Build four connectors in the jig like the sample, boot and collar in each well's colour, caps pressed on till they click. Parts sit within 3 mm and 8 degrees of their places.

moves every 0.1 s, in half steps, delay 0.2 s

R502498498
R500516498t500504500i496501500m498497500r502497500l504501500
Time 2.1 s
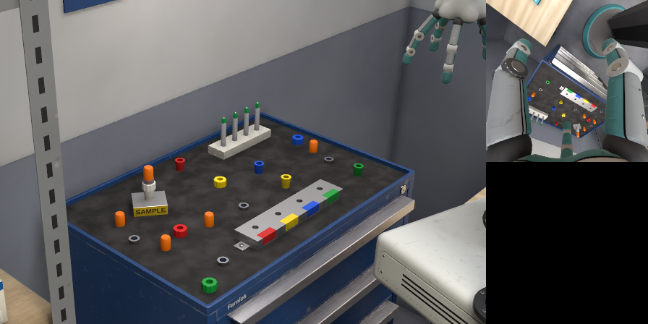C528 R604635613500600500414500450158t500410647i585472647m553573647r447573647l415472647e606543516

R500546498t500507500i493502500m496494500r504494500l507502500
R500546498t500510500i491503500m494492500r506492500l509503500
R502520498t500510500i491503500m494492500r506492500l509503500
R502502498t500509500i490503500m494492500r506492500l510503500
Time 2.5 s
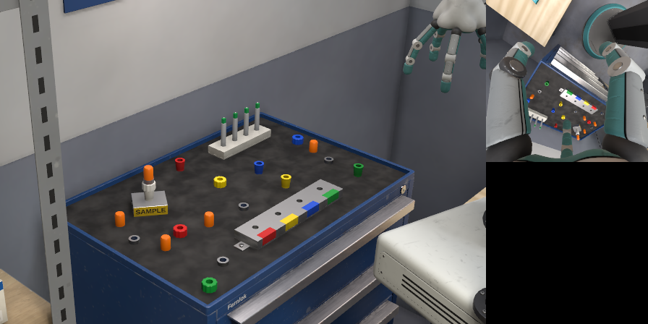C528 R604642613500600500414500450149t500417647i578474647m549567647r451567647l422474647e606543518

Rt500506500i490504500m494491500r506491500l510504500
Rt500505500i490504500m494491500r506491500l510504500
Rt500505500i490503500m494491500r506491500l510503500
Rt500506500i490503500m494491500r506491500l510503500
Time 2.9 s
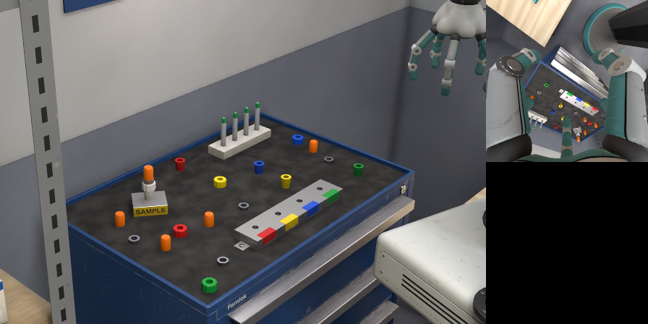C528 R605643613500600500414500450125t500427647i566479647m541556647r459556647l434479647e606543518

R503498497t500507500i489503500m493491500r507491500l511503500
Rt500508500i489503500m493491500r507491500l511503500
Rt500509500i489504500m493491500r507491500l511504500
Rt500509500i489504500m493491500r507491500l511504500
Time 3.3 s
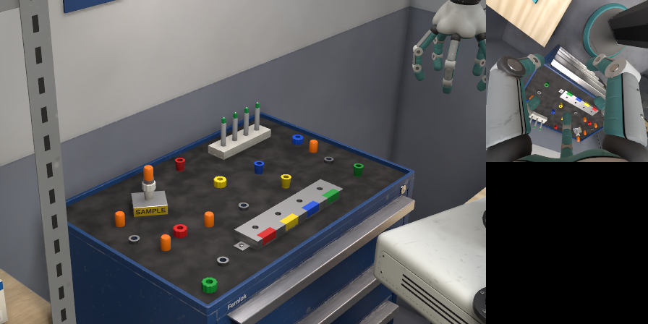C528 R605643613500600500414500450103t500435647i554482647m533546647r467546647l446482647e606543518

Rt500509500i489504500m493491500r507491500l511504500
Rt500509500i489504500m493490500r507490500l511504500 B501499501
Rt500510500i489504500m493490500r507490500l511504500 B507493510
Rt500510500i489504500m493490500r507490500l511504500 B518484526
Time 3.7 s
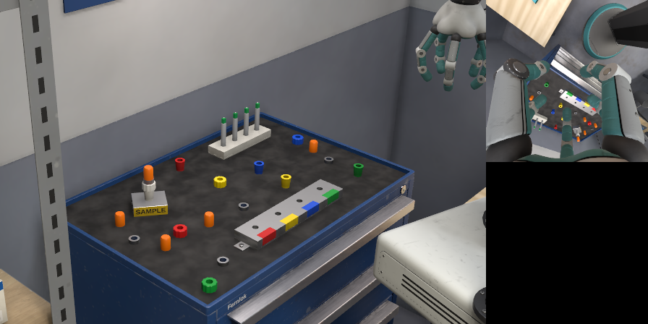C528 R605643613500600500414500450077t500447647i541487647m525535647r475535647l459487647e606543518

Rt500511499i489503499m493490499r507490499l511503499 B529474542
Rt500511499i488503499m493490499r507490499l512503499 B538467553
Rt500511500i492502500m496495500r504495500l508502500 B542464559
Rt500511500m497496500r503496500 B542464559
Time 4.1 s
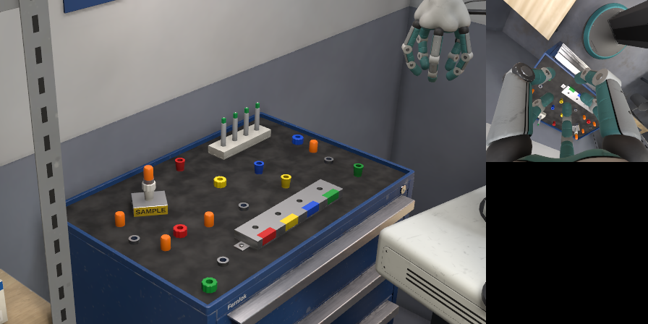C528 R593642625500600500420500440049t500460646i528491647m517523647r483523647l472491647e605543532

Rt500511500i496502500m497497500r502497500l504502500 B538468554
Rt500511500m498497500r502497500 B530474544
Rt500509496i484505493m491487493r509487493l516505493 B519483529
Rt500501500i499500500m499499500r501499500l501500500 B507493512
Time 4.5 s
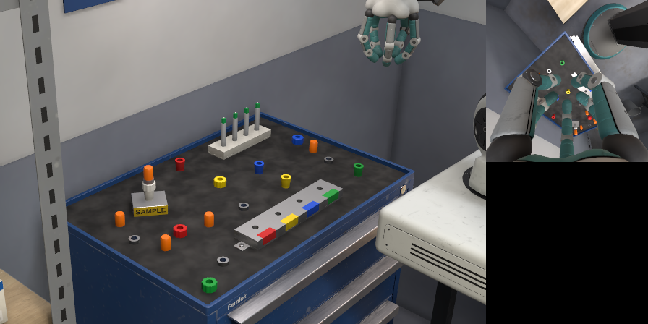C528 R573643643500600499431500428033t500474647i523493647m514519647r486519647l477493647e601543551

Rt500501501m501502501
Rt500507497i493502496m496494496r504494496l507502496
R500498500t500499500i503499501m502503501r498503501l497499501
Rt500499501
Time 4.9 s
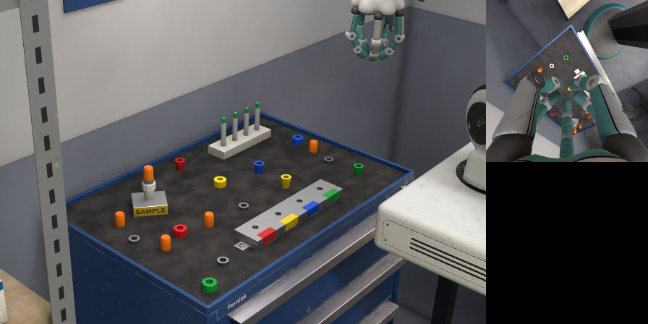C528 R571642643500600500432500426023t500479646i518494645m511515645r489515645l482494645e600543553

hold
hold
hold
hold
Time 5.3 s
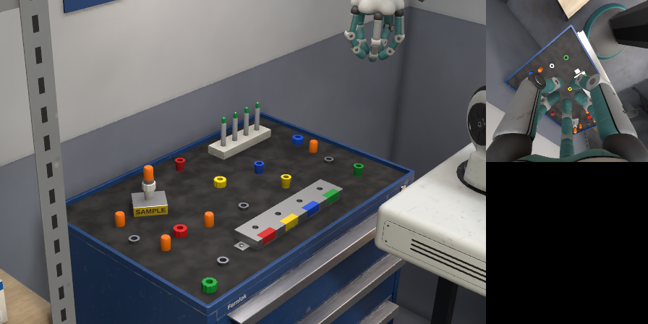C528 R570643644500600500432500426028t500478647i521493646m513518646r487518646l479493646e600543553

R476494507500506500500
R447492517500512500500
R425510527500516500500
R414530530500520500500
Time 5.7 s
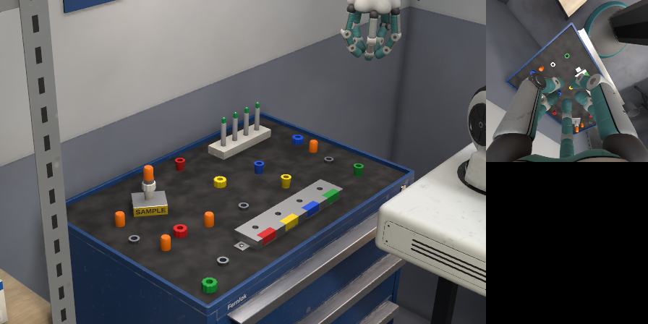C528 R565642646500600500429500430029t500478647i521493646m513518646r487518646l479493646e598544556

R409542531500520500500
R410544530502520502500
R412546530502520502500
R414548528502520502500
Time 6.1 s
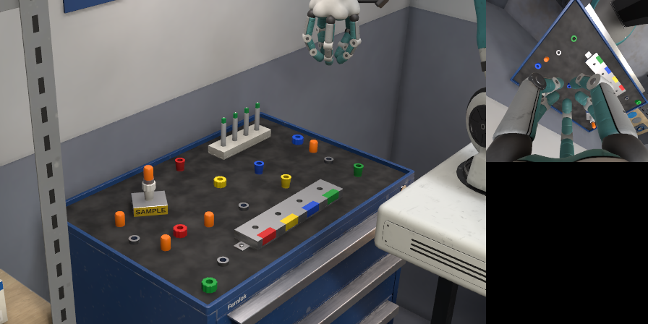C528 R545650653501600500419500441029t500478647i521493646m513518646r487518646l479493646e588550568

R414552528500520500500
R416554529500520500500
R416554529502518502500
R416554529502518502500
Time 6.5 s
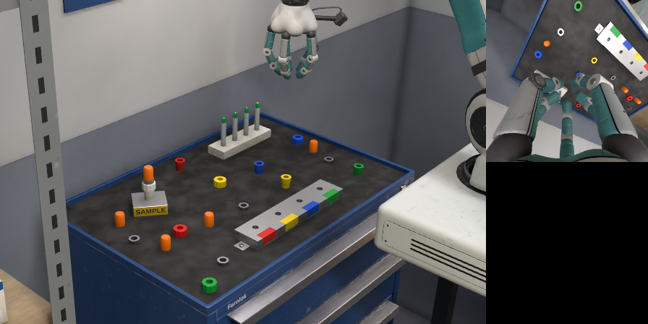C528 R525662659501600499411501454029t500478647i521493646m513518646r487518646l479493646e576560580

R418556529502518502500
R418556527502518502500
R427554525502518502500
R436550521502516500500
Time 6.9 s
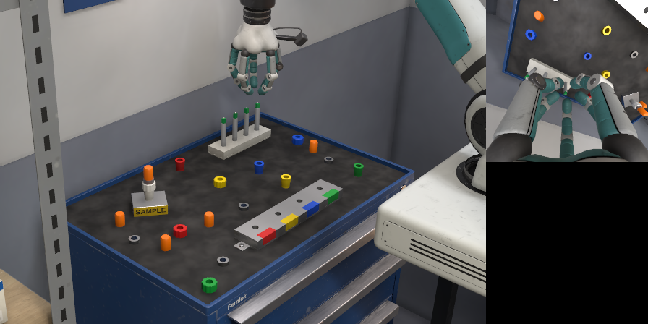C528 R507674666501600500406500467029t500478647i521493646m513518646r487518646l479493646e564576590

R453542517502510500500
R471532510502506502500
R489516506
hold
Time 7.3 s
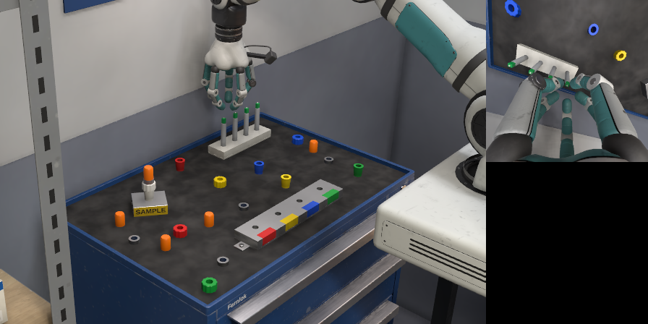C528 R495684670501600500403501475029t500478647i521493646m513518646r487518646l479493646e557589594

hold
hold
R502518498500502500500
R502538498
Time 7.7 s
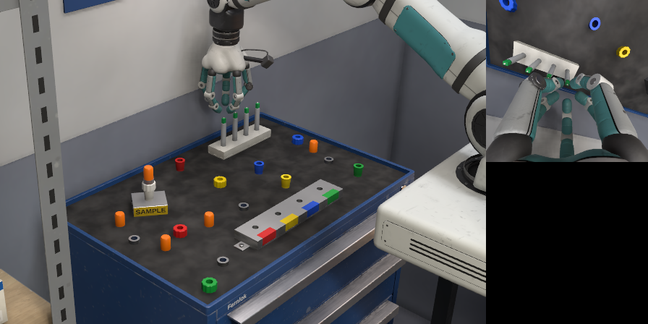C528 R495685670500600500403500475029t500478647i521493646m513518646r487518646l479493646e556589595

R500546498
R502542498t500502500i499500500m500499500r501499500l501500500
R502532498t500505500i496501500m498497500r503497500l504501500
R502520498t500505500
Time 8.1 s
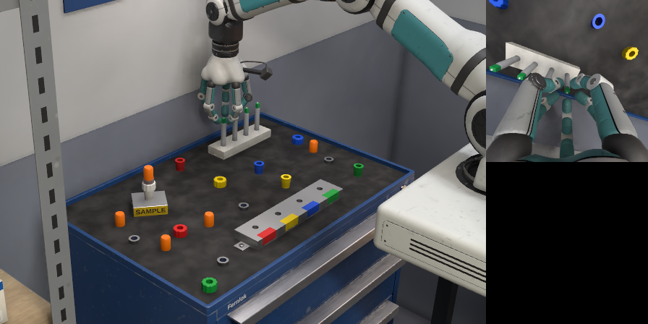C528 R495694670500600500403500476029t500478647i521493646m513518646r487518646l479493646e555594596

R502510498t500505500i496502500m497496500r503496500l504502500
Rt500505500i496502500m497496500r502496500l504502500
Rt500505500i496502500m497496500r502496500l504502500
R502498498t500505500i495501500m497496500r503496500l505501500
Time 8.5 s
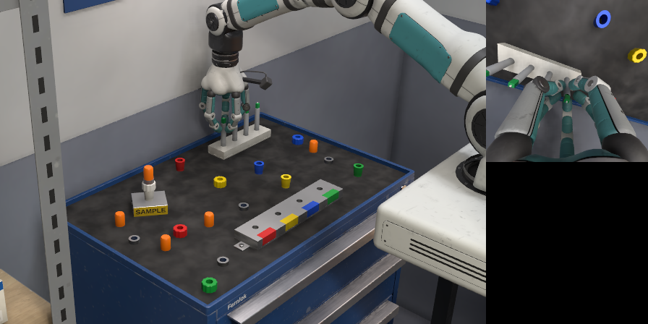C528 R495697670500600500403500476018t500484647i517495647m510514647r490514647l483495647e555595596

Rt500505500i495501500m497496500r503496500l505501500
Rt500505500i495501500m497496500r503496500l505501500
Rt500500499i495502500m499499500r500500499l505502500
Ri494502499m500500499r500500499l501500499
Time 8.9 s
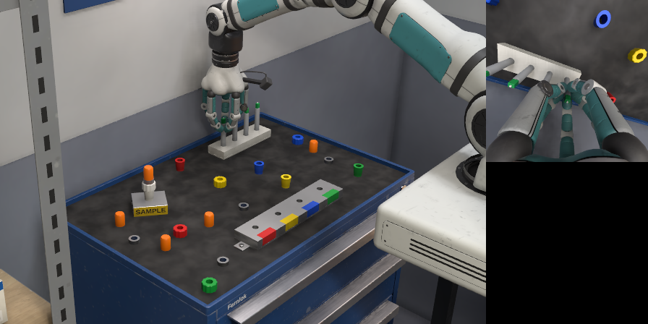C528 R495697670500600500403500476010t500489648i512496647m508511647r492511648l488496647e555595596

R502496498t500506497i494502496m496494496r504494496l507502496
R502476498t500513494i486504490m490487491r510486491l515505490
R502450498t500517491i480506485m487482487r514481487l521507486
R505424497t500513493i484505489m489485489r511485489l517505489
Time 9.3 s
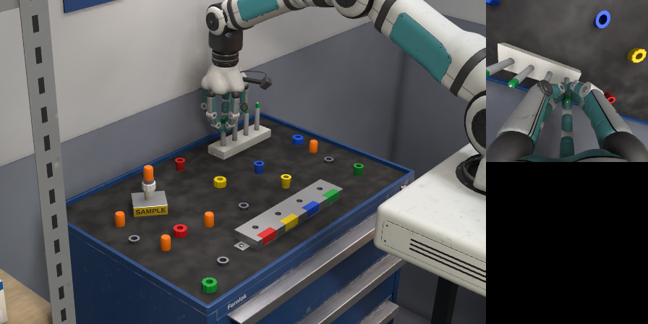C528 R494695670500600500403500476008t500490647i510497647m507510647r492511647l489496647e555594596

R505410487r511485489
R510428453i485505490
R515456419
R519478402
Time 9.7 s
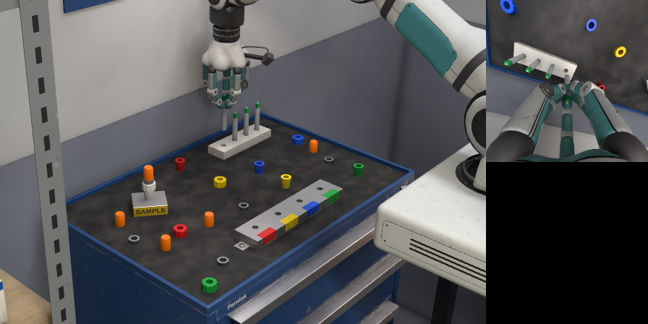C528 R495679665500600500403500476007t500490647i510497646m507510647r493511647l489496647e558583591

R520490398t500515492i483506489m488484488r512483488l518506488
R518498398t500516490i481506487m487482486r513481485l520507486
R518500399t500518488i479507485m486480484r515479483l522508484
R520504400
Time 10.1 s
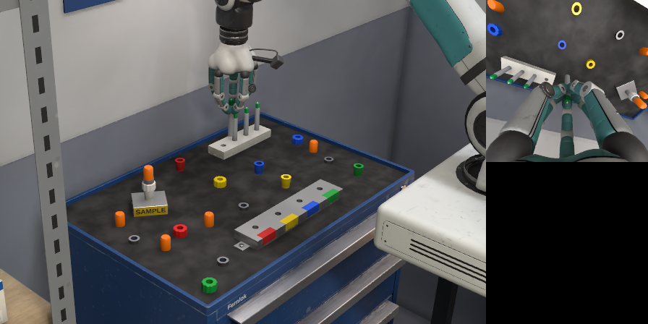C528 R499677643500600501403500476007t500491647i510497646m507510647r493510647l489497647e563567578

R520506398t500517489m485480484
R520506398
R520508400
R520510400
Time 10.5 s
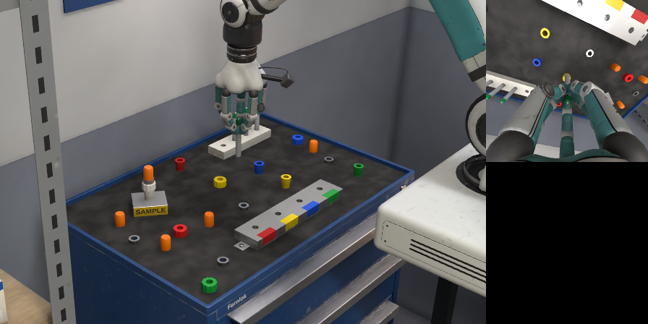C528 R503678621500600501403500476007t500491647i510497646m507510647r493511647l490497646e567557566

R520512400
R519514402i480506486l522507485
R521516404
R519516412
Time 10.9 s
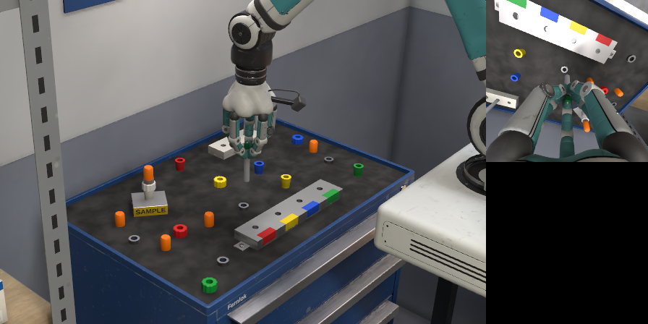C528 R507681599500600501403500476006t500491647i510497646m507510647r493511647l490497647e571551556

R516516426
R511516447
R509516467
R505510485
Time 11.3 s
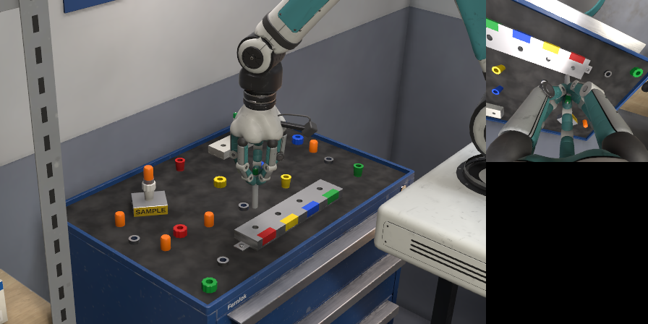C528 R510685583500600501403500476006t500491647i510497646m507510647r493511647l490497647e573549550

hold
Ri481507487l521507485
hold
hold
hold
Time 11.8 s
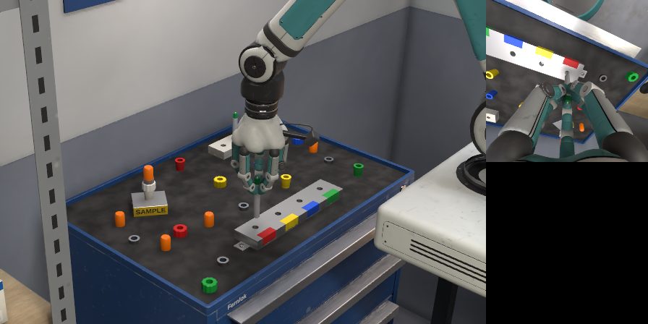C528 R510687581500600500403500476006t500491647i510497646m507510647r493511647l490497647e572549550

R504500501
R504504501t500518488m485480483
R502508500
R502510500500500502500
R502510500
R504510501
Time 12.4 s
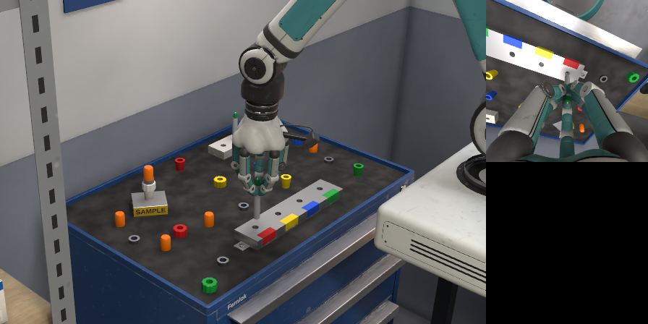C528 R510688581500600500403500476006t500491647i510497646m507510647r493511647l490497647e571550551

R504510501i482506488r515479482
R502510500
R502508500
R502508500
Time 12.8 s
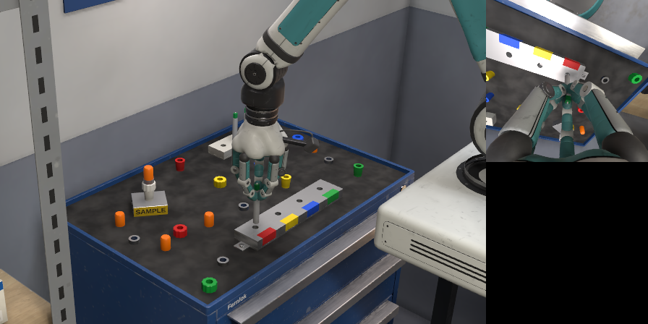C528 R510691581500600500403500476006t500491647i510497646m507510647r493511647l490497647e569551552

R504508499
R504510499
R504510501
R502510500
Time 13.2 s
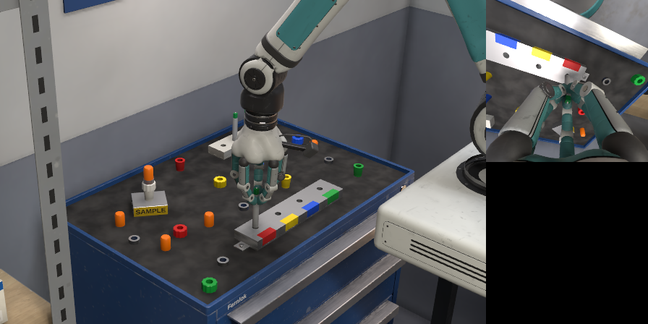C528 R510693581500600500403500476006t500491647i510497646m507510647r493511647l490497647e568552552

R502508500
R502508500
R504510501t501515491i486505491m487484487r513482486l517506489
Rt500506497i495502497m495493496r505493496l507502497
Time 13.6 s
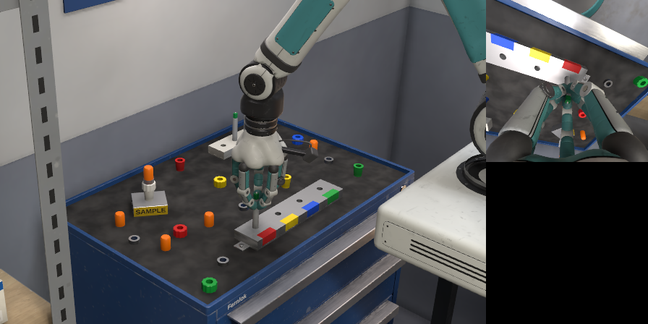C528 R510696581500600500403500476006t500491647i510497646m507510647r493510647l490497647e566553553

R504502499t500499500i501500500m501500500r499500500l499500500
R502500498
Rt500500499m500501499r500500499
Rt500500499i500500499m500501499r500500499l500500499
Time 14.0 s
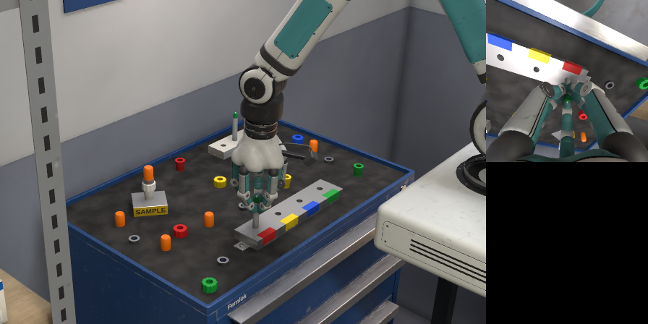C528 R510697581500600500403500476010t500489647i511497647m508511647r492512647l488496647e566553553

Rt500498499i502499499m501502499r499502499l498499499
Rt500493499i506498499m503505499r496505499l494498499
Rt500490500i509497500m505507500r494508500l492497500
Rt500491500r495506500
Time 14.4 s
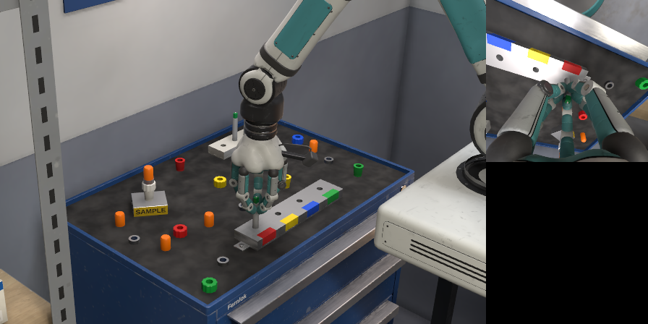C528 R510697581500600500403500476013t500488646i513496646m509512646r491513647l487496646e565553553

Rm502503501r498503501
Rt500498500r500500501l498499500
R504478501r500499500
R504448501
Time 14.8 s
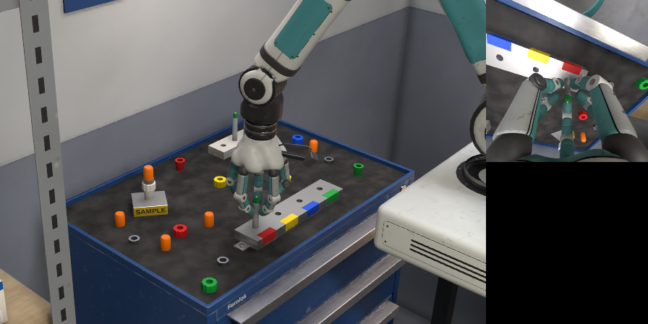C528 R510697581500600500403500476030t500478646i521494646m513518647r486519647l480493647e566553553

R503426515
R501420535
R497434563
R495456587
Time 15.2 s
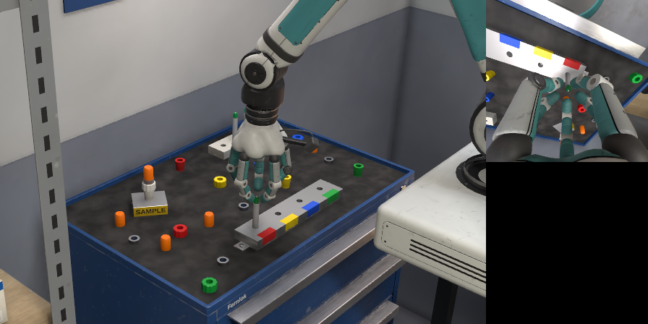C528 R510686583499600500403499476029t500477646i521493647m513518647r487518646l479493646e574549551

R493476599500502500500
R494486601
R494490601500502500500
R494494603
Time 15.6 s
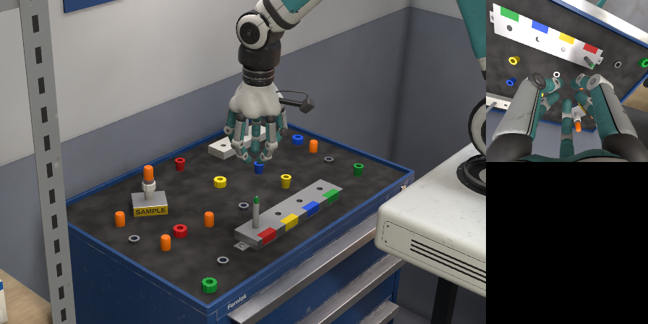C528 R508677602499600500403499477029t500477646i521493647m513518647r487518646l479493646e573551558

R496498603
R494500601502502500500
R494502601
R494506601502502500500
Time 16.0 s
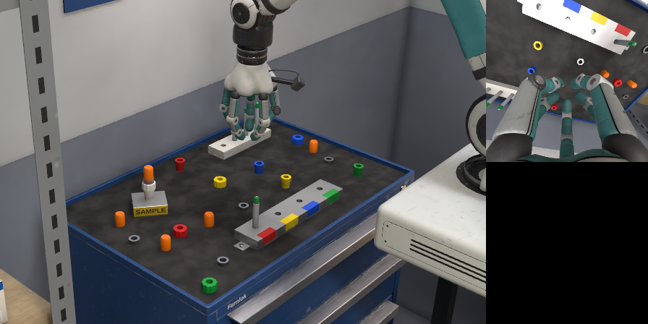C528 R506676625499600499402499478029t500477646i521493647m513518647r487518646l479493646e568558569

R494508601
R494508601500502500500
R494510601
R494514601502502500500
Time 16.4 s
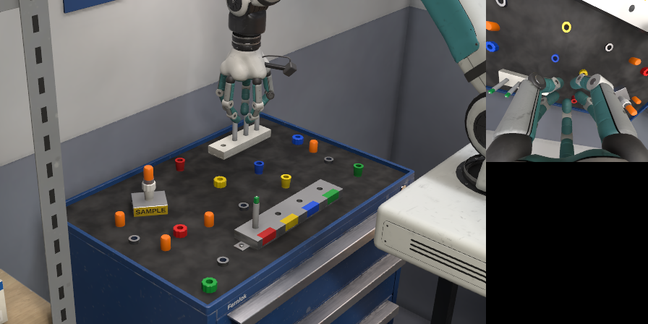C528 R504678647500600499402499479029t500477646i521493647m513518647r487518646l479493646e564569582

R496516593
R496516583
R496516565
R498516545
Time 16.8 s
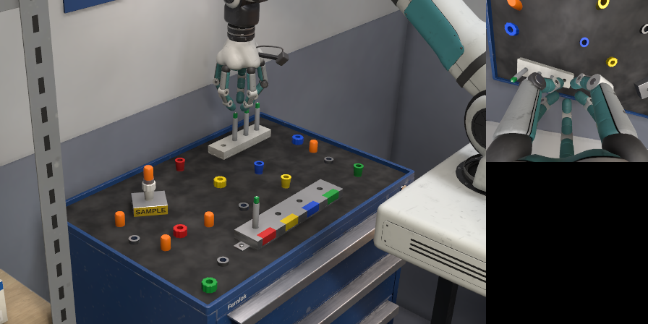C528 R502681668500600499402500480029t500477646i521493647m513518647r487518646l479493646e560584594

R499510522
R501502506
hold
hold
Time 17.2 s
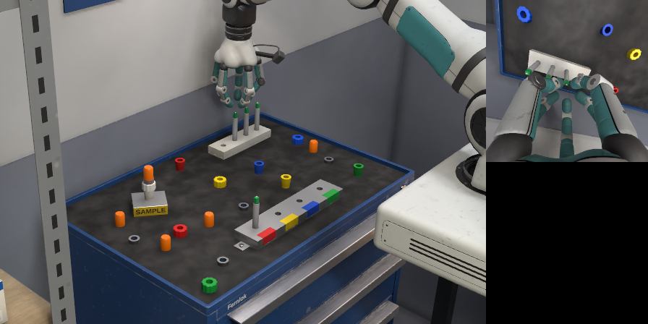C528 R501685677500600500402500480029t500477646i521493647m513518647r487518646l479493646e559592598

R500520498500502500500
R500540498
R500548498
R502542498t500501500i498500500m499498500r501499500l501501500
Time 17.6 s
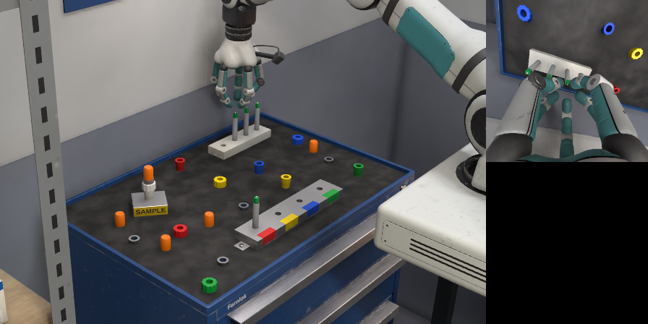C528 R501688677500600500402500481029t500477646i521493647m513518647r487518646l479493646e559594599

R502534498t500505500i495501500m497495500r503496500l504502500
R502520498
R502510498t500505500i495502500m496495499r503496500l505501500
Rt500505500i495502500m496495499r503496500l505501500
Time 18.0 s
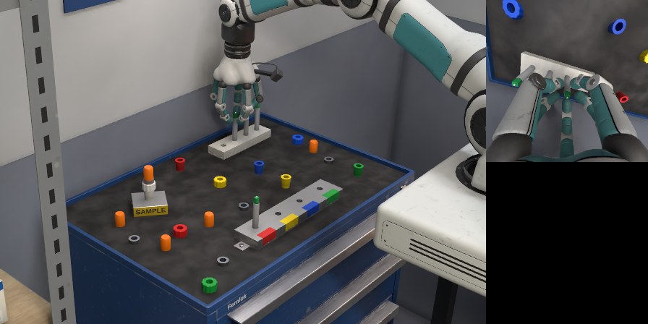C528 R501696677500600500402500481024t500480647i519494647m512516647r488516647l481494647e558597600

R502500498t500505500i495502500m497495500r503496500l505501500
Rt500505500i495502500m497496500r503496500l505502500
Rt500505500i494502500m497496500r504496500l505502500
Rt500500499i494502500m499499500r504496500l505502500
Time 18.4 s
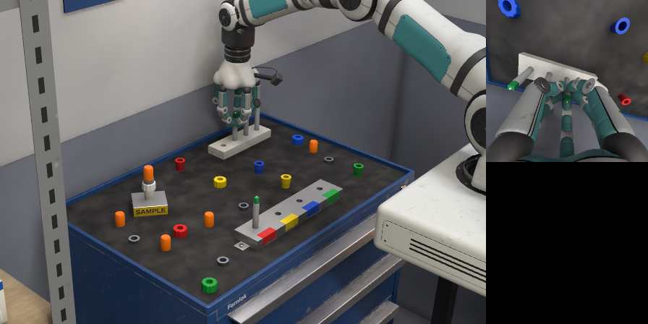C528 R501698677500600500402500481012t500486647i513496647m508510647r491512647l486495647e558598600

Rt500501499i496501499m499498499r501498499l502501499
Rt500507496i490503493m493491493r506491493l510503493
R502496500t500514493i482506487m488484488r511485488l518506488
R502472500t500517490i477508482m485480483r514480483l524508483
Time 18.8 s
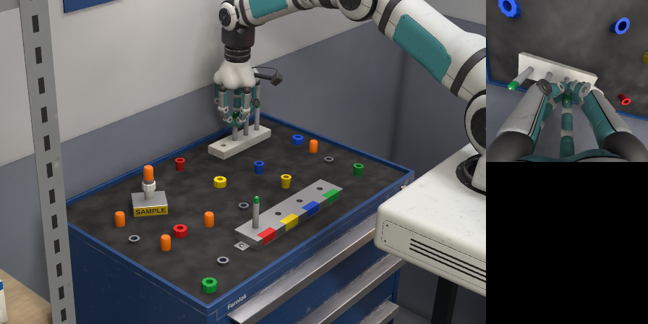C528 R501697677500600500402500481010t500487647i511496649m507510648r492510648l488496648e558598600

R503444497i478507484r514481484l523507484
R504418491t500515491m486481484
R507408479
R513430448
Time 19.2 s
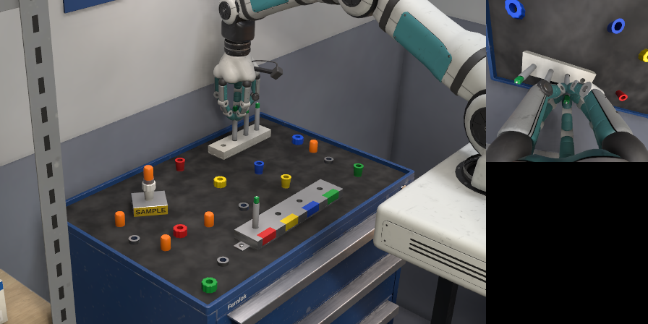C528 R501690677500600500402500481006t500489646i510497647m506509647r493510647l489496647e559592598

R523462415
R526482397
R527492393
R527500393
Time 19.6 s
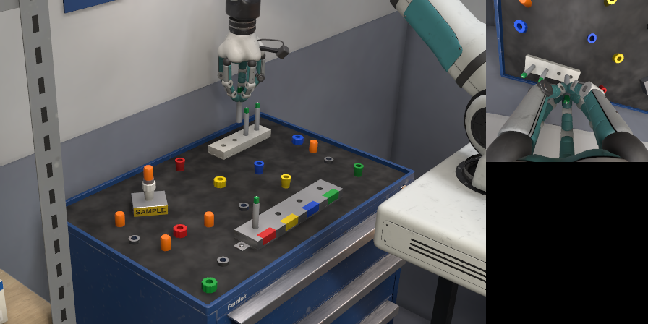C528 R505677664499600500402499481006t500489646i510497647m506509647r493510647l489496647e564573587

R527504393
R527506393
R529508394
R529510394
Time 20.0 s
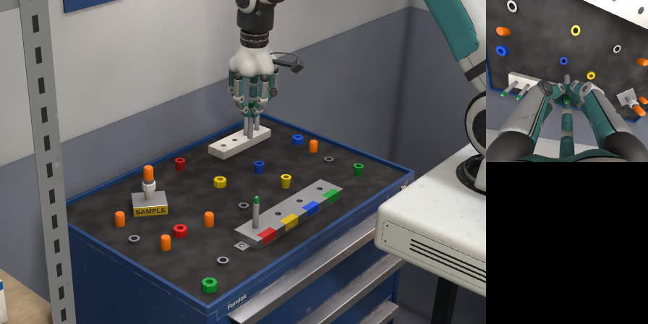C528 R510678640499600500402500481006t500489646i510497647m506509647r493510647l489496647e569560574

R527512393
R527514395
R526516397r513480484l522508484
R525518405
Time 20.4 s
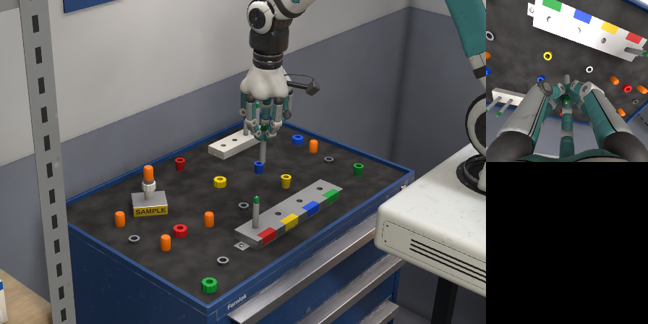C528 R516680617500600500402500481006t500489646i510497647m506509647r493510647l489496647e575552562

R522520417
R517518440
R512516462
R508510481
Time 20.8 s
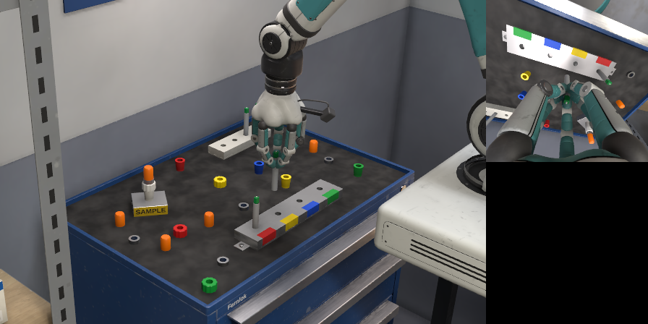C528 R520685597500600500402500481006t500489646i510497647m506509647r493509647l489496647e577548555

hold
hold
hold
R504498501
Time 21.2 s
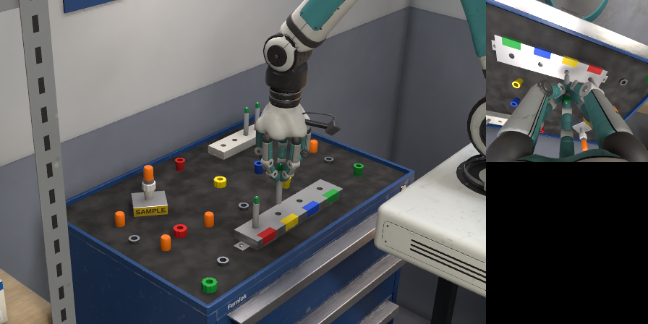C528 R521687593500600500402500481006t500489646i510497647m506509647r493509647l489496647e577548554

hold
R506498501
hold
hold
hold
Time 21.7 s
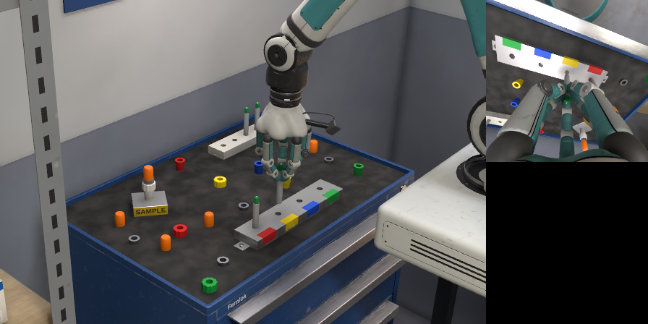C528 R522687594500600500402500481006t500489646i510497647m506509647r493509647l489496647e577548554

R502500500
R502504500
R504508499
R504510499
R504510499
R502510500
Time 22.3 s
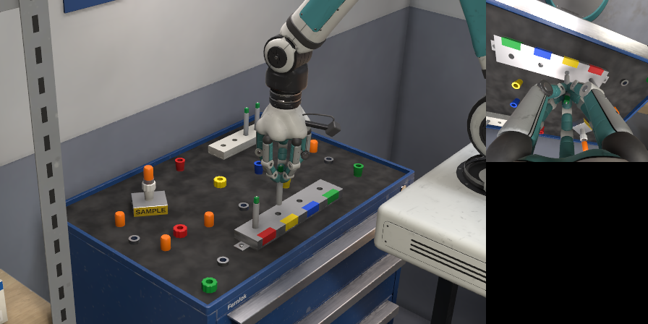C528 R522688594500600500402500481006t500489646i510497647m506509647r493509647l489496647e576549555

R502510500
R502508500
R504508499
R504510499i479507485m485482485l523509484
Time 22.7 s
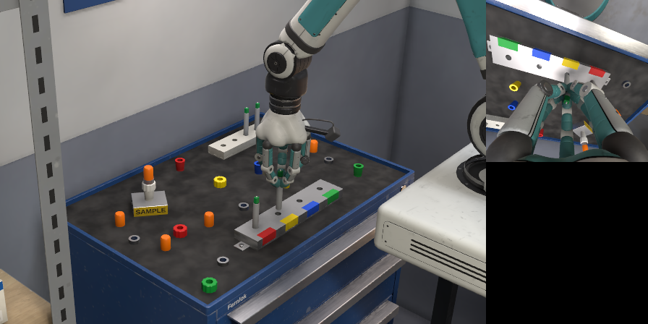C528 R521691594500600500402500481006t500489646i510497647m506509647r493509647l489496647e575550556

R504510501
R502510500
R502510500
R504508499
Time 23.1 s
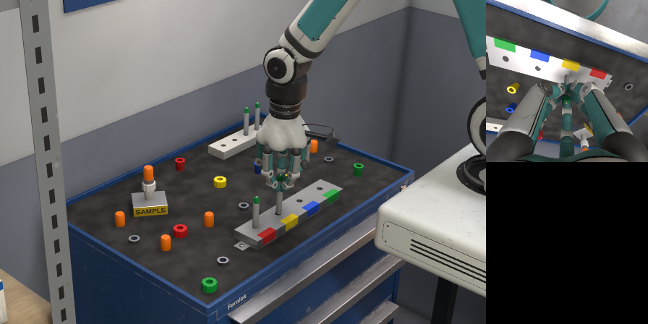C528 R522693594500600500402500481006t500489646i510497647m506509647r493510647l489497647e573551557

R504508499
R504510501
R502510500t500513492i481506487m487483486r512481485l521507485
R502508500t500506497i491503495m494492495r506491494l510504494
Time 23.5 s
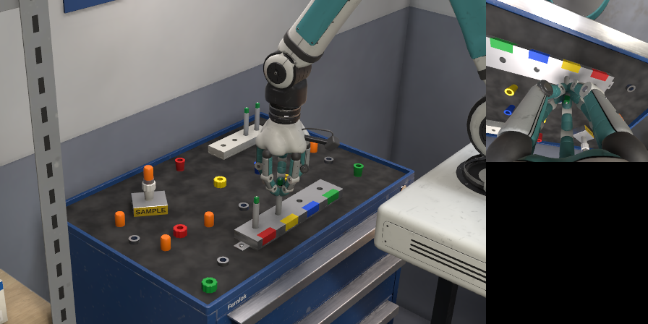C528 R522696593500600500402500481006t500489646i510497647m506509647r493510647l489497647e571552558

Rt500499500i500499500m500500501r500500501l500501500
R504500501i501500500m500501500r500501500l499500500
Rm500501499r500500499
Rt500500499i500500499r500500499l500500499
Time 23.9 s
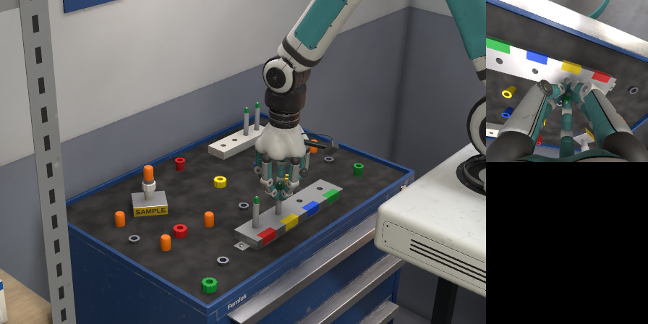C528 R521697594500600500402500481009t500488647i511497647m507510648r492511648l487496647e571552559

Rt500498499i501500499m501501499r499501499l499500499
Rt500494499i506498499m504505499r497504499l495498499
Rt500490500i510496499m507509499r494508499l491497499
Rt500492501i509497500m506507500r495506500l492497500
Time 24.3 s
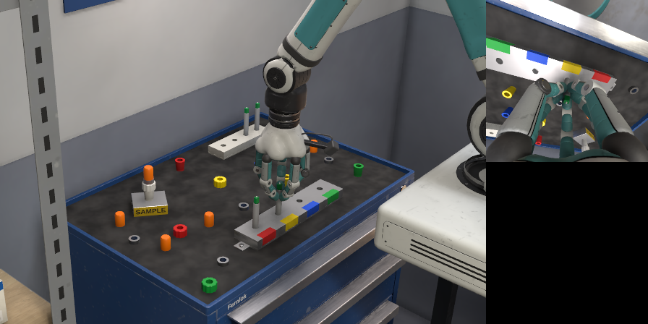C528 R522698594500600500402500481014t500485646i513496646m508512646r491512646l486496646e571552559

Rm503504501r497504501l495498501
Ri502499501l499499501
R502484498
R502452498
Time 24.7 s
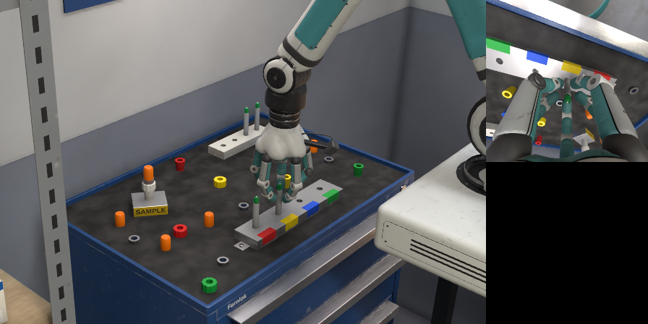C528 R522698594500600500402500481030t500477646i521493646m513519647r486518647l478493647e571552559

R501430513
R499428543
R492440574
R488458594
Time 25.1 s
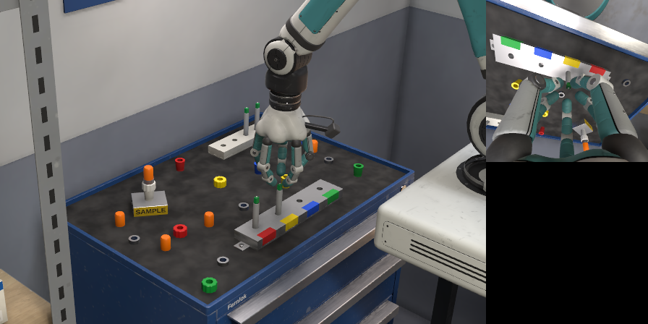C528 R521685597499600500402499481030t500477647i522493647m513518647r486518647l479493647e577548555

R488472604
R487482608
R487486608
R489490606
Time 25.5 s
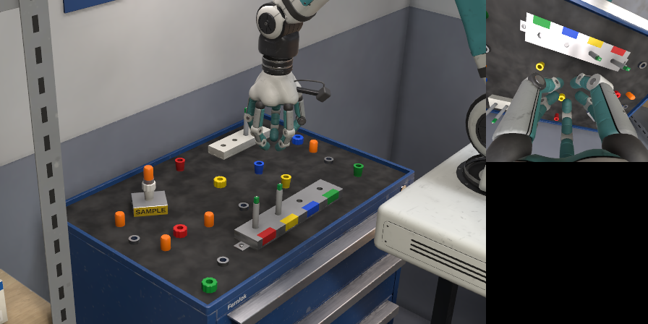C528 R518678619500600499402500481030t500477647i521493647m513518647r486518647l479493647e575552564

R489492606
R487494608
R487496608
R487500606
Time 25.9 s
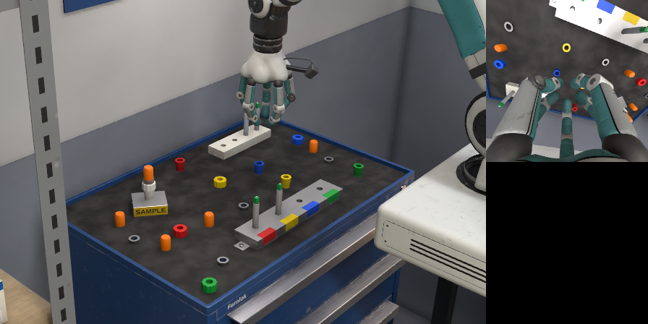C528 R514677643500600499402500481030t500477647i521493647m513518647r486518647l479493647e570561577

R487504606
R487508606502500500500
R488512602
R488518594
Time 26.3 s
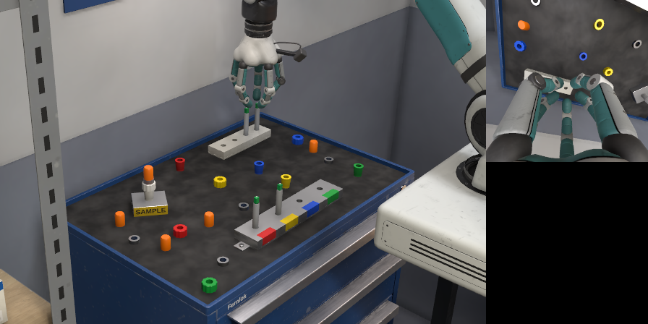C528 R511678667500600499402500481030t500477647i521493647m513518647r486518647l479493647e566575591

R490522576
R495526550
R499522524
R500510508
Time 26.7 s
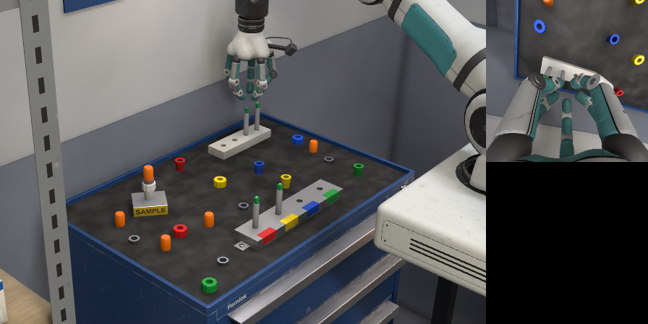C528 R509683683500600499402500481030t500477647i521493647m513518647r486518647l479493647e562593601

hold
hold
hold
hold
hold
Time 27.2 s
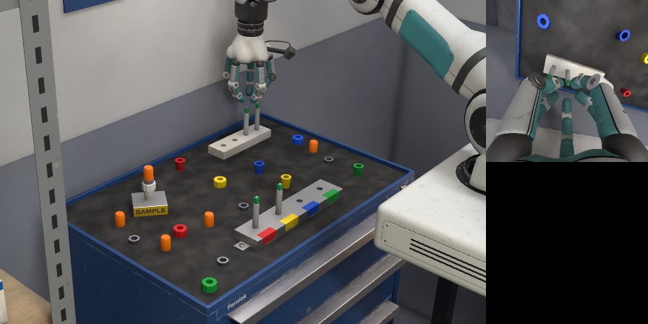C528 R508685685500600500402500481030t500477647i521493647m513518647r486518647l479493647e562595602

R499496496
hold
hold
hold
R502520498
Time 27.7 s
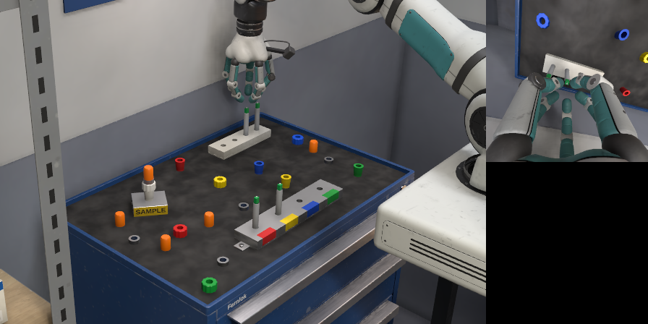C528 R508684684500600500402500481030t500477647i521493647m513518647r486518647l479493647e562595602

R500540498
R500548498
R502544498t500502500i498501500m499498500r502498500l502501500
R502534498t500505500i495502500m497495500r504495500l505502500
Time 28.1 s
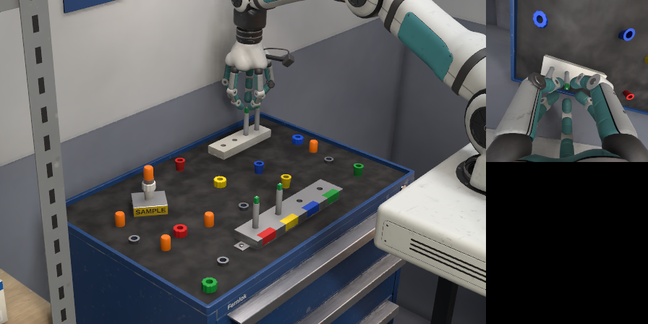C528 R508692684500600500402500481030t500477647i521493647m513518647r486518647l479493647e561598603

R502520498i495502500m497495500l505502500
R502510498t500505500i494502500m496495500r504495500l506502500
Rt500505500i494502499m496495499r504495499l506502499
Rt500505500i494502499m496495499r504495499l506502499
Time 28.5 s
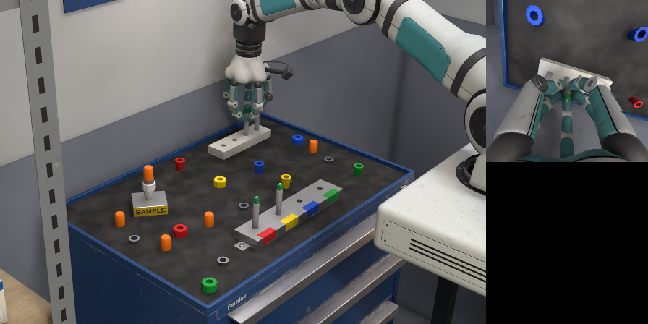C528 R508697684500600500402500481019t500482647i517495647m510514647r490514647l484495647e561601604

R502498498t500505500i494502500m496495500r504495500l506502500
Rt500505500m497496500r503496500
Rt500501499i498501499m499498499r501498499l502501499
Rt500507496i490503493m494491493r506491493l510503493
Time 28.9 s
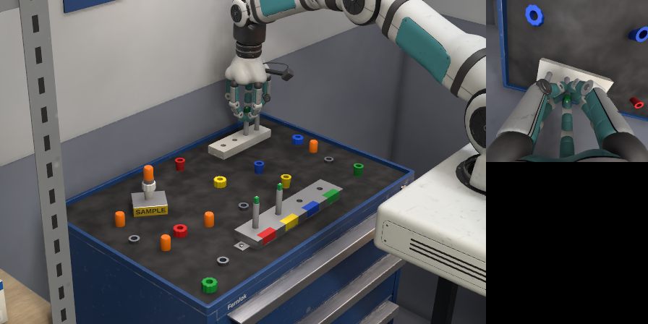C528 R508697684500600500402500481009t500487647i512496648m507510648r493510648l488496648e561601604

Rt500513492i482506487m489485487r511484487l518506487
Rt500516490i478507484m486481484r514481484l522507484
Rm487483485
R502484498
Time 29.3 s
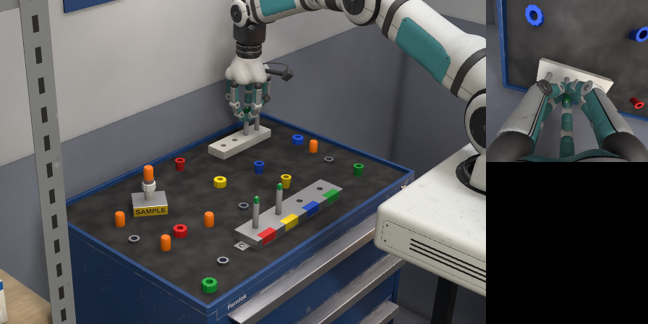C528 R508698684500600500402500481006t500488646i511497646m506509646r494509646l489496646e561601604

R500460498
R503432497
R504412491
R510418472
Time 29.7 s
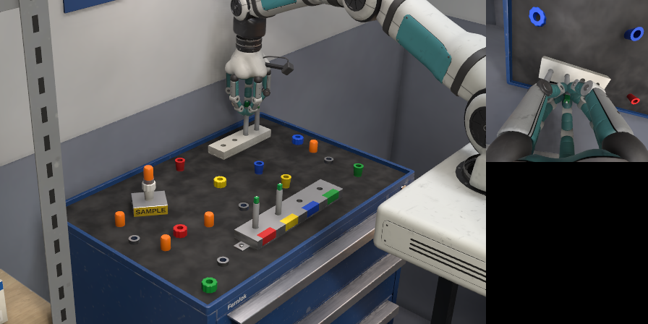C528 R508690684500600500402500481006t500488646i511497646m506509646r494509646l489497646e562597602

R521446439
R528470416
R533486405
R534496401
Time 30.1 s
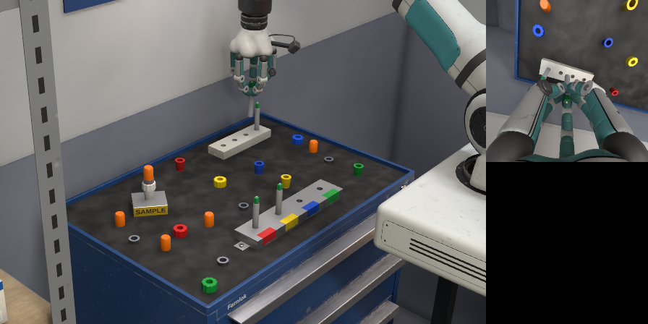C528 R512677673500600500402500481006t500488646i511497646m506509646r494509646l489497646e566579593

R534502399
R534504399
R534506399
R535508397
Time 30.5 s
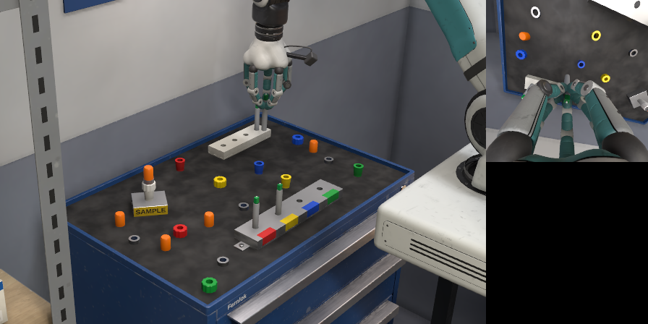C528 R519678651499600501402500481006t500488646i511497646m506509646r494509646l489497646e572563580

R534512399
R534514399
R534516401
R533518405
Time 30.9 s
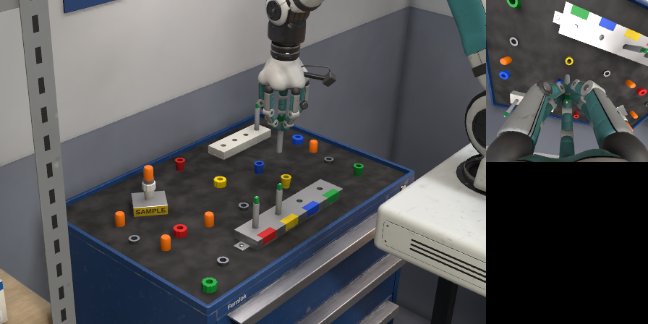C528 R526680629500600500402500481006t500488646i511497646m506509646r494509646l489497646e577553568

R531518415
R526518428
R519518451
R513516470
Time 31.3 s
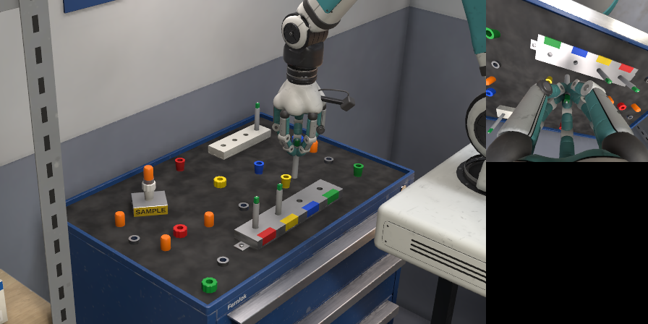C528 R532685610500600500402500481006t500488646i511497646m506509646r494509646l489497646e581548559

R507508487
hold
hold
hold
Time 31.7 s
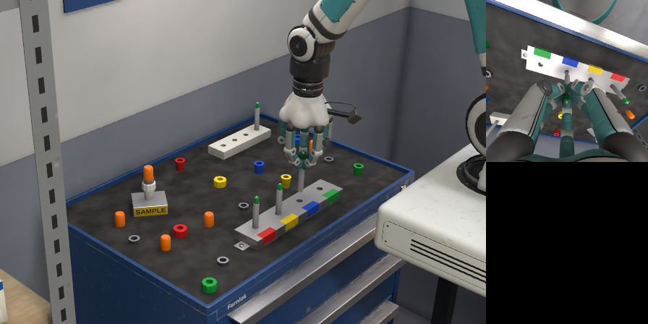C528 R533687606500600500402500481006t500488646i511497646m506509646r494509646l489497646e581548558

hold
R504498501
Ri479506485m489483486r513482485
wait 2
R504500499
R504504499
R504508501
R502510500
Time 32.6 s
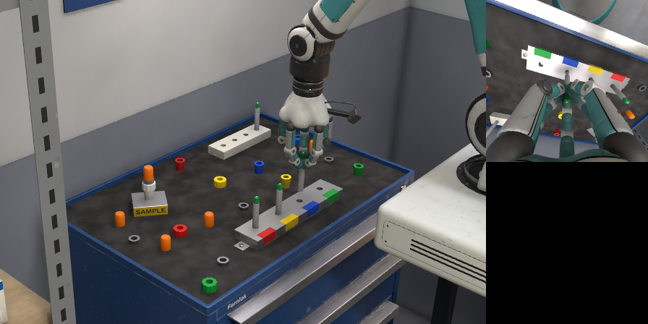C528 R533687606500600500402500481006t500488646i511497646m507508646r494509646l489497646e581548559

R502510500
R502510500
R504510499
R504508499
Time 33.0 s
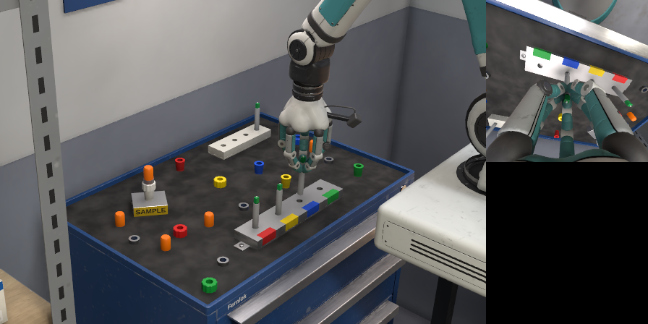C528 R533690606500600500402500481006t500488646i511497646m507508646r494509646l489497646e580549560

R504508499
R502510500
R502510500
R502510500
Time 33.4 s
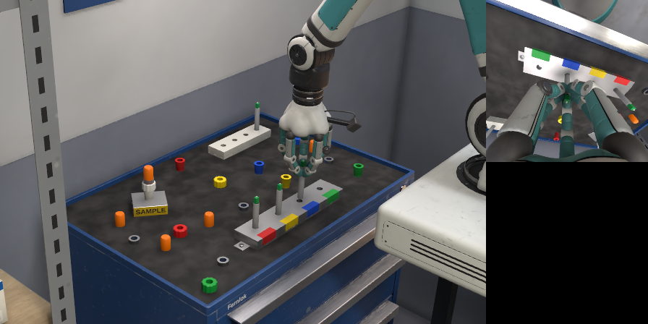C528 R534692606500600500402500481006t500488646i511497646m507508646r494509646l489497646e578550562

R504510499
R504508499
R502508498
R502510500
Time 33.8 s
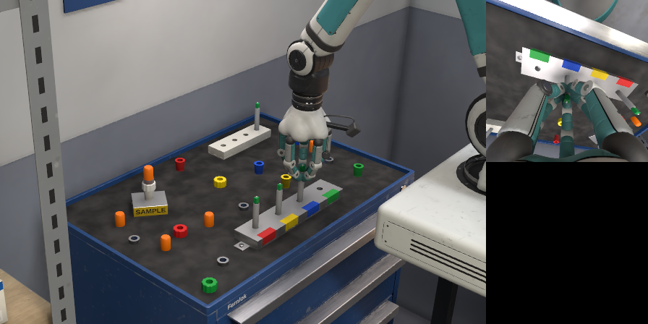C528 R534695606500600500402500481006t500488646i511497646m507508646r494509646l489497646e577551563

R502510500t500514491i481505487m489485488r511484486l520505486
R502508500t500506497i491502495m495493496r505492495l509502495
R502504498t500499500i500501500m501500500r500500501l500501500
Ri501500500r500501500l499500500
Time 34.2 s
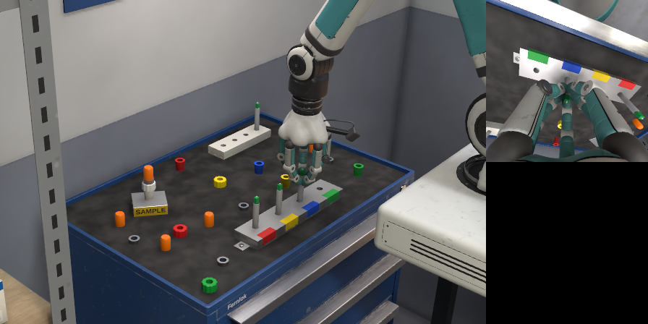C528 R533697607500600500402500481006t500488646i511496646m507509646r494509646l490496646e576552564

Rm500500499
R504500501t500500499i500500499m500500499r500500499l500500499
Rt500498499i501500499m501501499r499501499l499499499
Rt500494499i505498499m503505499r496505499l494498499
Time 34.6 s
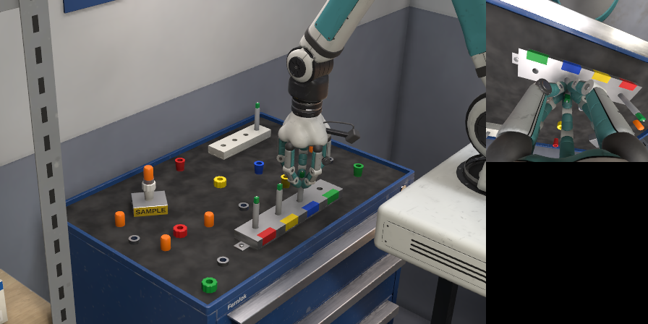C528 R533698606500600500402500481010t500486647i513496647m508510647r493510647l488496647e576552564

Rt500491500i510497500m506509500r493509500l490497500
Rt500493501i508497501m505507501r494507501l492498501
Ri505498501m503504501r497504501
hold
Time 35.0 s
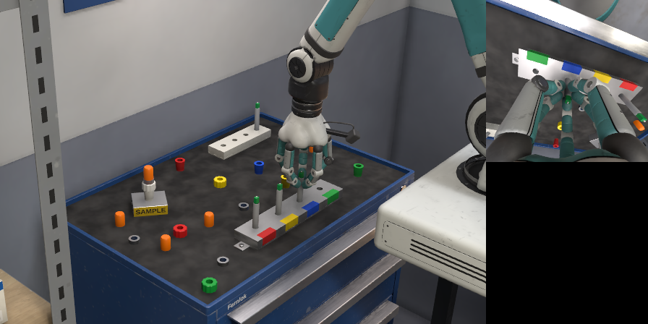C528 R534698607500600500402500481024t500479646i519494646m512516646r489516646l481494646e576552564

R502476498
R502446500
R499426514500498500500
R496418536500496500500
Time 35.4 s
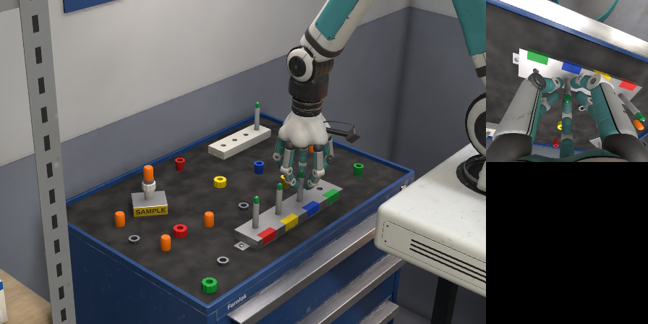C528 R533694606500600500402500481029t500477647i522493647m513518646r487518647l479493647e579550561

R490434563500494500500
R483456586500490500500
R480476600500490500500
R480486602500490500500
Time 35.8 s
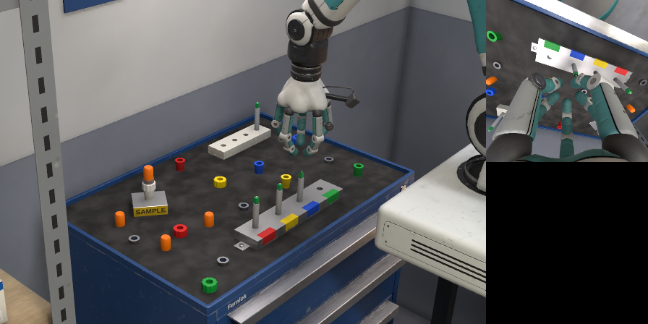C528 R532679616500600500403500477029t500477647i522493647m513518646r487518647l479493647e582549561

R480494602500488500500
R482498602500488500500
R482500601502490500500
R480502600502490500500
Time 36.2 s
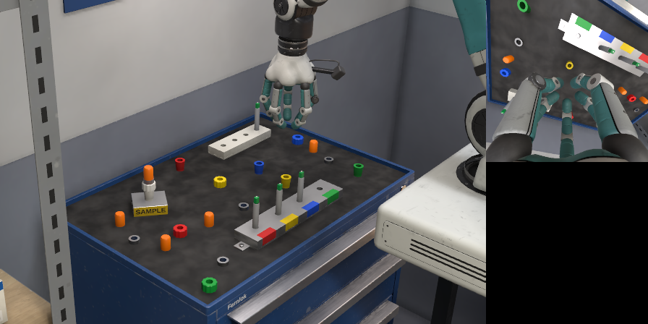C528 R526677639500600499405500469029t500477647i522493647m513518646r487518647l479493647e576557574

R480506602502490500500
R480510602502490500500
R480512600502488500500
R480512600502488500500
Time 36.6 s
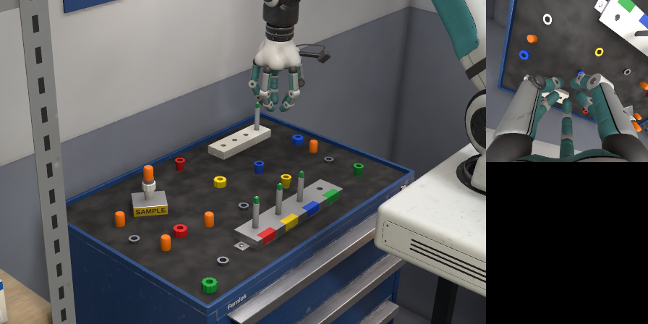C528 R522678662500600499408500462029t500477647i522493647m513518646r487518647l479493647e571570588

R482514594502490500500
R484516584502492500500
R488518565502494502500
R492516545502496502500
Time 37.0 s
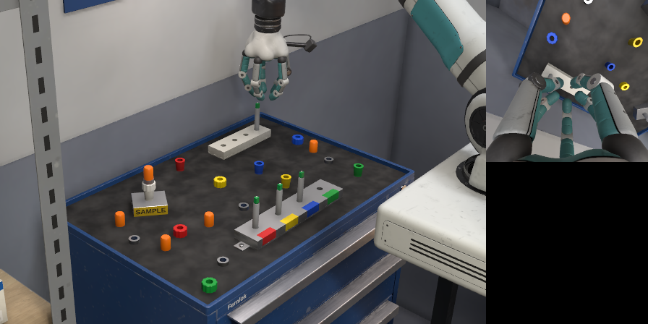C528 R517681683501600499411500454029t500477647i522493647m513518646r487518647l479493647e566590601

R497510524
hold
hold
hold
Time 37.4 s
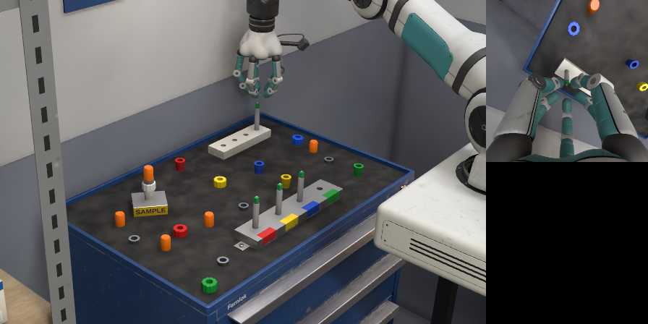C528 R515685692500600499412500452029t500477647i522493647m513518646r487518647l479493647e565599606

R500498498
R500504498
R500522498
R500540498500498500500
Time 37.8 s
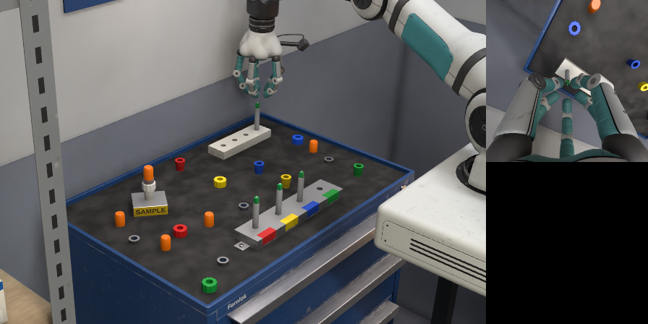C528 R515685692500600500412500452029t500477647i522493647m513518646r487518647l479493647e565599606

R502546498
R502540498t500503500i498501500m499499500r501498500l502500500
R502530498t500506500i495502500m497497500r503496500l505501500
R502518498
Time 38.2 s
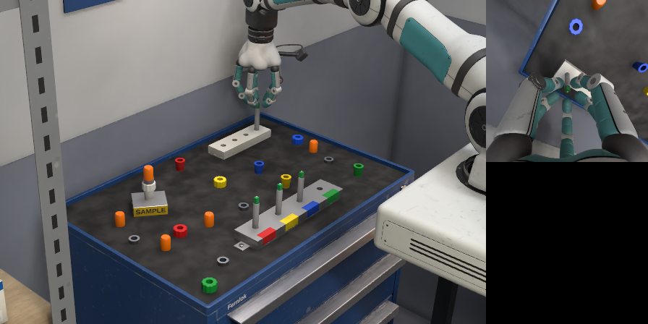C528 R515694692500600500413500451029t500477647i522493647m513518646r487518647l479493647e564604607

R502508498t500506500i495502500m497496500r503496500l505502500
Rt500506500i495501500m497496500r503496500l505502500
R500500498t500506500i495501500m497496500r503496500l505502500
Rt500506500i495502500m497496500r503495500l506502500
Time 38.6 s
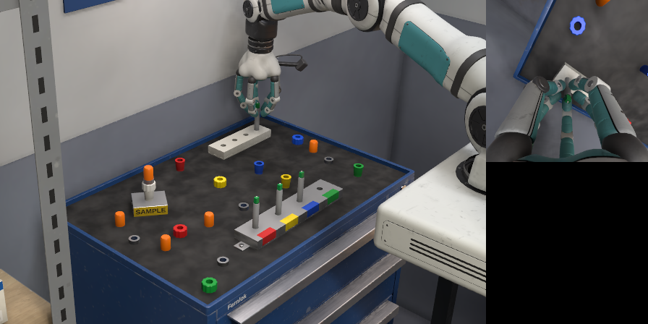C528 R515698692500600500413500451018t500484647i517495647m510514646r490514647l484495647e564605607

Rt500506500i495502500m497496500r503495500l506502500
Rt500501499i494502499m500500499r501499499l506502499
Ri498500499m500500499l508502501
Rt500508496i492502496m495493496r506492495l509502495
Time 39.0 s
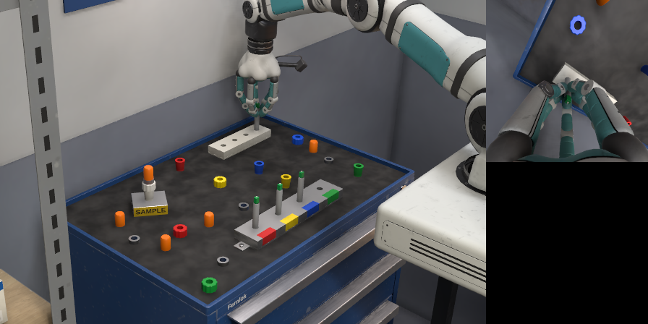C528 R515698692500600500413500451010t500489648i512496648m508512648r492511648l488497648e564605607

Rt500514493i485505490m490486491r511485490l516505488
Rt500519489i476507483m485480485r515479484l524507480
R503498497t500519489i476508483m485480484r515479483
R501496496t500518489i477508484
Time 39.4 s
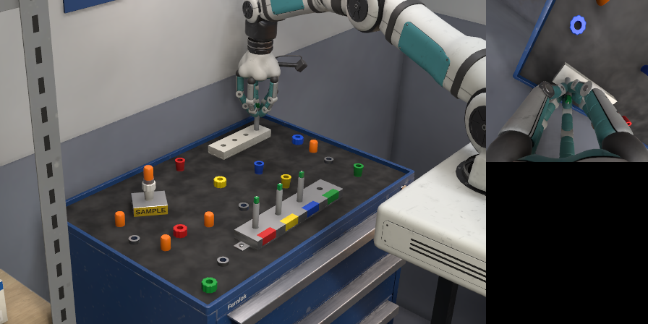C528 R515698692500600500413500451007t500491647i511497647m508511647r493510647l490498648e564605607

R501496496
Ri478507484l523506483
hold
hold
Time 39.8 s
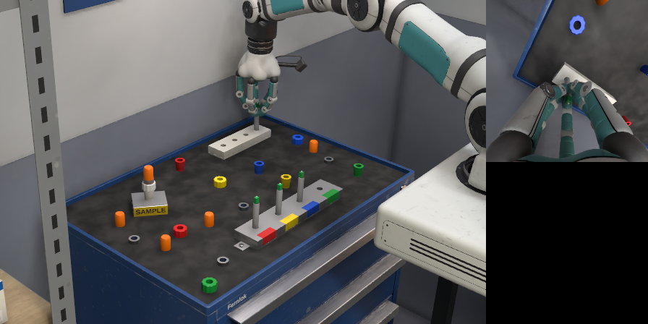C528 R515698692500600500413500451007t500491647i510497647m507511647r493510647l490498647e564605607

R502482498
R502458498i478508484m486480484l522506484
R503430495
R504410491
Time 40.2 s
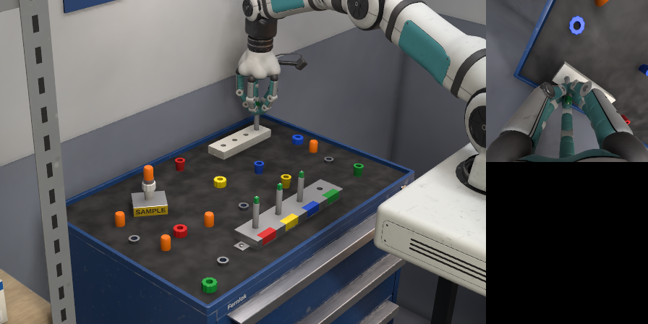C528 R515694692500600500413500451007t500491647i510497647m507511646r493510647l490497647e564603607

R512422474
R522452447t500518488r516479483l521505485
R530472429
R537484416
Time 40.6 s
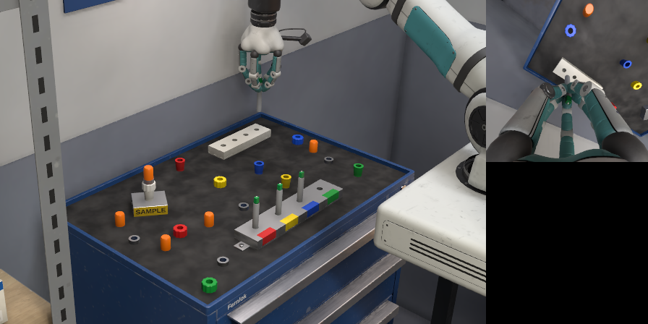C528 R517679686500600500413500451007t500491647i510497647m507511646r493510647l490497647e567588601

R541494407
R542500403
R540504402
R541508405
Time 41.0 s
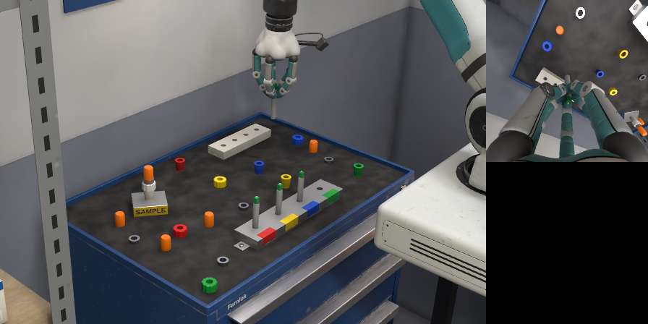C528 R525677667500600501413500451007t500491647i510497647m507511646r493510647l490498648e573568588

R541510405t500519488i478508485m485480483r516479482l521504486
R541510405
R541512405
R541516407
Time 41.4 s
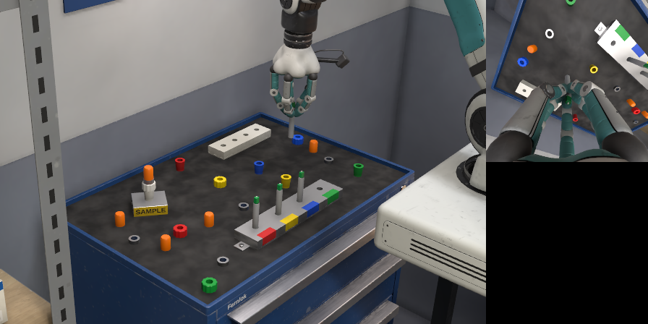C528 R534680646500600501413500451006t500491647i510497647m507511646r493510647l490498648e579557576

R540518408
R536518418l520504487
R529518433
R520518453
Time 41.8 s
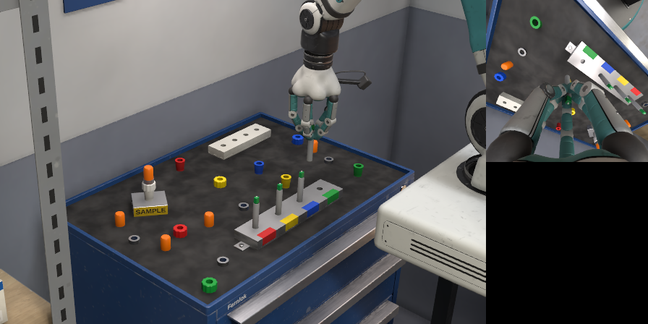C528 R542684626500600500413500451006t500491647i510497647m507511646r493509647l490497648e584550566

R515516470
R509508486
Rt499520487r517479481l519504488
R502498500
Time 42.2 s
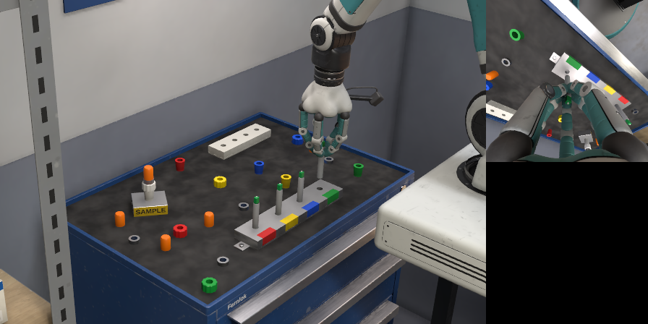C528 R545687619500600500413500451006t500491647i510497647m507511646r493509647l490497648e585549563

hold
hold
hold
R504498501
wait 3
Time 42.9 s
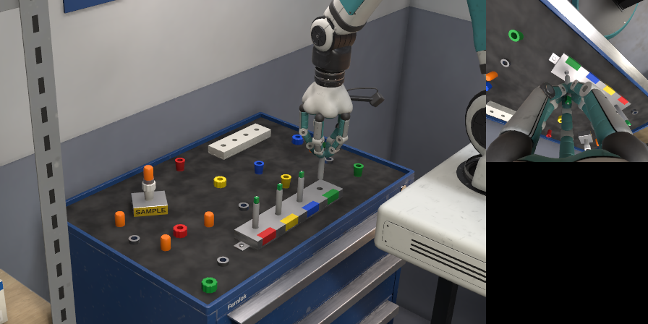C528 R545687619500600500413500451006t500491647i510497647m507511646r493509647l490497648e585549563

R502502500
R502506500
R504510501
R504510499t499520487i479508485m485479483r518478480l519503488
R504510499t499520487
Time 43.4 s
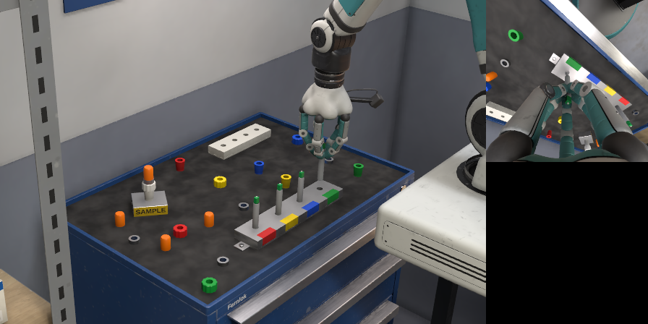C528 R545688619500600500413500451006t500491647i510497647m507511646r493509647l490497648e584549564

R504510499t499520487
R504510499t499520487
R502508498t499520486
R502508500t499520486
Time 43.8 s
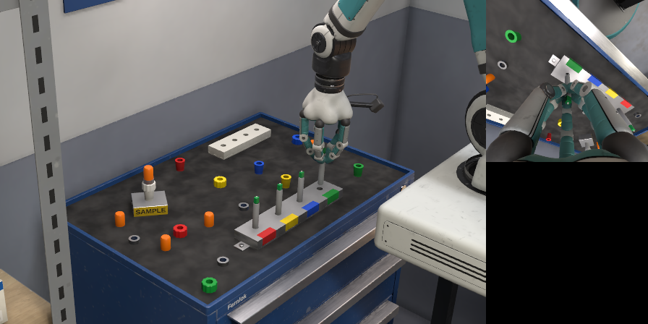C528 R546691619500600500413500451006t500491647i510497647m507510646r493509647l490497648e584550566

R502510500t498521486
R502510498t498521486
R502510498t498521486m484479482
R502510498t498521486
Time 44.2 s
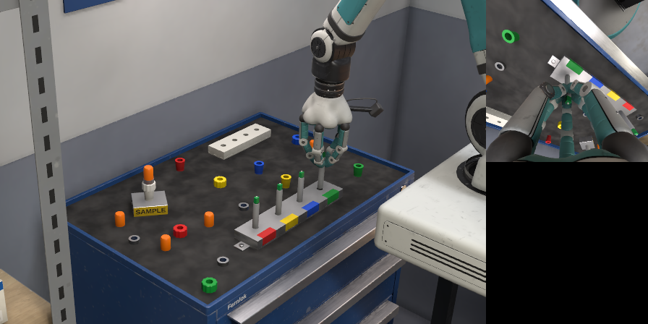C528 R546693619500600500413500451006t500491647i510497647m507511646r493509647l490497648e582551567

R502510498t498521486
R502510498t498521486
R502510500t498521486r518478479
R502508500t499516490i484506489m488484487r514483485l515502491
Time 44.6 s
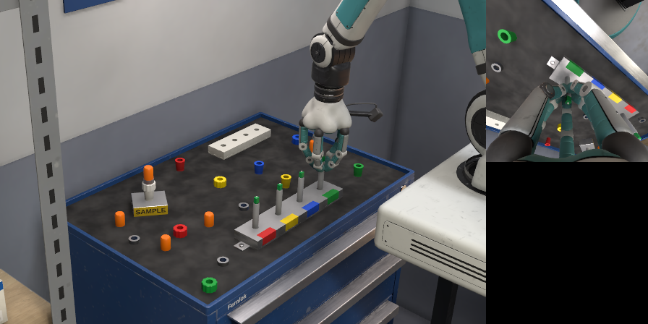C528 R546696619500600500413500451006t500491647i510497647m507511646r493509647l490497648e581552569

R502506500t500506497i494502497m496494496r505494496l505501497
Rt500499500i501500500m500501500r500500501l499500500
R502500498r500501500
Rt500499499m500500499r500500499
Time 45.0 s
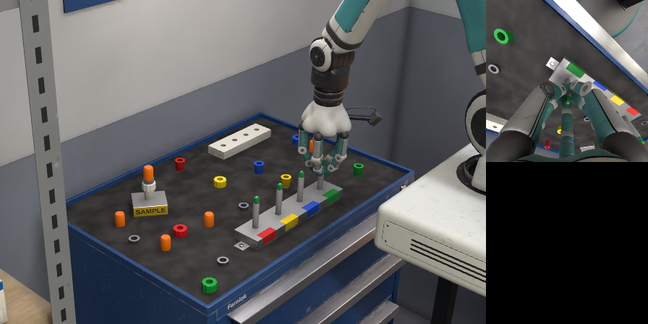C528 R546698619500600500413500451009t500490647i511496647m508512647r492510648l489497648e581553570

Ri500500499m500500499r500500499l499500499
Rt500498499i502499499m501502499r499502499l497499499
Rt500494500i506498499m504505500r497505499l494498499
Rt500491500i509497500m506508500r494508499l492497500
Rt500491500r495507500l492497500
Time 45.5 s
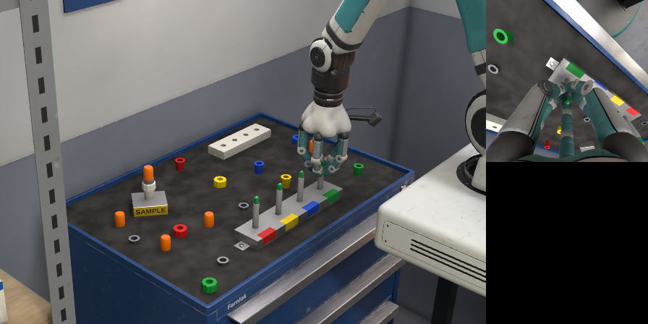C528 R546698619500600500413500451013t500488647i513496647m509513646r491512647l487496647e581553570

Rm503503501r498503501l495498500
Rm501500500r500501500
Rm500498500
R502496500t500499500m500499500
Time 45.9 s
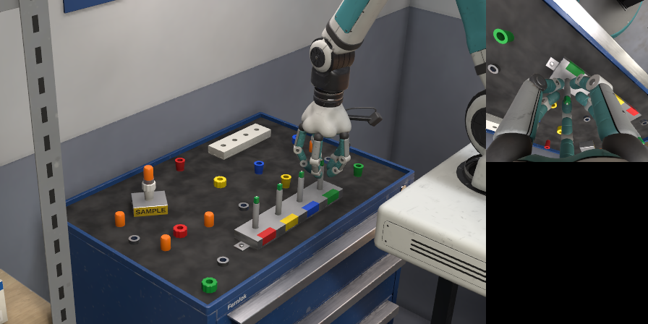C528 R546698619500600500413500451030t500478647i521493647m514520647r486519647l479494647e581553570

R502472500t500497500i503499500m501501500r498502500l497499500
R500442500
R478432507
R446442521
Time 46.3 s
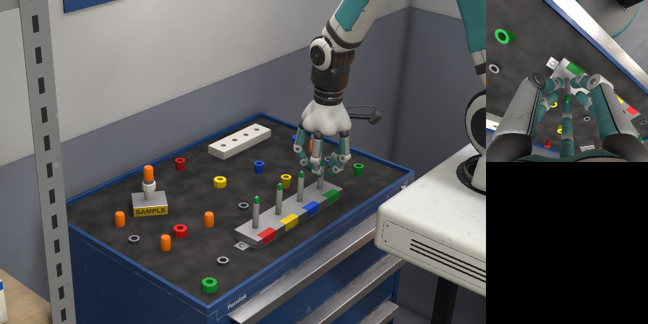C528 R545694620500600500413500451032t500476647i523493647m514519647r486519646l477493647e583550566

R419468532
R406492539
R401506540
R401512540
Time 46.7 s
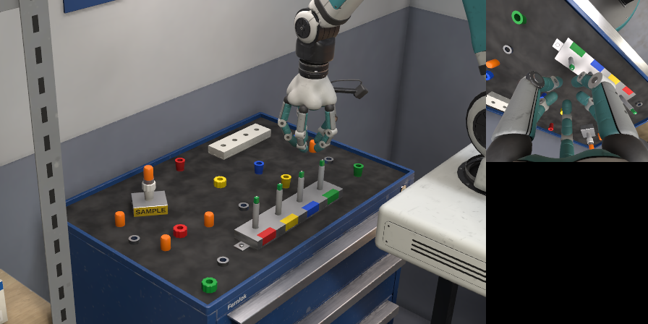C528 R532684624500600500413500451034t500475647i524492647m515520647r485520646l476492647e578553568

R402514538
R404516538
R404520538
R404522538
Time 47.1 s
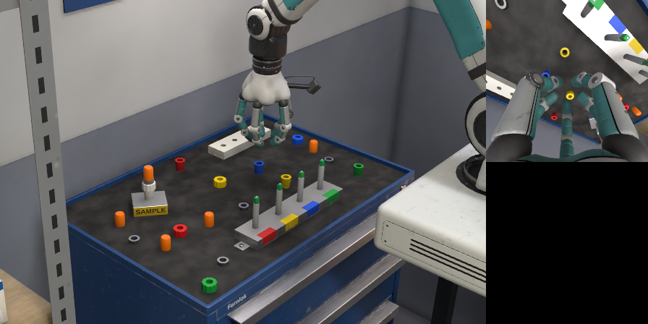C528 R510687633501600500413500451034t500475647i524492647m515520647r485520646l476492647e564564576

R404524536
R406526537
R412528536
R419528534
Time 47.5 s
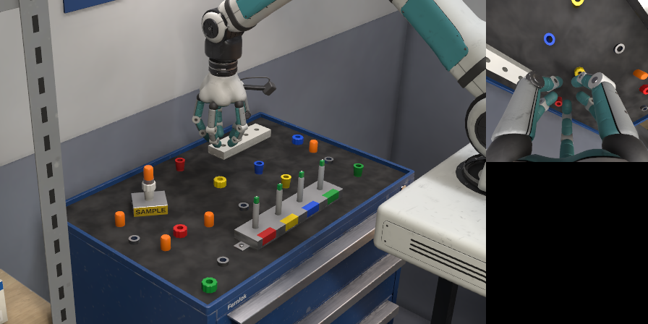C528 R488692642501600499413500451034t500475647i524492647m515520647r485520646l476492647e551581583

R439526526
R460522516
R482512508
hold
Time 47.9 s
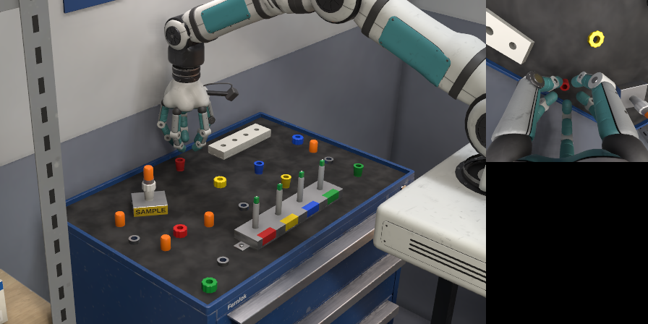C528 R472699648501600499413500451034t500475647i524492647m515520647r485520646l476492647e543598587

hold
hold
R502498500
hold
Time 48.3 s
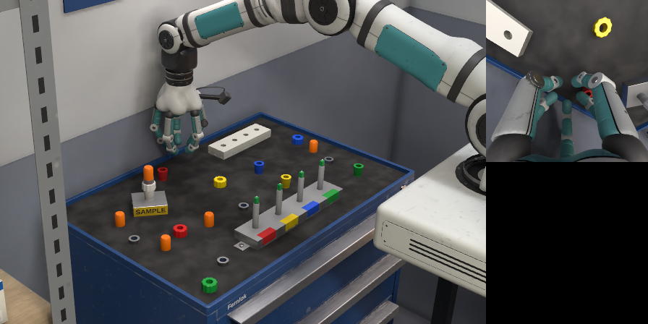C528 R470700649500600500413500451034t500475647i524492647m515520647r485520646l476492647e543599587

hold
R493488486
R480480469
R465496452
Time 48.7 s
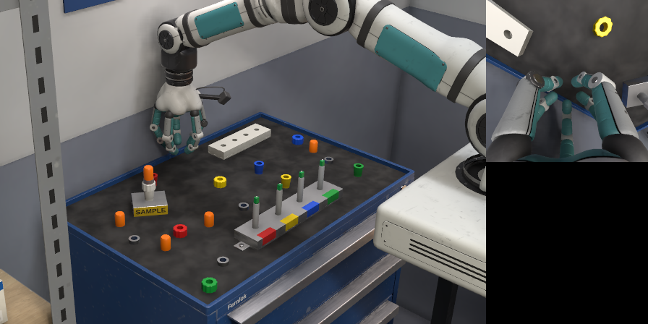C528 R470700648500600500413500451034t500475647i524492647m515520647r485520646l476492647e542599587

R459522444
R467542456
R483548474t500502500i498501500m499499500r501499500l503500500
R496540491t500505500i495502500m497496500r503496500l506501500
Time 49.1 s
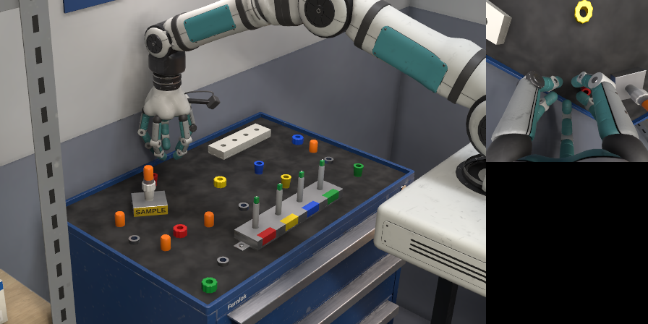C528 R462702638500600500413500451034t500475647i524492647m515520647r485520646l476492647e538602582

R502528498t500505500i495502500l506502500
R506522499t500505500i494502500m499499502r503496500l506502500
R506520499t500505500i494502499m505507504r503496500l506502499
Rt500505500i494502499r501501500l506502499
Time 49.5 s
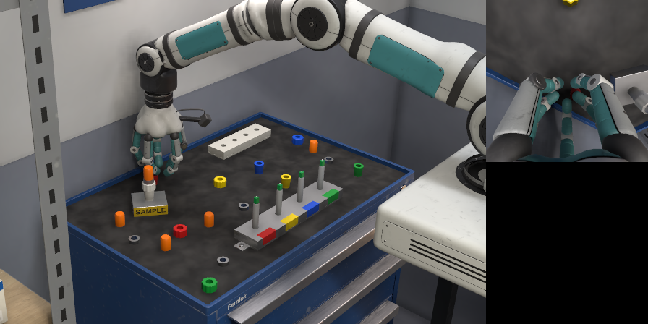C528 R460708636499600500413499451021t500479647i520494647m508510642r487517647l481494647e537605582

Rt500505500i494502500l506502500
Rt500505500i495501500m505512507l505502500
Rt500505500i495502500l505502500
Rt500505500i493502499l506502499
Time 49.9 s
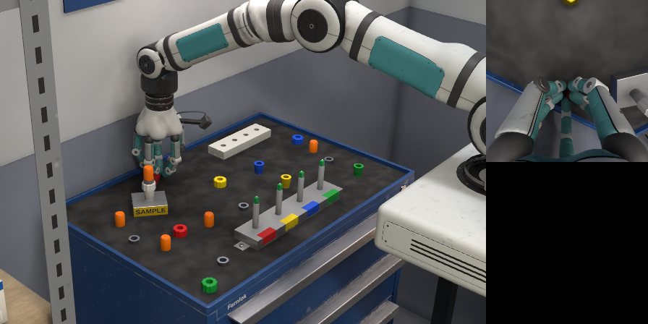C528 R460709636499600500413499451015t500485647i515495647m509507639r487516647l487496647e537606583

Rt500505500i493503499m506512507r501501500l506502500
Rt500506499i492503500l507502501
Rt500507499i491503500l507501501
Rt500505497i492502495m503507506r504496498l507500495
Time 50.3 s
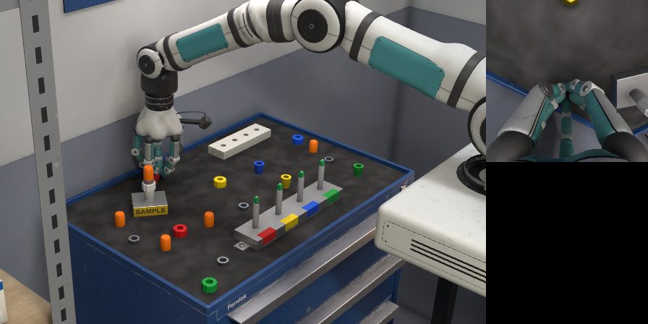C528 R460709636499600500413499451013t500490648i511496649m508508639r486517647l490498648e537606583

Ri492502493l507500493
hold
hold
hold
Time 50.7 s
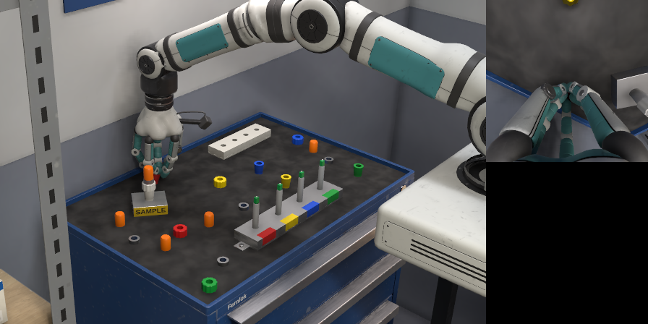C528 R460709636499600500413499451011t500491647i510497649m508508639r487516646l492500648e537606582

Rt500503498i493503496l506500497
hold
hold
Rt500503498
Rl505500497
hold
Ri494503496
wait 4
Rt500503498
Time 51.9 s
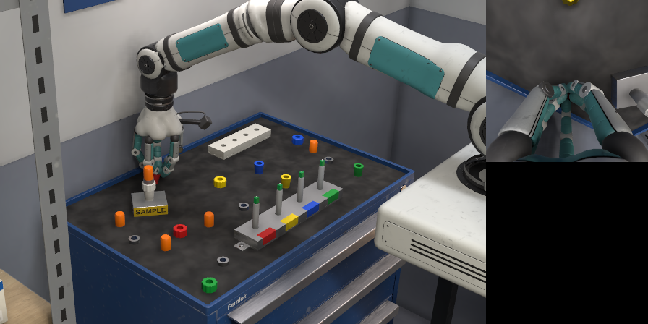C528 R460709636499600500413499451011t500491646i511497648m508508639r487515646l492500647e537606582

hold
hold
Rl505501497
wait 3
Ri494503496
hold
hold
R511494494t500502498
R519474486
R534456466502502500500i495503497l504500498
R550442447m501502501
R561442435500502500500
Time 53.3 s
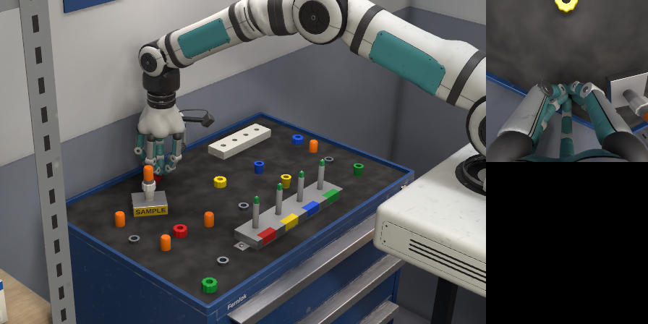C528 R463705633500600500412500452014t500491645i510499647m511515645r489515646l492501646e539596580

R564452432t500498501i499500500m500500502r501499501l501499502
R564460432498502498500t500500501i496500503m499499502r502498501l503500503
R564462430r502497501
R564464430498502500500t500502500i495501501m497496500r503495500
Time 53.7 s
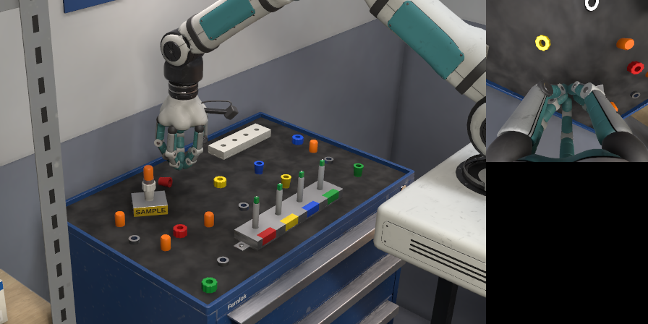C528 R476694618500600501412500453016t500489646i510500648m511516646r490515647l491500649e548574571

R567466429t500503500m497495500r504494500
R567468429500502498500t500504500i496500499m497495500r504494499l503500499
R567470429500502498500t500504499m497495499r505493498
R567472429498502500500t500505498m496494499r506491500
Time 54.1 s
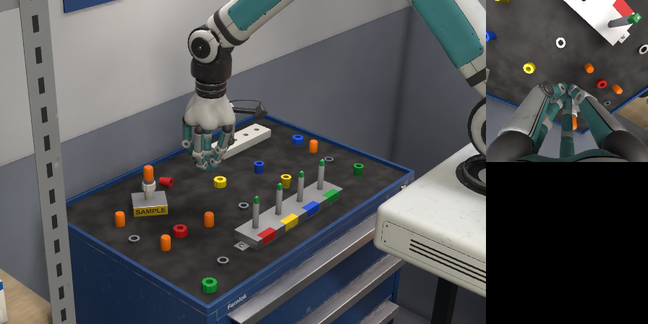C528 R490687602500600501411500454011t500490648i508499651m509513648r492512649l492500650e559560561

R567476429498502500500m496494499r506491500
R561482435m495493499r505491499
R551486446t500504498i496501498m494491500
R537494461498502500500t500504496i491503495m494492495r507488494l507503496
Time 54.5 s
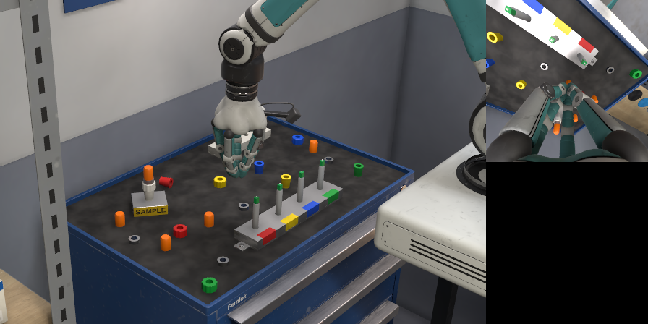C528 R504682587500600501411500455008t500490648i509498651m508511649r495511652l492499651e571550552

R526502475t500505496m494492493r508487494l508503496
R513504488l508504496
Ri492504496l507504496
hold
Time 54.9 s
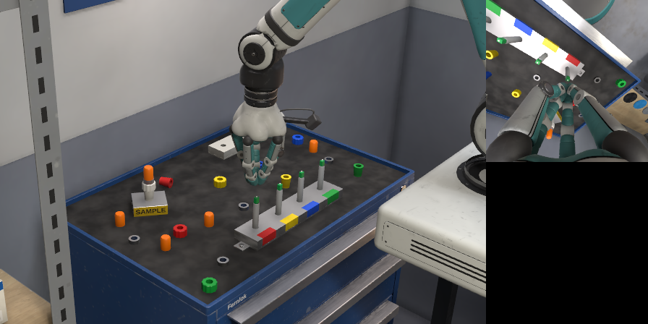C528 R509682581500600500410500456006t500489647i507498650m507510649r496509651l493498650e575548549

R504498501r507490495l506505496
Ri493504496m494493495r507490494
Rt500505497r508490494l505505496
R494492501500504500500t500503497i496503497m495495495r507492495l503504497
R477482501500510500500t500493499i507499500m501502498r500500498l492500500
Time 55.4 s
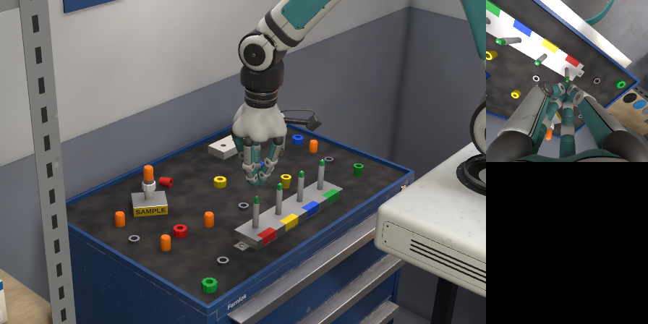C528 R509682581500600500410500456006t500489647i507498650m508510649r496509651l493498650e575548549

R457488501500518500500t500483499i519495498m507510498r493511497l479496499
R438510503500526500500t500481500i524494498m509513499r490515496l474494499
R427532505500530500500i518495498r491513497l482495498
R425544504500532500500t500495500i510497498r493508498
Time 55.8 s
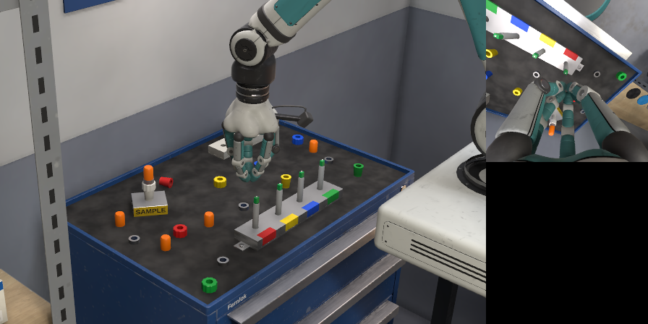C528 R502680581500600500406500466020t500478646i516496649m511515647r494512649l482497649e570550550

R427550505500532502500i503498499l498498499
R430554503502530502500r497502500l501499499
R438554503502528502500t500501500i499499500
R449550501500522502500
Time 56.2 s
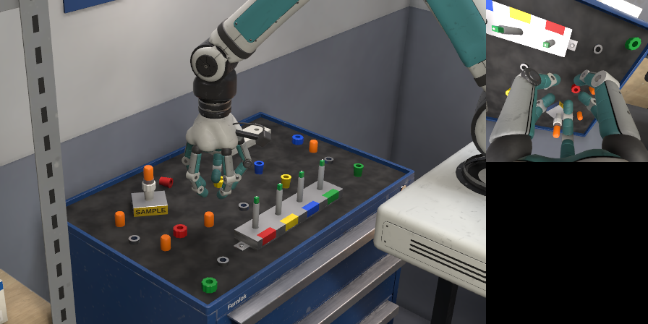C528 R485690582501600500401501489042t500469646i529492647m517523647r486522646l469492647e554561554

R463542502500516502500r499500500l501499500
R477530501500510502500r499500500
R492518500500506502500r499500500
R498506502l501500500
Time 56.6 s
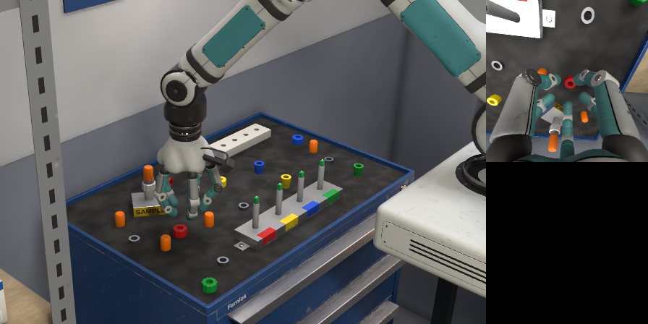C528 R474701582501600500400501504042t500470646i529491647m518524647r485523647l471491647e545570556

R502500500t500501500i499500500r499500500l502500500
hold
Rl501500500
R504510501
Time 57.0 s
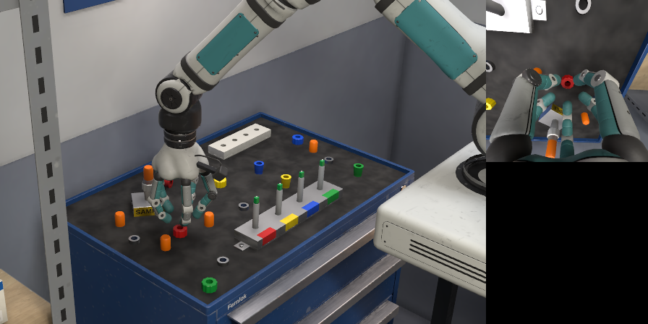C528 R473703582500600500400500506042t500471646i528491647m518524647r484523647l472491647e544571556

R504532501
R504540501
R502534500
R502520500
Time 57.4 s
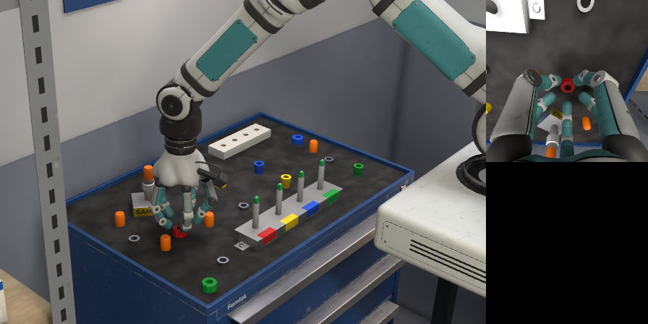C528 R473709582500600500400500506042t500471646i528491647m518524647r483523647l473491647e541574557

hold
hold
Rt500501500i498500500m498498499r501498500l502500500
Rt500504500i495501500m496495499r503496500l505502500
Rr503496500
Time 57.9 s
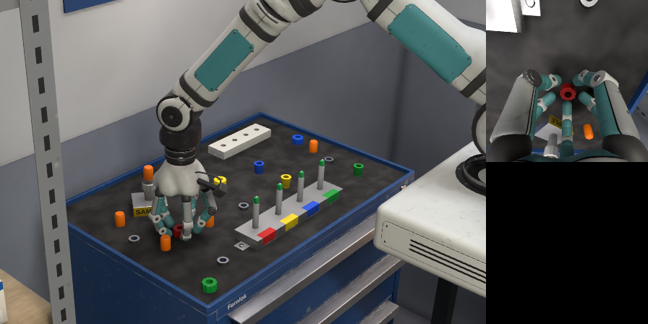C528 R473712582500600500400500506042t500471646i528491647m518524647r483523647l473491647e540576558

Rt500504501i495502500m497496500r503496500l505502500
R504498499t500504500i495502500m497496500r503496500l505502500
Rt500504500i495502500m497496500r503496500l505501500
Rt500505500i495502500m497496500r503495500l505501500
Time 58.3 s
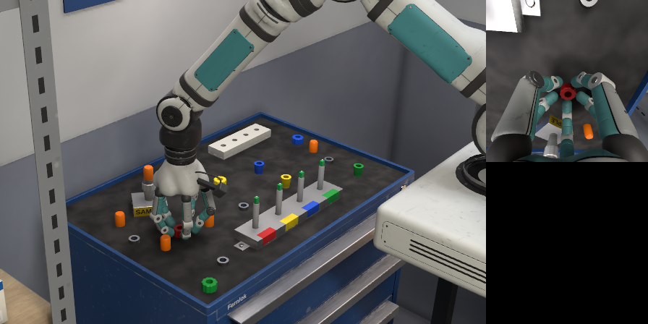C528 R473712582500600500400500506031t500476647i523493647m514519647r486519647l478493647e540575558

R502498500t500505500i495502500m497496500r503495500l506502500
Rt500501500i498501499m499499499r501498499l502501499
Rt500503498i493502496m496495497r504495496l507502496
Rt500506496i489503494m494491494r507491494l510503494
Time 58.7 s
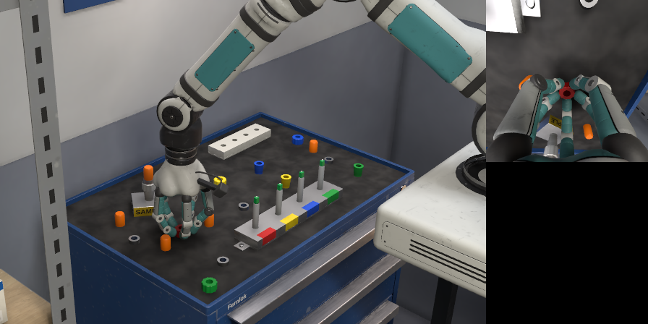C528 R473711582500600500400500506024t500480647i519494648m512516648r488516648l481494648e540575558

hold
Ri490503495m494492495r506492495
Rm494493496
Rr506493495
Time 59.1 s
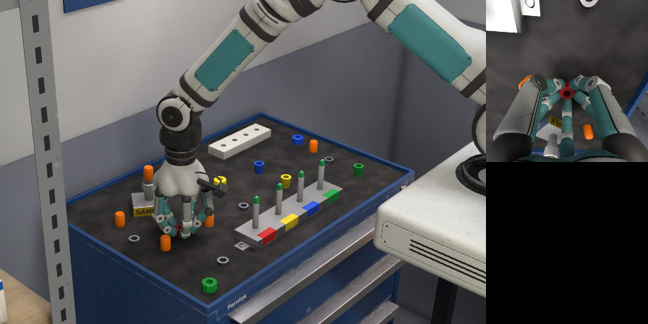C528 R473712582500600500400500506022t500480646i518494647m512515646r489515647l482494647e540576558

hold
hold
R507478508
R511458517500498500500
R526450542500494500500
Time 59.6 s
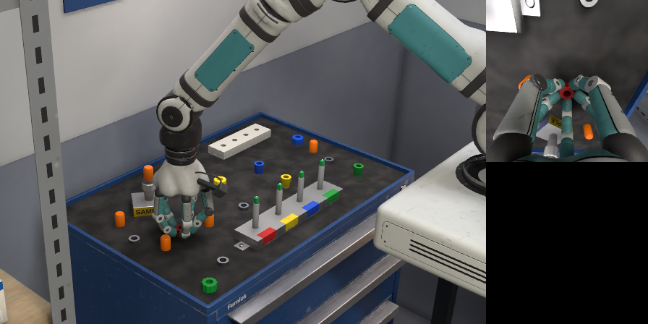C528 R473710583500600500400500506022t500480646i519494647m512515646r489515646l482494647e541575558

R539452566500492500500
R545462584500490500500
R548472588500490500500
R548480590502490500500
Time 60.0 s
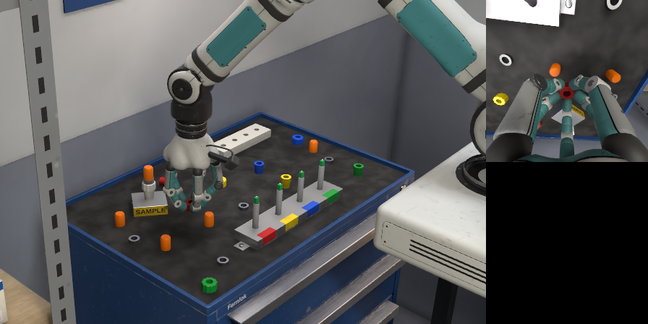C528 R480701596500600500400500500022t500480646i519494647m512515646r489515646l482494647e548569562

R550486591502488498500
R549492593500488498500
R549494593500490500500
R551498593500490500500
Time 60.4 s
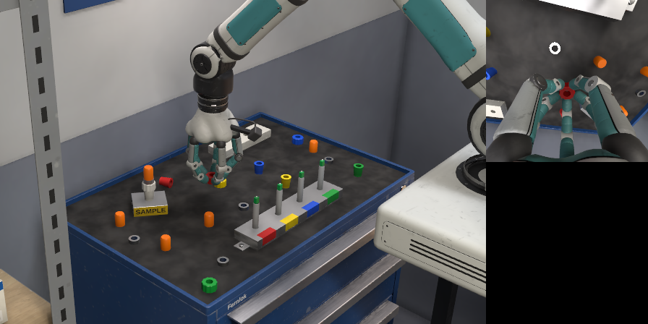C528 R490698616500600500400500492022t500480646i519494647m512515646r489515646l482494647e554569571

R550500591502490500500
R550502591502490500500
R550504591500488500500
R549510593500488500500
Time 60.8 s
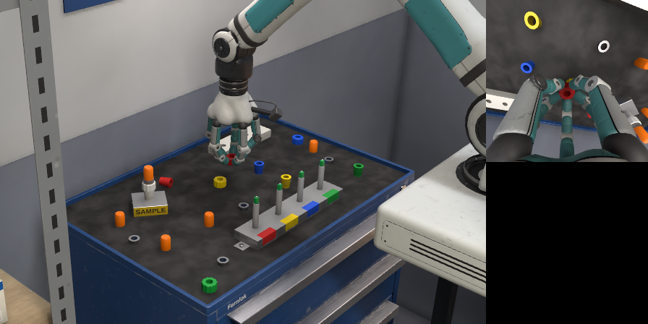C528 R501698636500600500401500484022t500480646i519494647m512515646r489515646l482494647e558572580

R550514591502490500500
R548518590502490500500
R547522586502490498500m493493495r506494496
R540532572500492498500
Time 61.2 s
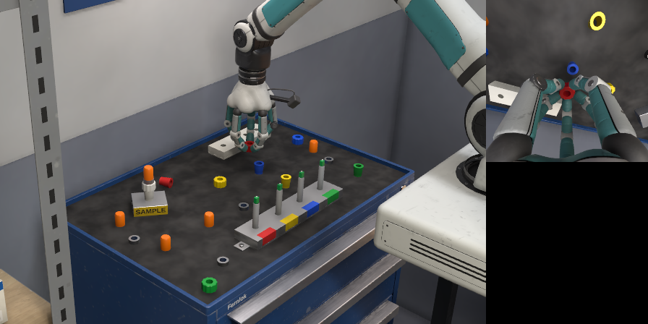C528 R511701657500600500403500476022t500480646i518494647m512515646r489515646l482494647e562579591

R529536553500494500500
R518536529502496500500
R509530508
R502516498
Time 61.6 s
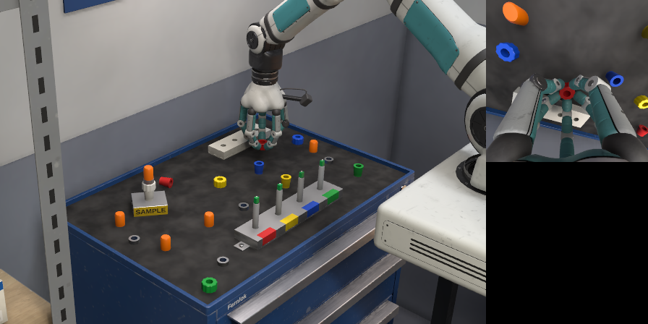C528 R518709669500600500404500471022t500480646i518494647m511515646r489515646l482494647e564588599

R500504498t500504498i492502496m495495497r505495497l507502497
R500500498t500501499i497501499m498498499r502498499l502501499
Rt500499500i501500500m500501500r500501500l499500500
hold
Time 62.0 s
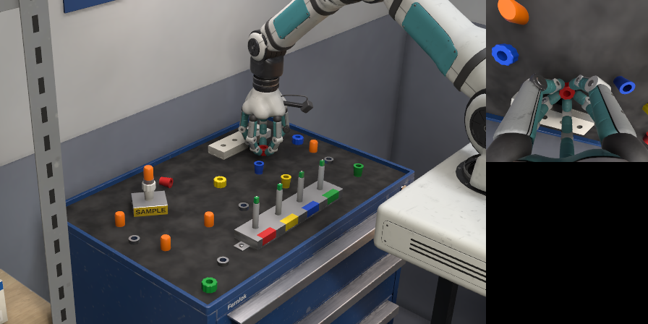C528 R518711669500600500404500471023t500479646i519494647m511515647r489515647l482494647e563589599

Rt500499500i501500500m500501500r500501500
Rt500499500m501501500r499501500l499500500
Rt500497500i503499500m502502500r498502500l497499500
Rt500495500i506498499m503505499r497505499l493498499
Rt500497500i505498499l495498499
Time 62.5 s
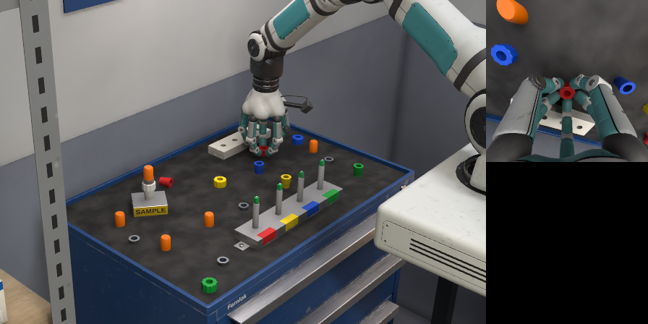C528 R518712669500600500404500471027t500478646i520494647m513517647r488517647l480494647e563589599

Rt500498500m502503500r498503500
hold
hold
R502490498
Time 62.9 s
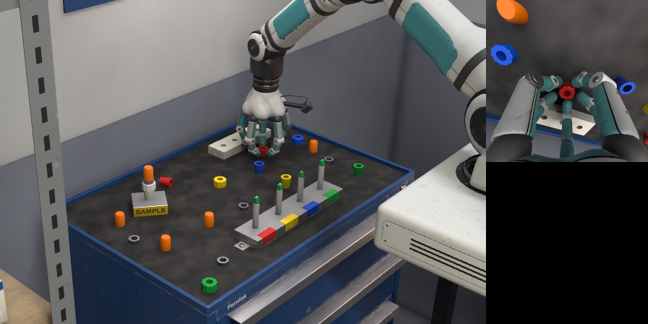C528 R518711669500600500404500471037t500474646i525492646m515521646r485521647l475492646e563589599

R502482498
R502476498
R500474500t500498500i502499500m501502500r498502500l498499500
R500476500t500494500i505498500m503505500r496505500l495498500
R502482498t500491500i508497500m505507500r495507500l492497500
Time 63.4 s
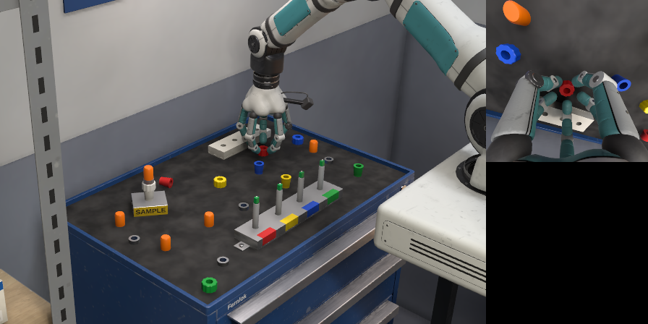C528 R518708669500600500404500471037t500474646i526492646m516521646r485521647l475492646e564587598

R502490498t500489500i510497500m507509500r494509500l490497500
Rt500492500i509497500r495507500l491497500
Rt500495500m504505500
hold
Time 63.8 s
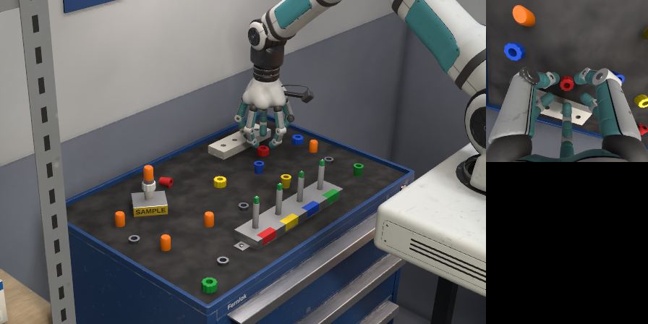C528 R518705669500600500404500471057t500463646i534489646m521529646r479529647l466489646e564585598

R499494496t500502500i499501500m499498500r501498500l501501500
R485478486500496500500t500506500i494502500m496495500r504495500l505502500
R465462472500492500500t500509500i491503500m494492500r506492500l509503500
R440464454500490500500t500510500i489503500m494491500r506491500l510503500
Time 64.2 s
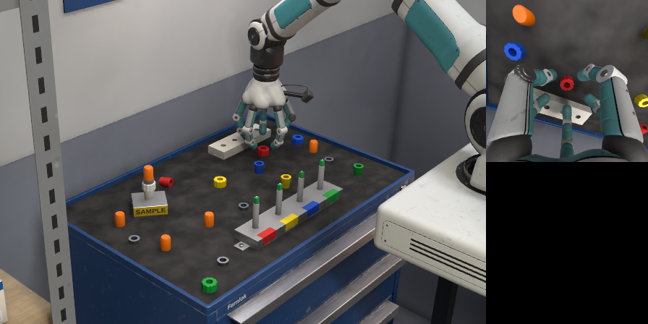C528 R517704668500600500404500470061t500461646i537488646m523531647r477531647l463488646e564584597

R421474440500486500500t500505500i496501500m497496500r503496500l506502500
R414484436500484500500t500505500i496501500m497496500r502496500l504501500
R412492436500484502500t500501499i498501499m498498499r502498499
R412500434500484502500t500505498i493502498m496494497r505494497l506502498
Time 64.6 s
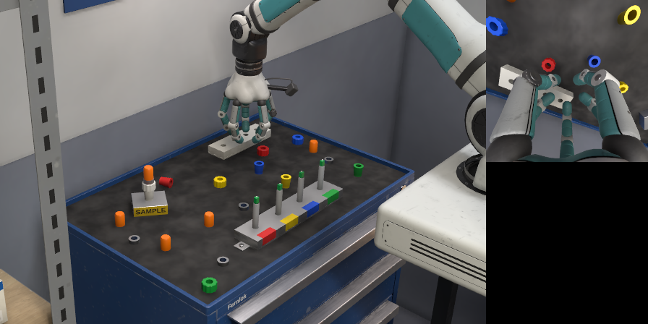C528 R502698658500600501408501462042t500471646i528491646m517524647r483523647l472491646e557582590

R414502434500484500500t500501500i498501500m499499500r501499500l502501500
R414504434498484500500t500501500i499501499m499498499r501498499l502501499
R416508437498484502500t500503499i495502498m497496498r503495498l505502498
R422512442500486502500t500499500i501500500m500501500r499500500l499500500
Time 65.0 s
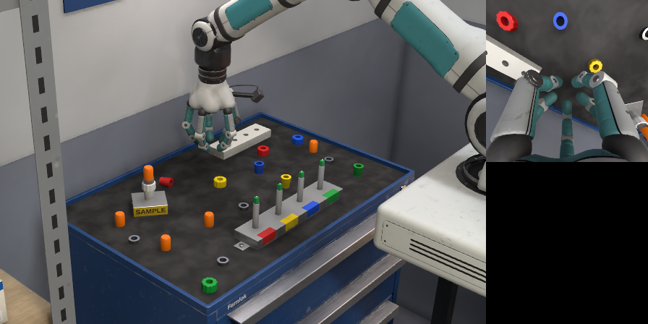C528 R483698644501600501413501451034t500474646i524492646m515520645r486520646l476492646e548586584

R433514449500488502500t500502499i497501499m498498499r502498499l503501499
R451516463500492500500t500498501i503499502m503503502r497504502l497499502
R470514477500494500500
R488508489m502503502
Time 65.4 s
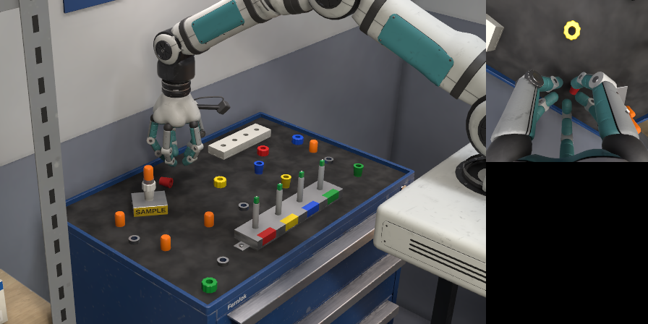C528 R466701632500600500418500442031t500475645i523493645m513519645r487518645l477493645e540593579

Rt500499501
hold
hold
R502520500
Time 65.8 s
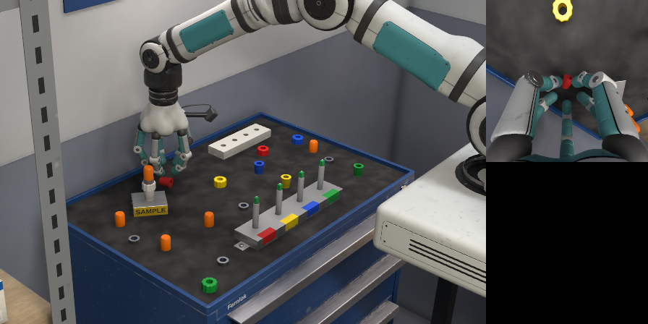C528 R463703629501600500420501441037t500473646i525492646m515521647r485521646l475492646e539594579

R502542500
R504542499
R504528501
R504512501
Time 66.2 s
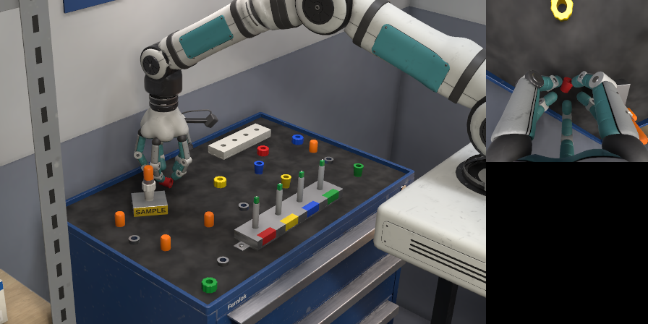C528 R463709629501600500420501441037t500473647i525492646m515522647r485521646l475492646e538598579

hold
hold
Rt500502500i499500500m499498500r501499500l501500500
Rt500505500i496501500m497496500r503497500l504501500
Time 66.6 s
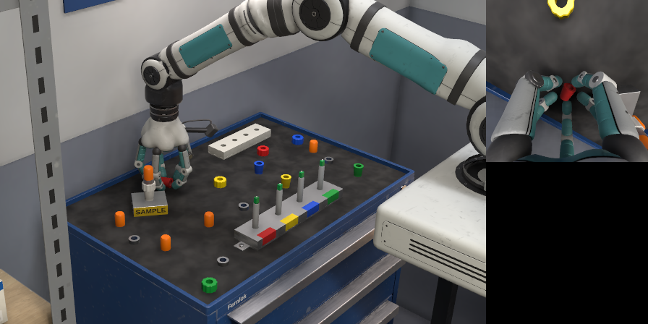C528 R463712630500600500420500441037t500473647i525492646m515522647r485521646l475492646e537599580

Rt500505500m497496500
Rt500505500i496501500m497496500r503496500l505501500
Rt500505500i496501500m497496500r502496500l505502500
Rt500505500i496501500m497496500r502496500l505502500
Rt500505500i496501500m497495500r503496500l505502500
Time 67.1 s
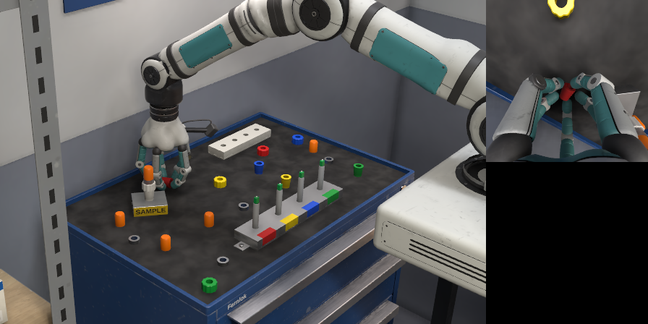C528 R463712630500600500420500441027t500479647i521493646m512517647r487518646l479493647e537599580

Rt500501500i495502500m500499500r503496500l503501500
Rt500502499i498501499m498497498r501498499l502501499
Rt500505497i494502496m495493495r504495496l507502496
Rt500508496i491503495m492490494r506492494l510503494
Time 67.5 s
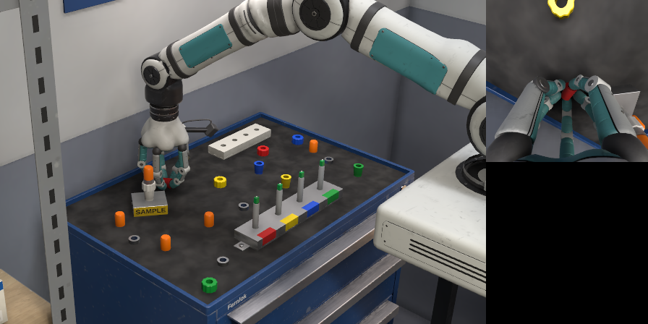C528 R463712630500600500419500441022t500482647i518494647m511516648r489515648l482494648e537599580

Ri492503496
Rm493491495r506494496l508504496
Ri494503497r506496497l506504497
Rt500504498i497502498m495493496r504499498l502502499
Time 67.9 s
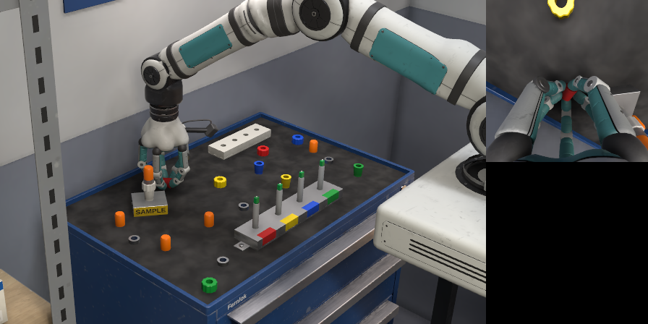C528 R463712630500600500420500441018t500484646i516494646m511515647r489512646l485494645e537599580

R504494501
R511480504m495492496
R524466513500504502500t500503498r505499498
R548462533500508502500
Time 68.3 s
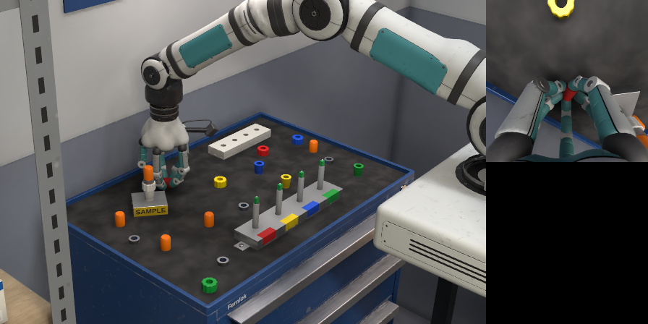C528 R463711630500600500420500441019t500484646i516494646m511516647r489513646l485495646e538598580

R571468550500512500500
R583478559500514500500
R585486559500516500500t500503499i496503498m493492495
R587492560500516500500
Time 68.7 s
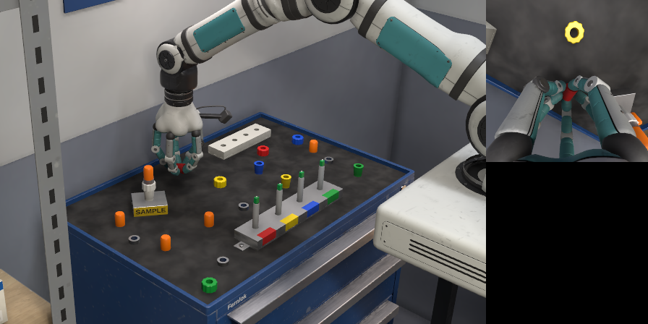C528 R475704638500600500416500446019t500484646i517494646m512516648r490513645l485495646e545589584

R587496560500514498500
R587500560500514498500
R587504560500516500500
R587508560500516500500
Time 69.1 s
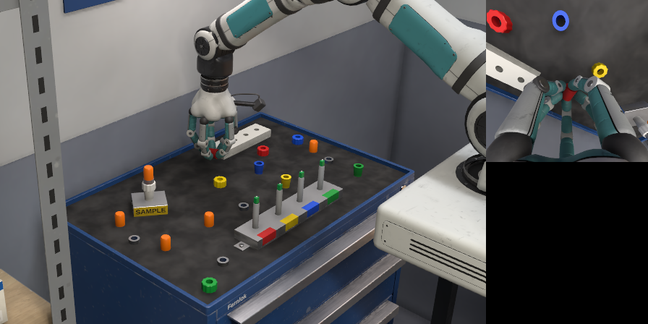C528 R493703651500600500410500456019t500484646i517494646m512516647r490513645l485495646e554585590

R583510559500514500500
R574516553500512500500
R561520542502510500500
R536524524502506498500i495504497m493491495r505499499l501501500
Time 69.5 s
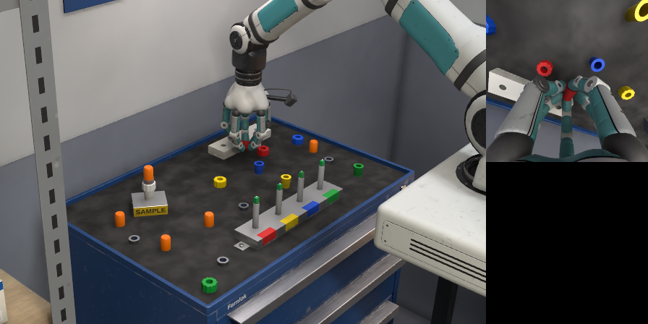C528 R511706664500600500406499467019t500484646i517494646m512516647r490513645l485495646e562586597

R513526507500502498500
R502520498
R501520494i497503499m495492496r504500499l502501499
Rt500501500i499501500m498497499r501500500l501500500
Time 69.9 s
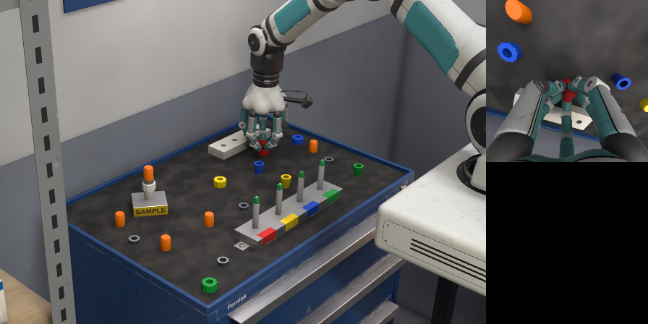C528 R517709669500600500404500470018t500484646i515495645m511516647r490512645l485495646e563588599

R503520495t500499500i500500501m501500500r500501500l499500500
Ri501499500m501500500
Rt500499499i502499500m501500499r500502500l498500500
Rt500499500i502499501m501500500r499502501
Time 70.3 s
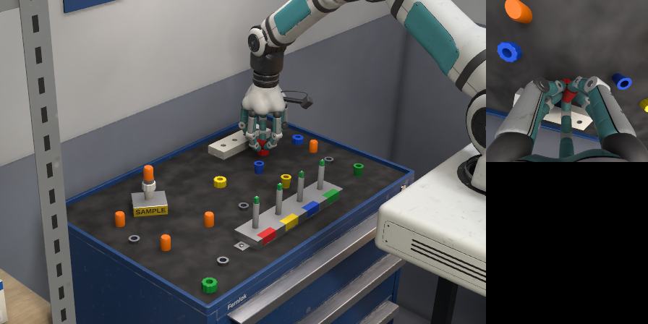C528 R517709669500600500404500470020t500484646i515495645m511517648r489512645l485495646e563589599

Rt500496500i504498502m502502500r498504501l495498501
Rt500492501i510497503m504505500r495509502l490496502
Rt500492501i513495503m504505499r494511502l487495503
Ri512496502m502503499r495509501l484494504
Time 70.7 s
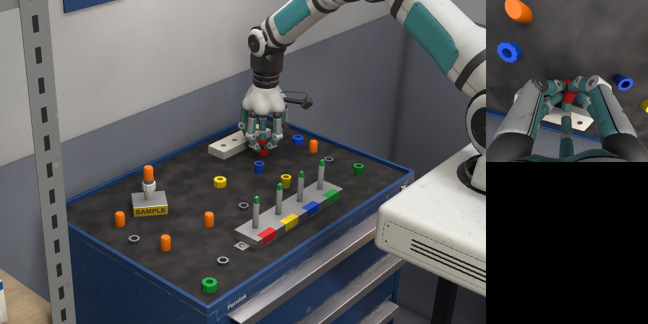C528 R517709670500600501404500470024t500481646i517494644m513518648r488514645l485495644e563589599

Ri504499500r499503500l483494506
Rt500499500i499501500r501499500l482494507
Rl489496505
Rm500499500l502501501
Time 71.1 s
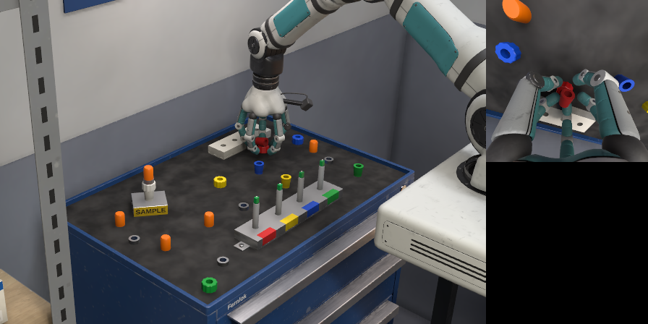C528 R518711669500600501404500470038t500474647i528491647m516522647r483523646l472491646e563589599

Rl507502499
Ri499500500l508503498
hold
hold
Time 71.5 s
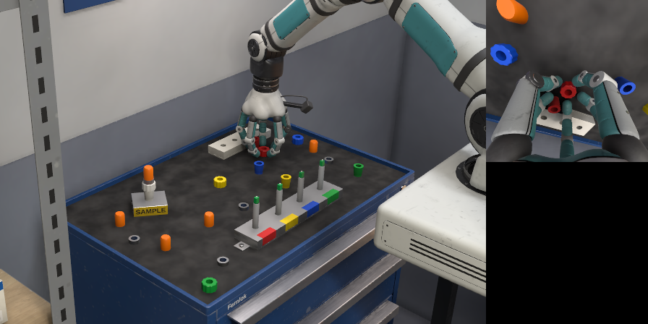C528 R518712669500600500405500470037t500474647i526492646m516521647r485522646l471490648e563589599

hold
R500490498
R500482498
R502476500
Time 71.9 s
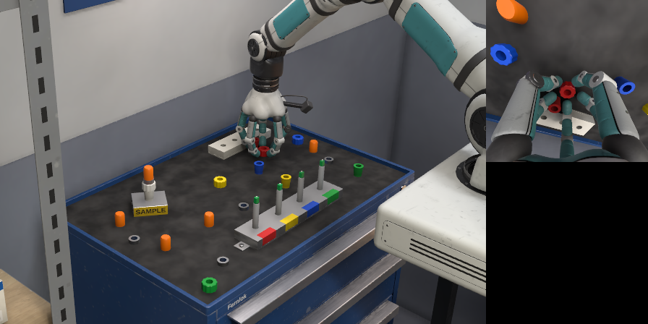C528 R518711669500600500405500470037t500474647i525492646m516521647r485522646l474492647e563589599

R502474500t500498500i501500500m501502500r499501500l499500500
R502476498t500494500i505499500m503504500r497504500l496498500
R502482498t500491500i508497500m505507500r495507500l492497500
Rt500490500i510497500m506509500r493509500l490497500
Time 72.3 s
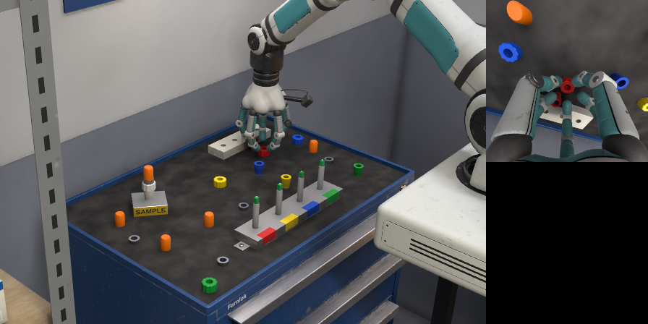C528 R517707669500600500405500470038t500473647i526492646m516522646r484522646l474492647e564586598

Rt500491500i509497500m506508500r494508500l491497500
Rt500495500
hold
R502494498t500503500i498501500m499498500r501498500l502501500
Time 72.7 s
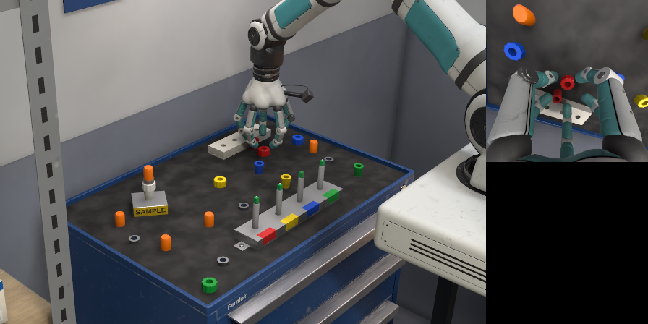C528 R518705669500600500405500470061t500461647i536488646m522531646r478531646l464488647e564586598

R503482503500488500500t500503499i497501499m498497499r502497499l504501499
R504474509500476500500t500506498i492503498m495493498r505493498l509503498
R506482511500472500500t500501500i499500500m499499500r501499500l501500500
R507498508500476500500t500502500i498500500m499498500r501499500l502501500
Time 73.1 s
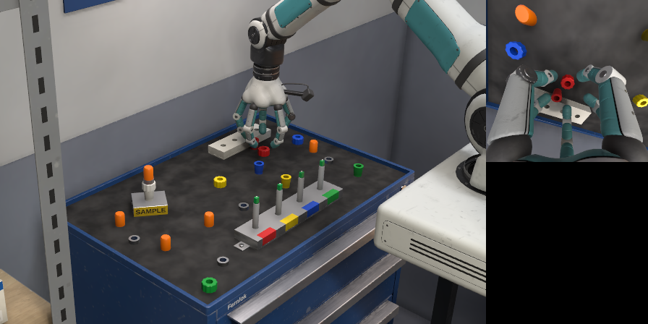C528 R518703670500600500407500464058t500463646i535489646m522530646r478530646l465489646e565585598

R503504503500486500500t500498501i502499501m501502501r499502501l497499501
hold
Rr499501501
R502498498
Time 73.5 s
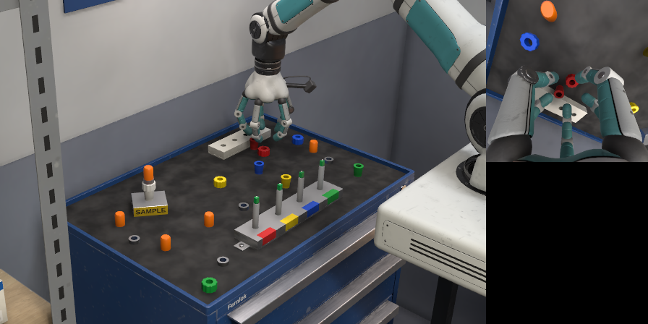C528 R518702671500600500413500452055t500464646i533489646m521528646r479529646l467489646e565585598

R502502498
R502516500
R502532500
R502534498
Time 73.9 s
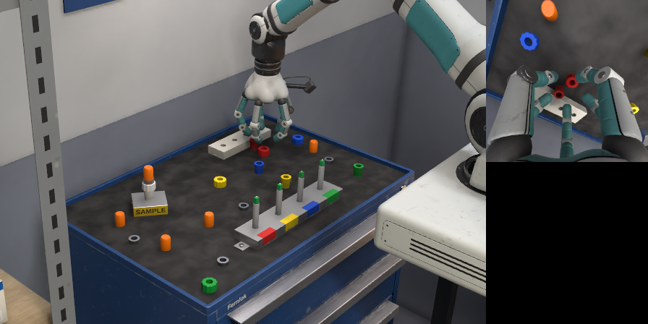C528 R518704671500600500412500452057t500463646i534489646m521529646r478530647l466489646e565586599

R502526498t500501500i499500500m500499500r501498500l501500500
R500512500t500505500i496501500m498497500r503496500l504501500
R498502502r503496500
Rt500505500i496502500m497497500r503496500l504502500
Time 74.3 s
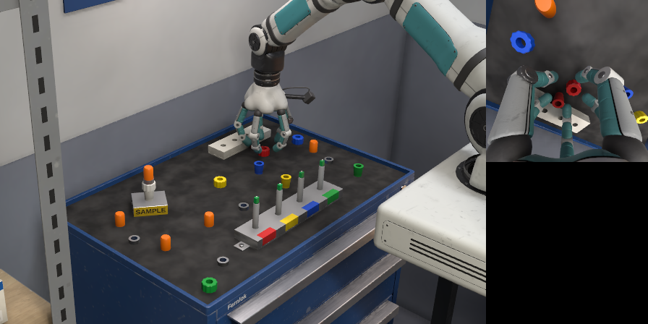C528 R518710672500600500412500452054t500465646i533489646m521528646r479528647l467489646e564590600

R502498498t500501500i500501500m499500500r501499500l501500500
R510498492t500504499i495502498m497496498r504495498l505502498
R516498485t500501500i499500500m500499500r501499500l501500500
R521498480r501499500
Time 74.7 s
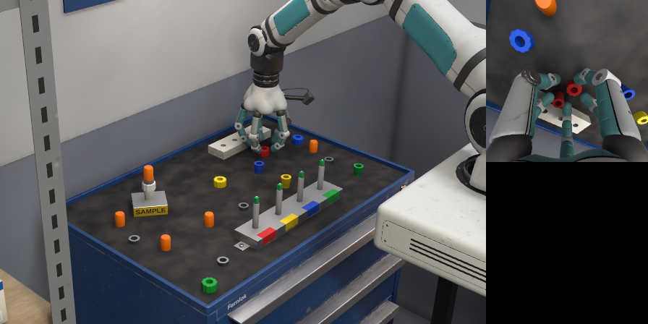C528 R518710671500600500412500452046t500469646i530491646m518526646r482525646l470490646e564589600

R523498478t500503499i497501499m498497499r502496498l504502499
R523498480t500505498i493502497m495494497r505492496l508503497
R523498480r504493497
R520498482t500497501i502499502m501502502r497502502l498501501
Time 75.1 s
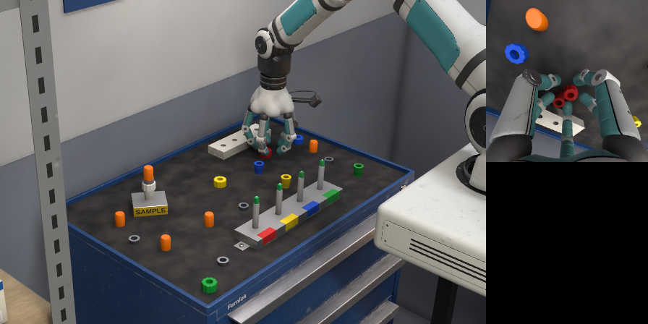C528 R523710667500600500412500452038t500473645i526492645m516522645r485522645l473490646e566585598

R518498483t500493502i507498503m504506503r493506503l494501502
Rt500490502i510497503m506508503r489510503l489500502
R505498497i508497501m505506501r490509501l489499501
Rm503504500r496505500l494498500
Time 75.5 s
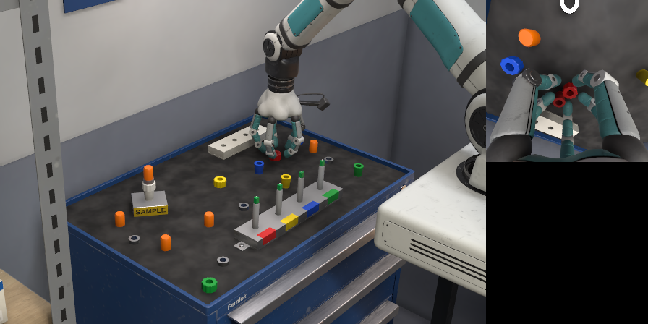C528 R526710664500600500412500452048t500468646i529490646m518526647r481526647l469490647e567582597

Rt500498500i503499500r500500499l499499500
Rr502498499
R500496498l502500500
R500486498
R502474498r501500500
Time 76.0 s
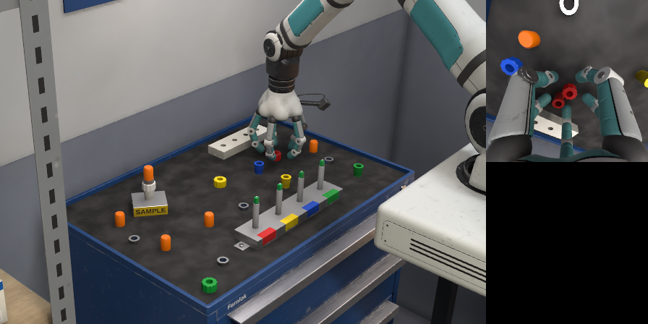C528 R526710664500600500412500452058t500463647i535489647m521529647r477530647l464489647e567582597

R502466498
R502462500
R502474500
hold
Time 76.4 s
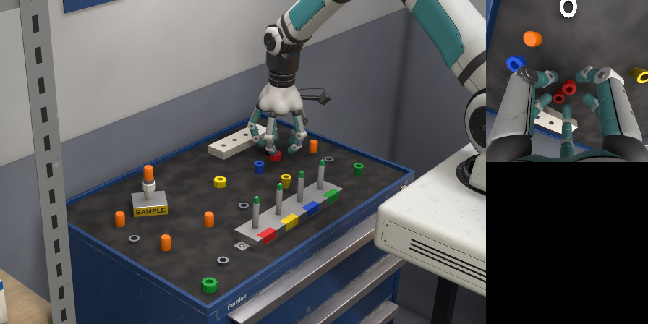C528 R526704664500600500412500452057t500463647i535488647m521529647r478530647l465489647e568578595

hold
hold
R490484508t500502500i498501500m499499500r501499500l503501500
R480474518t500506500i495502500m497496500r503496500l506502500
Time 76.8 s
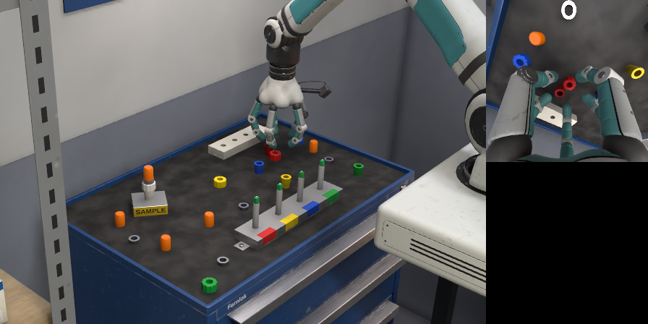C528 R526702664500600500412500452057t500463647i535488647m521529647r478530647l465489647e569578595

R479484520t500509500i492503500m495493500r505493500
R484502517t500505500i495502500m497496500r506492500l506502500
R492506510t500505500i495502500m497496500r503496500l506502500
Rt500501499i499500499m499499499l502501499
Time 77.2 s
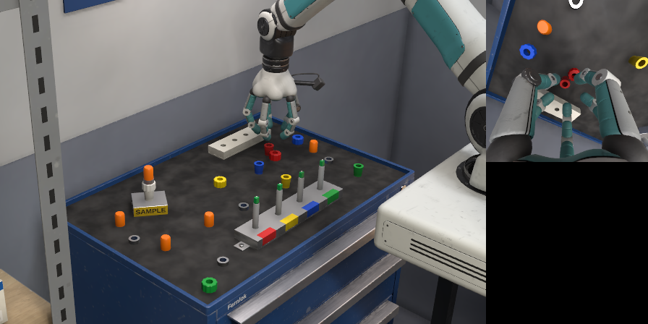C528 R522700668501600500412500452043t500471647i529491647m518524647r483524647l471491647e567581596

Rt500505499i494502498m496495498r503496498l506502498
Rt500501500i498500500m499499500r501499500l502501500
Ri500500501l501500500
R502500498t500503499i496501499m498496499r503496498l505501498
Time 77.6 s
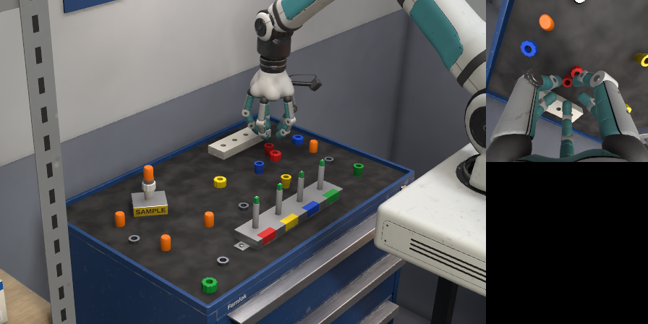C528 R521700669500600500412500452036t500474646i525492646m515521646r485521646l476492646e567581596

R500518498t500501500i499500500m500499500r500499500l500499500
R500542498t500503499i496501498m498497498r502497498l504501498
R500548498t500498501i501500501m501502501r498502501l498499501
R502536500t500502501i498501501m499499501r501499501l501501501
R502520500502500502500t500503500i498501501l502501501
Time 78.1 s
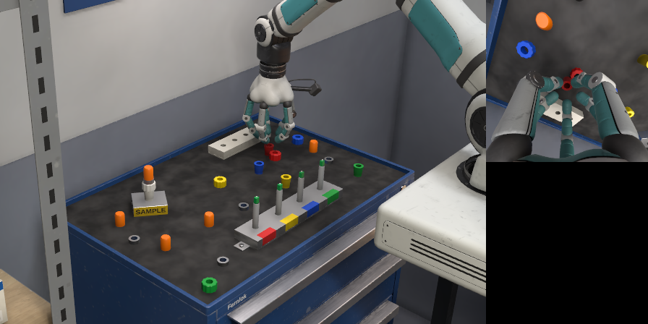C528 R521706669501600500412500452031t500476646i523492645m514519645r486519645l478493645e565586598

R502510498t500505500i497501501m498497501r502497501
Rt500505500i499500502m497496500r503496500l504501500
Rt500504500i500500502m497496500r503496500l499500500
Rt500505500i505498503m497495500r500499500l499500500
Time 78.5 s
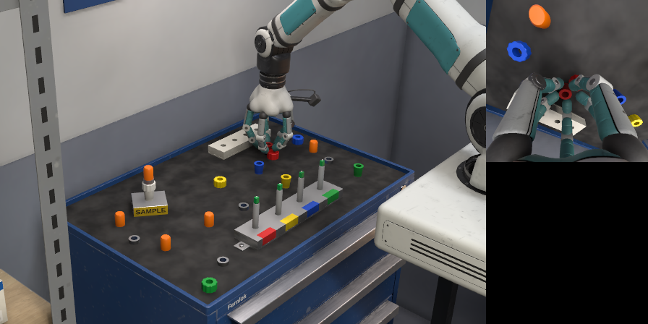C528 R521709669500600500412500452028t500479646i516495644m514519647r487518647l479493646e565587599

Rt500505500m497495499
Rt500505500m497494499r500500499
R503502495t500499500m497494499
R503486486m497494499
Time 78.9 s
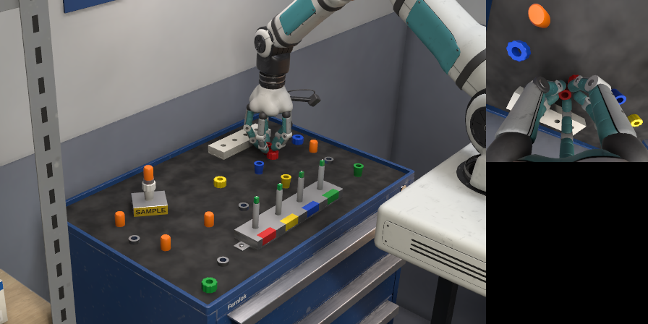C528 R521709669500600500412500452021t500484647i516494644m510516647r487517647l479493647e565587599

R500468471m497494499
R496452444t500505498i497502499m497495497r504495498l505502498
R491448418t500512494i487505493m492489491r509488493l514505493
R489452408500502500500t500517491i480507488m487484486r513483488l522507488
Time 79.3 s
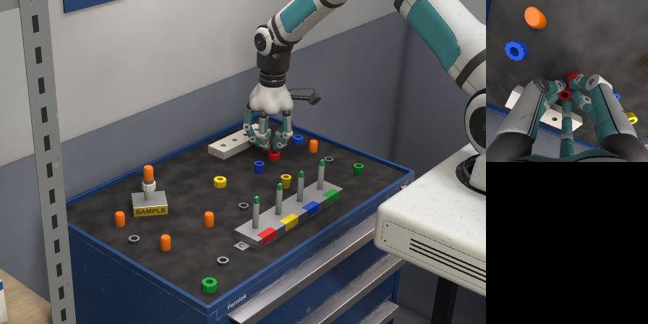C528 R521705665500600500412500452019t500483647i520493647m508511647r487517647l478493647e566579594

R488458405t500517490i483506489m486483485r512482487l522507487
R488462405498502500500i489504493m486484486
R490466404i491503494r510482488
R491468402498502500500m485485486
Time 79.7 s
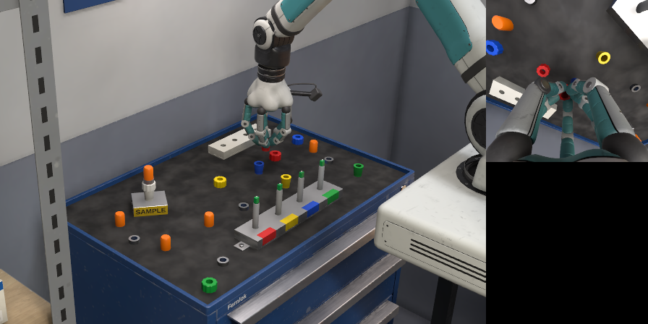C528 R518695645500600501412500453014t500486646i510496641m508509646r490516646l480494646e567566581

R489470401i491504494
R489472401
R489474401500502500500
R489474401
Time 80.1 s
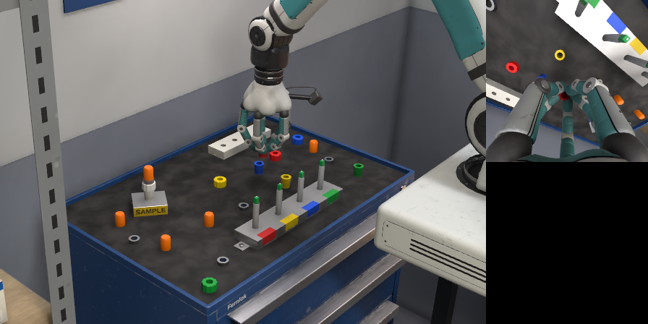C528 R515689623500600501411500454014t500486646i510497641m508509646r490516646l480494646e570557568

R489476401498502500500r509481488
R491478402
R490482404
R492486414498502502500
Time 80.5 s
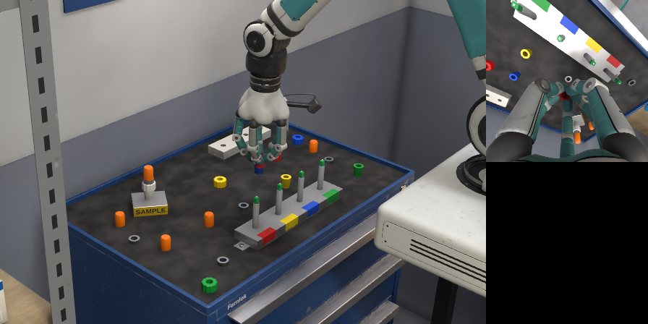C528 R512684601500600501411501455014t500486646i510497641m508509646r490515646l480494646e573550556

R493490429i492504495m485486487
R495498448
R499502469
R501502486
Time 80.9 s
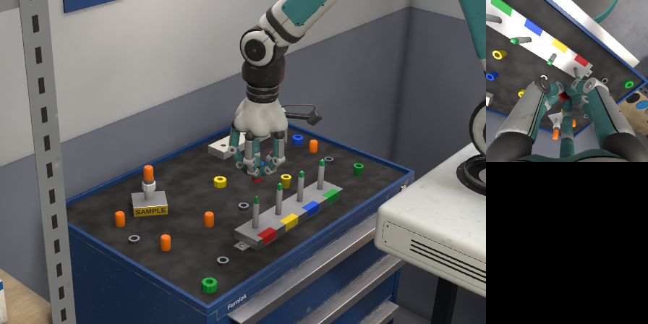C528 R510681584500600500410500456014t500486646i510497641m508509646r490515646l480494646e575548549

R503500497
hold
hold
hold
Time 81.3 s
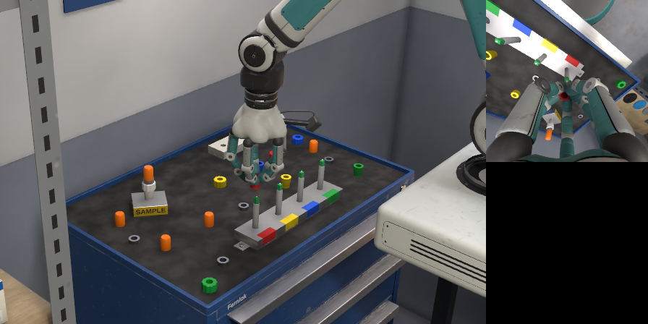C528 R509682581500600500410500456014t500486646i510497641m508509646r490515646l480493646e575548549

R504504499
R505508497502500500500m484487487l521508487
R505508495
R503508495
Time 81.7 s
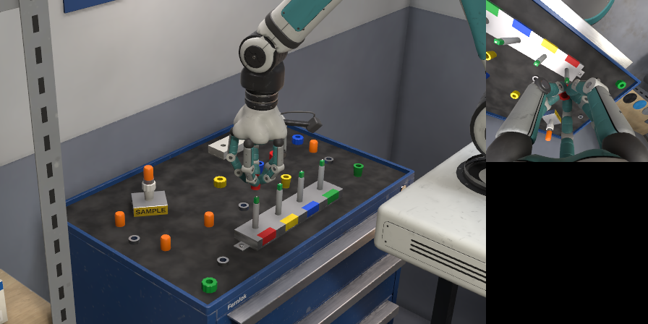C528 R510683580500600500410500456014t500486646i510497641m508510646r490515646l480493646e575548549

R503508497
R504508499r509481487
R504510499
R504510501
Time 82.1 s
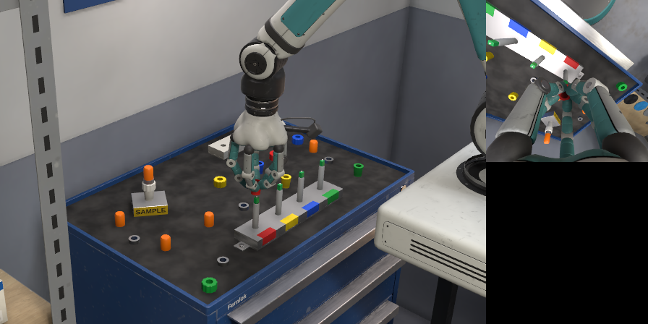C528 R510685580500600501410500456014t500486646i510497641m507510646r489515646l480494646e573549549

R502510500
R502510500
R504498501
R504496499i493503495m486487488r510480487l521509487
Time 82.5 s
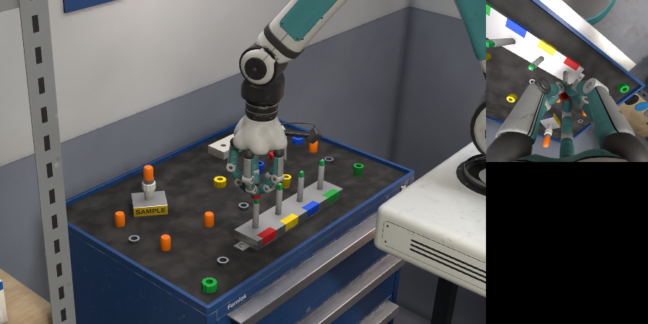C528 R510687580500600501410500456014t500486646i510498641m507510646r489516646l480494646e572549550

hold
hold
Rm485486487
hold
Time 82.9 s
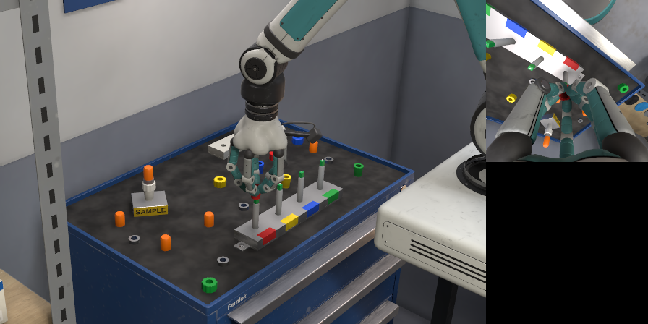C528 R510687579500600501410500456014t500486646i509498641m507510646r488515646l480494646e572549550

hold
R504490501
R504480501
R504474501
R502476500i494502496l521510486
R502484500
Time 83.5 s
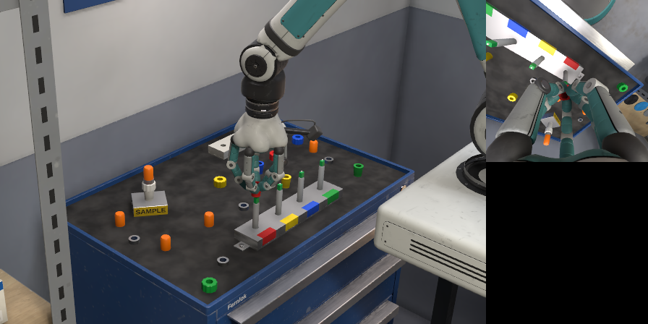C528 R510685580500600501410500456014t500486646i509498641m507510646r488515646l480494646e575548549

hold
Rm485487488
hold
hold
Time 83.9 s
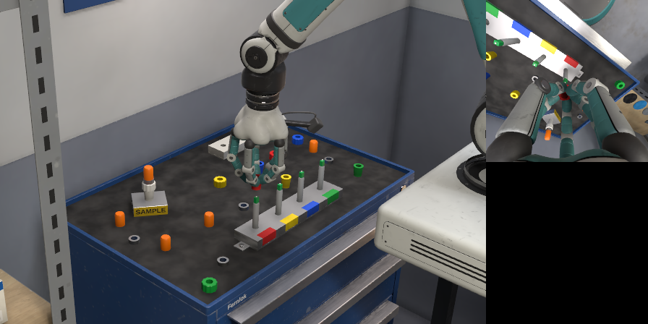C528 R510682580500600501410500456014t500486646i510498641m507510646r489515646l480494646e575548548

R504502499
R504506499502500502500
R504510499
R504510499500500502500
R504510499500500502500i494502497r511480486l521510486
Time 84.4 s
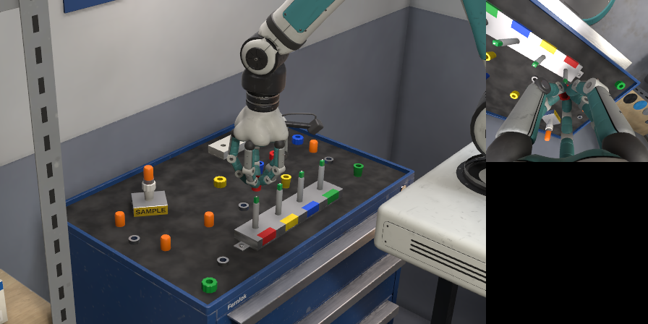C528 R510683579499600501410499456014t500486646i510498641m507510646r489515646l480494646e575548548

R502510500
R502510500
R502510500
R504508501
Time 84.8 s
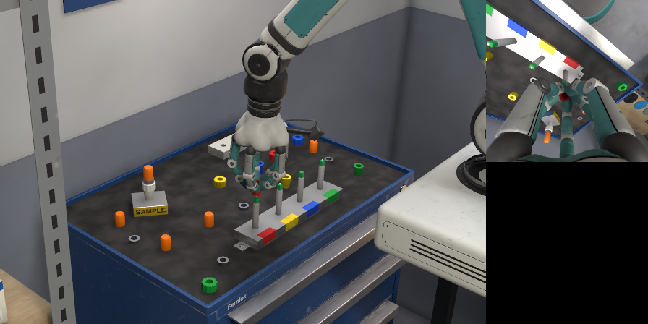C528 R510686579498600501410499456014t500487646i510498642m507510646r489516646l480495646e574548549

R504508501
R504510499
R502498500
R502496500
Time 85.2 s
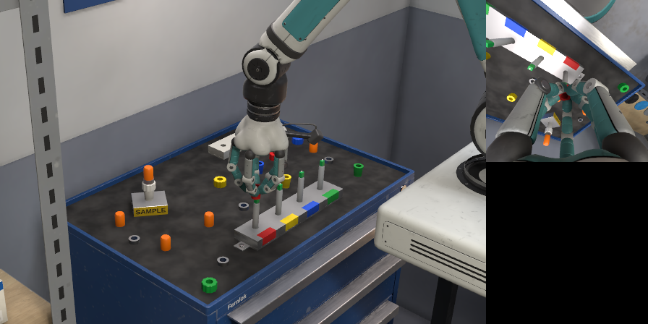C528 R510687579498600501410499456014t500487645i510498642m507511646r489516646l480495646e573549549

hold
hold
hold
hold
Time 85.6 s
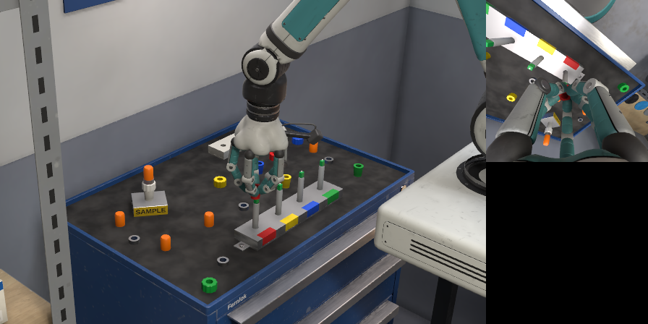C528 R510687579498600501410499456014t500487645i510498642m507511646r489516646l480495646e573549549

R504488499
R504476499
R504474501
R502478500t500514492m484486487r511479486
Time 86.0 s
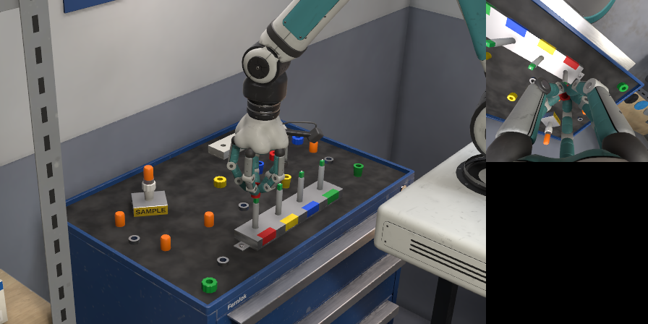C528 R510685579498600501410499456014t500487645i510498642m507511646r489516646l480495646e575548548

R502486500
hold
Rr512479485
hold
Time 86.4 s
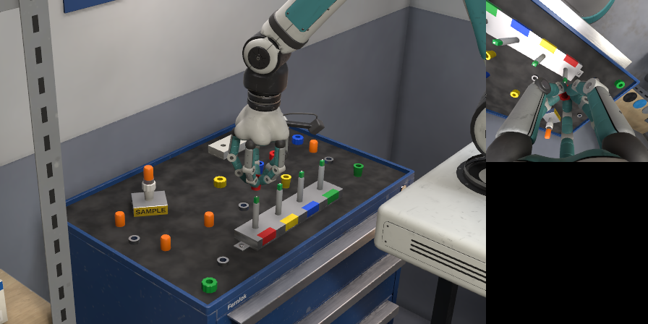C528 R510682579498600501410499456014t500487646i510498642m507511646r489516646l480495646e576547548

hold
R504504501500500502500
R504508501498500502500
R504510501498500502500
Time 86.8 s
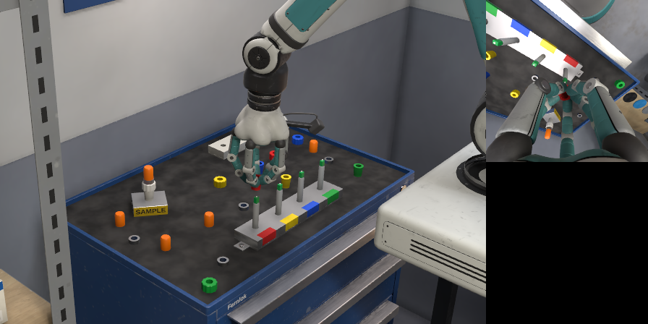C528 R510683579497600501410498456014t500486646i510497642m507511646r490516646l480495646e576547548

R504508501498500502500
R506508501498500502500
R504510501i495503496r511478485
R502510500
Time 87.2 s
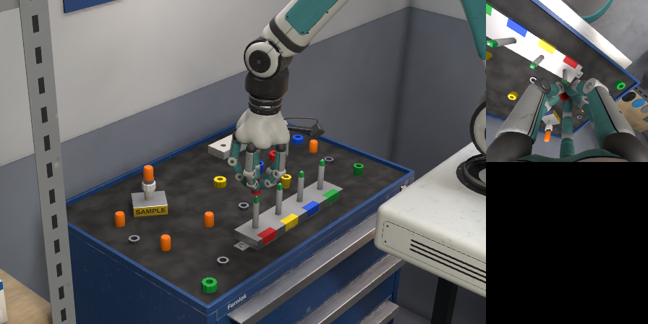C528 R510685580497600499410497456014t500486646i510497642m507511646r490516646l480495646e575548549

R502510498
R502510498
R504510501
R504498501m484487488r510479486l521509487
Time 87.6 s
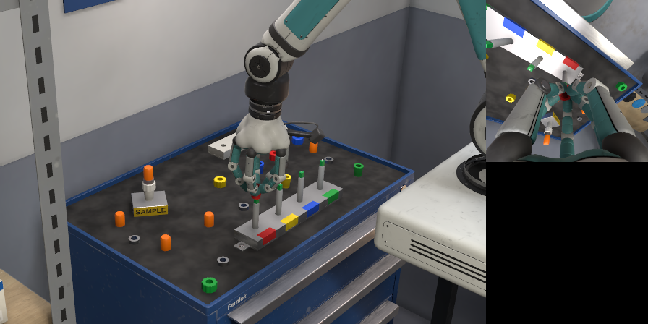C528 R510687579497600499410497456014t500487646i510498641m507511646r489516646l480495646e573549550

hold
Rm484486486
hold
hold
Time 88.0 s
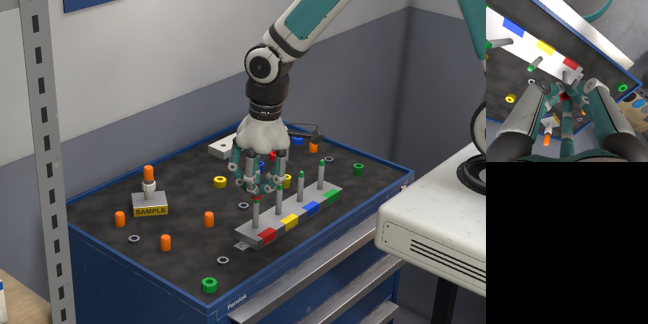C528 R510687579497600499410497456015t500487646i510498641m507511646r489516646l480495646e573549550

hold
R502486500i495502497m484487487r510478485
R502474500
R504472499
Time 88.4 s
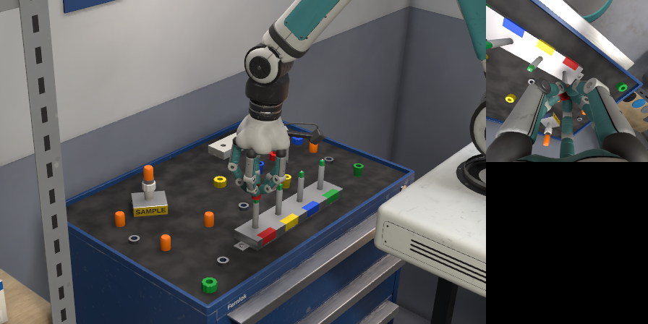C528 R510686580497600499410497456014t500487646i510498641m507511646r489516646l480495646e574548549

R504478499
R502486500
hold
hold
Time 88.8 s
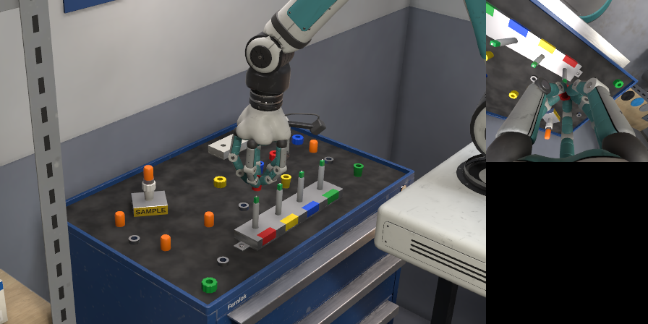C528 R510682579496600499410496456014t500486646i510498641m507511646r489516646l480495646e577547548

hold
R504502501
R504506501
R504510499502500498500
R502510498503500497500
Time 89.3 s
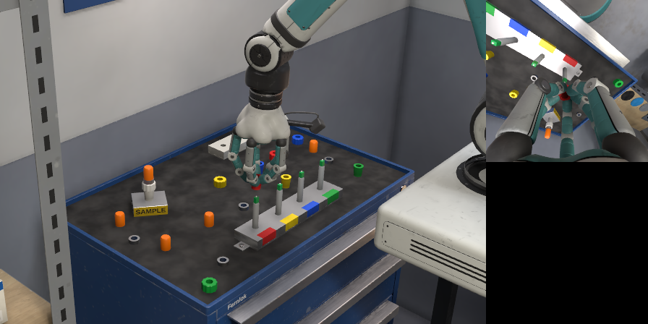C528 R510682580497600499410497456014t500486646i510498641m507511646r489516646l480495646e576547548

R502508500
R504508501502500498500
R504510501
R502510500i496502498m484486487
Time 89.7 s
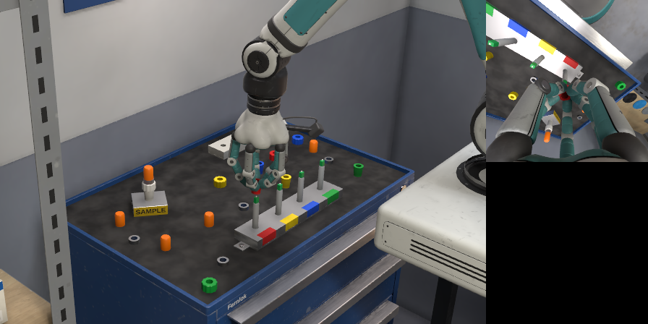C528 R510685580498600501410499456014t500486646i510498641m507511646r489516646l480495646e574548549

R502510500
R504510501
R504510499
R504498499
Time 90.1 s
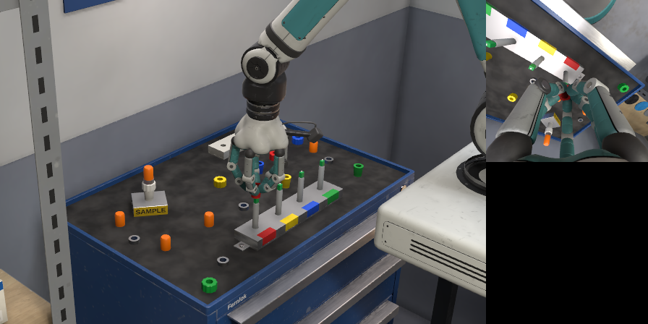C528 R510687580499600501410499456014t500486646i510498642m507511646r489516646l480495646e573549549

hold
hold
hold
hold
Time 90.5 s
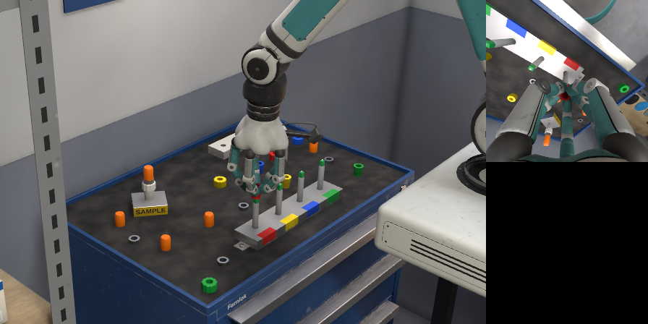C528 R510687579499600501410500456014t500486646i510498642m507511646r489516646l480495646e573549549

hold
hold
hold
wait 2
R504496501
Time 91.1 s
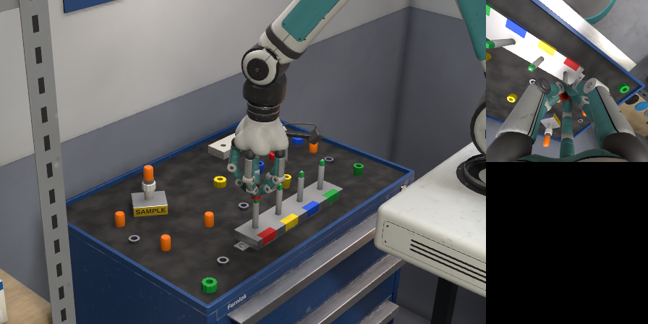C528 R510687579499600501410499456014t500486646i510498642m507511646r489516646l480495646e573549549

R504492501500500498500
R504492501503500497500
R504500501
R502508500
R502510500
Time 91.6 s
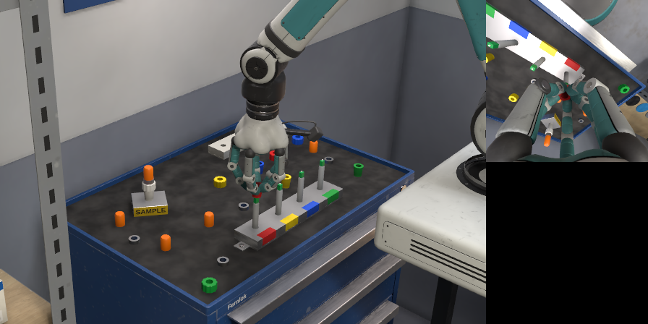C528 R510687580500600502410501456014t500486646i510498642m507511646r489516645l480495646e573549549

R502508500
hold
R504498499
hold
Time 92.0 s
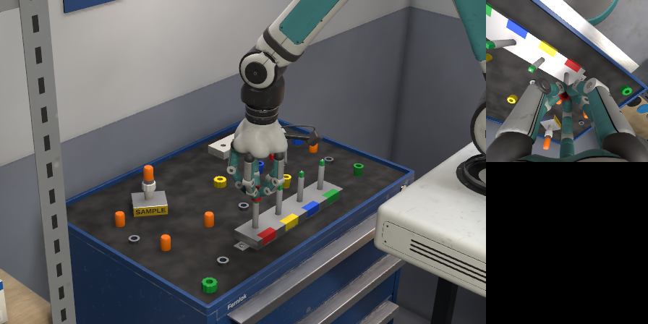C528 R510689580500600502410502456014t500486646i510498642m507511646r489516645l480495646e571550550

hold
R504520501
R504542501
R502554500
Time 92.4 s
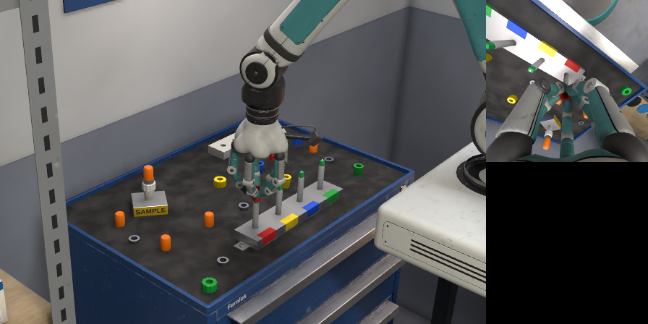C528 R510690580500600502410501456014t500486646i510498642m507511646r489516646l480495646e570550550

R502554500
R504544499500500500500
R504530499t499511493i496502498m488489490r508484490l515508491
R502514500t500504498i499501499m496496497r503494497l506503497
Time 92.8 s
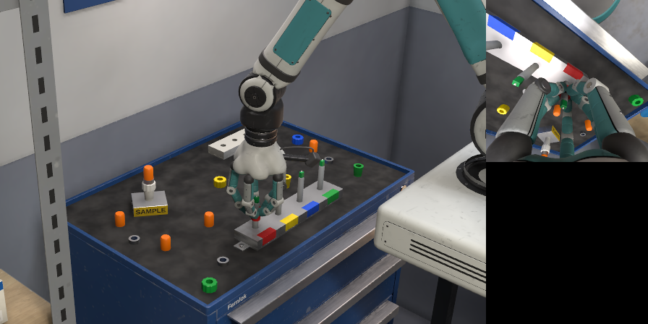C528 R510702580501600502410502456014t500486646i510498642m507511646r489516645l480495646e563555554

R502504500t500499500i501500500m500501500r499500500l500499500
hold
Rt500499500i501500500m500501500r500500499l499500500
Ri501499500r500500499
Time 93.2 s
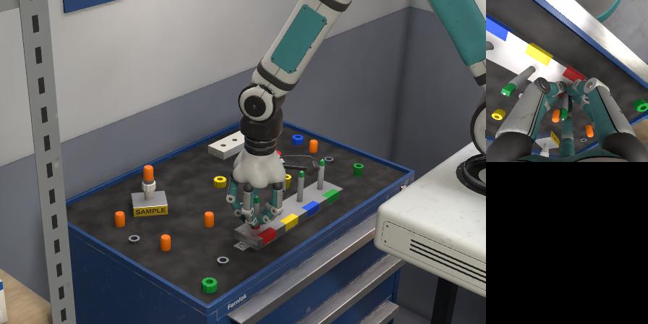C528 R510704580501600502410502456018t500485646i511498642m508512647r488517646l478494646e561556554

Rt500497499i503499500m501502499r499502499l498500499
Rt500491499i509497502m506508499r496505500l494498499
Rt500488500i513495504m508511500r493508501l490496500
Rt500491501i512495504m507509501r495506501l493497501
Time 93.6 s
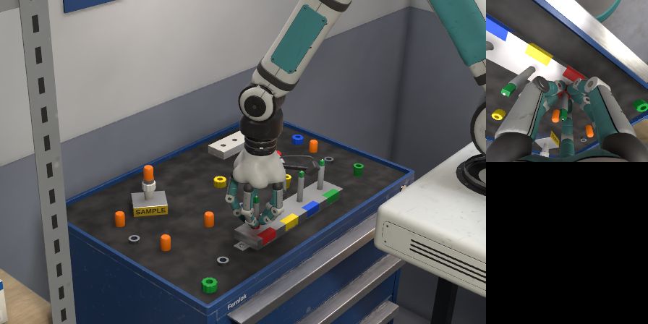C528 R510704580501600502410502456024t500481646i514496642m510514646r487519645l476493646e561556554

Rr498503501l497498501
R504494501t500501501i501499502m500499501r501499501l501500501
R504470501t500502500i499500501m499498500r502496500l504501500
R504440501r503496500l505501500
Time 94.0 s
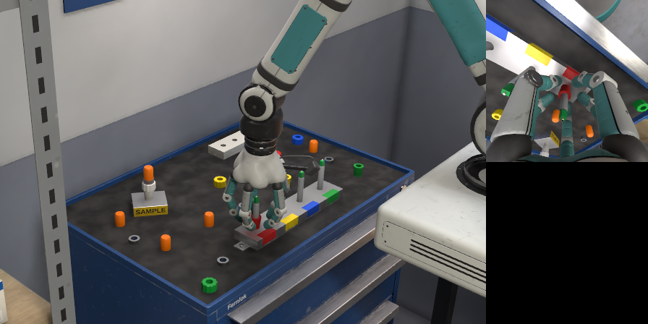C528 R510704580501600502410502456041t500473647i526492646m516522647r482525647l470490647e561556554

R507416508l505501500
R510408521t500504499i495501498m497496498r503496498l504501498
R520426547t500501500i500499500m500499500r500499500l502501500
R529452574498498500500i501500500
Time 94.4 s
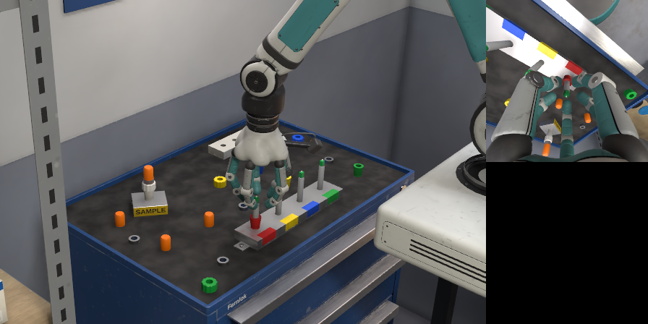C528 R511688582500600503410501456034t500475646i523492646m514520646r485521646l475492646e572549550

R533482591498496500500t500498501m501502501
R535506595
R535522595500498500500t500499500
R533530591500498500500
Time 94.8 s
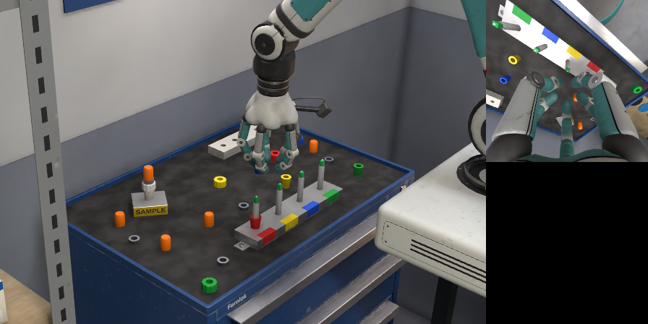C528 R517683600500600501411501454034t500475647i524492646m515520647r485520647l476492647e576549556

R534538589500498500500
R533544585500498502500
R531544576500498502500
R527542565502498500500
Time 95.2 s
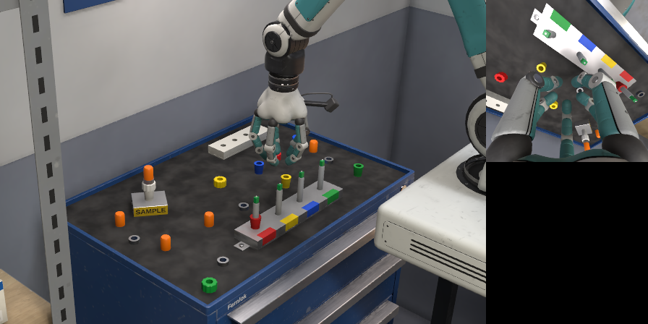C528 R524691620500600500412500453035t500474647i524492646m515521647r485520647l476492647e573555568

R519536545
R513528527
R508516512500500500500
R503504503
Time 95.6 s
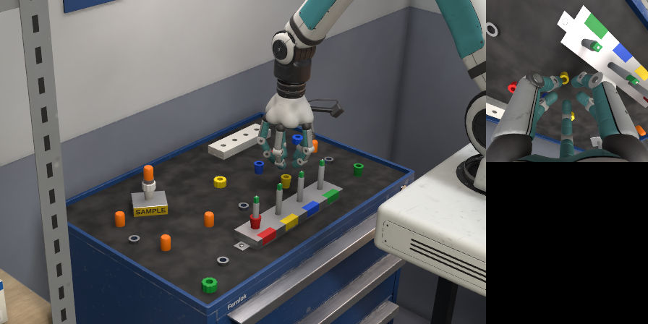C528 R528699631500600500412500452035t500474647i524492646m515521647r485520647l476492647e571561577

hold
hold
R502524498
R502548498t500502500i499500500m499498500r501499500l502500500
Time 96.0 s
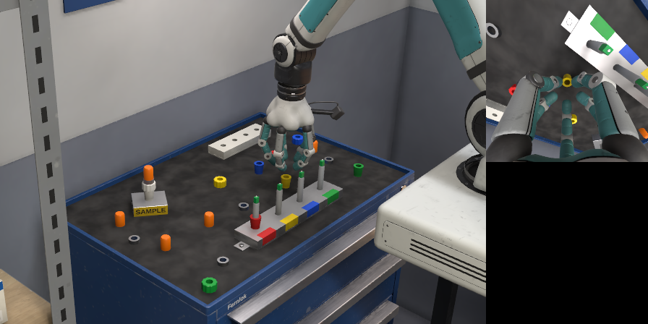C528 R528700631500600500412500452035t500474647i524492646m515521647r485520647l476492647e571561578

R502548500t500505500i496501500m497496500r503496500l505501500
R502534500502498500500m497495500
R502518498t500505500i496501500m497495500r503496500l505502500
Rt500505500i496501500m497495500r503496500l505502500
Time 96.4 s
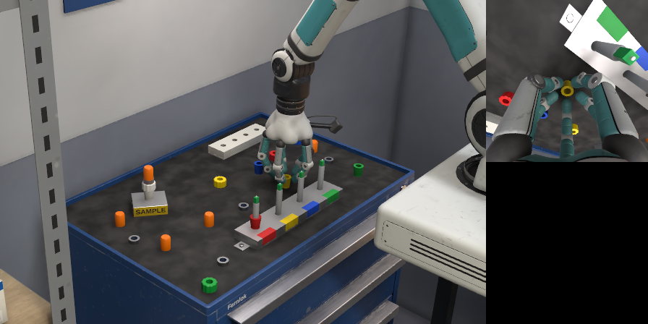C528 R528710631500600500413500451028t500478647i522493646m513518647r487518647l479493647e568566582

R502500498t500505500i496501500m497495500r503496500l505502500
Rt500505500i496502500m496495500r504496500l505502500
Rt500500499i495502500m499499499r502497500l501500500
Rt500499499i495502500r500500499
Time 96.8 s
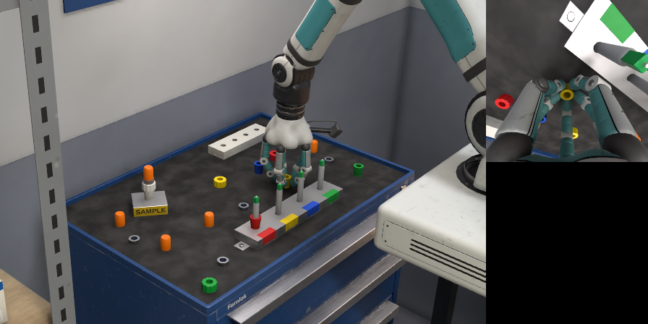C528 R528710631500600500413500451019t500483647i517494647m510514648r490514647l483495647e567567582

R502496498t500505498i496501498m495493496r504494497l507502497
R503478497t500512495i489504493m490486492r510488492l515505492
R500456492t500517492i481506487m486480487r515481486l523508486
R498432473t500518490i479507485m484479484r515480484l524508484
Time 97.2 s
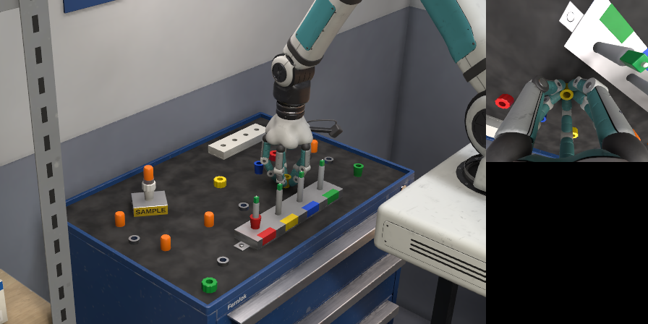C528 R528709631500600500413500451017t500483647i516495647m510513647r490513647l484495647e568566581

R494420452i480507486m484480484
R490422434
R486432421m483481484l524506484
R486444413
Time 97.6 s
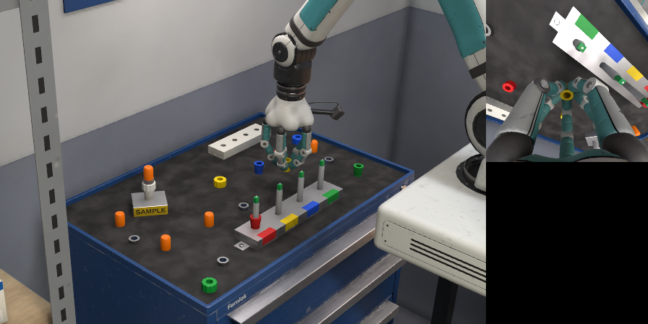C528 R526693621500600501413500451016t500484647i514495646m510512647r490513647l485496647e573555570

R487454409
R486466415
R487478426
R493494445
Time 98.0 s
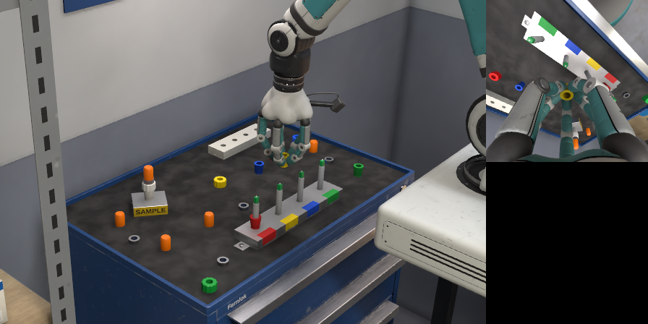C528 R523683602500600501413500451016t500484647i515495646m510512647r490513647l485495647e579548556

R497504467
R499504485
hold
hold
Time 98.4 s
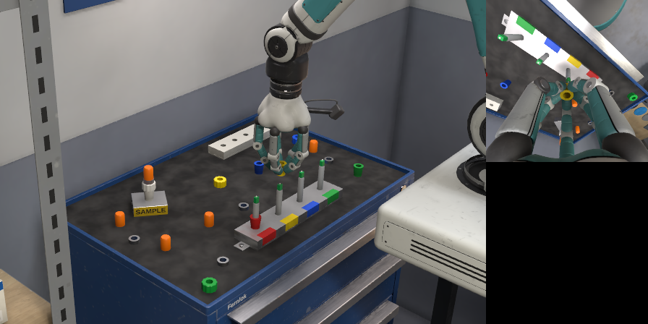C528 R521683594500600501413500451016t500484647i515495646m510512647r490513647l485495647e579547552

hold
hold
R504500499i481506487m483481484r516481484l524506484
R504504499500500502500
R504508499499500504500
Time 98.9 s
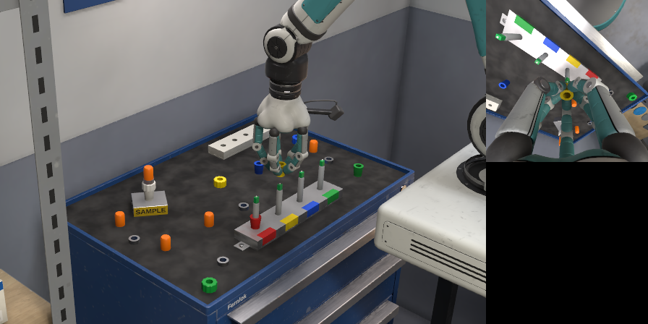C528 R521683594500600500413500451016t500484647i515495646m510512647r490513647l485495647e579547552

R504508499501500504500
R504508499501500504500
R502510498
R504510499
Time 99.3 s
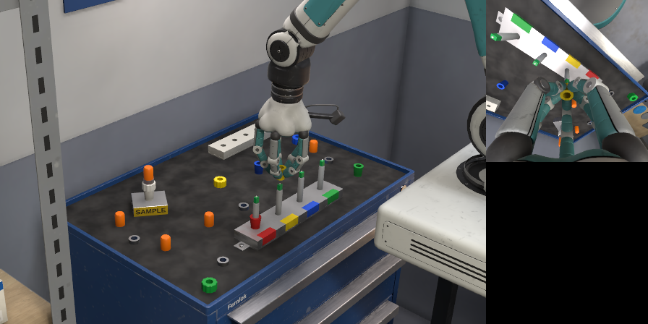C528 R521685593497600501413498451016t500484647i514495646m510512647r490513647l485495647e579547553

R502510500i481506488m482482484l524505484
R504508501
R504508501
R504510499
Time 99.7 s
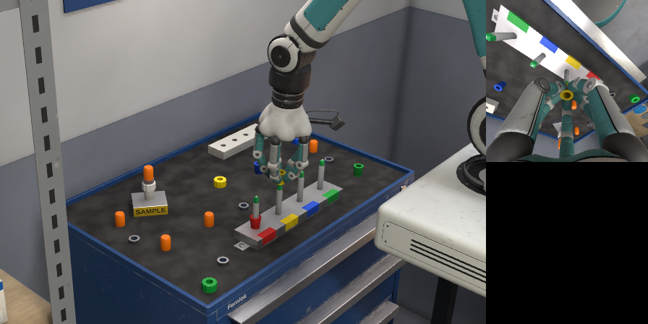C528 R521688593497600501413498451016t500484647i515495646m509513647r490513647l485495647e578548554

R502508500
R502504500
Rl524507484
hold
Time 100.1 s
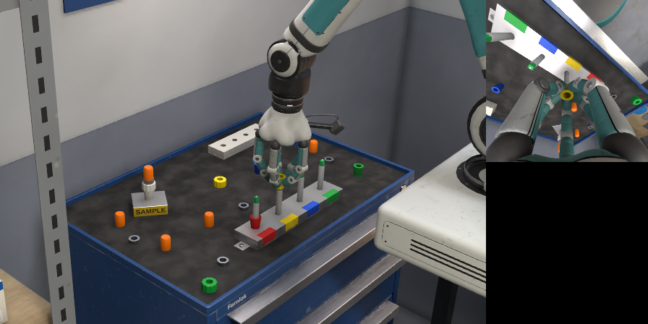C528 R521690593497600501413498451016t500484647i515496646m509513647r490512647l485494647e576549555

Rt499516491i480503488l523509485
R504504499t499516491m485480485r518482484
R504522499
R504542501t499516491i480502488r519483484l523510485
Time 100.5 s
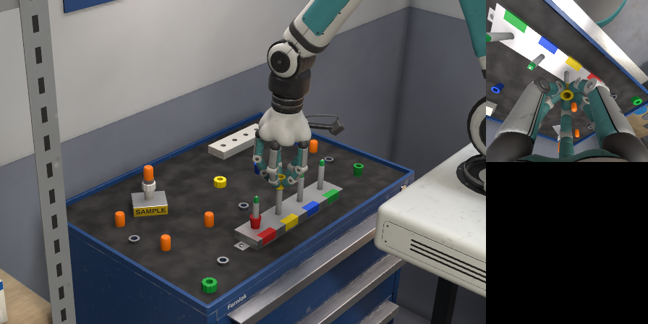C528 R521690593497600501413498451016t500484647i515497646m508514647r489512647l485494647e576549555

R502552500
R502552500
R502542500
R504528499t499511494i487503492m489487490r511487490l516506490
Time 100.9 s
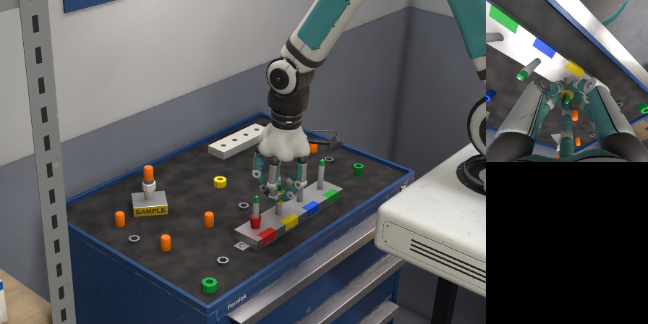C528 R521701593497600501413498451016t500484647i515495646m510513648r491513647l485496647e569553560

R504512499t500502499i497502498m496498498r502496498l504500498
R504504499t500499500i501502500m499501500r498499500l500498500
R502500500i501501500m499501500r498500500l500498500
Rt500499500m499501500l500499500
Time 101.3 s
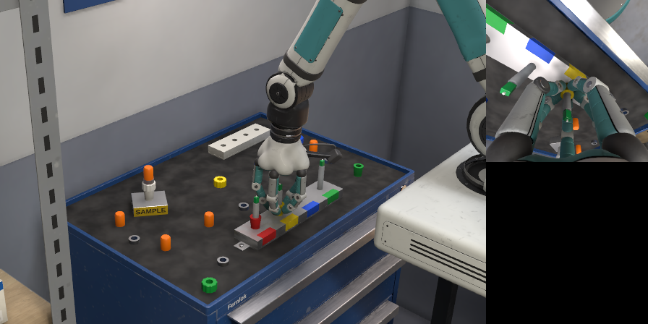C528 R521705593497600501413498451018t500483647i516494646m511513648r490514647l484496647e567555562

Ri501500499m499501499r499500499l500499499
Rt500496499i503499499m501503499r498503499l497499499
Rt500492499i508497500m505508499r496506499l492497499
Rt500492500i508497501m505508499r496507500l491497500
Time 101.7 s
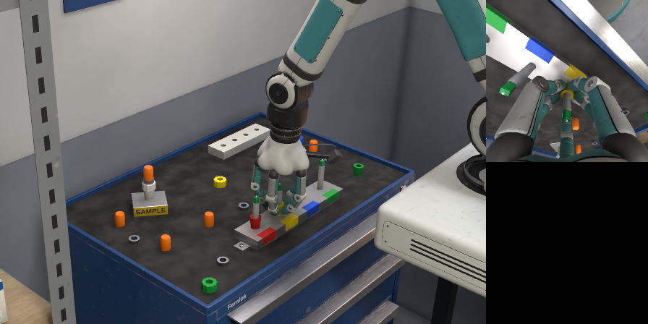C528 R521705593497600501413498451021t500481647i517495646m511515648r488515647l482494647e567555562

Rt500496500i505498501m504505499r497504500l495498500
R504492501m501501500r499502500
R504466501
R502438500
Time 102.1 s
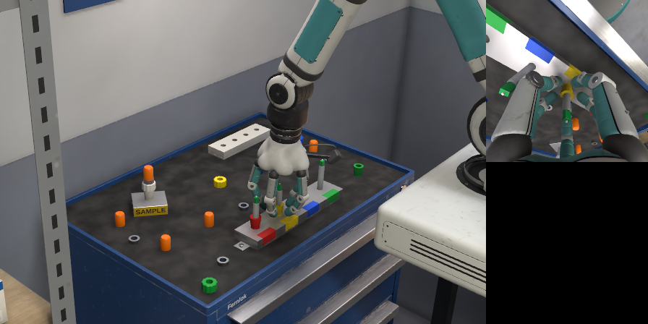C528 R521705593497600501413498451036t500474646i524492646m515521646r485521647l475492647e567555562

R503416507
R502412521
R495436552
R490468584
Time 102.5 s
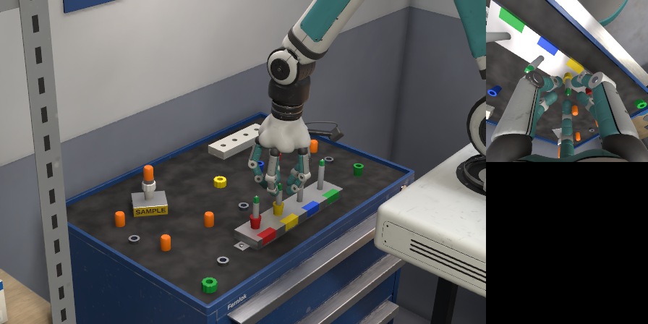C528 R521688595497600501413497451035t500474646i524492646m515521647r485521646l475492647e577549555

R489492600500500498500
R488504602
R489512598500500498500
R491518596
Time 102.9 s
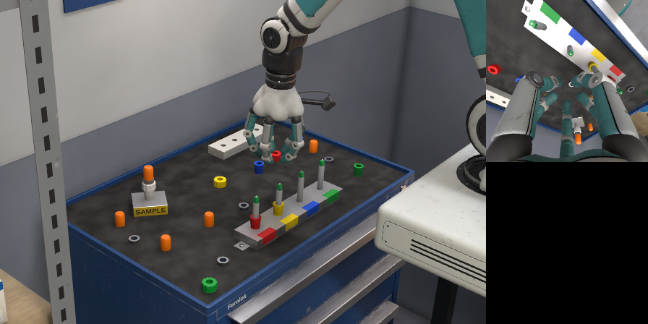C528 R518685615498600501413498451035t500474646i524492646m515521647r485521646l475492647e574553564

R492526594500500498500
R491532590
R491540580
R494542564
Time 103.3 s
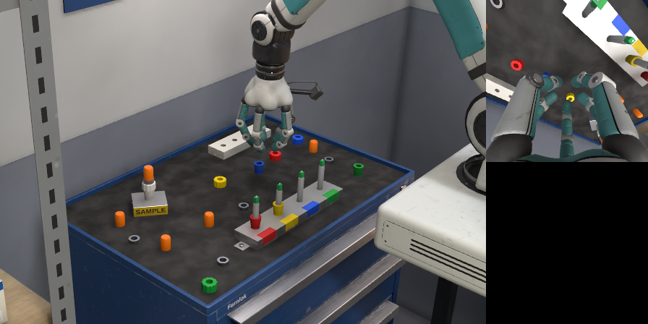C528 R516691636499600500413499451035t500474646i524492646m515521647r485521646l475492647e568563577

R498538538500500498500
R500530518
R501516506
hold
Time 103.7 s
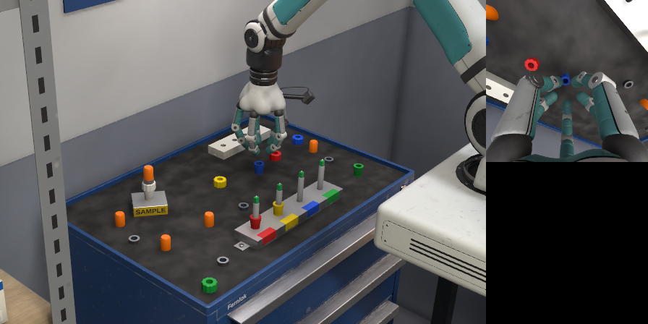C528 R514699646500600499413500451035t500474646i524492646m515521647r485521646l475492647e564571585

hold
hold
R502524498
R502548498t500501500i499501500m499498500r501499500l502501500
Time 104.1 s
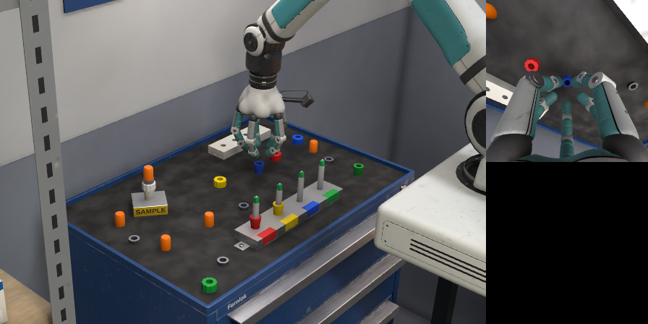C528 R514700646500600500413500451035t500474646i524492646m515521647r485521646l475492647e564572586

R502548500t500504500i496502500m497496500r503496500l505502500
R502532500t500504500m497496500
R502518498t500504500i495501500m497495500r503496500l505502500
R502506498t500504500i495501500m497495500r503496500l505502500
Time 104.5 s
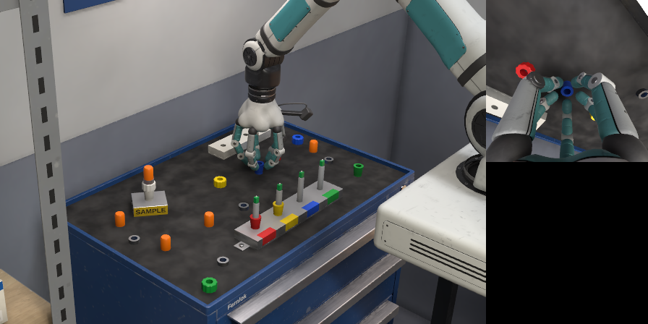C528 R514710646500600500413500451029t500478646i522493647m513518647r487518647l479493647e561577589

Rt500504500i495501500m497495500r503496500l505502500
Rt500504500i495502500m496495500r503496500l505502500
Rt500504500i495502500m499499499r503496500l501500499
Rt500501500i498501499m498497498r501498499l503501498
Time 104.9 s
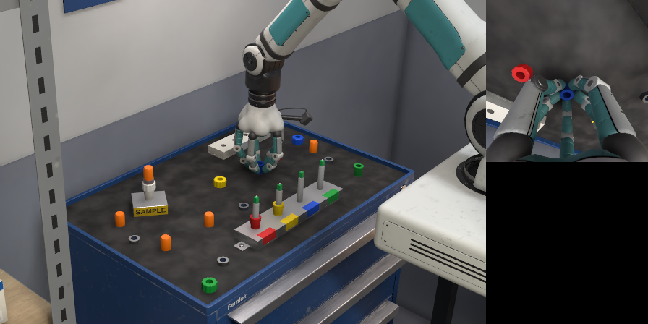C528 R514711646500600500413500451019t500482647i517494647m510514648r490514647l483495648e561577589

R502496498t500506496i490503494m493490493r506492494l512504493
R506478493t500512492i482506488m488483488r511485488l520506488
R510456484t500515490i478507485m485480484r514482485l524508485
R521436460t500515492m486481486r513483487l523507486
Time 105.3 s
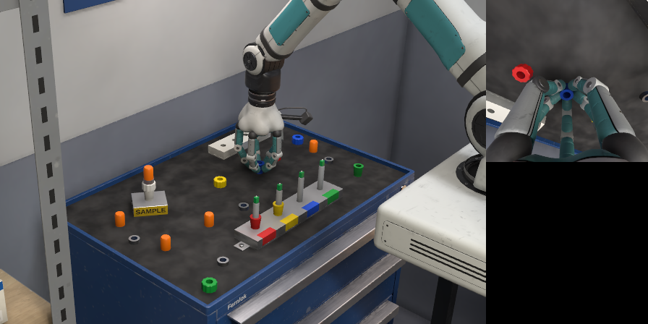C528 R514709646500600500413500451016t500483646i515495646m509513647r491513646l484495646e562576588

R532428437t500514492
R537432422m487481486l522505486
R541440417r512483487
R543446413
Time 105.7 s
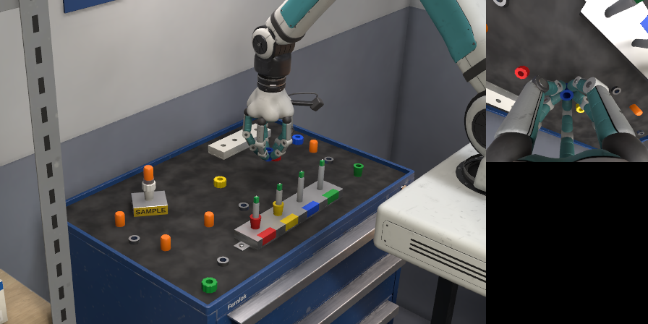C528 R520695634500600500413500451015t500484646i515494646m509512646r491513646l484496646e569562577

R543450413
R541460417
R538472426
R528486445i480509486
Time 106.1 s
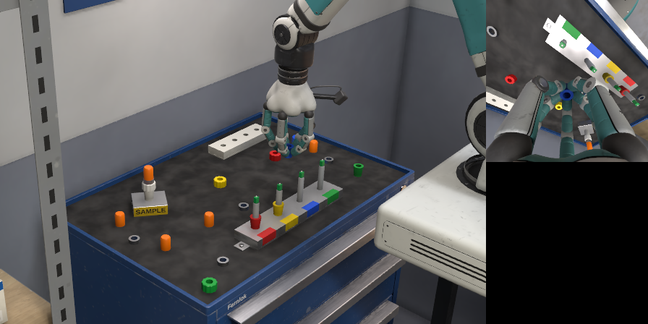C528 R529684615500600501413500451015t500484646i515494646m509512646r491512646l485496646e579550562

R518498465
R512502484
hold
hold
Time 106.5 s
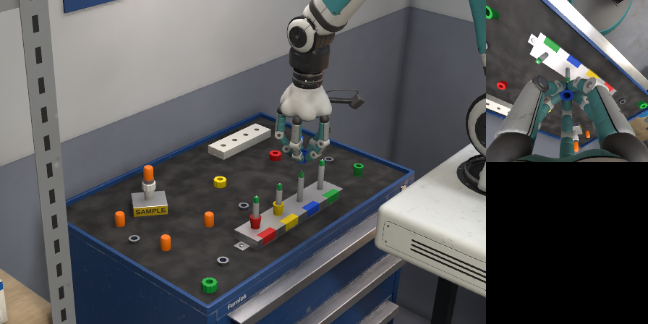C528 R533683606500600500413500451015t500484646i515495646m509512646r491512646l485495646e583547556

hold
R502500498
R502506498
R502510498
R502510500
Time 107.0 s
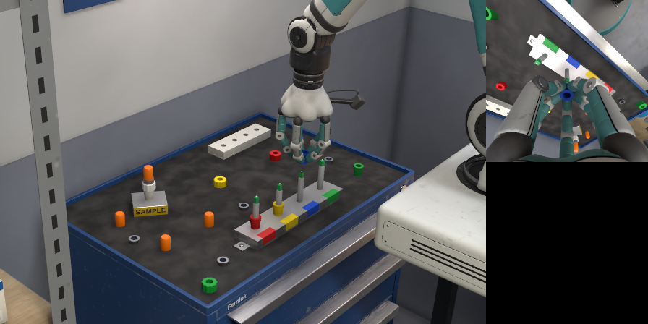C528 R533683606500600500413500451015t500484646i515495646m509513646r491512646l485495646e583547557

R502508498m488480486r512483487l523505486
R502508498
R502510498
R504510501
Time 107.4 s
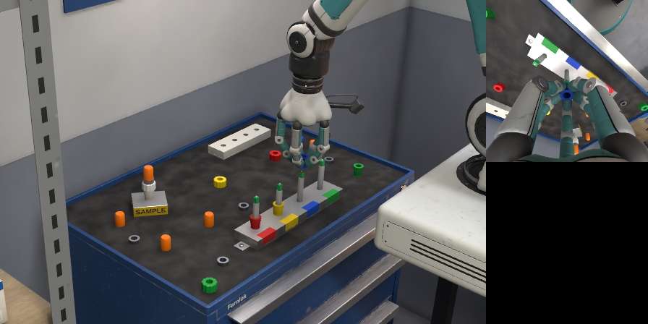C528 R533686606500600500413500451015t500484646i515495646m509512646r491512646l485495646e582548558

R504510501
R502510498
R502510498
hold
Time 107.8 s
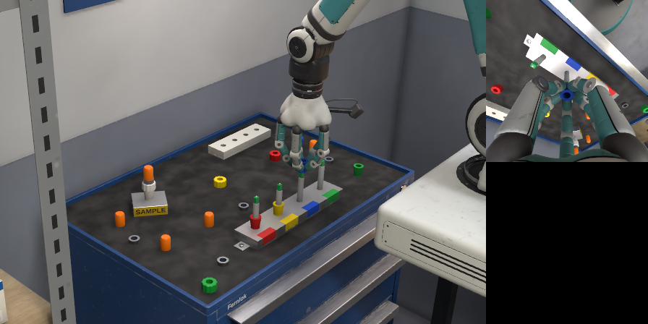C528 R533688606500600500413500451015t500483646i515495646m509512647r491512646l485495646e580549559

R504502501
hold
hold
R502502498
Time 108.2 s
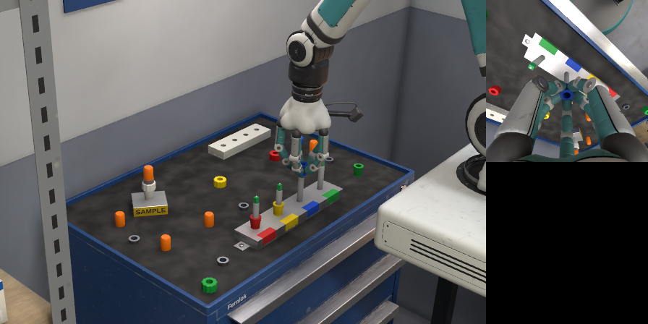C528 R533690606500600500413500451015t500483646i515495646m509512647r491512646l485495646e580549560

R502518498
R502538500
R502552500
R502554500
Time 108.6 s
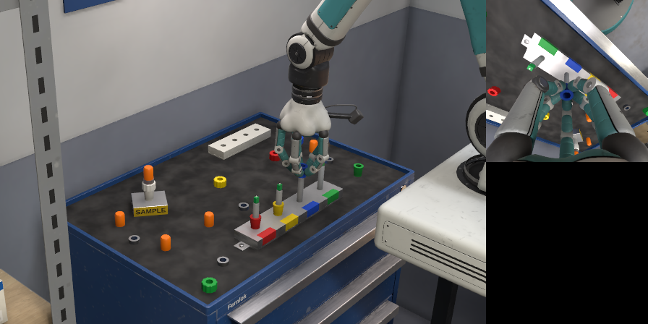C528 R533693606500600500413500451015t500483646i515495646m509512647r491512646l485495646e577551562

R504544499
R504530499t500511494i484506490m491485490r509487491l518503490
R504516499t500504498i494502497m497495497r503495497l506501497
Rt500499500i501500500m500501500r500501500l499500500
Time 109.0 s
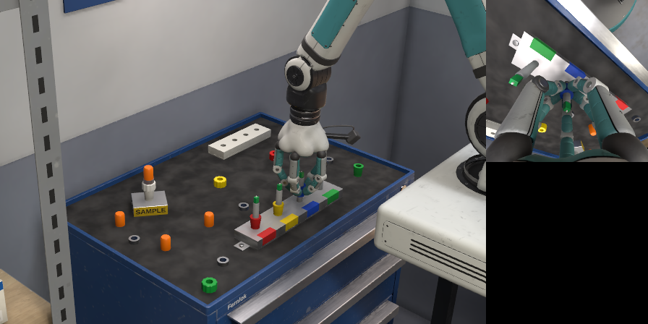C528 R533704606500600500413500451015t500483646i515495646m509512647r491512646l485495646e572555568

R502500500
Rt500499500m500501500r500501500
Ri500500499m500500499r500500499l500500499
Rt500497499i503499499m502502499r498502499l498499499
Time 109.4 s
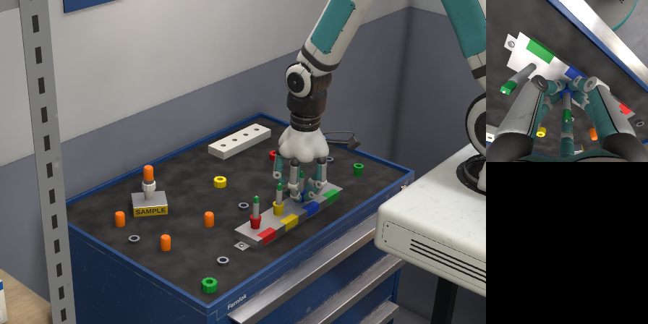C528 R533705606500600500413500451020t500481646i517494647m510514647r490514646l483495647e571556568

Rt500493500i508498500m505507500r495506500l492497500
Rm506507500l492497500
Rt500496501i505499501m504505500l495498500
R502496498m501502500
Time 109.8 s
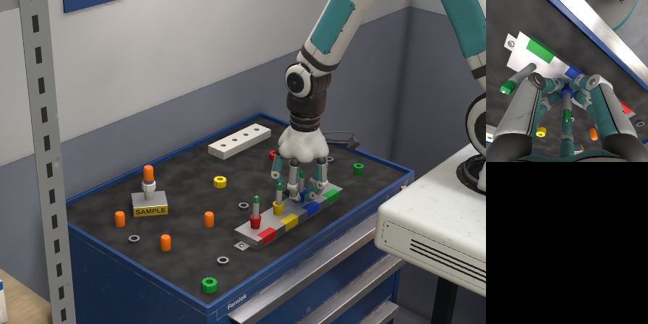C528 R533705606500600500413500451031t500476646i523493646m514519647r486518646l477493646e571556568

R502474498
R502446500
R506420501
R509406504
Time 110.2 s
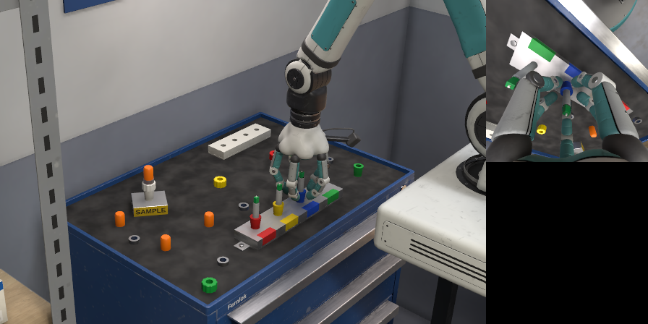C528 R533700606500600500413500451035t500474647i524492647m515521646r485520646l476492646e574553565

R527420526
R550448552500502500500
R565482567
R570504573500500500500
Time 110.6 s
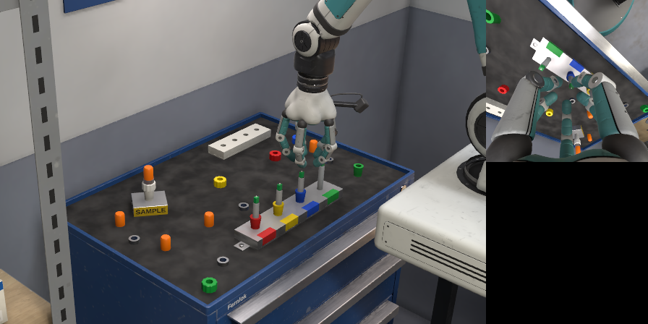C528 R539683612500600500412500452035t500474647i524492647m515521646r485520646l476492646e585547558

R570520573
R571528571
R569534568
R567538568
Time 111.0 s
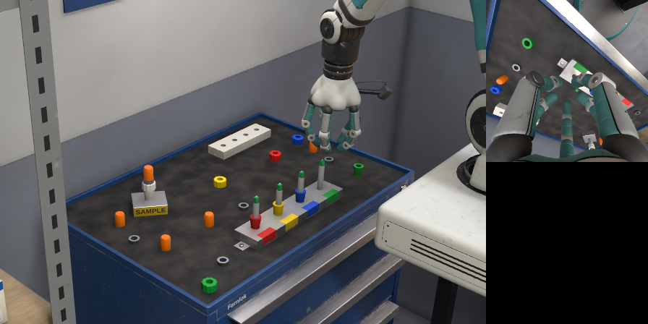C528 R554687628499600500412499452035t500474647i524492647m515521646r485520646l476492646e588550567

R561540560
R554540551
R539534537
R526528524
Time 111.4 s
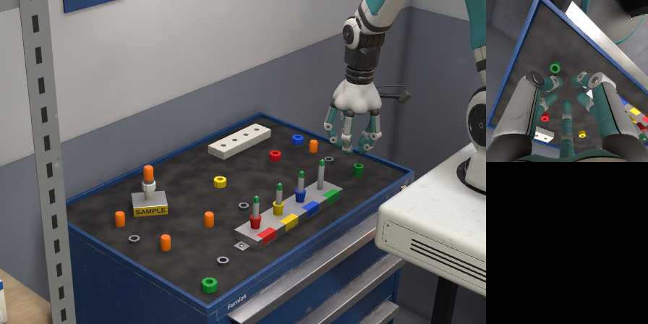C528 R567696641500600500413499452035t500474647i524492647m515521646r485520646l476492646e590555579

R514518511
hold
hold
hold
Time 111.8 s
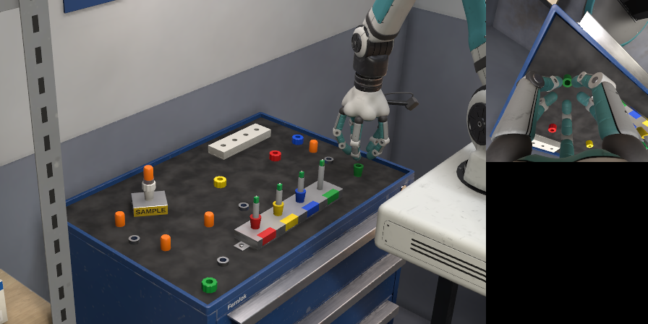C528 R570700645500600500413500452035t500474647i524492647m515521646r485520646l476492646e590558584

hold
hold
R500498498
R498498498
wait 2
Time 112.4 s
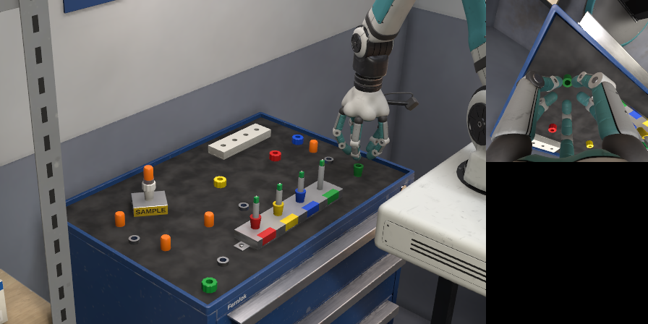C528 R570700645500600500412500452035t500474647i524492647m515521646r485520646l476492646e590558584

R502524498
R502548498t500502500i498500500m499499500r501499500l501500500
R502548498t500505500i495501500m497496500r503497500l504501500
R502534498t500505500
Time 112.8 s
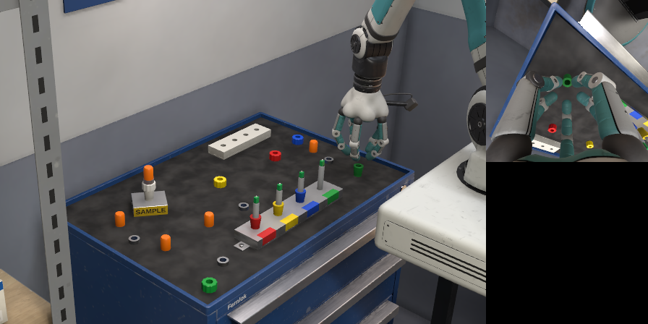C528 R570704645500600500413500452035t500474647i524492647m515521646r485520646l476492646e589561587

R502518498t500505500i495502500m497496500r503496500l504501500
R500506498t500505500i495502500m497496500r503496500l504502500
Rt500505500i495502500m497496500r503496500l504502500
Rt500505500i494502500m497496500r503496500l504502500
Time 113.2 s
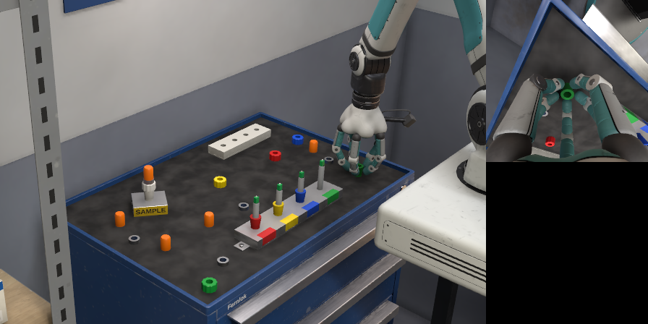C528 R570710645500600500413500452025t500480647i519494647m512517647r488517647l479493646e588564590

Rt500501500i496501500m497495500r500499500l505501500
Ri499500499m500499499l505501500
R500496498t500504498i494502497m497495497r504495497l503501498
R499482496t500511495i485505492m492489493r509488493l511504493
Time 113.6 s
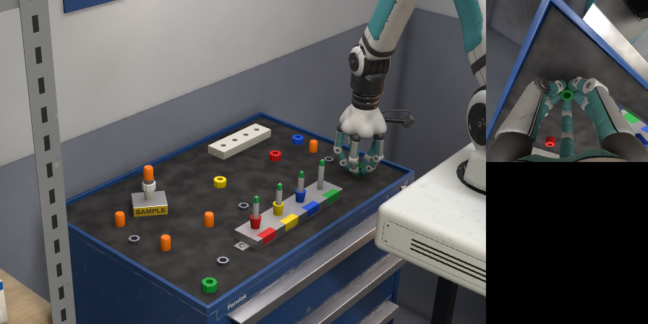C528 R570710645500600500412500452019t500483647i516495648m510514648r489515647l483495647e588564590

R494462490t500516491i477507486m487482487r514482487l518506487
R481442475500498500500t500517490i475508484m486480485r515481485l521507486
R466430460i476507484l520507487
R453430451500498500500t500514492i479506487m488483488r513484488l516506490
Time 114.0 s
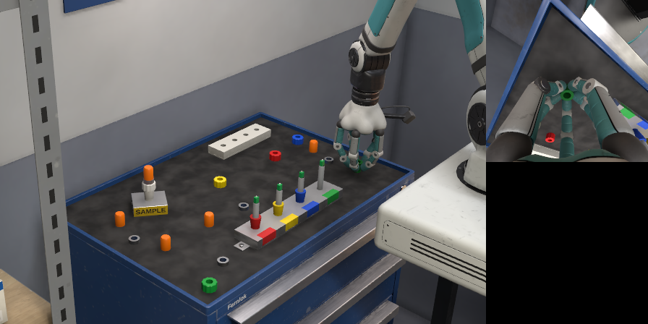C528 R568705643500600500413500451016t500485647i515496647m509513647r490513647l485495646e588559584

R448436446500496500500t500516491i477506485m487481486r514482487l518507488
R445442441i476506484m486481485r514482486l519507487
R445448441498496502500
R450458446498496502500r515482486
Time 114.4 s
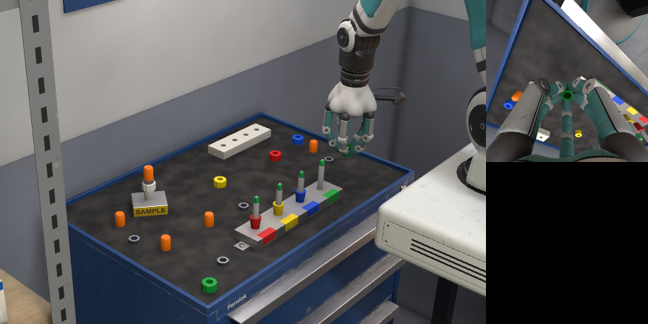C528 R558690633500600501414501449016t500485646i515496647m509513647r490513647l485495645e588551570

R457470452
R469486465500498500500
R480498477t500514492i479505487m488483488r512484488l516506490
R492502490
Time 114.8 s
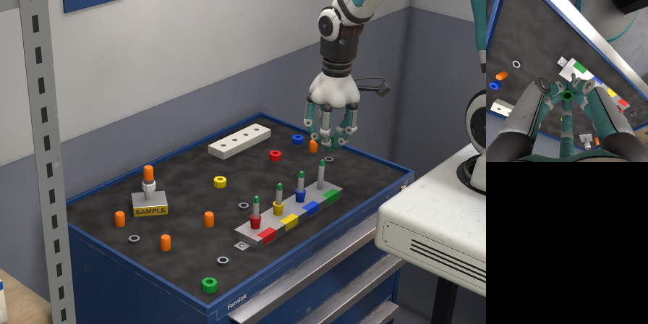C528 R547682621500600501415500448016t500485646i515496647m509513647r490514646l485495645e587547561

R499500496
hold
hold
Rt500512494i482504489m490486490r511487491l513505493
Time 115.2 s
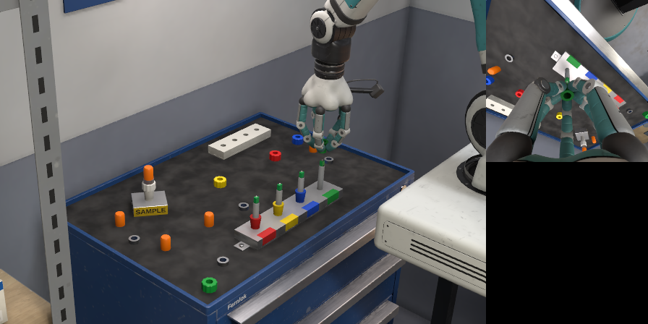C528 R545683619500600500415500447016t500485646i515496647m509513647r490514647l485495645e587547561

hold
R504500501
hold
R504498501
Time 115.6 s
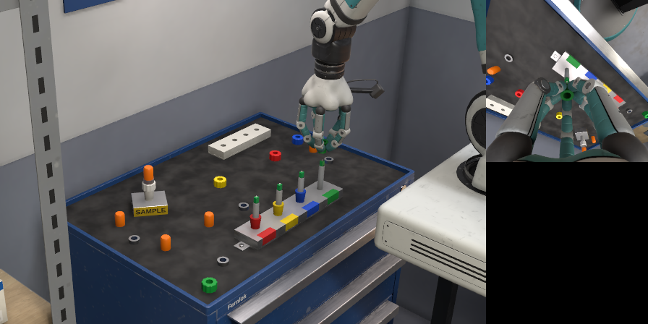C528 R545683619500600500415500447016t500485647i515495647m509513647r490514647l484495646e587547561

hold
hold
hold
R502502498
R502506498
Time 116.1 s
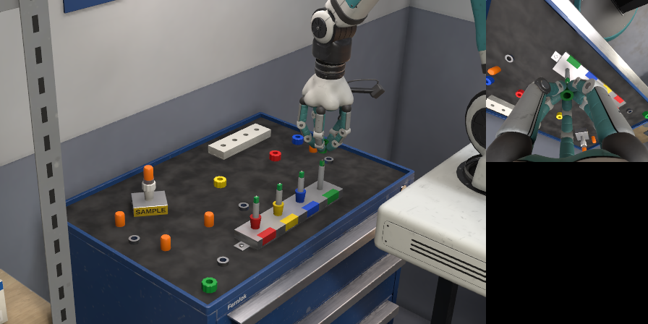C528 R545683619500600500415500447016t500485647i515495647m509513647r490514647l484495646e587547561

R504508499
R504510499
R505510497
R503510497
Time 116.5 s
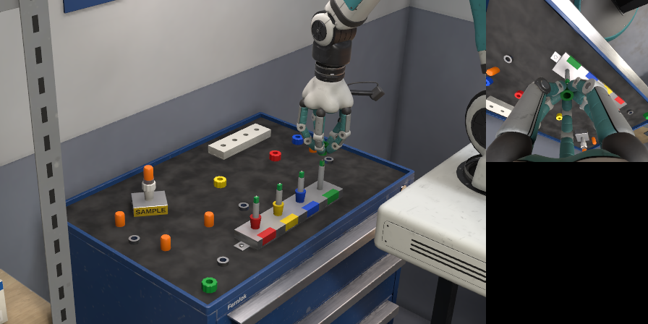C528 R545685619500600500415500447016t500485647i515495647m509513647r490514647l484495646e586548562

R502510498
R502510500
R502508500
R502508500
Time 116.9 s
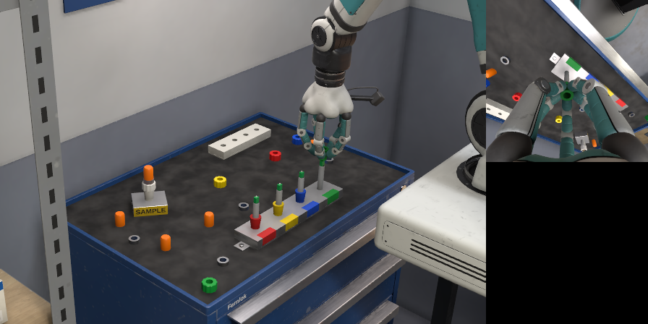C528 R546688619500600500415500447016t500485647i515495647m509513647r490514647l484495646e585549564

R502510498
hold
hold
hold
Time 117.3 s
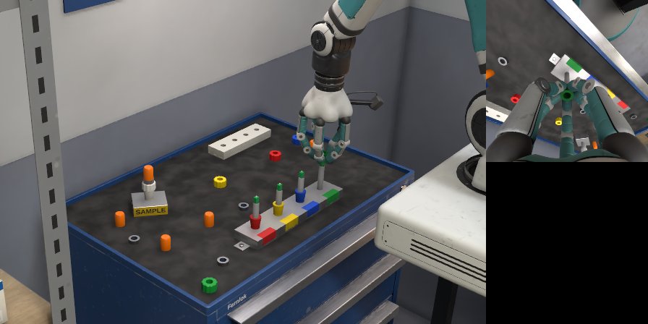C528 R545690619500600500415500447016t500485647i515495647m509513647r490514647l484495646e584550565

R504520501
R502542500
R502554500
R502554500
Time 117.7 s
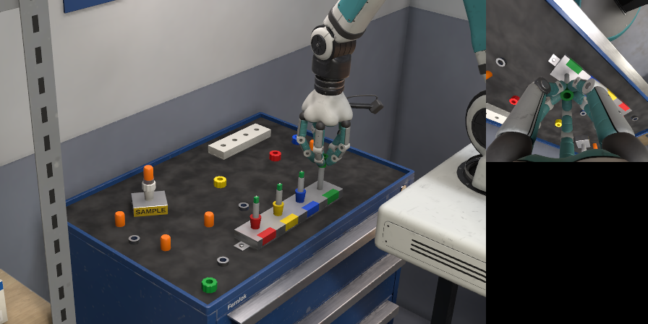C528 R546694619500600500415500447016t500485647i515495647m509513647r490514647l484495646e582551568

R502544498
R502530498t500510495i486503493m493489493r508490494l510504494
R502516498t500503498i495501498m497496498r503496498l504502498
R502506498t500499500i501500500m500501500r500501500l499500500
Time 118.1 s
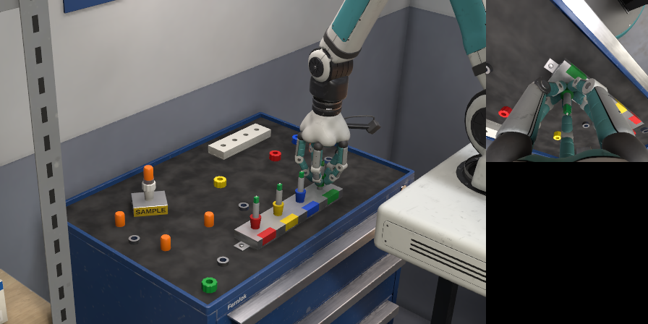C528 R545704619500600500415500447017t500485647i515495647m509513647r490514647l484495646e578556574

hold
Rt500499500m500500499r500501500l499500500
Ri500500499m501500499r500501499
Rt500497499i503499499m502502499r498502499l497499499
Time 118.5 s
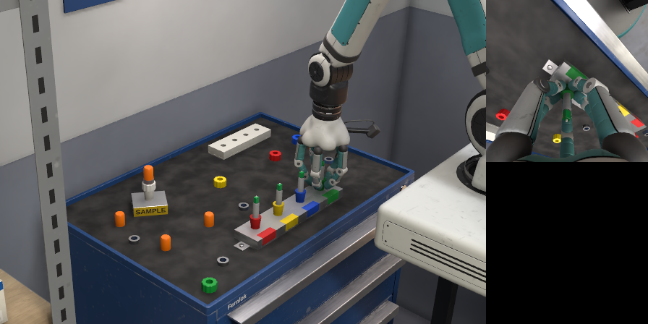C528 R545705619500600500415500447020t500483647i517495648m510515647r489515647l483495647e577556574

Rt500493499i508497499m504505499r496505499l493498499
Rt500492500i509497500m505506500r495506500l492497500
Ri506498500m503504501r497504500l495498501
R502494498t500498500i502499500r500501500
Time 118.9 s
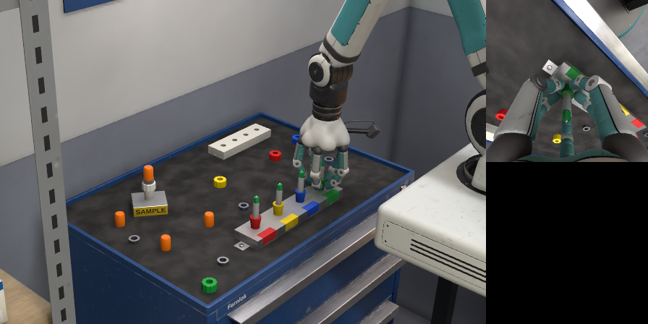C528 R545705619500600500415500447031t500477646i522493646m513519646r486519646l478493646e577556574

R502470498t500498500i502499500m502502500r499502500l498499501
R502444500t500498500
R501422506
R497412516l499500500
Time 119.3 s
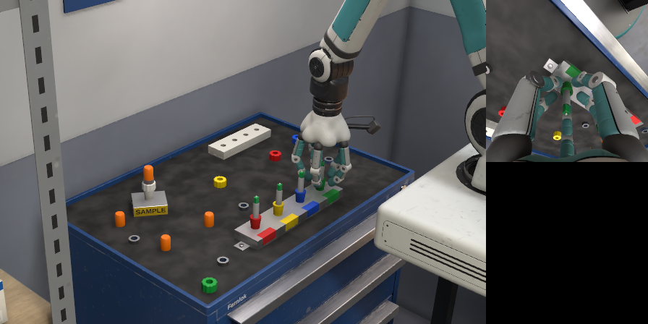C528 R545699619500600500415500447037t500473647i525492647m516521646r484522646l475492647e580553570

R484424537
R472448562498502500500
R465478578498504500500
R461504586
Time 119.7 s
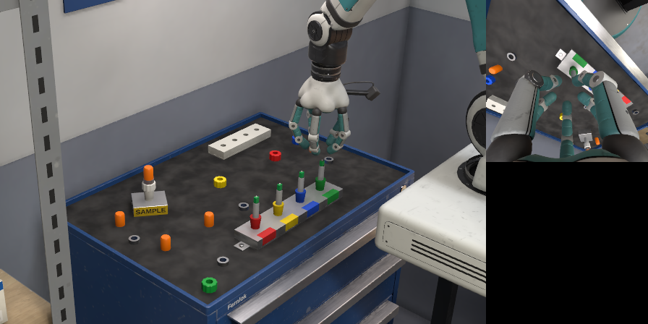C528 R542683627500600500415500448039t500473647i526491647m516522646r484523646l474492647e584550566

R461524584500502500500
R464532580502504500500
R465540576
R467544575502502502500
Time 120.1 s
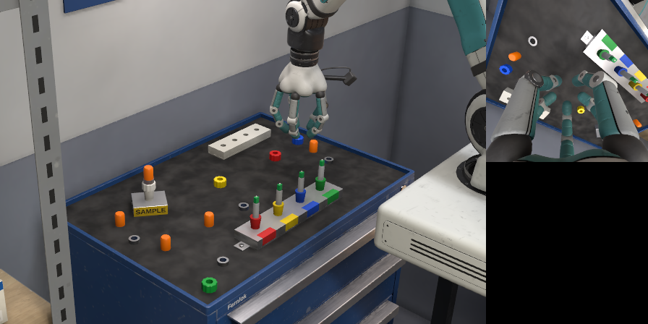C528 R533687645501600499413500450039t500472647i526491647m516522646r484523646l474492647e576560579

R471546565
R476544552502502500500
R484536535502502500500
R491526523
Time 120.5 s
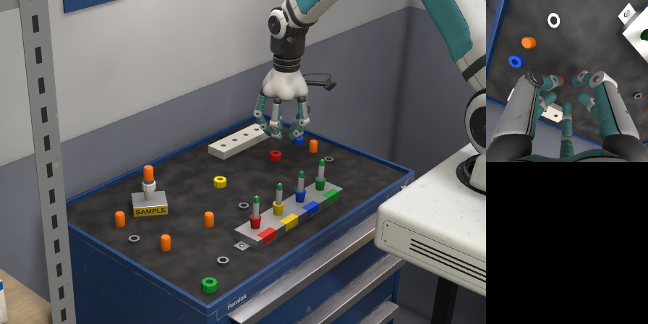C528 R526697660500600499413500451039t500472647i526491647m516522646r484523646l474492647e570573591

R496514509
hold
hold
hold
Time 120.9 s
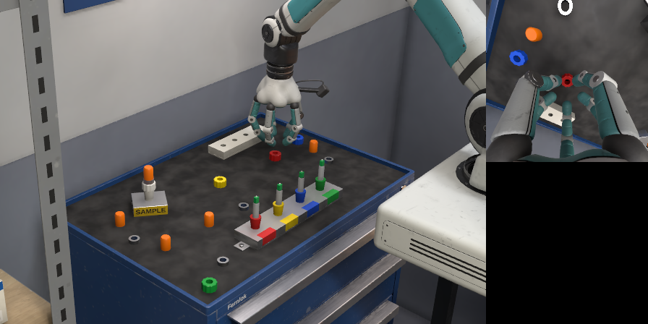C528 R524701663500600500413500451039t500472647i526491647m516522646r484523646l474492647e568577594

R502524498
R502550500t500502500i498501500m499499500r501499500l502501500
R502552500t500506500i495502500m497497500r503496500l505502500
R502534498
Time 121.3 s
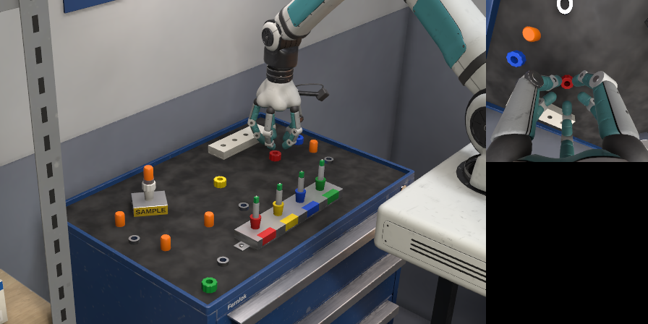C528 R525707663500600500413500451039t500473647i526492647m516522646r484523646l474492647e567580596

R502516498t500506500i495502500m497496500r503496500l506502500
R502506498t500506500i495502500m497496500r503496500l506501500
Rt500506500i495502500m497496500r503496500l506501500
Rt500506500i494502500m497496500r503496500l506502500
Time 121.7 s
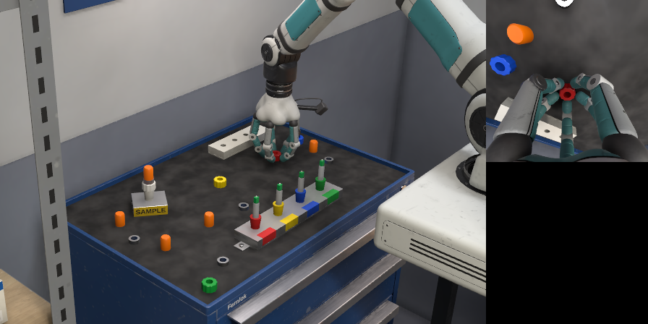C528 R525712663500600500413500451027t500480647i520494647m513518647r487518647l480494647e566583597

Rt500504498i495501498m498497498r502496498l505502498
Rt500509494i487504492m493489493r508489493l513504492
R501496496t500515490i479506486m488482487r513482487l520506486
R499480487t500516490i478507485m487481486r514481486l522507485
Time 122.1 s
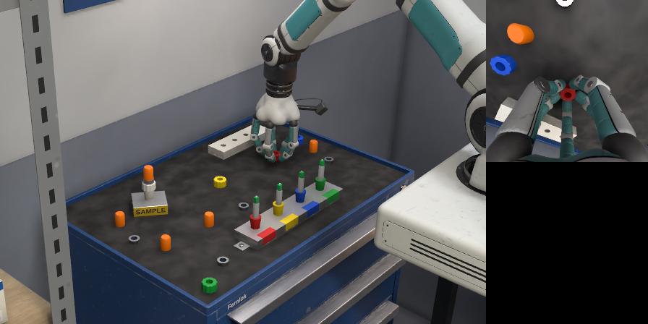C528 R525712663500600500413500451023t500483647i518494647m512517647r488517647l483494647e566583597

R497460475i479507486
R493448445500502500500
R487444419500504500500l520508487
R484448404500504500500r513481486
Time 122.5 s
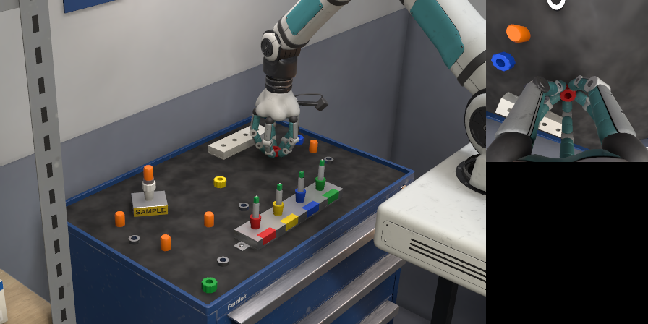C528 R524705657500600500412500452022t500484646i517495646m511517646r488517646l484494646e567576592

R483454400500504500500
R481460398498504500500
R483464398498504500500
R483466398
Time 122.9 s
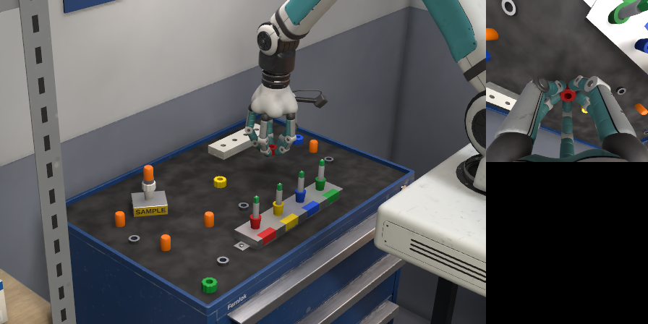C528 R519695635500600501411500455022t500484646i517495646m511517646r488516646l484495646e568563578

R484466396498504500500
R484468396
R484470396498504502500t500514492i480508487m488481487
R482474396500504502500
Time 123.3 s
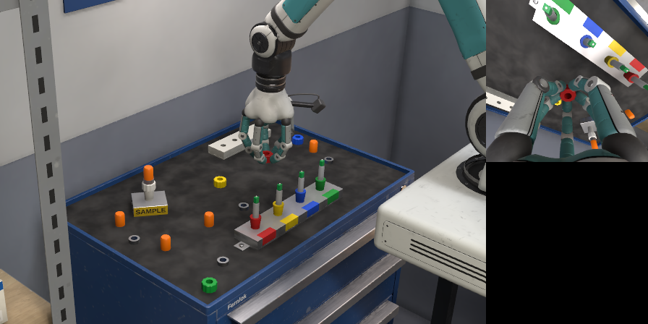C528 R515688613500600501410501457022t500484646i517495646m511517646r488516646l484495646e571554564

R483476398500504500500
R486480405
R487486417498502500500
R491496439
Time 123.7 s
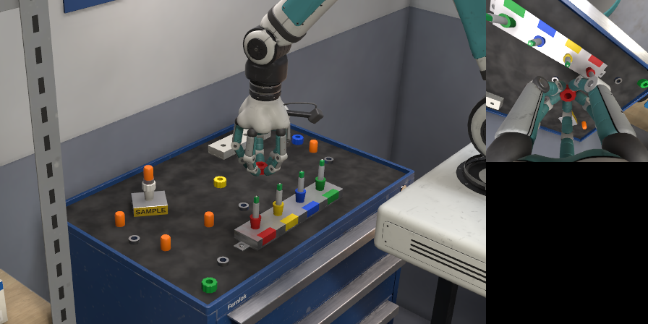C528 R511683590500600501408501460022t500484646i517495646m511517646r488516646l484495646e574549553

R494502462498502502500
R500502482
hold
hold
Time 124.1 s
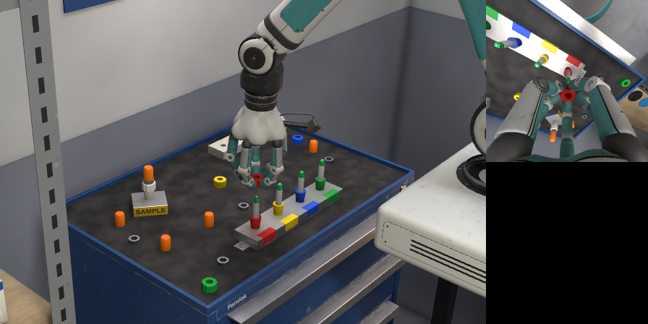C528 R509683581500600501408500461022t500484646i517495646m511517646r488516646l484495646e574548549

Ri480509487l520509487
hold
R502502500
R504508501500500502500
R504510501
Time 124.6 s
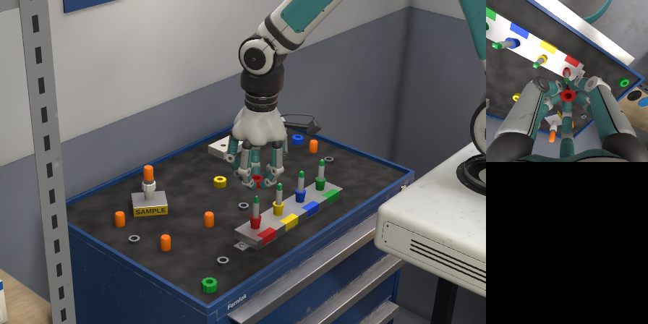C528 R509683581500600500408500461022t500484646i517495646m511517646r488516646l484495646e574548549

R504510501502500502500
R504508501
R504508501500500502500
R504510501500500502500
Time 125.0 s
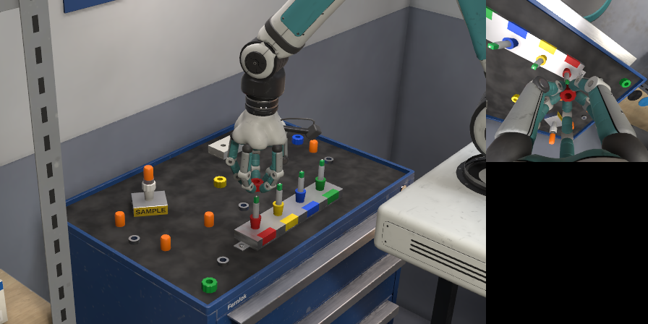C528 R509686581498600501408499461022t500484646i517495646m511517646r488516646l484495646e573549550

R506510501
R504510501
R504510501500500502500
R502510500
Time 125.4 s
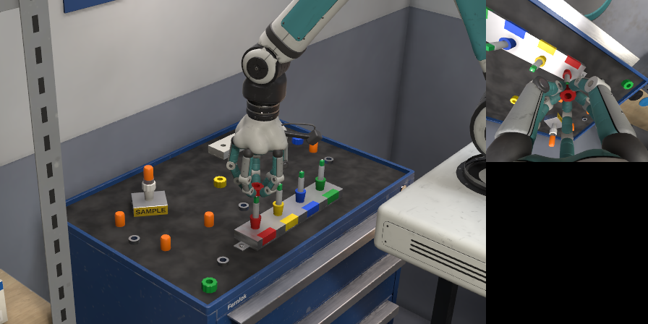C528 R510688581498600500408498461022t500484646i517495646m511517646r488516646l484495646e572550551

R504508501m488480486l519510487
R502508500
R502506498
hold
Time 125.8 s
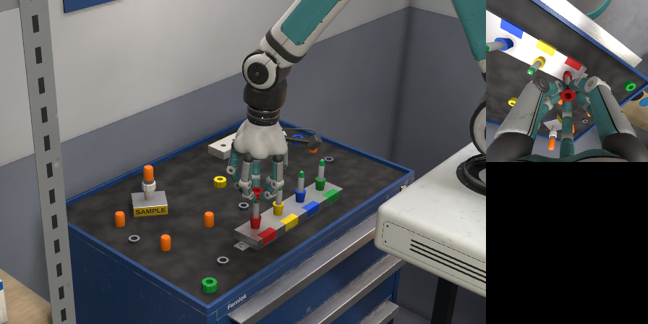C528 R510691581497600500408497461022t500484646i517495646m511517646r488517646l483495646e570550551

hold
R504520501
R504540501
R504542501
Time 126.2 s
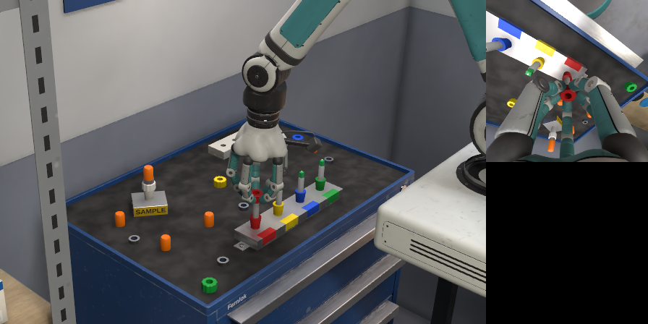C528 R509692581497600500408497461022t500484646i517495646m511517646r488517646l483495646e569551552

R502532500t500510495i485507491m491485491r511485490l515507491
R502518500t500504498i495503497m497495497r504495497l505503497
R504506499t500499500i501500500m500501500r499500500l499500500
Rr499500500
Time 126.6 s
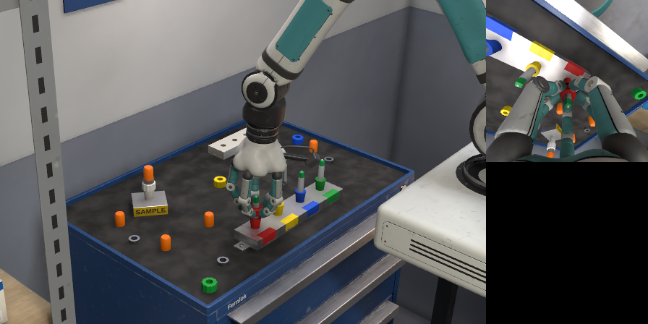C528 R510701581497600500408497461022t500484646i518495646m512517646r489517646l483495646e564555555

Rt500499500m500500499r500500499
Ri500500499r500500499l500500499
Rt500497499i502499499m502502499r499502499l498499499
Rt500491500i507498500m505505500r496505500l493498500
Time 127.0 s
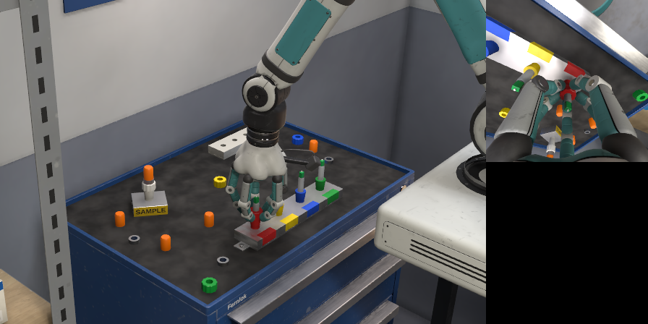C528 R510701581497600500408497461026t500482646i519494647m512519646r487518647l481494647e564555555

R502498500t500491500i508497500m506506500r495506500l491497500
Ri505498501m503504501r497504501l494498501
R502488500m501501500r499501500
R504458501m499499500r501499500
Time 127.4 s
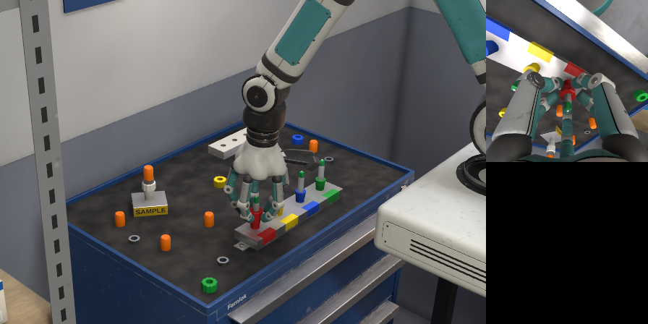C528 R510701581497600500408497461040t500474646i525492646m517523646r483523646l475492646e564555555

R503432507m499498500
R494420527500498500500
R484430554500496498500
R474464580500494498500
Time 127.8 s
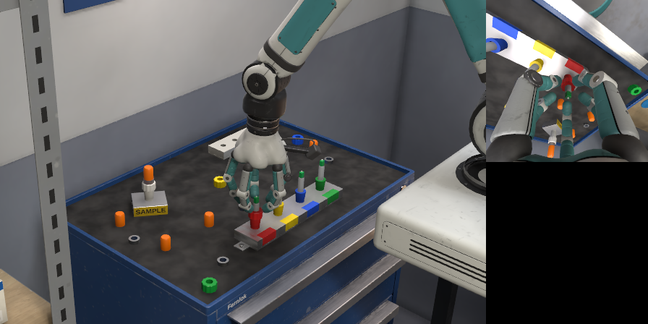C528 R509691582497600500408497461040t500472646i526492647m517523646r484523646l473492647e571550552

R469498598500494498500
R467518603500494498500
R468528601500494498500
R469536596500494500500
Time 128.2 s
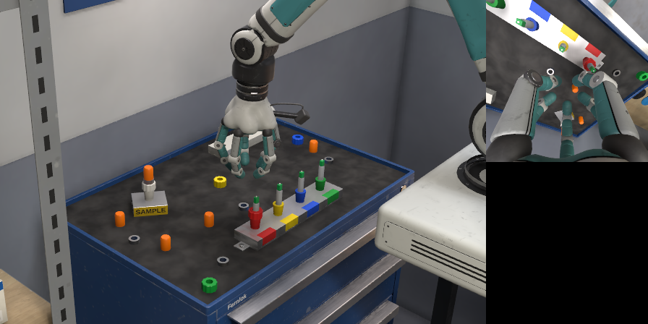C528 R503685600498600500410499457039t500472646i526492647m516522646r484523646l473492647e566555561

R472542592500496500500
R475544585502496500500
R478542571502496500500
R485536550502496500500
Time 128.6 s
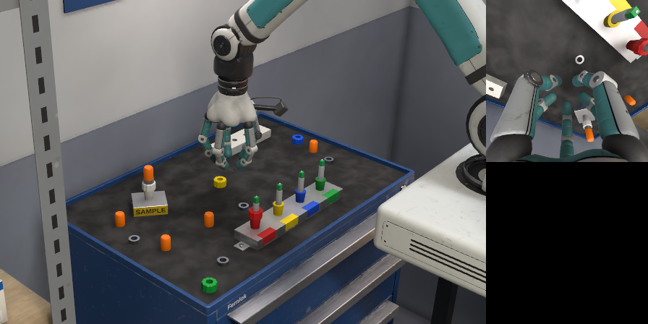C528 R496694621500600499411499454039t500472646i526492647m516522646r484523646l473492647e557568574

R493526531
R499512512
hold
R502498498
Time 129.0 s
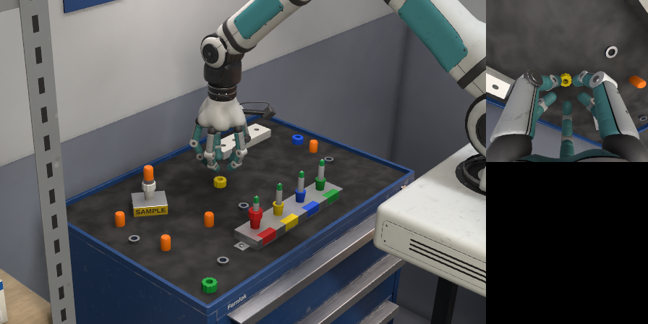C528 R492701631500600500412500452039t500472646i526492647m516522646r484523646l473492647e553575579

hold
R502506500
R502530500
R502550498t500502501i497501500m499499501r501498501l503501500
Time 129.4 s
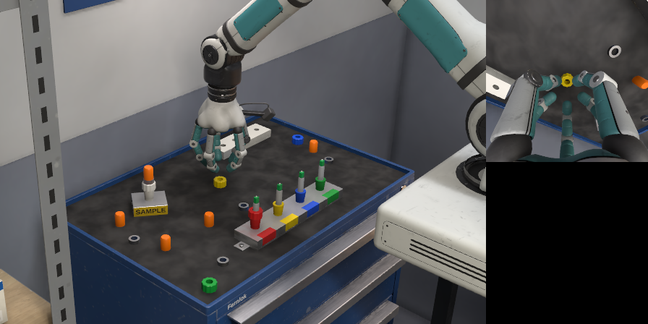C528 R492701631500600500412500452039t500472646i526492647m516522646r484523646l473492647e553575579

R502546498t500504501i495501500m497497501r502496501l506501500
R502532500t500505500i495502500m497496500r503496500l506502500
R504516501t500506500i495502500m496495500r504495500l506502500
Rt500506500i495502500m496495500r504495500l506502500
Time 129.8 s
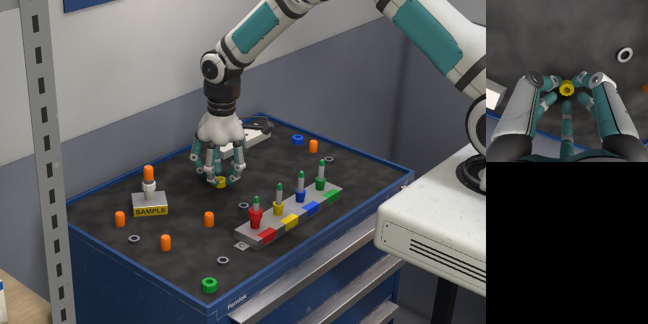C528 R492711631500600500412500452035t500475647i523492647m515521647r485521647l477492647e550581582

Rt500505500i494502500m497495500r503495500l506502500
R502498498t500506499i494502499m496495499r504494499l506502499
Rt500505497i493502496m495494496r505493496l508502496
Rt500511493i485505490m490487490r510487490l516505490
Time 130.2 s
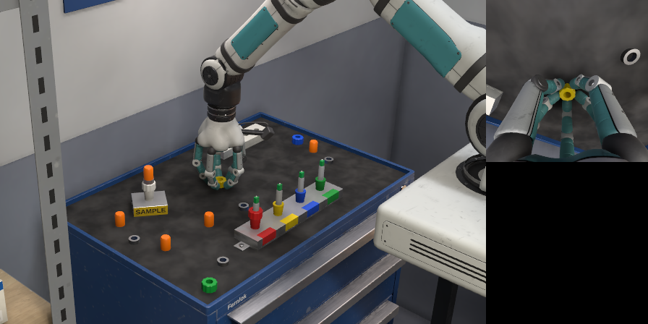C528 R492712631500600500412500452024t500480648i519494648m512517648r488517648l482494648e550581582

R504494499t500516490i477507485m486481485r514480484l523507484
R507476495r514481485l522508485
R513456486r514482486
R525442469
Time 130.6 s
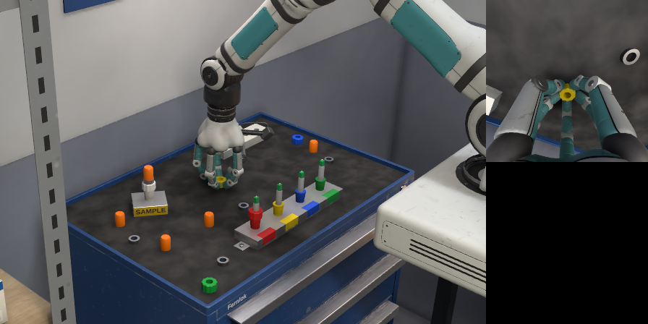C528 R493712631500600500412500452021t500482646i518495646m511515646r489515646l483494647e551579581

R539436451
R550436441
R553442436
R553448434
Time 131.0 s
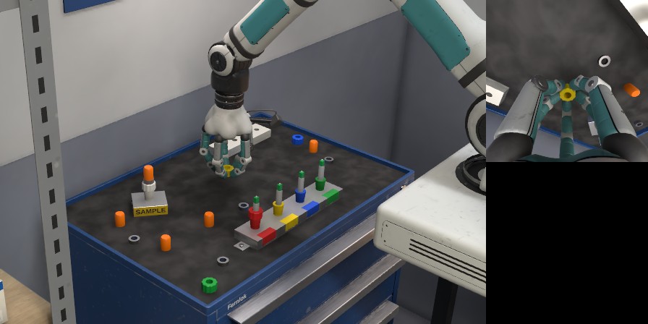C528 R499699623499600501413500452021t500482646i518495646m511515646r489515646l483495646e559566573

R554454432
R556458430
R556462430
R550468437
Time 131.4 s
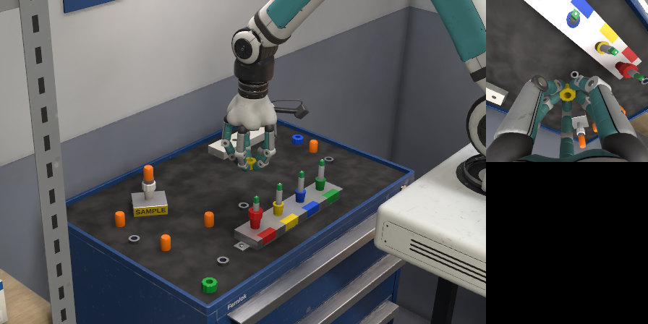C528 R510688608499600501412500452021t500482646i518495646m511515646r489515646l483495646e570553561

R542480448
R530492464i477505486r515483487
R521500480
R510502492
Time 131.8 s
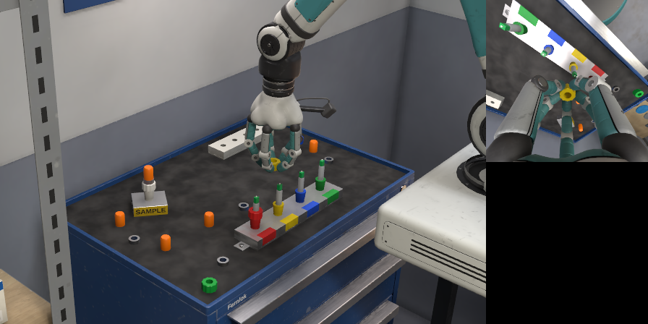C528 R520683595499600501412500452021t500482646i518495646m511515646r489515646l483495646e579547553

R504500499
hold
hold
hold
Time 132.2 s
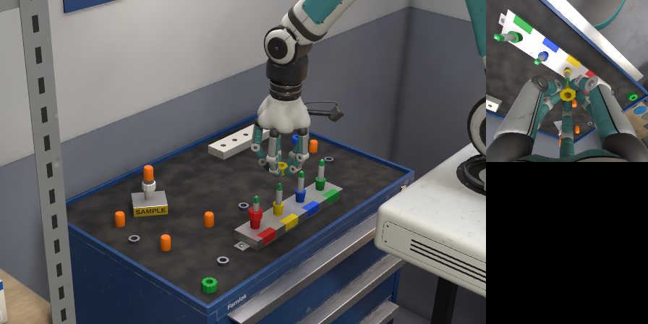C528 R521683594500600500412500452021t500482646i518494646m512515646r490515646l483495646e579547553

R502504498
R502508498
R504510501
R504510501i477506486m485483486r514483487l521506487
R504510501
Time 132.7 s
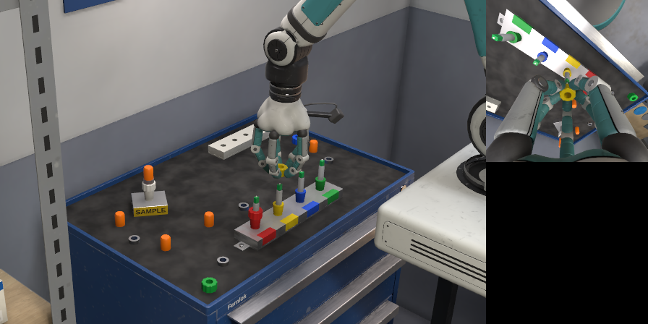C528 R521685593500600500412500452021t500482646i518494646m512515646r490515646l483495646e578548553

R502510500502500502500
R502510500
R504508499
R504508499
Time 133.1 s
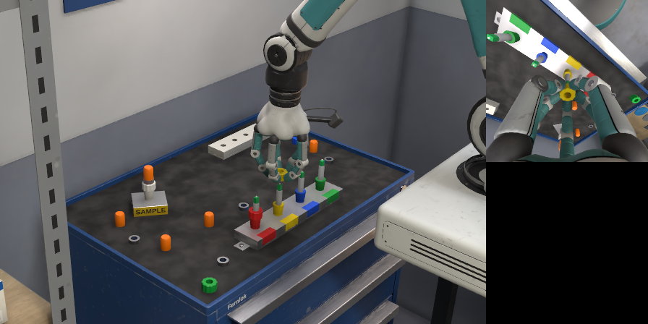C528 R521687594499600501412499452021t500482646i518494646m511515646r489515646l484494646e577548554

R504510499
R504510501
R502510500
R502508500
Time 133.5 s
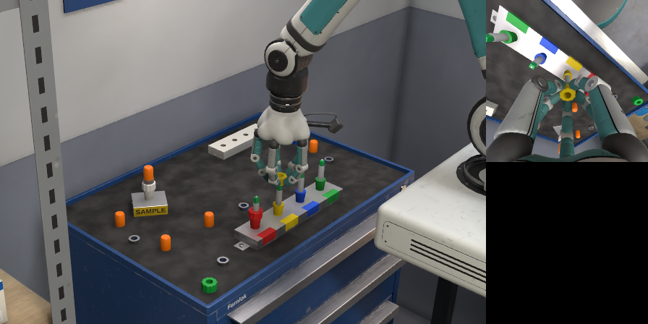C528 R521690594499600501412499452021t500482646i518494646m511515646r489515646l484494646e575549555

R504504499
R504500499
hold
R502498500
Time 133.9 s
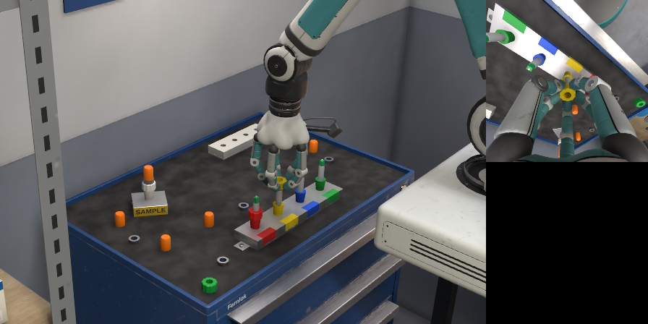C528 R521692594499600501412499452021t500482646i518494646m511515646r489515646l484494646e575550556

R502500500
R504516501
R504536501
R504542501
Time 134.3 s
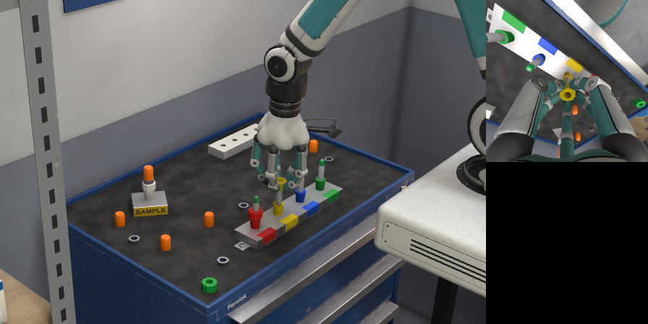C528 R521693594499600501412499452021t500482646i518494646m511515646r489515646l484494646e574550557

R502534500t501513493i480506488m487485489r512485489l518506489
R502520498t500505497i491502496m494493496r505494496l508503496
R504508499t500499500i500499500m501500500r500501500l500500501
Ri501500500l499500500
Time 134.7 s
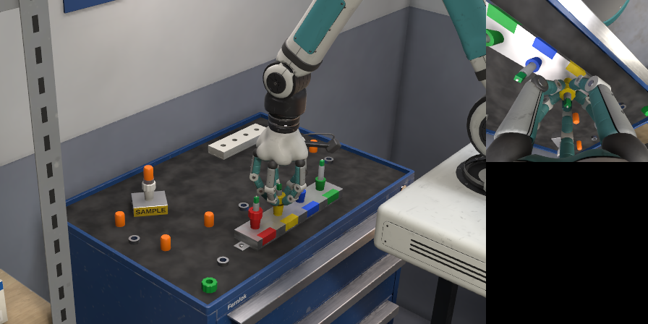C528 R521701594499600501412499452022t500481646i518494647m512515647r489515647l483494647e569554560

Ri501500500m500501500r500500499
Rt500499500m500501500r500500499l500500499
Rt500498499i502499499m501502499r499501499l498499499
Rt500494500i505498499m503505499r496505500l493498499
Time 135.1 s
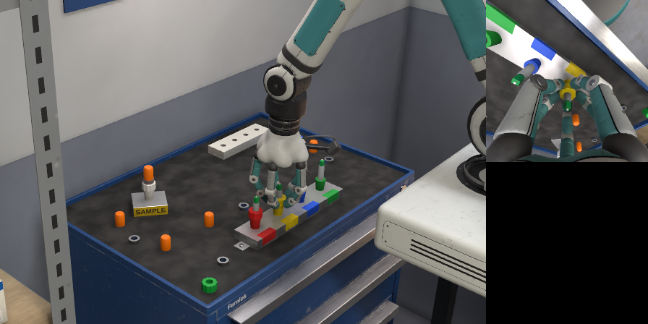C528 R521701594499600501412499452026t500480647i520494647m513517647r488517647l481494647e569554560

Rt500493500i507497499m504506499r495506500l491497499
Ri505498500m503504500r497504500l494498500
Rt500498500
R502482498i500500501
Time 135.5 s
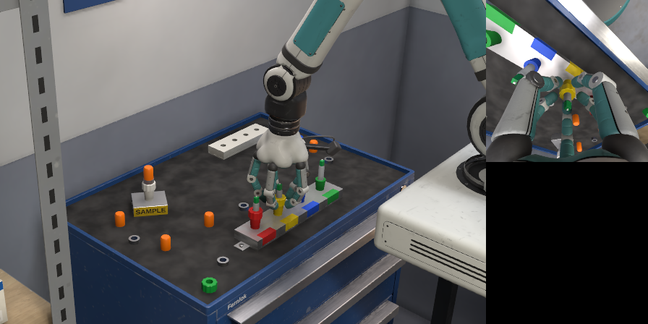C528 R521701594499600501412499452038t500473646i526492646m516522646r484522646l474492646e569554560

R502454498
R505428505
R507414516500498500500
R511428541500494500500
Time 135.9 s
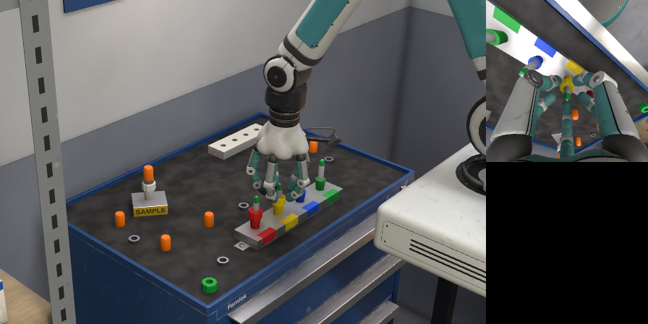C528 R521692594499600501412499452039t500472646i526492647m517522646r484522646l474491646e574550556

R517462573498492500500
R520490596498490500500
R522504605500488498500
R523508603502488498500
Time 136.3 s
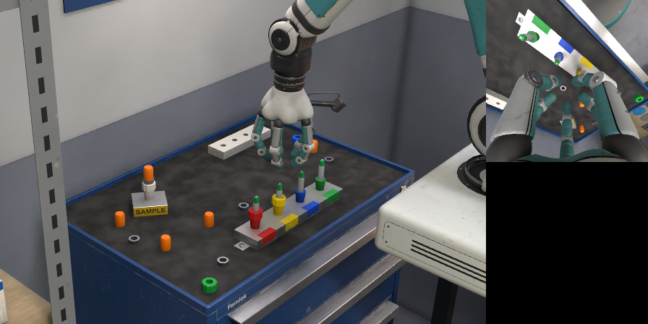C528 R524683608499600500415499447039t500472646i526492647m517522646r484522646l474491646e579549559

R524512599502488500500
R524514597500488500500
R524516599500488500500
R522520599502490500500
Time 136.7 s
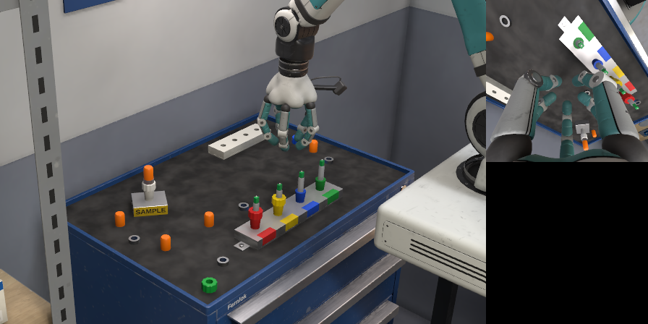C528 R529685630499600500421499439039t500472646i526492647m517522646r484522646l474491646e577555571

R522520597502490500500
R522520597502488498500
R522522597502488498500
R522526597502490500500
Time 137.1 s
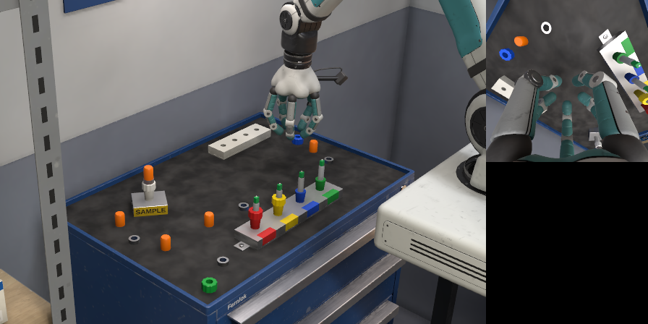C528 R533690652500600500426499432039t500472646i526492647m517522646r484522646l474491646e575564584

R522526595500490500500
R521526591500490500500
R519526582502490500500
R515524565502492500500
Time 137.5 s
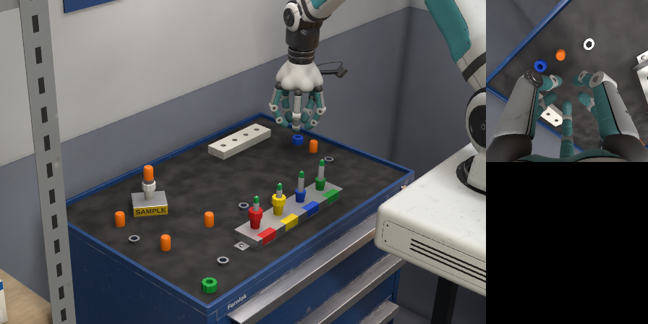C528 R537696673500600499432499427039t500472646i526492647m517522646r484522646l474491646e575577598

R511522545502494500500
R507516524
R503506507
hold
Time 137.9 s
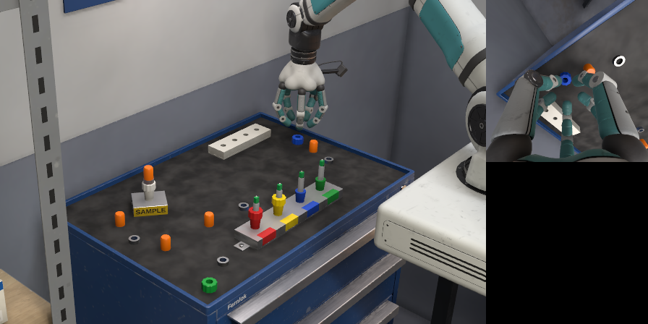C528 R540701684500600499436499424039t500472646i526492647m517522646r484522646l474491646e575586604

hold
hold
hold
hold
R500496498
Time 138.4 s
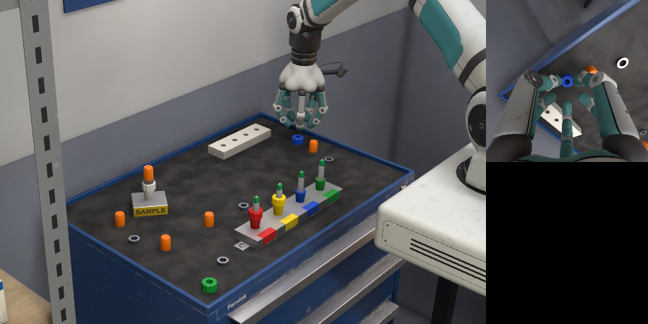C528 R540701685500600500436500424039t500472646i526492647m517522646r484522646l474491646e575586604

hold
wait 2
R500526498
R500550498t500501500i498501499m499500500r500499500l501500500
R500552498t500504500i495502499m497497500r502497500l504501500
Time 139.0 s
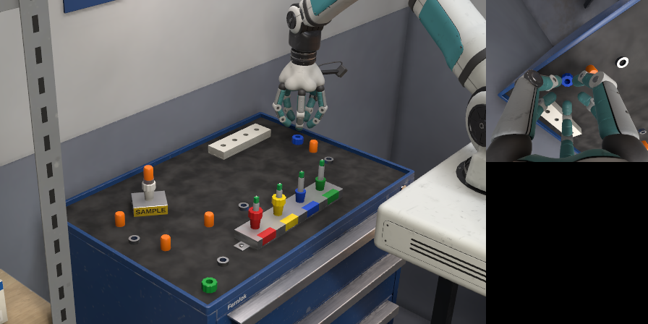C528 R539702685500600500436500424039t500472646i526492647m517522646r484522646l474491646e575588605

R500534498t500504500
R503518497t500504500i496501500m498497500r502497500l504501500
R503506497t500504500i496501500m498497500r502497500l504502500
Rt500504500i496501500m498497500r502497500l504502500
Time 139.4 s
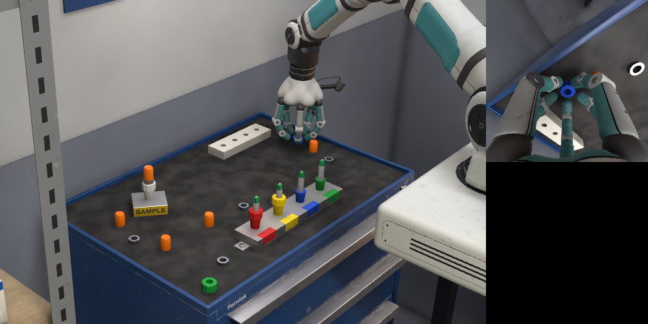C528 R539712685500600500436500424032t500476646i522493646m514520646r486520646l477492646e574592607

R500498498t500504500i496501500m498497500r503497500l504502500
Rt500504500i496501500m498496500r503497500l504501500
Rt500499500i500499500m497496500r500501500l500499500
R500494498t500504498i494502497m497496497r503495497l506501497
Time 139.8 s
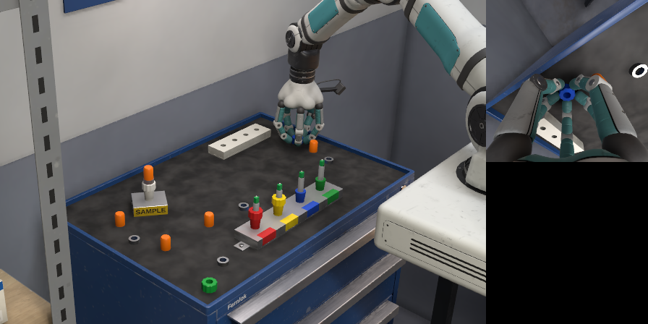C528 R539712684500600500436500424025t500480647i519494647m512517646r488517647l480494647e574592607

R502478492t500510494i486505492m492489492r508488492l514504492
R499458484500498500500t500515492i481507488m489486489r512484489l519507488
R499440459500496500500t500513493i482506489r511485490
R496432432500494500500
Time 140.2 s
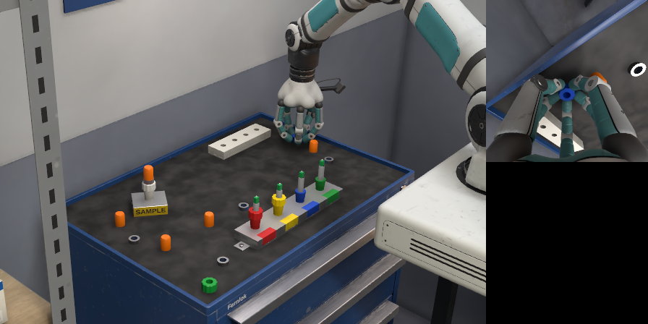C528 R539709684500600500436500423022t500481646i517494646m511515646r488516646l482494646e574589605

R494436413500492500500t500513493i482506489m489485490r512484489l520505489
R494448405500490500500t500514492i481506488m488484488r513483488l521506488
R493458402500490500500i480506488
R493462400498490500500
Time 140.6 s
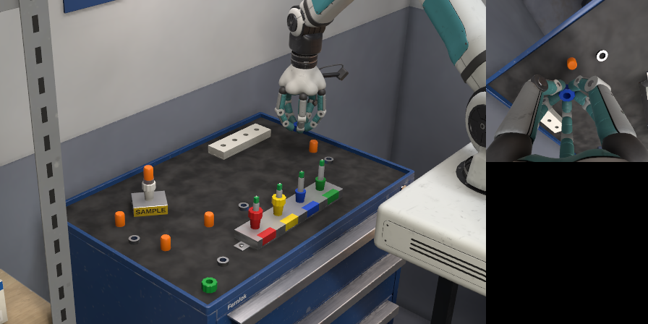C528 R538696668499600500440500420022t500482646i517495646m511515645r488516646l482495646e576571593

R493466398498490500500l521506487
R492468396498490500500
R494472396498490500500
R494476396498490500500
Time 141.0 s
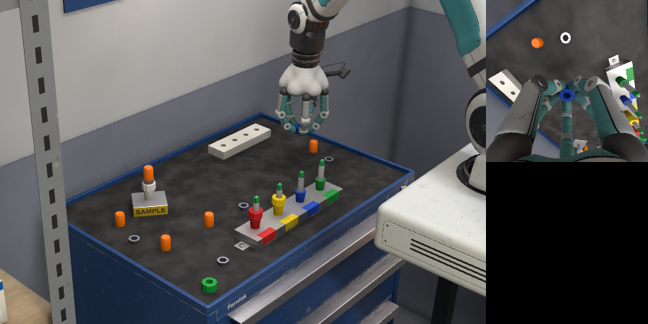C528 R536688646500600501446500416021t500482646i517494646m511515645r489516646l482495646e578558578

R494480396498490500500m487485489l521505487
R494482396500490500500
R494486405500492500500
R495492419498492500500
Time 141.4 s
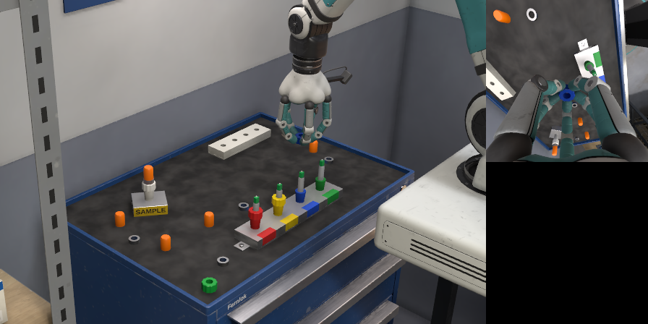C528 R534684624500600500453500412021t500482646i517494646m511515645r489516646l482495646e581550564

R498500442498494500500
R500506463498496502500
R502504482
hold
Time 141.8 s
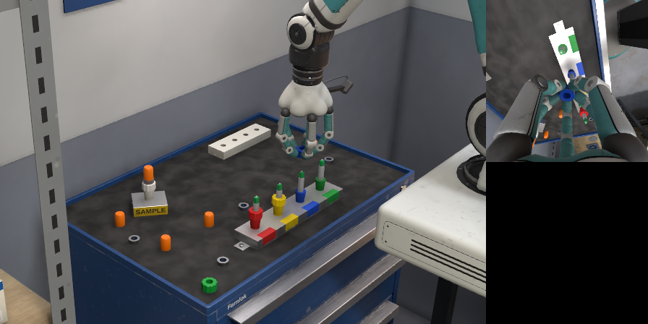C528 R533683608500600501457501410021t500482646i517494646m511515645r489516646l482494646e583547557

R502498498
hold
hold
R504504501
R504508501
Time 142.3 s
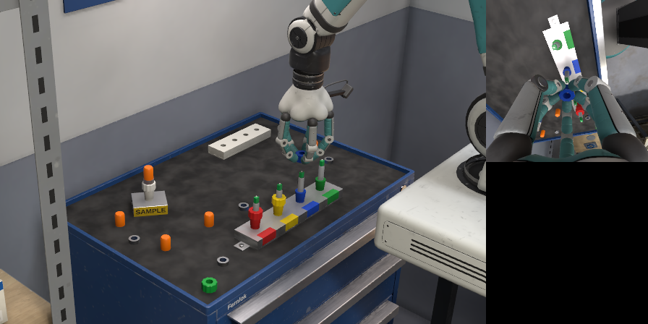C528 R533683606500600500458500409021t500482646i517494646m511515645r489516646l482494646e583547556

R504510501
R504510499i481507488m486486489r512482488
R504510499
R502508498
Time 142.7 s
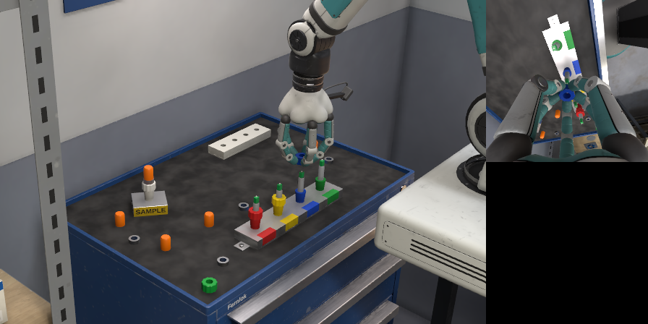C528 R533685606500600500458500409021t500482646i517494646m511515645r489516646l482494646e582548558

R502510500
R504510501
R504510499
R504508499
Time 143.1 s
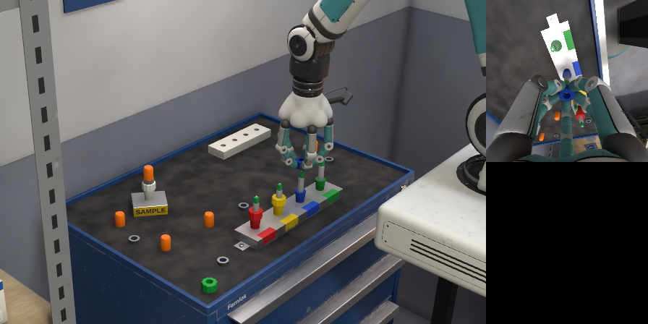C528 R533688606500600500458500409021t500482646i517495645m510516645r487515646l482494646e581548559

R502508498i480505488m488485489r514484488l521507487
R502510500
R502510500
R504498499
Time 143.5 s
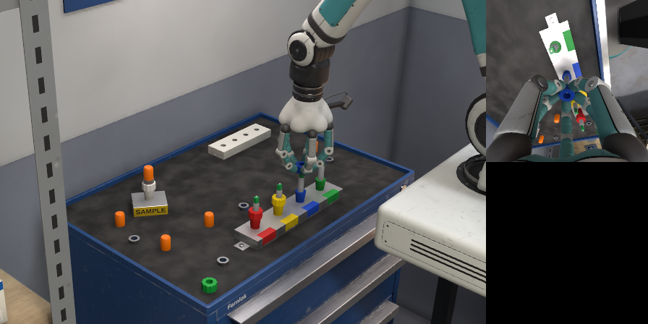C528 R533690606500600500458500409021t500482646i517495645m510516645r488515646l482494646e580549560

hold
hold
hold
hold
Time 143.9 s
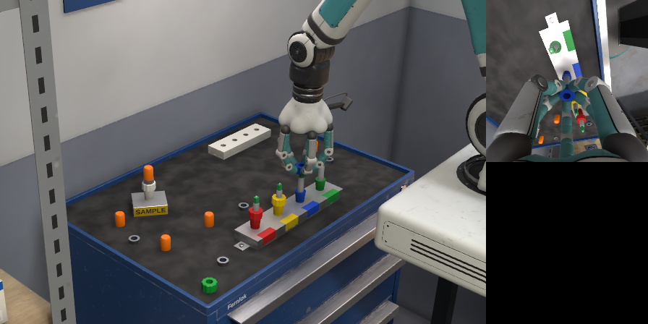C528 R533690606500600500458500409021t500482645i516495645m510515645r488516646l482494646e580549560

Ri481504489m488485489
R502498500
R502486500
R502472498
R504466499
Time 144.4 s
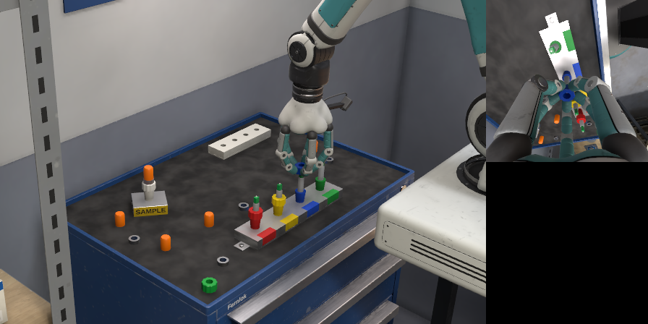C528 R533689606500600500458500409021t500482645i516495645m511515645r488516646l482495646e580549560

R504470499
R502482500
R502492500
hold
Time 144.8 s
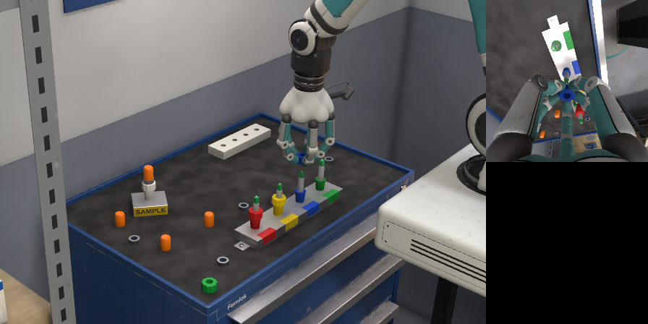C528 R533683606500600500458500409021t500482645i516495645m511515645r488516646l482495646e583547557

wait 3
R504498501
hold
R504500501
hold
hold
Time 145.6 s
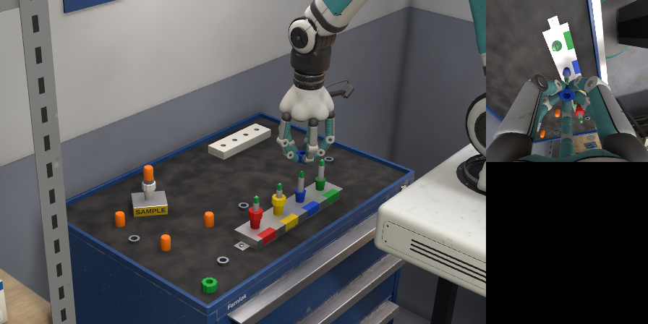C528 R534683606500600500458500409021t500482645i516495645m511515645r488516646l482495646e583547557

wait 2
R504504501
R504510501
R502510498
R502508498
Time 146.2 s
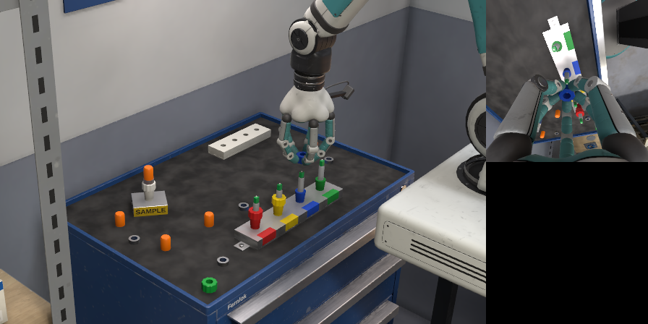C528 R534685607500600500458500409021t500482645i516495645m511515645r488516646l482495646e583547557

R502510500502500500500
R504510501
R504510499t499514493i481505489r514483487l522506486
R502510498
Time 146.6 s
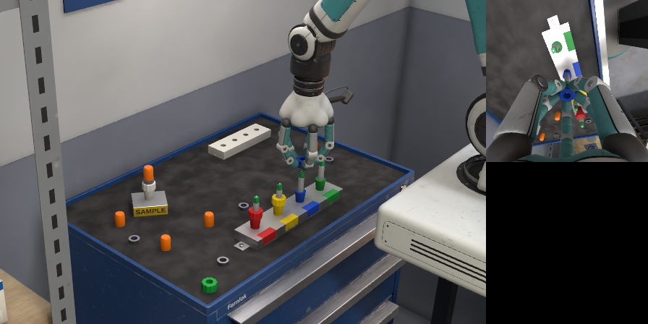C528 R534687607500600500458500409021t500482645i516495645m511515645r488516646l482495646e581548558

R502510500
R502508500
R502508500
R504510499
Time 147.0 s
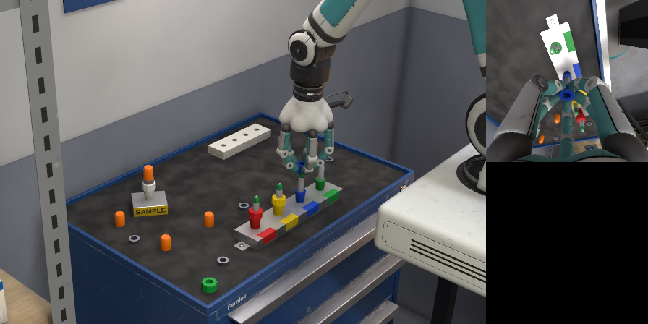C528 R534690607500600500458500409021t500482646i517495646m511515645r488516646l482495646e580549560

R504508499
hold
hold
hold
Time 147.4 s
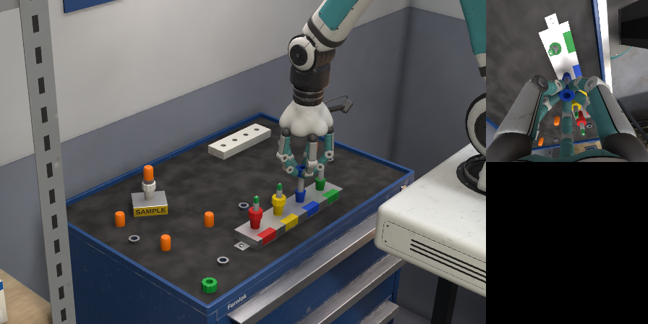C528 R534692606500600500458500409021t500482646i517495646m511515645r488516646l482495646e579550561

R502520500
R502540500t499514492m487486489
R502542500
R502532500t499511494i485504492m490489492r510487491l517504490
R504518499t500504498i495501497m496496497r504495497l506502497
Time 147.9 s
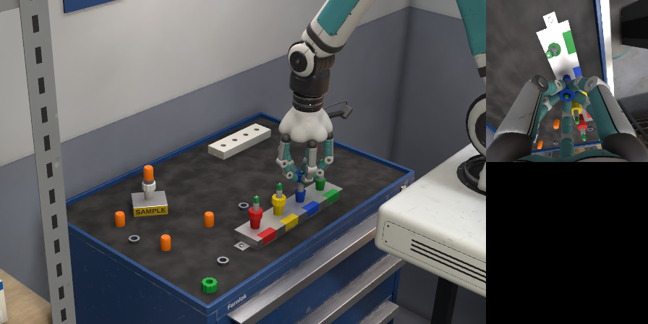C528 R534697607500600500458500409021t500482646i517495646m511515645r488516646l482495646e575552565

R505506497t500499500i501500500m501500500r500501500l499500500
R502500498
Rt500499500m500501500r500501500
Ri500500499l500500499
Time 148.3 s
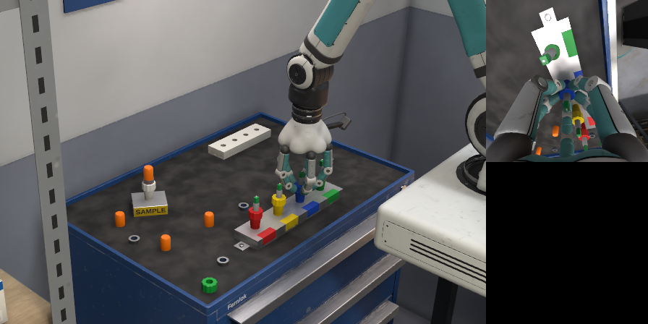C528 R534701606500600500458500409024t500481646i518494646m512516646r488517646l480494646e574553566

Rt500497500i502499500m501502500r498502500l498499500
Rt500492500i507497500m504506500r496505500l494497500
Rt500493500i508497500m504506500r495506500l493497500
Ri506498500m503504500r497503500l496498500
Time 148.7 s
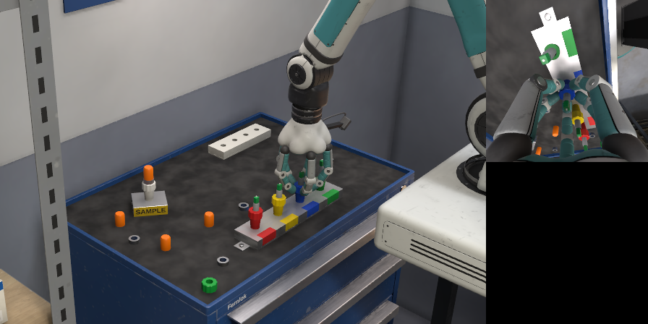C528 R534701606500600500458500409028t500478646i520494646m513518646r487518646l479494646e574554566

R504496501t500501500i501500500m500500501r500500501l500500501
R504474501i499501501
R502444498t500501500
R493426484500502500500r501499500
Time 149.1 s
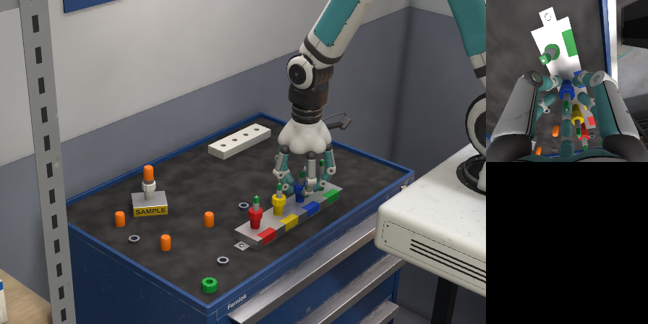C528 R534700607500600500458500409038t500473646i525491646m516522646r483522647l474492647e575553565

R481422467500504500500
R465440445500506500500
R453464426498508500500
R444486416498508500500
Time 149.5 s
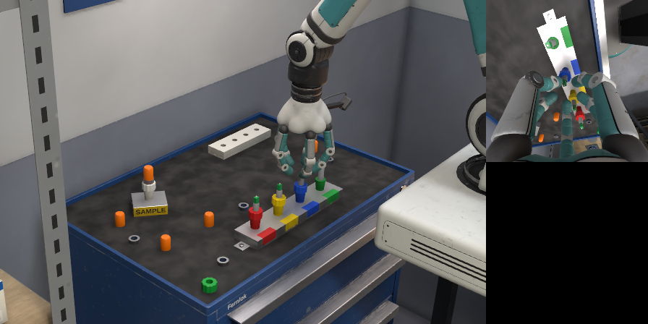C528 R530685602499600501456501410036t500474646i525492647m515521647r484521647l475492647e582547554

R443496416498508500500
R444504416498510502500
R445510414500510502500
R445514414500510502500
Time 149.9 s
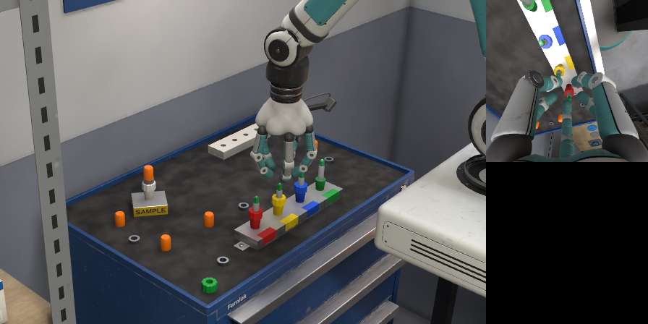C528 R518682583500600501450501413036t500474646i524492647m515521647r484521647l476492647e579546548

R444516416498510502500
R446522419498508500500
R446524419498508500500
R448528419498508502500
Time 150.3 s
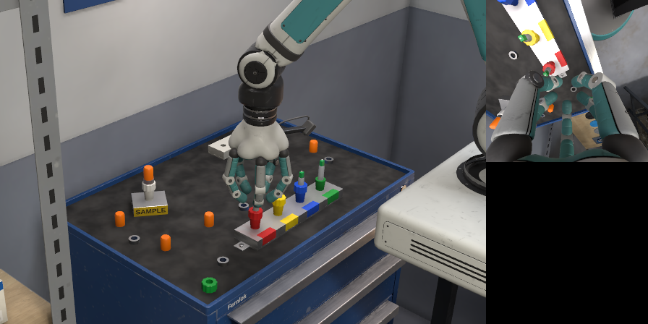C528 R505686565500600501444501417036t500474646i524492647m515521647r484521647l476492647e570549543

R449532422500510502500
R454536429500508502500
R459540436498506502500
R473538455498504502500
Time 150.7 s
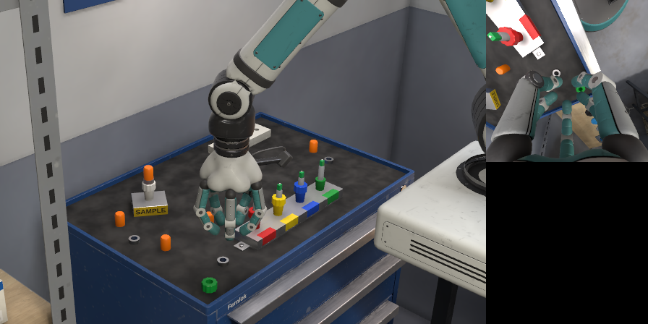C528 R493693547501600501438501421036t500474646i524492647m515521647r484521647l476492647e559555538

R487534475500504502500
R496520491
hold
R502498500
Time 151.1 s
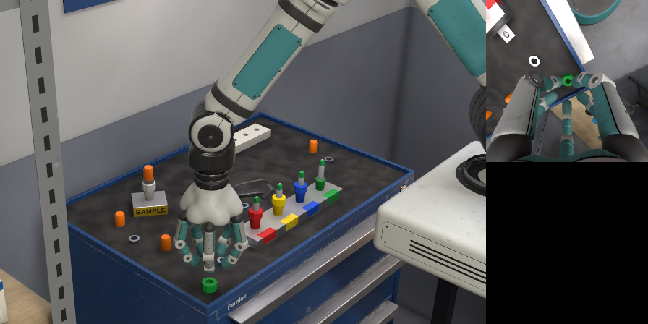C528 R488701538500600500435501424036t500474646i524492647m515521647r485521647l476492647e552559536

hold
R502500500
R504520501
R504544501t500501500i499500500m499499500r501499500l502501500
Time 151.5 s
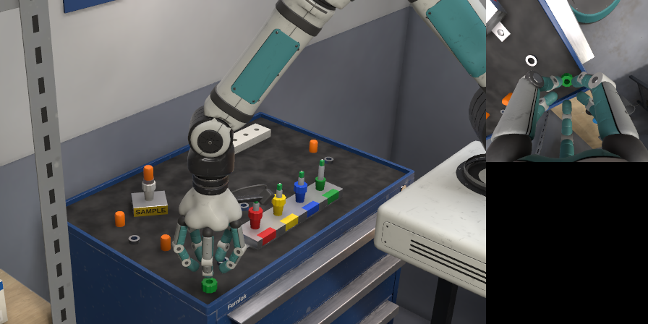C528 R487702538500600500436500424036t500474646i524492647m515521647r485521647l476492647e552559536

R502548500t500504500i495501500m497496500r503496500l505502500
R502538500t500505500r503495500l506502500
R504522501i495502500m497495500r504495500l506502500
R504508501t500505500i495502499m497495499r504495499l506502499
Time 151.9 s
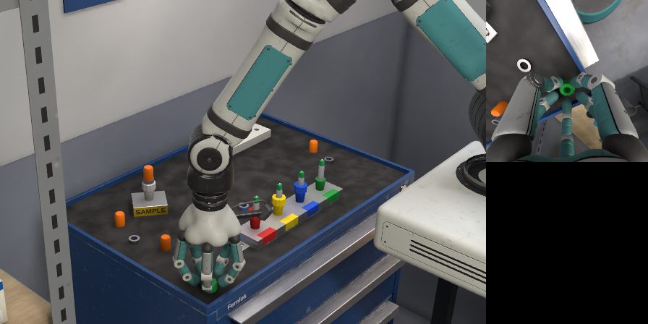C528 R487711538500600500436500424030t500477646i521493647m513518647r486518647l479493647e546565536

Rt500505500i495502499m497495499r504495499l504501499
Rt500501499i496501498m497497498r502497498l504501498
Rt500507496i488504494m492490493r507490493l513504493
Rt500513492i481506488m487483488r512483488l521507488
Rt500515491i478508486m486481486r514482486l523508485
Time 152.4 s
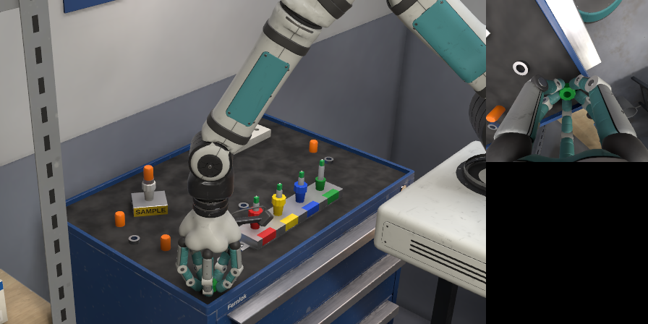C528 R487712539500600500436500424024t500480647i519494647m512516647r489515647l482494647e545565536

R506480501
R509458506i479507487
R520438523l522506486
R531426544
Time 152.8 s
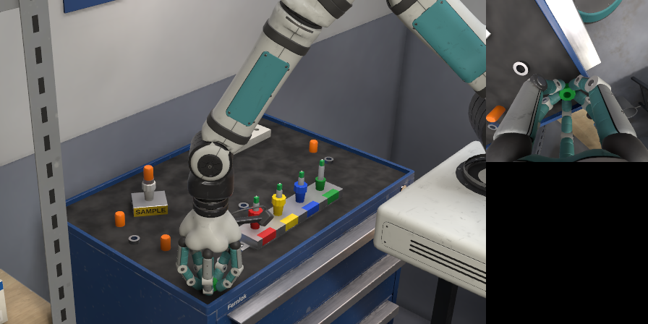C528 R488710539500600500436500424021t500481645i518494646m511515646r489514646l483495646e548563536

R546430561
R554442571
R557452576
R559460578
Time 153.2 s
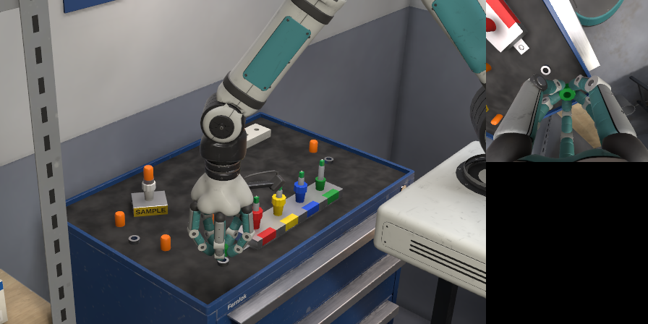C528 R495695549499600500436500424021t500481645i518494646m511515646r489514646l483495646e562553541

R562468581500500498500
R562472583
R562476583
R564478583
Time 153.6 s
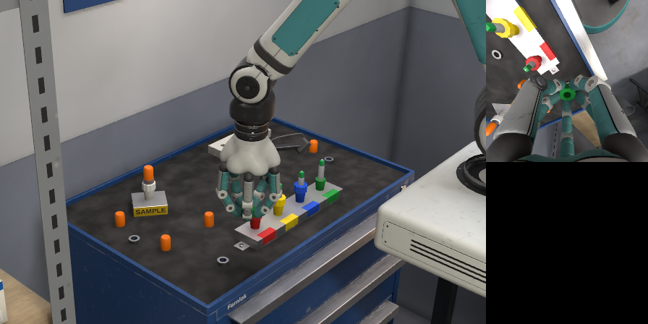C528 R508687567500600499436499424021t500481645i518494646m511515646r489514646l483495646e573548546

R563482585
R565486586
R565488586
R563490585
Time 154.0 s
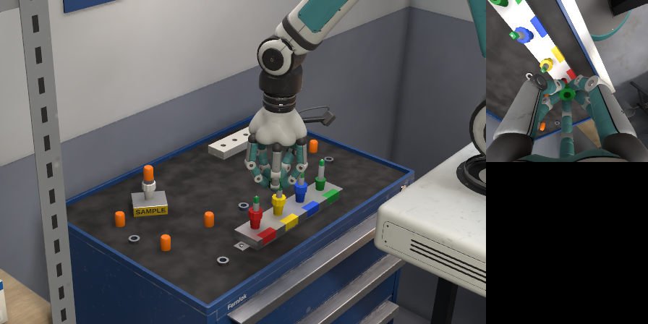C528 R521683585500600499436499424021t500481645i518494646m511515646r489514646l483495646e581546550

R563492585
R563494585
R561500579
R553504569
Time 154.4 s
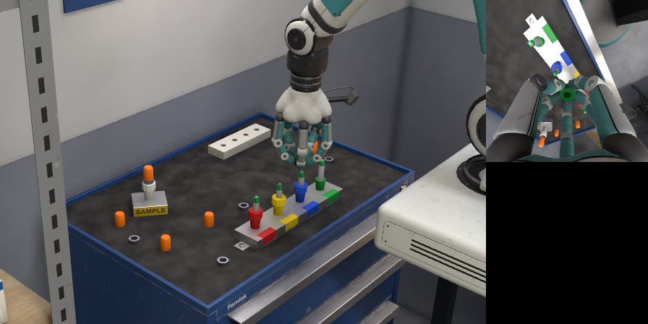C528 R535681604500600499436499424021t500481645i518494646m511515646r489514646l483495646e586546555

R540506554
R527508535
R515506517
hold
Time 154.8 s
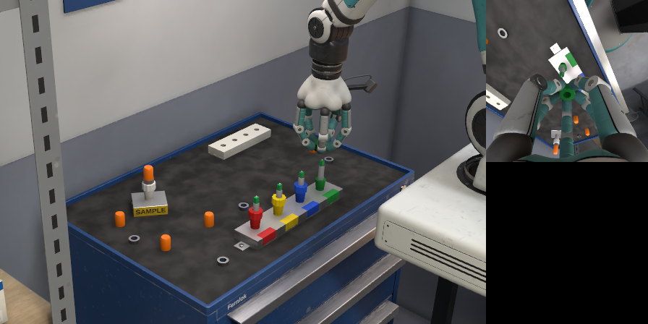C528 R545683618500600499436499424021t500481645i518494646m511515646r489514646l483495646e587547561

hold
hold
hold
hold
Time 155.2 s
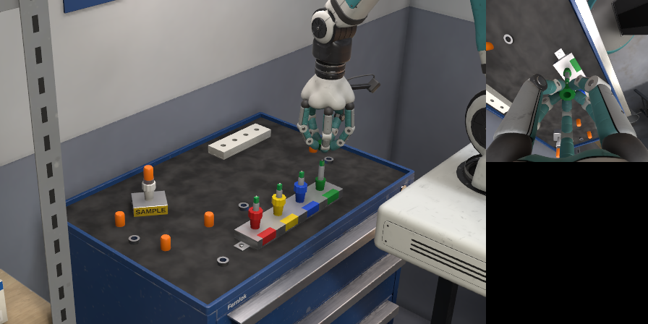C528 R545683619500600500436500423021t500481645i518494646m511515646r489514646l483495646e587548561

R502500498
R502504498
R502510498
R502510500500500502500
R502510500
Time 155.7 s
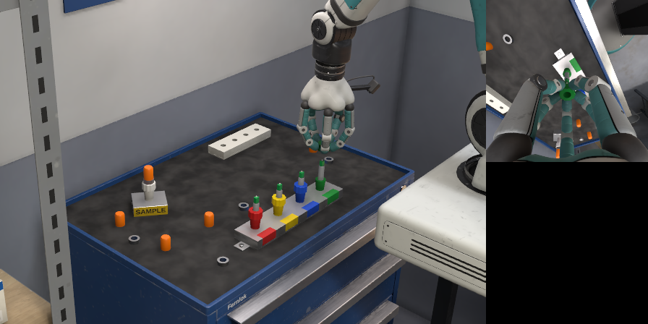C528 R545684619500600500436500424021t500481645i518494646m511515646r489514646l483495646e586548562

R502510498r514484488l523505486
R502510498
R502508498
R502508500
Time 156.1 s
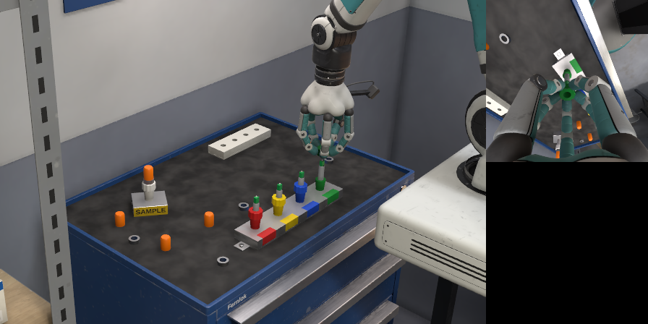C528 R545687619500600500436499424021t500481645i518494646m511515646r489514646l483494646e585549564

R502510498
R502510498
R504510499
R504510501
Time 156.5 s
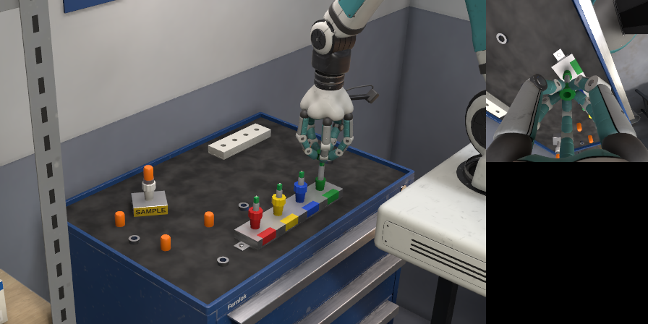C528 R545689619500600500436499424021t500481645i518494646m511515646r489514646l483494646e584550565

R502508500
hold
R502500498
hold
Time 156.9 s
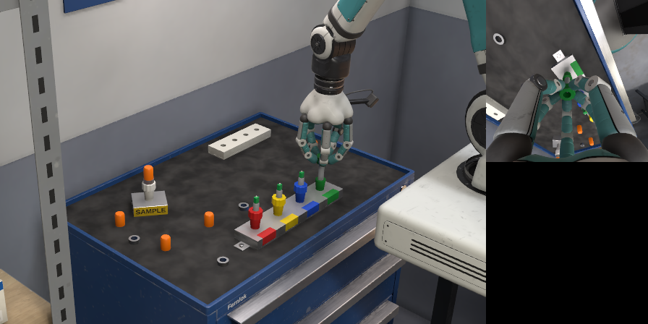C528 R545691619499600500436499424021t500481646i518494646m511515646r489514646l483494646e583550566

hold
R502520498
R502540498
R502542500
R502532500t500511494i483505490m489486490r510487491l517505490
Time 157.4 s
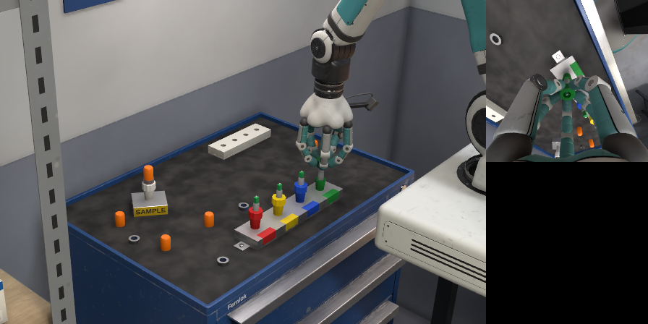C528 R545696619500600500436499424021t500481646i518494646m511515646r489514646l483494646e581552569

R502518498t500504498i494502497m496495497r504496497l506502497
R502506498t500499500i501500500m501500500r500501500l500499500
hold
Rt500499500m500501500r500500499l500499500
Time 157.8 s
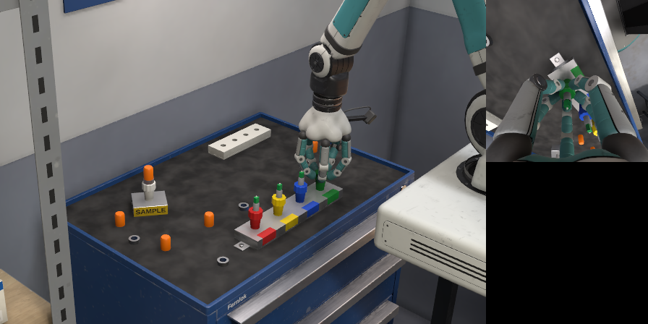C528 R545701619500600500436499424023t500480646i519494647m512516647r489515647l482494647e579554572

Ri500500499r500500499l499500500
Rt500497499i502499499m501502499r498502499l497499499
Rt500493500i507498500m504506499r495507500l492498499
hold
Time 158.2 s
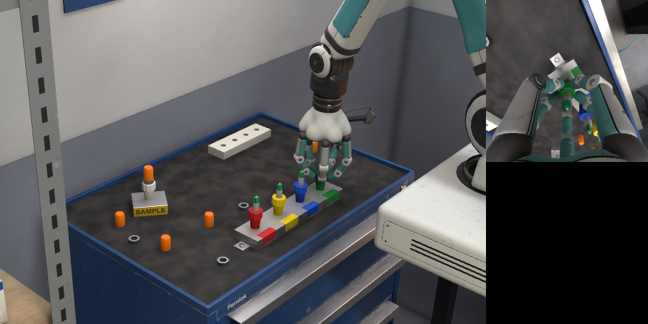C528 R545701619499600500436499424026t500478646i520493646m513517647r488516646l480494647e579554572

Rt500497501i504499501
R502494498m501502501r499502501l498499501
R502466498m500500501
R502438498
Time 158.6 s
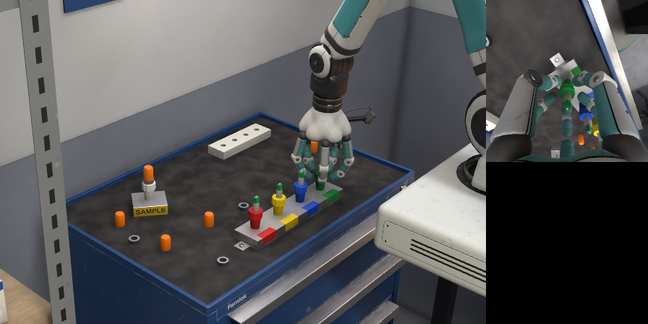C528 R545700619500600500436499424040t500472646i526492647m516522646r483523646l474492646e579554572

R504426499
R504434499
R502462500
R500488502
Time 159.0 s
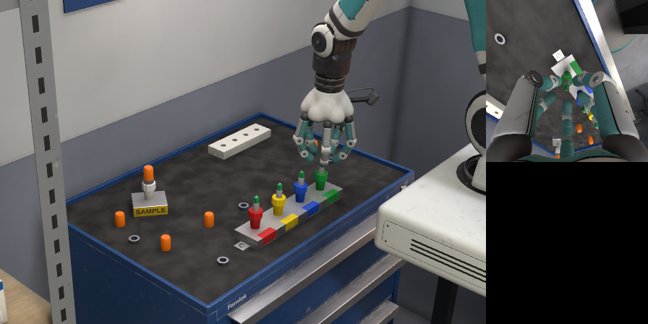C528 R545687619499600500436500424039t500473646i526492647m516522647r484523647l474491647e585548563

hold
hold
Rt500499500i501500500m500501500
Rt500491504i513496504m505507503r495507503l487496504
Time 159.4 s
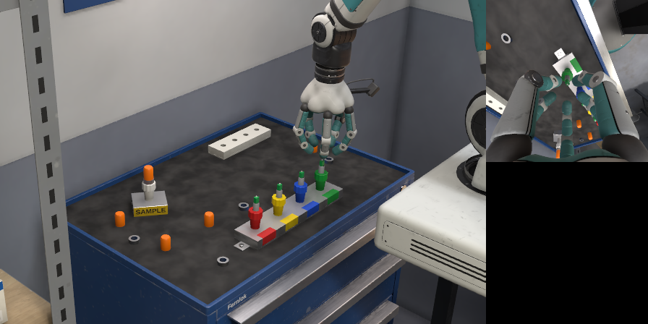C528 R545685619500600500436499424039t500473646i526492647m516522647r484523647l474491647e586548563

Rt500471506i542486505m517524505r483523505l458486504
Rt500455504i565479495m529540503r471539503l435479495
Rt500448496i564479485m531542497r470542497l436479485
Ri548484478m522530494r478530494l452485479
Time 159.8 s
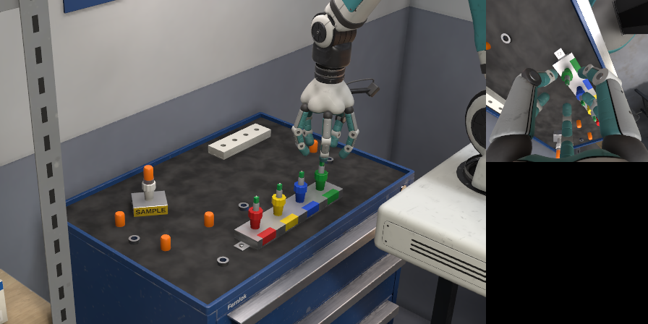C528 R545685619500600500436499424091t500445653i563480653m531543652r469543652l437480652e586548563

Rt500481495l474492484
Rt500494498i512496491l486496489
Ri507498494
Rt500506500m499499500r501499500
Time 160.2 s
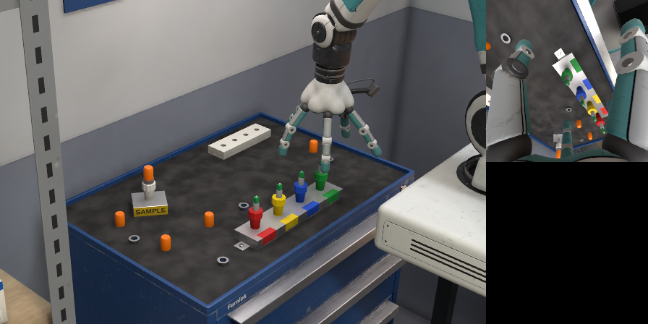C528 R545685619500600500436499424158t500409647i609464632m552572647r448572647l390464632e586548563

R504490501t500511500m497496500r503496500
R503484503t500512500m495493500r505493500
R506482510500502502500t500510500m494492500r506492500
R508484518500504502500t500507500m494492500r506492500
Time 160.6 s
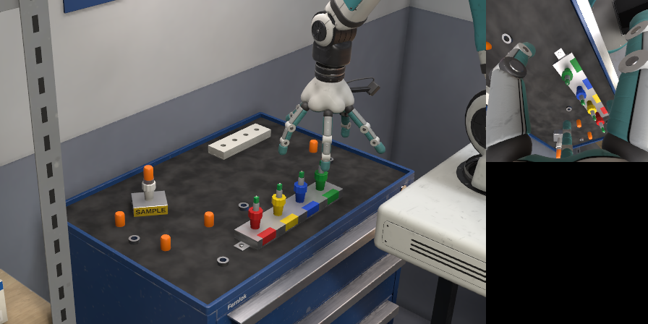C528 R545684620499600500436499424150t500420647i613463629m549568647r450568647l389464631e586548562

R509490526500504500500t500505500m494492500r506492500
R509496533500506498500t500504500m494491500r506491500
R511500535500506500500t500504500m494491500r506491500
R511504535500506500500t500506500m494491500r506491500
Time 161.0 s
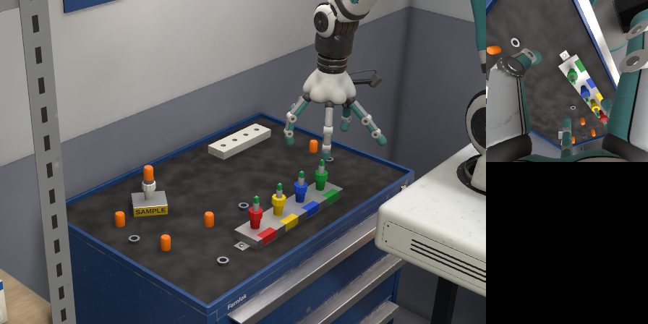C528 R547682625499600500433499426128t500428647i613463629m542558647r458558647l389464631e587548564

R513508534500506500500t500507500m494491500r507491500
R511510533500506500500t500507500m493491500r507491500
R511512533502506500500t500507500m493491500r507491500
R511512533502508500500t500508500m493491500r507491500
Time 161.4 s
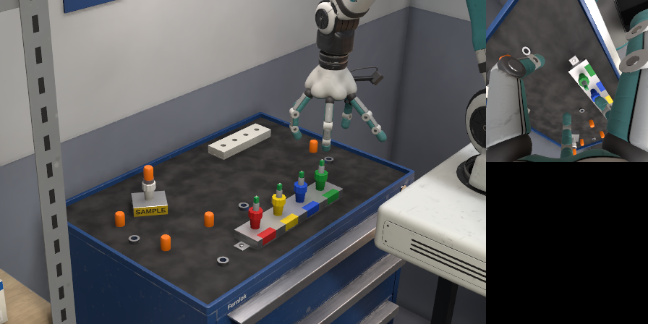C528 R549684633499600499430499429105t500435647i613463629m535547647r466547647l389464631e586551569

R511512533500506500500t500508499m493491499r507491499
R511514533500506500500t500508499m493490495r507491495
R510516531500506500500t500509500m493490491r507490491
R510518531502506498500t500510500m494491489r506491489
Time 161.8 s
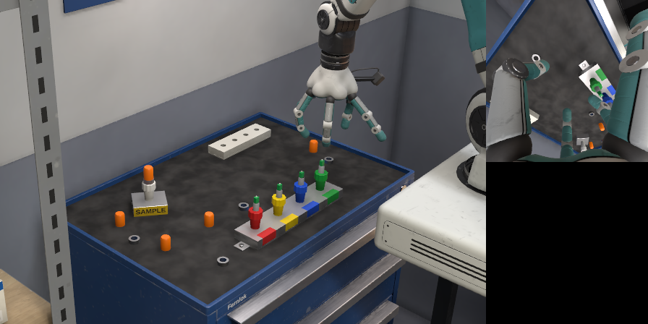C528 R551687641499600499426499433080t500445646i613463629m526536646r474536646l389464631e585554575

R510518531502506498500t500511497m494492490r506492490
R510518529500506500500t500511493m494492494r506492494
R510518529500506500500t500511490m497497497r502497497
R508520528500506500500t500510489m498497499r502497499
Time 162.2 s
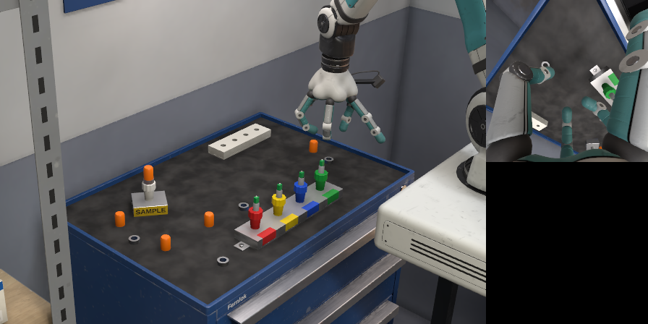C528 R552691647500600500423500436053t500459643i613463629m518525633r482525633l389464631e584558581

R509522526502506500500t500510493m498497500r502497500
R509522526502504500500t500509496m498497500
R509522524500504500500t500499502i499500501m498498499r502498499l499499499
R507522522500504500500t500495502i500500501m499499500r501499500
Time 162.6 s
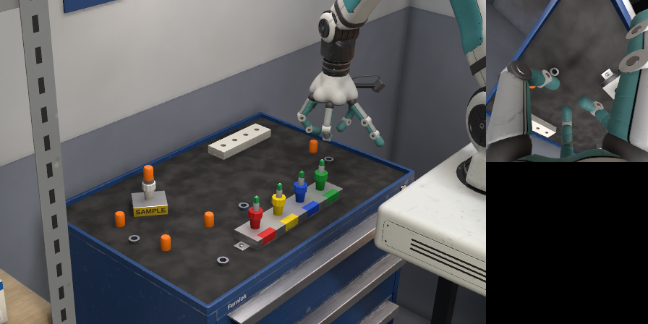C528 R554696654500600500421500439038t500472633i613463629m515521633r484521633l389464631e583562587

R506522518502504500500t500498499
R505520513t500505497l499500499
R504518511500502500500t500504498
R504516509500502500500t500503500
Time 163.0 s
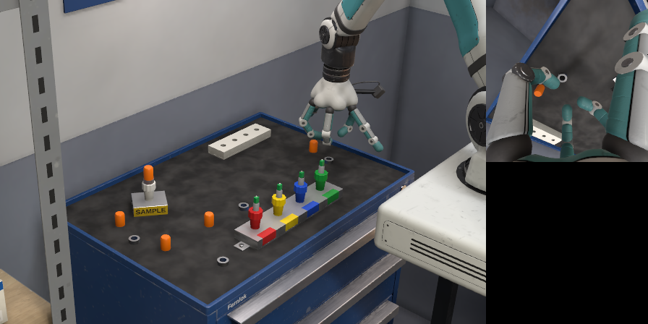C528 R555701658500600500419500441038t500470633i612464630m515521633r485521633l388463630e583567591

R503516505t500502499m499498499r501498499
R503514503t500505497i499500501m497496497r503496497l501500501
R502510500500502500500t500501500i501500499m500499500r500499500l498499498
R502506500t500500501m501501501r499501501
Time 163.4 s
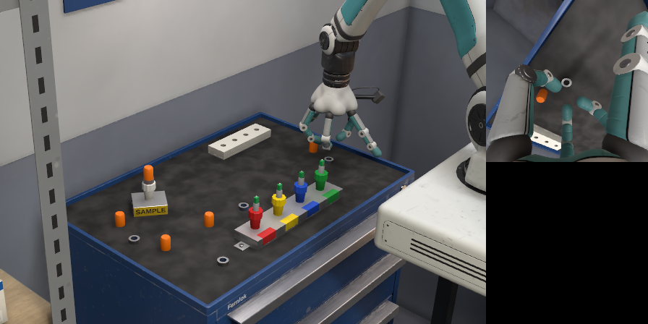C528 R556705660500600500418500442032t500474632i611464631m514519632r486519632l389464631e582569594

R500504500t500499502
Ri503499497
Ri503499497
hold
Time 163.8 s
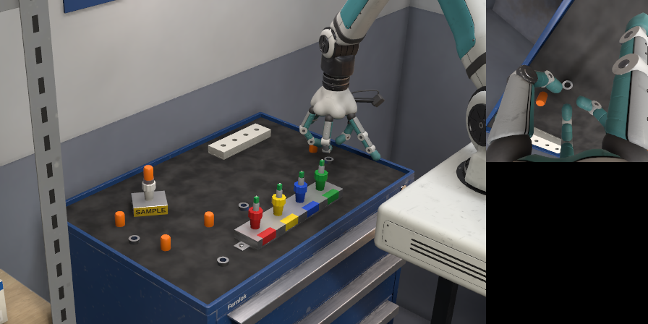C528 R555706660500600500418500443034t500475633i611464631m514520633r485520633l387463629e582570595

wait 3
R501496496
hold
R500498498
hold
hold
R502524498
R502548498t500502500i501499499m499499500r501499500
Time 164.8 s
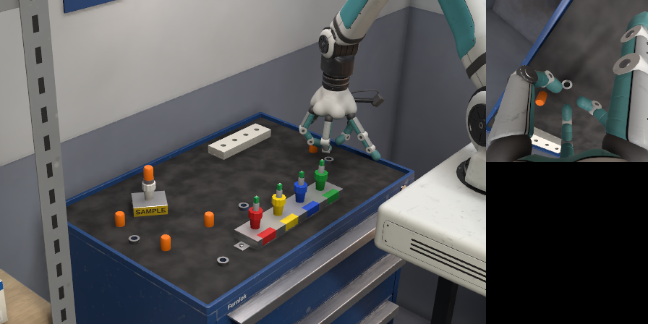C528 R555706660500600500418500443034t500475633i612464630m514520633r485520633l387463629e582570594

R500548498t500505500m497496500r503496500
R500534498t500505500
R502516498t500505500i501500499m497496500r503496500
R502504498t500505500m497496500r503496500
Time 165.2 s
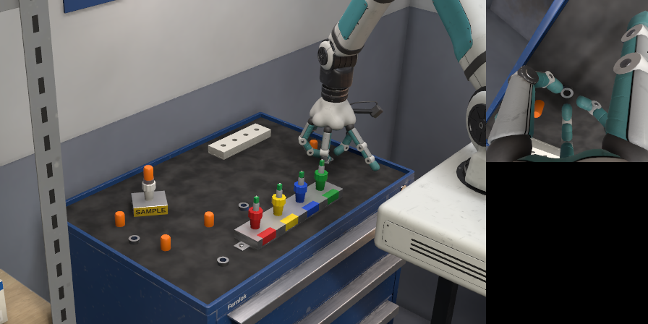C528 R555715660500600500418500443028t500478633i612463630m513518633r487518633l387463629e580576599

R500500498t500504500m497496500r503496500
R500502498t500505500m497496500r503496500
Rt500501499m499499499r501499499
Rt500502498i500500499m499498498r501498498l501500501
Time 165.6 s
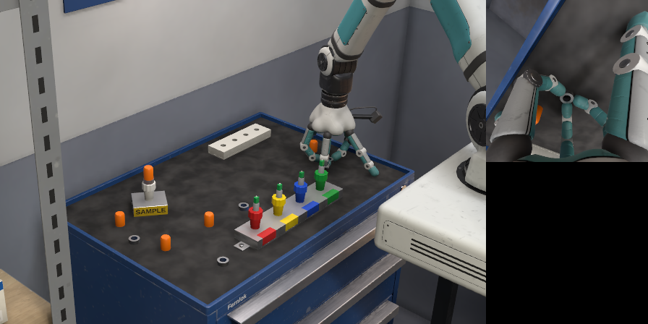C528 R555716660500600500418500443018t500483633i611464631m510514633r490514633l387463629e580576599

Rt500504496i497501502m497497496r502497496l504501504
Rt500505496i494502505m497496497r503496497l508503507
R502496498t500505497i494502505
R500478498i494502505l506502505
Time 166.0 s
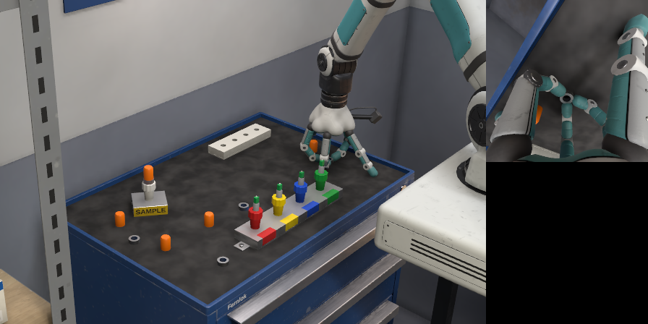C528 R555717660500600500418500443017t500483632i608465633m510513632r490513632l389464631e580576599

R499458496i494502504l506502505
R490436479i497501502l506502505
R480424459500502500500
R468428440500504500500i496501503
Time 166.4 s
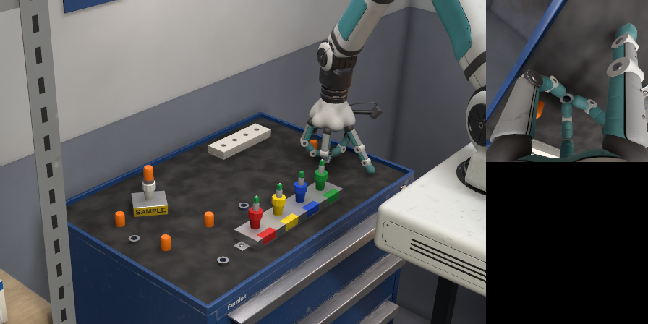C528 R555711659500600500418500443017t500484632i600467639m510513632r490513632l396466637e581571595

R458442428500506500500
R454454420500506500500i497501502
R452460418500506500500i501500499
R453466416498506500500
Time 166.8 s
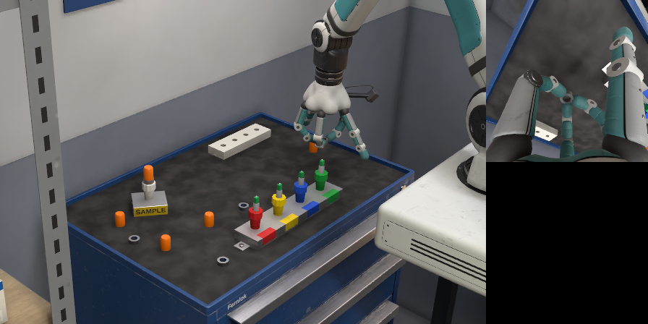C528 R547696646500600501416500446017t500484632i598468642m510513632r490513632l400468640e580559581

R453470414498506502500
R453474414500506502500
R451476414500506500500
R451478414498506500500
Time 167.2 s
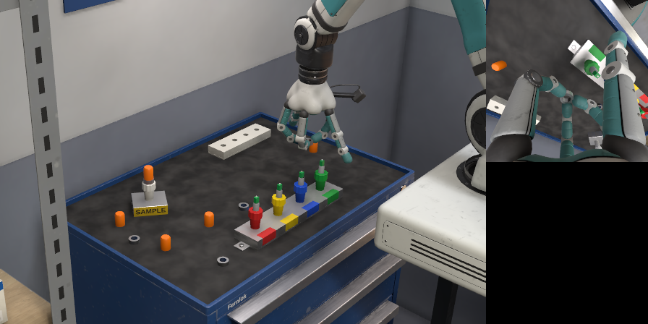C528 R536689627500600501414500450017t500484632i595469643m510513632r490513632l400468640e579553569

R451480414498508502500
R451484414498508502500
R451488414498506502500
R451492414500506502500
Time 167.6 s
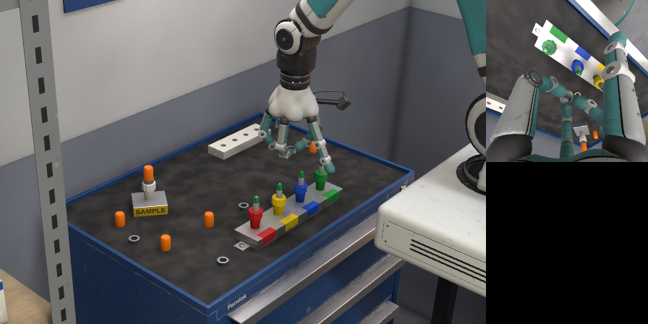C528 R525685608500600501411500455017t500484632i595469643m510513632r490513632l400468640e577549559

R453496414500506500500
R458504421498506500500
R465512435498504502500
R478518458
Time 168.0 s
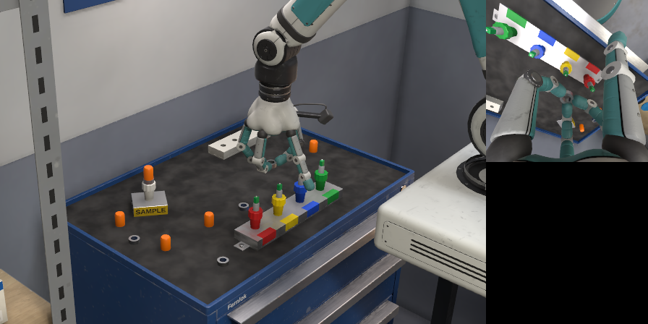C528 R514684589501600501409501459017t500484632i595469643m510513632r490513632l400468640e574549552

R489520477500502502500
R498512491
hold
R504498501
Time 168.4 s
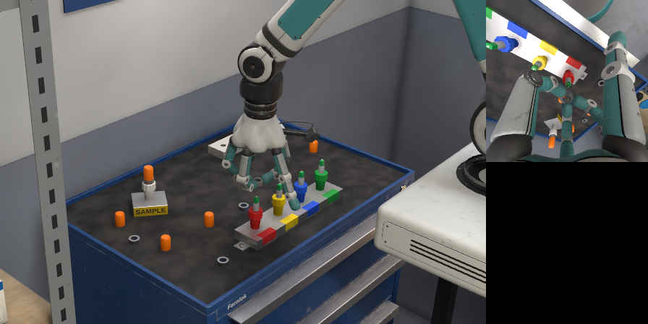C528 R509688581500600500408500461017t500484632i595469643m510513632r490513632l400468640e571550551

hold
hold
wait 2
R504498501
hold
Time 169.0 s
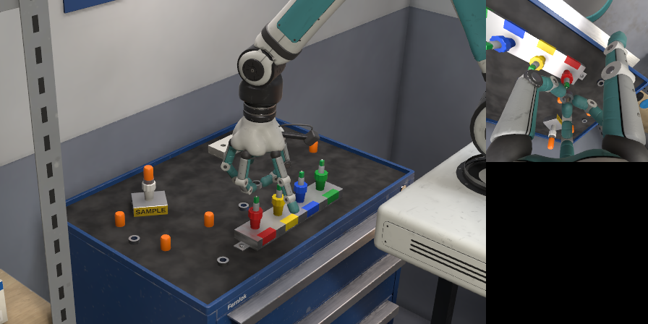C528 R509688581500600500408500461017t500484632i595469643m510513632r490513632l400468640e571550551

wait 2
R504502501
R504506501
R502508498
R502510498
R504510499
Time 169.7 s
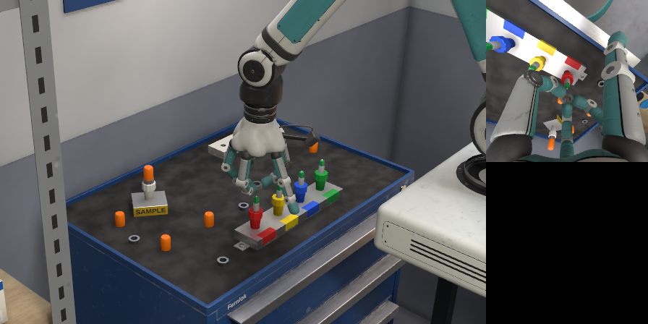C528 R509689581500600500408500461017t500484632i595469643m510513632r490513632l400468640e570550551

R504508501
R502508500
R502510500
R502510500
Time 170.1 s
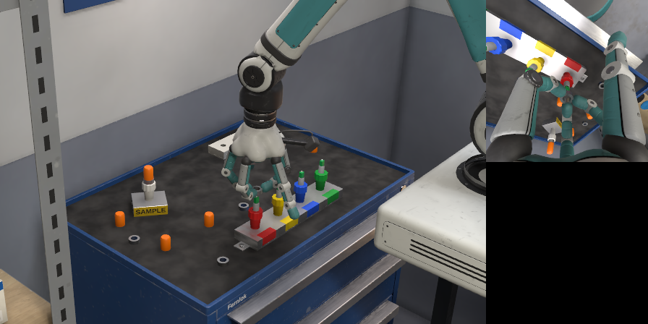C528 R509692581500600500408500461017t500484632i595469643m510513632r490513632l400468640e568551552

R504510501
R504508499
R504506499
hold
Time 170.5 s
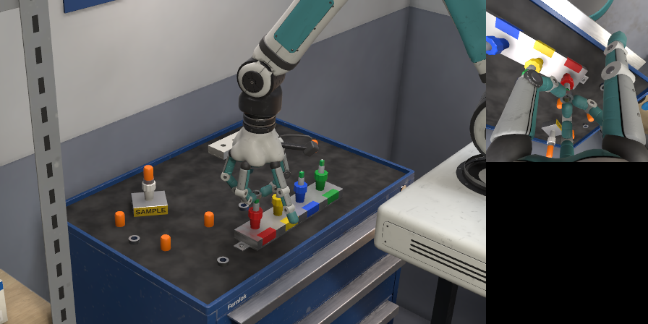C528 R509695581500600500408500461017t500484632i595469643m510513632r490513632l400468640e567552553

hold
R502510500
R502520500
R502524500
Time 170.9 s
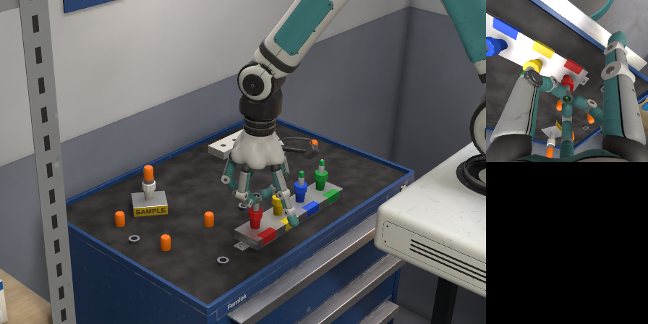C528 R509695581500600500408500461017t500484632i595469643m510513632r490513632l400468640e566553553

R502520500500500500500t500503499i504499498m498497498r502497498
R504512499t500501499i501500499m499499499r501499499
R504504499t500500499i499500500m500501500r500501500
R504500501t500499499i499500501
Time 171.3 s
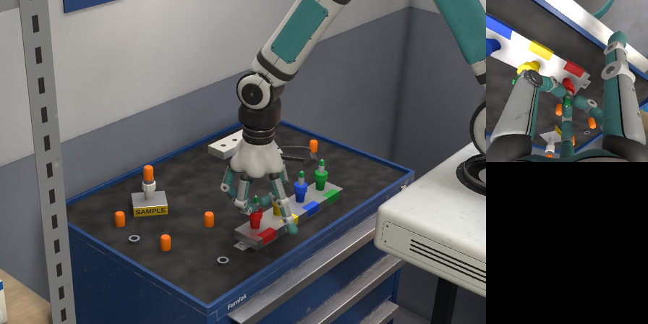C528 R509701581500600500408500461017t500483632i596469643m510513632r490513632l400468640e563555555

Rm501501500r499501500
Rt500499500
Rt500497500i502499499m502503500r498503500l498499498
Rt500493500i508498495m505506500r496505500l494498496
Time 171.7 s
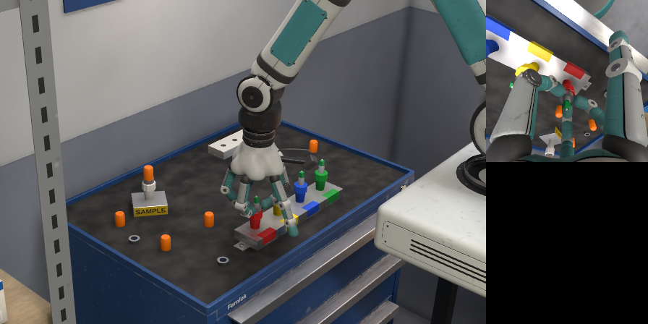C528 R509701581500600500408500461020t500482632i596469643m511515632r490515632l400468640e563555555

Ri512496491m504505500l493497494
Ri508497494l491497492
R502496498i510496491l493498494
R502472498l494498495
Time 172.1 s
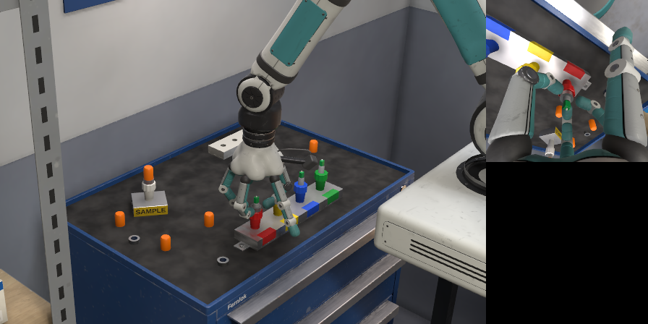C528 R509701581500600500408500461032t500476632i603467638m514519632r486519632l395466636e563555555

R502442500t500500501i507498494
R490434500500510500500i507498494
R472444498500522500500
R454468496498530500500i503499497
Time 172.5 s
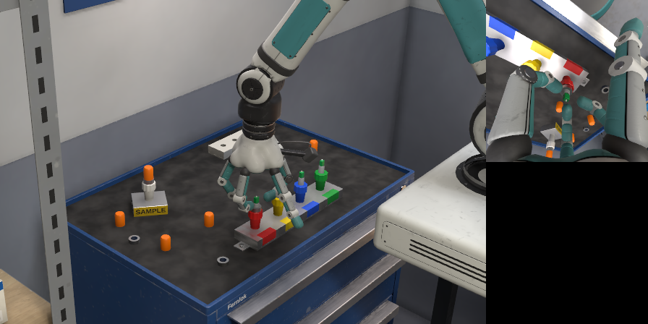C528 R509693581500600500408500462034t500475632i608464633m515520632r486520632l387463629e568551552

R446490496498534500500
R446504496500536500500
R447506497500538500500
R448508495500538502500
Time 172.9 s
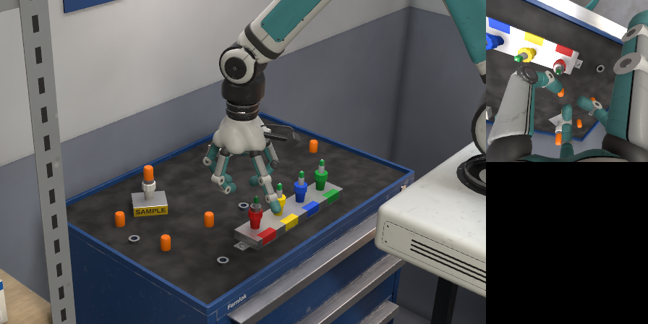C528 R498688580500600500401500484034t500475633i611464630m515520632r486520632l387463629e564554551

R446512494500536502500
R446514494500536500500
R446516494500536500500
R448516495502536502500
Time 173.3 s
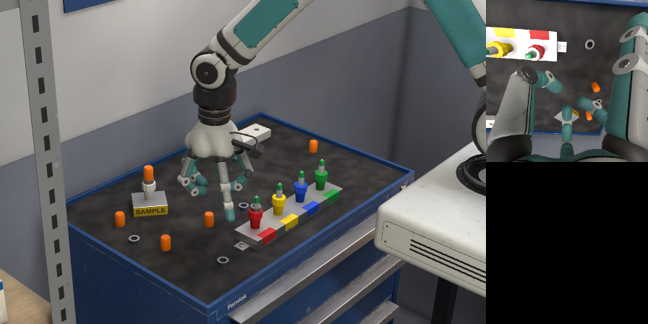C528 R486690579500600500401501513034t500475633i611464631m515520632r486520632l387463629e555560552

R447518497502536502500
R446518496500536502500
R446520496500536502500
R448522495500536500500
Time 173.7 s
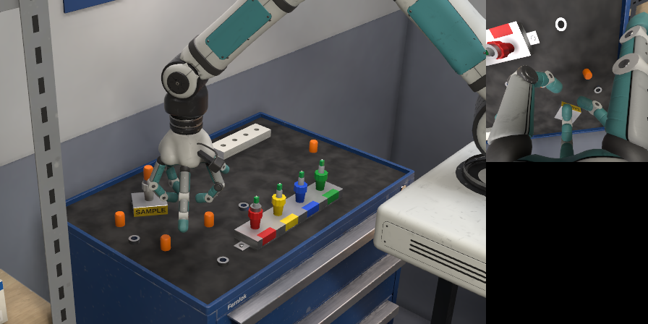C528 R473695578500600500408500540034t500475633i611464631m515520632r486520632l387463629e546567553

R448522495500536500500
R446524494500536502500
R448526495500536502500
R456528497500532502500
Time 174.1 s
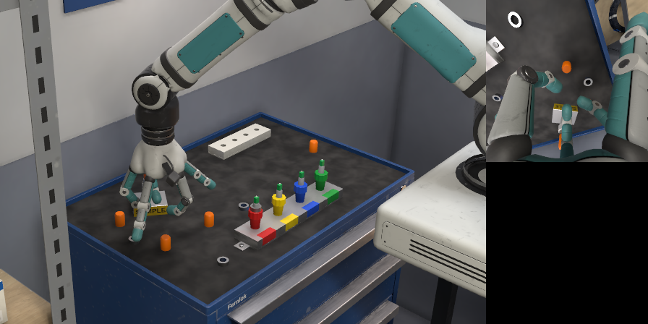C528 R460700577501600500423501564034t500475633i611464631m515520632r486520632l387463629e538577553

R468526497502524502500
R484516499502512502500
hold
hold
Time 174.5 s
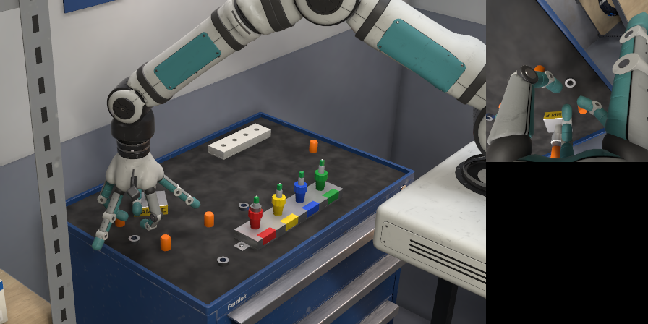C528 R451706576500600500438500579034t500475633i611464631m515520632r486520632l388463629e532585553

R504496501500500500500
hold
R502508500
R502532500
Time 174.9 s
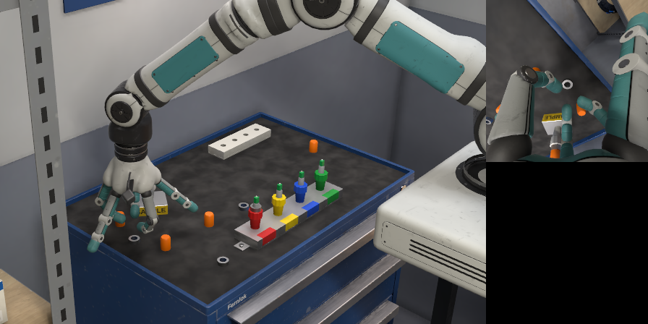C528 R451706576500600500438500579034t500475633i611464631m515520632r486520632l388463629e532585554

R502546498t500503500m498498500r502498500
R504542499t500505500m497496500r503496500
R502528500t500505500
R502512500t500505500m497496500r503496500
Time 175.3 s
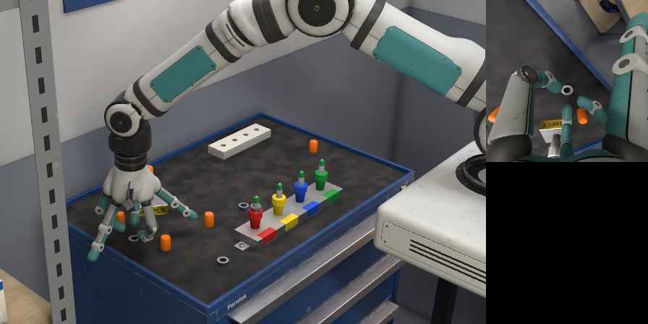C528 R451714576500600500438500579031t500477633i611464631m514519632r486519632l388463629e530590554

R504502501t500505500m497496500r503496500
Rt500504500m497496500r503496500
Rt500499500m497496500r501498500
Rt500501499m499499499
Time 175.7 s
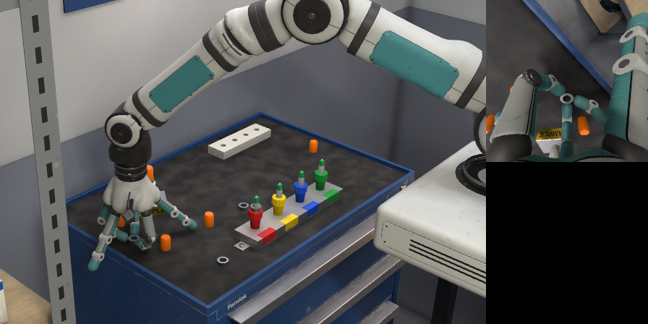C528 R451716576500600500438500579020t500483633i611464631m511515633r490515633l388463629e529591554

Rt500503498i500500499m499499498r502498498l501501501
R504502499t500506496i497501503m498498497r503497497l505502504
Ri494502505l507502506
R506492499t500505497i494502505m497497497r502496497l506502505
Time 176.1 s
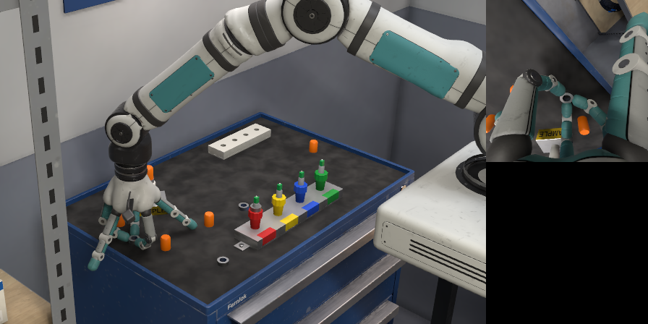C528 R451717576500600500438500579018t500483632i610464632m510514632r490514632l388464630e529591554

R510474500i494502505l506502505
R522452505i495502504l506502505
R545432512500498500500t500503499m499498499r502498499l506502504
R566428516498494500500l506502504
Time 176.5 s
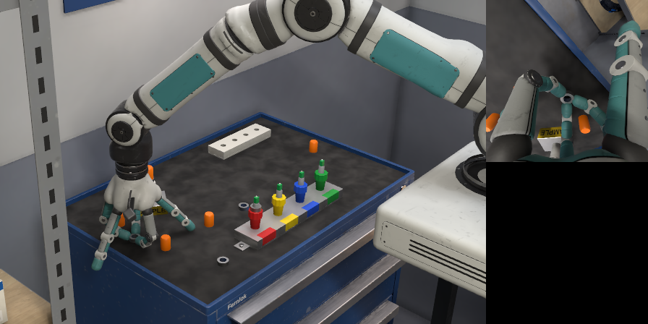C528 R452713576500600500438500579017t500484632i603466638m510514632r490513632l395466636e531587554

R580434519498494500500t500503498
R588444521500496500500t500504497m498497498r503497497l505502503
R591450522500494500500t500505497l505502503
R593456522500494498500r503496497l505501503
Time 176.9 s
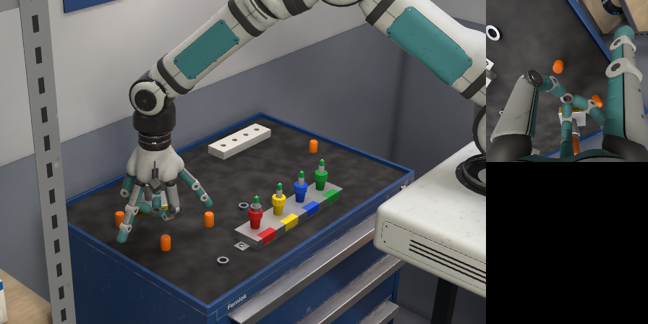C528 R466699580500600500436500577018t500484632i600467640m510514632r490514633l402468641e544570555

R595460523500494498500l504501502
R597464523500494498500i499500500m498496498
R599468526500494500500t500504497m498497498r503497498
R599474526500494500500l502501501
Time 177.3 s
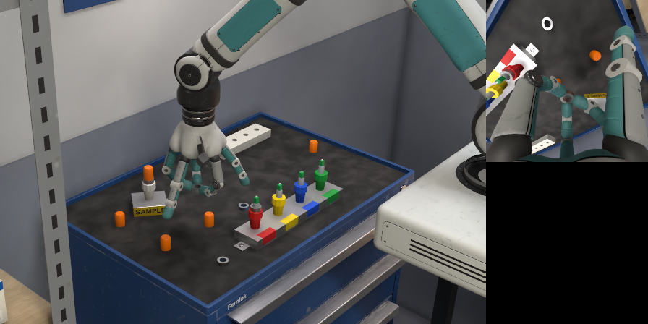C528 R487690585500600500432500574017t500484632i600468640m510514632r490514632l407470644e559558555

R601480524500494498500t500503498i496501502m498498498r502498498l502501501
R597486523500494498500i495502503m498497498r502497498
R588496521500494498500t500504497i494502503
R572508518i495502502m497496497r503496497l501500500
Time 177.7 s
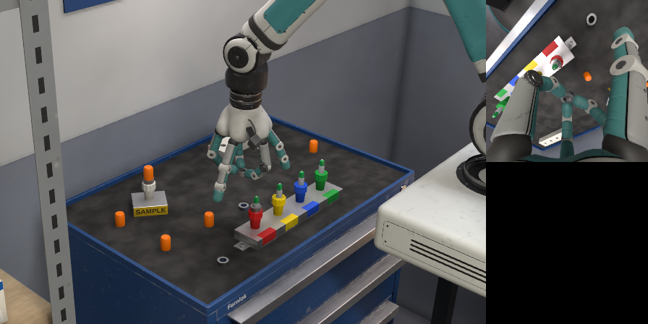C528 R508685590499600500429499570018t500484632i597468641m510514632r490514632l409471645e573550554

R546518512500498500500t500503498i496501502m498498498r502497498
R523518505i497501501
R510510502l499500500
hold
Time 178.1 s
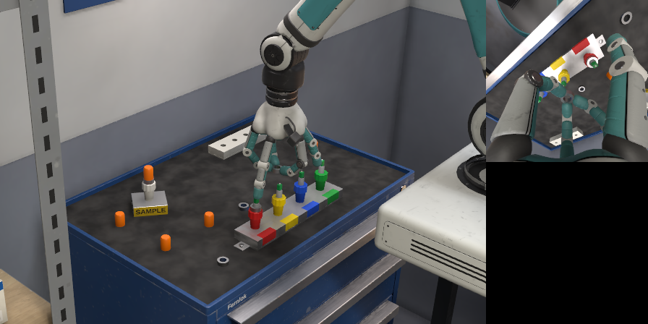C528 R521688593499600500427499568018t500484632i591470644m510514632r490514632l411471645e576549555

hold
hold
R502502498
R504506501
R504510501
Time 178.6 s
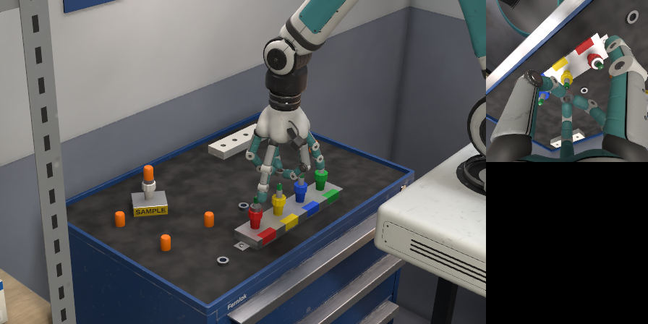C528 R521689593500600500427500568018t500484632i589471645m510514632r490514632l410471645e576549555

R504510501
R504510499
R504508499
R504508501
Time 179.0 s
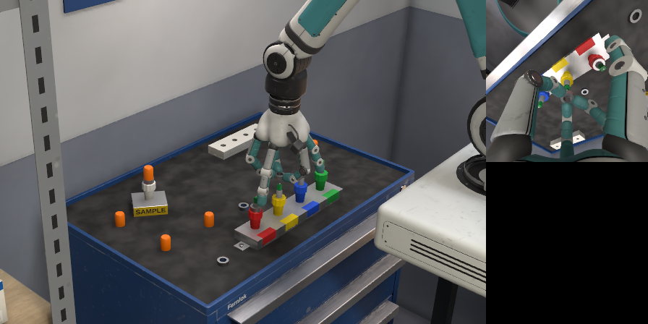C528 R521691594500600500427500568018t500484632i589471645m510514632r490514632l410471645e574550556

R504510501
R502510500
R502510498
R504508499
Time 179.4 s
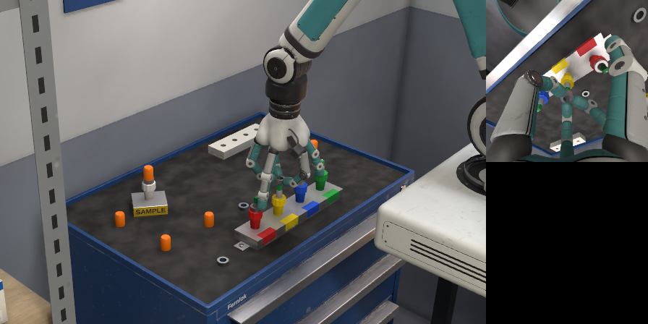C528 R521693594500600500427500568018t500484632i589471645m510514632r490514632l410471645e573551557

R504504501
hold
hold
hold
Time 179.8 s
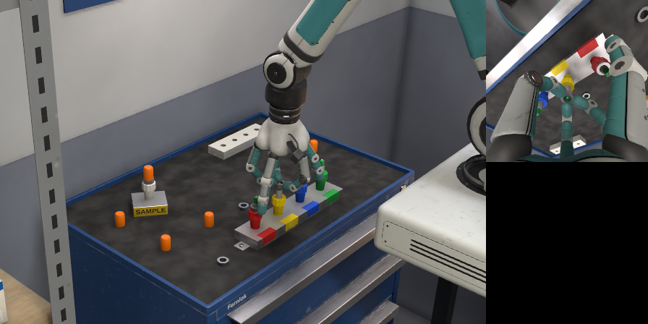C528 R521695594500600500427500568018t500484632i589471645m510514632r490514632l410471645e572551558

R502510498
R502522498
R504526501
R504520501t500502499i501500500m499498499r502498498
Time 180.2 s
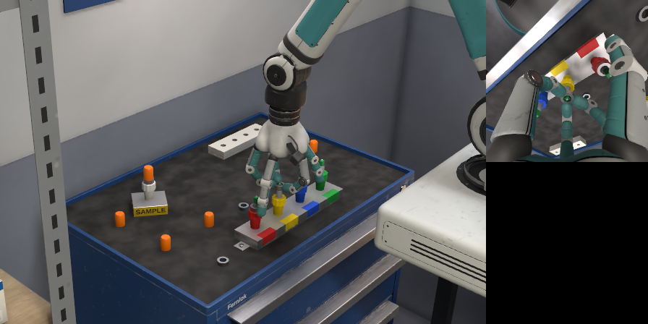C528 R521698593500600500427500568018t500484632i589471645m510514632r490514632l410471645e570552559

R504512501t500501500m500499500r501499500
R502504498t500499500i499500500m500501500r500501500
Ri499500500m500501500r499501500
hold
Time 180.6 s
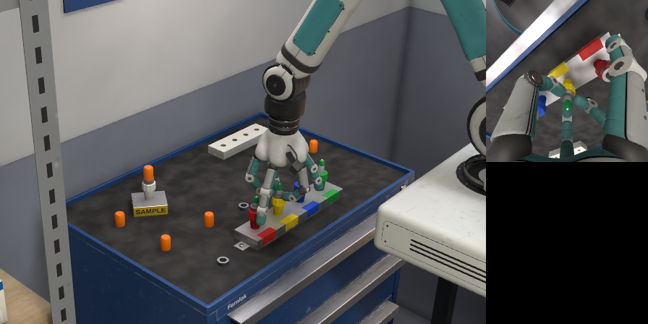C528 R521701594500600500427500568019t500483633i590471645m511514633r490514633l410471645e568554560

Rt500499500m501501500r499501500
Rt500496500i502499499m502503500r498503500l499500499
Rt500492500i509497496m504506500r496506500l492497495
Rt500492500i512496493m503505500l487496492
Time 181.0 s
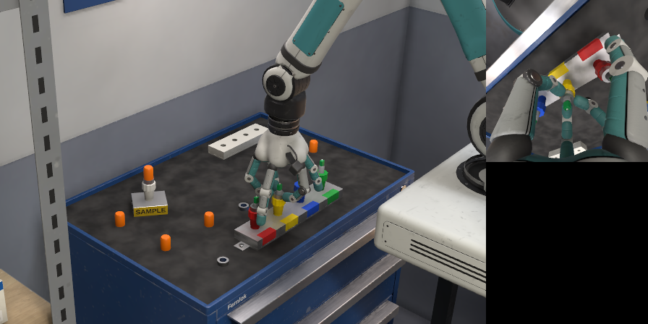C528 R521701593500600500427500568022t500481632i589471644m512516632r489516633l410471645e568554560

R504498501t500496500i516495490m502503500r498503500l485495490
R504496501500498500500i514496490r499501500l486495490
R502480502500490500500i511497492l490497492
R499462504500482500500i506498495l494498495
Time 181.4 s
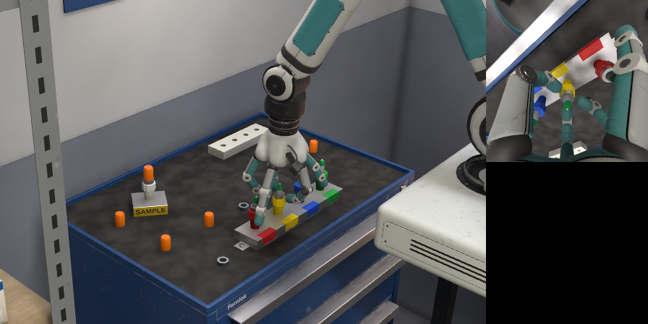C528 R521701593500600500427500568034t500475632i606466635m514520632r486520632l394466635e569554560

R497458505500474500500i504499497l497499497
R495468505500466500500l498499498
R494478507500464500500
R494482507500464500500
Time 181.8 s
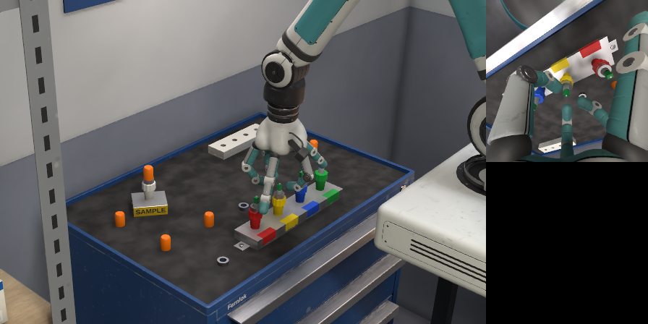C528 R520693594500600500415500553034t500475632i613464629m514520632r485520632l388464630e572551558

R495486505500464500500
R497488505500464500500i501499499
R496490507500464500500
R494490507500464500500
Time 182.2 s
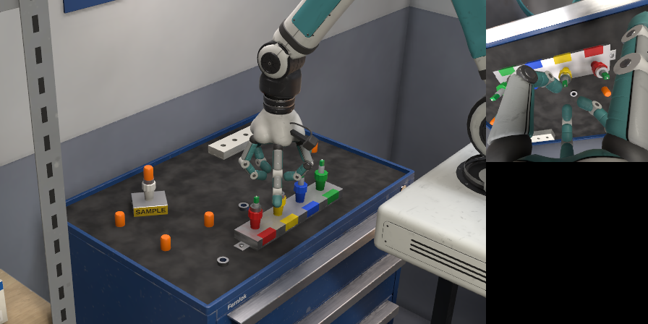C528 R519691596500600500404500527034t500475632i612464630m514520632r485520632l388463630e573551557

R495492505500464500500
R497494505500464500500
R496494507500464500500
R494494507500464500500
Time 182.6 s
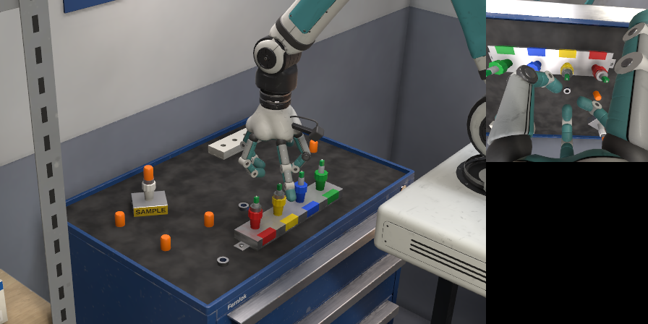C528 R517689597500600500400500500034t500475632i613463629m514520632r485520632l388463630e573551557

R494496507500464500500
R497498505500464500500
R497498505500464500500
R494498507500464500500
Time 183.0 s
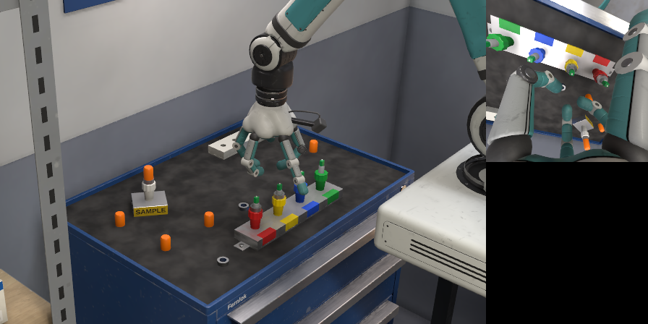C528 R515689599500600500404500472034t500475632i613463629m514520632r485520632l388463630e572551558

R494498507500464500500
R497498505500464502500
R497498505500464502500
R494500507500464500500
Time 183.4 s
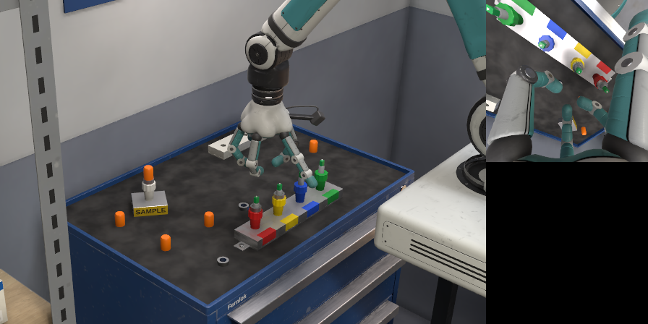C528 R514689600500600500415500447034t500475632i613463629m514520632r485520632l388463630e571552559

R494500507500464500500
R494502507500464500500
R497502505500464500500
R497502505500464500500
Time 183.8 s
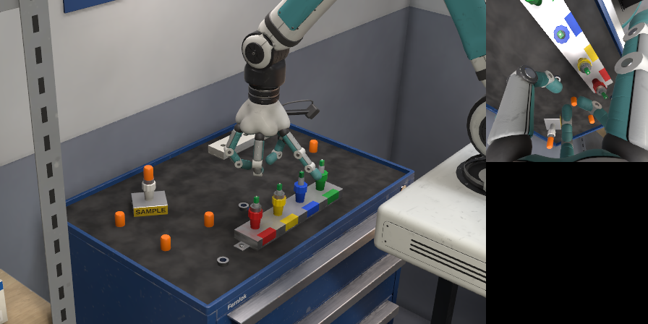C528 R512689601500600500433500425034t500475632i613463629m514520632r485520632l388463630e569553560

R494502507500464500500
R494504507500464502500
R497504505500466502500
R497504505502466500500
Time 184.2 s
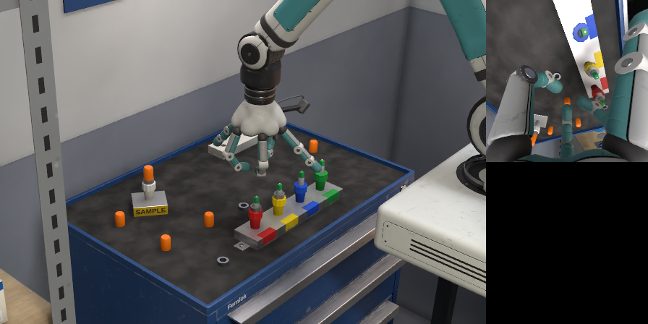C528 R510690603500600500457500410034t500475632i613463629m514520632r485520632l388463629e568554561

R496504507502464500500
R494506507500464500500
R494508507500464500500
R495508505500464500500
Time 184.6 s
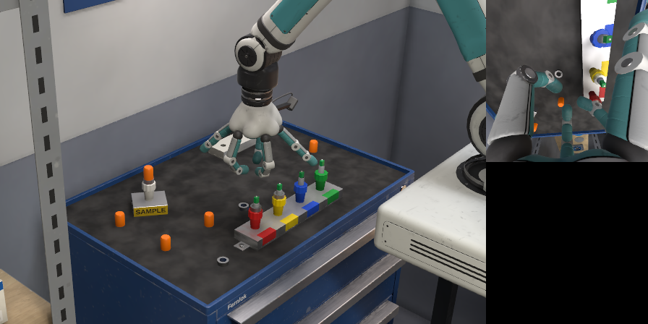C528 R508691604500600500482500402034t500475632i613463629m514520632r485520632l388463629e566556562

R497508505500464500500
R496508507500464502500
R496512507500464502500
R494514507500464500500
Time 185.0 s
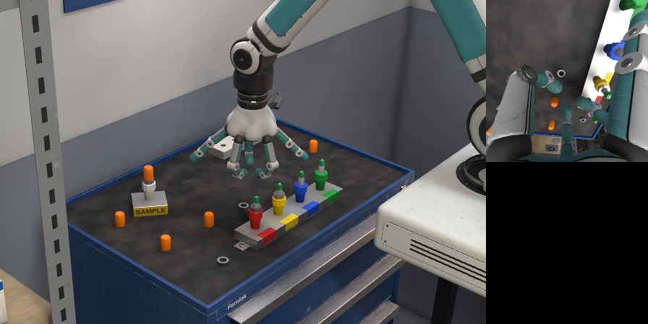C528 R507694605500600500510500401034t500475632i613463629m514520632r485520632l388463629e564558564

R494514507500464500500
R495516505500464500500
R497524505500464500500
R497530505500466502500
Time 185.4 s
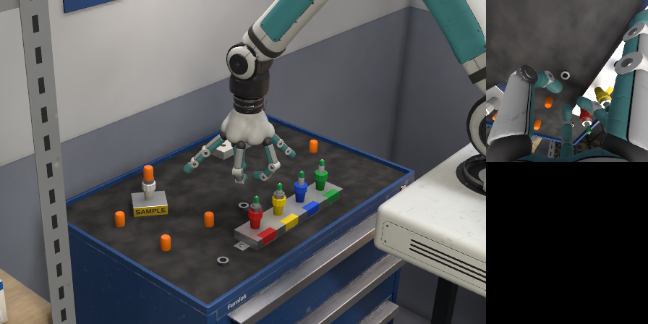C528 R505697607500600500537500407034t500475632i613463629m514520632r485520632l388463629e561560566

R497534505500472502500
R499534504502480500500
R502524502
R502508500500498500500
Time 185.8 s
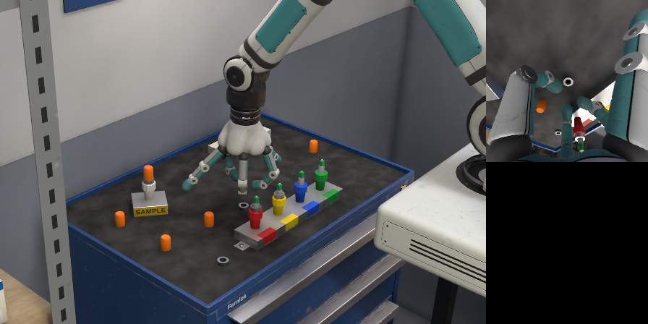C528 R504705608500600500557500418034t500475632i613463629m514520632r485520632l388463629e557565569

hold
hold
R502524500
R502548500t500502500m499499500r501499500
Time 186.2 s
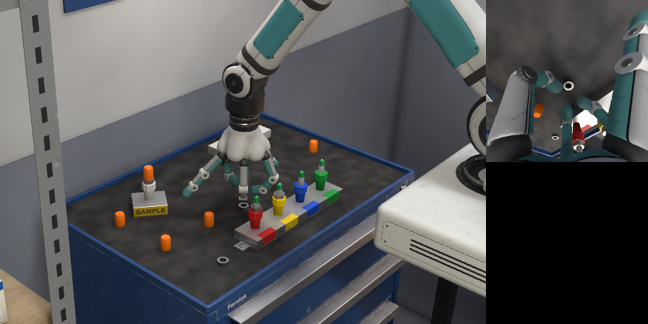C528 R504706608501600500557500418034t500475632i613463629m514520632r485520632l388463629e557565569

R502548500t500505500m497496500r503496500
R502534500
R504516499t500504500m497496500r503496500
R504504499t500504500m497496500r503496500
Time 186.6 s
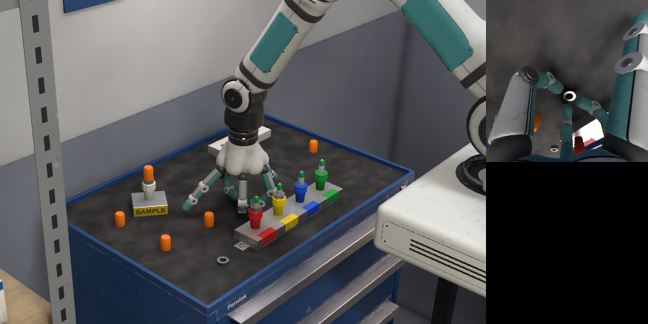C528 R503716608501600500557500418027t500479632i613463629m513518633r487518633l388463629e552571573

R504500499t500504500m497496500r503496500
Rt500504500m497496500r503496500
Rt500499500m500499500r500499500
R502502500t500501499i499500501m499499499r501499499l501500501
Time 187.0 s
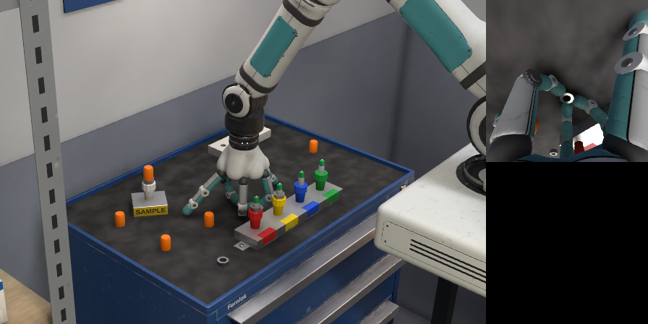C528 R504716608500600500557500418019t500482633i613463629m510514633r490514633l388463629e552571573

Rt500504497i497501503m498497497r502497497l505502505
Rt500505497i493503506l506502505
R504496501i493503507l506502505
R504480499i494502505m498496498r502496498l506502505
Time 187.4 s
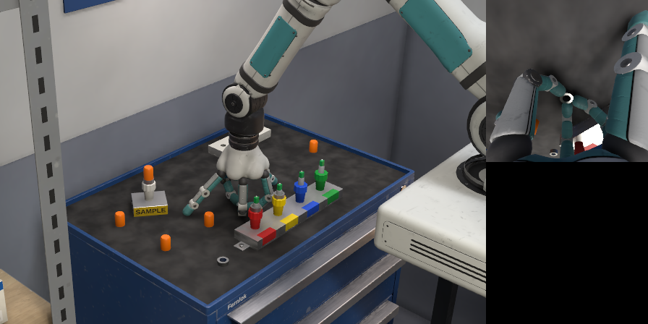C528 R504717608500600500557500418017t500483632i610464632m510513632r490514632l390464632e552571573

R506458499i494502505l506502505
R515432499500504502500i494502504m497497498l506502505
R527412500500508502500l506502504
R544410497500514500500
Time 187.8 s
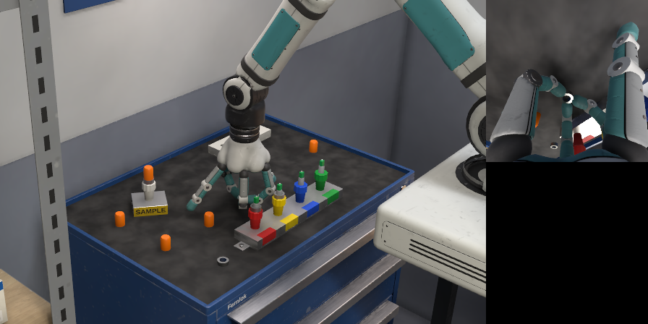C528 R505708608500600500556500417017t500483632i602467639m510513632r490513632l397466638e557566570

R558418496500520498500t500504497i495501503
R573434495500526498500i494502504l504501503
R582448497498528500500i494502504l505502503
R582468497498528500500r503497497l504501502
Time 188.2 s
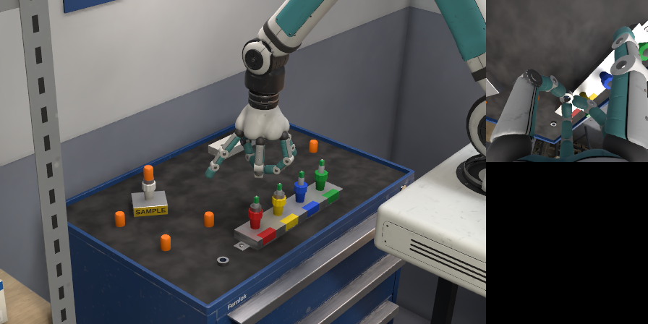C528 R516691607500600501544501410017t500483632i597468642m509513632r490513632l402468641e571554563

R575486496500526500500l500500499
R554502497500518498500l501500500
R531510499500510498500l503501501
R515508499t500504498l505502502
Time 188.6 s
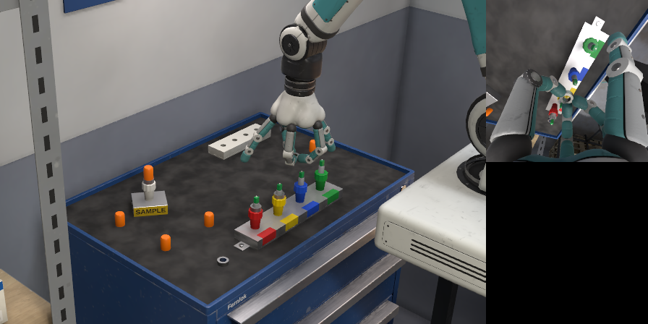C528 R532687606500600500526500404017t500483632i594470644m509513632r491513632l405469642e580549559

R506504499500502500500
hold
R502498498
hold
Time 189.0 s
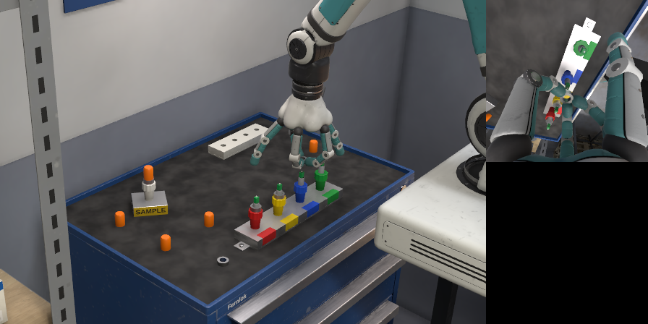C528 R533689606500600500524500403017t500483632i593470644m509513632r491513632l410471644e580549559

hold
R504500501
R504506501
R504510499
R502510498
R502510498
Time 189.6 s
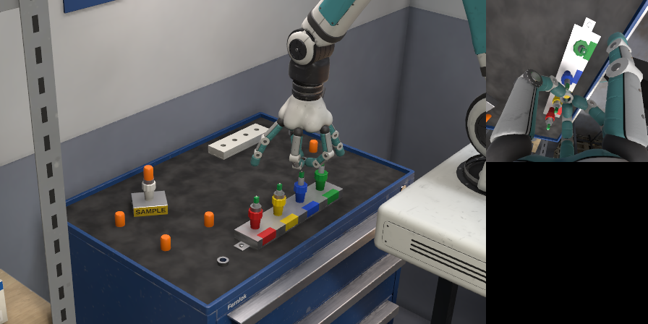C528 R533689606500600500524500403017t500483632i593470644m509513632r491513632l410471644e580549560

R504510499
R504508499
R504508499
R502510498
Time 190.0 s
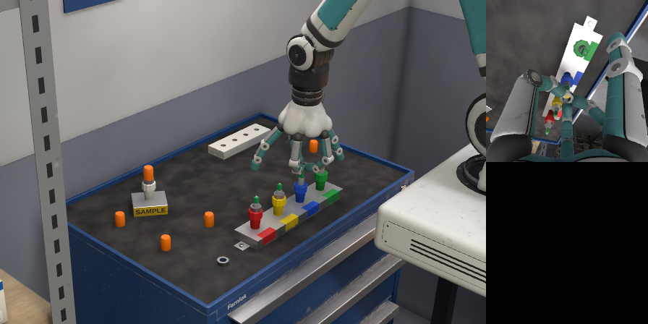C528 R533692606500600500524500403017t500483632i593470644m509513632r491513632l410471644e579550561

R502510500
R502510500
Rr501496498l501500501
hold
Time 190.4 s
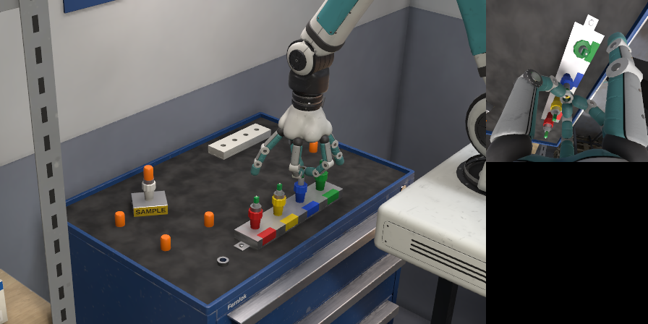C528 R533694606500600500524500403017t500483632i593470644m509513632r491513632l410471644e577551563

hold
R502500500
hold
R502508500
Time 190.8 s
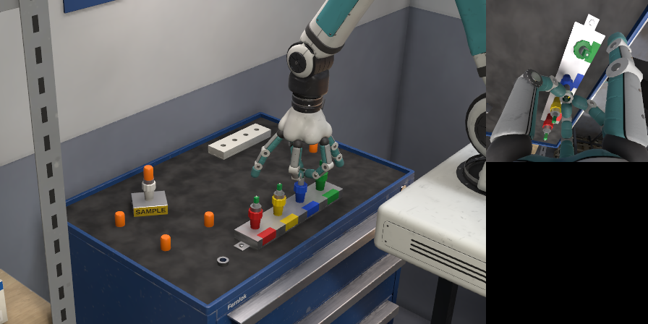C528 R533695606500600500524500403017t500483632i593470644m509513632r490513632l411471645e577551563

R504518499
R504524499
R504522499t500504497m498497498r503497498
R502514500t500502499m499499499r501499499
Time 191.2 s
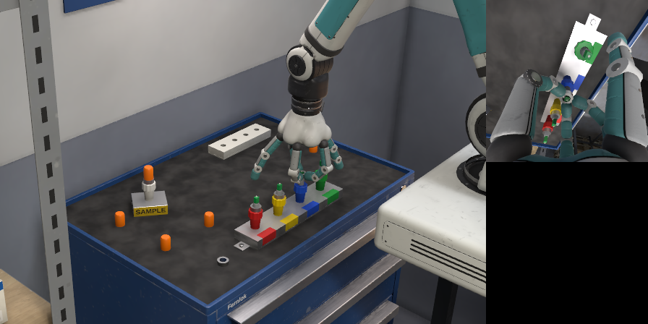C528 R533698606500600500524500403017t500483632i593470644m509513632r490513632l411471645e575553565

R502506498t500499500m500501500r499500500
Rr499500500
Rt500499500m501501500r499500500
Rt500499500r500501500
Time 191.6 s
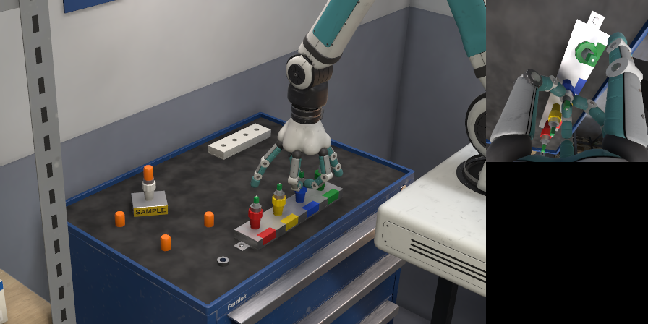C528 R533701606500600500524500403019t500482632i593470644m510514632r489514633l411471645e574554566

Rt500498500m501502500r499502500
Rt500494500i504499498m504505500r497505500l496499498
Ri510497493m504505500r497505500l487496492
Ri510497493l487496492
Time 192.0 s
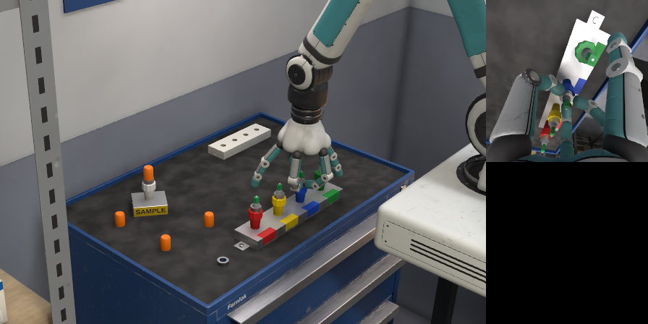C528 R533701606500600500524500403022t500480633i594470644m510515632r488515633l411471645e574554566

Ri513496490r499503500l487496492
R502486500i510497492l490497493
R502460498i508497493l491497493
R493440484l492497494
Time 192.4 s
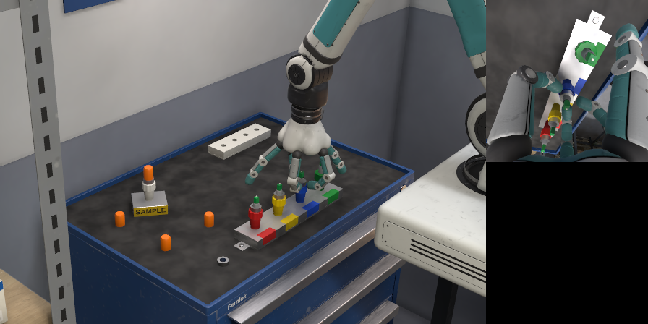C528 R533701606500600500524500403033t500475632i606466635m514520632r486520633l397467637e574553565

R476434462500502500500
R460446440500504500500
R448468427498504500500i501500499
R443488422498504500500l499500499
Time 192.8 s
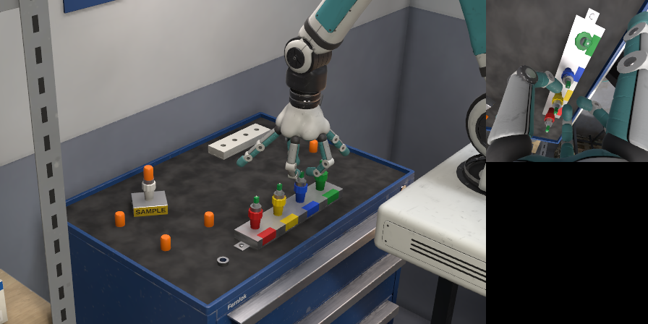C528 R529688601500600501523501403033t500475633i612464630m514520632r486520633l388463630e580548555

R444498420500504500500
R446506421500504502500
R446512421498504502500l498499498
R446520421498504502500
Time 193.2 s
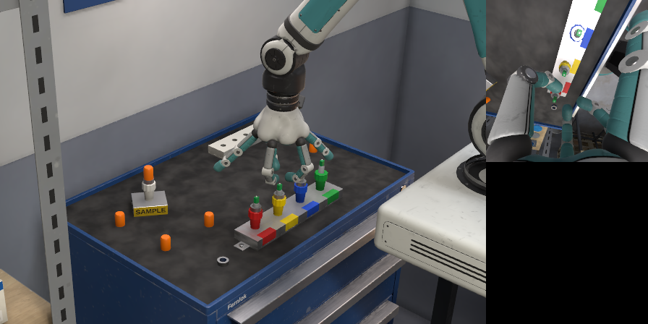C528 R517686583501600501520501402034t500475633i613464629m514520632r486520633l389464631e575548549

R447528423498504502500
R449534425500504502500
R452542428500504502500
R458548438498504502500
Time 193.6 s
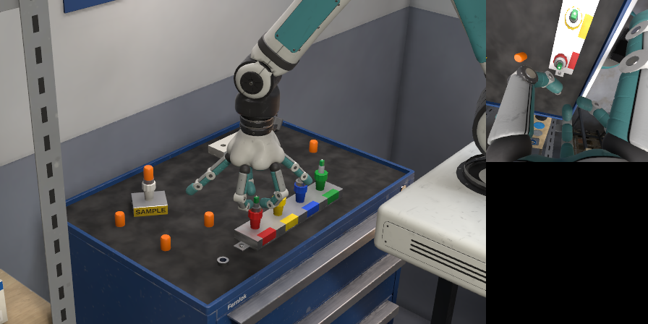C528 R504692566500600500517500401034t500475633i613464629m514520632r486520633l388463630e565552545

R467552452
R479550467500502500500
R490540481
R499526494
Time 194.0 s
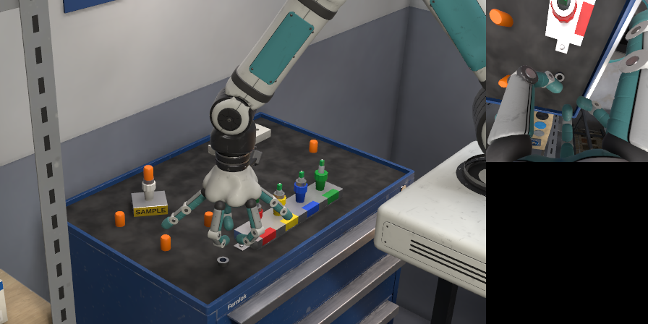C528 R495703553501600500515500401034t500475633i613464629m514520632r486520633l387463629e554559542

R502510500
hold
hold
R504516499
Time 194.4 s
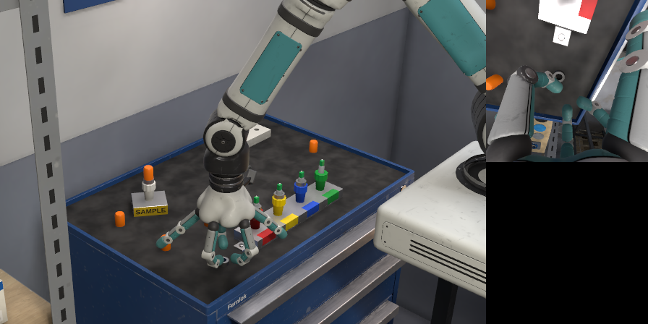C528 R494708552501600500514500401034t500475633i613464629m514520632r486520633l387463629e551561542

R504534499
R502534500
R500524500500500502500
R495512495
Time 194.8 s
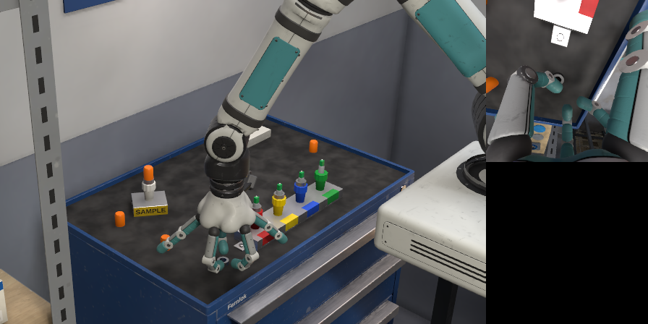C528 R494713552501600500514500401034t500475633i613464629m514520632r486520633l387463629e547564543

R488502487
R485500484t500498502
R486498487
R493486492
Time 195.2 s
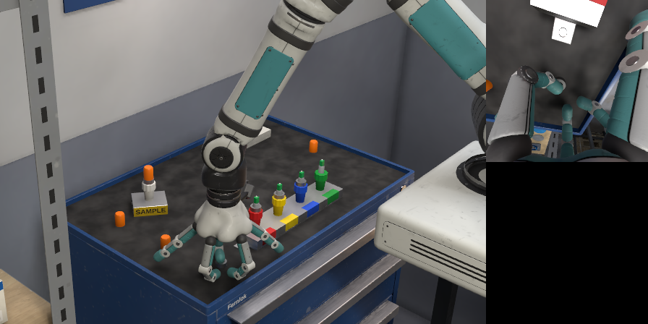C528 R492715550500600500514500401033t500476631i613464629m514520632r486520633l387463629e545566542

R500472498t500498502
R502476500
R504490501t500500499
Rt500501499
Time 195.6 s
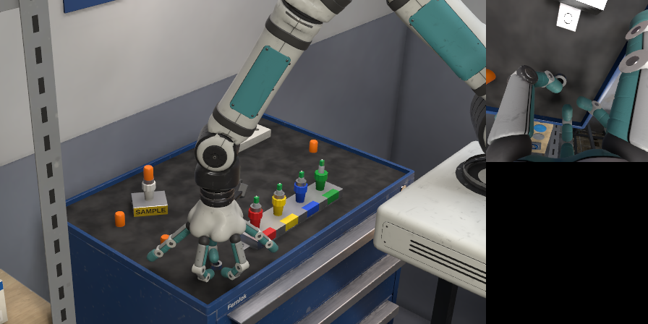C528 R490712549500600500514500401034t500474633i613464629m514520632r486520633l387463629e547564541

hold
R503496503
R503480513500504500500
R503464525500506500500
R502472529500506500500
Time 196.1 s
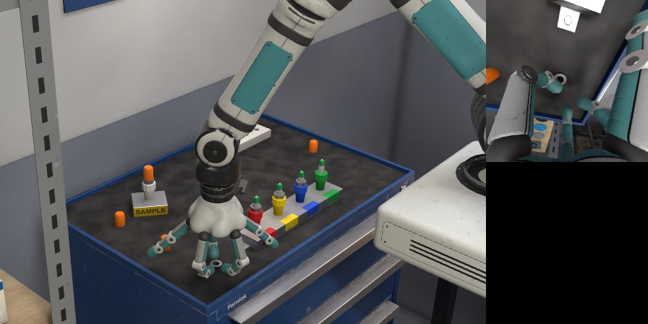C528 R490711549500600500514500401034t500475632i613464629m514520632r486520633l387463629e548563542

R503490525500506500500
R503498515
R501498504500502500500
R502498500
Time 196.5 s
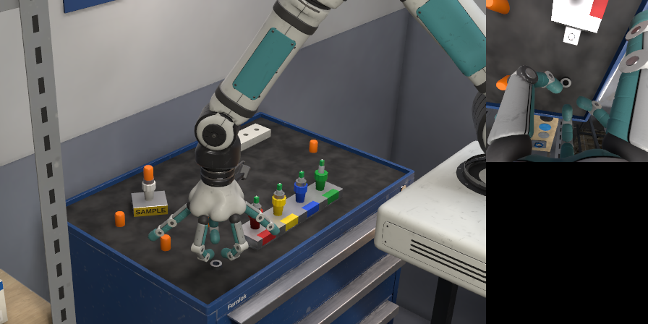C528 R490706555500600500509500400034t500475632i613464629m514520632r486520633l387463629e550562544

hold
R504502501
R502524500
R502544500t500501500m499499500r501498500
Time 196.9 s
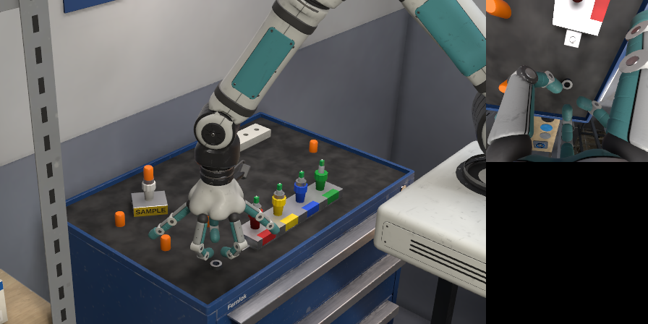C528 R490707555500600500509500400034t500475632i613464629m514520632r486520633l387463629e550562544

R502546500t500505500m497496500r503496500
R502534500
R504516499t500504500m497496500r503496500
R504504499t500504500m497496500r503496500
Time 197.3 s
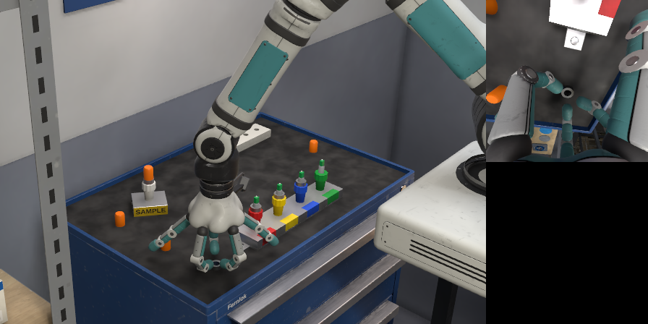C528 R490715555500600500509500400028t500478632i613464629m513518633r487518633l387463629e544567545

Rt500504500m497496500r503496500
R504500501t500504500m497496500r503496500
Rt500499500m501500500r501498500
Rt500501499i499500501m500499499r500499499
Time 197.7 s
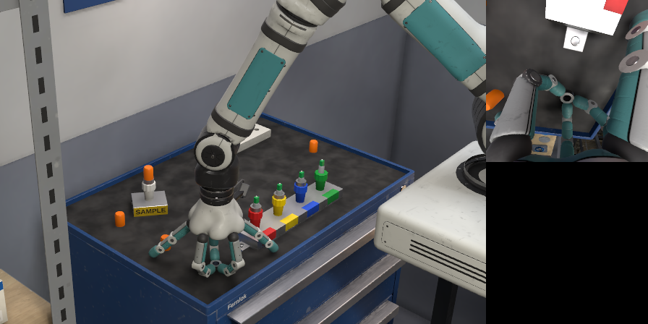C528 R490716555500600500509500400018t500482633i613464629m510514633r490514633l387463629e544568545

Rt500504497i495501504m498497497r501498497l503501503
Rt500506496i494502505m497496497r502497497l506502506
R504496501t500505497i494502505l508503507
R504476499i494502505l507502506
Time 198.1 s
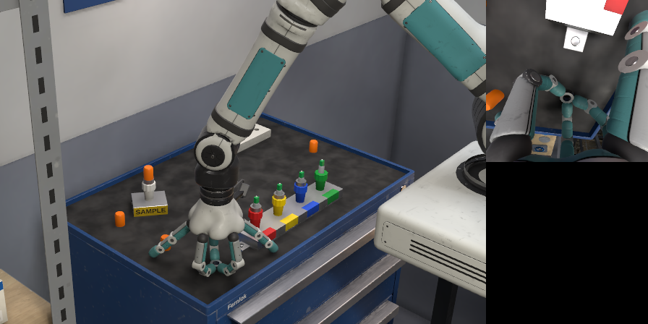C528 R490717555500600500509500400017t500483632i610464631m510513632r491513632l389464630e544568545

R506452501i494502505l506502505
R514426513500498500500i494502504l506502505
R525412528i494502504
R541418546500496500500i494502504
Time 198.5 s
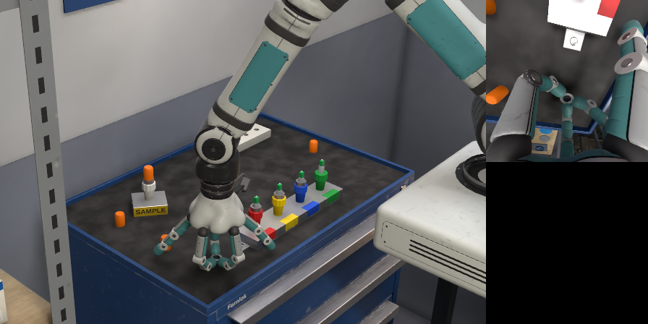C528 R491710556500600500509500400017t500483632i603466637m509513632r491513632l396466637e550562545

R554434561500494500500i493502504
R562448571500494500500i493502504
R567460576500492500500i493502504
R569470576500492500500
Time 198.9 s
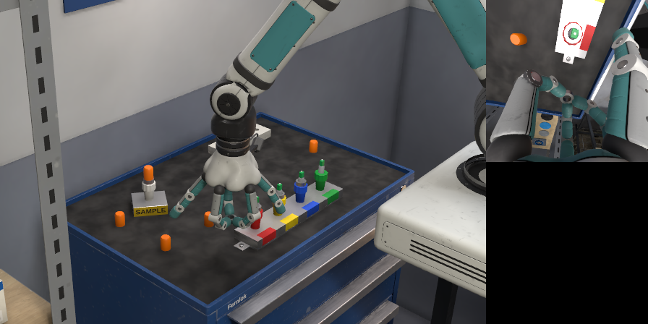C528 R500694567500600500512500401017t500483632i596469642m509513632r491513632l400467640e565552547

R571476579500492498500i496502502
R573480579502492498500
R573484579502492498500
R572488581500494498500
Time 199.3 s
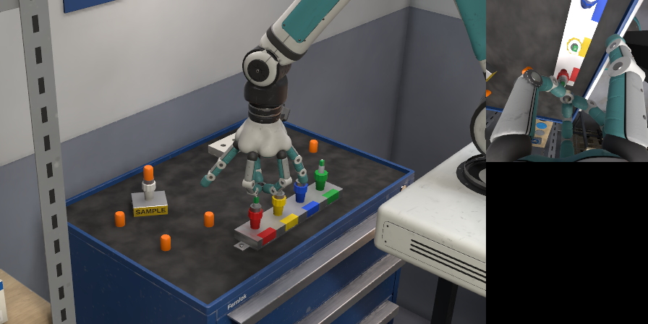C528 R515687584500600499518500402017t500483632i590471645m509513632r491513632l400467640e576548552

R572494581500494500500
R572498581502492500500
R571500579502492498500
R564504573502494498500
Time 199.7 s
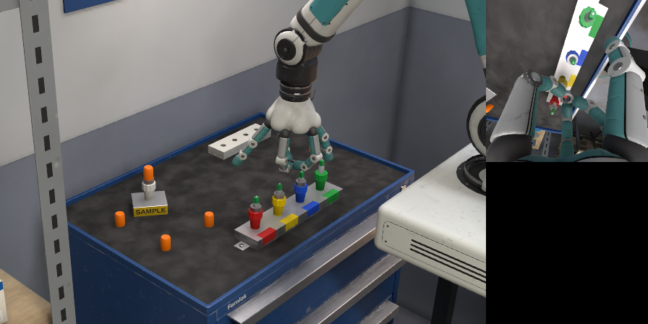C528 R530686602499600499524499403017t500483632i589471645m509513632r491513632l400467640e582547557

R556508563500494500500
R541510546500496500500
R527510528502498498500
R514506513502498498500
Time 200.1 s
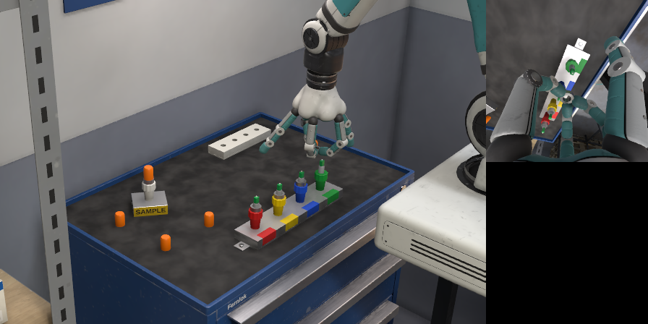C528 R543687617499600499528499404017t500483632i589471645m509513632r491513632l400467640e585549563

R506502501
hold
hold
hold
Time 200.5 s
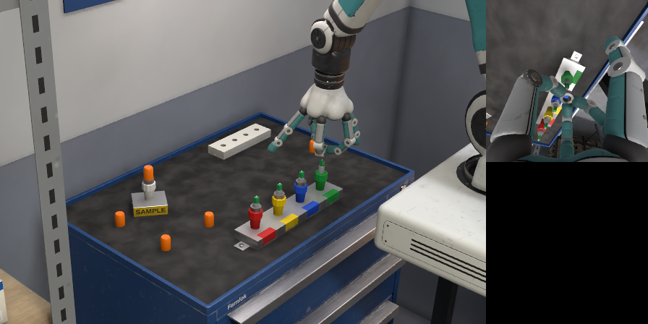C528 R545688619500600500529500404017t500483632i589471645m509513632r491513632l400467640e584549564

hold
R502502500
R502506498
R502508498
R502510498
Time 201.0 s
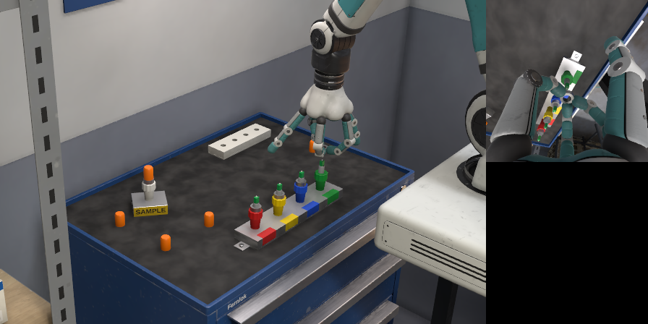C528 R545689619500600500529500404017t500483632i589471645m509513632r491513632l400467640e584550565

R502510498
R502510498
R502510498
R502508498
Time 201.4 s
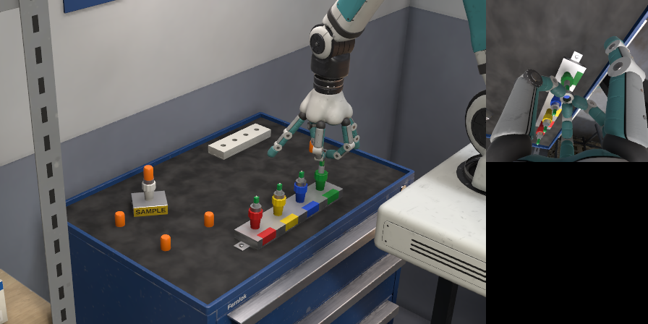C528 R545691619500600500529500404017t500483632i589471645m509513632r491513632l400467640e583550566

R502508498
R502510498
R502510500
R502506500
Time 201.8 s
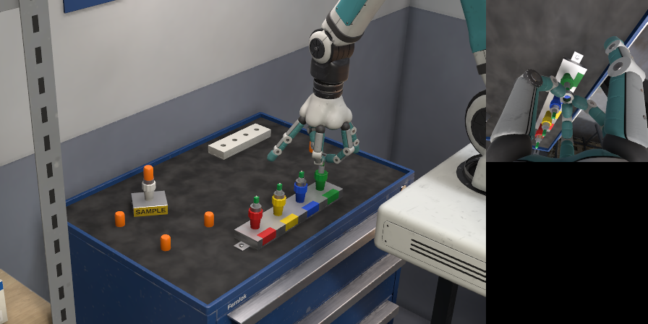C528 R545694619500600500529500404017t500483632i589471645m509513632r491513632l400467640e582551568

hold
hold
hold
R502512498
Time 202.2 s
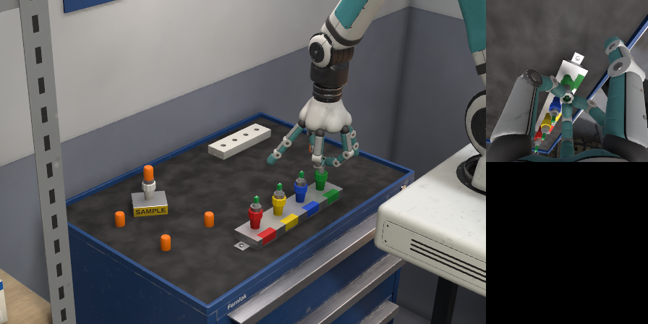C528 R545695619500600500529500404017t500483632i589471645m509513632r491513632l400467640e581552568

R502524498
R502524500
R502520500t500503498m498497498r502498499
R504512499t500501499m499499499r501499499
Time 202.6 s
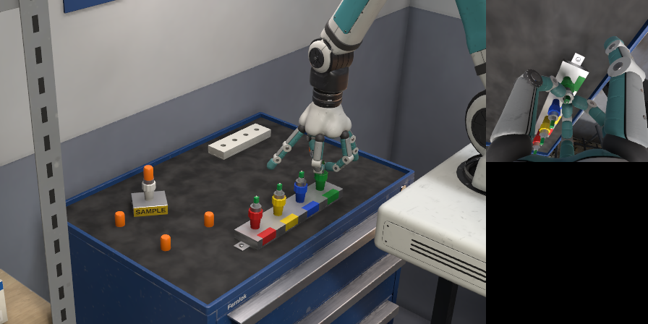C528 R545699619500600500529500404017t500483632i589471645m509513632r491513632l400467640e580554571

R504504499t500499500m500501500r499500500
R502500498r499501500
Rt500499500m501501500
Rr499501500
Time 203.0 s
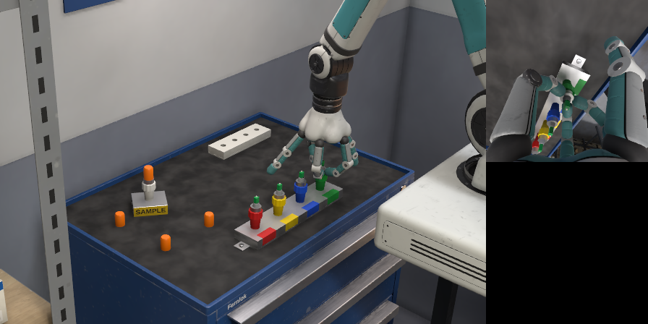C528 R545701619500600500529500404019t500482632i589471645m509514632r490514632l400467640e579554572

Rt500497500m502502500r498503500
Rt500494500i508497496m504505500r496505500l496499497
Ri513495492l493498495
Ri516495490l490497492
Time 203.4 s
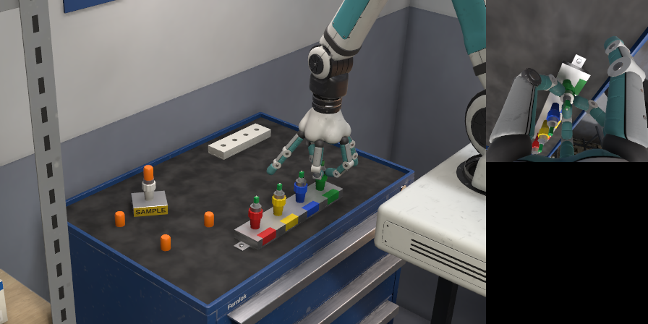C528 R545701619500600500529500404025t500479632i590471645m511517632r488517632l399467639e579554572

R502494500i513496491r499502501l492497493
R502466500i510497493l496499496
R502436498i508497494m501501500l496499496
R502426498
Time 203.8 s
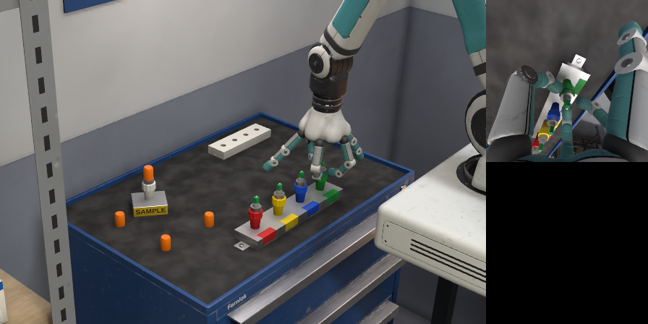C528 R545698619500600500529500404033t500476632i607465634m514520632r486520633l391465633e580553570

R502434498i503499497
R502462500
R502488500l498499498
Ri503499497
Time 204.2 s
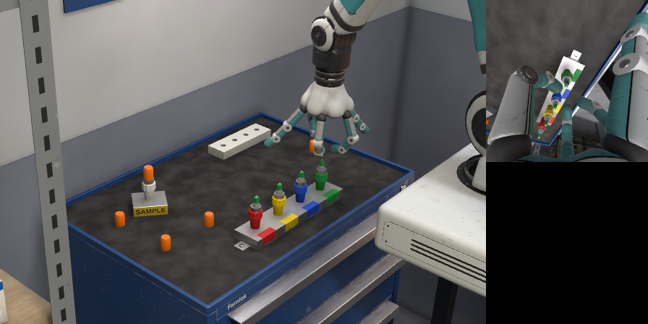C528 R545685619500600500529500404034t500475632i611464631m515521632r486520633l391465633e586548562

hold
Rt500499501i503499497m500500501l496499497
Rt500492507i499500501m505506507r495507506l500500499
Rt500475514i490503508m516522515r483523515l508503506
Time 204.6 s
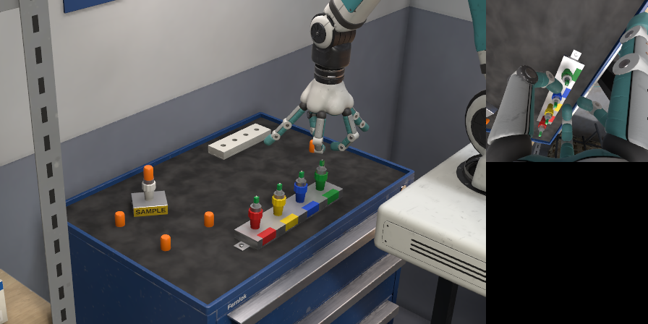C528 R545685619500600500529500404034t500475632i612464630m515521632r486520633l392465633e586548562

Rt500454515i480506513m527537515r472538515l518506511
Rt500447507i477508513m532544507r468544507l521507512
Rt500463501i483506509m524532500r476533500
Rt500479497m513518497r487518497
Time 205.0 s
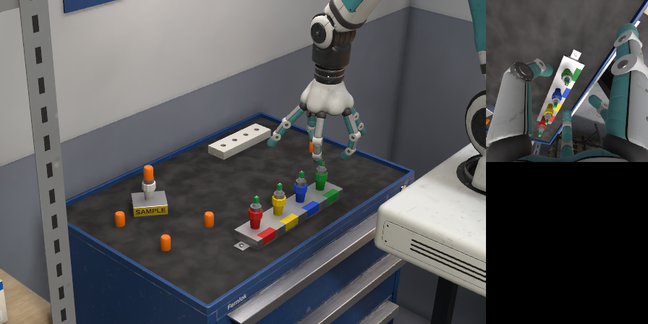C528 R545685619500600500529500404120t500431649i594469642m540555650r460555650l406470642e586548562

hold
hold
Rl501500501
R500494498t500509500i497501500m499498500r502498500l504501501
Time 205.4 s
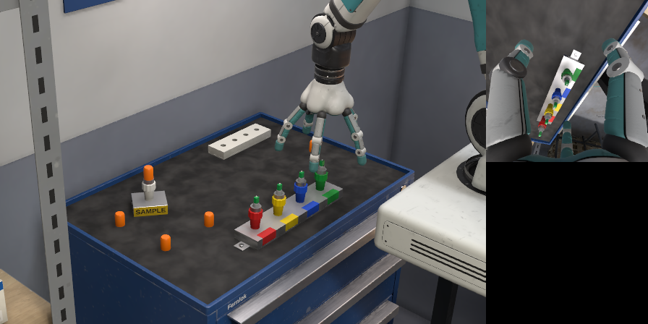C528 R545685619500600500529500404158t500410647i586472647m552572647r447573647l414472646e586548562

R498486498t500513500i494502500m497495500r504495500l508502501
R491480494t500511500i492503500m495493500r505493500l510503500
R480480489t500508499i491503499m494492499r506492499l510503499
R470482485t500505499i490503499m494492499r506492499l510503499
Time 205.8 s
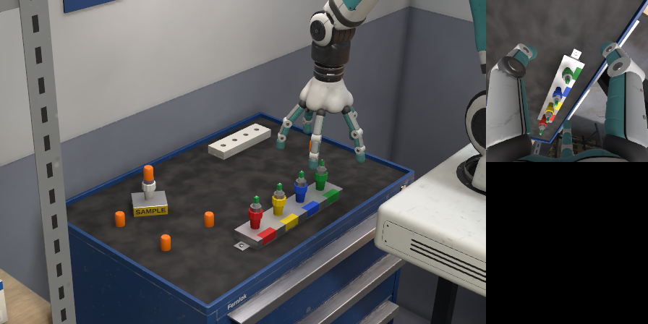C528 R544683618500600500529500404147t500422647i579474647m549567647r451568647l421474647e586548561

R465488480t500504500i490503500m494492499r506492499l510503500
R460492479t500504500i490503500m494492500r506492500l510503500
R458496479t500505500i489503500m494492500r506491500l511504500
R460500479t500506500i489503500m493491500r506491500l511504500
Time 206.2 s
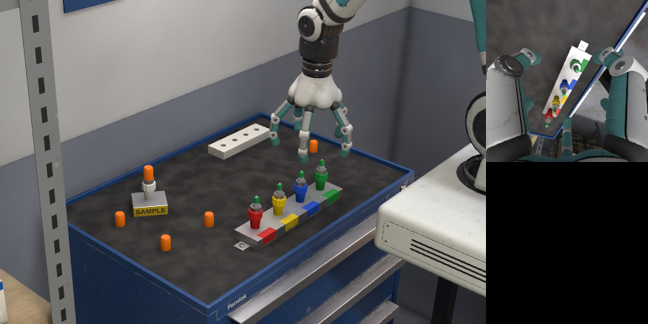C528 R536681615500600500529500404127t500428646i567478647m542557646r459557646l434478647e584547559

R460502479t500507500i489504500m493491500r507491500l511504500
R460502479t500508500i489504500m493490500r507491500l511504500
R460504479t500508500i489504500m493490500r507490500l511504500
R460506479t500508500i489504500m493490500r507490500l511504500
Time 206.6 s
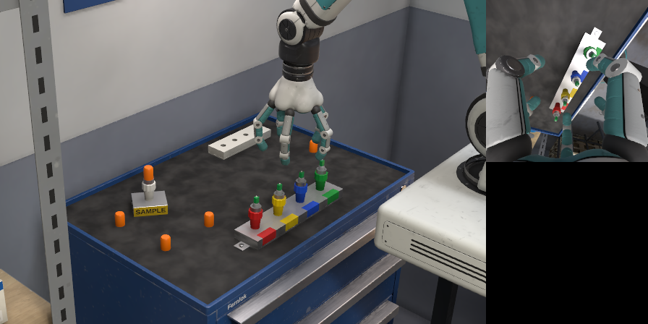C528 R526681610501600500529500404103t500437646i554482646m534547647r466547647l447483646e580549559

R459506481t500508500i489504500m493490500r507490500l511503500
R461508481t500509500i489503500m493491500r507490500l511503500
R461508479t500510500i489503500m493490500r507490500l511503500
R461510479t500511500i489503500m493490500r507490500l511504500
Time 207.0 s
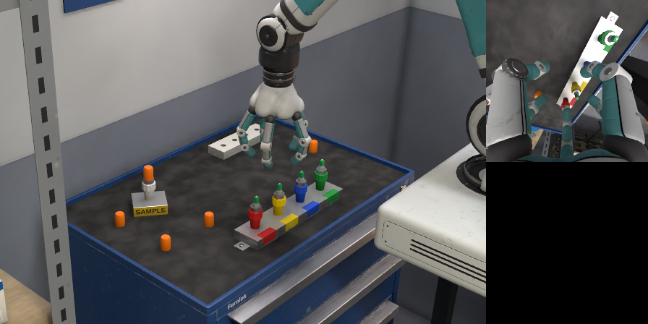C528 R517683606501600500529500404077t500447646i541487647m526535647r475535647l460487647e575551559

R461510481t500511500i489504500m493490500r507491500l511504500
R461510481t500511500i489504500m493490500r507491500l511504500
R461512479t500511500i495502500m497496500r503496500l505502500
R461514479t500511500i495502500m497496500r503495500l505501500
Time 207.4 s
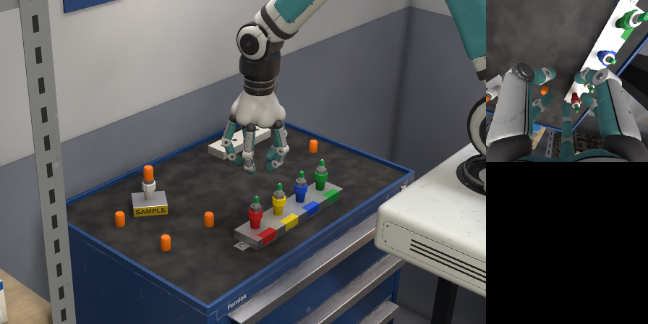C528 R507685601501600500529500404050t500460646i529491647m517524647r483524647l472491647e569553559

R461514481t500511500i497501500r502497500
R463514482t500501499i495502498m496495498r503495498l505502498
R463516482t500500501i499500500m499499500r501499500l501500500
R465518482t500502500i499500500
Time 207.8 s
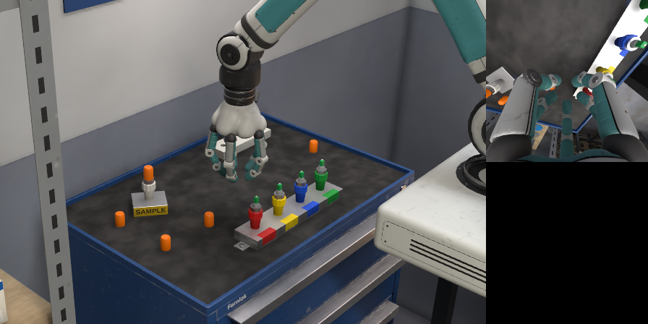C528 R498689597501600500529500404035t500472646i524493646m514520647r486520647l477492647e563557559

R469520483
R472520486t500502499i498500499m499499499r501499499l501501499
R476520489t500504498i494502497m496495497r504495497l506502497
R482518490t500502500i501500500m500501500r499500500l499500500
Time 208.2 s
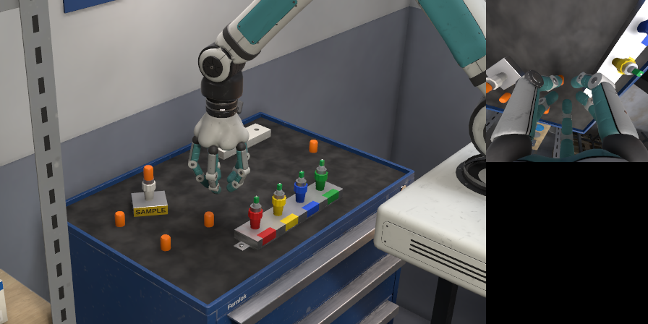C528 R491694593501600500529500404033t500474646i523493646m514519647r486520647l477492647e556561559

R488516491t500502499i498501499m499498499r501498499l502501499
R493516494t500503499i495502498m497496498r503495498l505502498
R498514498t500499501i502499501m502502501r499502501l497499501
R500508500t500499502l496499502
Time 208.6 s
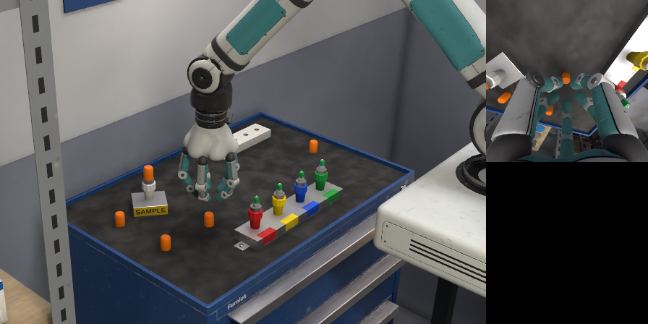C528 R487698591501600500529500404027t500477645i520494645m512516645r488516645l481494645e553564559

R502504500
Rl498499501
hold
hold
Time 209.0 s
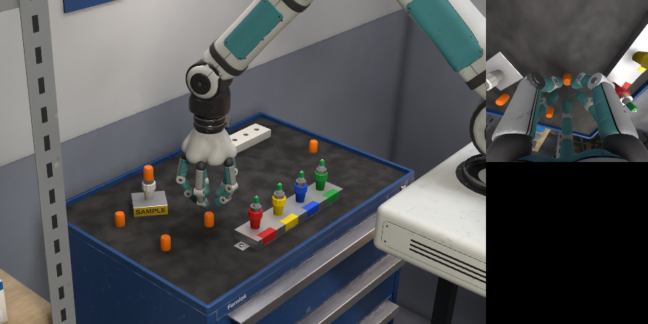C528 R487700591500600500529500404032t500476647i523493646m514519646r486519646l477493647e552565560

R502522500
R502546500t500503499i499500500m499499500r501499500l502501500
R502548500t500506499i496501500m497496500r503496500l505502500
R504534501t500505500
R504518499t500504500i496502500m497496500r503496500l505502500
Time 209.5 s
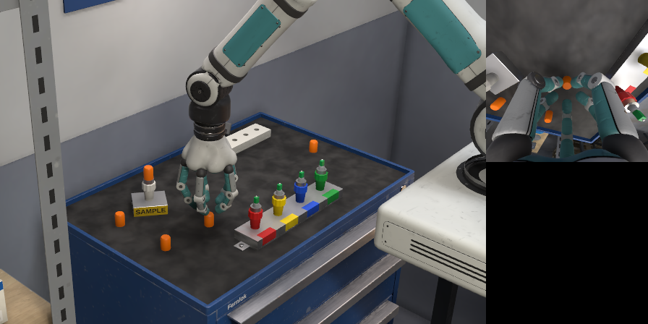C528 R486706591500600500529500404031t500477646i522492646m514519646r486519647l478493647e548569562

Rt500504500i496502500m497496500r503496500l505502500
Rt500505500i496502500m497496500r503496500l505501500
R504498501t500504500i496501500m497496500r503496500l506501500
Rt500499500i496501500m500499500r503495500l506502500
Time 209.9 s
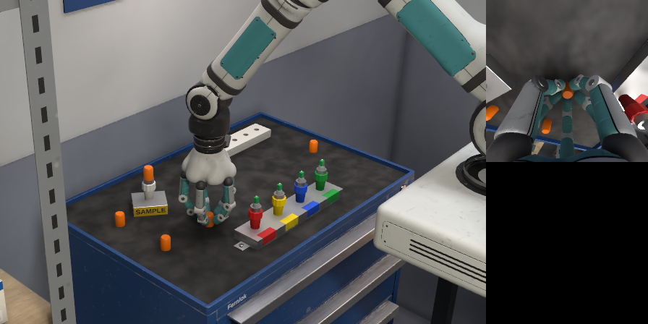C528 R487710591500600500529500404019t500483646i518494646m510514647r490514647l484495647e547570562

Rt500503499i497501499m497496498r503496498l504501498
R504496501t500508496i490503494m493491493r506491493l510504493
R506480499t500513493i484505489m489486489r510487489l516506488
R511456494i485505490m490487490r509487490
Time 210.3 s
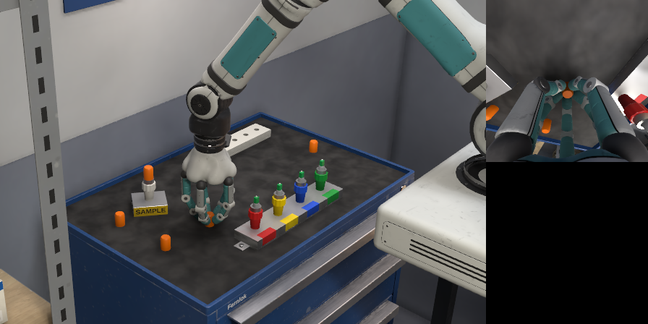C528 R487710591500600500529500404016t500484647i516495647m510513647r491512648l486495648e547570562

R527430487i486505491m491487491r509488491l515505490
R543416481
R559416474m491486491r509487491l516504491
R566422471t500512493i484506490m490485490r510485489l517505489
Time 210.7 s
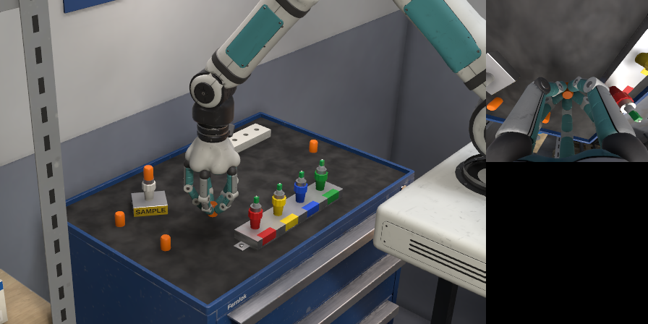C528 R490699590500600500529500404014t500485646i515495646m509513646r492512646l486496646e556560558

R564436471
R559450474
R545472481
R532490486
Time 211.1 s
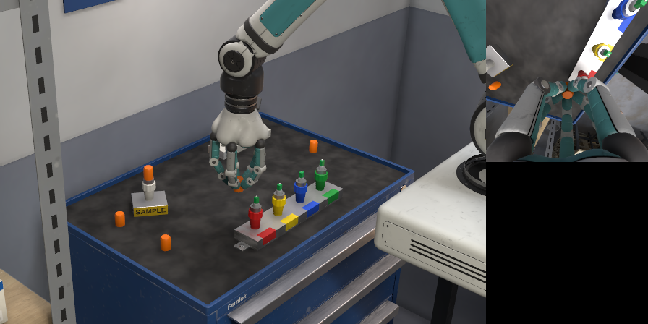C528 R504684583500600500529500404014t500485646i515495646m509513646r492512646l487496646e572549550

R518498494
hold
R504500501
hold
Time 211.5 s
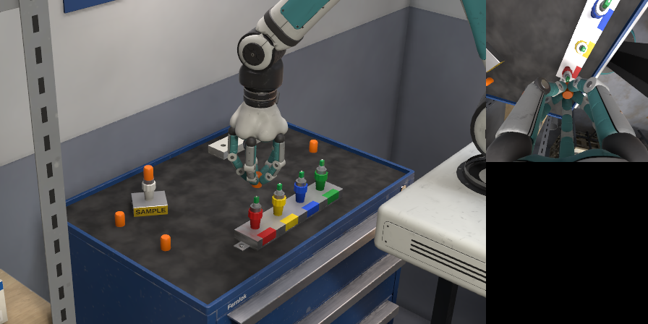C528 R509681581500600500529500404014t500485646i515495646m509513646r492512646l487496646e575548549

hold
R502502500
R502508500m491484490
R502510498
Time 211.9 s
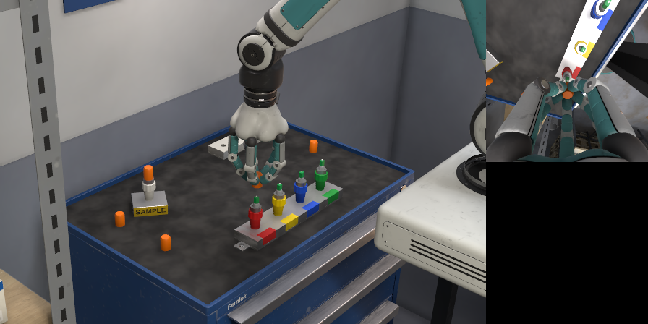C528 R509682581500600500529500404014t500485646i515495646m509513646r492512646l487496646e575548549

R504510499
R504508501
R504508501
R502510500
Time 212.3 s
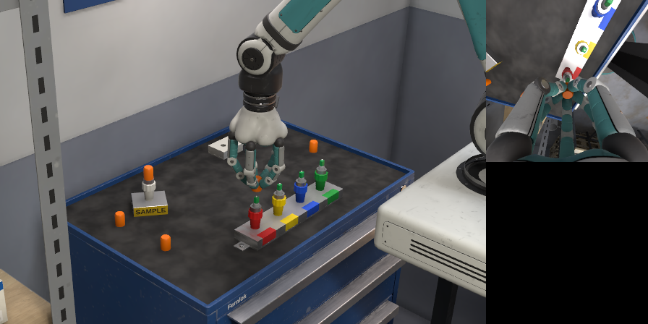C528 R509684581500600500529500404014t500485646i515495646m509512646r492512646l487496646e573549550

R502510498
R504510499
R504510501
R504510501
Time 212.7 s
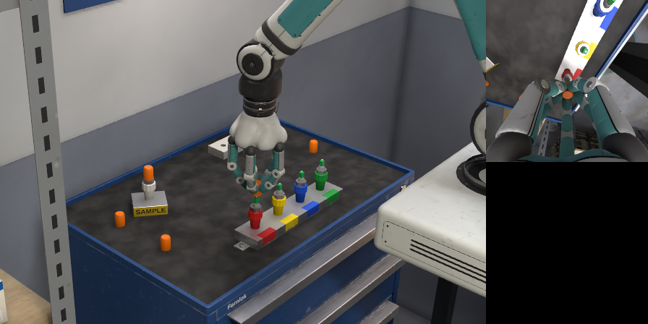C528 R509686581500600500529500404014t500485646i515495646m509512646r492512646l487496646e572550550

R502508500
R502506500t500513493i485507491l517505490
hold
hold
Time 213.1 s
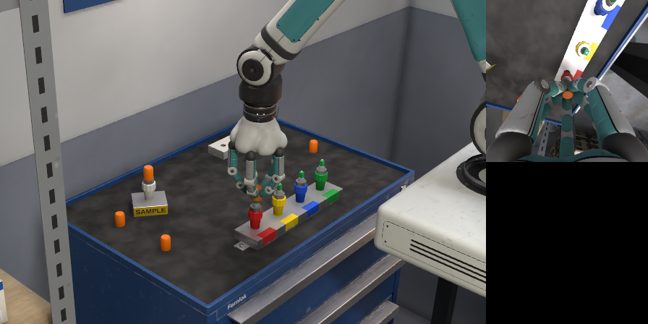C528 R509689581500600500529500404014t500485646i515495646m509512646r492512646l487496646e570550551

R504498499
hold
R504504501t500519487i475509482m486477481r515478482l525507482
R504512501t500525482i468512474m481471473r519472473l533510473
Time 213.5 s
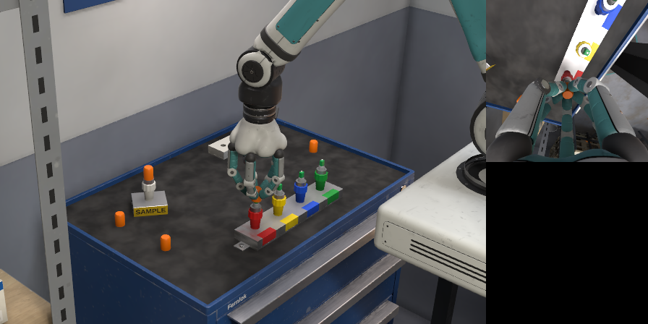C528 R509689581500600500529500404014t500485646i515495646m509513646r492512646l487496646e570550551

R504518501i468512473m481470472r520472472l533510472
R504522499t500525482
R504522499l532511472
R507522497r519471473l531512474
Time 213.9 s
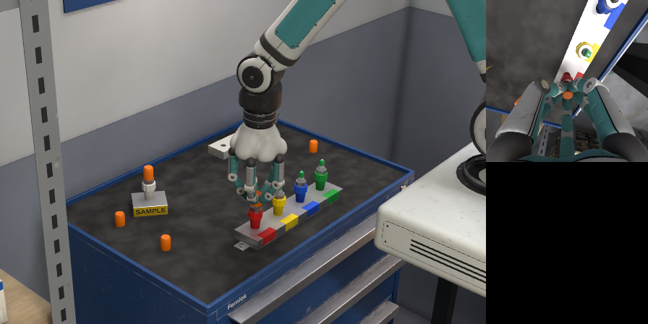C528 R509693581500600500529500404012t500486645i514495645m509512646r492512646l488495646e568552552

R507526497t500524483i468510474m479471472r520471472l532512472
hold
hold
R504512501t500522485i471510477m481473475r518473475l530511475
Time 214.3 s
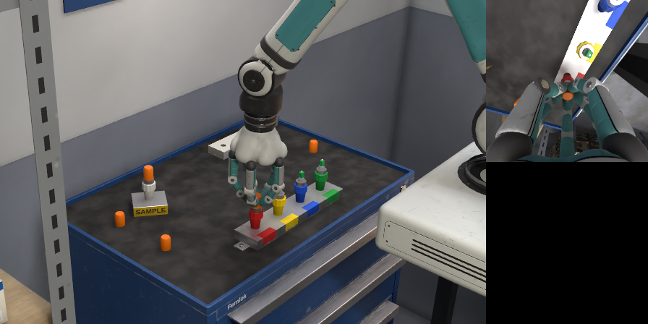C528 R509693581499600501529501404012t500487645i514495645m508513646r492512646l488495645e567552552

R504502501t500515491i479507486m487481485r513481485l521508485
R503500503t500505497i492503496m495493496r505493496l508503496
R504500501t500500499i499500500m500499500r501500500l501500500
Rt500500499i500500499m500500499r500500499l500500499
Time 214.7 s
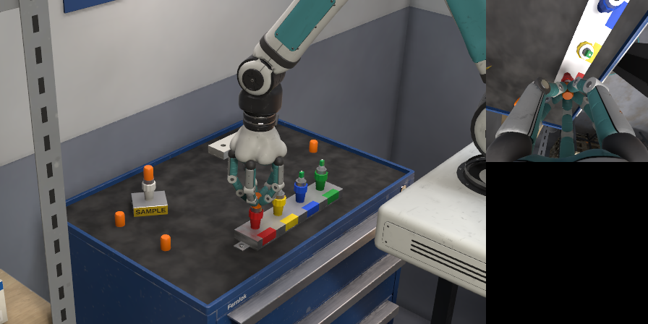C528 R509693581500600500529500404014t500486646i514495645m509513646r492512646l487495646e568552552

Rt500500499i500500499m500500499r500500499l500500499
Ri500500499m500500499r500500499l500500499
Rt500498500i502499500m501502500r499502500l498499500
Rt500493500i507498500m504506500r495506500l492498500
Rt500491501i509497501m505507500r494507500l490497500
Rt500494501i506498501m504504501r496505501l493498501
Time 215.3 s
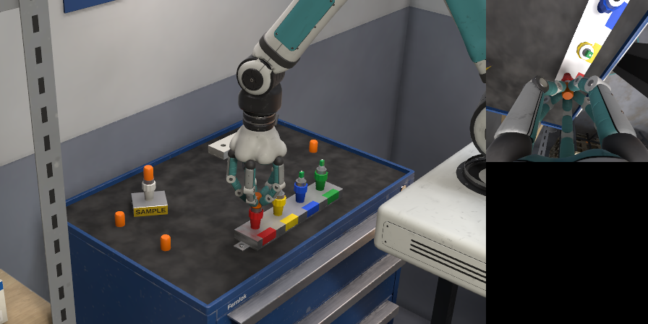C528 R509693581500600500529500404019t500483645i517494645m510515646r490514646l485494646e568552552

R502492500i502500501r498502501
R500466500l500500501
R492440498
R461440490
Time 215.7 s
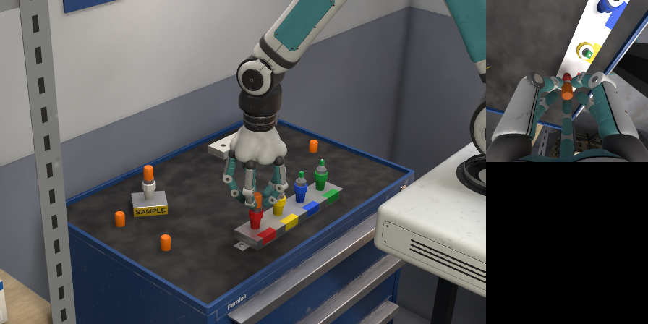C528 R509692581500600500529500404033t500476646i524492646m515520647r486520647l476492647e569551551

R429460480
R407494476
R401522476
R405538477
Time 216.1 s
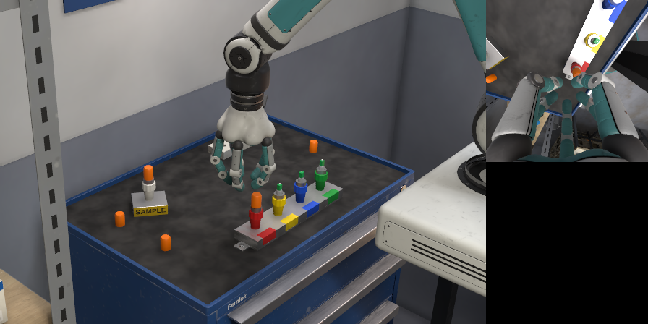C528 R498682578500600500529500404033t500476646i523492646m515520647r486520647l477492647e566552549

R411546479
R418548480
R430548483
R452542487
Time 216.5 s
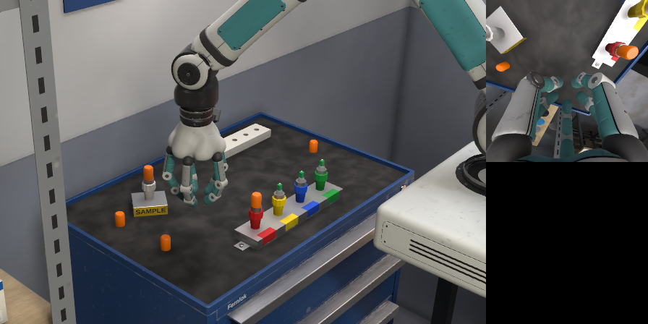C528 R476691573501600500529500404033t500476646i523492646m515520647r486520647l477492647e549564550

R471534492
R488516497
R500504500
hold
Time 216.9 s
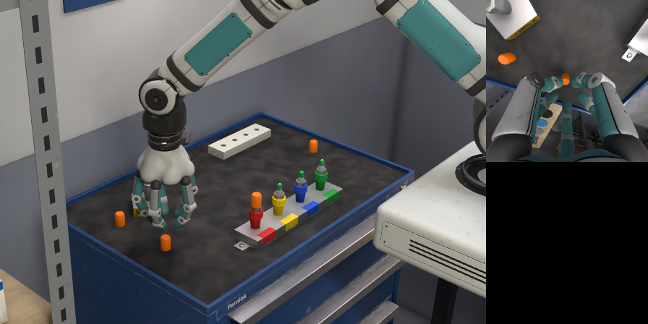C528 R466699570501600500529500404033t500476646i523492646m515520647r486520647l477492647e542571550

hold
R502522500
R502546500t500501500i499500500m499498500r501499500l502501500
R502548500t500504500i496501500m497496500r503496500l505502500
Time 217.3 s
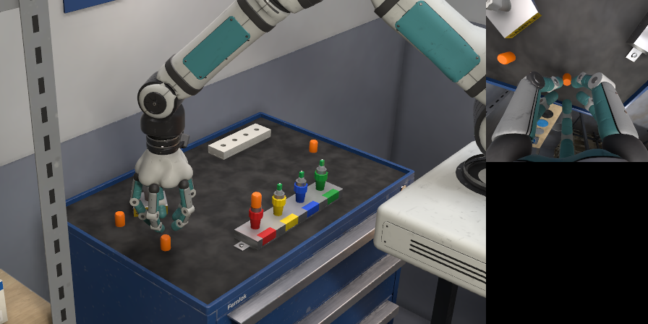C528 R466700570500600500529500404033t500476646i523492646m515520647r486520647l477492647e541572551

R504534501t500504500m497496500l505502500
R504518499t500504500i496501500m496496500r503496500l506502500
Rt500504500i495502500m496495500r503496500l506502500
R504498501t500504500m497495500r503496500l506502500
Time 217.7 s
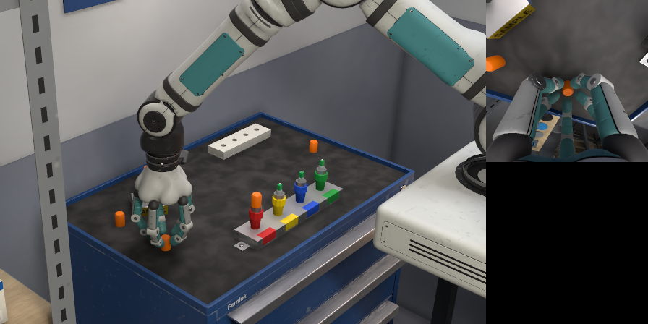C528 R466710570500600500529500404026t500479646i520493646m512517647r488517647l481494647e538576551

R504498501t500504500i495502500m497495499r503495499l506502499
Rt500505500i495502500m499499499r503495500l502501499
Rt500501500i499500500m498498499r501499500l503501499
R504496501t500504497i492502495m494492495r505494496l510504495
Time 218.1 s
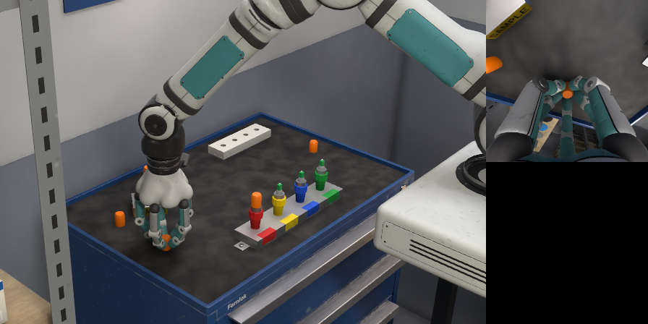C528 R466710570500600500529500404017t500483647i517495647m510513648r491513647l486495648e538576551

R508482502t500509494i485504490m490486490r509488490l517506490
R517464506t500513493i481506488m488483488r511485488l520507487
R539446517t500512493i482506489
R562440526
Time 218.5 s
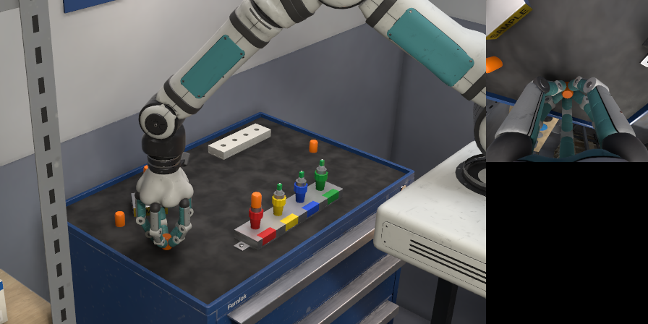C528 R467708570500600500529500404014t500484646i516495646m509512647r492511646l487496647e540574551

R575442531l519506488
R579450531
R583454532
R585458535
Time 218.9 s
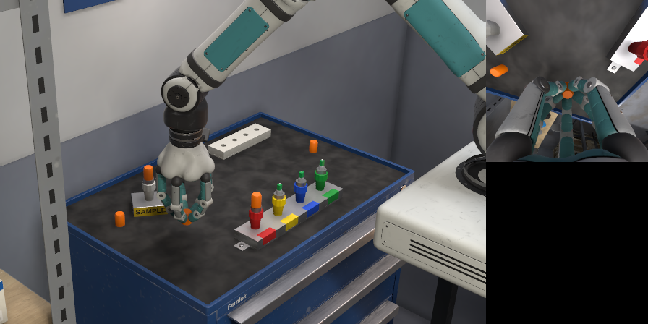C528 R480696576500600500529500404013t500485646i516495646m509512647r492511646l487496647e553561552

R587460535
R587464535
R587466535
R587470535
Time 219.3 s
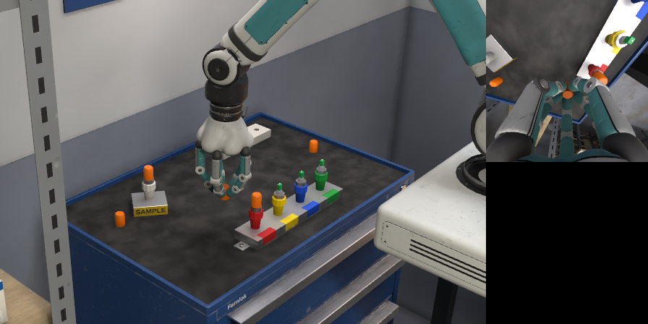C528 R498687584500600500529500404013t500485646i516495646m509512647r492511646l487496647e567552553

R579476533
R566484527
R549494519i482505489m487485489r511487490
R534500513
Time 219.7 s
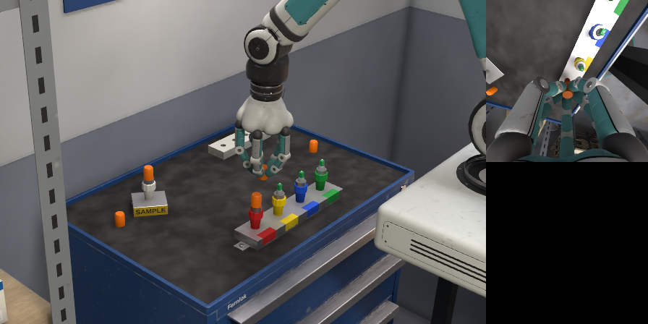C528 R516681591499600500529500404013t500485646i516495646m509512647r492511646l487496647e578547552

R517502506
hold
hold
hold
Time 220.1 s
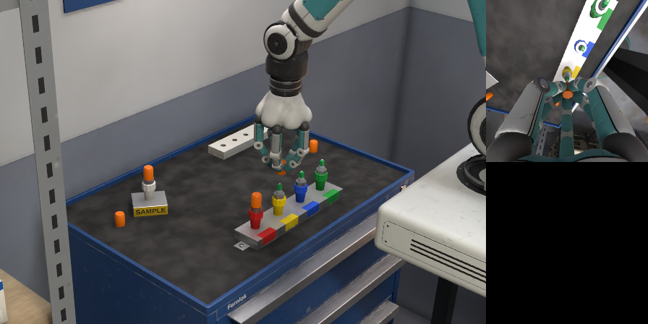C528 R521681593500600500529500404013t500485646i516495646m509512647r492511646l487496647e580547552

R504500501
R504504501
R502508500
R502508500
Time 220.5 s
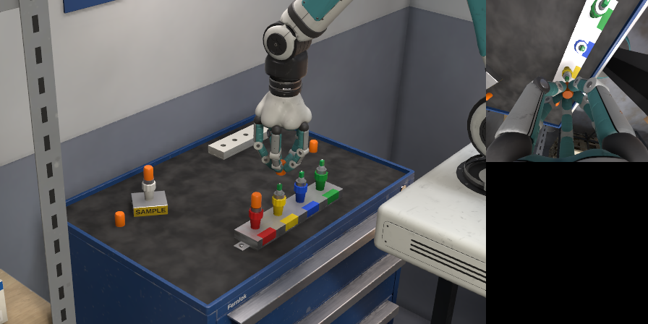C528 R521682593500600500529500404013t500485646i516495646m509512647r492511646l487496647e580547552

R502508500
R502510498
R502510498
R504510501
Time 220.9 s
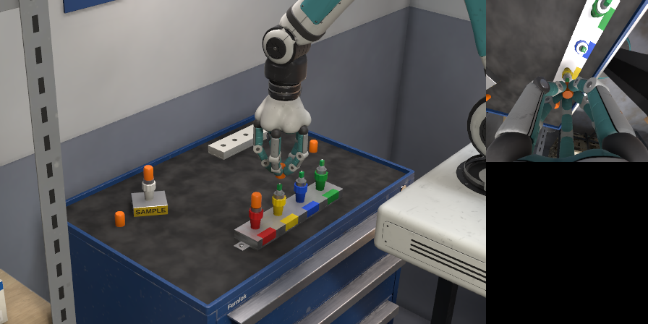C528 R521684593500600500529500404013t500485646i516495646m509512647r492511646l487496647e578548553

R504510501
R504510499
R502508498r512488490l519505488
R502508500
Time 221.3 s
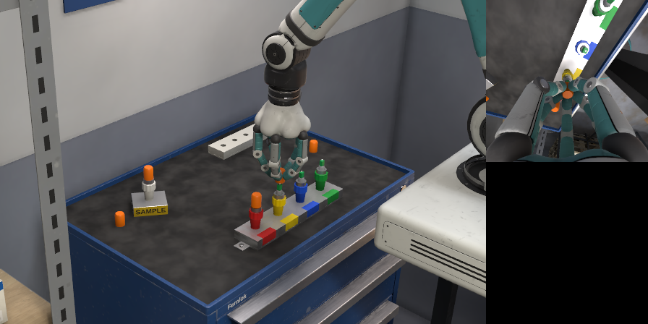C528 R521687593500600500529500404013t500485646i516495646m509512647r492511646l487496647e577548554

R504510501
R504508501
hold
hold
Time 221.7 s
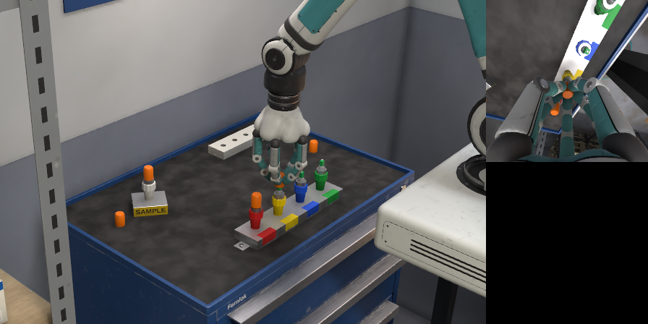C528 R521689593500600500529500404013t500485646i516495646m509512647r492512646l487495647e575549555

hold
R504508501t500518489i473507481m482477480r516480482l527509480
R504516501t500524484i466510472m478471471r520473474l535511471
R502520500t500524483i465510471m478470470r520473473l535512470
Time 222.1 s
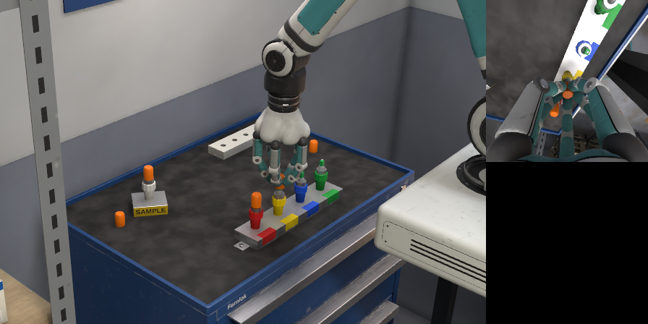C528 R521690593500600500529500404013t500485646i515495646m509512647r493511646l488495647e575550556

R504522499
R505522497m477471470r521474473
R507526497i466511472r520473472
R506524499
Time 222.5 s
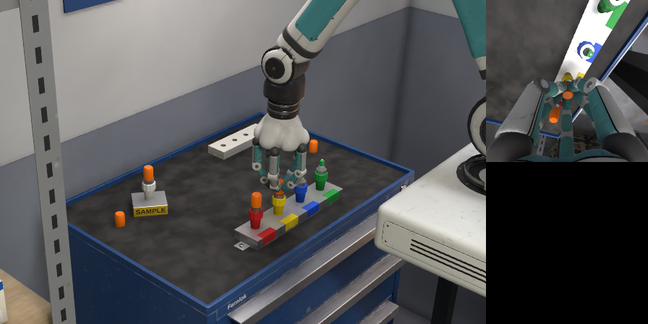C528 R521693593500600500529500404012t500486645i515496646m509511646r492510645l488496646e573551557

R506524499
hold
hold
R504512499t500519488i471508480m481475478r517478480l529510477
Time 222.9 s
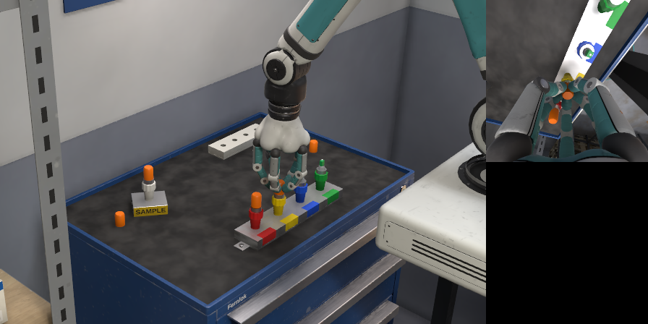C528 R521693593499600501529501404012t500486645i515496646m509511646r492510645l488496646e573551557

R504502501t500513492i479506487m486482486r512484487l521507485
R502500500t500505497i492502496m495493496r505494496l508503496
R502500500t500500499i500501500m499500500r500499500l501500500
Rt500500499i500500499m500500499r500500499l500500499
Ri500500499m500500499r500500499l500500499
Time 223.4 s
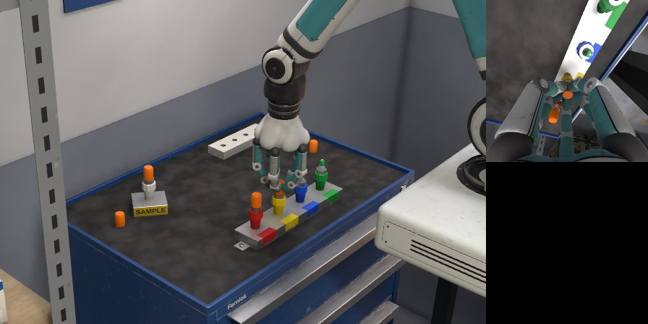C528 R521693593500600500529500404014t500484646i516495646m510512647r491510646l487495647e573551557

Rt500500499i500500499m500500499r500500499l500500499
Rt500498500i502500500m501502500r499502500l498500500
Rt500493501i506498500m504507500r495507500l492498500
Rt500491501i508497500m505508500r494509500l489497499
Rt500494501i505498500m503505500r496506501l492498500
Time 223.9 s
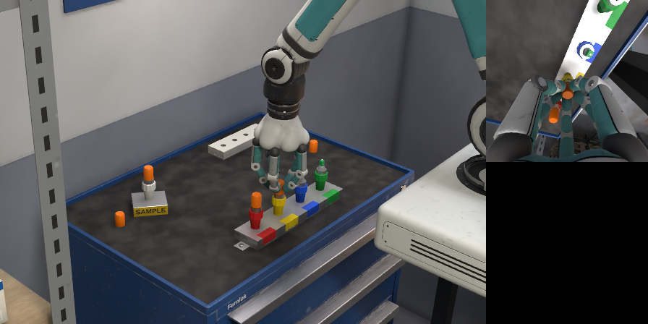C528 R521693593500600500529500404019t500482645i518495646m511514646r490513645l485495647e573551557

R504492501t500499500i501499500l496499500
R505466503t500501500
R508440512
R519440545500504500500i500500501
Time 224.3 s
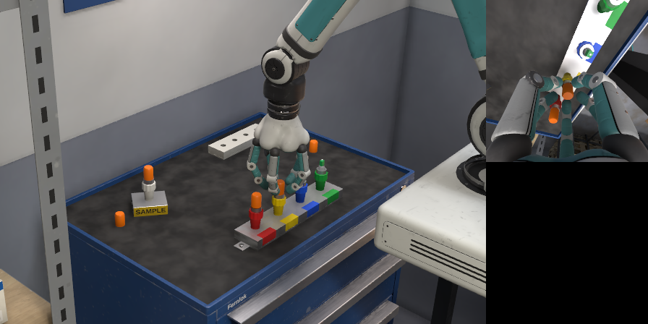C528 R521692594500600500529500404033t500475646i524493646m515520646r485520646l477492646e575550556

R530458580500508500500
R535480602500508500500
R536498606500508500500
R537510604500508500500
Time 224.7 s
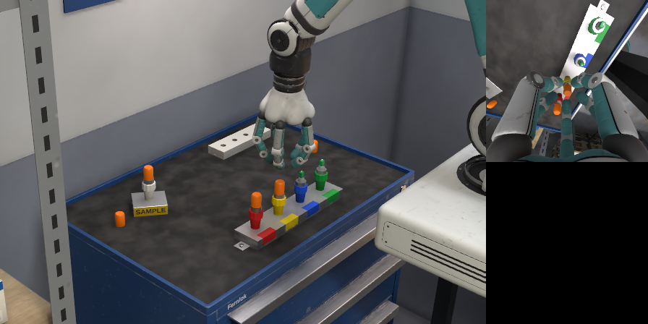C528 R525681606500600500526500403033t500476646i524493647m515520646r485520646l477492646e580548558

R537514602500508500500
R537518602502508500500
R540522601502506500500
R538526600502506498500
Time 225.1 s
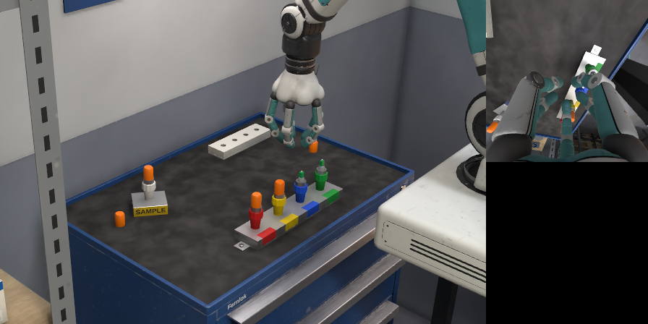C528 R533683629500600499520499402033t500476646i524493647m515520646r485520646l477492646e579554571

R536528600502508498500
R536530600502508500500
R534532597500508500500
R532532589502506500500
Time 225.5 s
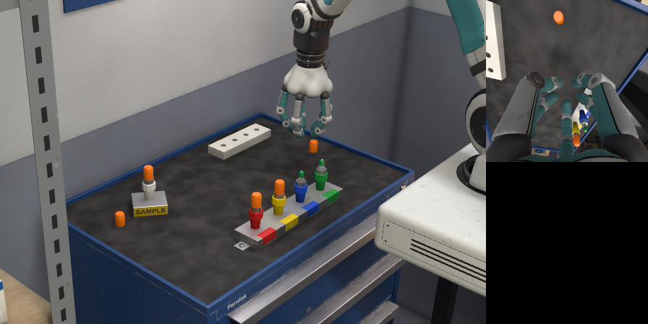C528 R540689651500600500515500401033t500476646i524493647m515520646r485520646l477492646e579563585

R530532578502506500500
R522528558
R514524538502504500500
R507514516
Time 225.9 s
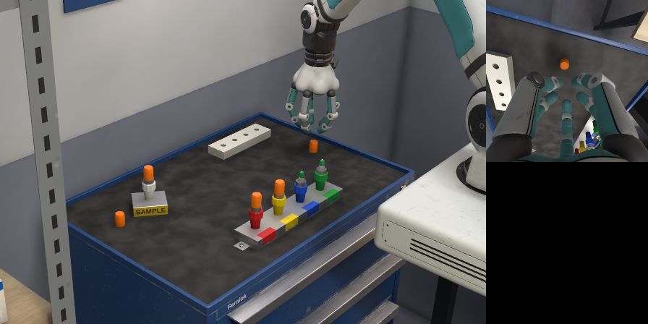C528 R547697670500600499510499400033t500476646i524493647m515520646r485520646l477492646e579574597

R503504503
hold
R500496498
hold
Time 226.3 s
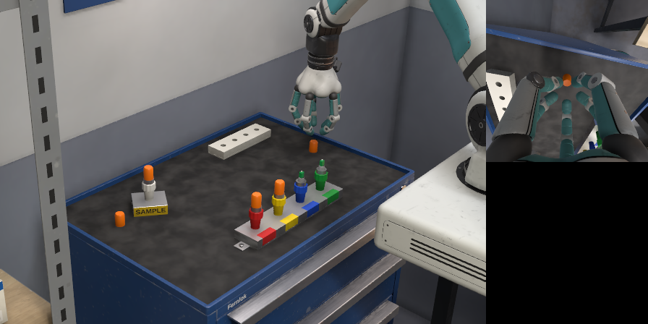C528 R548700674500600500508500400033t500476646i524493647m515520646r485520646l477492646e580576599

hold
R498498498
R499498496
hold
hold
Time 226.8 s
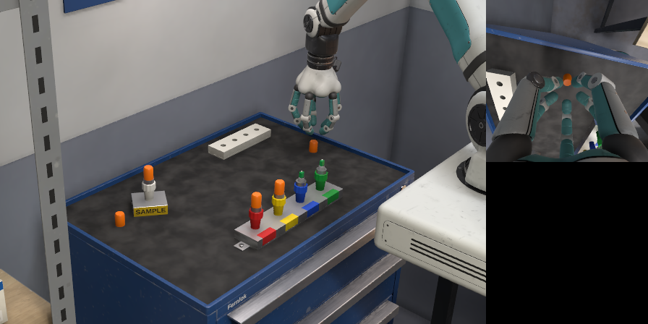C528 R548700674500600500509500400033t500476646i524493647m515520646r485520646l477492646e579576598

hold
R500524498
R500548498t500501500i498501499m499499500r501499500l501500500
R502548498t500504500i495502499m497497500r503497500l504501500
R502532500i495501500
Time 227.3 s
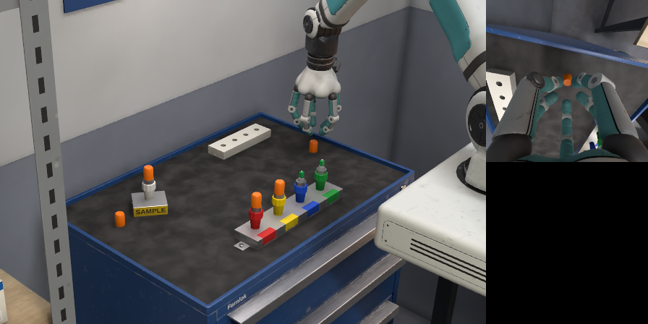C528 R548703674500600500509500400033t500476646i524493647m515520646r485520646l477492646e579578600

R502518498t500504500i496501500m497496500r503497500l504501500
Rt500504500i496501500m498496500r503496500l504502500
Rt500504500i495501500m498496500l504502500
R500498498t500504500i496501500m497496500r503496500l504502500
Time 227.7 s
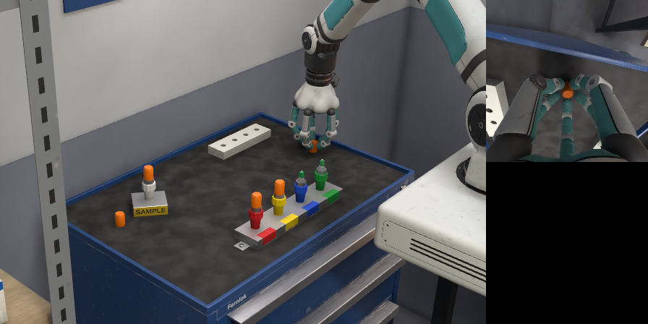C528 R548710674500600500509500400024t500480646i519494646m512517646r488516646l481493646e578581602

Rt500504500i495502500m497496500r503496500l504501500
Rt500502500i499500500m497496500r500499500l505501500
R501496496i497501498m498497498r502497498l503501498
R500480490t500506496i490503494m494492494r507491494l509503494
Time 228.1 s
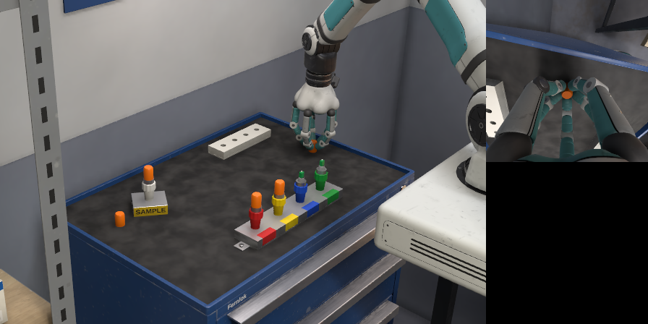C528 R548710674500600500509500400017t500484647i515495647m510513647r490514647l484495647e578581602

R497460477500498500500t500511493i483506490m490486489r511486490l515505490
R490444451t500513493i482506489m489485489r511485489l517506490
R486442423500496500500t500512493l516506490
R481444408
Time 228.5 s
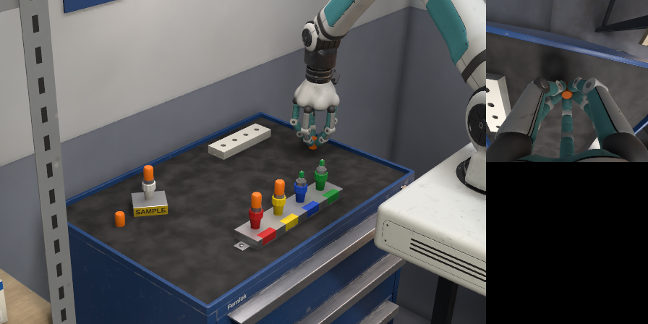C528 R547704670500600500509500400014t500485646i514496646m509512646r491512646l486495646e578574597

R480450404500496500500
R480456402498496500500i483504489
R480460402498496500500
R480462402498496500500
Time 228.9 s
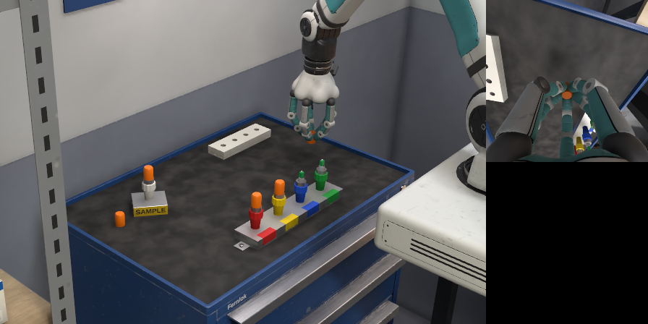C528 R543693651500600501512501401014t500485646i514496646m509512646r491512646l486495646e579560582

R479464399498494500500
R479468399
R481470400498496500500
R483476408498496500500
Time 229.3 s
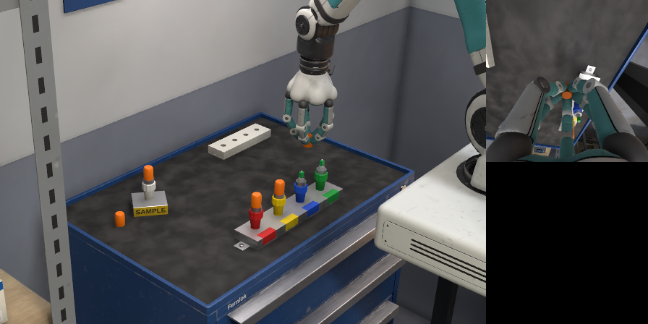C528 R538685629500600501516500401014t500485646i514496646m509512646r491512646l486495646e582551567

R485484419500496502500
R488494440
R494500462498498500500
R498502483
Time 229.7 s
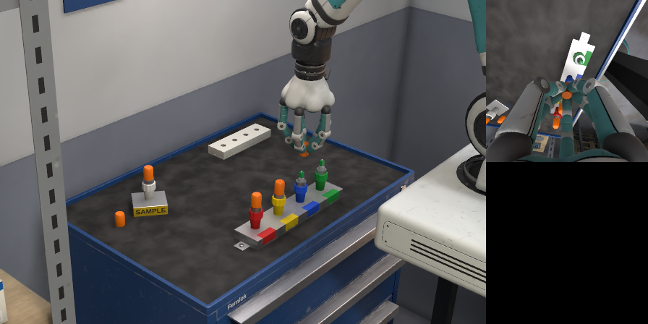C528 R534681610500600501518501402014t500485646i514496646m509512646r491512646l486495646e584546556

Ri483503490l515507490
hold
hold
hold
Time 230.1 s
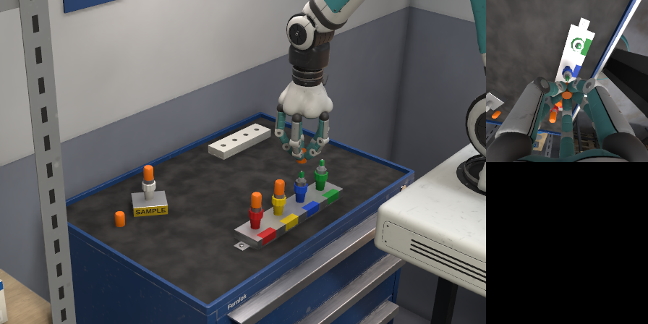C528 R533681606500600500519500402014t500485646i514495646m509512646r491512646l486495646e584546555

hold
R504500499
R506500501
hold
hold
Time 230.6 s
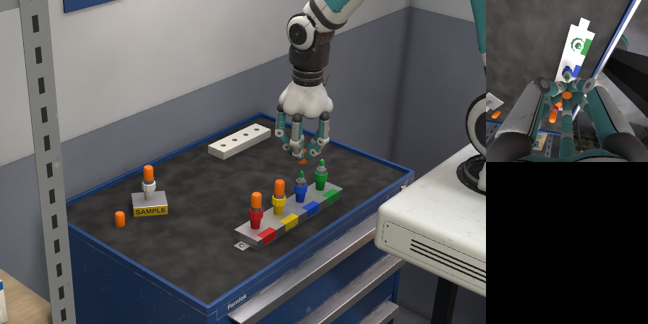C528 R533682606500600500519500402014t500485646i514495646m509512646r491512646l486495646e584546556

hold
R502500498
R502504498
R504508499
R504510501
R504510501
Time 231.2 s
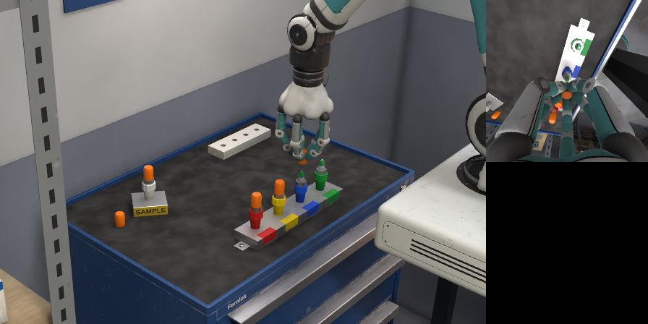C528 R533682606500600500519500402014t500485646i514495646m509512646r491512646l486495646e584547556

R504510501498500500500
R504510499
R502510500
R502510498i483504490m490485489r509485489
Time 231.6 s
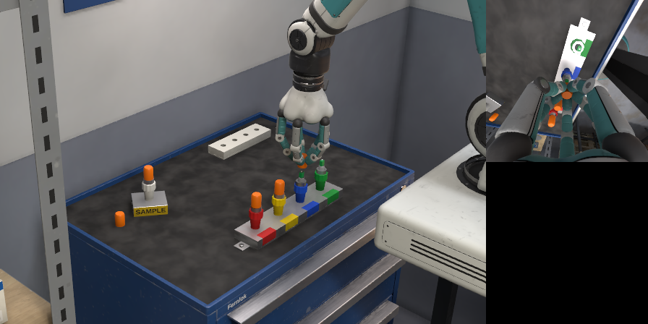C528 R534685606501600499519499402014t500485646i514495646m509512646r491512646l486495646e582548558

R504510499
R504510499
R502510500
R502508500
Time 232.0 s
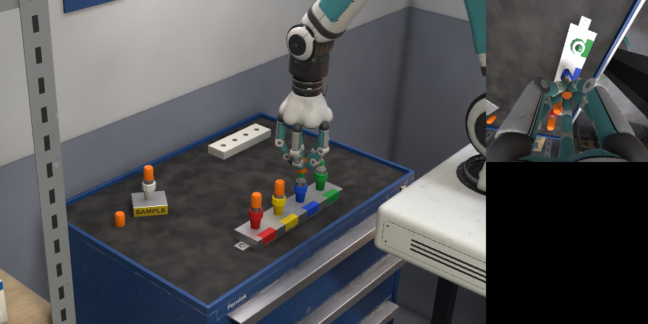C528 R534688606501600499519499402014t500485646i514495646m509511646r491512646l486495646e581549559

hold
hold
R504500499
R502508500t500518488i474507482m484479482r515478482l524509483
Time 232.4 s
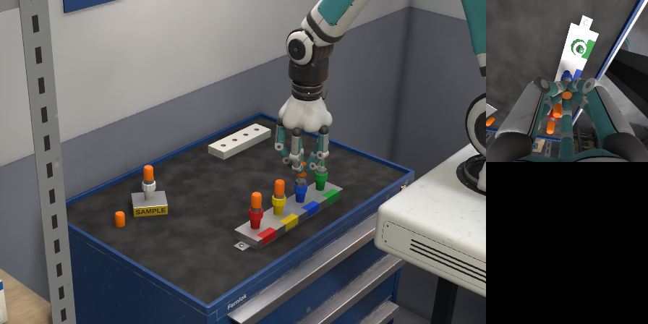C528 R533689606501600499519499402014t500485646i514495646m509511646r491512646l486495646e580549560

R502518500t500524483i467510473m480473473r519472474l531511474
R502522498t500525482m479472472r520472473l532511473
R502520498i467509473
R505520497t500524483r519471473l531512474
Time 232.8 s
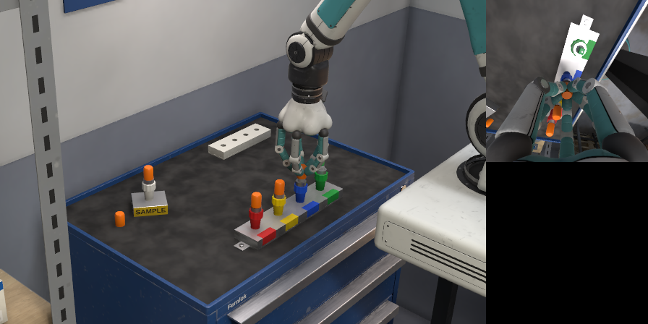C528 R533692606501600499519499402013t500486645i514496646m508511646r491512646l486495645e578550562

R507526497
R505524497i467510473r520471473l532511474
R505524497
hold
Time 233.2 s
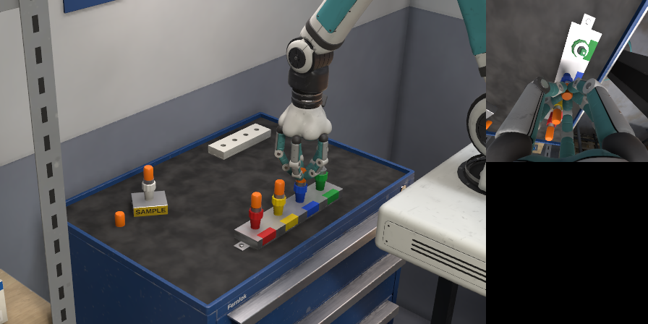C528 R533693606500600500519500402012t500486645i513496645m508511645r492512645l486496645e577551562

hold
R502512498498500500500t500519488i472508480m483477480r516476480l526509481
R502502500t500513492i480506487m488483487r512483487l519506488
R502502500t500505497i493502496m496494496r504494496l507502496
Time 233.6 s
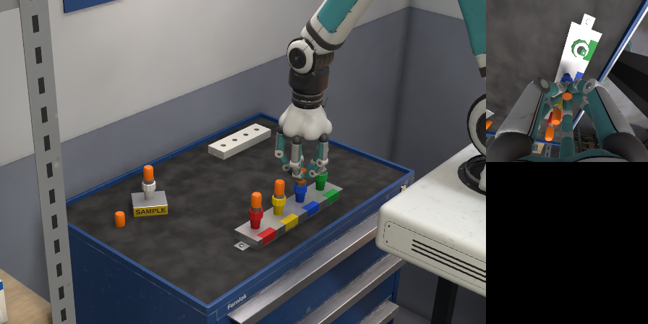C528 R533693606500600499519499402012t500486645i513497645m508511645r492512645l486495645e578551562

R502500500t500500499i499500500m500499500r501500500l501500500
Rt500500499i500500499m500500499r500500499l500500499
Rt500500499i500500499m500500499r500500499l500500499
R504502499t500500499i500500499m500500499r500500499l500500499
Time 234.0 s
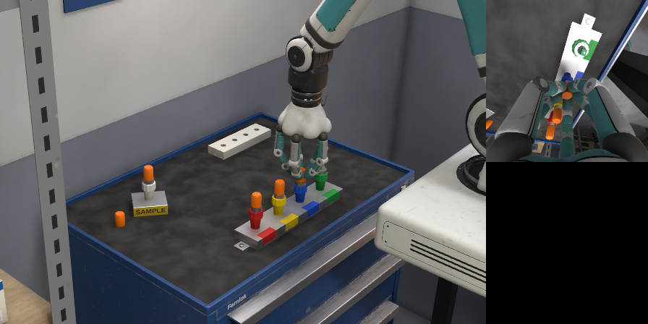C528 R533693606500600499519499402016t500484645i515496646m509513646r491514646l485495646e578550562

Rt500498500i502500500m501502500r499502500l498500500
Rt500493501i507498500m504506500r496505500l494498500
Rt500491502i508497501m505507501r495507501l492498501
Rt500495501i506497501m504505501r496504501l494498501
R502492500
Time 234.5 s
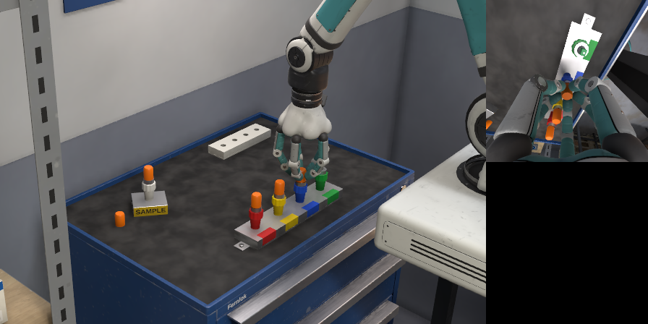C528 R533693606500600499519499402024t500479645i519495646m512516646r489517646l481494645e578551562

R500470500
R490448498
R459444491500504500500
R427452486500506500500
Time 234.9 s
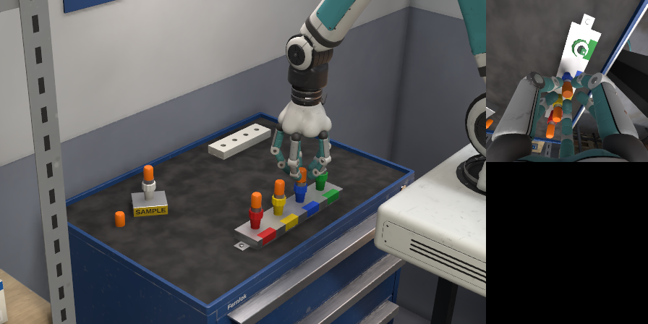C528 R533689606500600499519499402032t500476646i523493646m514520646r486520646l477492646e580549559

R409466484500508500500
R405478484500508500500
R405484484500508500500
R405488484500508502500
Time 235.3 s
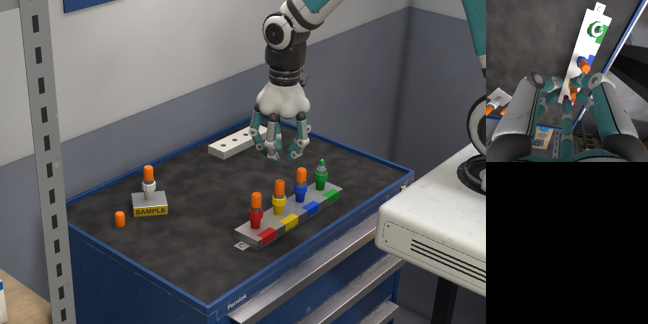C528 R516680603501600499514499401032t500476646i523493646m514520646r486520646l477492646e575550557

R405492484500508502500
R403496483500508502500
R403500483500508502500
R405502484502508502500
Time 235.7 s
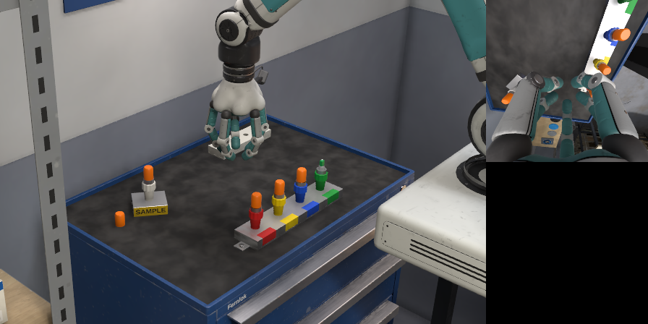C528 R495678600501600499508499400032t500476646i523493646m514520646r486520646l477492646e563556558

R405506486502508502500
R405512484500508502500
R407518484500508502500
R409524484500508502500
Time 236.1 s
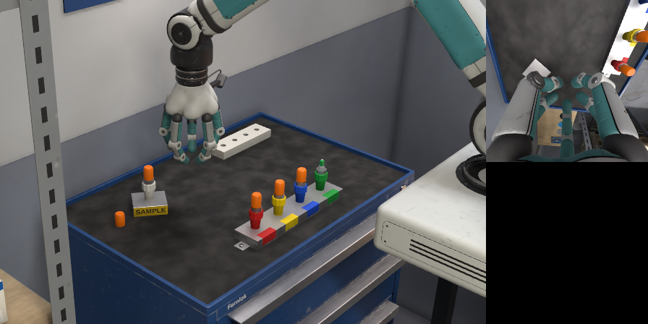C528 R473679596500600500502500400032t500476646i523493646m514520646r486520646l477492646e550566559

R413534485500508502500
R417544486502508502500
R433552489502506502500
R453556490500504500500
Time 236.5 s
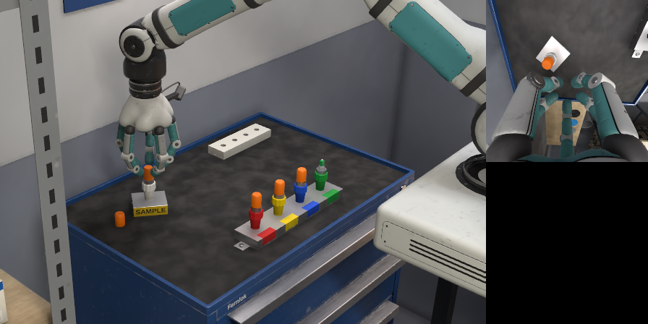C528 R452686593500600500496500400032t500476646i523493646m514520646r486520646l477492646e537581560

R475550494
R490540498
R500520500
hold
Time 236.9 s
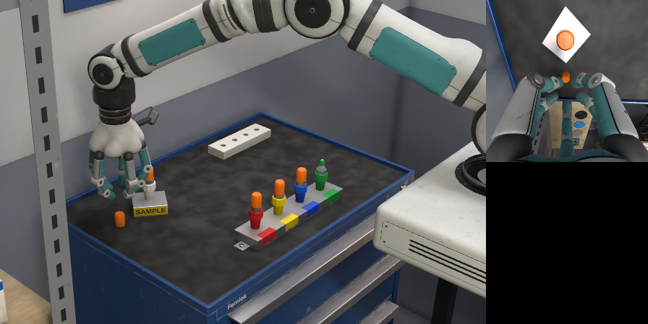C528 R442698591501600500493500400032t500476646i523493646m514520646r486520646l477492646e530593560

hold
R504524501
R504548501t500501500i499500500m499499500r501499500l500500501
R504550501t500504500i496501500m497496500r503496500l504501500
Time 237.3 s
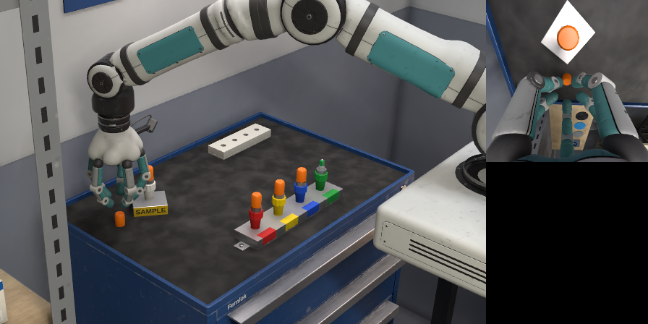C528 R442700591500600500493500400032t500476646i523493646m514520646r486520646l477492646e529595560

R502532500
R504516499t500504500i495501500m497496500r503496500l505502500
R504504499t500504500i495501500m497496500r503496500l504502500
Rt500504500i495502500m497496500r503496500l504502500
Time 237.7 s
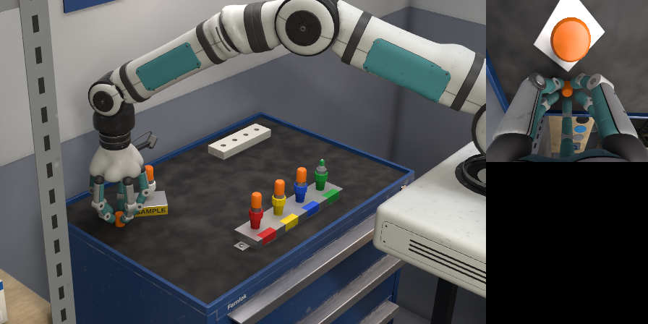C528 R442710591501600500493500400025t500480646i520494647m512517647r488517647l480493646e528599561

Rt500504500i495502500m497496500r503496500l505502500
Rt500504500i495502500m497496500r503495500l505501500
Rt500499500i499500500m500499500r500499500l503501500
R504494501t500504497i493502495m495493495r505493495l507502495
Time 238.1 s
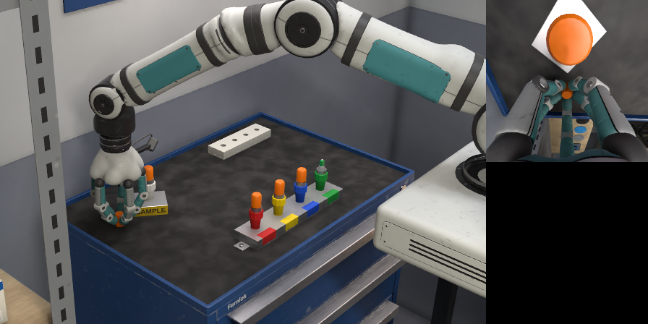C528 R442710591500600500493500400017t500483647i516495647m510513647r491513647l484495647e528599561

R502476500t500510494i486505491m491488491r509488490l513504491
R504450501t500514492i482506488m488485488r512484488l517506488
R516422501500502502500t500513493m489486489r511486489
R533410507500504502500l516505490
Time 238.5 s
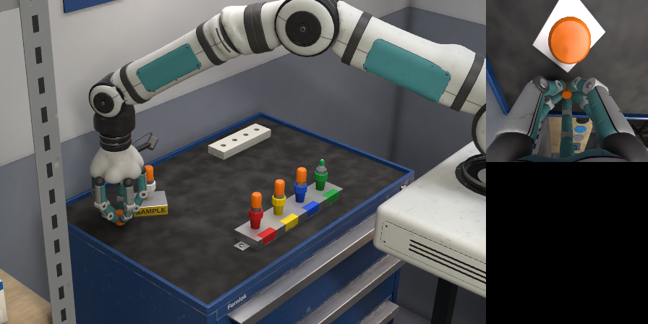C528 R442707591500600500493500400014t500484646i514495646m509512646r491512646l486495646e529596561

R560418515500506500500
R583438522500508498500
R595454527500510500500
R598462527500510500500
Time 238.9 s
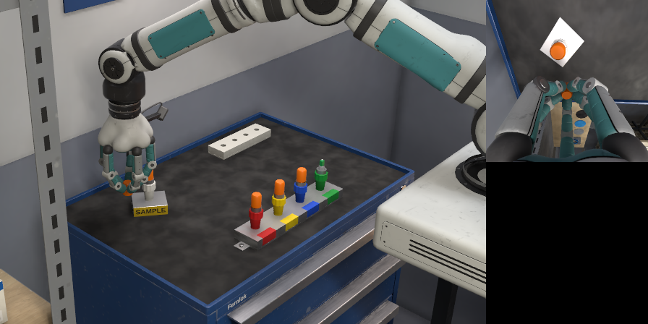C528 R451690593500600500490500401014t500485646i514495646m509511646r492512646l486496646e539579560

R603468526500510498500l517503491
R605472527500510498500
R604476529500510500500
R604478529498510500500
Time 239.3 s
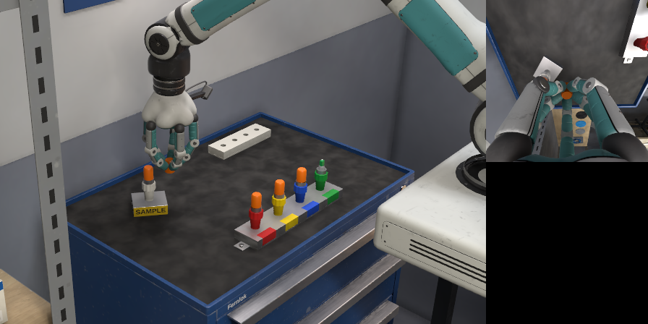C528 R473682599500600500482500402014t500484646i514495646m509511646r492512646l486496646e553564561

R605482527498510498500
R605484527500510498500
R605486527500510498500
R605488527500510498500
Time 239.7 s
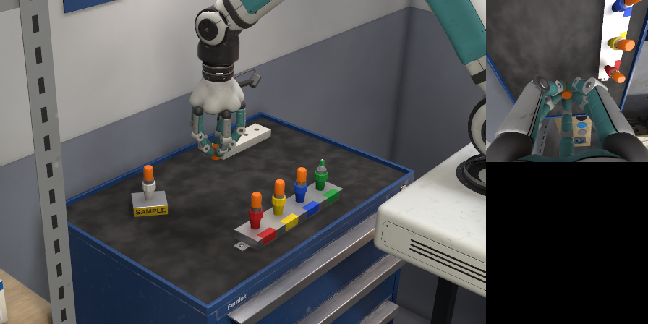C528 R495678605499600500475500403013t500484646i514495646m509511646r492512646l486495646e567555560

R604492529500512500500
R606494529500512500500i484507490l517504489
R606498529500510498500
R605502527500510498500
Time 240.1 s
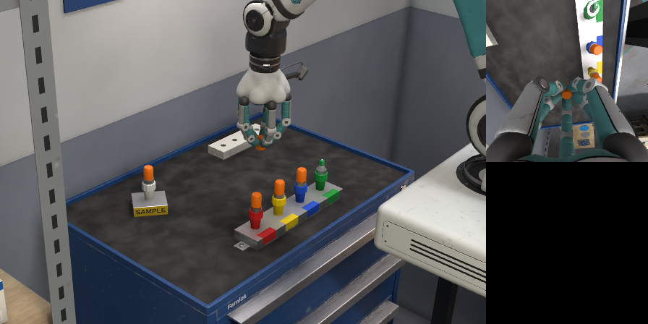C528 R518676612499600500466500406013t500484646i514495646m509511646r492512646l486495646e579549559

R595510525500510498500
R581516522500508498500
R556520514500504500500
R533520507500502500500
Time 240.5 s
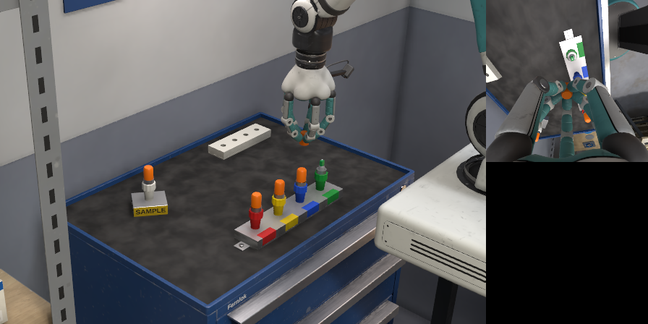C528 R539678617500600500459500409014t500484646i514495646m509511646r492511646l486495646e587547559

R514514503
hold
R502498498
hold
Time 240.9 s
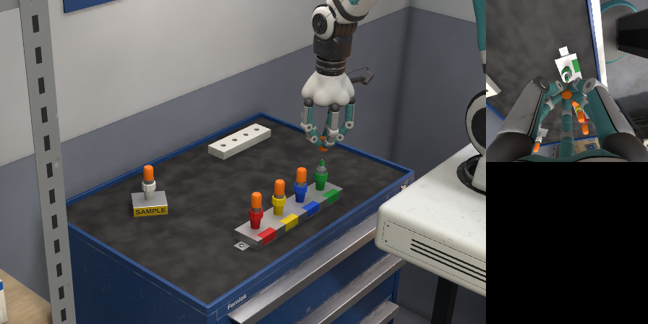C528 R545682619500600500458499409014t500484646i514495646m509511646r492511646l486495646e587547560

hold
hold
R502502500
R502506498
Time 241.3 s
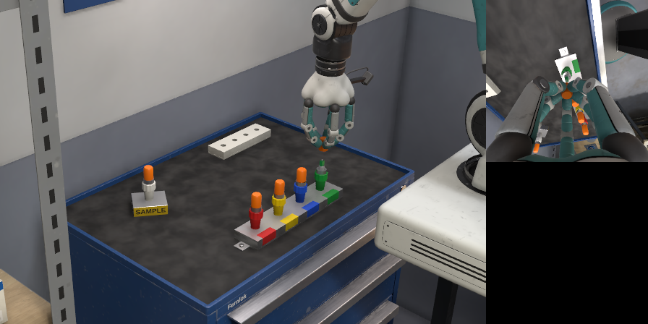C528 R545681619500600500458500409014t500484646i514495646m509511646r492511646l486495646e587547560

R502508498
R502510498
R502510498
R502510498
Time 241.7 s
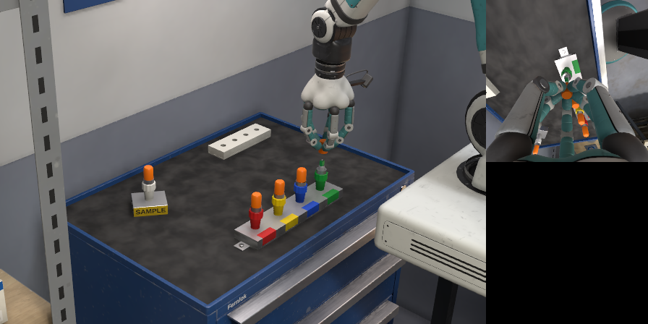C528 R545683619500600500458500409014t500484646i514495646m509511646r491511646l486495646e586548561

R502510498i484506490m488487490l517503490
R504510499
R504510499
R502510500
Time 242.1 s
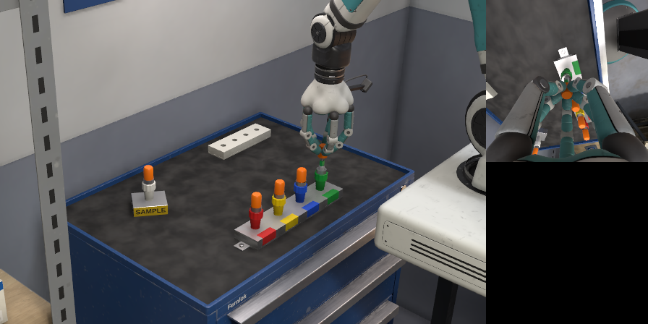C528 R545686619500600500458500409014t500484646i514495646m508512646r491511646l486495646e585548563

R502508500
R502508500
R502510498
hold
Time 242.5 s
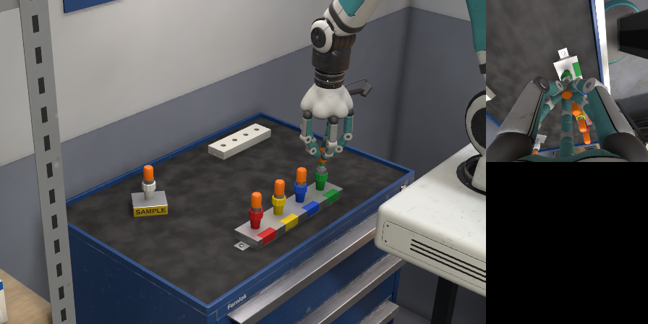C528 R545688619500600500458500409014t500484646i514495646m508512646r491511646l486495646e584549564

hold
hold
R502508500t500519489i475508483m484478482r517479482l525507482
R502518500t500525483i468510474m480472473r521473473l533509473
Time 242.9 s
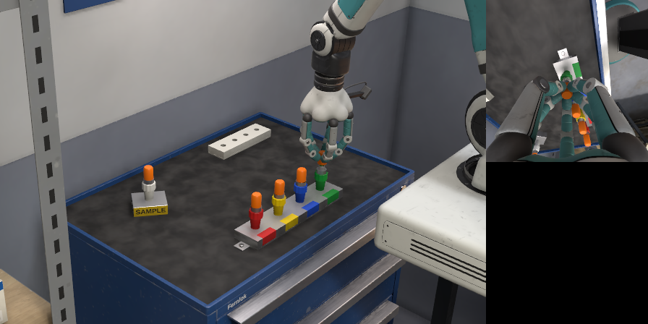C528 R545689619500600500458500409014t500484646i514495646m508512646r491511646l486495646e584550565

R502522498t500525482i467510473m480472472r522473472
R505522497r522472472l534508472
R505520497i468511474m479473473
R505526497t500524483m478474473
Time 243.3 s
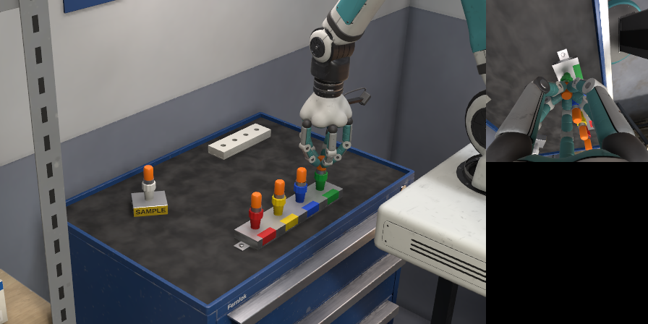C528 R545693619500600500458500409012t500486645i513495645m509510645r492511646l486496645e582551567

R505526497i468511472m479473472r521471471l533510473
hold
hold
R502512498t500519488i473509480m482478480r518476479l528508480
R502502498t500513493i481507488m487484488r513483487l520505488
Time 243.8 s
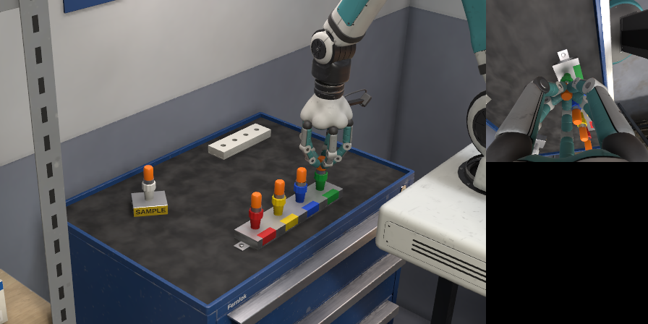C528 R545693619499600501458500409012t500486645i513495645m509510645r491511646l486497645e582551567

R502500500t500505497i493503496m495494496r505494496l507502496
Rt500500499i500500499m500500499r500499500l500500499
R502500498t500500499i500500499m500500499r500500499l500500499
Rt500500499m500500499r500500499l500500499
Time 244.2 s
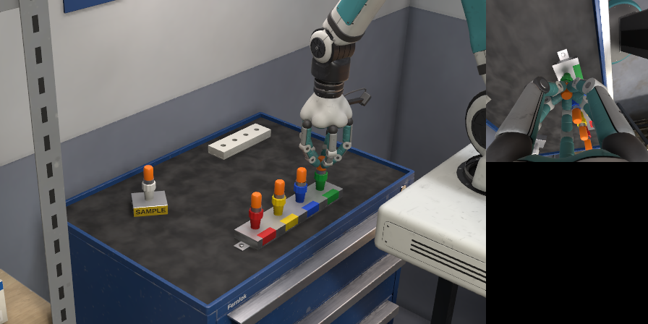C528 R545693619500600500458500409014t500484646i514495646m510511646r491512646l485496646e583551567

Rt500500499i500500499r500500499
Rt500498500i502500500m501501500r499502500l498500500
Rt500493500i506498500m504506500r495506500l494498500
Rt500492501i508498501m505508500r494508500l492497501
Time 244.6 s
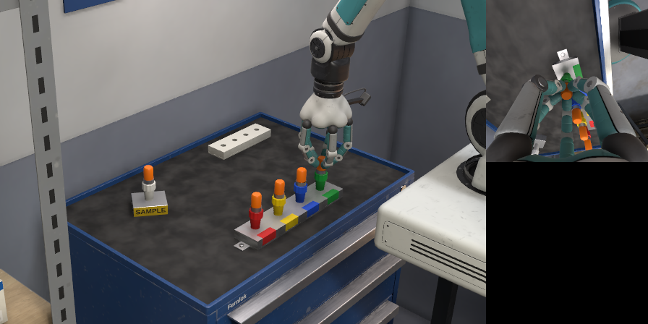C528 R545693619500600500458500409018t500482645i516494645m511512646r490513646l483496645e582551567

Rt500495501i506498501m504507501r496505501l495497501
Rm501503501r499502501
Rm500501501
R502494500
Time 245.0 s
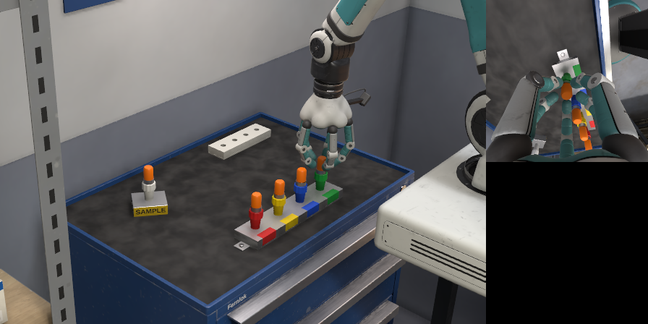C528 R545693619500600500458500409033t500475646i523492646m515520646r485520647l477493646e582551567

R502472500
R505446497t500498500i503500500m501502500r499502500l498499500
R517428485t500494500i506498500m503505500r497505500l494498500
R531418472t500491500i509497500m505507500r495508500l491497500
R541416464t500490500i510497500m506509500r493509500l489497500
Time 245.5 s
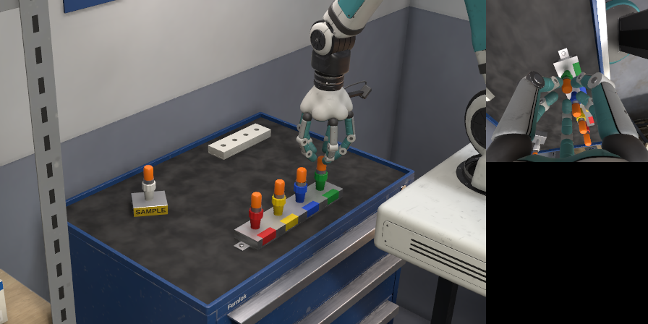C528 R546685619500600500458500409035t500474646i524492646m515520647r485520647l476492646e588547560

R543420460t500492500i509497500m505507500r494507500
R543432462
R538446465
R531468472
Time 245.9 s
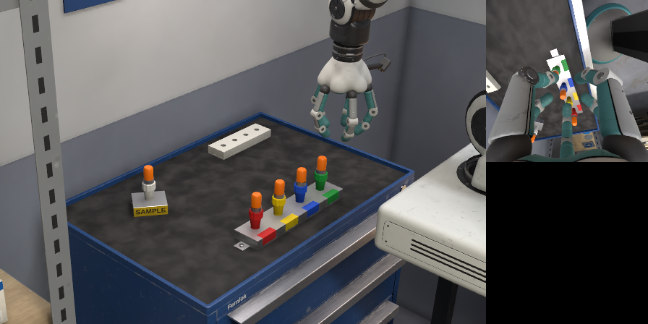C528 R554668611499600500458500409057t500463646i534489646m521529647r479529647l466489646e600541542

R522486482
R512496492
R504500499
hold
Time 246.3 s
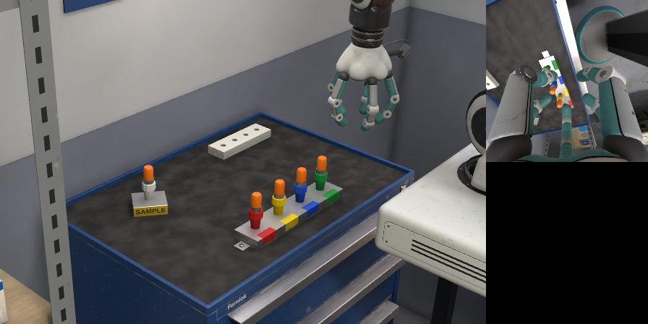C528 R560661605500600500458500409059t500462646i536488646m522530647r478530647l464489646e605541535

hold
hold
hold
hold
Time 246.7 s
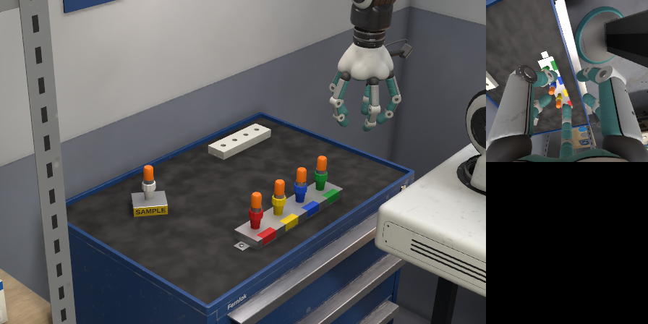C528 R560662605500600500458500409059t500462646i536488646m522530647r477530647l464489646e605541535

hold
hold
hold
hold
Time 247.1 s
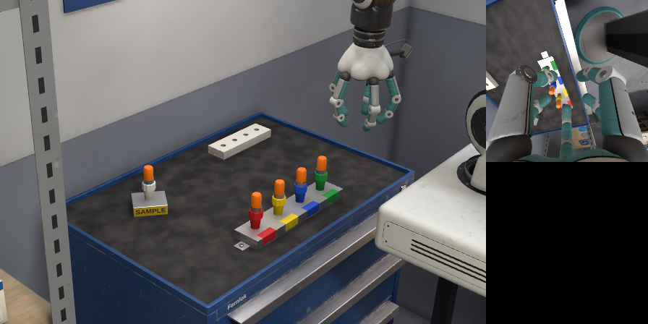C528 R560662605500600500458500409059t500462646i536488646m522530647r477530647l464489646e605541535

hold
hold
hold
hold
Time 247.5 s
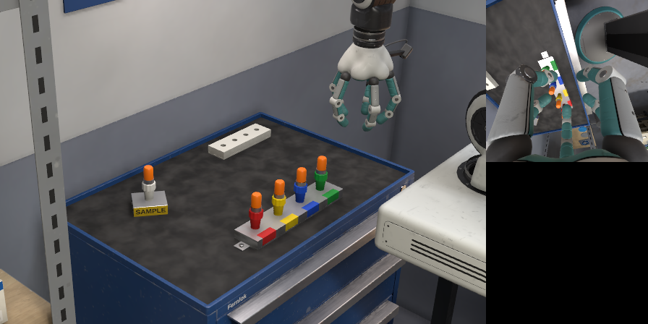C528 R560662605500600500458500409059t500462646i536488646m522530647r477530647l464489646e605541535

done
